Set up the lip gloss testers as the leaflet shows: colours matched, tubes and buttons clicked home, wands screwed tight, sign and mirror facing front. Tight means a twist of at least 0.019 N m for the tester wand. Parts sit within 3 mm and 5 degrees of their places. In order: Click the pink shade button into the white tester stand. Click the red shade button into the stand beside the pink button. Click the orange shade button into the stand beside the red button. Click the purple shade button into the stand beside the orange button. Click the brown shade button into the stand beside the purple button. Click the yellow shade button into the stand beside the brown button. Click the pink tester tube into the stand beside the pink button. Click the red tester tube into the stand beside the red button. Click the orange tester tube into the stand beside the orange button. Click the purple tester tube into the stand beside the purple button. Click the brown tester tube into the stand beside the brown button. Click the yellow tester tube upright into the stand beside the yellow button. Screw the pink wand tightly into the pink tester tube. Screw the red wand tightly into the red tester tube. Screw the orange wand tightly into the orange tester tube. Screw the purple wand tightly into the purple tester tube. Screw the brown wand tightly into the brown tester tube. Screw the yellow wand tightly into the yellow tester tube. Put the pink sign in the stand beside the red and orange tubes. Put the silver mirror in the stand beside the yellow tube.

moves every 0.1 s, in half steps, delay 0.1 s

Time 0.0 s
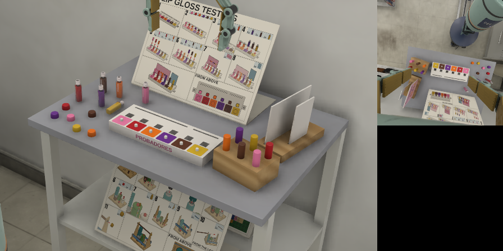C532 R504654589500600500414500551176e414503550

hold
B495500505
B484500519
B468500536
B455501550
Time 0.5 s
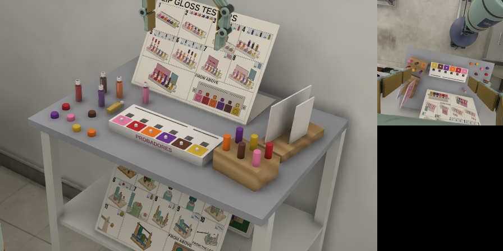C532 R500654590499600500412500548176e413503549

B448503557
B449504557
B457505550
B470505535
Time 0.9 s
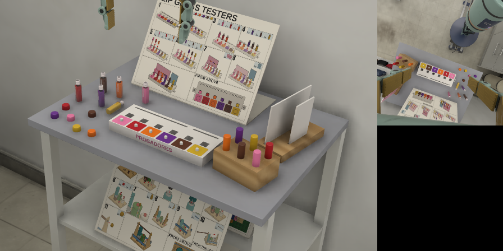C532 R476654593500600499406501534176e398503539

B487503517
hold
hold
hold
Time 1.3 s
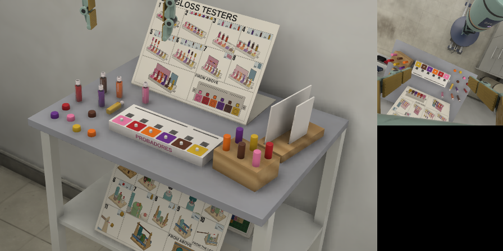C532 R469654594501600500404501529176e390503535

hold
hold
hold
hold
R500508500e500508500
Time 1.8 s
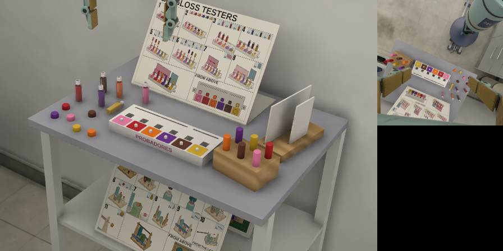C532 R469654594500600500404500529176e391503535

R500522500e500522500
R500538500e500536500
R500550500e503544503
R500552500e503546503
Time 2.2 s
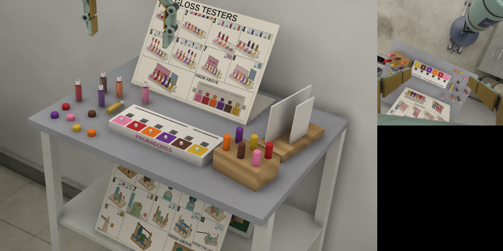C532 R469660594500600500404500529176e392507535

R500550500e501544501
R500542500e499542499
R500542500e499542499
R500542500e500544500
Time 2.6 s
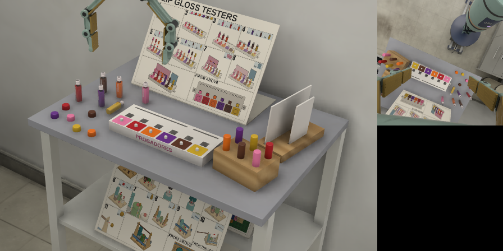C532 R469670594500600500404500529176e392517536

R500544500e500544500
R500538500e497542497
R500528500e494538495
hold
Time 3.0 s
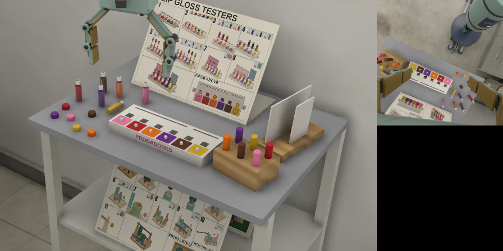C532 R469678594500600500404500529176e392526536

hold
hold
hold
hold
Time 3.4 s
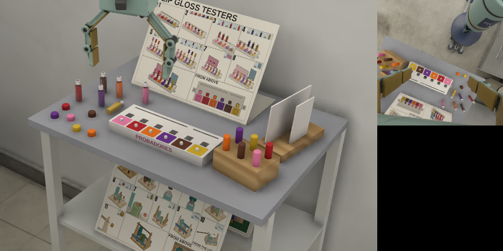C532 R469679594500600500404500529176e391528535

R484518515500508500460
R465538533500518500460
R443560551500528500460
R432570560500532500460
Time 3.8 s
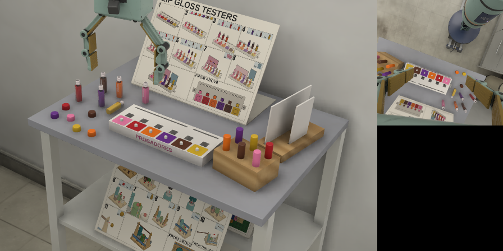C532 R465684598500600500407500537159e392529537

R424578566500536500460
R422578570503536500460
R424578569504536501460
R422578567504536501460
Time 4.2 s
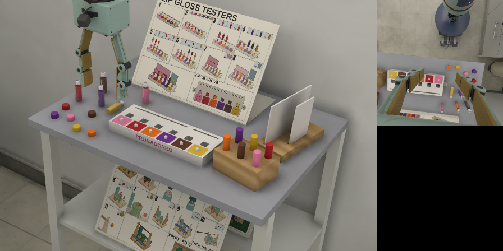C532 R449700612501600498420502560101e392532549

R422580567504536501460
R422578567504536501460
R426580566506536503473
R431578561504534504500
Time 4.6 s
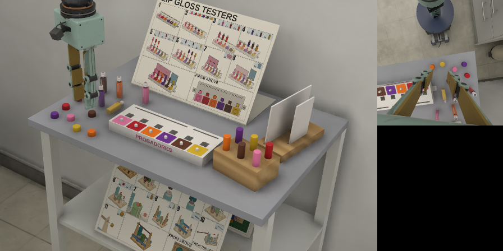C532 R433717626502600498439503579044e392537565

R445566545504526504500
R465550530504516504500
R485526513506508503500
R496510504
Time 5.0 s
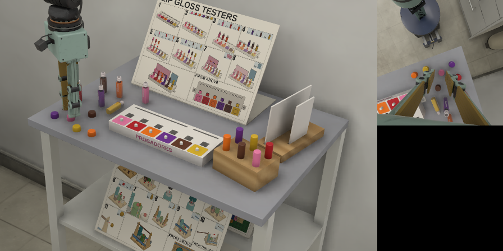C532 R424729634501600498453502588038e392544580

hold
R500500500501500501500
hold
hold
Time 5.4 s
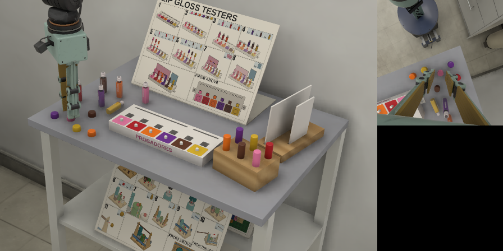C532 R423730634500600500453500588038e393545580

hold
hold
R501500501
hold
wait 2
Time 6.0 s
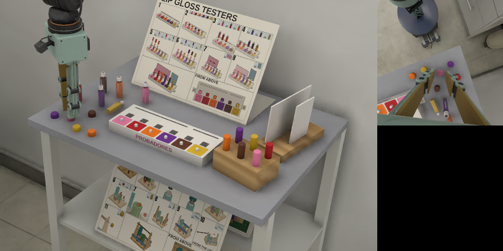C532 R424730635500600500453500588038e393545580

R500508500
R497516500
R497522500
R499520501
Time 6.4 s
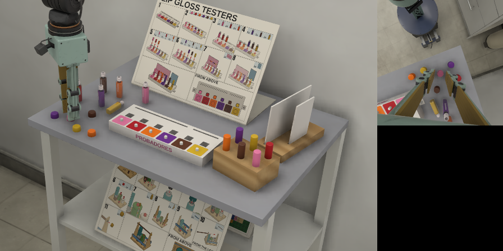C532 R423732635500600500453500588038e394546581

R500512500
hold
hold
R500500500500500500462
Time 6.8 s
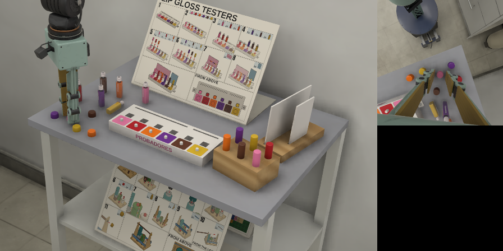C532 R423734635500600500453500588038e395547583

hold
hold
hold
hold
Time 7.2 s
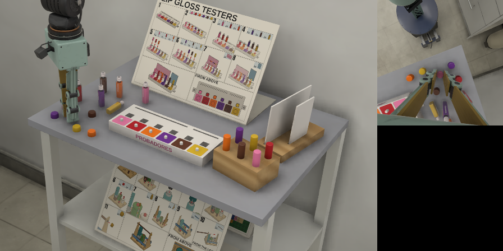C532 R423734635500600500453500588023e395547583

hold
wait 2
R500492500
R503484500
R515474495
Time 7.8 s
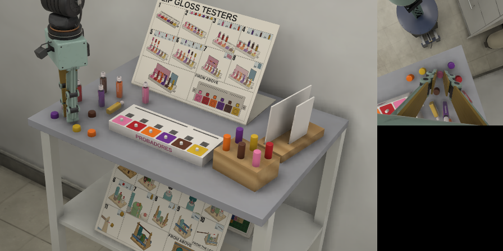C532 R423733635500600500453500588022e394547583

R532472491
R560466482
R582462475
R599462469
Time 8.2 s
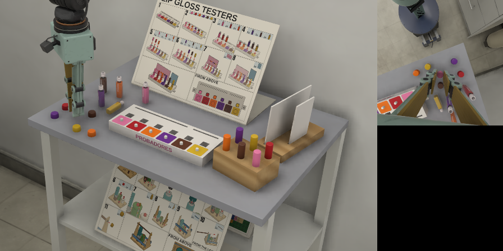C532 R430727633500600500453500588022e396544577

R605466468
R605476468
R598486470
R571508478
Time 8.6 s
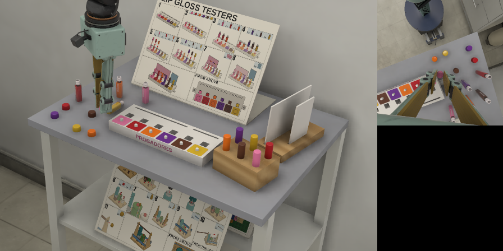C532 R451720626498600501453498588023e405543569

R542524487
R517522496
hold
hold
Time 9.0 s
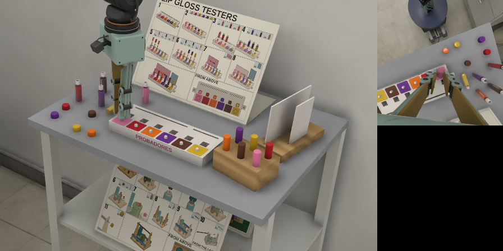C532 R461723623499600500453499588022e412546569

hold
R499508501
R499516501
R499522501
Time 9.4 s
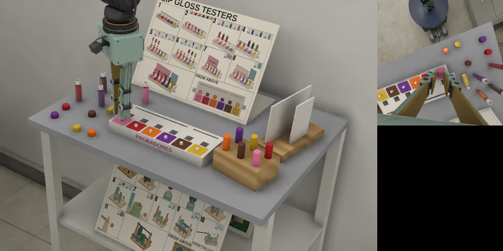C532 R461723623500600500453500588022e411546569

R499522501
R500516500
hold
hold
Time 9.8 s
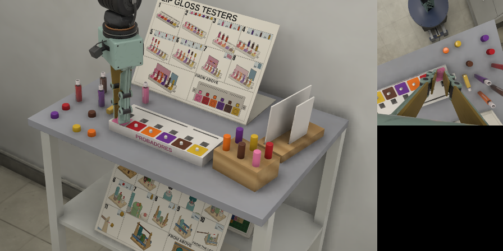C532 R461726623500600500453500588022e413548571

R500504500
R500502500500500500510
R500500500
hold
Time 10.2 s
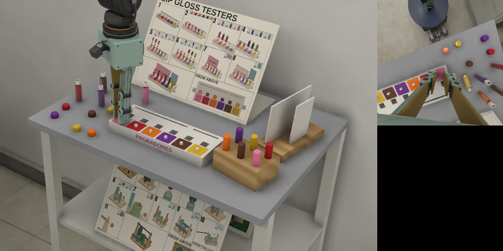C532 R461726623500600500453500588022e413548571

hold
hold
hold
R500486500
R499472501
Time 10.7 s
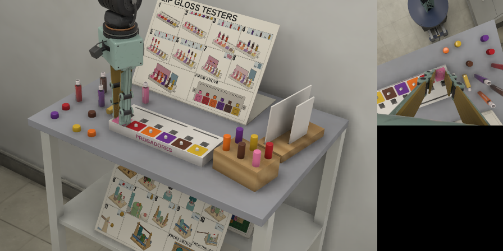C532 R461726623500600500453500588032e413548571

R496468502
R489476506
R468476520
R444474535
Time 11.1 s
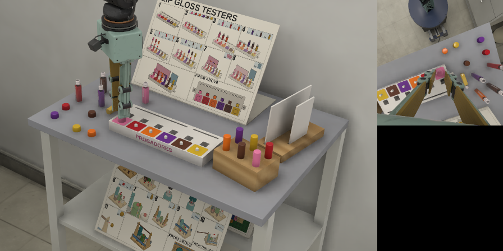C532 R460721624500600500453500588032e409545568

R420474549
R410476556
R402478560
R402486560
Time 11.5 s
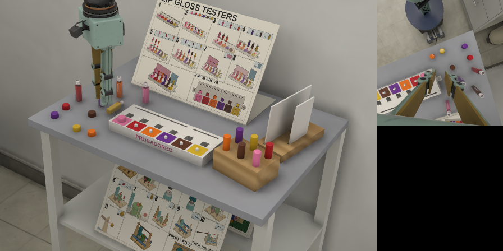C532 R445716633501600500453501588032e399542570

R402500560
R406518558502500504506
R421548547
R442570534
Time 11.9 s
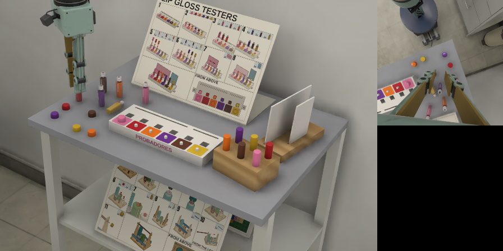C532 R425715645502600499453502588034e388542577

R468572520
R486554506
R497530500
hold
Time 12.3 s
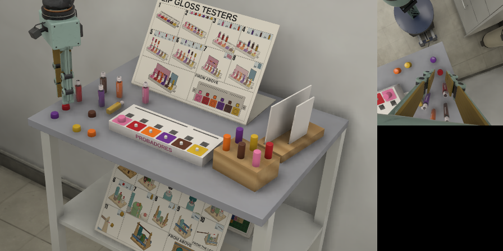C532 R417728650501600499453502588038e388548588

hold
hold
R501508501
R501518501
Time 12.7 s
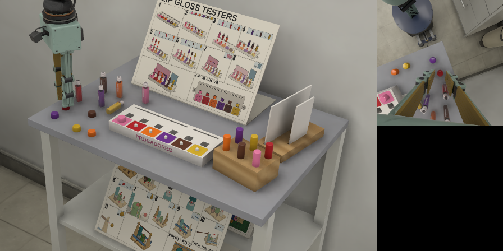C532 R417729650500600500453500588038e389548588

R500522500
R500520500
R500512500
R500506500
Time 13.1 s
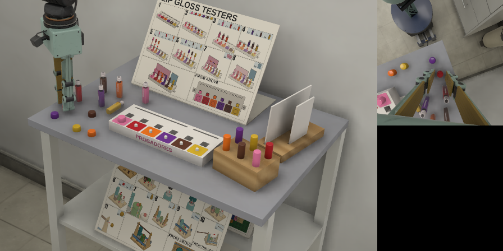C532 R417733650500600500453500588038e390550590

hold
R500500500500500500462
hold
hold
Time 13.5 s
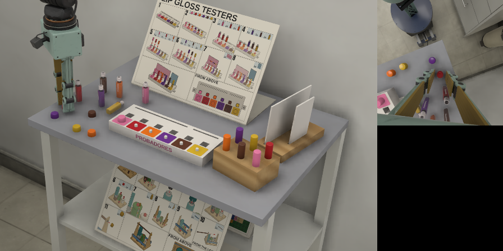C532 R417734650500600500453500588038e390551591

hold
hold
hold
hold
hold
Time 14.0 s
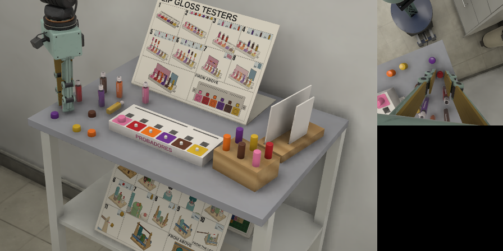C532 R417734650500600500453500588024e390551591

hold
hold
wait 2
R501474499
R507448495500504500500
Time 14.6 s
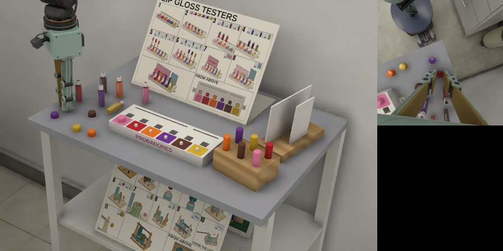C532 R417734650500600500453500588022e390551591

R527420482500512500500
R554416468500518500500
R581430450499524501500
R598458440499526501500
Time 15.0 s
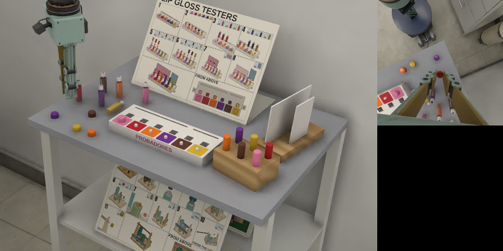C532 R423720647500600501460499591022e389543580

R609484434497528500500
R613496430497528497500
R613506430496528496500
R613510430496528496500
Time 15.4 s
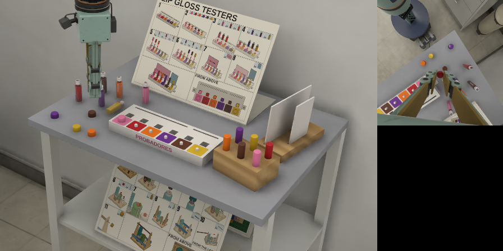C532 R444714634498600502478498598022e399541569

R609520431496528496500
R600528435498526496500
R574540454498520496500
R544540473497514494500
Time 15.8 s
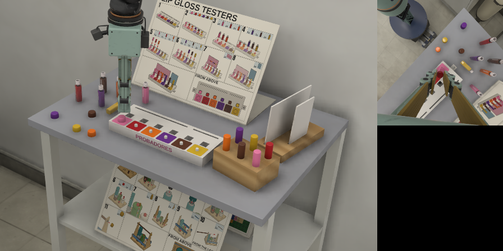C532 R466717620497600501497499600022e412544564

R518530489
hold
hold
hold
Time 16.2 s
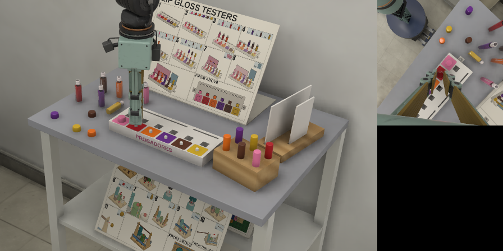C532 R471723616499600500504500600022e417547565

R500506500
R500510500
R501514499
R501516499
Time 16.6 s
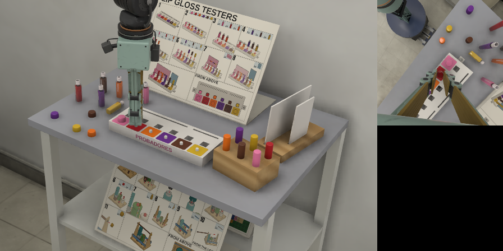C532 R471724616500600500504500600022e417547566

R500518500
R500516500
R500512500
hold
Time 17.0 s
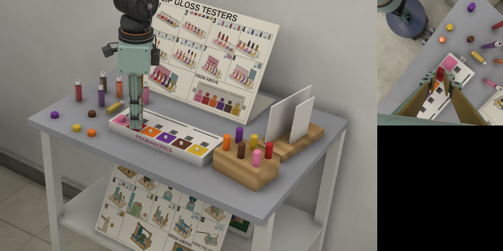C532 R471726616500600500504500600022e419549567

hold
R500506500
R500502500500500500510
hold
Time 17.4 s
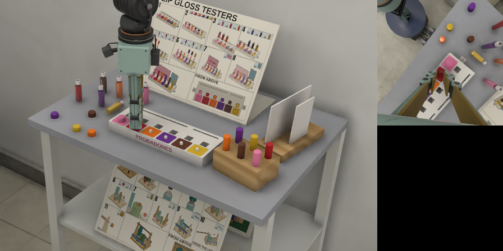C532 R471726616500600500504500600022e418549567

R500500500
hold
hold
hold
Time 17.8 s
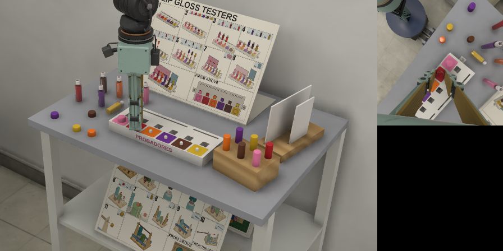C532 R471726616500600500504500600033e418549567

hold
R500486500
R499472499
R496468499
R487476499
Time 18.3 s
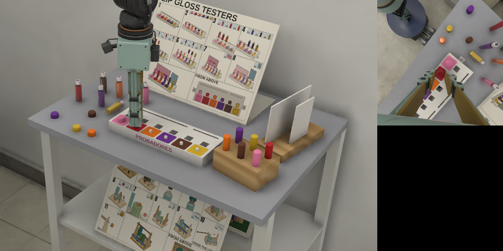C532 R471723616500600500504500600033e417547566

R460482499
R432482497
R405488497
R394498498500500500506
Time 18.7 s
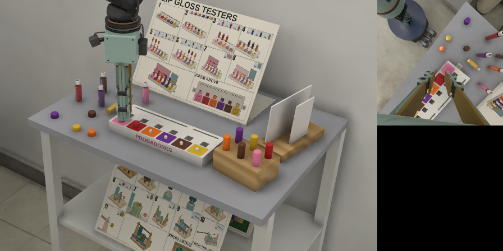C532 R461719616501600500504500600033e410543563

R398522496
R416544497
R449556499
R476548500
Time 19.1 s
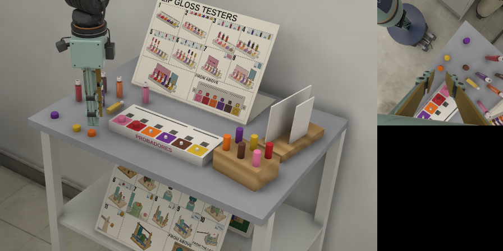C532 R442724615502600500504500600039e400540565

R496528499
hold
hold
hold
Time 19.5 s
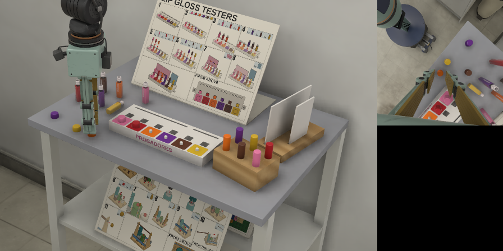C532 R441729615501600500504500600039e403543569

hold
R500510500
R500518500
R501524501
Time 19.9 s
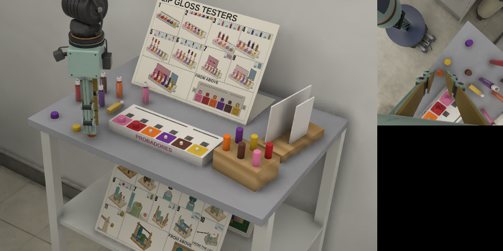C532 R441730615500600500504500600039e403543569

R500520500
R500512500
hold
R500500500
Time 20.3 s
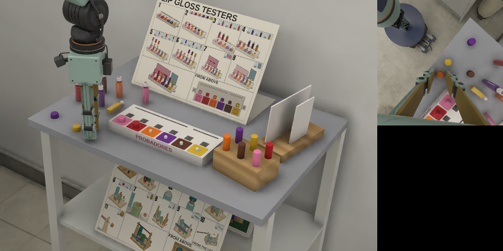C532 R441734615500600500504500600039e406545572

R500500500500500500462
hold
hold
hold
hold
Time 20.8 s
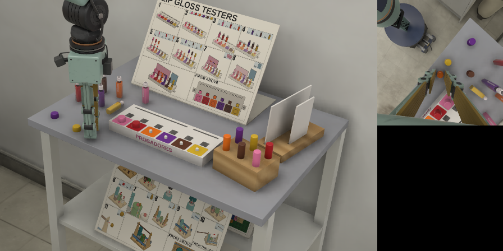C532 R441734615500600500504500600024e406545572

hold
hold
hold
R500490500
R501478501
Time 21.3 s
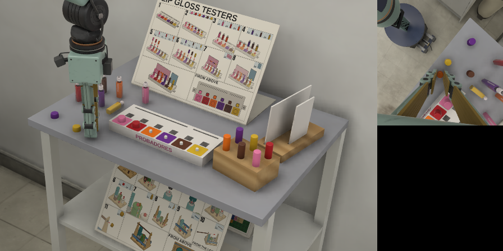C532 R441734615500600500504500600022e406545572

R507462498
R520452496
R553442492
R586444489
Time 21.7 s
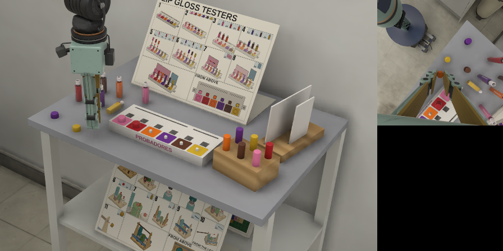C532 R444725615501600501504499600022e403542567

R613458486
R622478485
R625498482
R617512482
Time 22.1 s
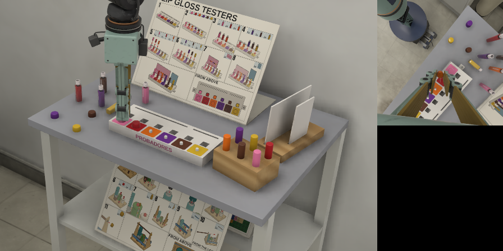C532 R466717612498600501503499600024e410542560

R586526486
R551536492
R521526498
hold
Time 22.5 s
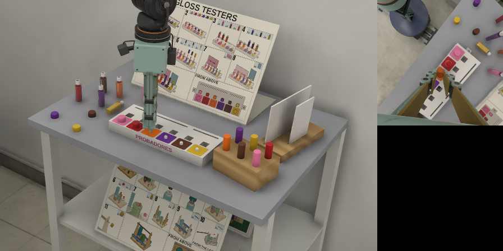C532 R482723610498600500504500600022e422548561

hold
hold
R500502500
hold
R500504500
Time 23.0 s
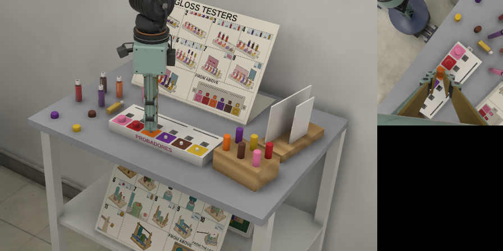C532 R482723610500600500504500600022e422548562

hold
hold
hold
R499506499
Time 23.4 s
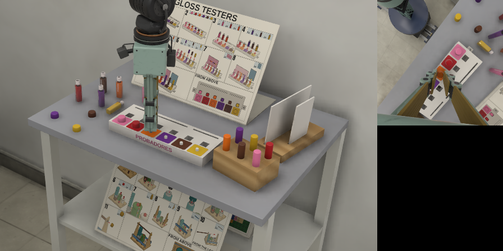C532 R482723610500600500504500600022e423548562

R499514499
R500520500
R500520500
R499514499
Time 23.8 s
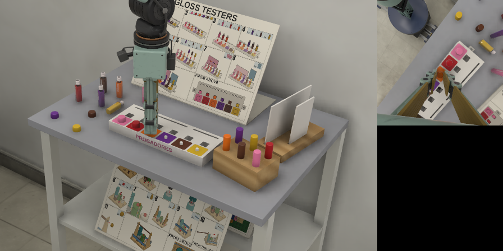C532 R482726610500600500504500600022e424549563

hold
hold
R500506500
R500502500500500500510
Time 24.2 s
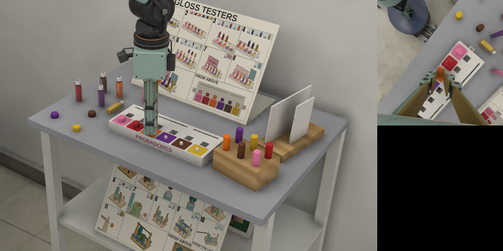C532 R482726610500600500504500600022e424550563

R500500500
hold
hold
hold
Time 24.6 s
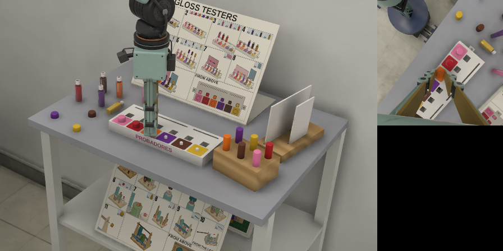C532 R482726610500600500504500600032e424550563

hold
hold
hold
R500498500
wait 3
R499482499
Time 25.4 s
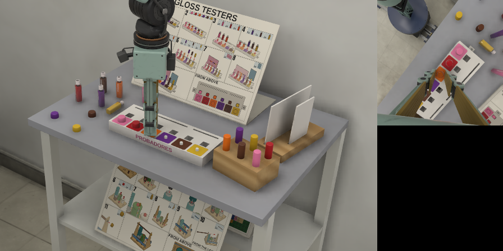C532 R482726610500600500504500600033e424549563

R496464502
R480454507500498500500
R461460516499494501500
R426478530499492501500
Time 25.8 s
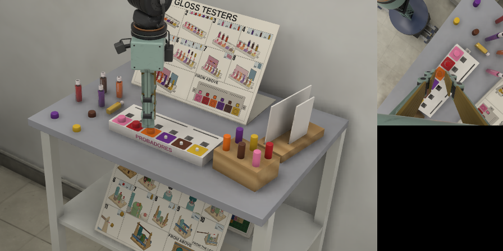C532 R479719610500600500503500600033e420546561

R397494541499490501500
R380512548500488500500
R379516546500486500500
R379518546500486503500
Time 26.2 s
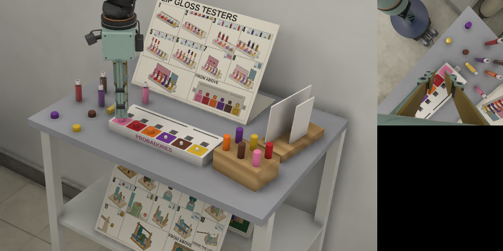C532 R458719619502600500495500600033e408542564

R380520548502488504500
R382520546502488504500
R379520546500488506506
R382522546502488507500
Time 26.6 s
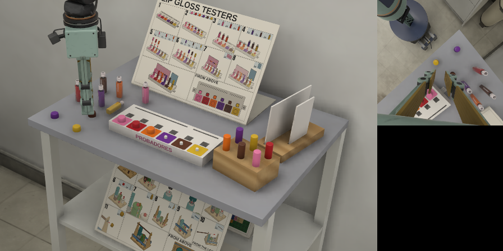C532 R434722628502600499486501599033e396541571

R389524545503488506500
R412526534503490506500
R442528522502492504500
R474520511
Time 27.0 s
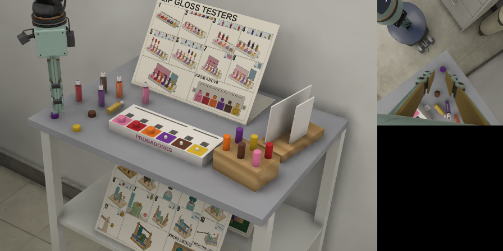C532 R413727637502600499479501598039e386542579

hold
hold
R501500499
R500502500
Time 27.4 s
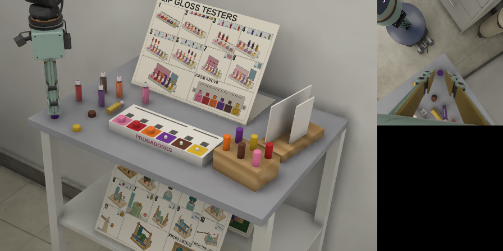C532 R411729637501600500478501597039e385544582

R500510500
R501518501
R501522501
R500522500
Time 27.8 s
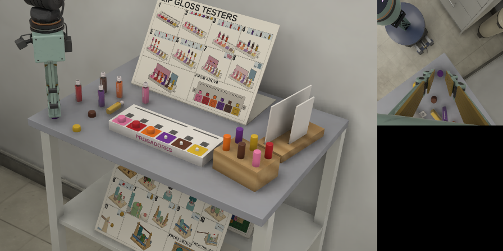C532 R411731637500600500478500597038e386544583

R499514499501500501500
hold
R500498500
R499500501500500500462
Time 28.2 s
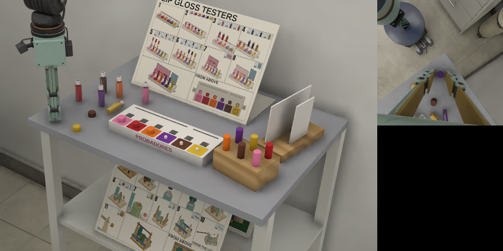C532 R411734637500600500478500597038e388546585

hold
R500500500
hold
hold
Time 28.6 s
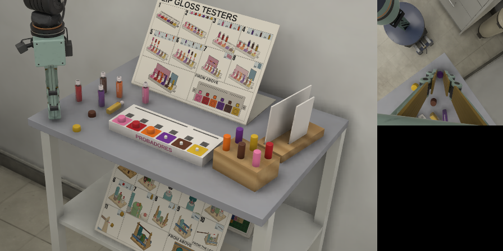C532 R411734637500600500478500597023e388546585

hold
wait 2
R503488500
R508478497
R532468486500504500500
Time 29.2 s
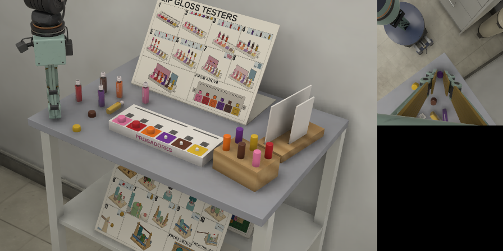C532 R412732637500600500478500597022e387546584

R561468475500506500500
R590468461499508501500
R607472454499510499500
R614474450497512497500
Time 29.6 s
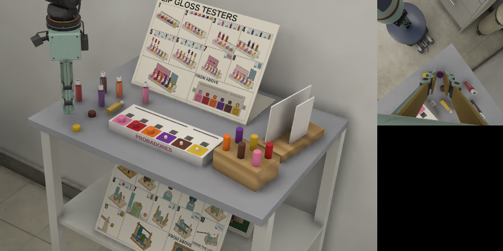C532 R425726631498600501482499598022e392542576

R615474451497510497500
R617476449497510497500
R615476451496510496500
R615476451497512494500
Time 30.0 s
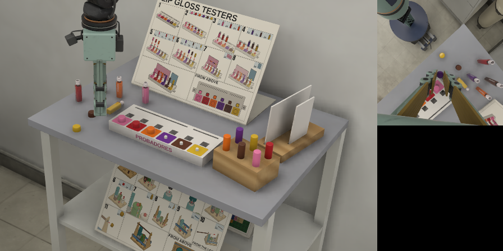C532 R449720621497600501489498599022e403542567

R615476451497512494500
R617482450497510494500
R617488450496510496500
R615504451496510496500
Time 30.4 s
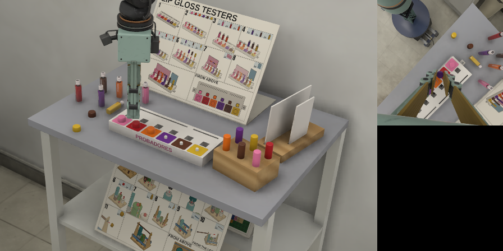C532 R473715611498600501497499600022e413543559

R604522454498510496500
R572540468498508496500
R539544484
R513532495
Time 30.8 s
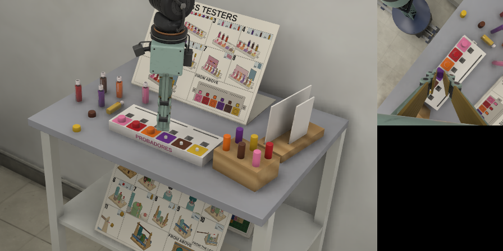C532 R491720603497600501503499600022e427548557

hold
hold
hold
R500506503
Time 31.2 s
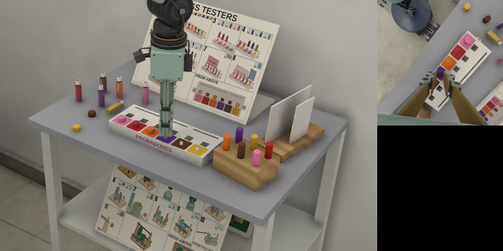C532 R492723603499600500503500600022e428550558

R500510503
R501514501
R500516500
R500516500
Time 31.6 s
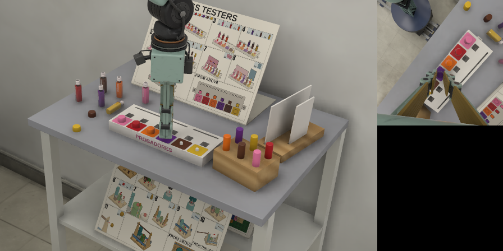C532 R492725603499600500503500600022e429551559

R500516500
R500512500
hold
hold
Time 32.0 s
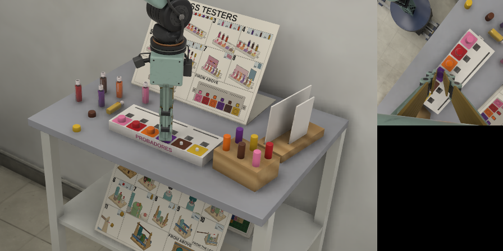C532 R492726603500600500503500600022e430551559

R500506500
R500502500500500500510
R500500500
hold
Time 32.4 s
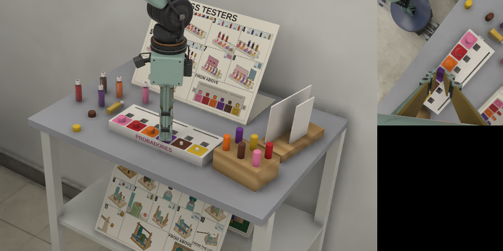C532 R492726603499600500503500600029e430552559

hold
hold
hold
R499480501
R494460500
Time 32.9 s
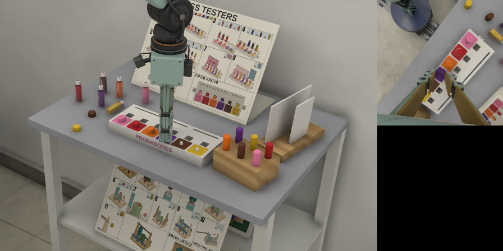C532 R492726603499600500503500600032e430552559

R468450503500492500500
R436458504500486500500
R404476507500480500500
R386494509500478500500
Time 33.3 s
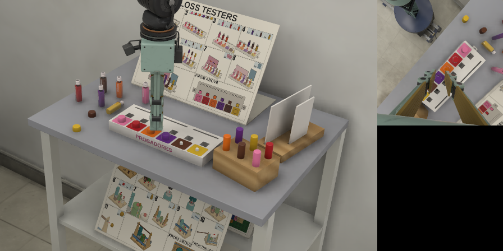C532 R483717604500600500497500600032e422546556

R379510520499476501500
R380512534499476501500
R392514556499476504500
R404514575499476504500
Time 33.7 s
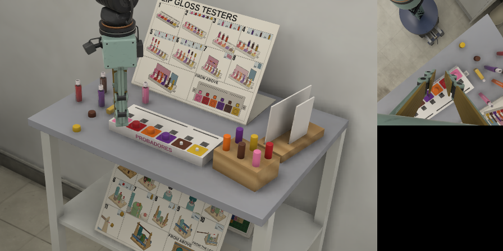C532 R459718609502600500480500598032e408540558

R423514593500476506500
R435514603502476504506
R447522609502476504500
R451532601502478504500
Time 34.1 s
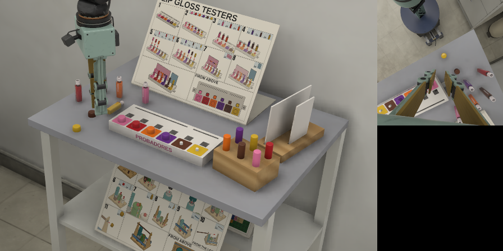C532 R444721628502600499463502593033e400542569

R468542574503484506500
R483542542504490504500
R495528517506494503500
hold
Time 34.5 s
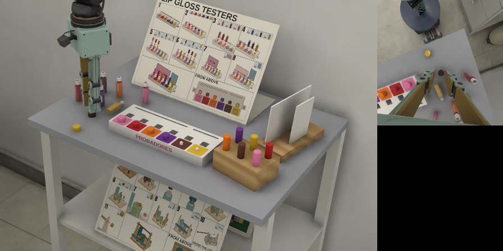C532 R438729641500600498453502588039e400549583

hold
hold
hold
hold
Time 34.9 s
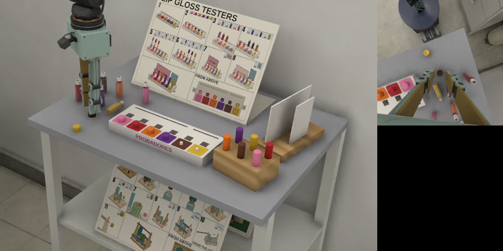C532 R437729641500600500453500588039e400549583

R501510499
R501518499
R500524500
R500520500
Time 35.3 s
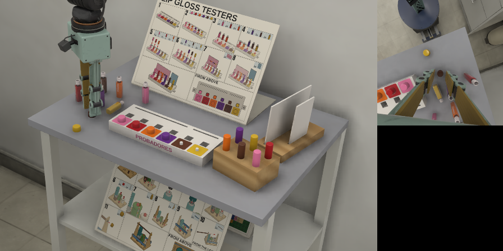C532 R438732641500600500453500588039e401550584

R500514500
hold
hold
R500498500500500500462
hold
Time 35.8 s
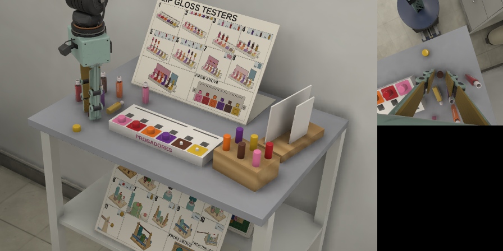C532 R438734641500600500453500588038e402551586

hold
hold
hold
hold
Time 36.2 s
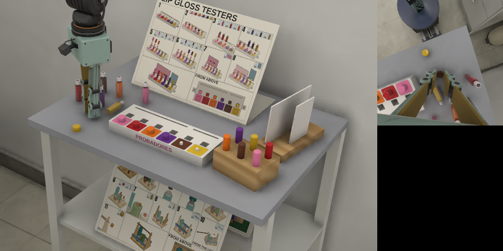C532 R438734641500600500453500588022e402551586

hold
hold
R503478497500502500500
R510456492500504500500
R534438474500510500500
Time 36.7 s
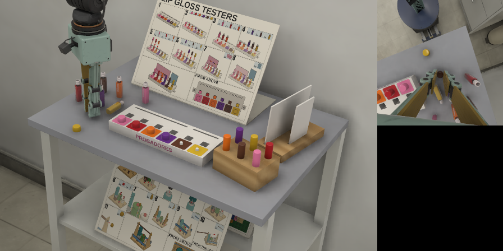C532 R438731641500600500454500589022e402551585

R563440458500516500500
R588452439499522501500
R600468432499524501500
R606484429497522500500
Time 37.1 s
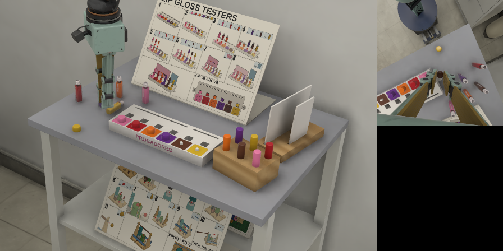C532 R452720631499600501465499594022e404545573

R606490426497522497500
R607496427496524496500
R607496427496524496500
R607496427497522497500
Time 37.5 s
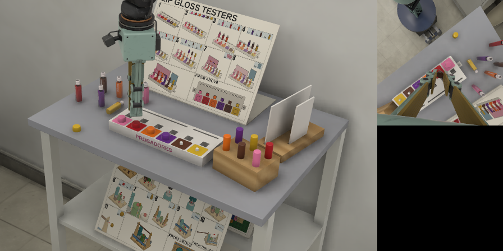C532 R474717616498600501481498598022e415545563

R606498426498522496500
R604506427497522494500
R599516433496522496500
R571530452496516496500
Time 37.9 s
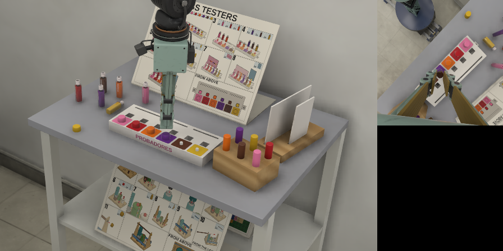C532 R495717601498600502497498600022e426548556

R541536473497510494500
R515528489497504494500
hold
hold
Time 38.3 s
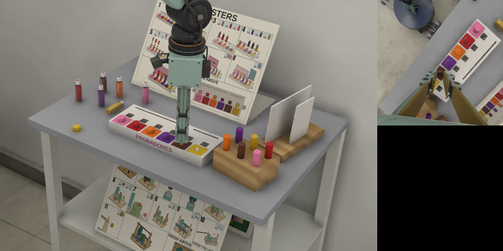C532 R503723596499600500503500600022e434552554

hold
R501506501
R501508501
R501514501
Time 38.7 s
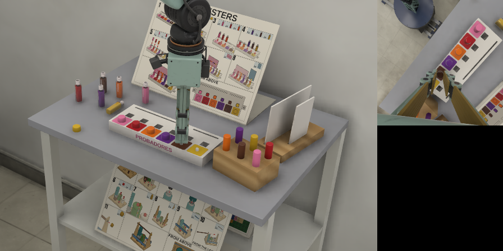C532 R503724596500600500503500600022e434552555

R499516501
R500518500
R500518500
hold
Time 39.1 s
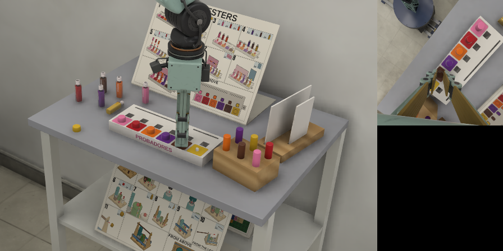C532 R503726596499600500503500600022e436554556

hold
R500506500
R500502500500502500510
R500500500
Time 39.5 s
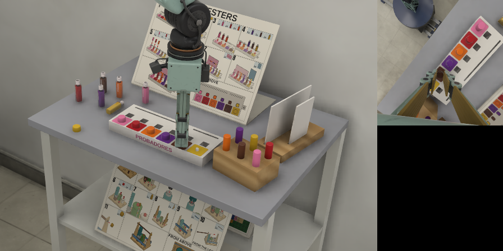C532 R503726596500600500503500600022e436554556

R500500500500500500500
hold
hold
hold
R500484500
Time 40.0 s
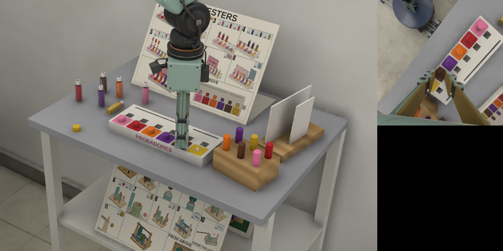C532 R503726596500600500503500600032e436553556

R499470501
R487466505500498500500
R472476510
R441482520500494500500
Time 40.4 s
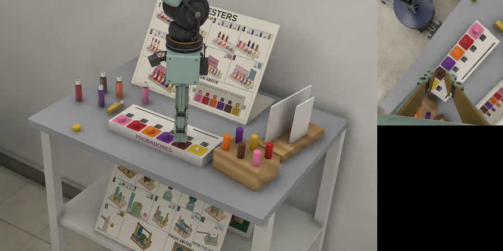C532 R501721597500600500503500600032e433551554

R414484529500490500500
R394490536500490500500
R387494538499490501500
R383496539500488503500
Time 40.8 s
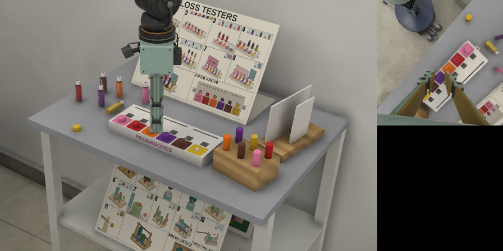C532 R483719603501600500497500600032e422545556

R383496539500488503500
R383496539502488504500
R384500541502488504500
R386504539500490506500
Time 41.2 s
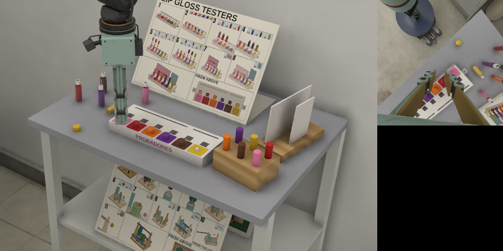C532 R459718611502600500488500599032e408540559

R386512539500490506506
R391528536500488506500
R404542531502488504500
R436550523
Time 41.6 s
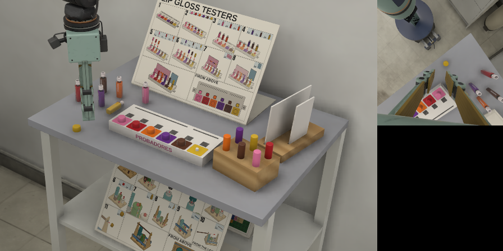C532 R436722618502600499480501598038e397539565

R468548511503496506500
R490530505
hold
hold
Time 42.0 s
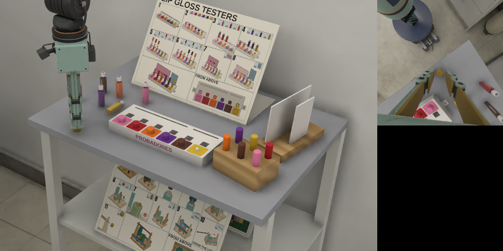C532 R429729621501600500478501597038e396542573

hold
R500510500
R501518499
R503524500
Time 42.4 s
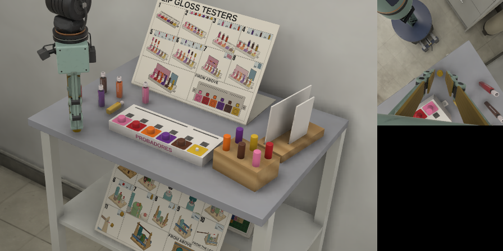C532 R429730621500600500478500597038e397542573

R500520500
R500512500
hold
R500500500
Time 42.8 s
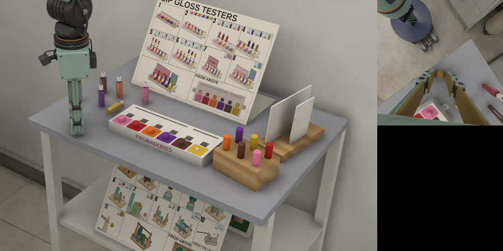C532 R430734621500600500478500597038e399544576

R500500500500500500462
hold
R500500500
hold
hold
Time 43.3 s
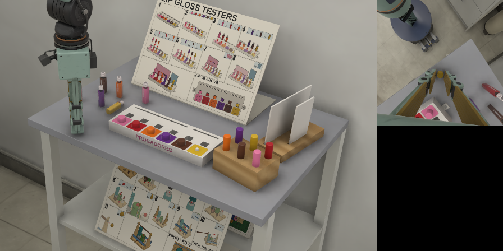C532 R430734621500600500478500597023e399544575

hold
hold
hold
R500486500
R506470497
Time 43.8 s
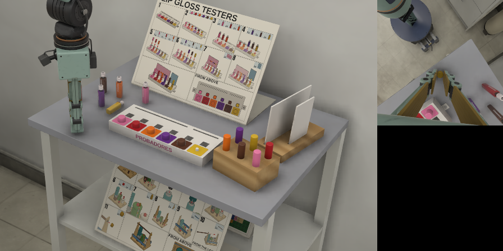C532 R430734621500600500478500597022e399544576

R525448490500502500500
R553440481500506500500
R582444469499508501500
R606460461497510500500
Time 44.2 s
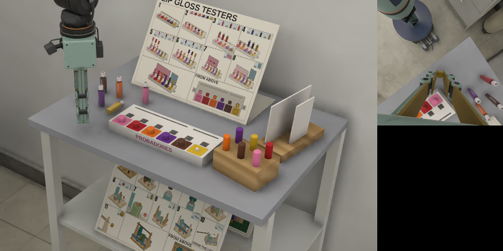C532 R437723618500600501480499598022e397540568

R620478455497512500500
R623488455497512497500
R624494453498510496500
R624496453497510494500
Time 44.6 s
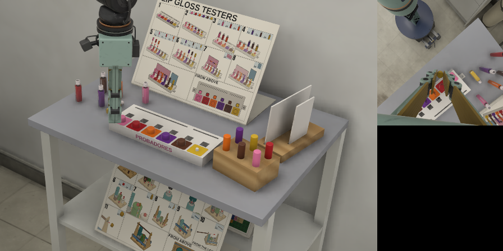C532 R461718609497600501488499599022e408540559

R624496453497510494500
R623496455497510494500
R624496453497510494500
R624498453498510496500
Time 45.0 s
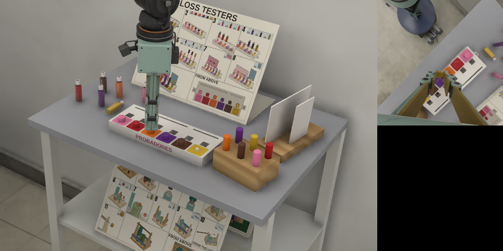C532 R486717600498600501495499600022e421544554

R623508455498510496500
R613516457498510496500
R582530469497508494500
R547538481498506493500
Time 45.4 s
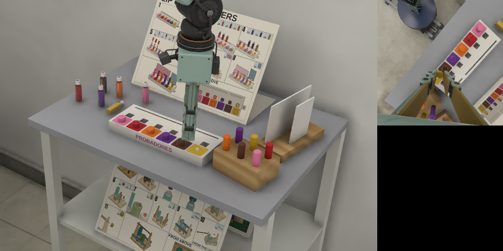C532 R509719591497600501502499600022e435551550

R520528493
hold
R500500500
hold
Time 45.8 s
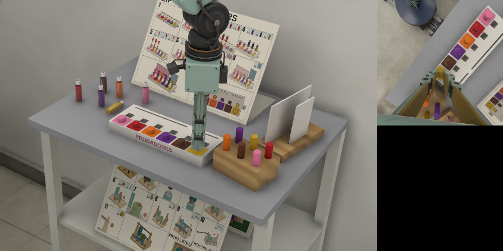C532 R513723589500600500504500600022e440555551

hold
hold
R499504501
R499508501
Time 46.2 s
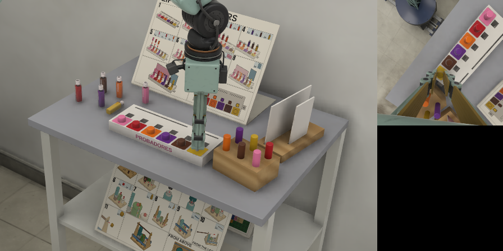C532 R513723589500600500503500600022e440554551

R499512501
R500516500
R500518500
R500516500
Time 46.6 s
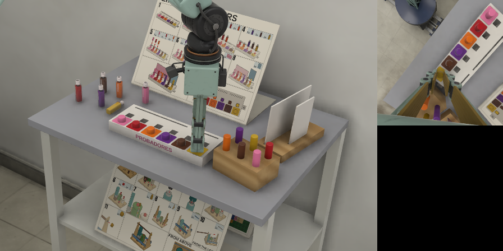C532 R513726589500600500503500600022e441555551

R500510500
R499506501
hold
hold
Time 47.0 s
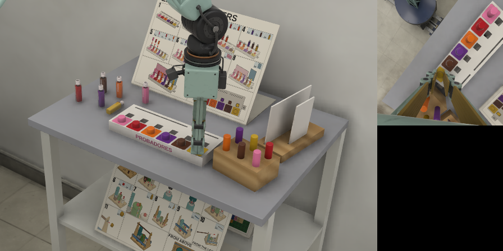C532 R513727589500600500503500600022e442556552

R500504500
R500500500500500500510
hold
R499500501500500500500
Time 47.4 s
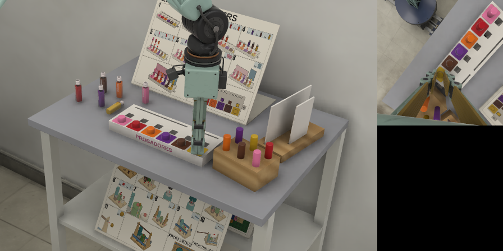C532 R513727589500600500503500600027e442556552

hold
hold
hold
R500478500
R499454504
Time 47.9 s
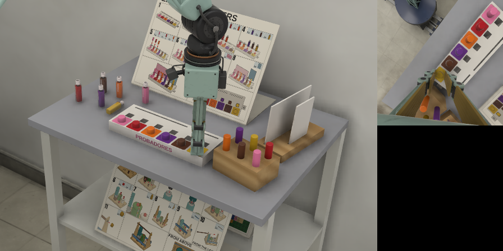C532 R513727589500600500503500600032e442556552

R491434519500494500500
R481434539500486500500
R463444567499478501500
R452458589499474501500
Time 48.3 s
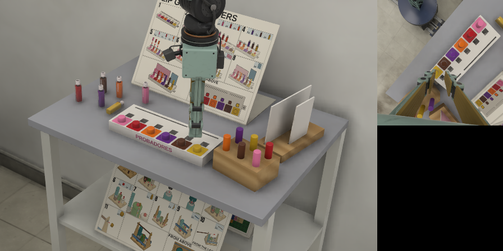C532 R510714595500600500497500600032e435551551

R447476603499472501500
R445488607501472501500
R444494609501472501500
R443498610501472501500
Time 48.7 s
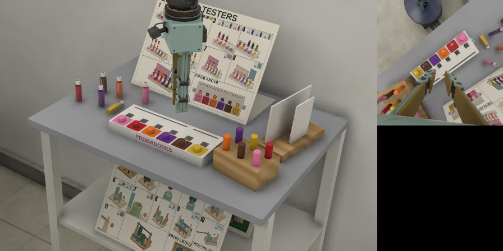C532 R499709616501600499477501597032e427550560

R443500610501472501500
R443500607503472503500
R442500607503472503500
R444500609504472501506
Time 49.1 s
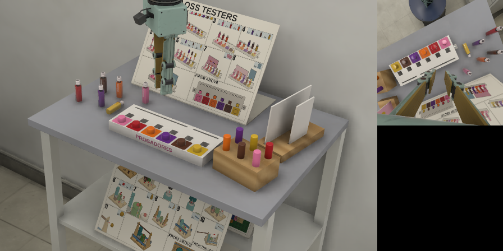C532 R488708638500600498458502591032e421552572

R445510604503472503500
R450520596503474503500
R465534568504480501500
R479538538504488501500
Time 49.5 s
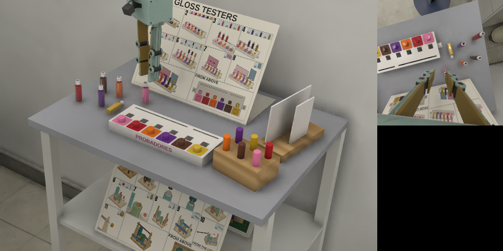C532 R477711659500600498442502581038e416557584

R494526513
R499510504504498501500
hold
hold
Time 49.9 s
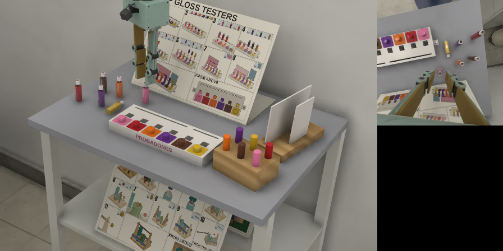C532 R475715662500600499438501579038e417560588

R501518499501494501500
R501534499500488500491
R503546500
R500542500
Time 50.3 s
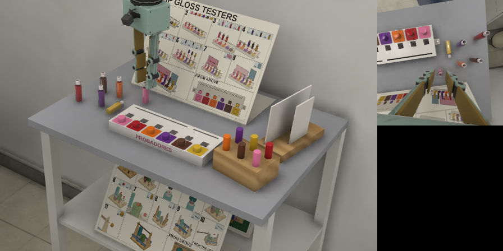C532 R475720662500600500434500575038e418561589

R500524500
R500510500
hold
R500500500501500501471
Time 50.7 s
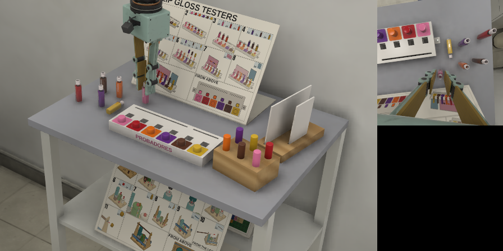C532 R475724662500600500434500575029e419563591

hold
R500500500500500500500
hold
hold
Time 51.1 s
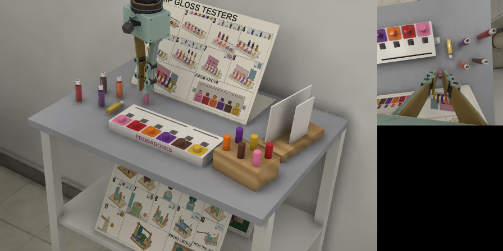C532 R475724662500600500434500575018e420563591

hold
R500482497500498500500
R497462489500496500500
R487446464500490500500
R480448439500484500500
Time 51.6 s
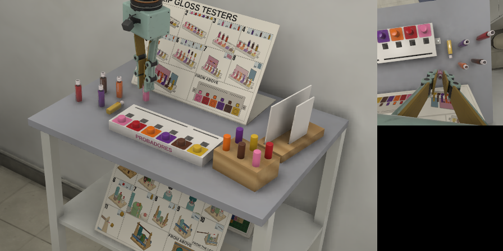C532 R475721661500600500433500574018e418561589

R475456415499478501500
R472468404497476503500
R470486402497478503500
R472500409496480502500
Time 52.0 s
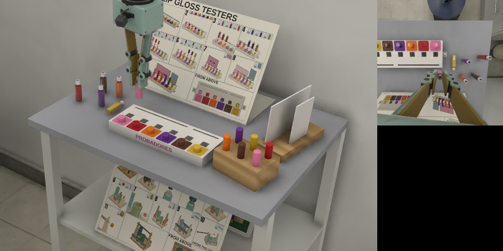C532 R470712645501600502423500564018e412550576

R482518437496486502500
R491528465496490502500
R497522486
hold
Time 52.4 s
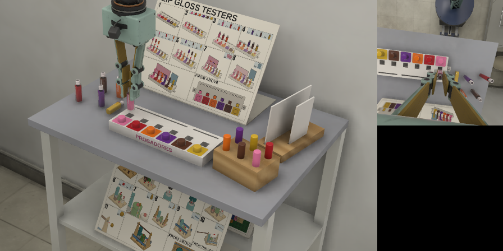C532 R466714631500600501417499555018e410545569

hold
hold
R499506501
R500510500
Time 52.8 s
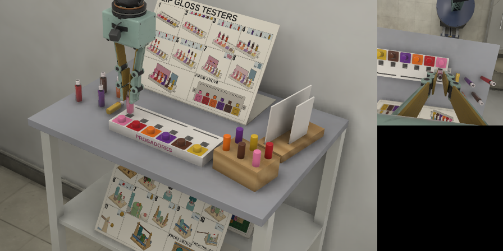C532 R466715631500600500416500554018e410546570

R500514500
R500512500
R500510500
R500504500
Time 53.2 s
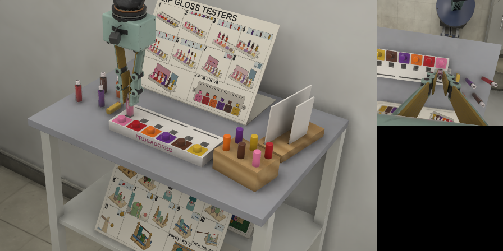C532 R466717631500600500416500554018e411547571

hold
hold
R500516500
R500532500
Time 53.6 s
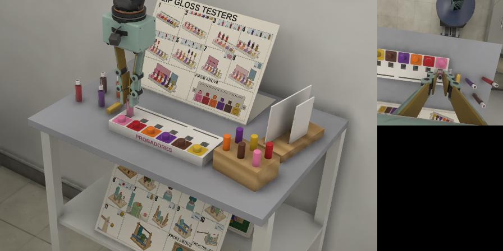C532 R466718631500600500416500554018e412547571

R501538501
R500526500
R500516500
hold
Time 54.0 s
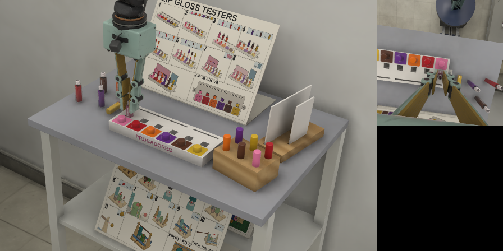C532 R466723631499600500416499554018e414549573

hold
R500508500
R500502500499500499511
R500500500
hold
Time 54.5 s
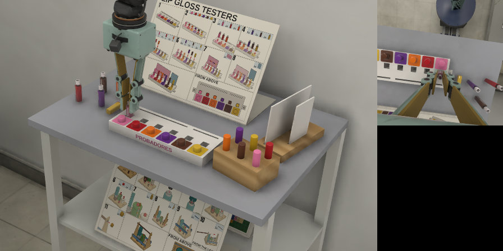C532 R466723631499600499416500554018e414549574

hold
hold
hold
hold
hold
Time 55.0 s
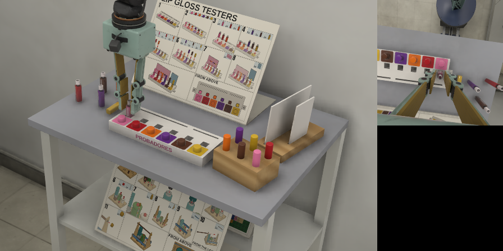C532 R466723631500600499416500554029e414549574

R500476500
R500454500
R500446500
R499458501
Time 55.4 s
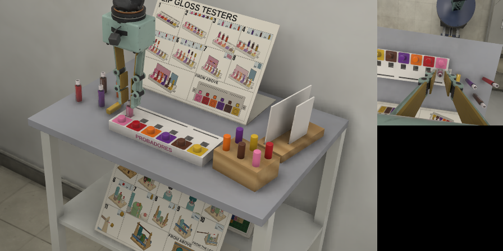C532 R466716631500600500416500554029e412547571

R493462507
R478462515500502500500
R452470535500504500500
R429480551500504500500
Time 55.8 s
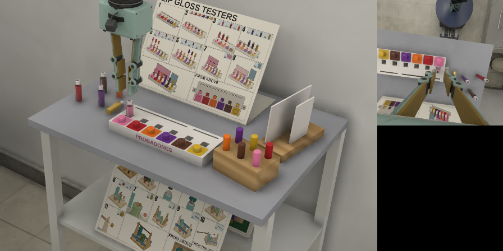C532 R463708633500600500417500555029e407544568

R414490565499504501500
R408500568500506503500
R407508572501506501500
R407510569501504501509
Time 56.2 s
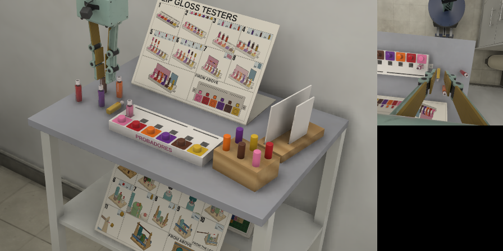C532 R445707646501600499419501559029e398543573

R411516568503504503500
R421526560502506504500
R444536541
R468540523
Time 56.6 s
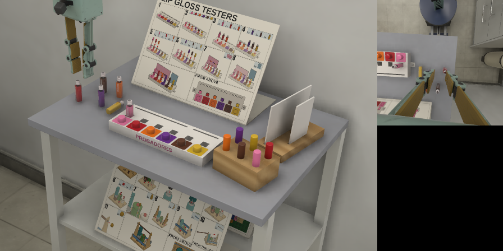C532 R427711659501600498421502561038e389545582

R490526508
hold
hold
hold
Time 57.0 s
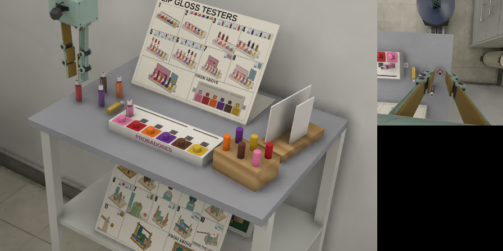C532 R425715661500600499421501561038e389547586

R500500500503522500500
R501500499503544500500
R501500499500552500500
R501506499500548500500
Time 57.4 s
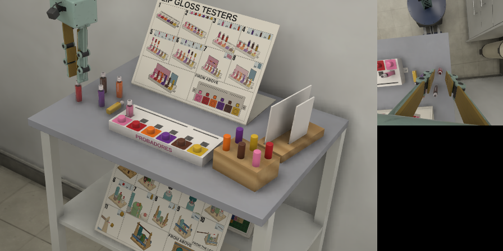C532 R425715661500600500435500576038e389547585

R500522500500530500500
R500538500500510500491
R501544501
R500536500500500500462
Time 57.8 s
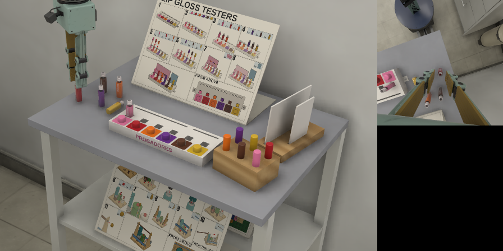C532 R425721661500600500449500586038e391549588

R499520499
hold
hold
hold
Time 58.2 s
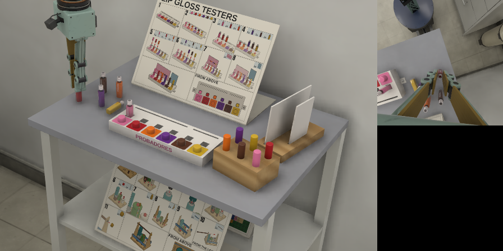C532 R425724661500600500450500586018e392551590

hold
R501482499500498500500
R503460497
R515430489500494500500
R529414480500490500500
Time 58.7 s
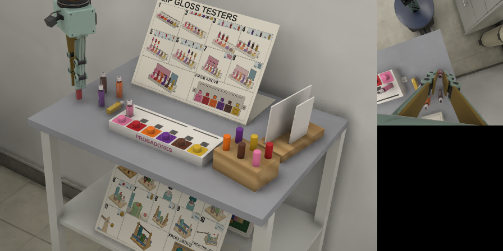C532 R425720661500600500449500586018e391549588

R548410465499486501500
R563418455499482501500
R580434445497480500500
R588446437497480500500
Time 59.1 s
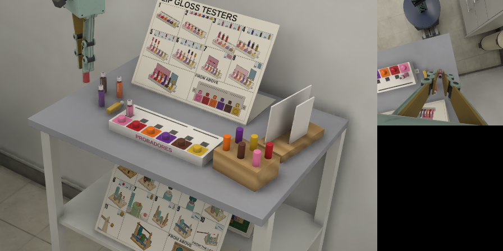C532 R434703654500600502441499581018e390541575

R592458435496480499500
R596468433497480497500
R596482433497480497500
R597496432497480497500
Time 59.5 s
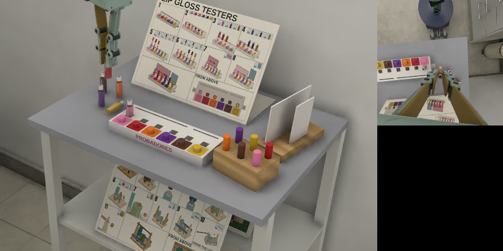C532 R453693641499600501430498571018e396538564

R591524437497480497500
R581554441497480497500
R560582458497484494500
R538594473497488494500
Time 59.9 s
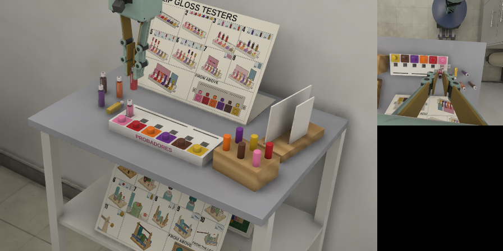C532 R471697628498600501420497560018e407541561

R518584486498492496500
R508562494
R501530499501498496500
hold
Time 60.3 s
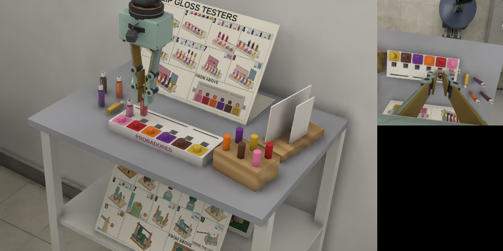C532 R477714624499600500417499555018e416547566

R499500499
hold
hold
hold
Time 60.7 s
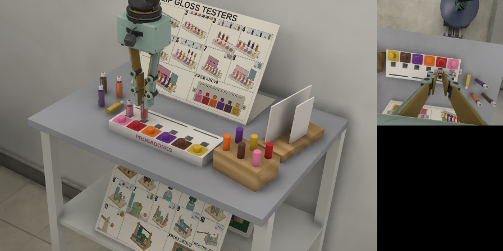C532 R476715624500600501416500555018e416547566

R500504500
R500510500
R500514500
R500514500
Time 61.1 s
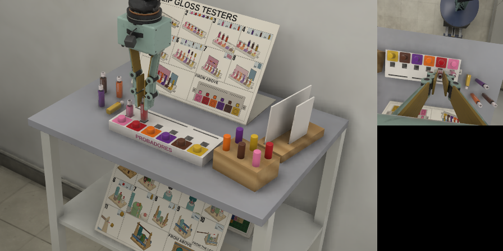C532 R476716624500600500416500555018e416547567

R500508500
hold
hold
R500516500
R500532500
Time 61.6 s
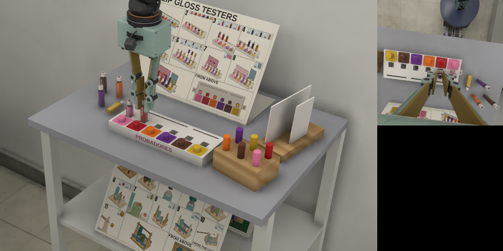C532 R476718624500600500416500555018e417548567

R500538500
R499526499
R500518500
hold
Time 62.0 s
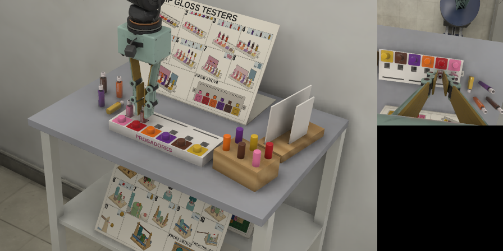C532 R476722624500600501416500555018e419550570

hold
R500508500
R500502500500500500511
R500500500
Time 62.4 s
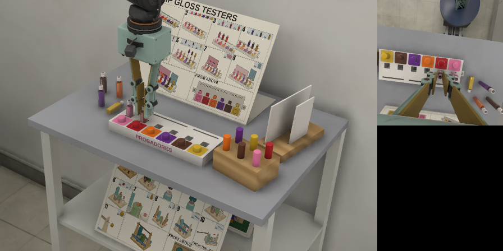C532 R476722624500600500416500555018e419550569

hold
hold
hold
hold
R500474500
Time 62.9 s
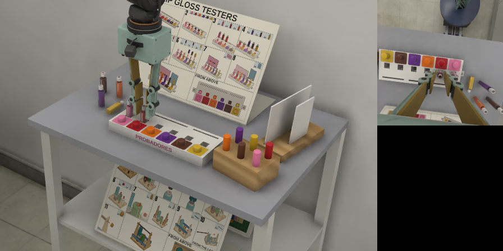C532 R476722624500600500416500555029e419550569

R500448500
R499436501500502500500
R496446510499510501500
R486454530499526501500
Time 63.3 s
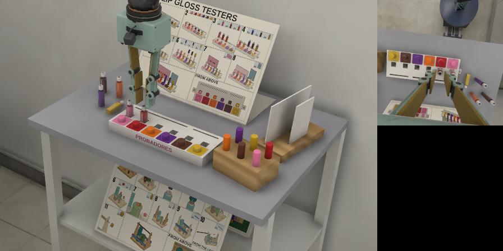C532 R476713624500600501417500556029e415546566

R475458553499542501500
R465472571500556500500
R461484584500562500500
R457492588500564500500
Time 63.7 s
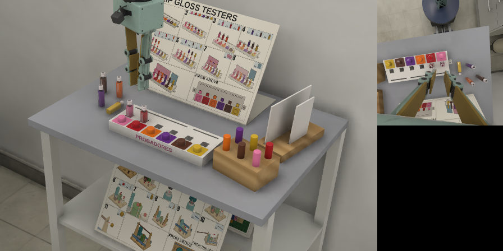C532 R471705636501600500440500580029e410545568

R457494591501564501500
R457500591501564501500
R456508590503564503509
R459526587503564503500
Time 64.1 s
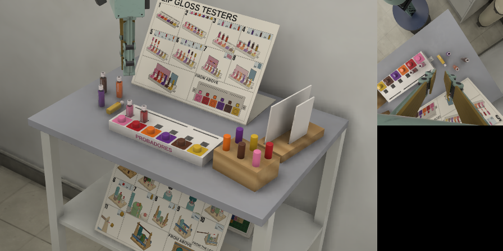C532 R462704655501600499482501598029e406548578

R462538577504562501500
R474550555503546500500
R486550528503528500500
R498534509504514501500
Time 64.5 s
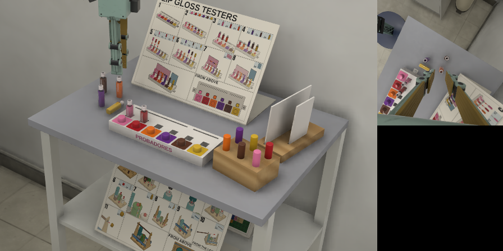C532 R455712669500600498521502598038e405555590

hold
hold
hold
R500502500501522499500
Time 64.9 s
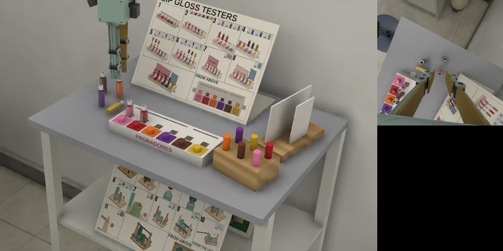C532 R455715669500600500525500597038e406557591

R500504500500544500500
R500518500500540500500
R501534499500522500491
R500544500500508500500
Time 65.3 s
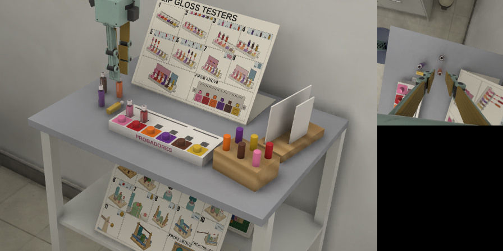C532 R455717669500600500546500589038e406557592

R500540500500502500462
R500524500
hold
hold
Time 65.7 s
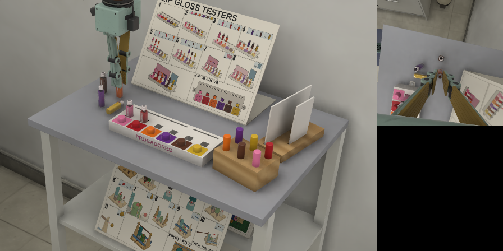C532 R455724669500600500548500588018e408560595

hold
hold
R501494499500500500500
R503482494
R513464477
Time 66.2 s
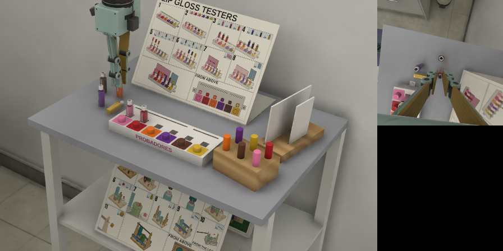C532 R455723669500600500548500588018e408560595

R526450456500502500500
R544440432501504501500
R553436416
R559434405499504501500
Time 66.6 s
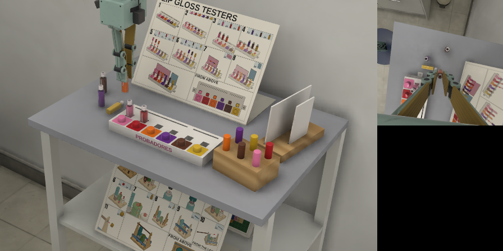C532 R462713658500600502550498587018e408554586

R561436404
R561442401494504500500
R564448401494504500500
R563470398496504499500
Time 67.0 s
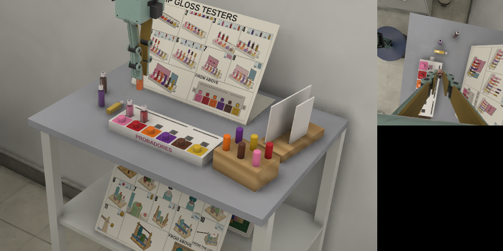C532 R474700638499600502552498586018e410545569

R563502398496504499500
R552550417
R537584445496502499500
R517588472494502497500
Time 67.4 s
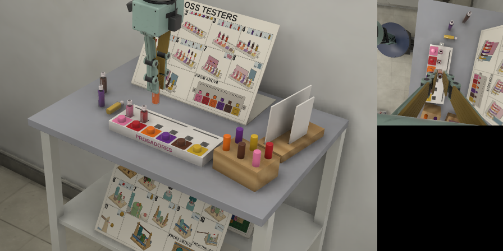C532 R486703620498600502554499584018e415543559

R506568487
R500534497
R500514500500500497500
R499500501
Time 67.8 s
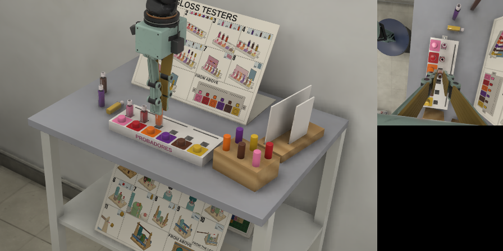C532 R487715617500600500554500584018e422548563

hold
hold
hold
R501504501
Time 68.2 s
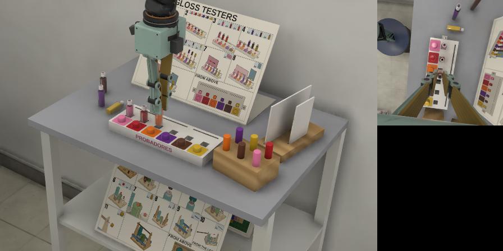C532 R487715617500600500554500584018e422548563

R500508500
R500512500
R500512500
R500508500
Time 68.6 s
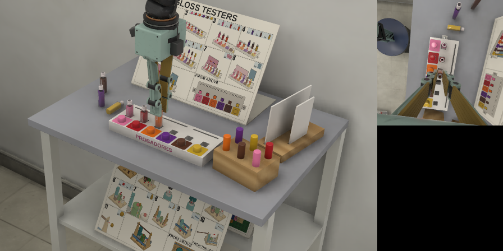C532 R487717617500600500554500584018e422549563

R500504500
hold
hold
R500516500
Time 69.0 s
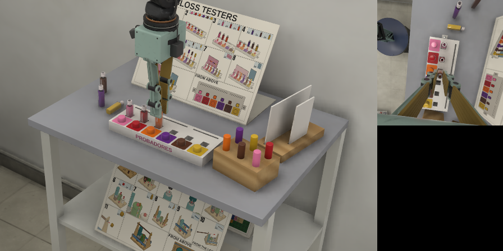C532 R487717617500600500554500584018e423549564

R500532500
R500538500
R500528500
R500518500
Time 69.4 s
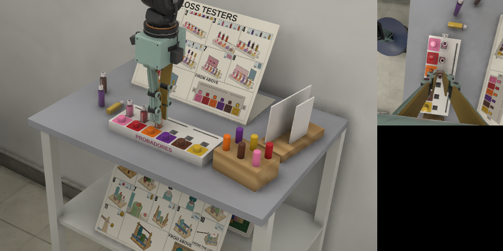C532 R487722617500600500554500584018e425551566

hold
hold
R500510500
R500502500500500500511
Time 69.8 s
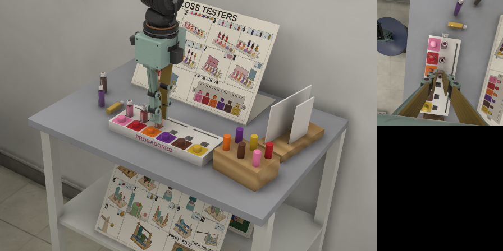C532 R487722617500600500554500584018e425551566

hold
hold
hold
hold
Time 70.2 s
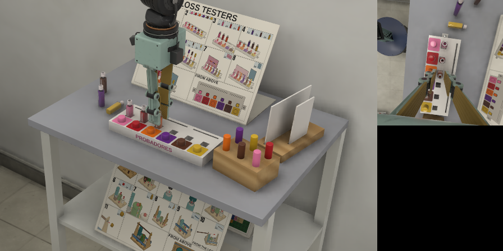C532 R487722617500600500554500584029e425551566

R500498500
hold
hold
R500476500
R500454500
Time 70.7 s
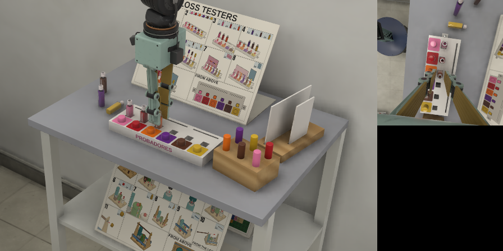C532 R487722617500600500554500584029e425551566

R500446500
R496460504500502500500
R480472519500504500500
R458480534500508500500
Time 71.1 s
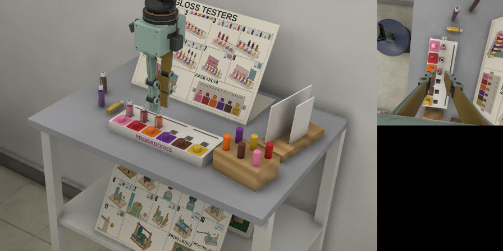C532 R486712618500600501555499583029e421547562

R436492555500512500500
R419498567500516500500
R411502573499516501500
R411504573500516503500
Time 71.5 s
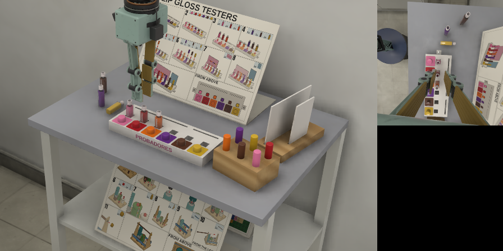C532 R472711630501600500563499578029e413545566

R414506573501516501500
R413506572501516501509
R414508570503516503500
R421512566503514503500
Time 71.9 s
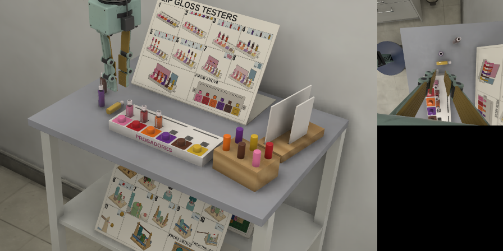C532 R454712645502600499571499570029e404546575

R440516551502512504500
R462518533502508504500
R484514515
hold
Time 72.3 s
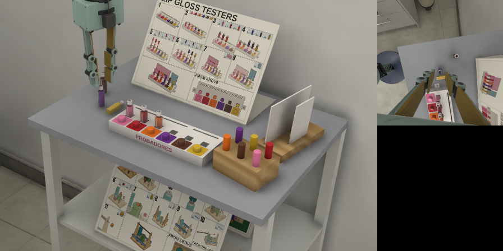C532 R443715654501600499577500564038e398548582

hold
hold
R501518499501506501500
R501534499501512501491
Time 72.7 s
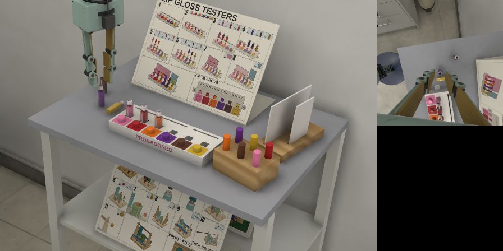C532 R443715654500600500577500564038e399548582

R501546499
R499540499
R500526500
hold
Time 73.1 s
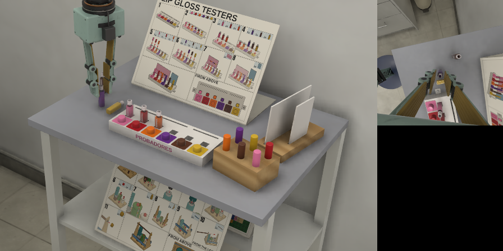C532 R443724654499600500580501560029e402551586

hold
R500498500501502499471
R500500500
R500500500500500500500
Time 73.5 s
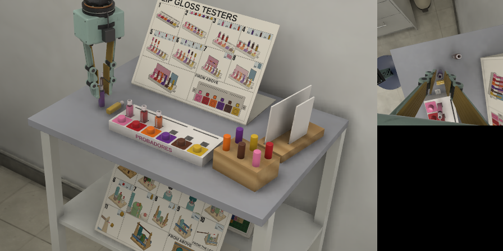C532 R443724654500600501580500560023e402552586

hold
hold
hold
R500484500
R504464496500498500500
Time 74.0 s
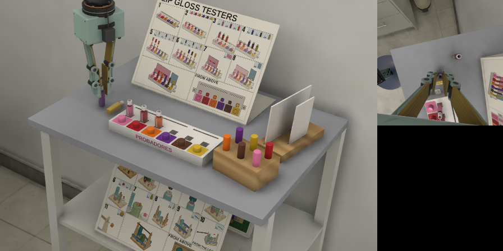C532 R443724654500600500580500560018e402552586

R519438485500494500500
R538428470500492500500
R560426452499490501500
R574434440499488501500
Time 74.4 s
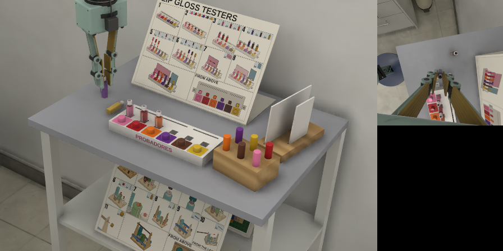C532 R447713651501600501578499563018e400547579

R585444431497486500500
R589450429497484500500
R592456427497484497500
R592464427497486497500
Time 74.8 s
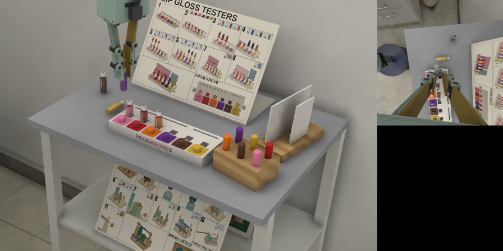C532 R464700638499600502571499570018e404542566

R593474425497486497500
R596484425496484499500
R592510427496484499500
R586538432497486497500
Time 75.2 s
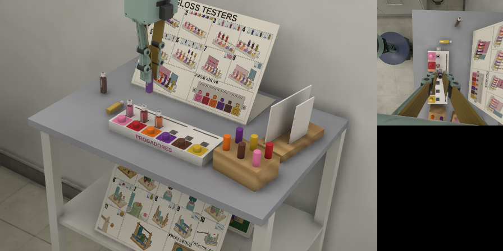C532 R483694622498600502563500578018e411541557

R567574447498488496500
R544592464497492494500
R522586482497494494500
R508564491
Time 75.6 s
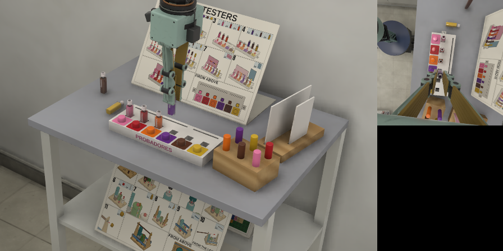C532 R497706611498600501556500583018e424547557

R501532499
hold
hold
hold
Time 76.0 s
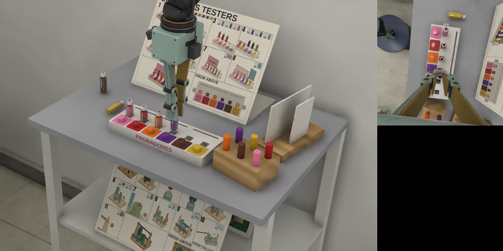C532 R498715610500600500555500584018e428550559

R500506500
R499510499
R499516499
R500516500
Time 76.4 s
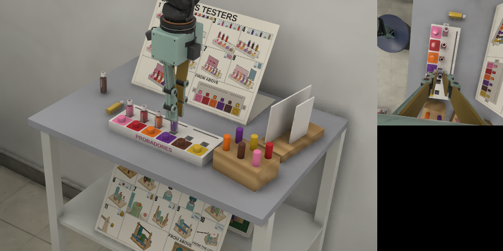C532 R498716610500600500555500584018e428550560

hold
hold
R500500500
hold
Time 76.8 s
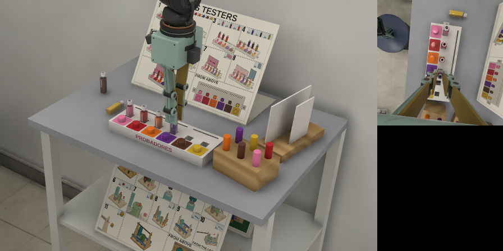C532 R498718610500600500555500584018e429551560

R500502500
R500516500
R500530500
R500536500
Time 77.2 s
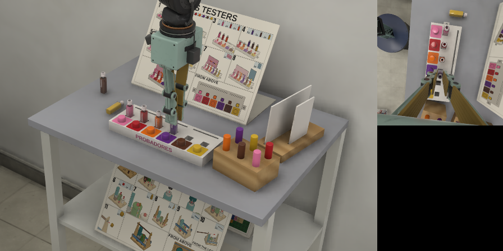C532 R498719610500600500555500584018e429552561

R500526500
R500518500
hold
hold
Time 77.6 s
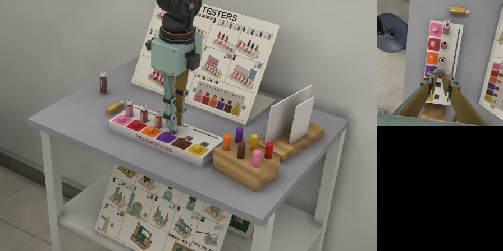C532 R498722610499600500555500584018e431553562

R501510499
R500502500500500500511
hold
R500500500
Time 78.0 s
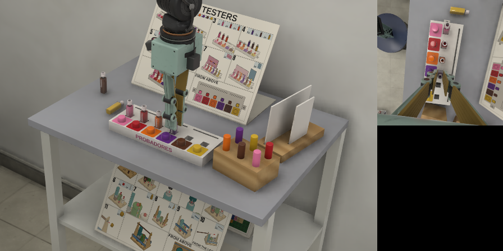C532 R498722610499600500555500584020e431553562

hold
hold
hold
R500476500
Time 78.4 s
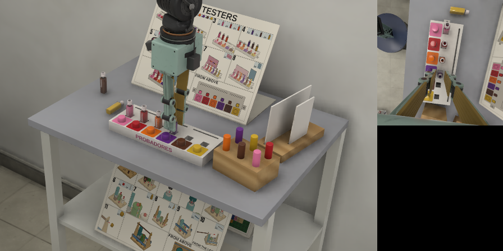C532 R498722610499600500555500584029e431553562

R500452500
R499444499
R499460504
R488474516
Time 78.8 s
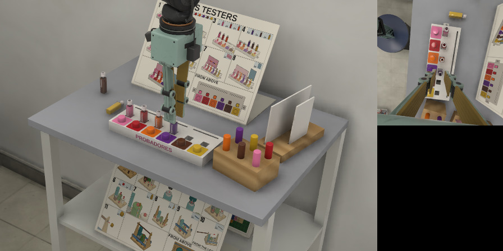C532 R498715610500600501555499584029e427550559

R472478534
R449484559
R429490581500502500500
R419496594
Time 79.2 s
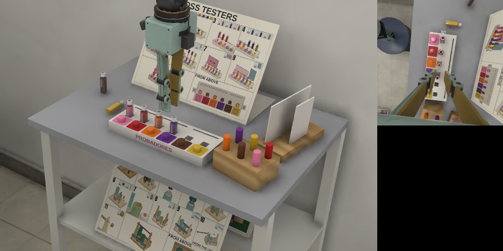C532 R492710617500600500555500584029e422548561

R418496596
R418498596501502501500
R418498596
R418498596
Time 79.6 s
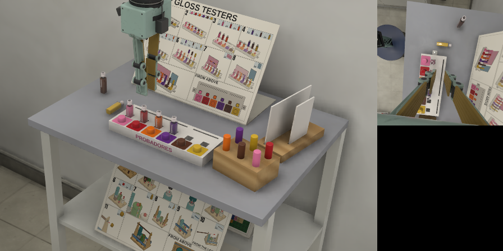C532 R475709636501600499556500583029e413548571

R419498597503502503500
R418500596
R418500596503502503509
R419508594
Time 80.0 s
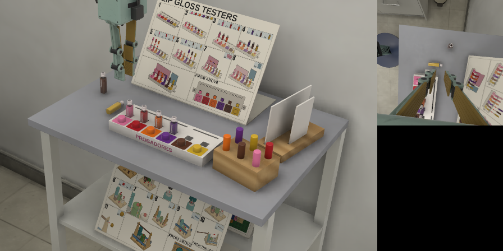C532 R458709656501600499557500582029e405550582

R426518587
R448532563503502503500
R470536535
R489528515
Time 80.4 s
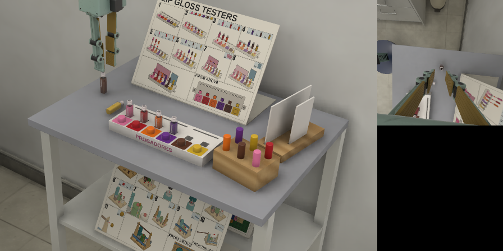C532 R443712673501600498558501581038e398554593

hold
hold
hold
R501516499501510501500
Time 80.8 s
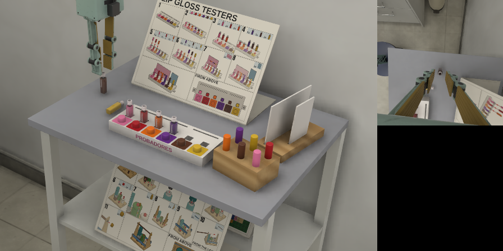C532 R442715675500600500558500581038e399556595

R501534499501518501491
R501546499500514500500
R500542500
R500524500
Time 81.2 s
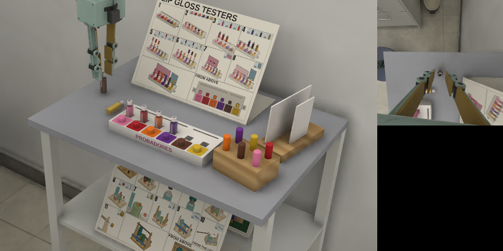C532 R442721675500600500565500576033e401558597

hold
R500500500
R500500500500500500471
hold
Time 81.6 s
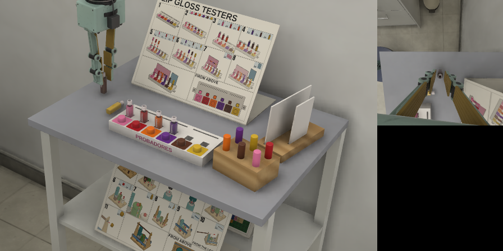C532 R442724675500600500565500576029e401559598

hold
hold
hold
hold
R500490500
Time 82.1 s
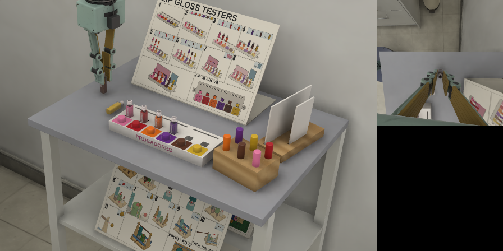C532 R442724675500600500565500576018e401559598

R504480496
R518468481
R534464463
R554458441501498501500
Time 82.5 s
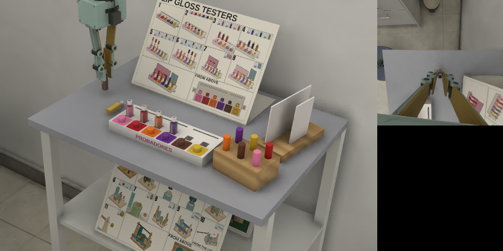C532 R445720672500600500565500576018e401558596

R569456425500496500500
R577456416499494501500
R578460414
R581460414496496499500
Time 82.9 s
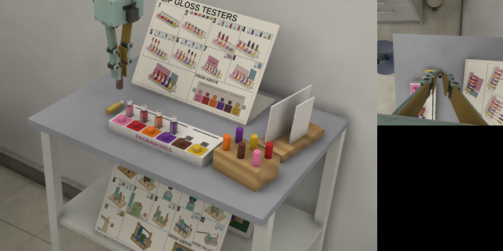C532 R459711657499600502563499578018e406551583

R580460416496496499500
R580460416497496497500
R580462416497496497500
R580464413497496497500
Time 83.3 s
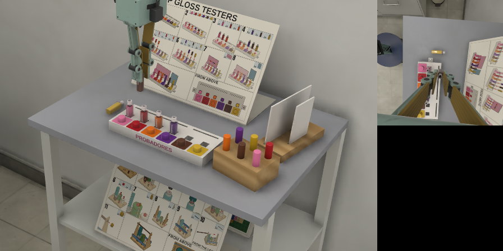C532 R475702639499600502560499580018e411547571

R582468413496496499500
R582476413496496499500
R582490413496496499500
R581510414497494497500
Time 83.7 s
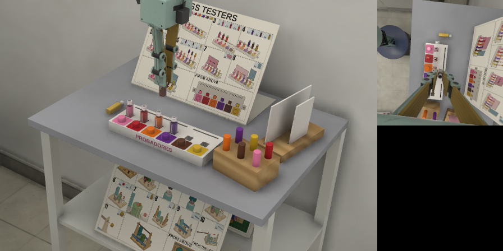C532 R492696621498600502558499582018e417544560

R578530417
R564560433497496497500
R546580453
R526580475496498496500
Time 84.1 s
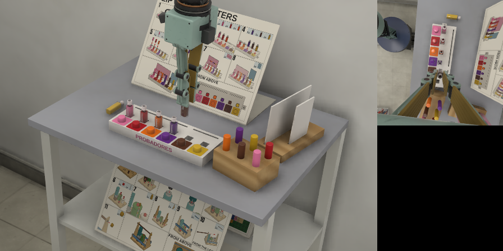C532 R506704606498600502555500583018e427547554

R511560488
R501532499
hold
R500500500
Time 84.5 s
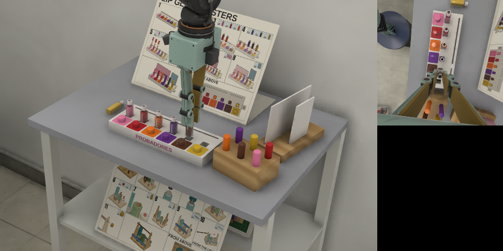C532 R508715603499600500555500584018e434552556

hold
R500502500
hold
R500502500
R499506501
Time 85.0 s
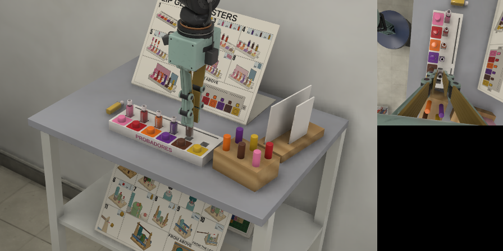C532 R508715603500600500555500584018e434552556

R499512501
R500516500
R500512500501500499500
R500506500
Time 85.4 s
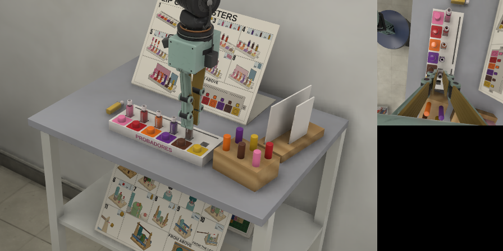C532 R508718603499600500555500584018e434553557

hold
hold
R501516501
R501532501
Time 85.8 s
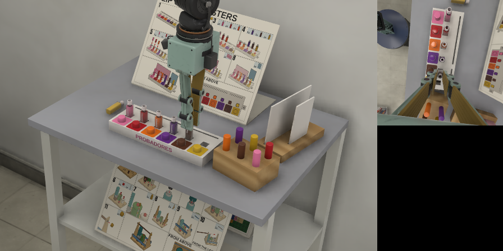C532 R508718603500600501555500584018e434553557

R501538501
R500528500
R500516500
hold
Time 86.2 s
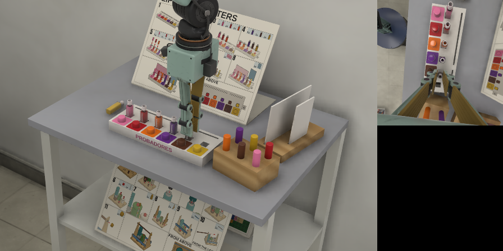C532 R508723603500600501555499584018e437555558

R500516500
hold
hold
R500508500
R500502500500500500511
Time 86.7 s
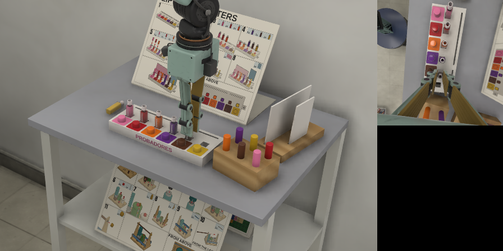C532 R508723603500600501555499584018e437555558

R500500500
hold
hold
hold
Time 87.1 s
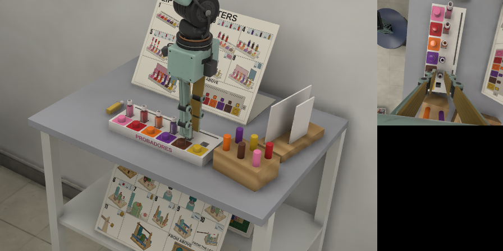C532 R508723603500600501555499584029e437555558

hold
R500474500
R500452500
R499440501500498500500
R496450504499494501500
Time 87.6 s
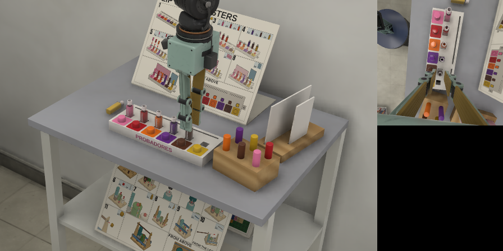C532 R508716603500600501555499584029e434553557

R480458519497480503500
R459464539496466504500
R439482561493450510500
R428498573491440516500
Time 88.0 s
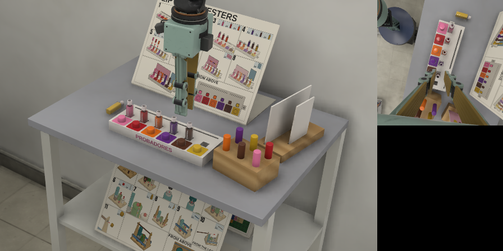C532 R503708609499600499539501592029e429549556

R423510578491436519500
R420516579491436519500
R419516577492436520500
R420516579493436523500
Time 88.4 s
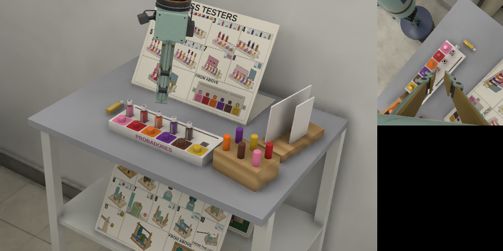C532 R487709625490599489493510599029e425553569

R423518578494436524500
R423520576494436524500
R425526573494440524500
R427532571495442526507
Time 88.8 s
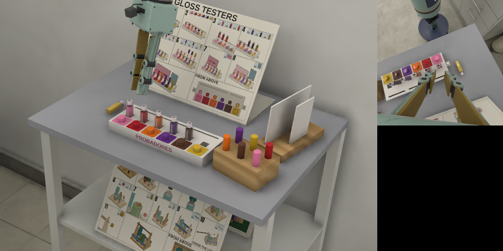C532 R471712640483596477448511585029e423561585

R434546567494446527500
R440556556494450527500
R461558537494466522500
R480550519495480514500
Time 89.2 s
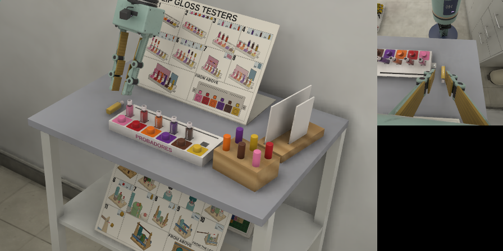C532 R457722653478591464419503558036e421574603

R495530506
R499514501502500504500
hold
R501500499
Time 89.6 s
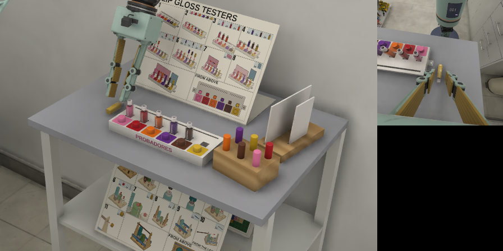C532 R456727655475589461416500554036e423581610

R501502499
R501510499500498500500
R501522499
R500530500
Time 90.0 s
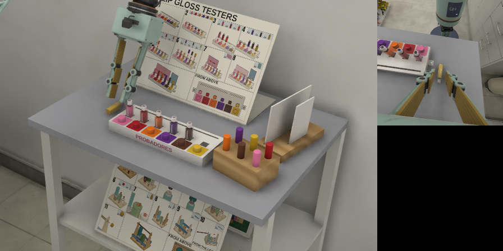C532 R456728654475589462415499553036e424581609

R500528500
R500518500
hold
hold
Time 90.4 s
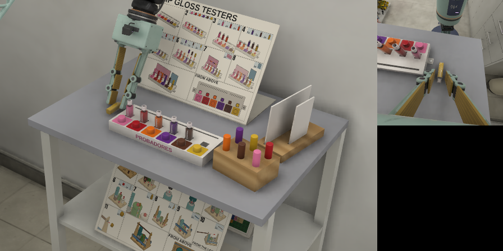C532 R456733654475589461415500553036e425584611

R500498500501500499464
hold
hold
hold
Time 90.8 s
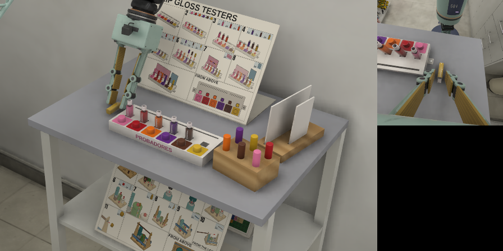C532 R456733654476589462415500553031e424584611

hold
hold
hold
hold
R501474501504498496500
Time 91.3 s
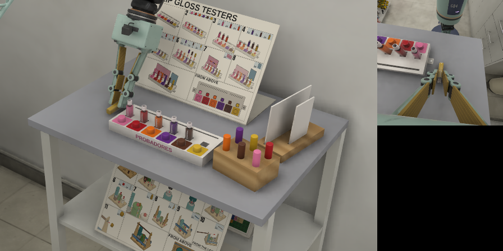C532 R456733654476589462415500553018e424584611

R501444499508496491500
R504418490518494484500
R506416484522492479500
R509416476522492476500
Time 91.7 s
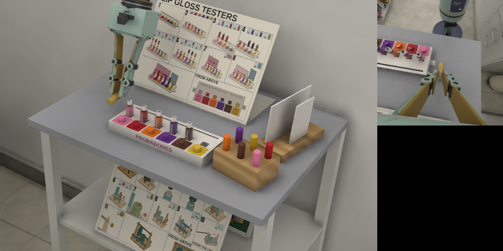C532 R457722653484594469414502551018e419574604

R514428467523490475500
R517438458524490473500
R520444451527490473500
R525454437528490472500
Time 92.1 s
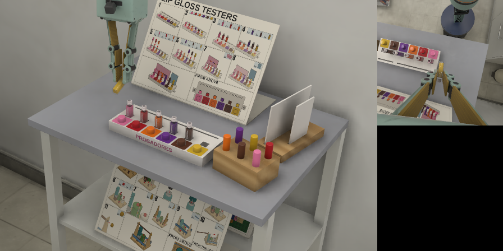C532 R460707646503599486412509546018e406553585

R532464424530490470500
R536476413533490470500
R542484403533492470500
R548492400533494473500
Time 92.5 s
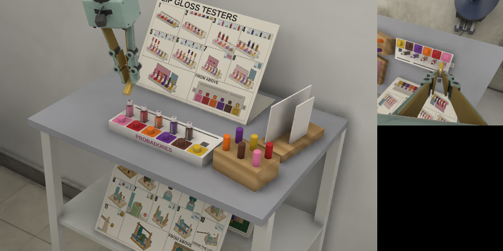C532 R467701630523597509411517542018e396537561

R554494406532496477500
R556496418529500480500
R548498441521502486500
R538496464514502491500
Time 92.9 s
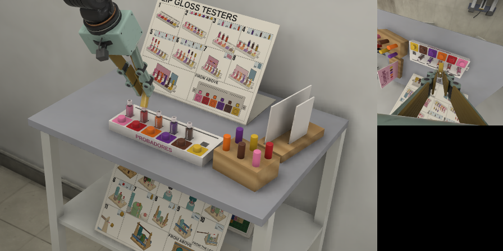C532 R477701612537587532413521545018e393530542

R540488471511500494500
R536496473511500494500
R533496473514502494500
R541496473517502491500
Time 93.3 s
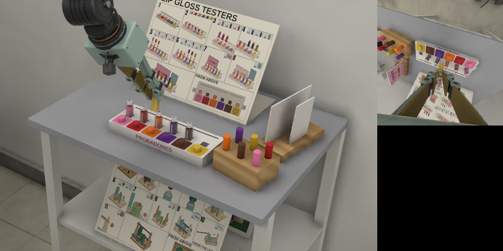C532 R484700606541582540414520547018e397530537

R559496468524502489500
R576498464531502487500
R585506464536502487500
R586516465539500487500
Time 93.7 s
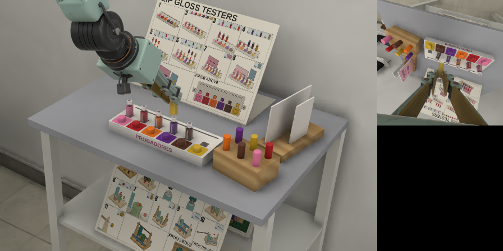C532 R497699600547570553416518551018e407533533

R582528469539500490500
R564544477535500494500
R547558484530500497500
R536566487526500502500
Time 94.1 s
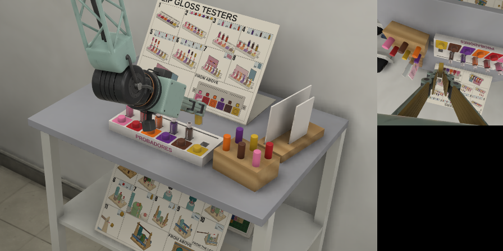C532 R511705594550553569416509554018e434545528

R522564493520500505500
R510554498513500504500
R501534499506500503500
hold
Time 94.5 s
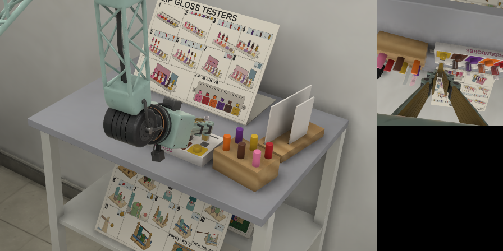C532 R516717593549545575416500554018e457561526

R497502500
hold
hold
hold
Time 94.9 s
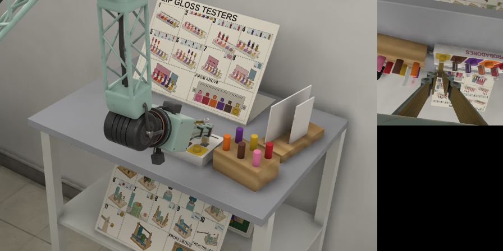C532 R516718593548545575416500554018e459563526

R500504500
R500508500
R500512500
R500514500
R500510500
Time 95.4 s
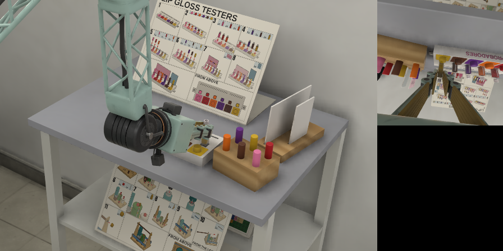C532 R516719593548545575416500554018e460564526

hold
hold
hold
R500516500
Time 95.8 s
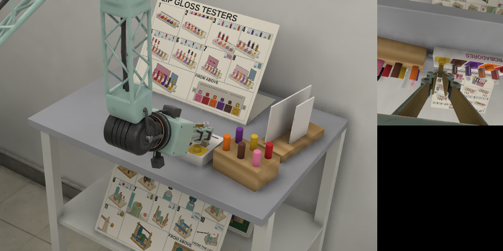C532 R516720593548545575416500554018e461565527

R500530500
R500534500
R499524499
R500514500
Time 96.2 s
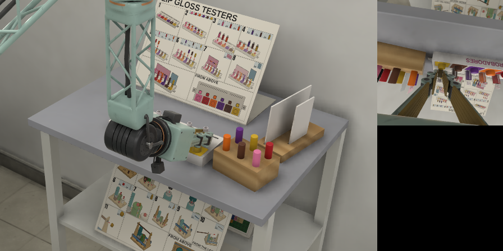C532 R516725593548545575416500554018e465569527

hold
hold
R500506500
R500500500499500501511
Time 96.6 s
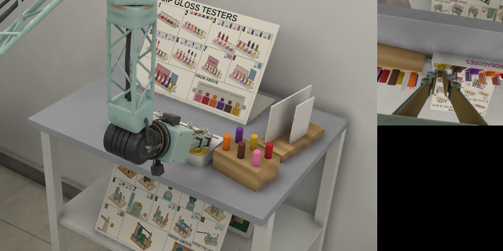C532 R515725593548545575416500554018e466570527

hold
hold
hold
hold
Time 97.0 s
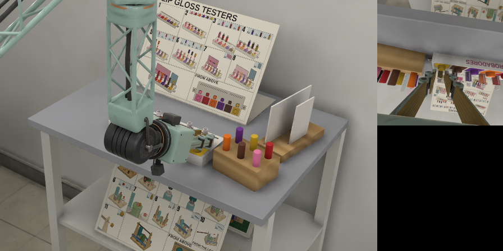C532 R515725593548545575416500554029e466570527

hold
R492478488
R486460479
R483454477
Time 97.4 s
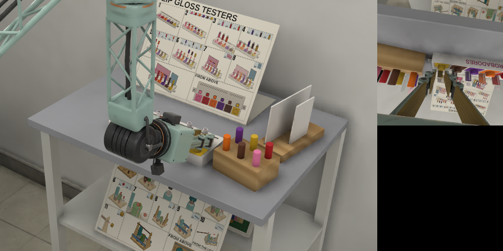C532 R515724592548545575416500554029e464568526

R491468483
R493470478
R494466468
R505464445499500499500
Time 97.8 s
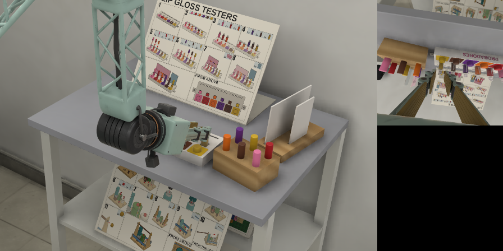C532 R512716587548545575416500554029e457560522

R512466427496498499500
R513476441488496495500
R507488471480494490500
R504498493474494484500
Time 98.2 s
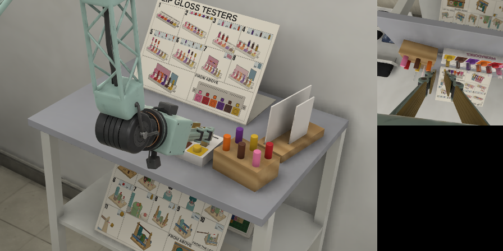C532 R514709575548547574415503553029e450554511

R502500491472494483500
R501498490468492482500
R502498489464490480500
R505496486459488479500
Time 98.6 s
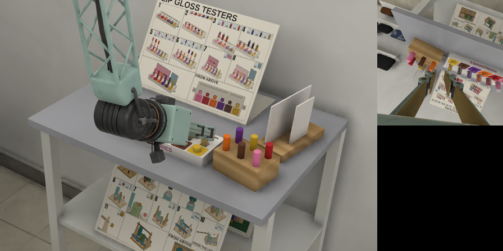C532 R515709573550554567414523546029e443549513

R506496484454484479500
R508496483448482477500
R509496481444480478500
R509496481441476481500
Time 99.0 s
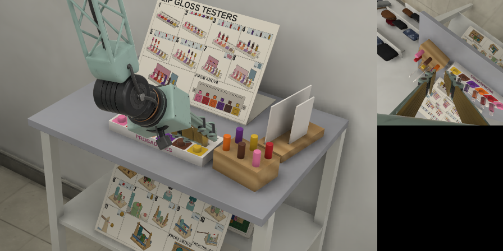C532 R516708570553565555416548524029e432542517

R510494480440474483500
R512492481443472486500
R515494484446474491500
R515492484450476495500
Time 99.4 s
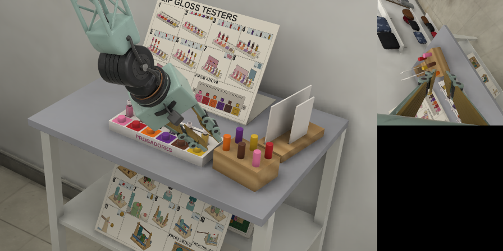C532 R518708565553576537422561485029e422537522

R514494488456476498500
R516492488459476500500
R518494489466480502500
R512494492479488502500
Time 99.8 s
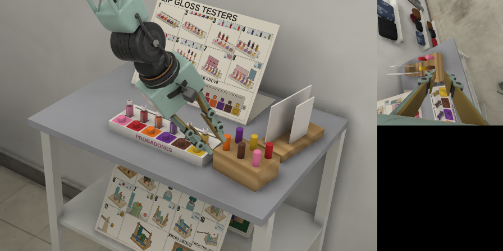C532 R521707563549584522430553453029e418536525

R507494495489494501500
R504494498493494502500
R506496500493494502500
R507496498493494502500
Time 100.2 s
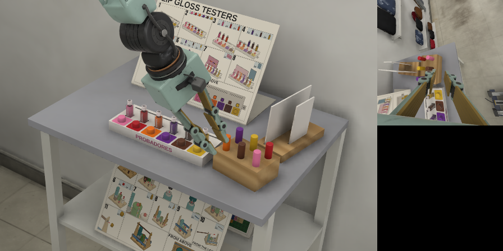C532 R522706562547587516433546442029e418536527

R506498497494494503500
R504498498493494505500
R504496498493492505500
R504498498493492502500
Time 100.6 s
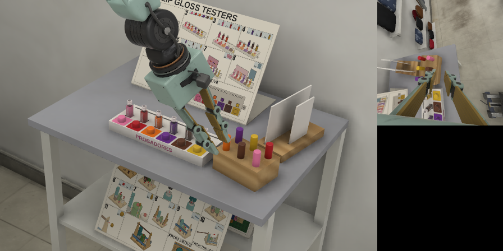C532 R523706562545588513435542437029e418536528

R504500496493494502500
R504500498493494502500
R507498498492492503500
R513496495482482508500
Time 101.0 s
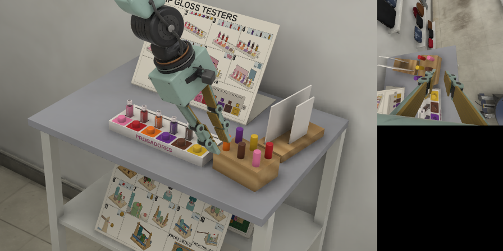C532 R524706561543590511437538432029e419537528

R518496495474472514500
R524496495471464520500
R524496498473462524500
R525494499477460528500
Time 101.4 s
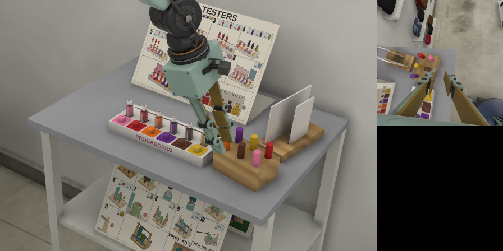C532 R527705560533594503449521417029e423539530

R526496502482456532500
R527496503489454533500
R530498506496452534500
R547498511501460528503
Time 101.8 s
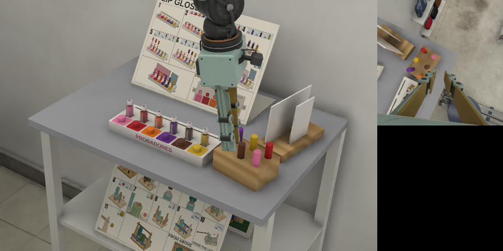C532 R532704561512599497476500403029e434546533

R577502516503478514500
R581512518504492501500
R559528513
R530530506
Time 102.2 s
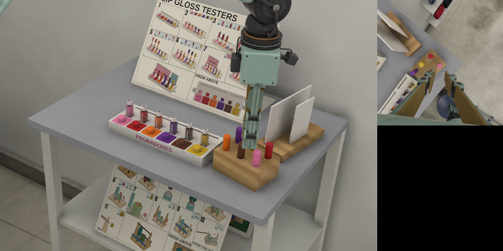C532 R545704564499600499495499400032e449557535

R511518502500502497500
hold
hold
hold
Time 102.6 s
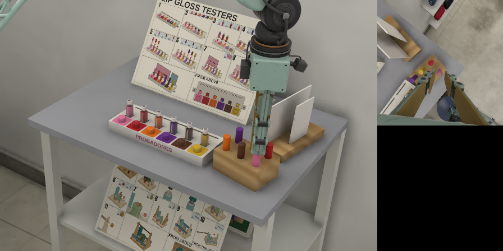C532 R549708564499600500495499400032e453560536

R500510500
R501520499
R503526500
R501524501
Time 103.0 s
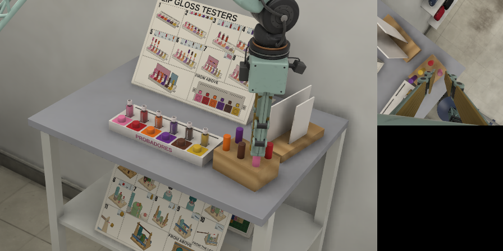C532 R549710564500600500495500400032e454561536

R500516500
hold
hold
R500498500501500499480
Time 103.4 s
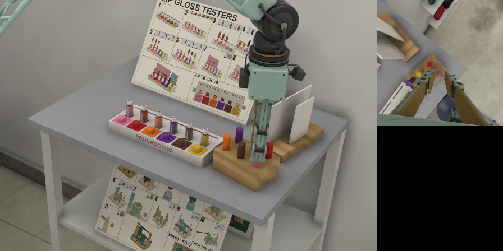C532 R549713564500600500495500400032e455562536

hold
R500500500500500500500
hold
hold
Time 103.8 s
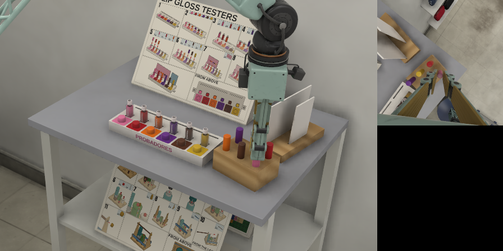C532 R549713564500600500495500400018e455562536

hold
R500500500500500500494
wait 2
R500474500
R500444500500498500500
R497420500500496500500
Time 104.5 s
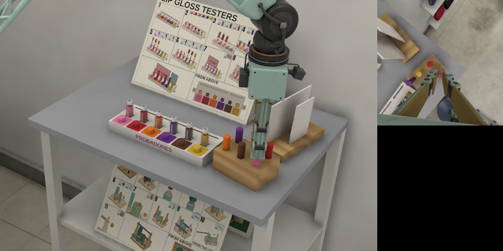C532 R549712564500600500495500400018e454561536

R499420501500492500500
R497426503499492501500
R489432509500492503500
R466436528500488503500
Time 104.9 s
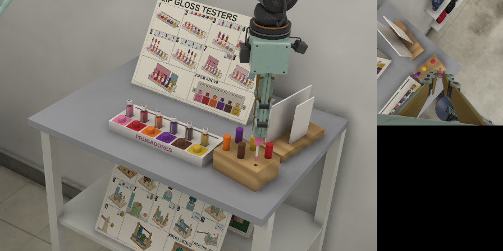C532 R548695564501600500499500400018e448555534

R439436549499482501500
R417452567497480500500
R407472575499480501500
R403492579500482503500
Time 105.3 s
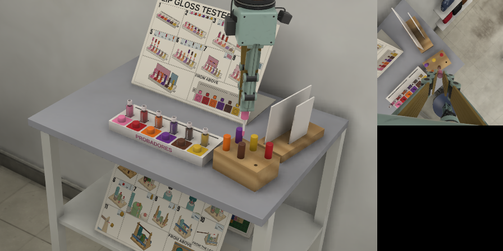C532 R537683573502600500510499401018e436548536

R402500581502482504500
R400508579502482504500
R402512578502482504500
R402514578502482504500
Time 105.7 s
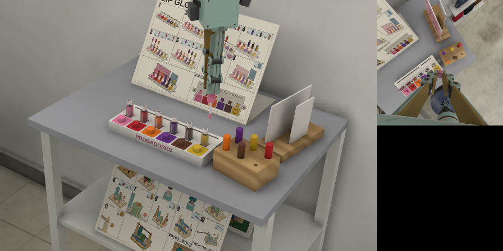C532 R517682590502600499523498403018e423542542

R403516579502482504500
R402518581503482506500
R402520581504482504500
R402520581503482503500
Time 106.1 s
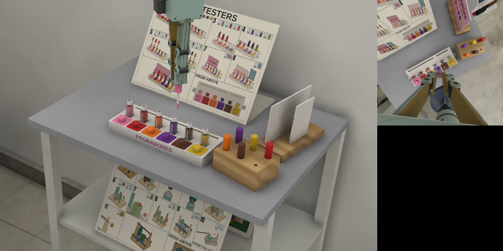C532 R497685606502600499536498407018e413539549

R400518579503480503500
R404520578502482504500
R410522572502484504500
R429526557503486506500
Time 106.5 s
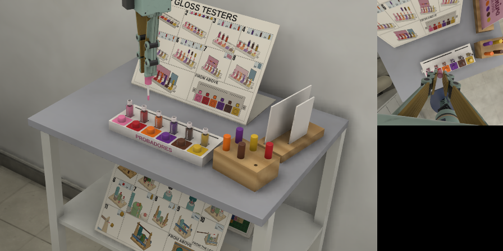C532 R477689622502600499548498412018e404538556

R454526539504490504500
R481518518
hold
R501502499501500501500
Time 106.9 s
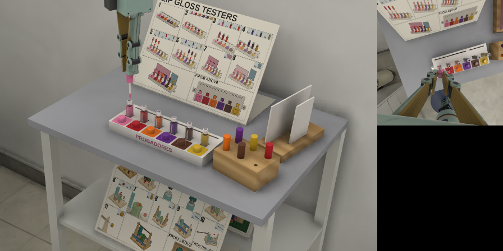C532 R466693631501600499554499416018e401539561

hold
hold
R499508501500500500508
R499518501
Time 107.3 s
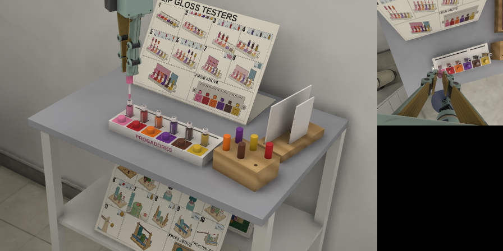C532 R466694631500600500554500416018e402539561

R500534500
R500546500
R500556500
R500556500
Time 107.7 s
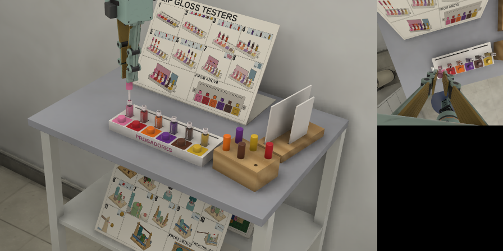C532 R466700631500600500554500416018e404541563

R500544500
R500526500
R500510500
R500506500
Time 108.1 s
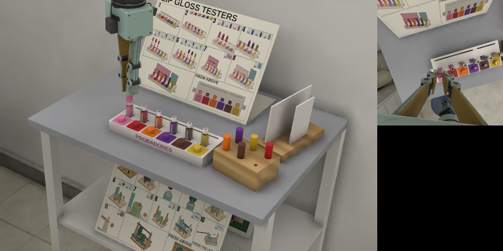C532 R466709631500600500554500416018e408544567

R500506500
R500506500
hold
hold
R500506500500534500500
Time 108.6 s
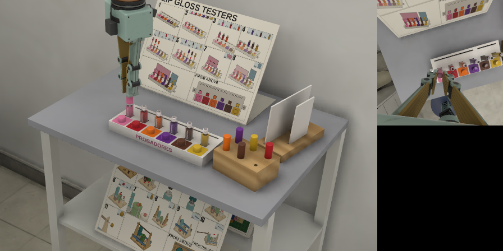C532 R466710631500600500554500416018e408544567

R500506500500568500500
R500506500500584500500
R500506500500584500500
R500506500500584500500
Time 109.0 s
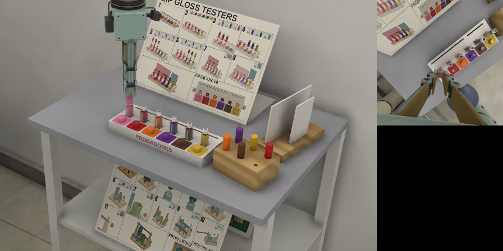C532 R466710631501600500511500401018e408544567

R500506500500584500500
R500506500500586500500
R500506500500586500500
R500506500500584500500
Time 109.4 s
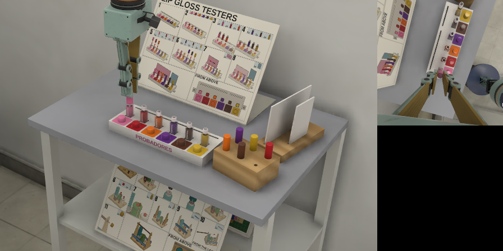C532 R466710631501600500452500412018e408544568

R500506500501584501500
R500506500501586501500
R499506499500586500500
R499506499499584501500
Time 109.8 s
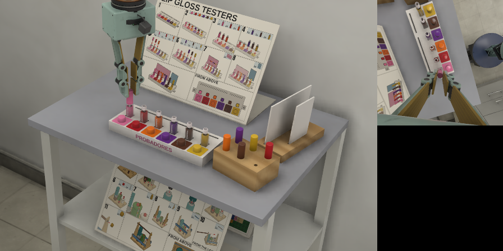C532 R466710631500600500410500456018e408544568

R500506500499584501500
R500506500500584500500
R499506499500586500500
R499506499500586500500
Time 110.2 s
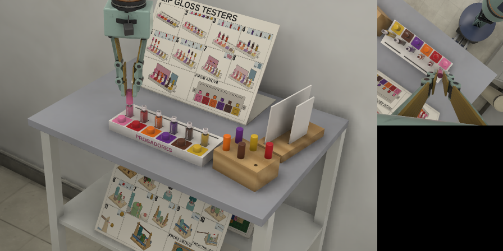C532 R466710631500600500401500515018e408544568

R500506500501584501500
R499506501499584501500
R500506500499586501500
R500506500500586500500
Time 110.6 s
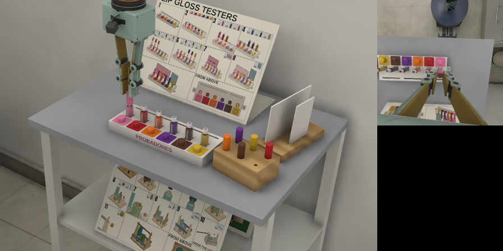C532 R466710631500600500428500569018e408544568

R499506499500584500500
R499506501500584500500
R499506501500584500500
R500506500501586501500
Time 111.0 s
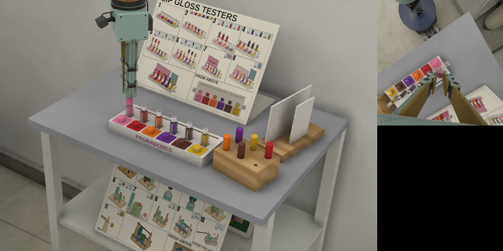C532 R466710631500600500480500598018e408544568

R500506500501586501500
R500506500501584501500
R499506501500584500500
R500506500500584500500
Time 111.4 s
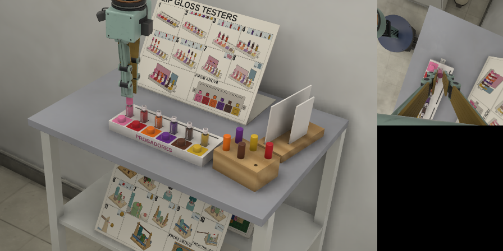C532 R466710631500600501540500592018e409544568

R500506500500586500500
R500506500500586500500
R500506500500584500500
R500506500500584500500
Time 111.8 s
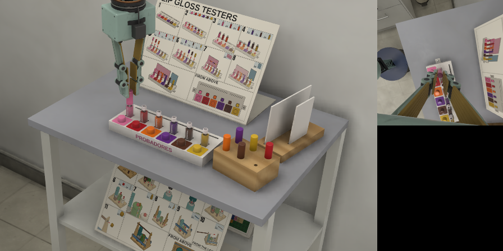C532 R466711631500600501586499552018e408544568

R500506500500586500500
R500506500500586500500
R500506500501584501500
R500506500501584501500
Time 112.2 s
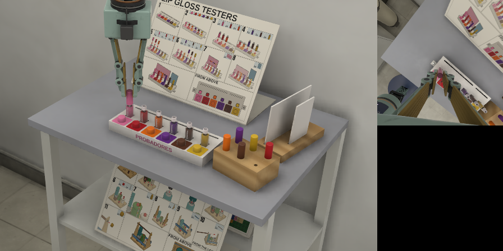C532 R466711631501600500600499493018e408544568

R500506500500574500510
R500506500499544501508
R500506500500516500500
hold
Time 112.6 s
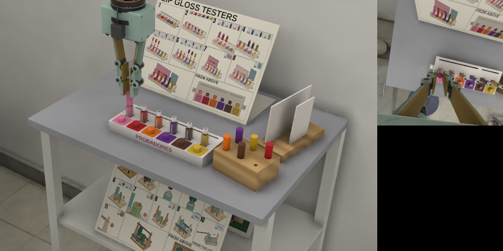C532 R466711631500600500588500453022e408544568

hold
hold
R500500500499490501500
R500500500500460500500
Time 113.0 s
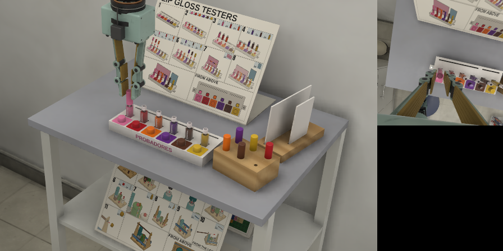C532 R466711631501600501588500453026e409544568

R500500500500430500500
R499498499500416500500
R500500500500416500500
R500500500500416500500
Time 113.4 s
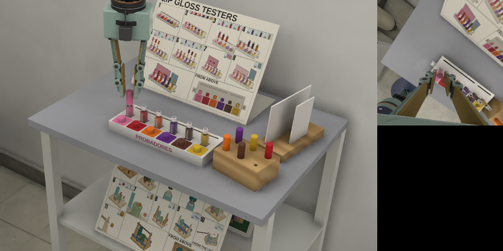C532 R466711631500600501600500500026e409544568

R500500500500416500500
R500500500500416500500
R500500500500416500500
R500500500500416500500
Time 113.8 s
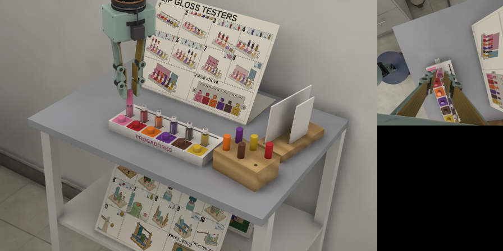C532 R466711631500600501582500558026e409544568

R500500500500416500500
R500500500500416500500
R500500500500416500500
R500500500500416500500
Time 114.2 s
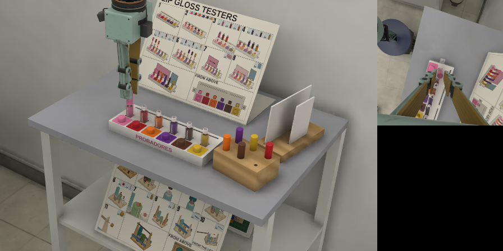C532 R466711631499600501533500594026e409544568

R500500500500416500500
R500500500500416500500
R500498500499416499500
R500498500499416499500
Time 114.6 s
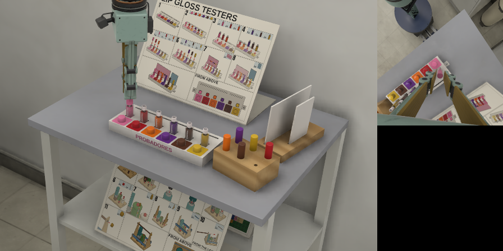C532 R466711631499600500473500596026e409545568

R500500500500418500500
R500500500500418500500
R500500500500416500500
R499500501500416500500
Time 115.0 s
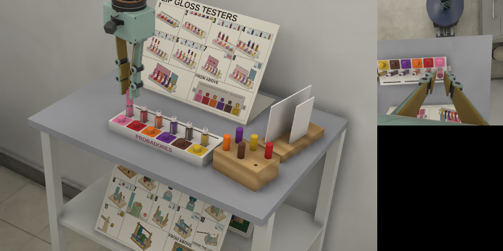C532 R466711631500600500423500563026e409545568

R501500501500416500500
R500500500500416500500
R500498500500416500500
R500500500500416500500
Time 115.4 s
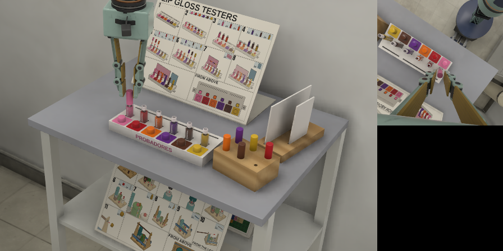C532 R466711631500600500400500507026e409545568

R500500500500416500500
R500500500500416500500
R500500500500416500500
R500500500500416500500
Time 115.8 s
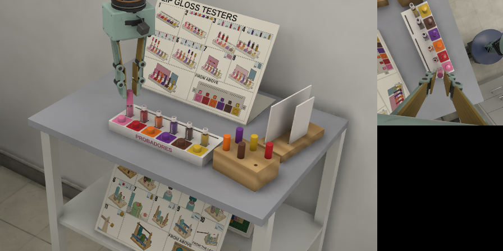C532 R466711631500600500414500448026e409544568

R500500500500436500500
R500500500500468500500
hold
hold
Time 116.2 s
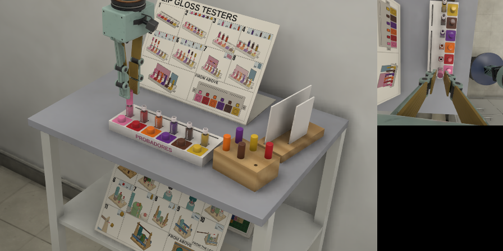C532 R466711631500600500439500420026e408544568

R500500500500500500489
hold
hold
hold
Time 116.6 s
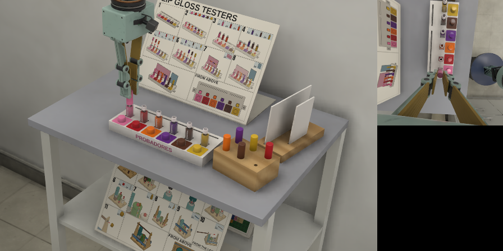C532 R466711631500600500439500420018e408544568

R500500500500520500500
R500502500500552500500
R500502500500576500500
R500504500500584500500
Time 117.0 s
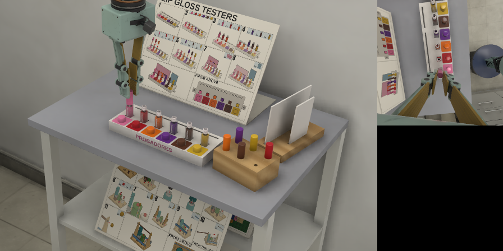C532 R466711631500600500422500437018e408544568

R500504500500584500500
R500504500500584500500
R500504500500584500500
R500504500500584500500
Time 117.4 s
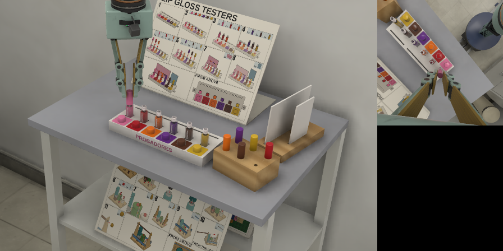C532 R466711631500600500400500493018e409545568

R500504500500584500500
R500504500500584500500
R500504500500584500500
R499504499500584500500
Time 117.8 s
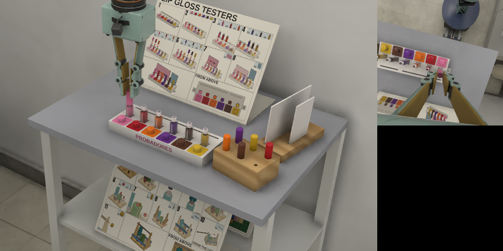C532 R466711631500600500415500552018e409545568

R499504499501584501500
R499504499501584501500
R500504500500584500500
R499504501499584501500
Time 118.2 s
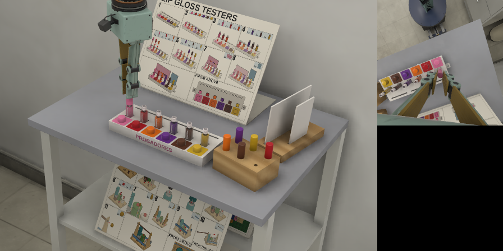C532 R466711631500600500460500592018e409544568

R499504501500584500500
R500504500500584500500
R500504500500584500500
R500504500501582501500
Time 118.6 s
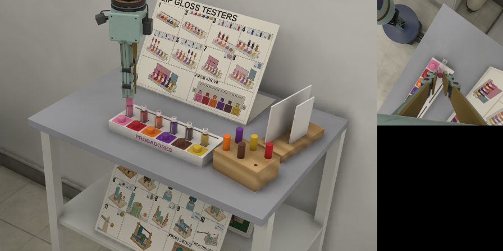C532 R466711631500600500520500598018e409545568

R500504500501582501500
R500504500500584500500
R499504501500584500500
R499504501500584500500
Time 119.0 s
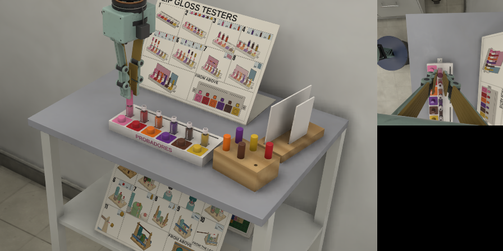C532 R466711631500600500573500569018e409545568

R500504500500584500500
R500504500500584500500
R500504500500584500500
R499504501500584500500
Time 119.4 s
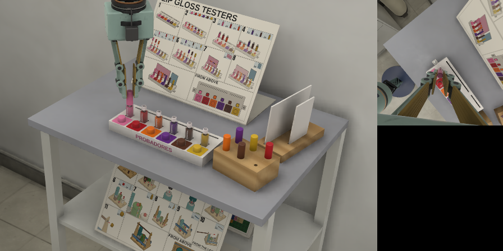C532 R466711631500600500599500514019e409544568

R499504501500584500500
R500502500500582500510
R500502500500556500500
R500502500500524500500
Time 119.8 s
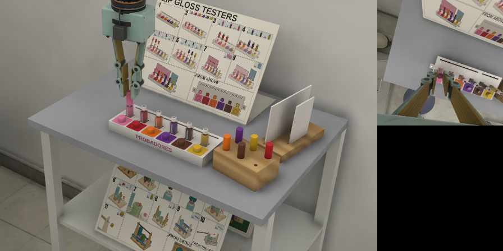C532 R466712631500600500590500457019e409545568

hold
hold
hold
R500476500500486500500
R501452499500468500500
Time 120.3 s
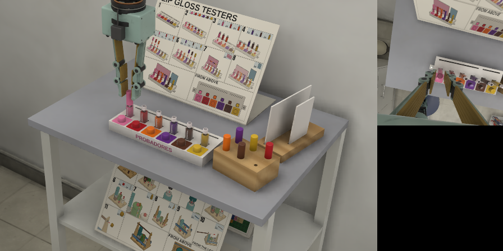C532 R466712631500600500588500453029e409545568

R510436492500450500500
R523442486500440500500
R536456479499434501500
R545470471499434501500
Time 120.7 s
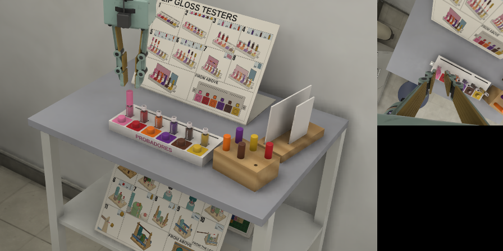C532 R468701630501600501598499483029e405541563

R554484468500434500500
R555490464500434500500
R558496463499436499500
R562498462499436499500
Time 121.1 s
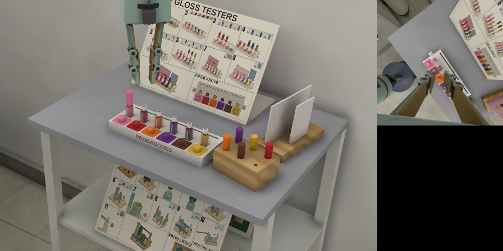C532 R478696623499600501595500530029e409541558

R562502462499436499500
R561506460499436499500
R559508462500436497500
R559508462500434497500
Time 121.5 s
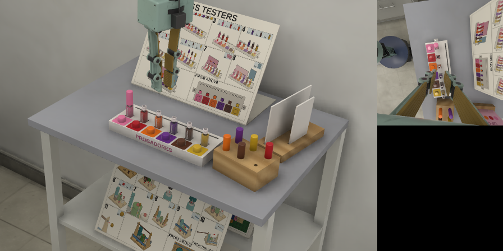C532 R491696615499600501571500570029e416543556

R561506463498434496500
R561508463497436497500
R559510462499436499500
R562510462500434497500
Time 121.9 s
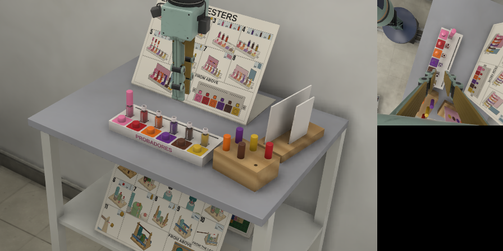C532 R503698608499600501531500595029e424546553

R559508462500434497500
R559508462500434497500
R562508462500434497500
R562508462500434497500
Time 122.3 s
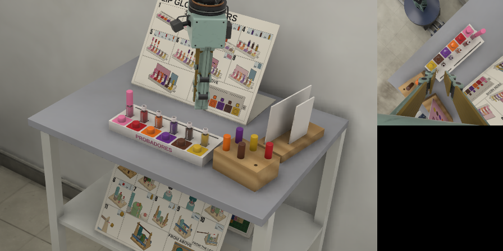C532 R516700600498600501483499599029e432549551

R561508460498434496500
R561508460498434496500
R559506462500434497500
R562508462500434497500
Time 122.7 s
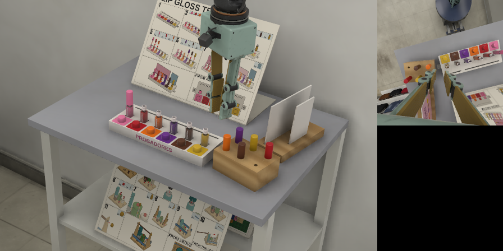C532 R528701592499600500439499580029e440553548

R562510462499434499500
R562508462500434497500
R562510462500434497500
R561510460498434496503
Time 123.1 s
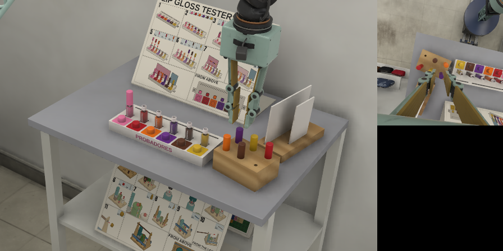C532 R541703584498600500409498542029e448559545

R559512462498434496500
R556516465500438497500
R543518474500450497500
R529520483500466497500
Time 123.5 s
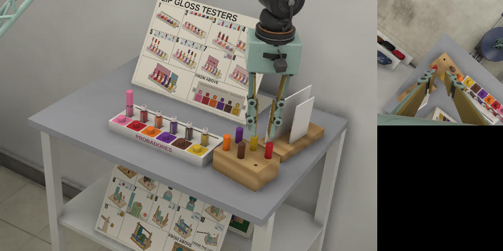C532 R553705576499600500400499496032e456564541

R512512492500482497500
hold
hold
hold
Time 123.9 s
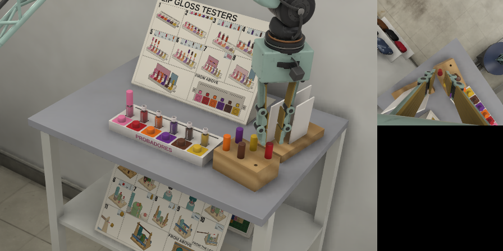C532 R557708573499600500402499479032e460567541

R500510500
R500520500
R501526499
R500522500
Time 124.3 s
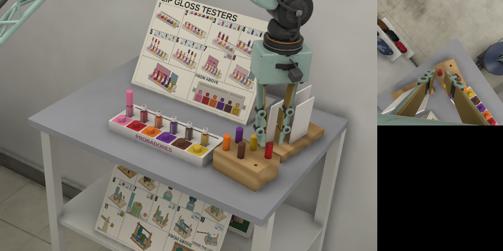C532 R557710573500600500402500480032e460567541

R501512501
hold
R500500500
R499500499499500499481
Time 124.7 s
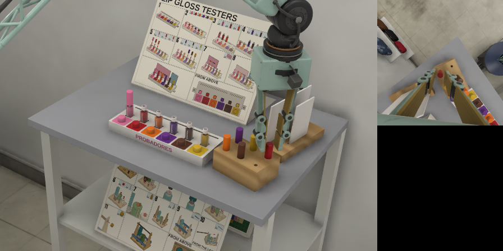C532 R557713574500600500402500480032e461569541

hold
R500500500500500500500
hold
R500500500
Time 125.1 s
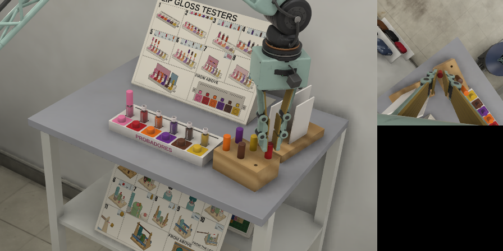C532 R557713573500600500402500480018e461568541

hold
R500500500500500500493
R500500500500500500504
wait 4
R500474500
R500444500500496500500
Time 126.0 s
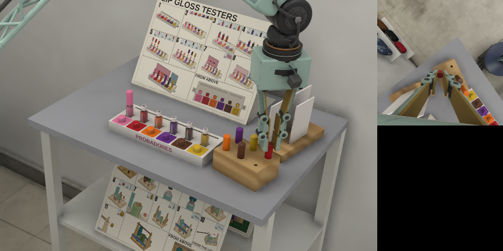C532 R557713573500600500402500480018e461568541

R499410501500484500500
R496398504500468500500
R477396514499454501500
R453406528499446501500
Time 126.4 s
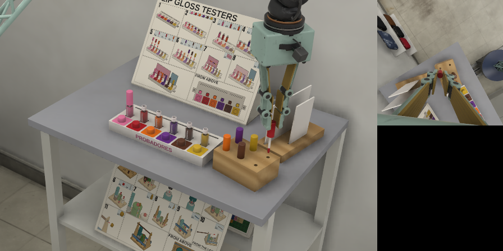C532 R557694574501600500407501464018e455562539

R428432546499440501500
R411454556499438501500
R401478564499440504500
R395488564499442504500
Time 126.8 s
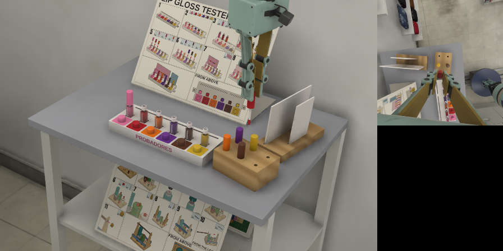C532 R541681584502600500430501429018e441552541

R397500565499444504500
R395504564500444503500
R397512565502444504500
R397512565502444504500
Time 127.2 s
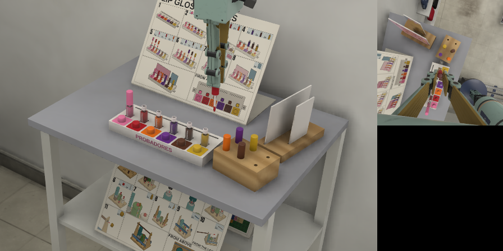C532 R520681597502600499464500407018e427545546

R397514565502444504500
R395514564502442504500
R397514565502442504500
R398516564502444504500
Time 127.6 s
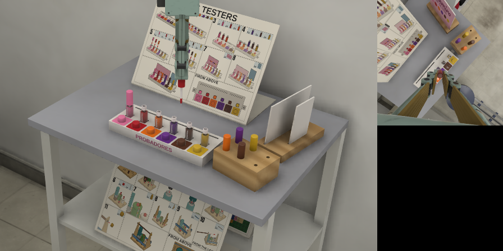C532 R498684610502600499505499400018e415540550

R401524561502446504500
R411534556502448504500
R435540541502460504500
R464540521502476504500
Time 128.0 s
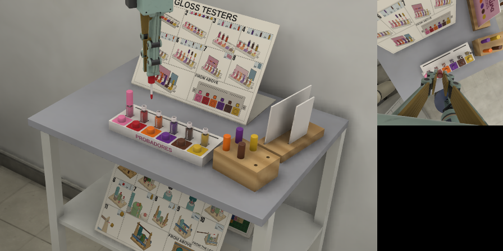C532 R479689622502600499542498409018e406538555

R488528508
R497512503503498503500
R500502500
hold
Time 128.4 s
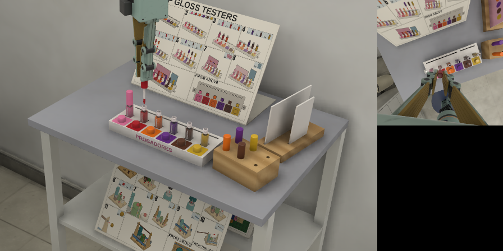C532 R476693624501600500548500412018e407540558

hold
hold
R500508500500500500507
R500518500
R500534500
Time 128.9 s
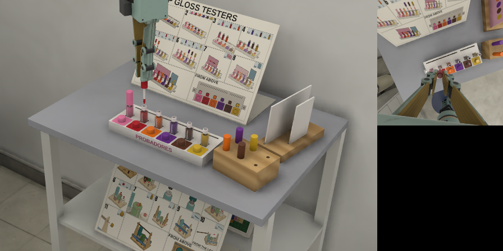C532 R476694624501600500548500412018e407540558

R500546500
R500556500
R500558500
R500544500
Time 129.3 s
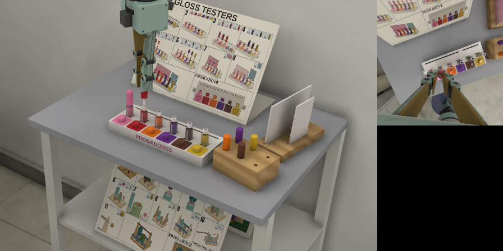C532 R476703624500600500548500412018e411543562

R500524500
R499510499
R499508499
R500506500
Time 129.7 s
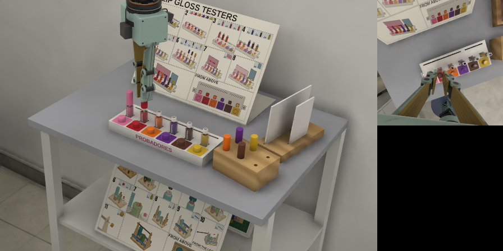C532 R476710624501600500548500412018e413545564

R500506500
hold
hold
R500506500500534500500
R500506500499568501500
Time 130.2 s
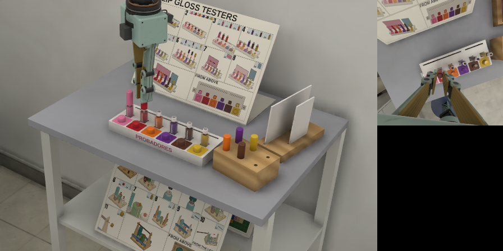C532 R476710624501600501548500412018e413545564

R500506500499584501500
R500506500500584500500
R500506500500584500500
R500506500500584500500
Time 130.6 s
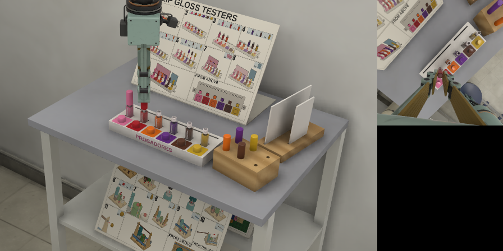C532 R476710624500600500497500400018e414545564

R500506500500586500500
R500506500500586500500
R500506500500584500500
R500506500500584500500
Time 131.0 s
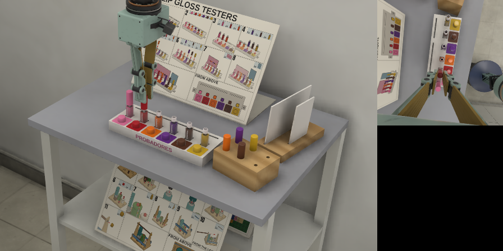C532 R476710624501600500440500420018e414545565

R500506500500586500500
R500506500500586500500
R500506500500584500500
R500506500500584500500
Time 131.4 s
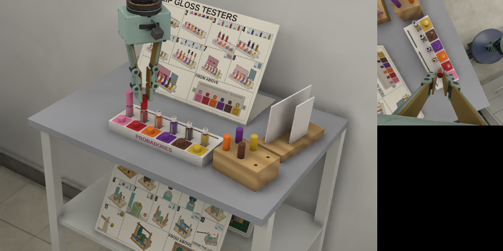C532 R476710624500600499405500469018e414545565

R500506500500584500500
R500506500500586500500
R500506500500586500500
R500506500500584500500
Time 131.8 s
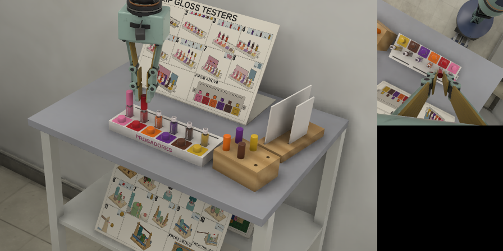C532 R476710624500600499404500529018e414545565

R500506500500584500500
R499506499500586500500
R499506499500586500500
R499506499500584500500
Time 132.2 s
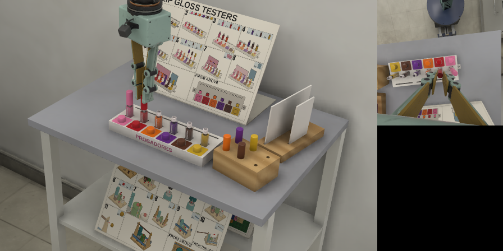C532 R476710624500600499438500579018e414545565

R500506500500584500500
R500506500500586500500
R500506500500586500500
R500506500500584500500
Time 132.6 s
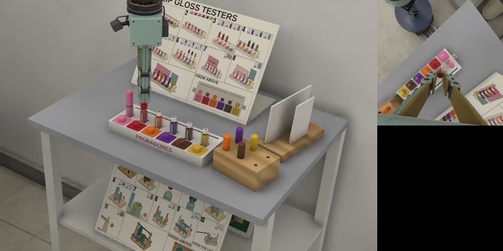C532 R476711624500600500495500600018e414545565

R500506500500584500500
R500506500500584500500
R500506500500586500500
R500506500500586500500
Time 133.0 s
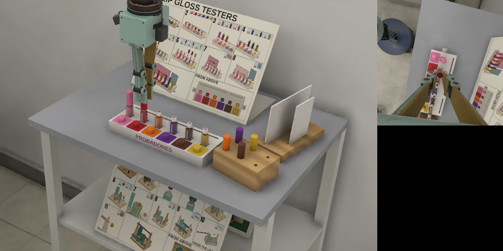C532 R476711624500600500553500585018e414545565

R500506500500584500500
R499506499501584499500
R499506499501586499500
R500506500500586500500
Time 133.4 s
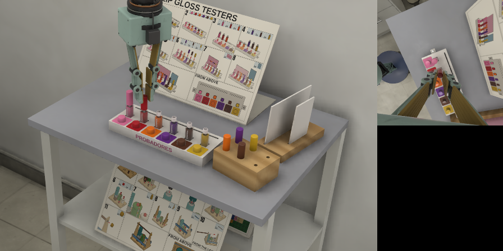C532 R476711624500600500592500539018e414545565

R500506500499584501500
R500506500500584500500
R499506499501584499500
R500506500500576500510
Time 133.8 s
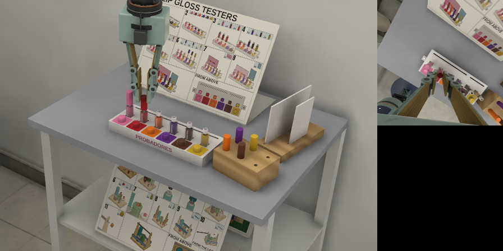C532 R476711624500600500598500479018e414545565

R500506500500544500508
R500506500500516500500
hold
R501500501500490500500
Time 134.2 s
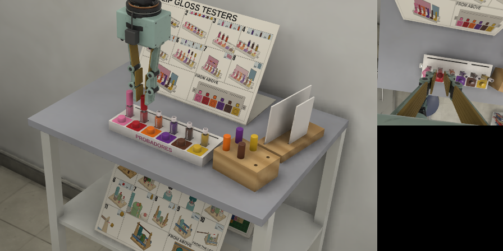C532 R476712624500600500584500446026e414545565

R501498501500458500500
R500498500500430500500
R500498500500418500500
R500500500500416500500
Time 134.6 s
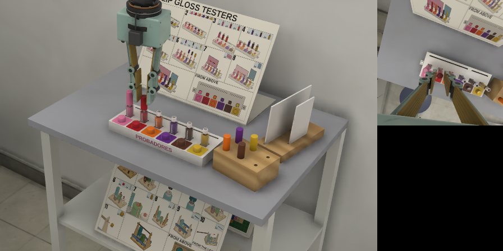C532 R476711624500600500596500471026e414545565

R500500500500416500500
R500500500500416500500
R500498500500416500500
R500500500500416500500
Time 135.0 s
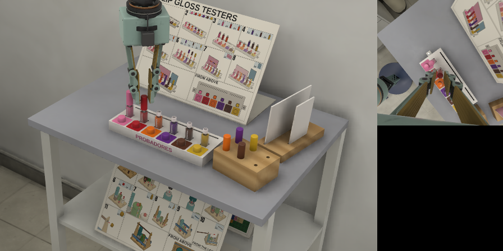C532 R476711624500600501595500531026e414545565

R500500500500416500500
R500500500500416500500
R500500500500416500500
R500500500500416500500
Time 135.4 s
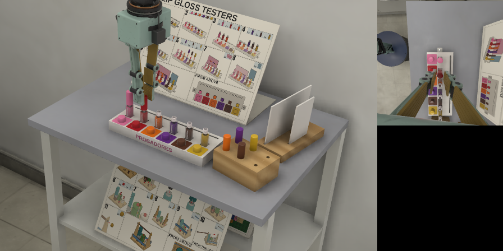C532 R476711624500600501560500580026e414545565

R500500500499416499500
R500500500499416499500
R499500499500416500500
R500500500500416500500
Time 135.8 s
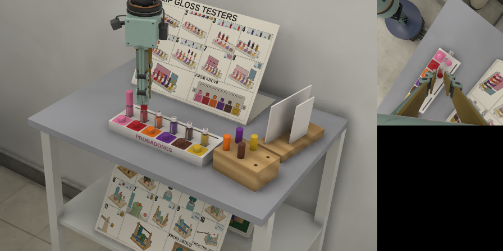C532 R476711624500600500503500600026e414545565

R500500500500416500500
R500500500500416500500
R500500500500418500500
R500500500500418500500
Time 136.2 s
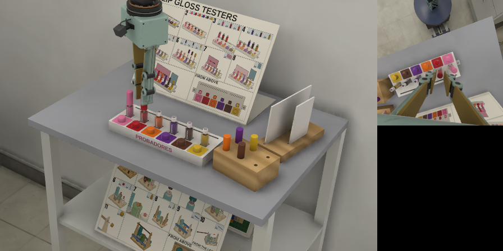C532 R476711624500600500444500583026e414545565

R500500500499416499500
R500500500500416500500
R499498501500416500500
R500498500500416500500
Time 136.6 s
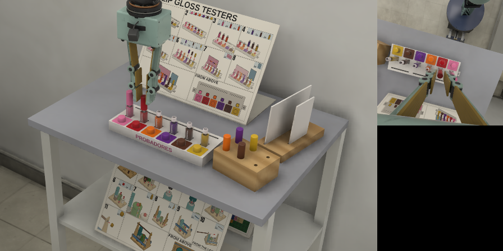C532 R476711624500600500407500536026e414545565

R500500500500416500500
R500500500500416500500
R500500500500416500500
R500500500500416500500
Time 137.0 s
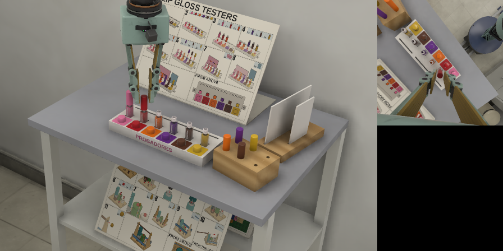C532 R476711624500600500403500476026e414545565

R501500499500418500500
R500500500500436500500
R500500500500466500500
R500500500
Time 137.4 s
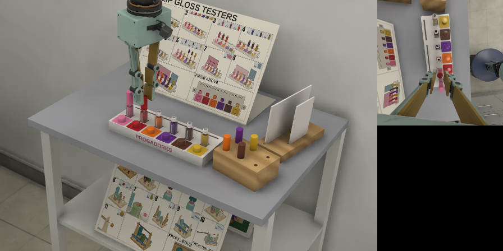C532 R476711624500600500431500428026e414545565

hold
R500500500500502500490
R500500500
hold
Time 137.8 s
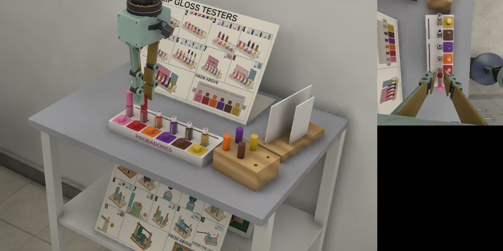C532 R476711624500600500434500425026e414545565

hold
R500500500500518500500
R500504500500550500497
R500504500500576500500
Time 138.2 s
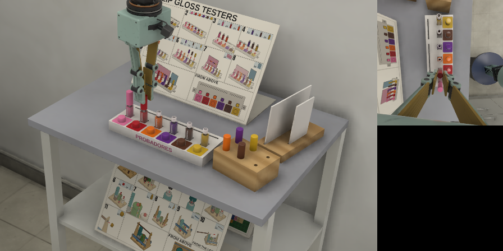C532 R476711624500600500431500428018e414545565

R500506500500584500500
R500506500500586500500
R500506500500586500500
R500506500500586500500
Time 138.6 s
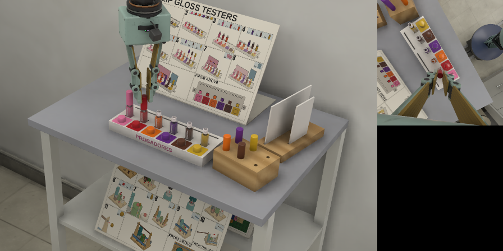C532 R476711624500600500403500477018e414545565

R500506500500584500500
R500506500500584500500
R500506500500584500500
R500506500500586500500
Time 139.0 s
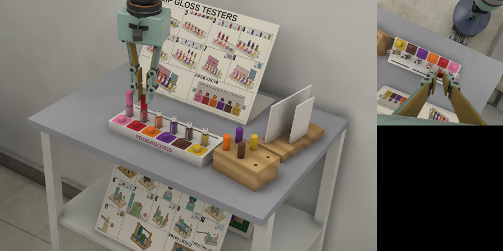C532 R476711624500600500407500537018e414545565

R500506500500586500500
R500506500499584501500
R500506500499584501500
R500506500500584500500
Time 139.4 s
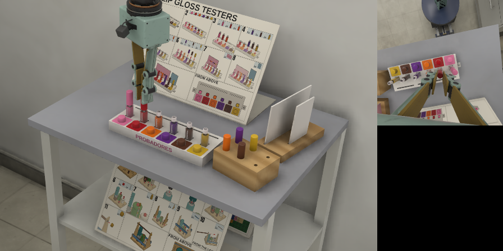C532 R476711624500600500446500584018e414545565

R499506499500584500500
R499506499500586500500
R500506500500586500500
R500506500500584500500
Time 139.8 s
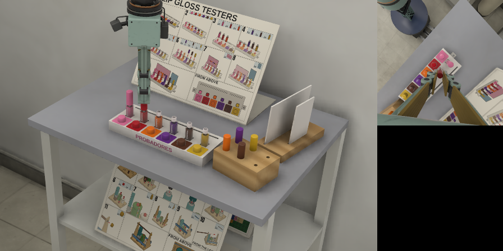C532 R476711624500600500504500600018e414545565

R500506500500584500500
R500506500500586500500
R500506500500586500500
R500506500500584500500
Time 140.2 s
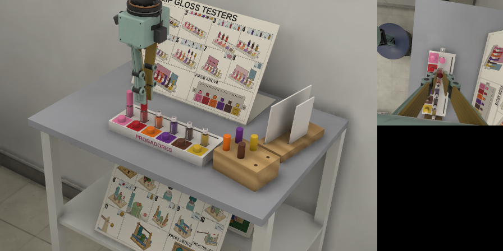C532 R476711624500600500561500579018e414545565

R500506500500584500500
R500506500500584500500
R499506499500584500500
R499506499500584500500
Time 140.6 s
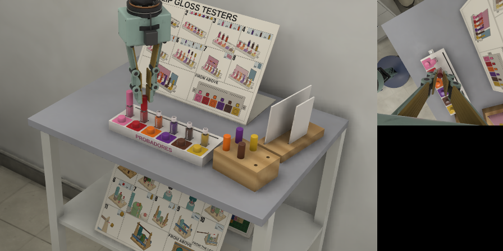C532 R476711624500600500595500530018e414545565

R499506499500586500500
R500504500500586500500
R500504500500584500510
R500502500500558500509
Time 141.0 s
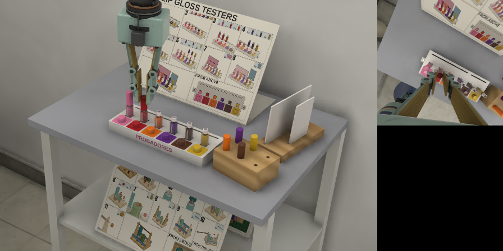C532 R476712624500600500595500470019e414545565

hold
R501500501500504500500
hold
hold
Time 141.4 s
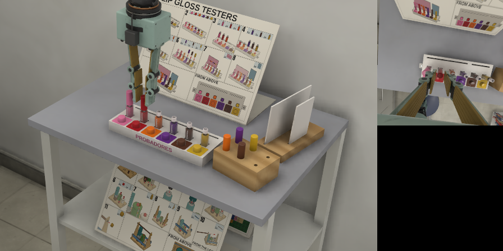C532 R476712624500600500585500447028e414546565

hold
R500500500500468500500
R500500500500434500500
R500500500500416500500
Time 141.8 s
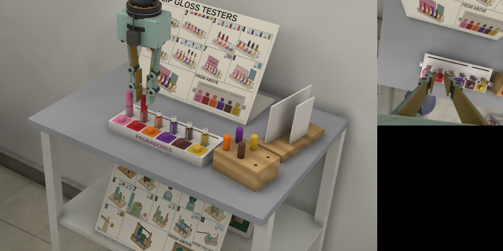C532 R476712624500600500592500460028e414546565

R500500500500416500500
R500500500500416500500
R500500500500414500500
R500500500500414500500
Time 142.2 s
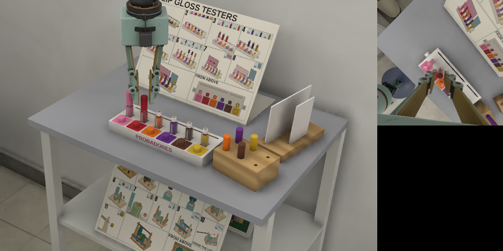C532 R476712624500600500598500520028e414546565

R500500500500414500500
R500500500500416500500
R500504500500418500500
R500522500500446500500
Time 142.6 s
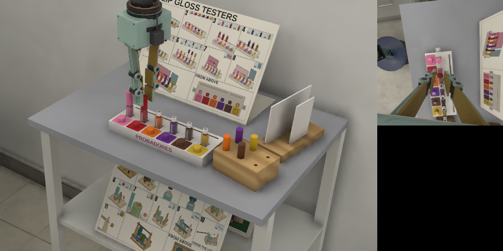C532 R476712624500600501568500574028e414546565

R500544500500478500500
R500552500
R499548499
R500528500
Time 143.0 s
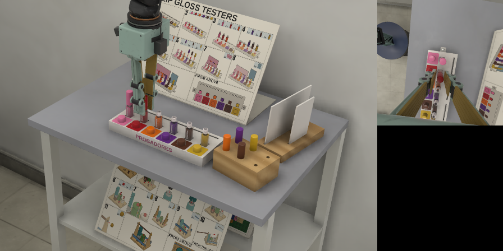C532 R476720624500600500554500584028e418549568

R500512500
hold
R499500499499500499472
hold
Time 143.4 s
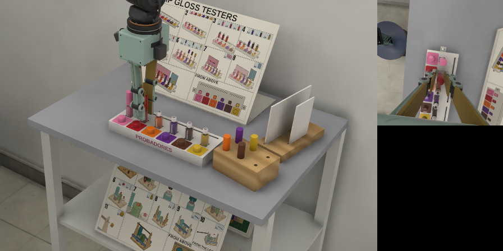C532 R476723624500600500554500584028e419550570

hold
hold
hold
hold
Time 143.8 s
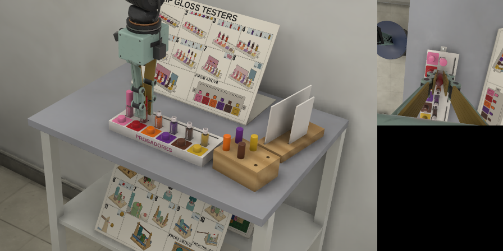C532 R476723624500600500554500584018e419550570

hold
R500508500
R500516500
R500516500
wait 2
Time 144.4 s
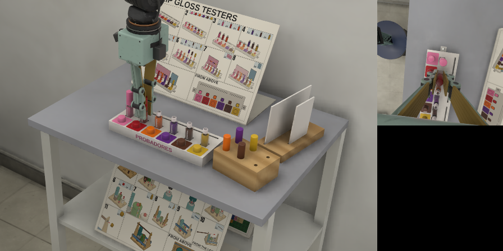C532 R476723624500600500554500584018e419550570

R500508500501500501500
R500502500501500501511
hold
hold
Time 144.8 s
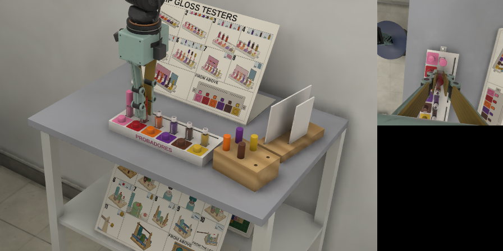C532 R476723624500600500554500584018e419550570

R500500500
hold
hold
hold
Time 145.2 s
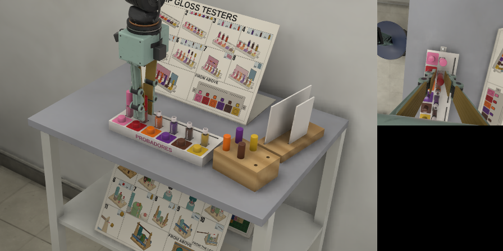C532 R476723624500600500554500584029e419550570

R500472500
R500444500
R500420500
R500420500
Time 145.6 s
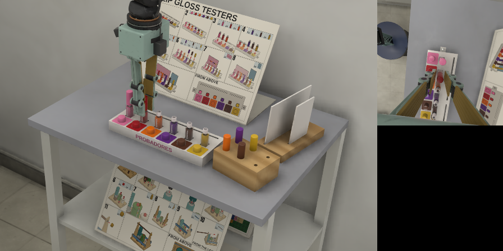C532 R476718624500600500554500584029e417548568

R503430497499496501500
R508446494499490501500
R523470483499472501500
R538484470499454501500
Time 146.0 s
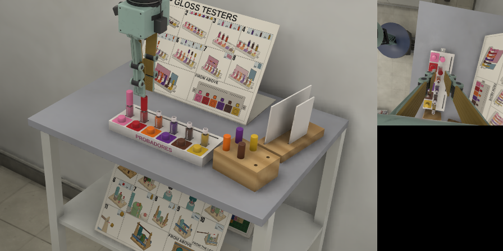C532 R477703624500600500552500586029e411542561

R551496460499442501500
R556500456500436500500
R557502455499434499500
R557504455499434499500
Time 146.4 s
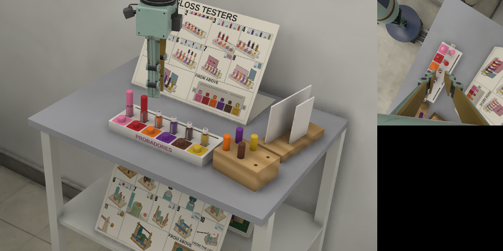C532 R486701616499600500515500599029e415543557

R556506456499436499500
R557506452500434497500
R559504453500434497500
R557504455500434497500
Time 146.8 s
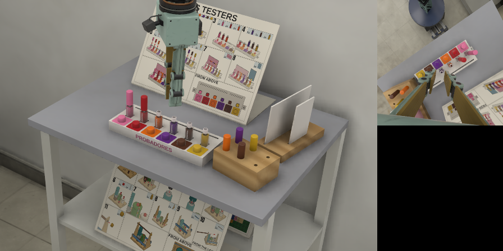C532 R498702607499600501468499595029e422545554

R557506455497434497500
R557504455497434497500
R557504455500434497500
R556506454500434497500
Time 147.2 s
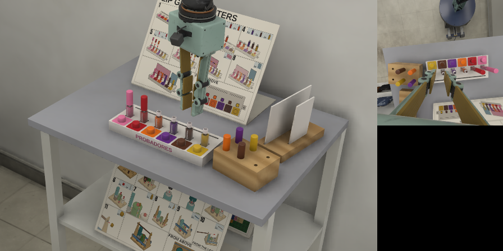C532 R510703597499600500427499569029e429547550

R557506455500434497500
R557506455497434497500
R557510455497434497500
R553512459500438497500
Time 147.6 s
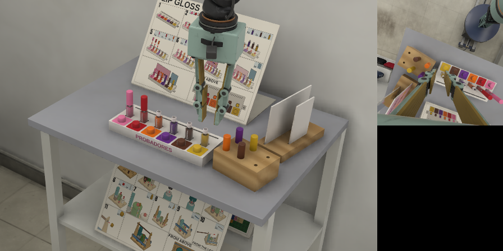C532 R522704588499600500404499527029e436551546

R541516467500450497500
R526518478500464497500
R511514491498482496500
hold
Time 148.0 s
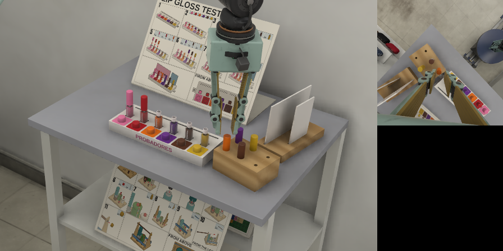C532 R531707581499600501401499490029e443554543

R499498501499500499500
hold
hold
R500508500
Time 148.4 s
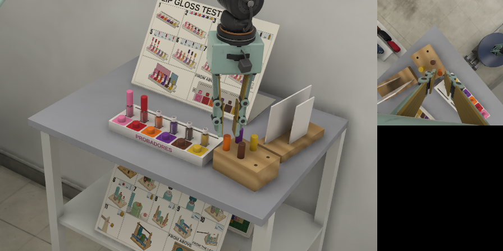C532 R531708581500600500401500487029e443554543

R501518499
R501526499
R500524500
R500516500
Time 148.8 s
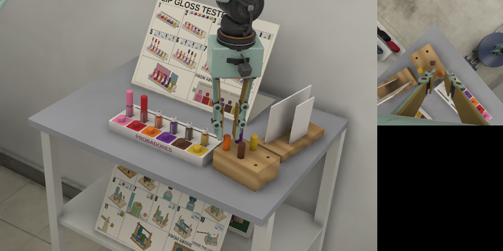C532 R531711580500600500401500488029e444556544

hold
hold
R500498500501500499483
hold
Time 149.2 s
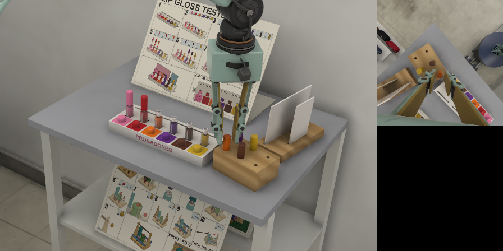C532 R531713580500600500401500488029e445556544

R500500500500500500500
hold
hold
hold
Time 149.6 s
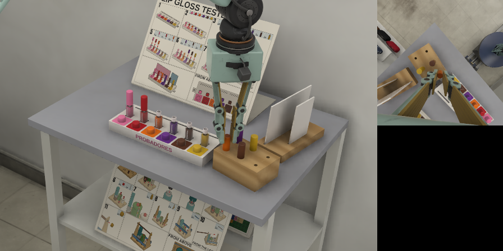C532 R531713580500600500401500488018e445556544

R500476500500498500494
R500448500500494500500
R499422501500480500500
R499420501500464500500
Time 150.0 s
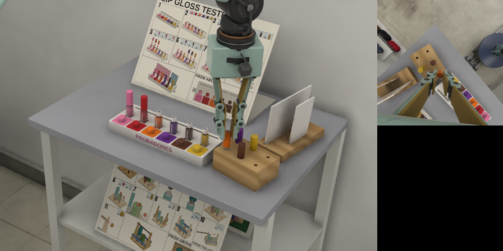C532 R531708580500600500401500486018e443554543

R490428508499452501500
R481440518499448501500
R463462531499442501500
R448476542499438501500
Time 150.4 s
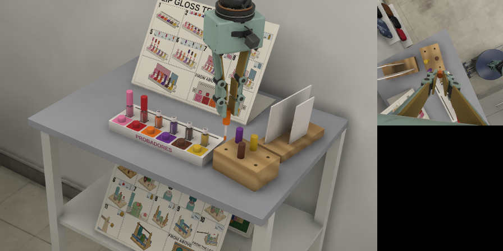C532 R529693582501600500410501456018e435548541

R437490551499436501500
R436496555499434501500
R436500555500434503500
R434502554503436503500
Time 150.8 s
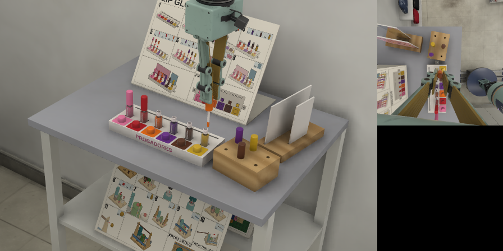C532 R518690592501600499439500421018e427545545

R434502554503436503500
R434502554501436501500
R433502555500436503500
R434504554500436503500
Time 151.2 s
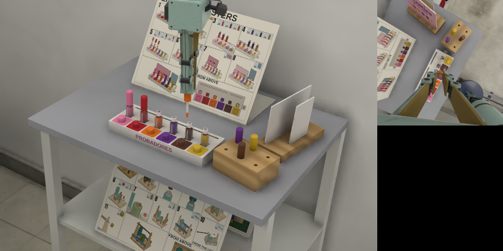C532 R504690603502600499482500402018e419542549

R437506554502436504500
R441510549502440504500
R455514537503454503500
R471516523503468503500
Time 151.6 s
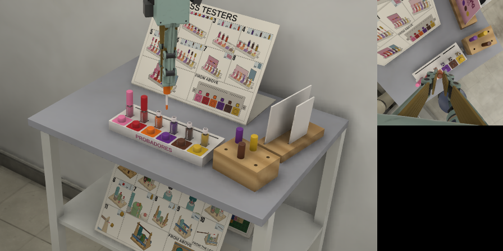C532 R491691614501600499528499404018e413541554

R488510510503484503500
hold
R500500500
hold
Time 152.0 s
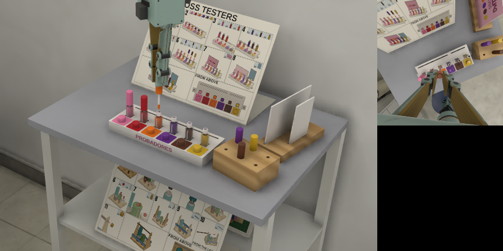C532 R487694618500600500542500409018e412541556

hold
hold
R501508499500500500508
R501518499
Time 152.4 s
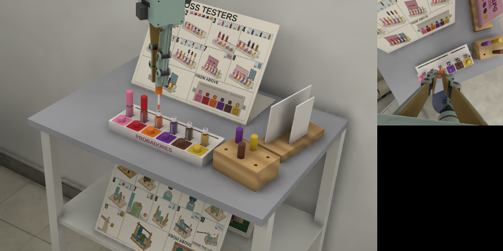C532 R487694617500600500542500409018e413541556

R501536499
R500548500
R500558500
R500554500
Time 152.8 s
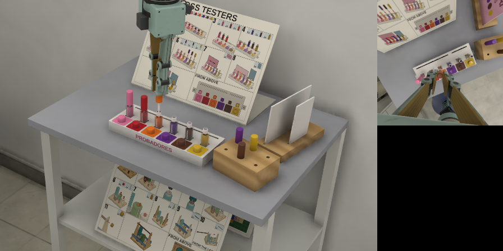C532 R487702617499600500542500409018e416543558

R500540500
R500524500
R500510500
R500508500
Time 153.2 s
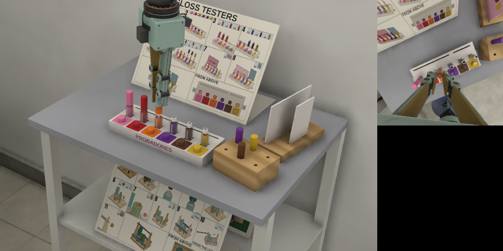C532 R487709617500600500542500409018e419546561

R500506500
R500506500
hold
hold
R500504500499534499500
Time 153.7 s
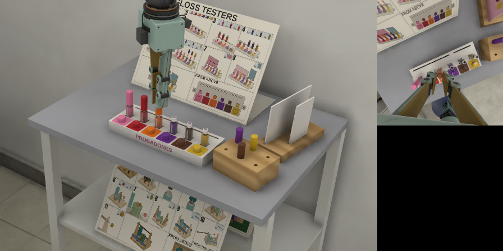C532 R487710617500600501542501409018e420546561

R500506500500568500500
R499506499500584500500
R500506500500586500500
R500506500500586500500
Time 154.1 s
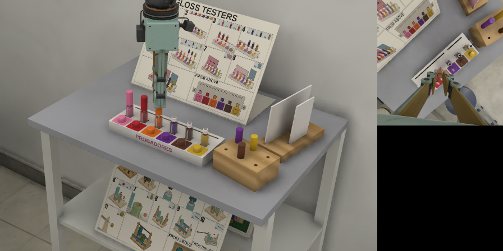C532 R487710617500600500505500400018e419546561

R500506500500584500500
R500506500500584500500
R500506500500586500500
R500506500500586500500
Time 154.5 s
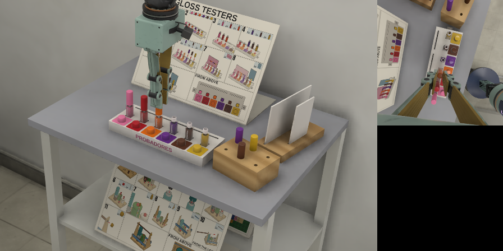C532 R487710617501600500447501415018e419546561

R500506500500586500500
R500506500500584500500
R500506500501584501500
R500506500501586501500
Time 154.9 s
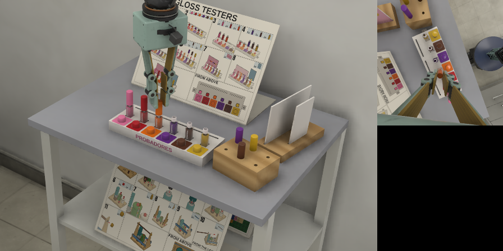C532 R487710617501600500408500462018e419546561

R500506500500586500500
R500506500500586500500
R500506500500584500500
R500506500500584500500
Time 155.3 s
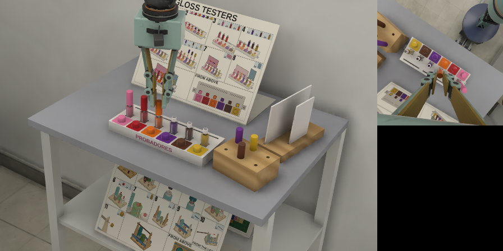C532 R487710617500600500402500522018e419546561

R501504501500586500500
R501504501500586500500
R500504500500584500500
R500504500500584500500
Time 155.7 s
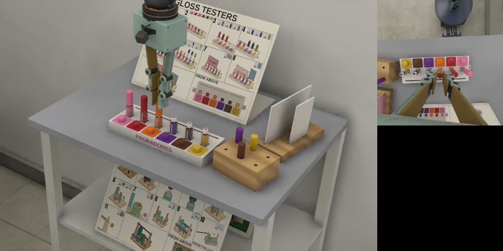C532 R487710617500600500433500574018e419546561

R500504500500586500500
R500504500501586501500
R500504500500584500500
R500504500500584500500
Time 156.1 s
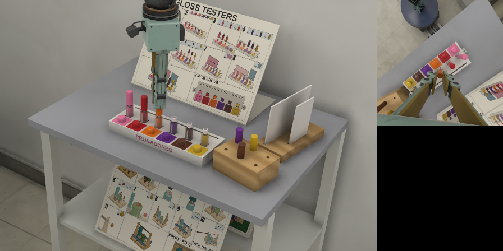C532 R487710617500600500488500599018e419546561

R500504503500586500500
R501504501500586500500
R500504500500586500500
R500504500500584500500
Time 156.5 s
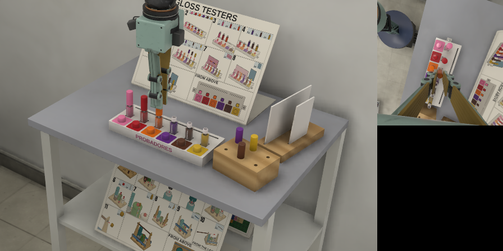C532 R487711617500600500547500588018e420547562

R500504500500584500500
R500504500500584500500
R500504500500586500500
R500504500501586499500
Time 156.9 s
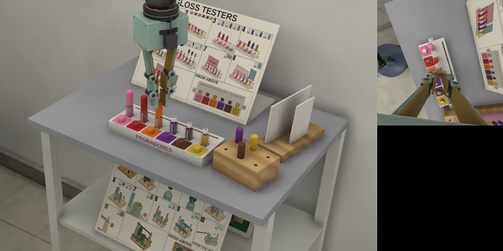C532 R487711617500600500589500546018e420547562

R500504500501586499500
R500504500500584500500
R500504500500584500500
R500504500500584500500
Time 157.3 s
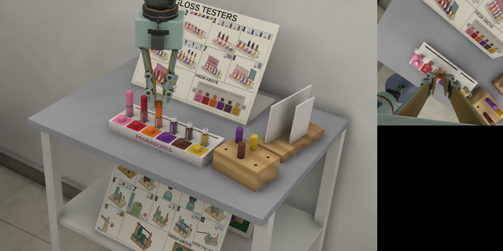C532 R487711617500600500599500486018e420547562

R500504500500576500510
R500504500500546500508
hold
R500504500
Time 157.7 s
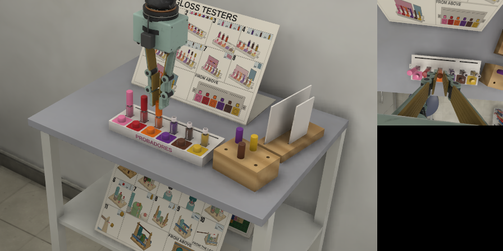C532 R487711617500600500580500440019e420547562

R501502501500490500500
R500500500500460500500
R500500500500430500500
R500500500500416500500
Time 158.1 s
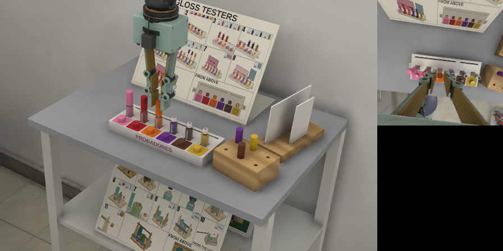C532 R487711617500600500586500449026e420547562

R500500500500414500500
R500500500500416500500
R500498500500416500500
R500500500500416500500
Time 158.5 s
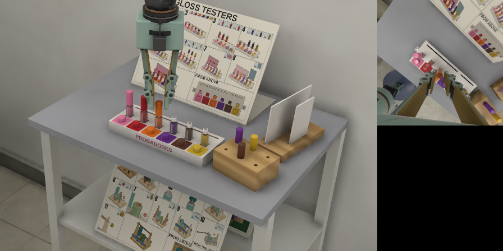C532 R487711617500600500600500508026e420547562

R500500500500416500500
R500500500500416500500
R500498500500416500500
R500498500500418500500
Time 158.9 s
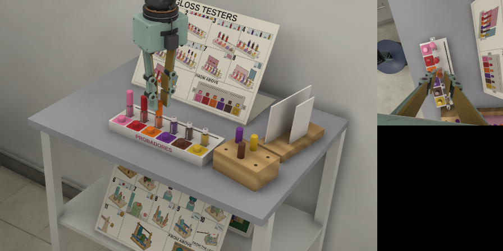C532 R487711617500600500577500564026e420547562

R500500500500418500500
R500500500499416501500
R500500500499416501500
R500500500500416500500
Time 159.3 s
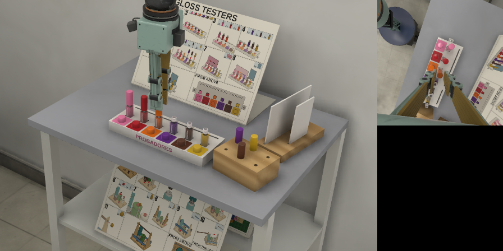C532 R487711617500600500526500597026e420547562

R500500500500416500500
R500500500500416500500
R500500500500416500500
R500500500500416500500
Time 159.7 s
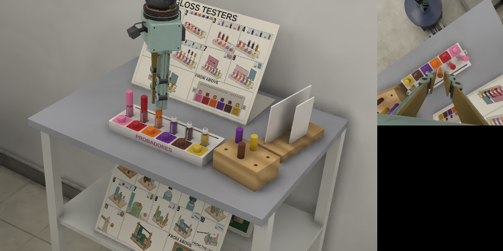C532 R487711617500600500466500594026e420547562

R500500500500416500500
R500500500500416500500
R500500500500416500500
R500500500500418500500
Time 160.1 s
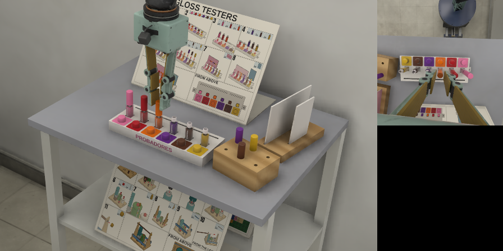C532 R487711617500600500418500557026e420547562

R500500500500418500500
R500500500500416500500
R500500500500416500500
R500500500500416500500
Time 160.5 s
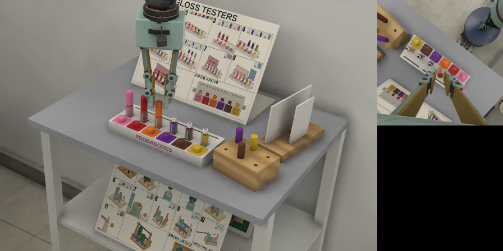C532 R487711617500600500400500500026e420547562

R500498500500416500500
R500498500500416500500
R500500500500434500500
R500500500500468500500
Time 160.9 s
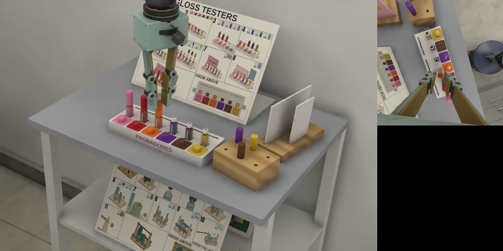C532 R487711617500600500418500442026e420547562

R500500500500492500500
hold
R500500500500502500489
hold
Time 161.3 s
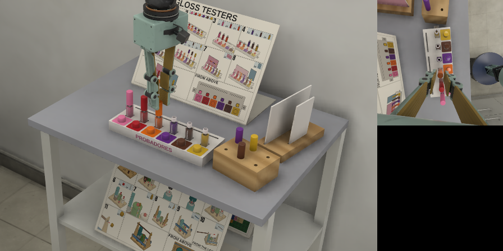C532 R487711617500600500428500431026e420547562

hold
hold
hold
hold
R500502500501518499500
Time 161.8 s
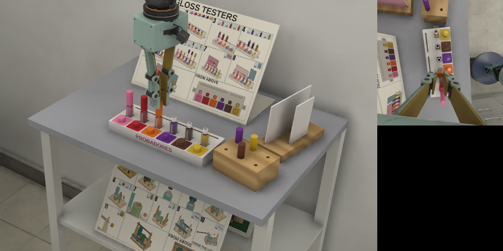C532 R487711617500600500427500431018e420547562

R500502500501550499500
R500504500500574500500
R500504500500584500500
R500504500500586500500
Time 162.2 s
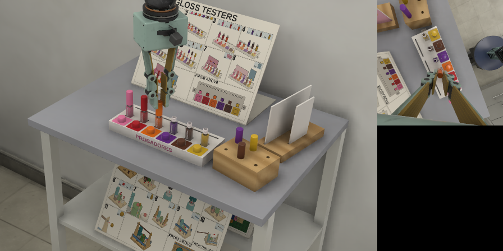C532 R487711617500600500407500463018e420547562

R500506500500586500500
R500506500500584500500
R500506500500584500500
R500506500500584500500
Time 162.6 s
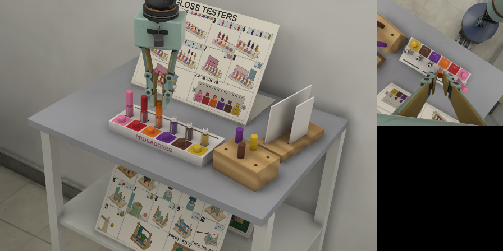C532 R487711617500600500403500523018e420547562

R500506500500584500500
R500506500500584500500
R500506500500584500500
R500506500500584500500
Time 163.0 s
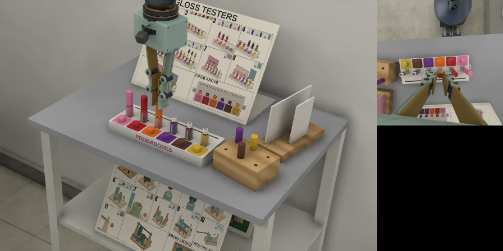C532 R487711617500600500434500575018e420547562

R500506500500586500500
R500506500500586500500
R500506500500584500500
R500506500500584500500
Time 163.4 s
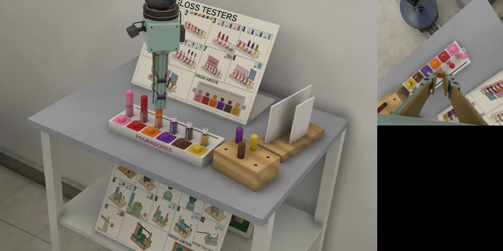C532 R487711617500600500490500599018e420547562

R500506500500584500500
R500506500500584500500
R500506500500584500500
R500506500500584500500
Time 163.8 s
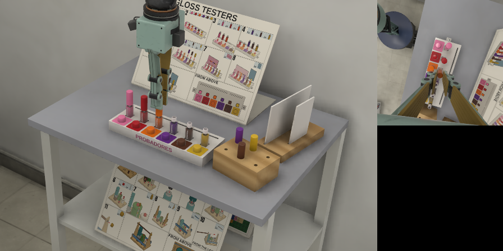C532 R487711617500600500548500588018e420547562

R500506500500584500500
R500506500500584500500
R500506500500586500500
R500506500500586500500
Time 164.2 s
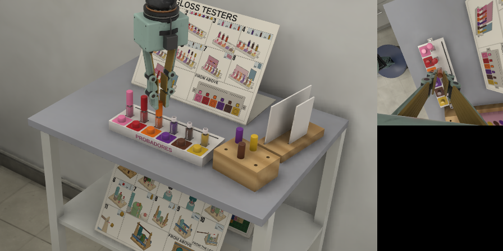C532 R487711617500600500590500544018e420547562

R500506500501584499500
R500506500501584499500
R500504500500584500500
R500504500500586500500
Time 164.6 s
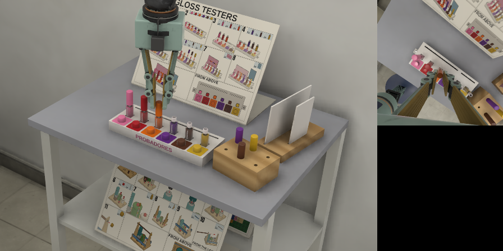C532 R487711617500600500599500485019e420547562

R500504500500584500510
R500502500500558500509
hold
R500500500500504500500
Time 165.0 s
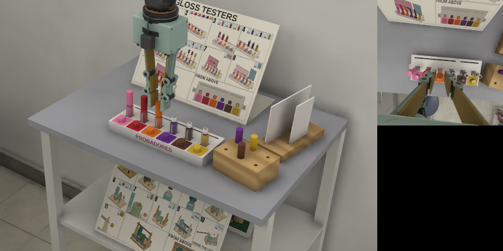C532 R487712617500600500580500440028e420547562

hold
hold
hold
R501472499500486500500
R504444498500468500500
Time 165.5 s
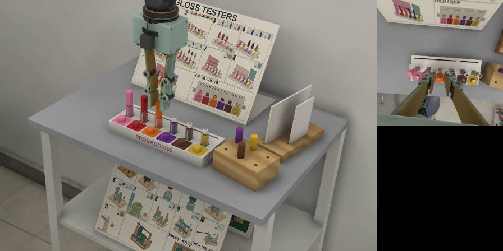C532 R487712617500600500580500440028e420547562

R518430489500450500500
R536440481500440500500
R554458474499434501500
R562474468499432501500
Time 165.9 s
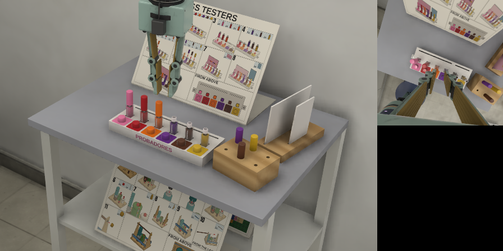C532 R492699615500600501596500474028e417543557

R573492464499434501500
R577498460500434500500
R579504458499434499500
R577508457500434497500
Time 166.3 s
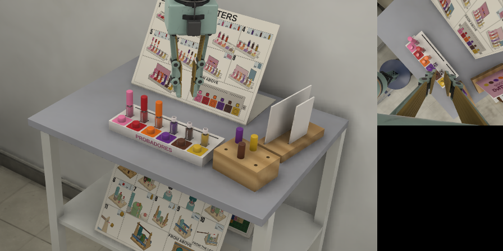C532 R507696607499600501598501522028e424546553

R577512460500434497500
R577512460500434497500
R576512461498434496500
R576516461498434496503
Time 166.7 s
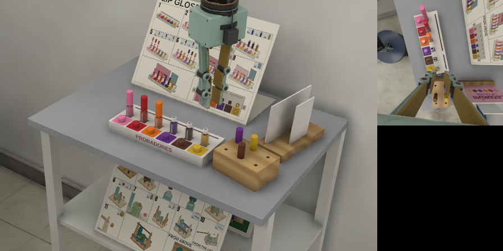C532 R523698599498600501576501565028e434551551

R573524461500434497500
R568532464500438497500
R550538475500452497500
R530538484498468496500
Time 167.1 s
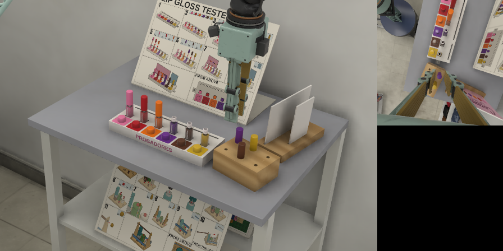C532 R537703591498600500539500592031e445558549

R512526492498484496500
hold
hold
R499498501500500497500
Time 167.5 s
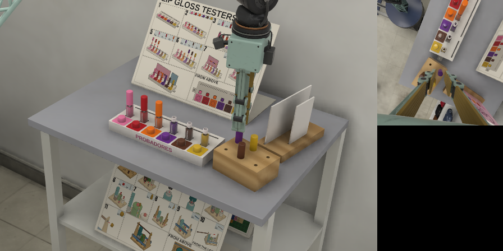C532 R540708590499600500529500596031e449561549

hold
hold
R501512501
R501520501
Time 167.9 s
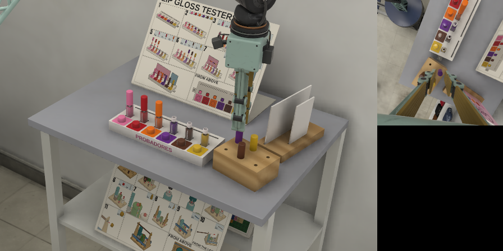C532 R540708590500600500529500596031e449560549

R500528500
R499522499
R500514500
hold
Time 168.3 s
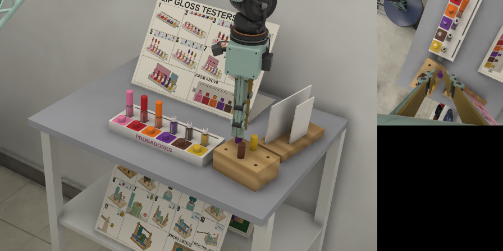C532 R540713590500600500529500596031e450562550

hold
R500500500500500500481
hold
hold
hold
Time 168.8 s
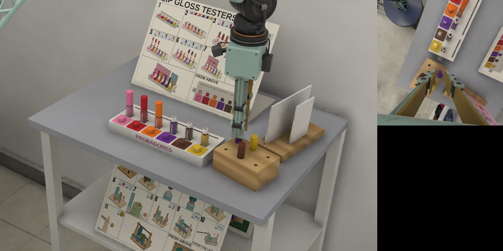C532 R540713590500600500529500596030e451562550

hold
hold
R500500500500500500494
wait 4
R500476500500498500500
R500450500500492500500
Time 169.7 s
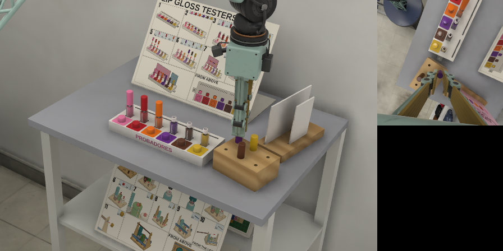C532 R540713590500600500529500596018e451562550

R500436500500470500500
R500442500500448500500
R500446500499436501500
R499444501499432501500
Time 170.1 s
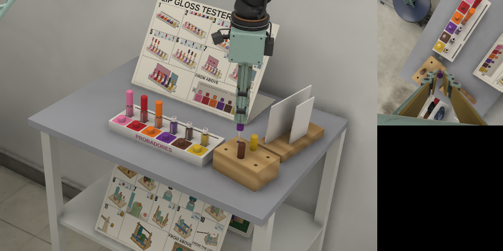C532 R540702590501600500509500600018e446558548

R494450503499432501500
R490462505499432501500
R485470508500434500500
R481474509500434500500
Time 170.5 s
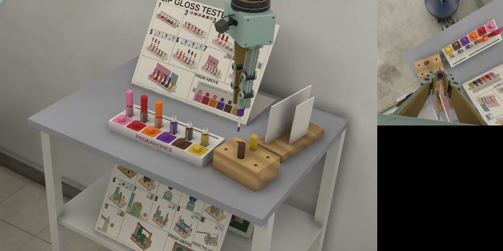C532 R539692590500600500461500592018e442555546

R476478511500432500500
R475484512500434503500
R471488514500434503500
R470490516499434501500
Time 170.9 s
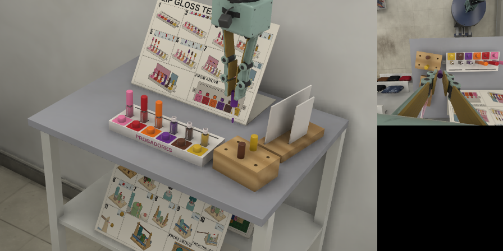C532 R534687593501600500422501563018e438551546

R467492516499432501500
R468494517499432501500
R467498516500434503500
R465498517501434501500
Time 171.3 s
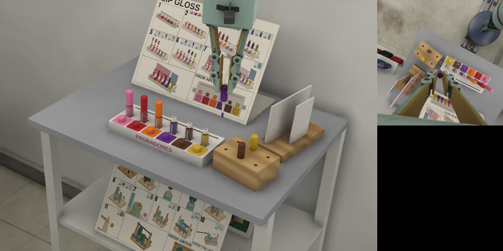C532 R528685596500600499402500518018e433549547

R465498517501434501500
R463500517501432501500
R463502517499432501500
R464502519499432501500
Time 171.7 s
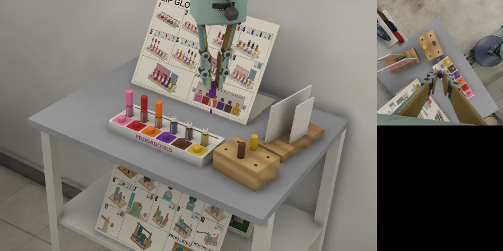C532 R520685599500600500405500470018e429546548

R464502519500434500500
R465502517501434501500
R464502516501434501500
R465504517500432503500
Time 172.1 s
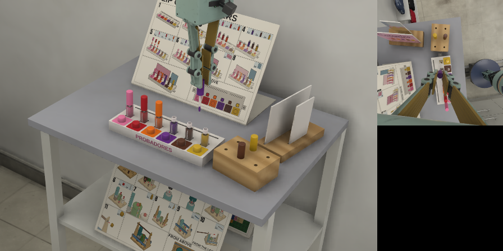C532 R513686603501600499430500429018e424544549

R465506517500432503500
R465508517501434501500
R465508517501434501500
R467510516500434500500
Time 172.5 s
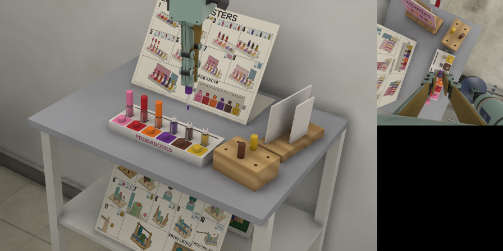C532 R505687607500600500472500404018e420543551

R471518514500434500500
R474522514501438501500
R481526509501450501500
R487526505501466501500
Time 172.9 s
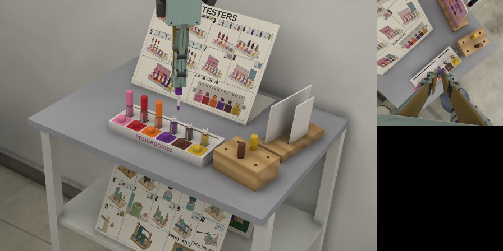C532 R499690610501600500520500402018e418542552

R494516503500482500500
hold
hold
R501500499
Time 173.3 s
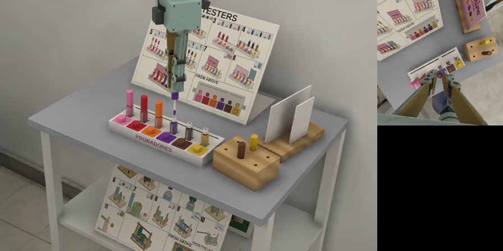C532 R497694611500600500535500407018e418543553

hold
hold
R499508499500500500507
R497518500
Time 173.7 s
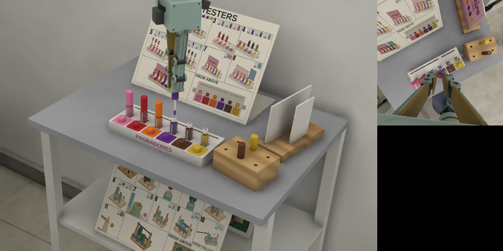C532 R498694611500600500535500406018e418543553

R499534501
R501546501
R501556501
R500558500
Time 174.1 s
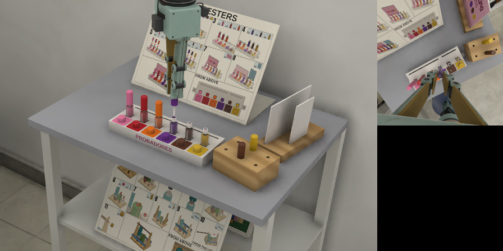C532 R497700611500600500535500406018e421545555

R499542499
R500526500
R500510500
R500508500
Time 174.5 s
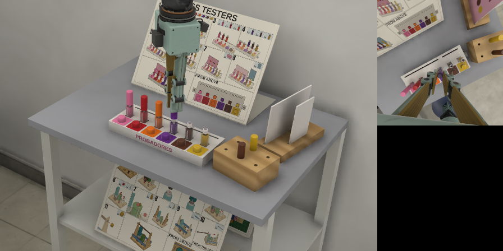C532 R497709611500600500535500406018e425548558

R499506499
R500506500
hold
hold
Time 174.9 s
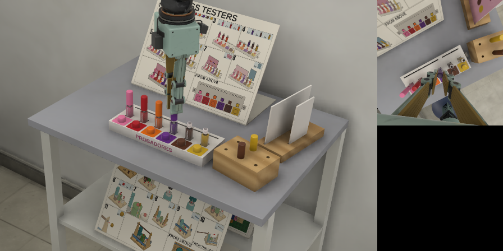C532 R497710611501600500535500406018e425548558

R500506500500534500500
R500506500500568500500
R500506500500584500500
R500506500500584500500
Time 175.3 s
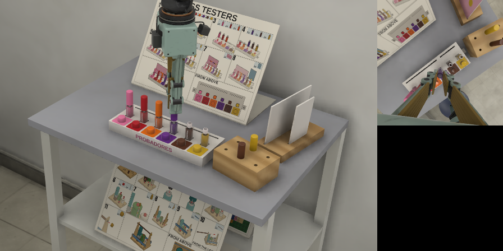C532 R497710611500600500513500401018e425548558

R500506500500584500500
R500506500500584500500
R500506500500584500500
R500506500500584500500
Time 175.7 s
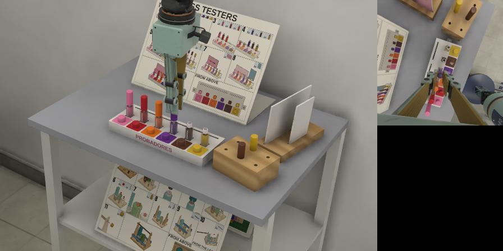C532 R497710611500600500454500411018e425548559

R500506500500584500500
R500506500500586500500
R500506500500586500500
R500506500500584500500
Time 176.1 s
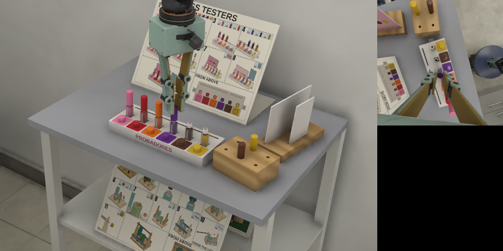C532 R497710611500600499411500454018e425548559

R500506500500584500500
R500506500500584500500
R500506500500586500500
R500506500500586500500
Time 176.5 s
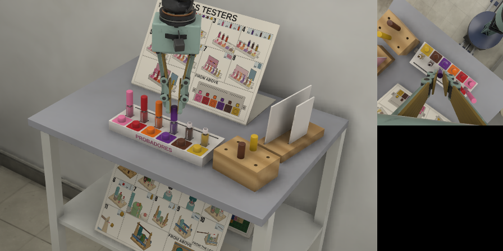C532 R497710610500600499401500513018e425548559

R500506500500584500500
R500506500500584500500
R500506500500584500500
R500506500500586500500
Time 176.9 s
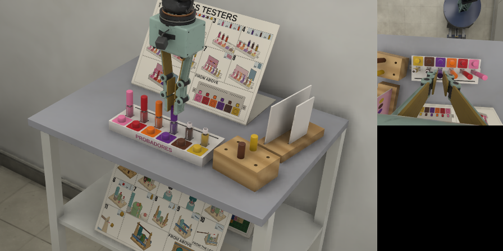C532 R497710610500600500426500567018e425548559

R500506500500584500500
R500506500500584500500
R500506500500584500500
R500506500500586500500
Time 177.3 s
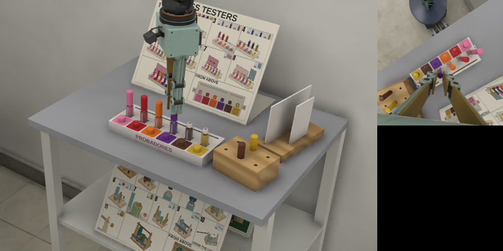C532 R497711611500600500478500597018e425548558

R500506500500586500500
R500506500500584500500
R500506500500584500500
R500506500500584500500
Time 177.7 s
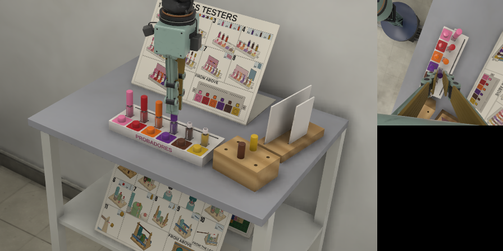C532 R497711611500600500538500593018e425548558

R500506500500586500500
R500506500500586500500
R500506500500584500500
R500506500500584500500
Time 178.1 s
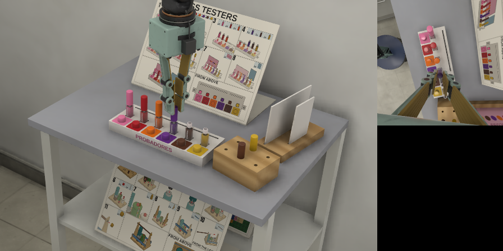C532 R497711611500600500584500554018e425548558

R500506500500584500500
R500506500500584500500
R500506500500586500500
R500506500500586500500
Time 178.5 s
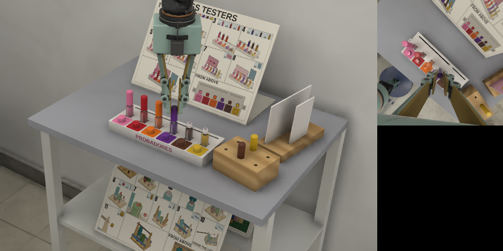C532 R497711611500600500600500496018e425548558

R500506500500584500500
R500506500500574500510
R500506500500544500508
R499506499500516500500
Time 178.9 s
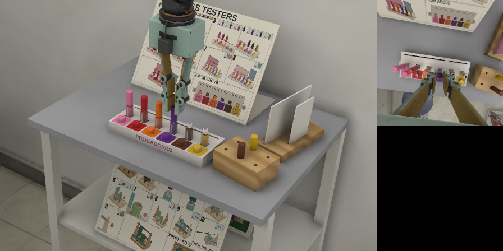C532 R497711611500600500581500442018e425548558

hold
R500498500500490500500
R500500500500458500500
R500500500500430500500
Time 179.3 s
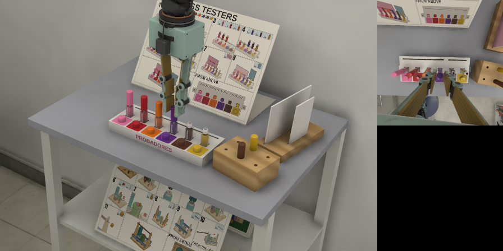C532 R497711611500600500578500438026e426549559

R500500500500416500500
R500498500500416500500
R500500500500416500500
R500500500500416500500
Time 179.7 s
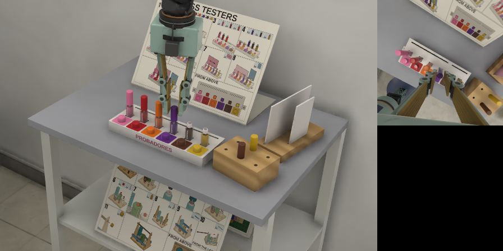C532 R497712611500600500599500488026e426549559

R500500500500416500500
R500500500500416500500
R500498500500416500500
R500500500500416500500
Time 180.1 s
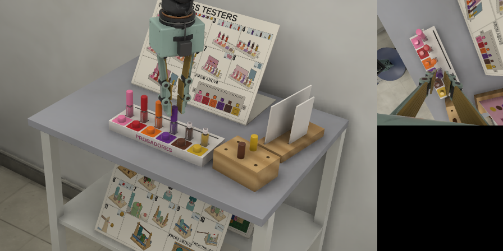C532 R497711611500600500588500547026e426549559

R500500500500416500500
R500500500500416500500
R500500500500416500500
R500500500500418500500
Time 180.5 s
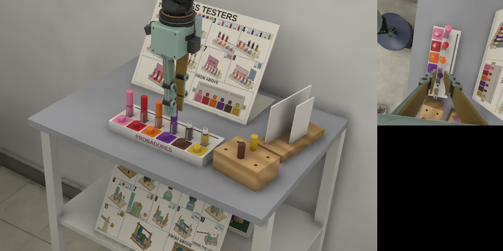C532 R497711611500600500544500590026e426549558

R500500500500418500500
R500500500500416500500
R500500500500416500500
R500500500500416500500
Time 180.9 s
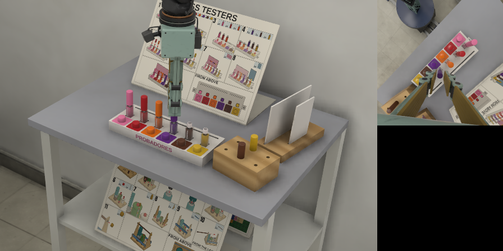C532 R497711611500600500485500599026e426549559

R500500500500416500500
R500500500500416500500
R501500499500416500500
R500500500499416499500
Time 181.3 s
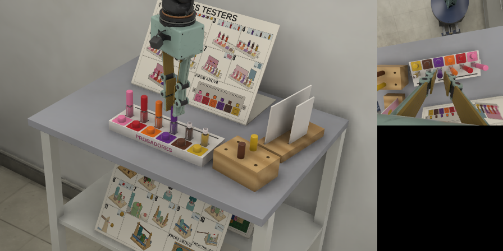C532 R497711611500600500431500572026e426549559

R500498500499416499500
R499498501500416500500
R501500499500418500500
R500500500500418500500
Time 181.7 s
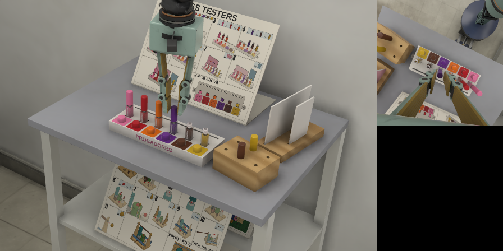C532 R497711611500600500402500519026e425549559

R500500500500416500500
R500500500500416500500
R500500500500416500500
R500500500500434500500
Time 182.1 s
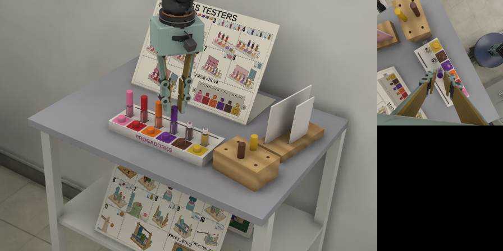C532 R497711611500600500409500460026e425549559

R500500500500468500500
R500500500500492500500
hold
R500500500500500500490
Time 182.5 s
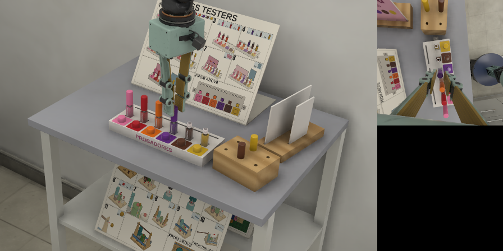C532 R497711611500600500425500434026e425549559

hold
hold
hold
R500500500500520500500
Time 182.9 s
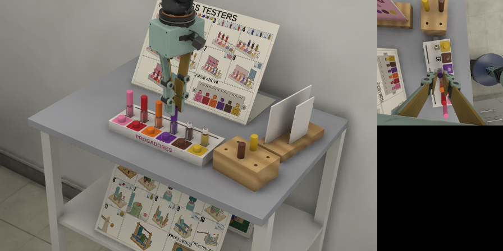C532 R497711611500600500425500434018e425549559

R500502500500552500497
R500502500500576500500
R500504500500584500500
R500504500500584500500
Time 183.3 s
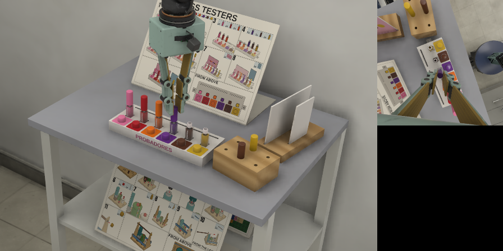C532 R497711611500600500408500461018e425549559

R500504500500584500500
R500504500500584500500
R500504500500584500500
R500504500500584500500
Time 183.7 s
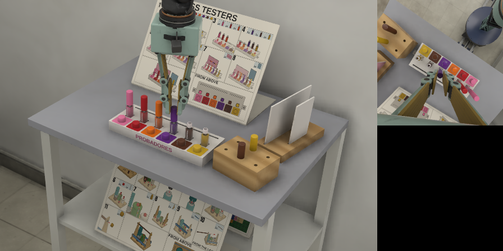C532 R497711611500600500402500521018e426549559

R500504500500584500500
R500504500500584500500
R500504500500584500500
R500504500500584500500
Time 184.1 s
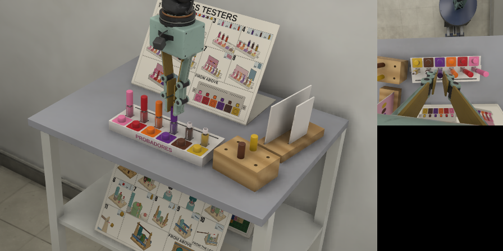C532 R497711611500600500432500573018e426549559

R500504500500584500500
R500504500500584500500
R500504500500584500500
R500504500500584500500
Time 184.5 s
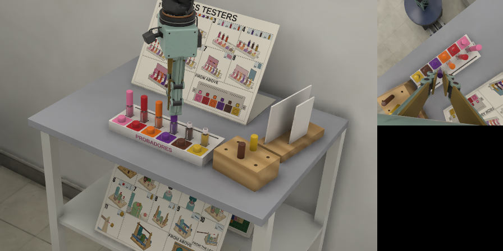C532 R497711611500600500486500599018e426549559

R500504500500584500500
R500504500500584500500
R500504500500584500500
R500504500500584500500
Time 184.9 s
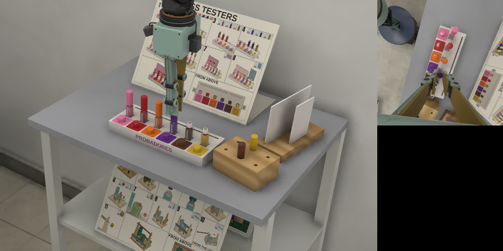C532 R497711611500600500546500589018e426549559

R500506500500584500500
R500504500500584500500
R500504500500584500500
R500504500501584499500
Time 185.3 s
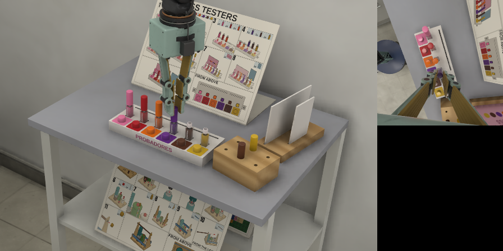C532 R497711611500600500589500546018e426549559

R500504500501584499500
R500504500500584500500
R500504500500584500500
R500504500500584500500
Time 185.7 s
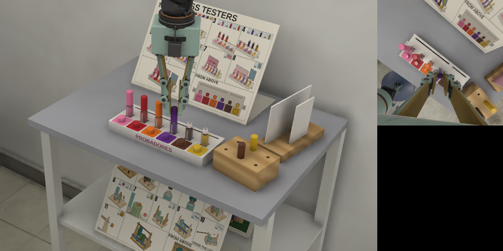C532 R497712610500600500599500487019e426549559

R500502500500582500510
R500502500500558500509
hold
R500502500500504500500
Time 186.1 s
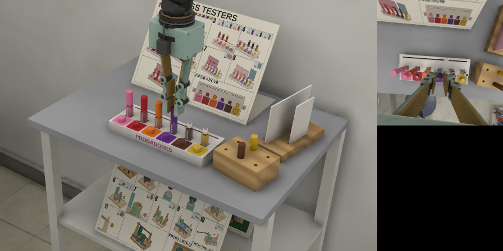C532 R497712611500600500578500438021e426549559

hold
hold
R500500500500466500500
R500500500500432500500
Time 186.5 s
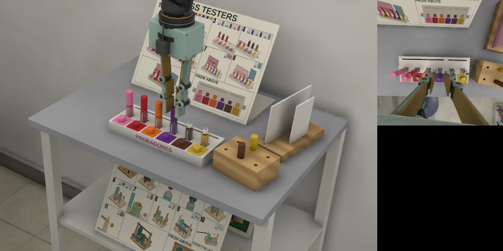C532 R497712610500600500578500438028e426549559

R500500500500416500500
R500500500500416500500
R500500500500416500500
R500500500500416500500
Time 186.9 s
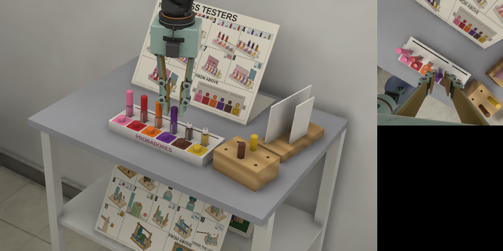C532 R497712611500600500600500492028e426549559

R500500500500416500500
R500500500500416500500
R500500500500416500500
R500500500500416500500
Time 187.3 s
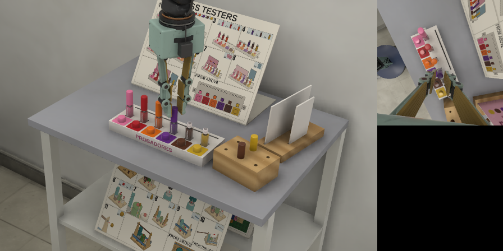C532 R497712611500600501586500551028e426549559

R500504500500422500500
R500522500500450500500
R500544500
R501554501500498500500
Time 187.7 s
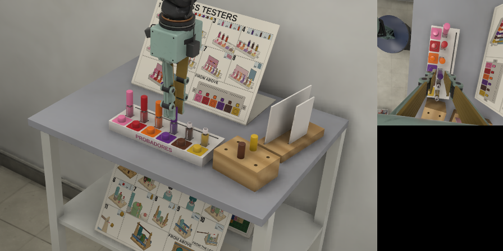C532 R497715611500600501554500584028e427549559

R500548500
R500526500
hold
hold
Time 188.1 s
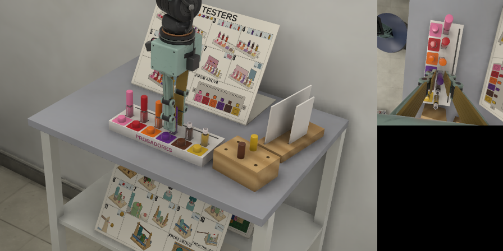C532 R497723611500600500555500584028e431553562

R500500500499500499472
hold
hold
hold
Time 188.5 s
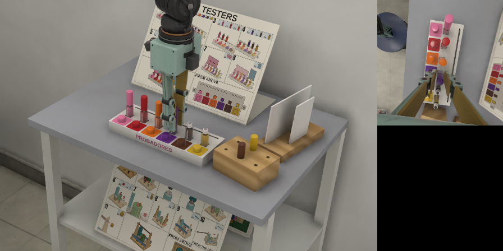C532 R497723611500600500554500584023e431553562

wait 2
R500502500
R500508500
R500516500
R500518500
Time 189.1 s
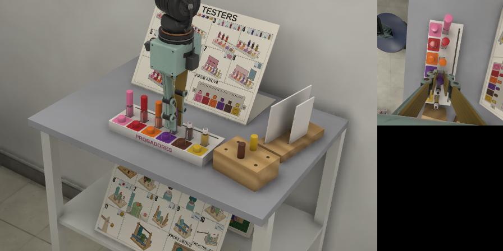C532 R497723611500600500555500583019e431553563

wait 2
R500510500
R500504500500498500510
R500502500
hold
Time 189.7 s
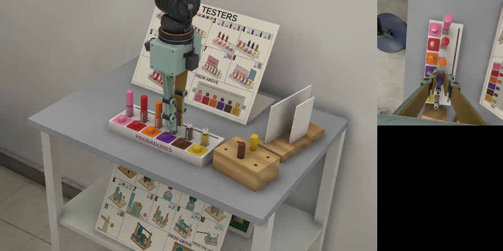C532 R497723611500600500556500583020e431553563

hold
hold
hold
R500472500
R500440500
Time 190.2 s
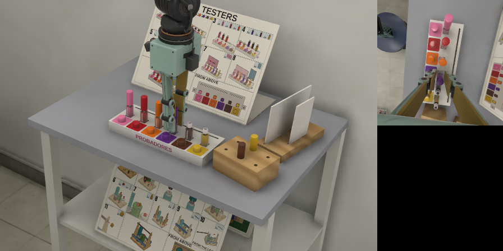C532 R497723611500600500555500584029e431553563

R500404500500498500500
R507392495500494500500
R529408475499476501500
R553440451500454503500
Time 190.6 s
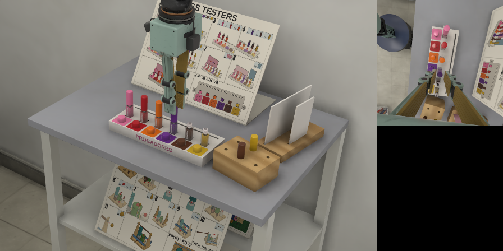C532 R498706610501600500553499585029e423546557

R574480437500442503500
R579502431499438501500
R580514430497436500500
R582516428499436499500
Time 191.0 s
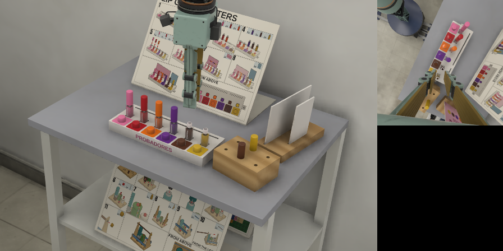C532 R510699599500600501519499598029e428546549

R579516429499438499500
R580518427497438497503
R578520430498438496500
R574522434498442496500
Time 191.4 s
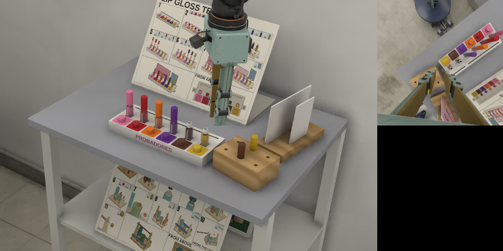C532 R527702584498600501473499596029e439552544

R559526448498454496500
R540526466498468496500
R518516484498482496500
R505506494
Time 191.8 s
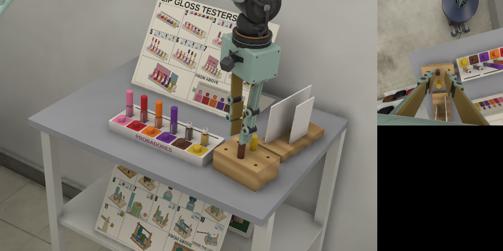C532 R539707573498600501442498581032e448557539

hold
hold
R500510500
R500520500
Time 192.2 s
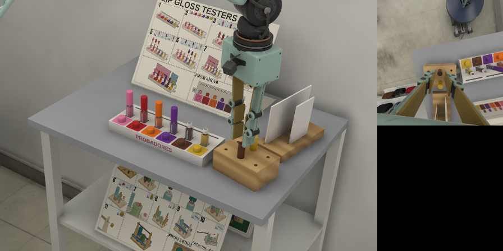C532 R540708572500600500440500580032e448557539

R500526500
R500524500
hold
R500506500
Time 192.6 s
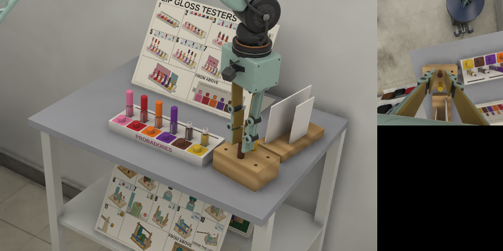C532 R540712572500600500440500580032e450558540

hold
R500500500500500500480
hold
hold
hold
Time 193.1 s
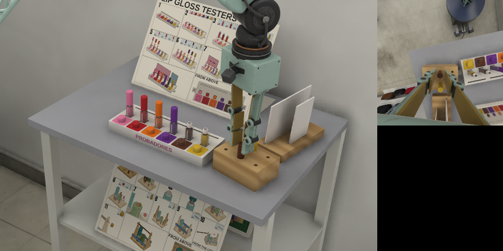C532 R540713572500600500440500580032e450559540

hold
hold
hold
hold
R500476500500498500500
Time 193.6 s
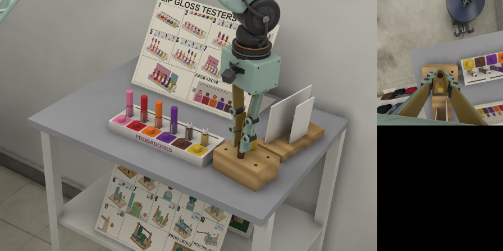C532 R540713572500600500440500580018e450559540

R500450500500492500500
R500430500500470500500
R501430501500448500500
R497436503499436501500
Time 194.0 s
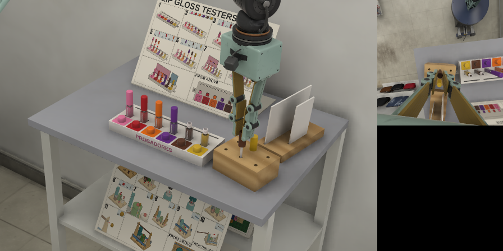C532 R540703572501600500429500570018e446555539

R492442506499434501500
R487458515499432501500
R480470522499432501500
R473480527499434501500
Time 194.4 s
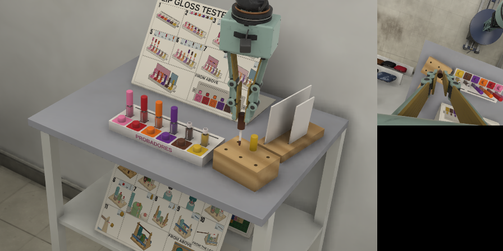C532 R538692574500600500404500529018e441551538

R472486528500434500500
R470492530500434500500
R469492531501434501500
R466494534501434501500
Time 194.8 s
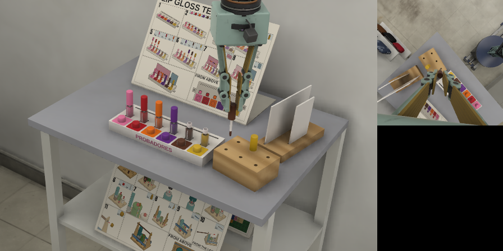C532 R532689580501600500402501481018e436549540

R465496533500432503500
R465498533500432503500
R466496534501434501500
R466496534501434501500
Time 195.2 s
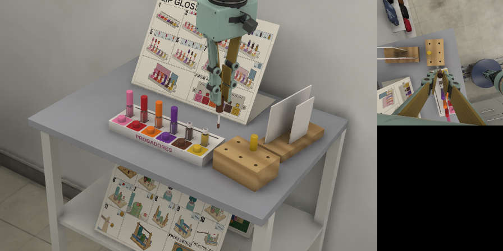C532 R525688587500600500423500436018e432547543

R463498534501434501500
R463500534501434501500
R465500536501434501500
R465502536501434501500
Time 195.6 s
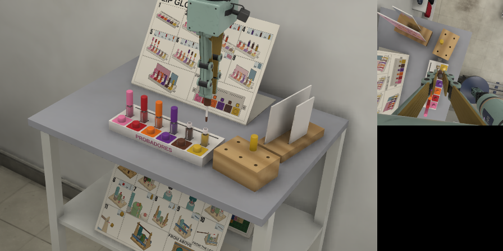C532 R517688594500600500461500408018e427545545

R466506534500432500500
R467512533500434500500
R470518530501438501500
R478526521501452501500
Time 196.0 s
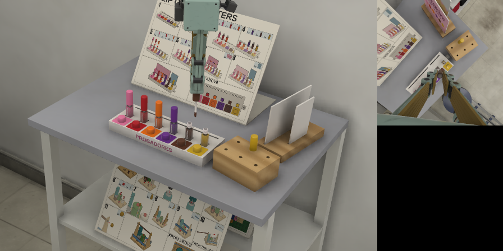C532 R510689602501600500509500400018e424544548

R486526512501466501500
R496518504501482501500
hold
hold
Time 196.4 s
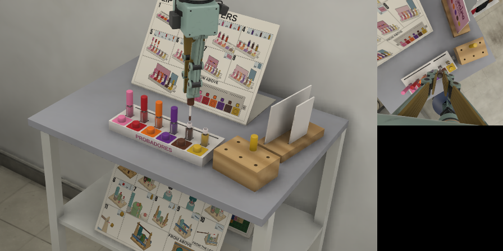C532 R508694604500600500530500405018e424545551

hold
R499508499500500500508
R499518499
R500536500
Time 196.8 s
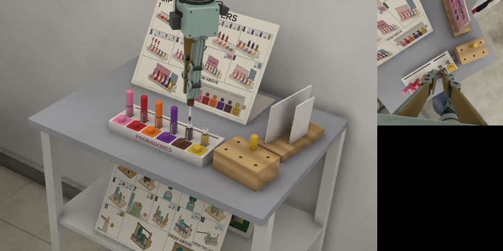C532 R508695604499600500530501405018e424545551

R500548500
R500558500
R500556500
R500540500
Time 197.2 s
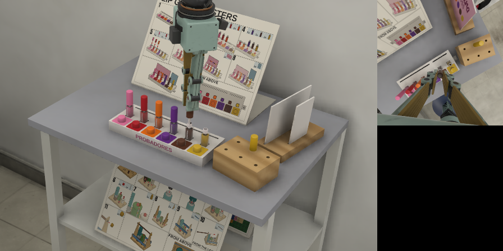C532 R508705604499600500530500405018e428548553

R500522500
R499510499
R500510500
R500506500
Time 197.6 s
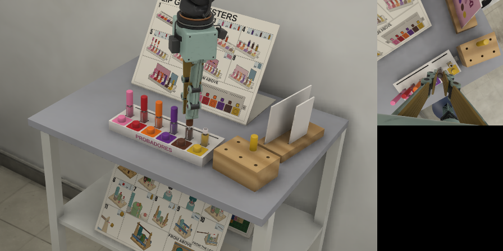C532 R508710604500600500530501405018e431550555

R500506500
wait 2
R500504500499534499500
R500504500500568500500
R500506500500584500500
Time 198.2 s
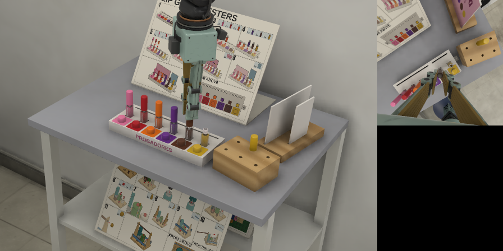C532 R508710604500600500522500402018e431550555

R501506499500586500500
R500504500500586500500
R500504500500586500500
R500504500499584501500
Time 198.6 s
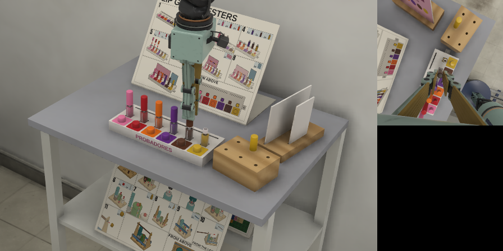C532 R508710604500600501462501408018e431550555

R500504500499584501500
R500504500500586500500
R499504499500586500500
R500504500500586500500
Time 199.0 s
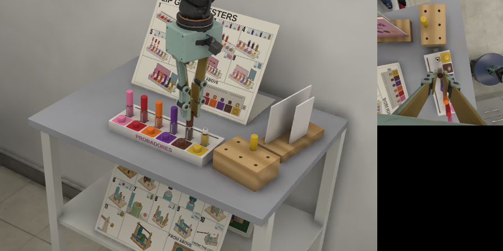C532 R508710604500600500416500446018e431550555

R500504500500584500500
R500504500500584500500
R500504500500586500500
R500504500500586500500
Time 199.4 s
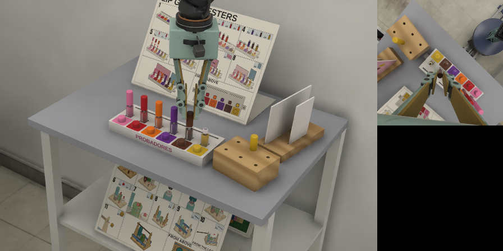C532 R508710604500600500400500504018e431550555

R500504500500586500500
R500504500500584500500
R500504500500584500500
R500504500500586500500
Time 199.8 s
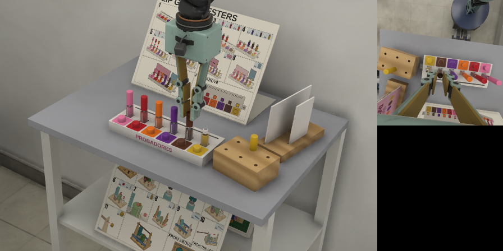C532 R508710604500600500421500561018e431550555

R500504500500586500500
R500504500500586500500
R500504500500586500500
R500504500500584500500
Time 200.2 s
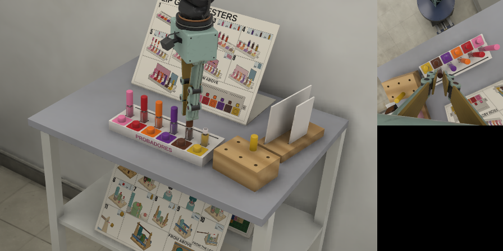C532 R508711604500600500470500596018e431550555

R500504500500584500500
R500504500500586500500
R500504500500586500500
R500504500500584500500
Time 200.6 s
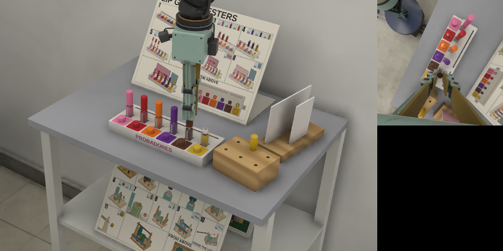C532 R508711604500600500531500595018e431550555

R500504500500584500500
R500504500500586500500
R500506500500586500500
R500506500500586500500
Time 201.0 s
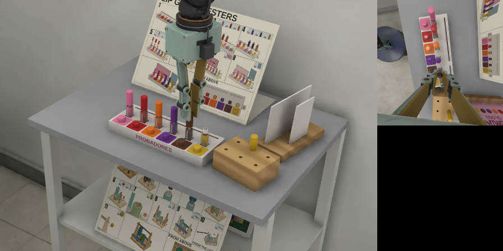C532 R508711604500600500580500560018e431550555

R500506500500584500500
R500506500500584500500
R501506499500586500500
R501506499500586500500
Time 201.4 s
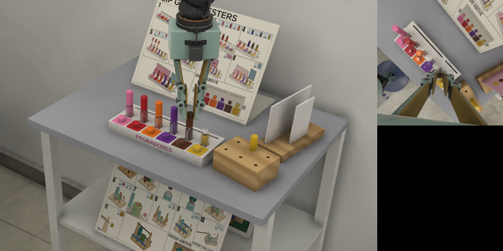C532 R508711604500600500600500504018e431550555

R500506500500586500500
R500506500500584500500
R500506500500574500510
R500504500500544500508
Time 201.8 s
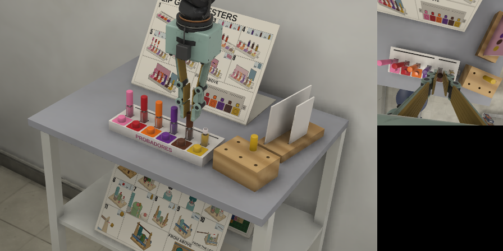C532 R508711604500600500584500445018e431551555

R500504500500516500500
hold
R500500500500490500500
R500500500500460500500
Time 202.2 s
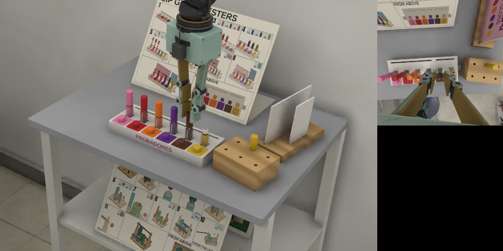C532 R508711604500600500571500430026e431551555

R500500500500430500500
R500498500500416500500
R500498500500416500500
R500500500500416500500
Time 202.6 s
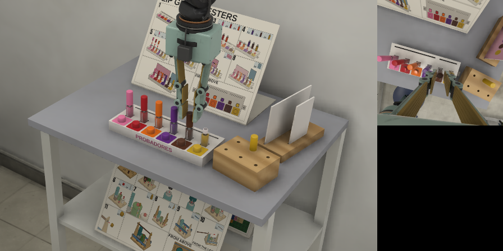C532 R508711604500600500594500465026e431551555

R500500500500416500500
R500500500500416500500
R500500500500416500500
R500500500500416500500
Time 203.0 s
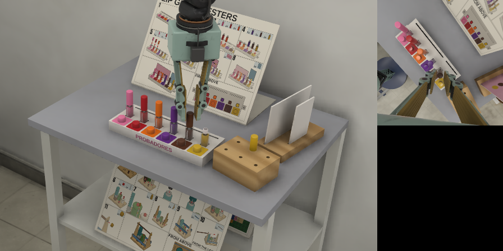C532 R508711604500600500597500525026e431551555

R500500500500416500500
R500500500500416500500
R500500500500416500500
R500500500500416500500
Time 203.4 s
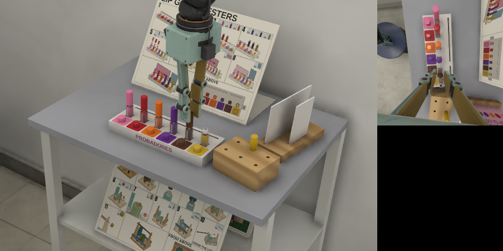C532 R508711604500600500564500577026e431551555

R500500500500416500500
R500500500500418500500
R500500500500418500500
R500498500499416499500
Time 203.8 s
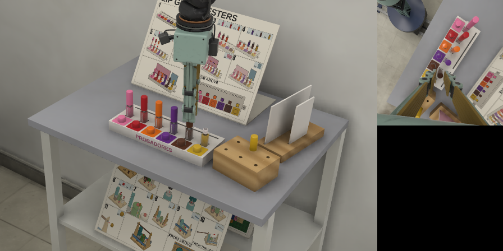C532 R508711604500600500509500600026e431551555

R500498500499416499500
R500500500500416500500
R501502499500416500500
R500500500500416500500
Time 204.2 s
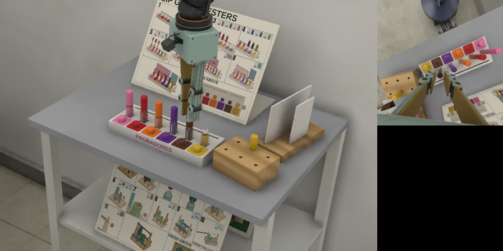C532 R508711604500600500450500587026e431550555

R500498500500416500500
R500500500500416500500
R500500500500416500500
R500500500500416500500
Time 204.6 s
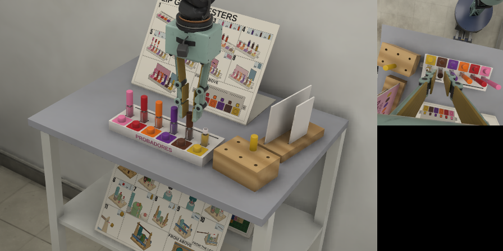C532 R508711604500600500409500542026e431550555

R500500500500416500500
R500500500500416500500
R500500500500418500500
R500498500500418500500
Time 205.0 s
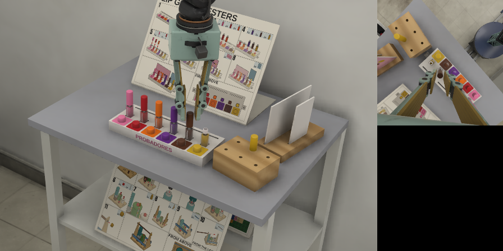C532 R508711604500600500402500482026e431550555

R500500500500434500500
R500500500500466500500
hold
hold
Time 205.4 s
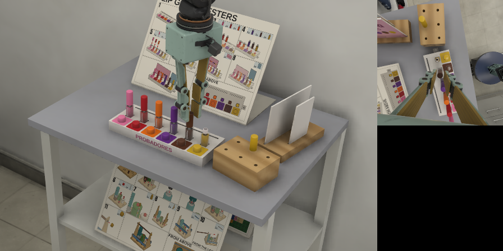C532 R508711604500600500420500441026e431550555

R500500500500502500489
hold
hold
hold
hold
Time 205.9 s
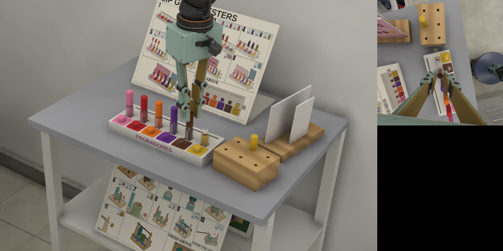C532 R508711604500600500419500441018e431551555

hold
R500500500500518500500
R500502500500550500500
R500502500500576500500
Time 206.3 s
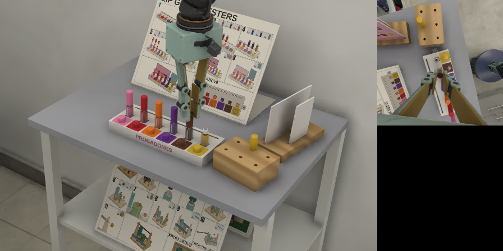C532 R508711604500600500414500449018e431551555

R500504500500584500500
R500504500500584500500
R500504500500584500500
R500504500500584500500
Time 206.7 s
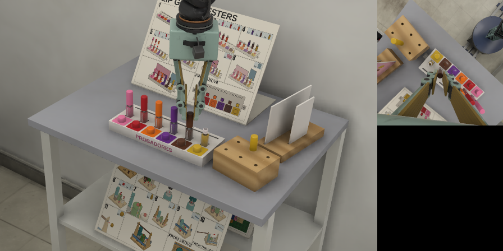C532 R508711604500600500400500507018e431550555

R500504500500582500500
R500504500500582500500
R500504500500584500500
R500504500500584500500
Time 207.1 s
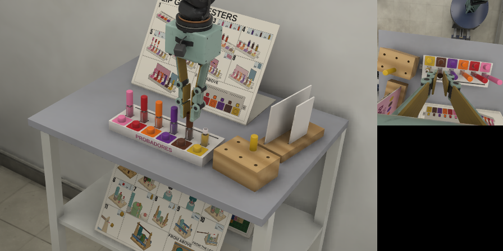C532 R508711604500600500422500563018e431550555

R500506500500584500500
R500506500500584500500
R501506499500584500500
R501506499500584500500
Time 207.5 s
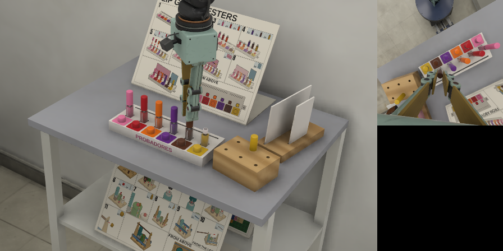C532 R508711604500600500472500596018e431550555

R501506499500584500500
R500506500500584500500
R500506500499584501500
R500506500500584500500
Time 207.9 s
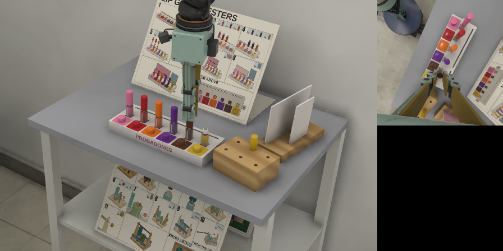C532 R508711604500600500533500594018e431550555

R500506500500584500500
R500506500500584500500
R500506500500584500500
R500506500500584500500
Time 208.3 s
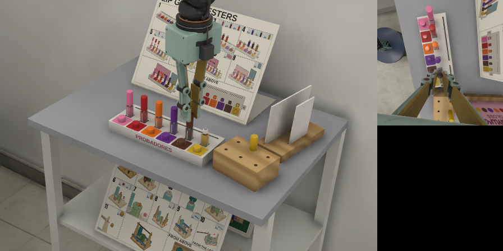C532 R508711604500600500581500558018e431551555

R500506500500582500500
R500506500501582501500
R500504500501584501500
R500504500500584500500
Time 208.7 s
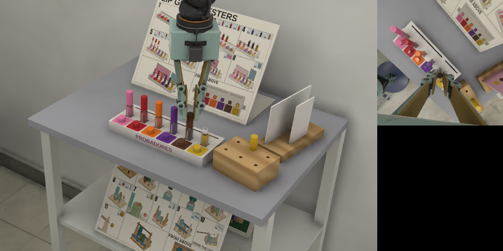C532 R508711604500600500600500501018e432551556

R500504500500584500500
R500504500500584500500
R501502499500584500510
R500502500500558500509
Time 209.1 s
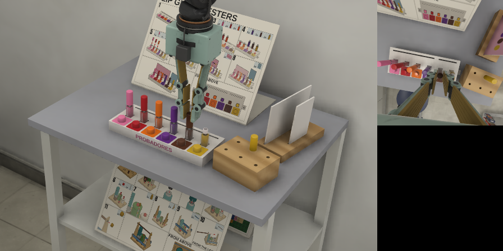C532 R508712604500600500583500444018e432551555

R500502500500524500500
hold
hold
hold
R500478500500484500500
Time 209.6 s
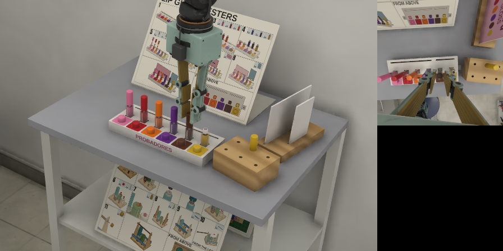C532 R508712604500600500571500430028e432551555

R501454499500468500500
R502436491500452500500
R506436484500440500500
R510448471500432500500
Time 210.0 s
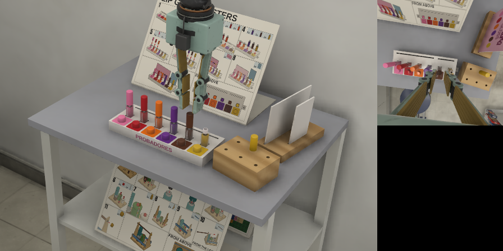C532 R508703603500600500587500450028e428548553

R514464458499432501500
R518486448499432501500
R520498442499434501500
R523506440500434500500
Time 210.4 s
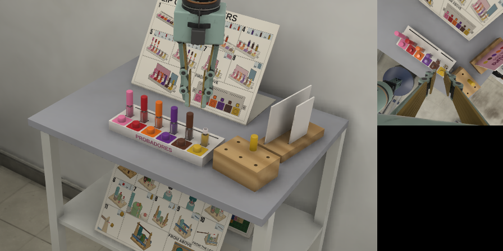C532 R511696594500600501600500498028e426545547

R529512442499434499500
R534514447499434499500
R542516457497434500500
R552516467497434500500
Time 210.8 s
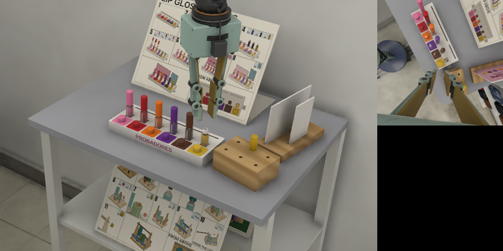C532 R518698582500600501590500544028e429545541

R560514479499432499500
R563516490499432499500
R565514500500432497500
R565514508500432497500
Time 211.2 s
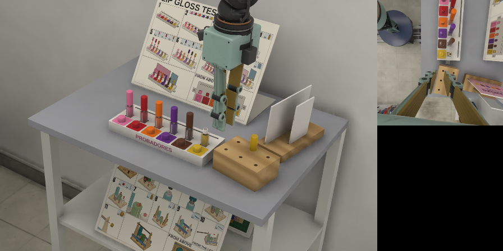C532 R530701578499600500558500582028e439550541

R564514510500432497503
R563518511500434497500
R557520512500438497500
R546520509501450496500
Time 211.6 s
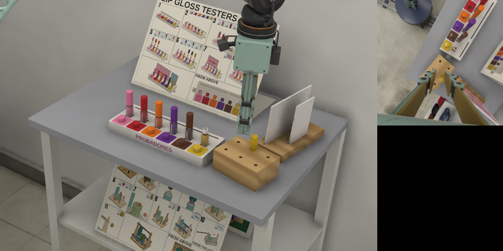C532 R543704580498600500513500599031e449559543

R530522506501464496500
R513512501501482496500
hold
hold
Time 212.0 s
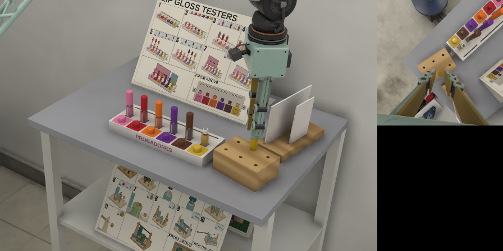C532 R548708581499600500490500599031e454564545

hold
R501510501
R503520503
R503528503
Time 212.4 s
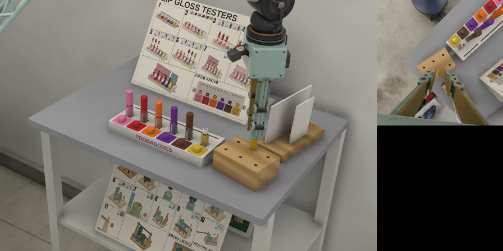C532 R548709582500600500490500600031e454563545

R500524500
R500514500
hold
R500500500
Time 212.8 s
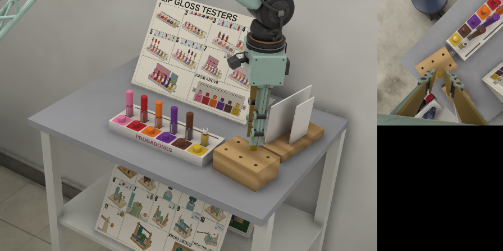C532 R549713582500600500491500600031e456565545

R499498499500500500481
hold
R500500500
hold
hold
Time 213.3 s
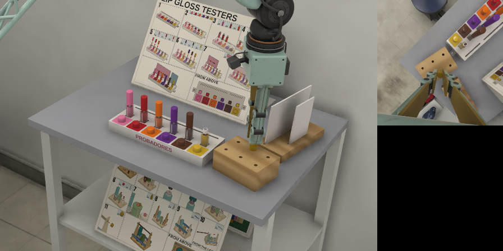C532 R549713582500600500491500600018e456565545

hold
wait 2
R500476500500498500500
R500452500500492500500
R500436500500470500500
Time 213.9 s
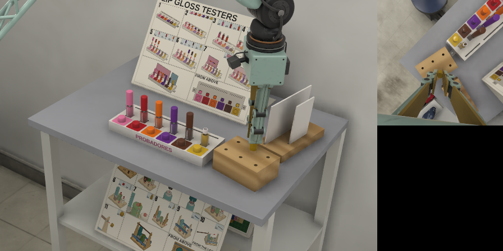C532 R549712582500600500490500600018e455565545

R500442500500448500500
R500446500499436501500
R500444500499434501500
R499446501499432501500
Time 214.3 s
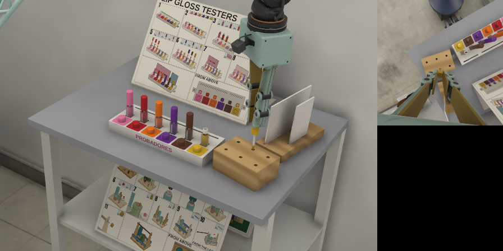C532 R549699582501600500459500591018e450560543

R496450502499432501500
R492454503500434500500
R489460506500434500500
R485466508500434500500
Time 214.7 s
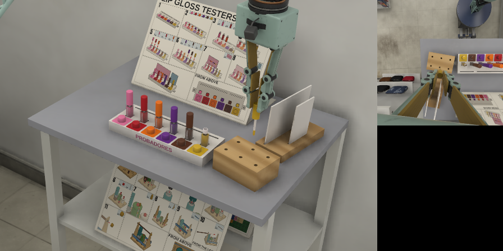C532 R548688582500600500421500561018e447557542

R483472509499434501500
R479476511499432501500
R477482514499432501500
R470490516500434500500
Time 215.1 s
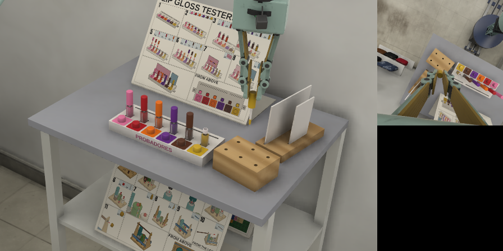C532 R544682584501600500401501517018e442553542

R468494517501434501500
R467500516501434501500
R467502516500434503500
R465508517499434501500
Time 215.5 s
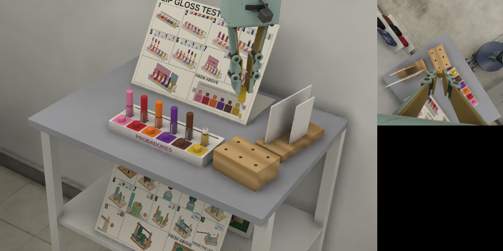C532 R538680587501600500405501469018e438550543

R465510517499434501500
R465512517500434500500
R467512516501434501500
R468512517501432501500
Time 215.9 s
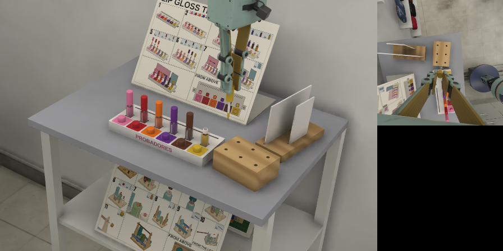C532 R531683591500600499431500428018e434548544

R468516517501432501500
R470518516500434500500
R471522514500434500500
R471524514501436501500
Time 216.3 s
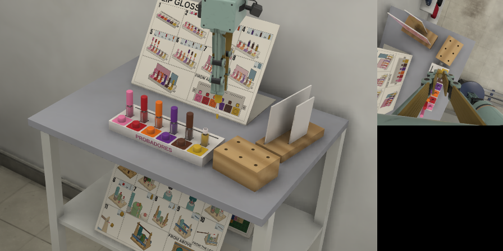C532 R524686594500600500473500404018e431547546

R474528514500438503500
R481528509500450500500
R489528506500466500500
R496518502501484501500
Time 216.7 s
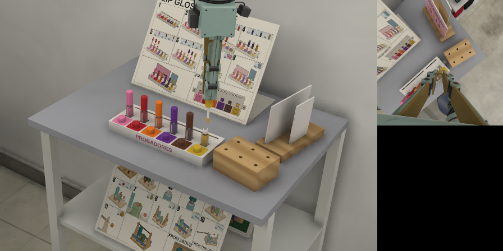C532 R519691597500600500516500401018e429547548

R500508500501494501500
hold
hold
R500508500500500500507
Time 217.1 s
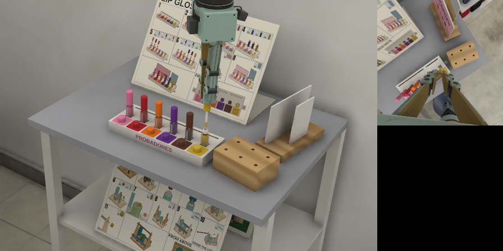C532 R518694597500600500524501403018e430548548

R499518499
R500536500
R500548500
R500556500
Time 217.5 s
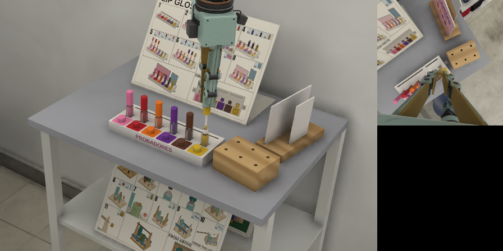C532 R518697597499600500524500403018e432549549

R500554500
R500540500500500497500
R500524500
R500510500
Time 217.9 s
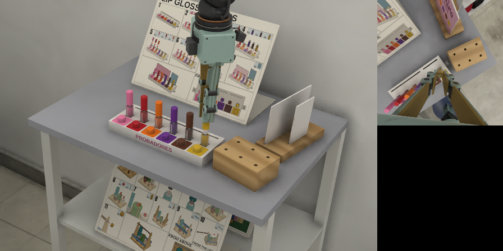C532 R518708597499600500524500403018e436552551

R500508500
R500506500
R500504500
R500504500
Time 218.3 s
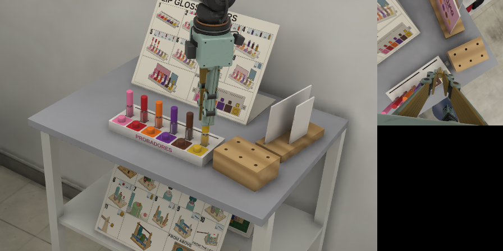C532 R518710597500600500524500403018e437553552

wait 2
R500504500500534500500
R500504500500568500500
R500504500500584500500
R500506500500584500500
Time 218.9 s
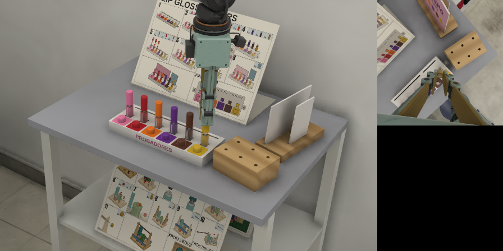C532 R518710597500600500501500400018e437553552

R500506500501584501500
R500506500501586501500
R500506500500586500500
R500506500500586500500
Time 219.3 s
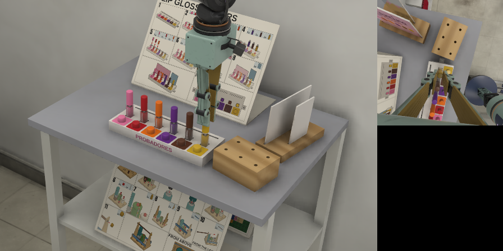C532 R518710597500600500444500417018e437553552

R500506500500584500500
R500506500500584500500
R501506501500586500500
R501506501500586500500
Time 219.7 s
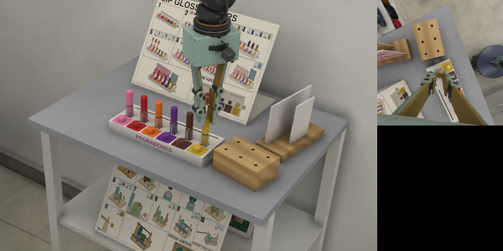C532 R518710597500600500406500465018e437553552

R500506500501584501500
R500506500500584500500
R500506500500586500500
R500506500500586500500
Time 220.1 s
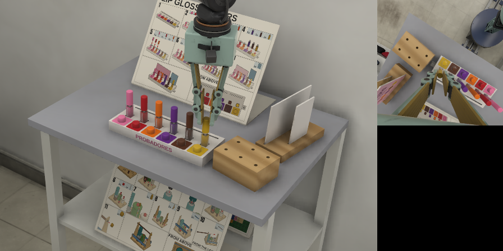C532 R518710597500600500403500525018e437553552

R501506499500584500500
R500506500500584500500
R500506500500586500500
R500506500500586500500
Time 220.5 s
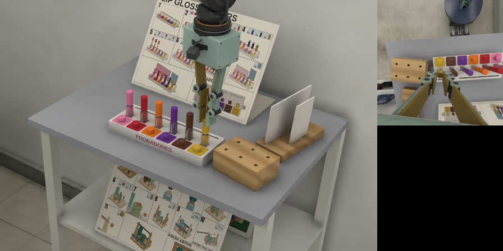C532 R518710597500600500435500576018e437553552

R500506500500584500500
R500506500501584501500
R500506500500586500500
R501506499500586500500
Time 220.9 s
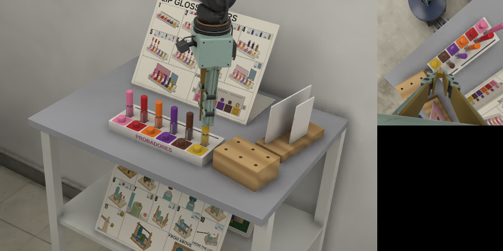C532 R518710597500600500490500600018e437553552

R500506500500584500500
R501506499500584500500
R500506500500586500500
R500506500500586500500
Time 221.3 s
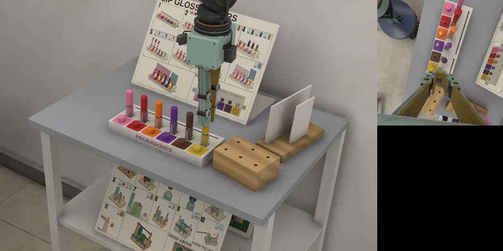C532 R518711597500600500549500587018e437553552

R500506500500584500500
R500506500501584499500
R500506500501584499500
R500506500500586500500
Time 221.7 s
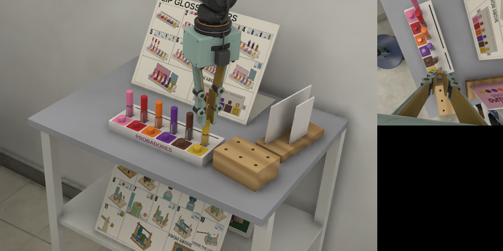C532 R518711597500600500590500543018e437553552

R500506500500586500500
R500506500500586500500
R499506499500584500500
R500506500501584501500
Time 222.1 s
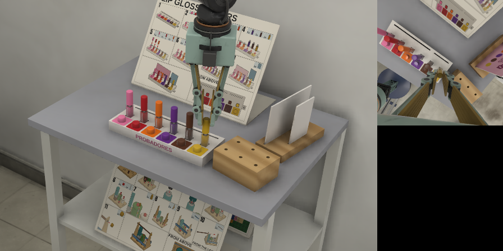C532 R518711597500600500599500483018e437553552

R500506500500584500500
R500506500500576500510
R500506500500544500508
R500504500500516500500
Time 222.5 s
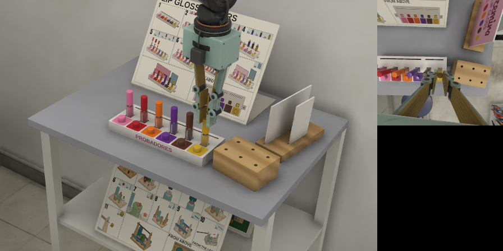C532 R518711597500600500573500431018e437553552

R500504500
R499500499500490500500
R500500500500458500500
R500500500500430500500
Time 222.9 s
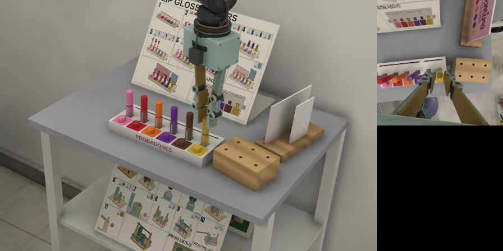C532 R518711597500600500569500428026e437553552

R500500500500418500500
R500500500500416500500
R500498500500416500500
R500500500500416500500
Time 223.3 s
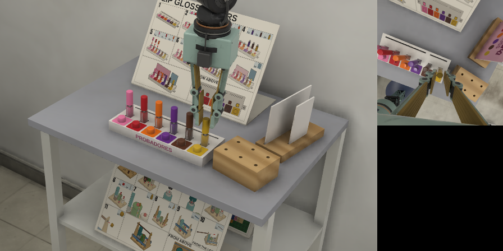C532 R518711597500600500597500475026e437553552

R500500500500416500500
R500500500500416500500
R500500500500416500500
R500500500500416500500
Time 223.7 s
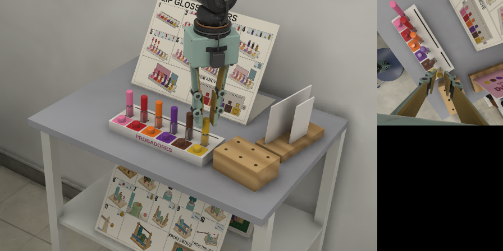C532 R518711597500600500594500535026e437553552

R500500500500416500500
R500498500500416500500
R500500500500416500500
R500500500500416500500
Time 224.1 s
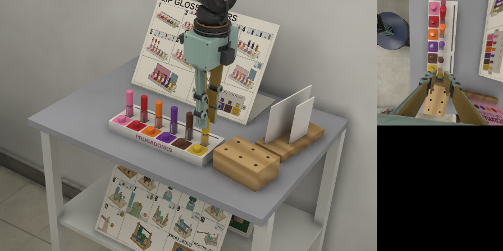C532 R518711597500600500556500583026e437553552

R500500500500418500500
R500500500500418500500
R500500500500416500500
R500500500500416500500
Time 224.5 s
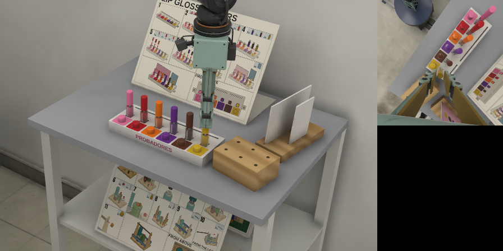C532 R518711597500600500499500600026e437553552

R500498500500416500500
R500500500499416499500
R500500500499416499500
R500500500500416500500
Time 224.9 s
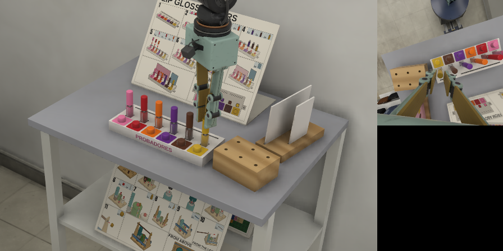C532 R518711597500600500441500581026e437553552

R500500500500416500500
R500500500500416500500
R500500500500416500500
R500500500500416500500
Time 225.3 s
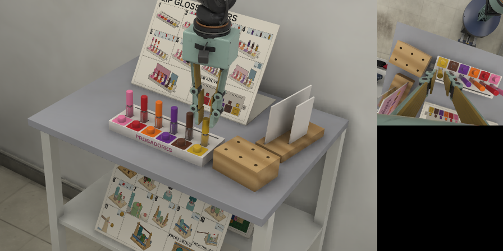C532 R518711597500600500405500532026e437553552

R500500500500416500500
R500498500500418500500
R500500500500418500500
R500500500500434500500
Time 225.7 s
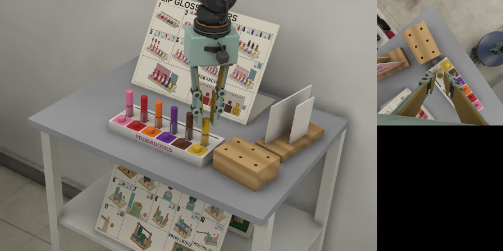C532 R518711597500600500404500472026e437553552

R500500500500466500500
hold
hold
R500500500500502500490
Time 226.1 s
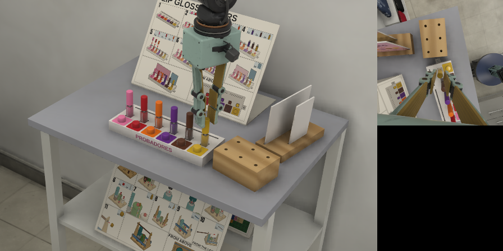C532 R518711597500600500417500445026e437553552

hold
hold
hold
hold
hold
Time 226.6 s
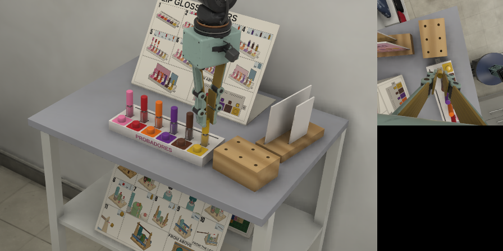C532 R518711597500600500416500445018e437553552

R500502500500518500497
R500502500500550500500
R500504500500574500500
R500504500500584500500
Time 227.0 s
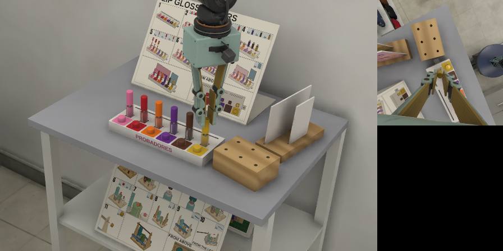C532 R518711597500600500406500466018e437553552

R500504500500586500500
R500506500500586500500
R500506500500584500500
R500506500500584500500
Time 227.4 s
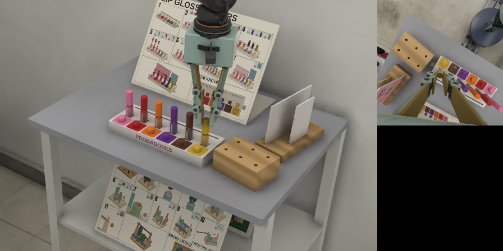C532 R518711597500600500403500526018e437553552

R500506500500584500500
R500506500500584500500
R500506500500584500500
R500506500500586500500
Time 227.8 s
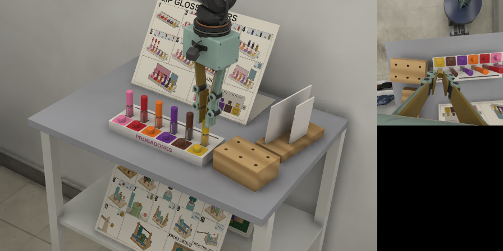C532 R518711597500600500436500577018e437553552

R500506500500586500500
R501506499500584500500
R501506499500584500500
R501506499500584500500
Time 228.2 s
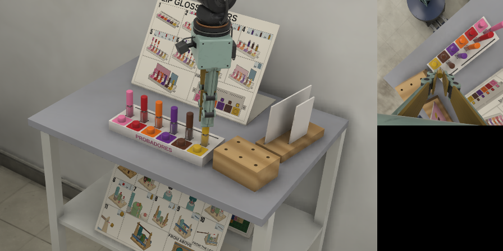C532 R518711597500600500492500600018e437553552

R500506500500584500500
R500506500500584500500
R500506500500586500500
R500506500500586500500
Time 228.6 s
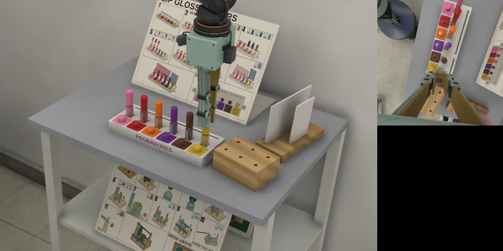C532 R518711597500600500550500586018e437553552

R500506500500584500500
R500506500500584500500
R500506500500584500500
R500506500500584500500
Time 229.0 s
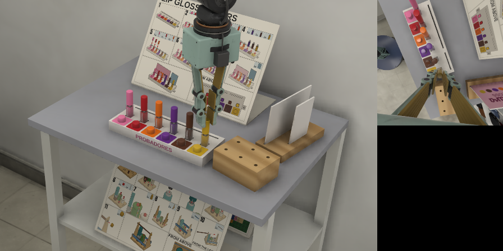C532 R518711597500600500591500541018e437553552

R500506500500584500500
R500506500500584500500
R500506500500586500500
R500504500500586500500
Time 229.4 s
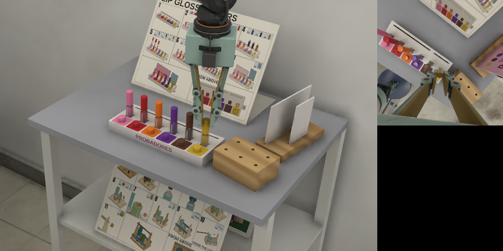C532 R518711597500600500598500482019e437553552

R500504500500584500500
R500504500500582500510
R501502499500558500509
hold
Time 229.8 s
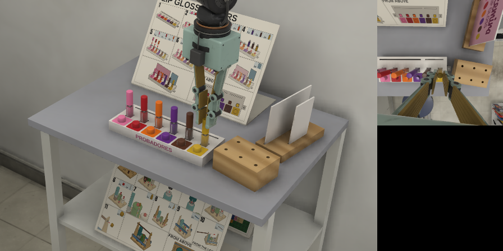C532 R518712597500600500571500430024e438553552

R500500500
hold
hold
hold
hold
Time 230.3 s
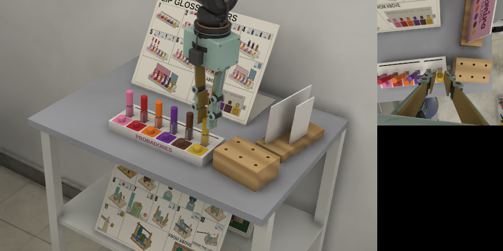C532 R518712597500600500568500427028e438554552

hold
R500480500
R500462500500500500490
R504458501
R514470505501500501500
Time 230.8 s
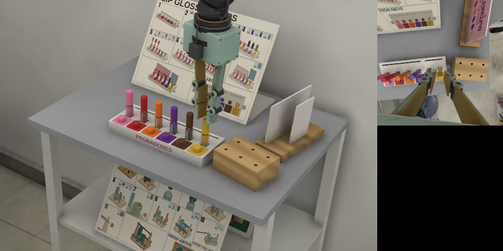C532 R518707597500600500568500427028e436552551

R539474514
R566470523501498501500
R593472531501498501500
R606476535501498501500
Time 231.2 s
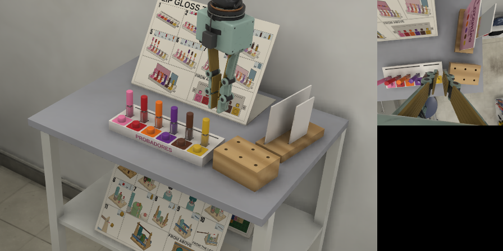C532 R528700600499600501569501427018e438554551

R612478537501496501500
R611480539503496500500
R614480539504498498500
R614482539504498498500
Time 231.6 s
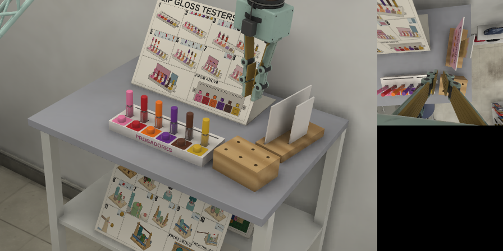C532 R550695608496600501570503429018e453567556

R611490539504498498500
R605502536504498498500
R576520526
R545532516
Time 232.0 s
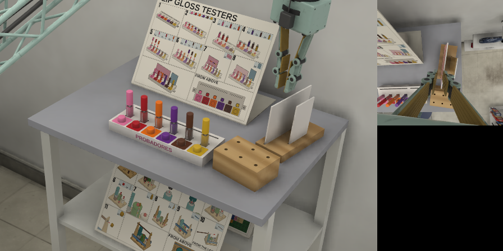C532 R572693615495600503571506430018e469587562

R517524508
hold
R500502500
hold
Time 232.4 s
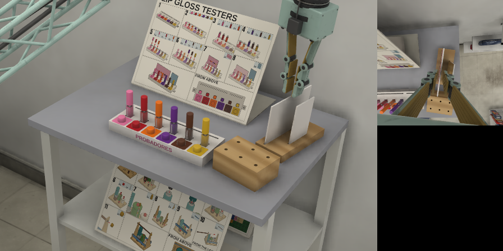C532 R576697616496600503571505430018e474594563

hold
hold
R503510500500498500500
R503524500
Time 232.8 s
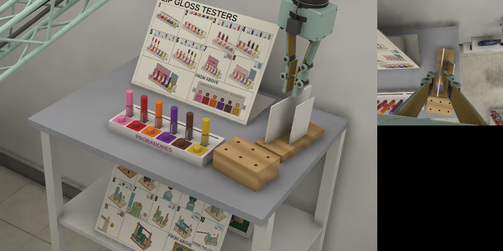C532 R576697616496600504571505430018e474593563

R501538501
R499542501
R499540501
R499532501
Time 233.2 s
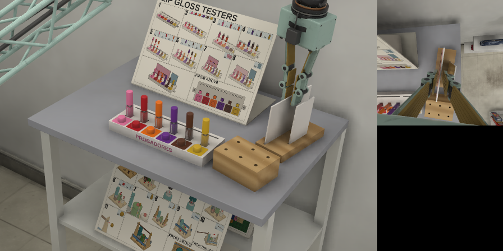C532 R576705617496600503572505431018e475595564

R499516501
hold
hold
R500500500500500500482
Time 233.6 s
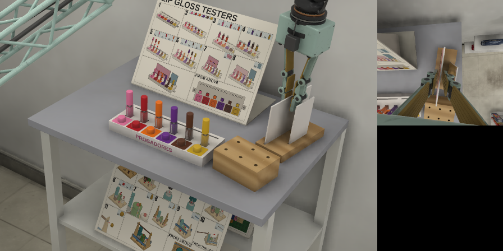C532 R576708617496600504572505431018e475596564

hold
R500500500
hold
hold
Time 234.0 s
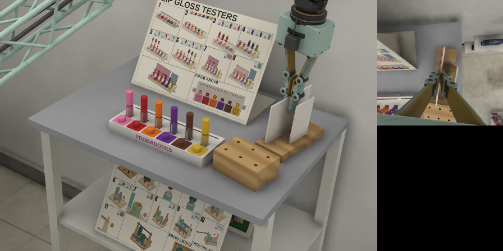C532 R576708617496600503572505431003e475596564

hold
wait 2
R501472499
R501440499
R497404497500492500500
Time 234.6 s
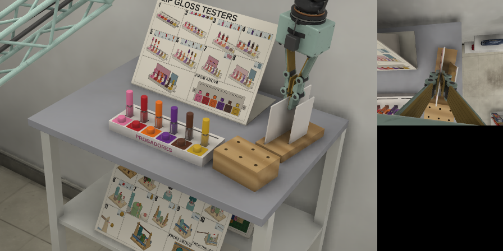C532 R576707617496600504572505431003e475596564

R489392498500482500500
R459394503500466500500
R430408509499454499500
R400442514496444499500
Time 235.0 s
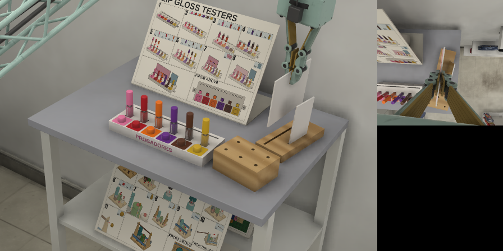C532 R573686617496600504580505441003e470588562

R385472519497438500500
R378500521496436502500
R376512520497436503500
R378524521499436501500
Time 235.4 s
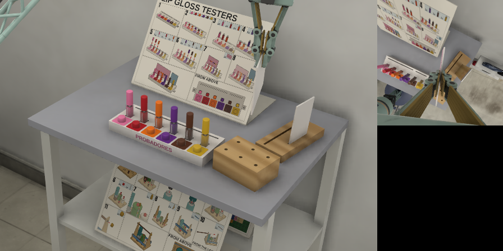C532 R550679620498600501598502480003e452568562

R379532520499436501500
R379536522499436501500
R382536522499434504500
R382536519499434504500
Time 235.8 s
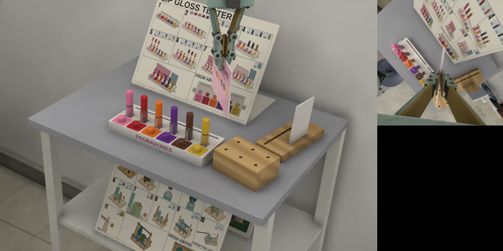C532 R525685624500600500596500526003e435556563

R382536519500436503500
R383538521501438501500
R393538519500442503500
R419538515500454503500
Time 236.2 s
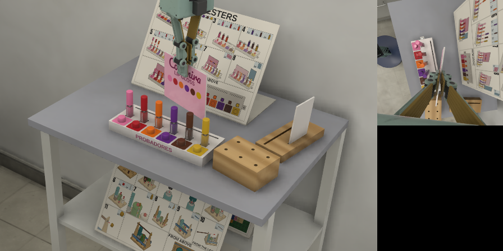C532 R501693629502600500574499567003e421549564

R448534509500468506500
R475520504500484506500
hold
hold
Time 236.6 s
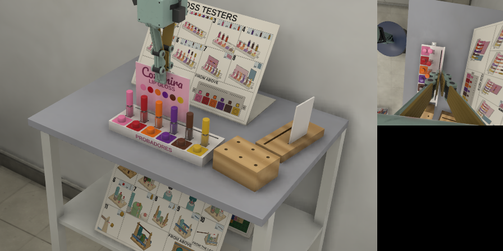C532 R488700631501600500554500584003e417547566

hold
hold
hold
R499504499
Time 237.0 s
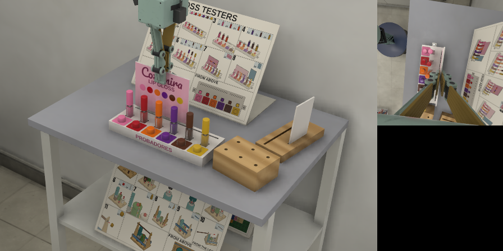C532 R488700631500600500554500584003e417547566

R500508497
R500514497
R500514497
R500510500
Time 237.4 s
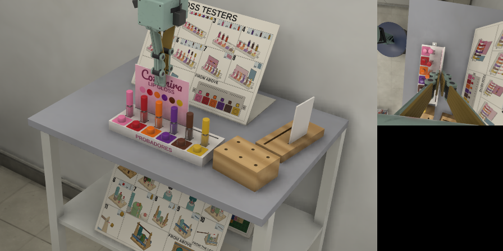C532 R488702630500600500555500584003e418548566

hold
hold
hold
R500508500
R500520500
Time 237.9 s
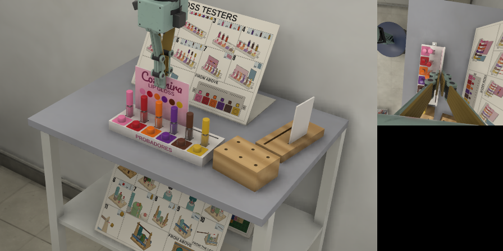C532 R488703630500600500555500584003e418548566

R500526500
R500520500
R500512500
hold
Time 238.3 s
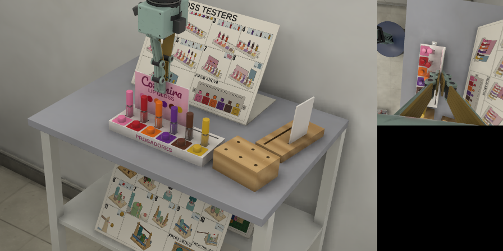C532 R488707630500600500554501584003e420550568

hold
hold
R500500500
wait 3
R500500500500500500518
hold
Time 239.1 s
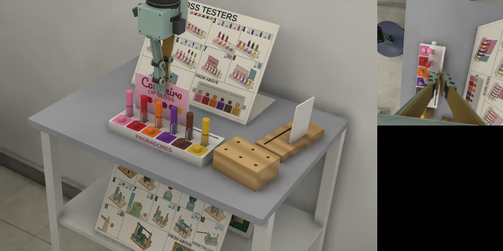C532 R488708630500600500555500584003e420550568

hold
hold
hold
hold
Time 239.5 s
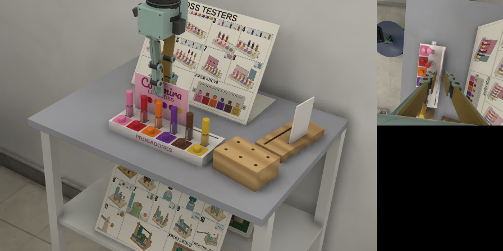C532 R488708630500600500555500584024e420550568

hold
hold
R500474500
R500448500
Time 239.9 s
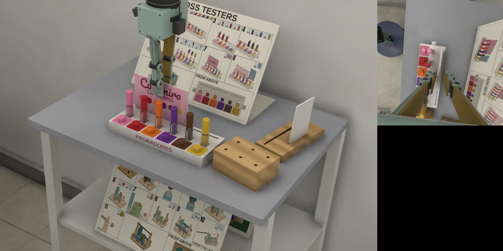C532 R488708630500600500555500584024e420550568

R500434500
R506444500500498500500
R524460495500490500500
R549470488500478500500
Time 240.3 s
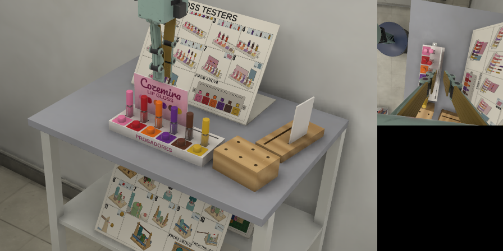C532 R489696630501600500553500585024e416546564

R584482482501466501500
R608492477501458501500
R622498473501452499500
R623500472501450499500
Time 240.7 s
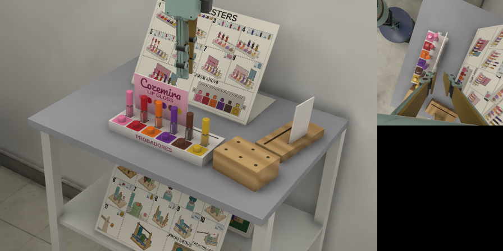C532 R507692626500600501530499595024e423549562

R622498470501452499500
R625500470503452497500
R623500472503452497500
R625500473503452497500
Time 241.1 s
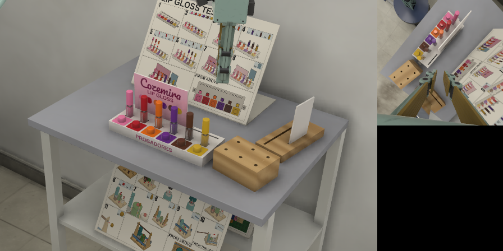C532 R532691621498600502495497600024e439558561

R625502473501452496500
R623500472503452494500
R623500472503452497500
R623502472503452497514
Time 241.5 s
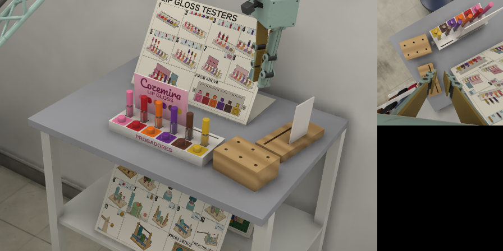C532 R557690615497600503461496592024e456572560

R619514473503452497500
R609522475503454497500
R581536482501466496500
R546542491501480496500
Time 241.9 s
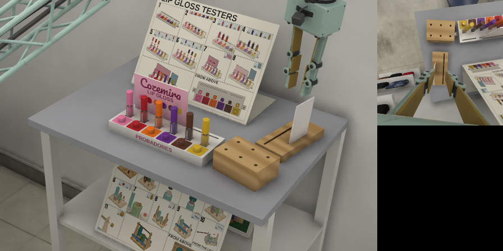C532 R580692609495600504433494574038e475593559

R518526498501490496500
hold
hold
hold
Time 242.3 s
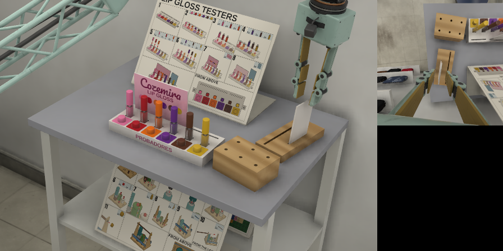C532 R584697609495600504428494569038e480600559

R503512500500502500500
R503526497501502501500
R503540497
R500540500501500501500
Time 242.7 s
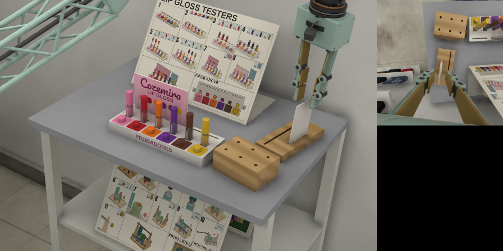C532 R585701608495600504429493570038e480600559

R499538504
R497532503
R497518500
hold
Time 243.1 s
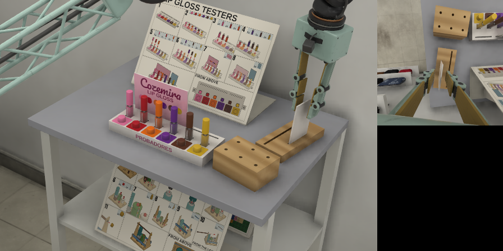C532 R584708609494600505429493570038e482603560

hold
R500500500500500500462
hold
hold
hold
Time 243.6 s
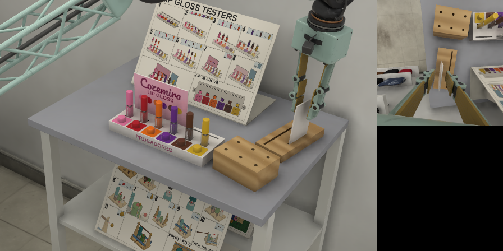C532 R584708609495600505429493570035e482603560

hold
hold
hold
hold
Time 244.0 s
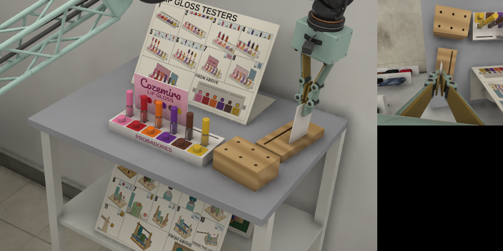C532 R584708609495600505429493570003e482603560

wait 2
R501472499
R499444499500496500500
R477422498500476497500
R453424498499452499500
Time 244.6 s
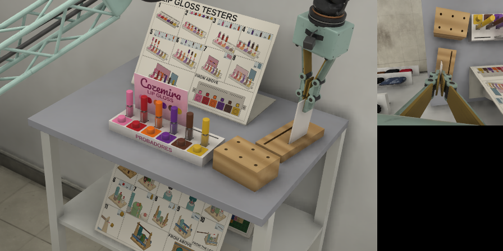C532 R584703608495600505428493569003e481601559

R428436499499438499500
R416458499497434500500
R405478500497432500500
R404484501496432499500
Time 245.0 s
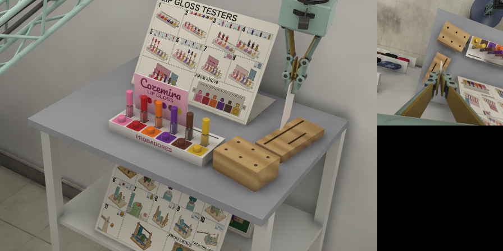C532 R571691608496600503407495536003e469584558

R402490503497432500500
R402494503497432500500
R402498503499432501500
R402498503500434500500
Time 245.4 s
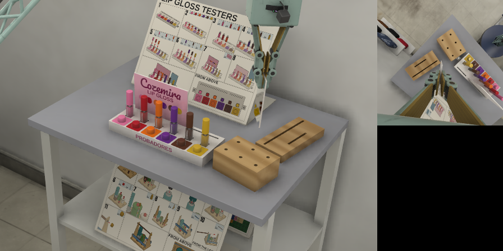C532 R551689609498600500401498487003e453567557

R405506503500434500500
R407514501500434500500
R412526504500434503500
R422536502500438503500
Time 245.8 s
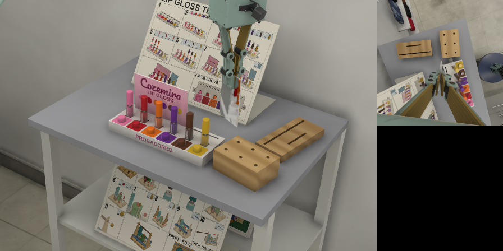C532 R531690609501600500419501442003e438555556

R448546501500452503500
R470546500500470503500
R489528501
R497510500
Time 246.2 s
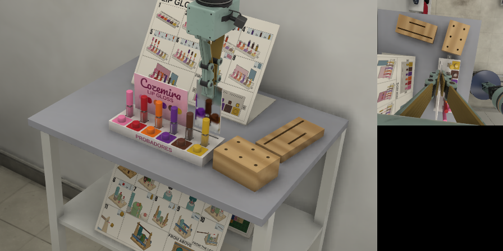C532 R519699610501600500444500417003e433552556

R500498500500500500500
hold
hold
R501502501
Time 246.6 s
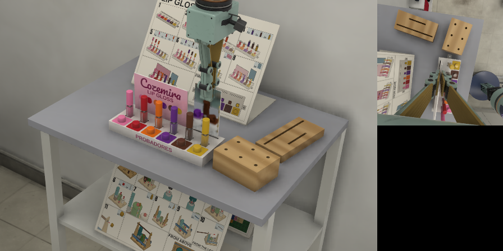C532 R519700610500600500445500416003e434553557

R503504503
R503506503
R501506501
R500510500
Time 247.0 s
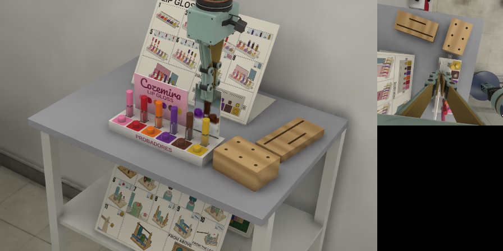C532 R519701610500600500445500416003e435553557

R500514500
hold
R500504500
hold
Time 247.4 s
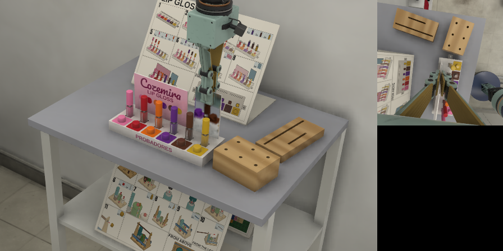C532 R519703610500600500445500416003e435554558

hold
R500508500
R500518500
R501526501
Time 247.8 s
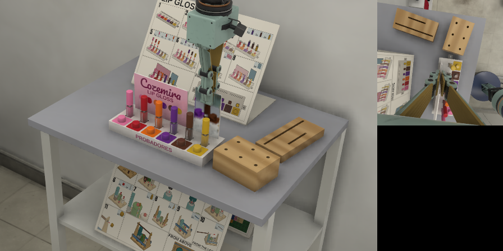C532 R519704610500600500445500416003e436554558

R500522500
R500512500
hold
R500502500
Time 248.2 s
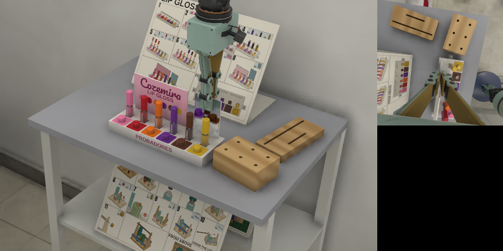C532 R520708610500600500445500416003e437556559

hold
R500502500500500500518
hold
R500500500
hold
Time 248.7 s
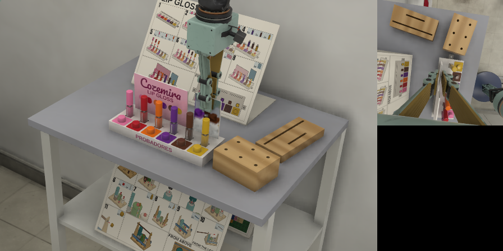C532 R520708610500600500445500416018e437556559

hold
hold
hold
hold
R500470500
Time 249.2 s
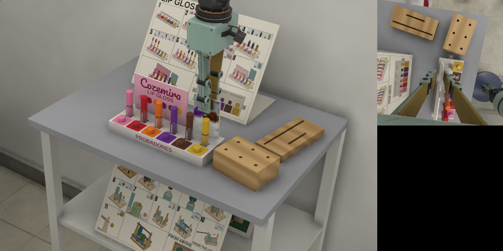C532 R520708610500600500445500416024e437556559

R499438499
R494408492
R491402483500500500540
R477404463500500500540
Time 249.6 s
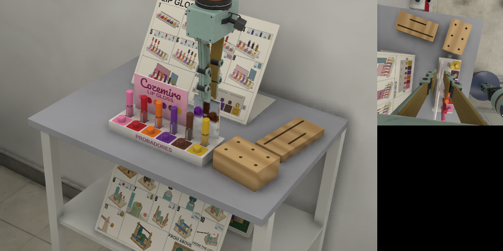C532 R519697610501600500445500416024e433552556

R464414445499500501540
R464436445500500503540
R474454460500500503535
R485478478497500503500
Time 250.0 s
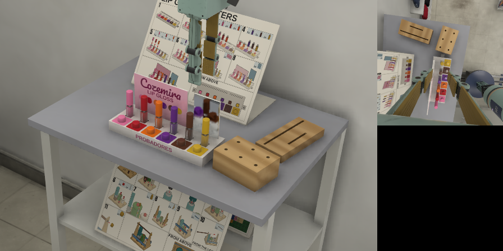C532 R513679600502600501445502416060e421542546

R495492493
hold
hold
R500500500
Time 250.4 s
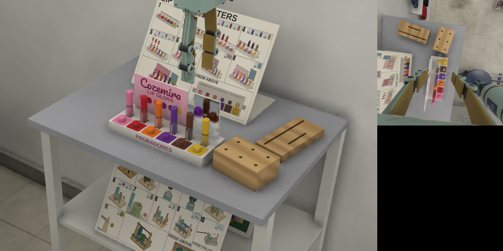C532 R511676598501600500445501416081e419540544

hold
hold
hold
hold
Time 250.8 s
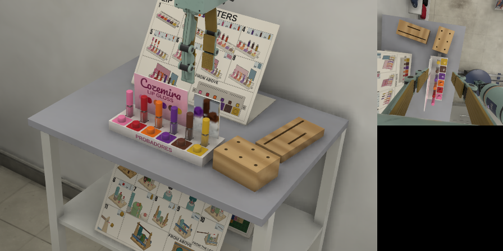C532 R511676598500600500445500416081e419540544

hold
hold
hold
hold
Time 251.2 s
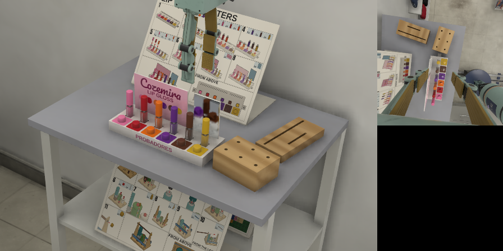C532 R511676598500600500445500416081e419540544

done
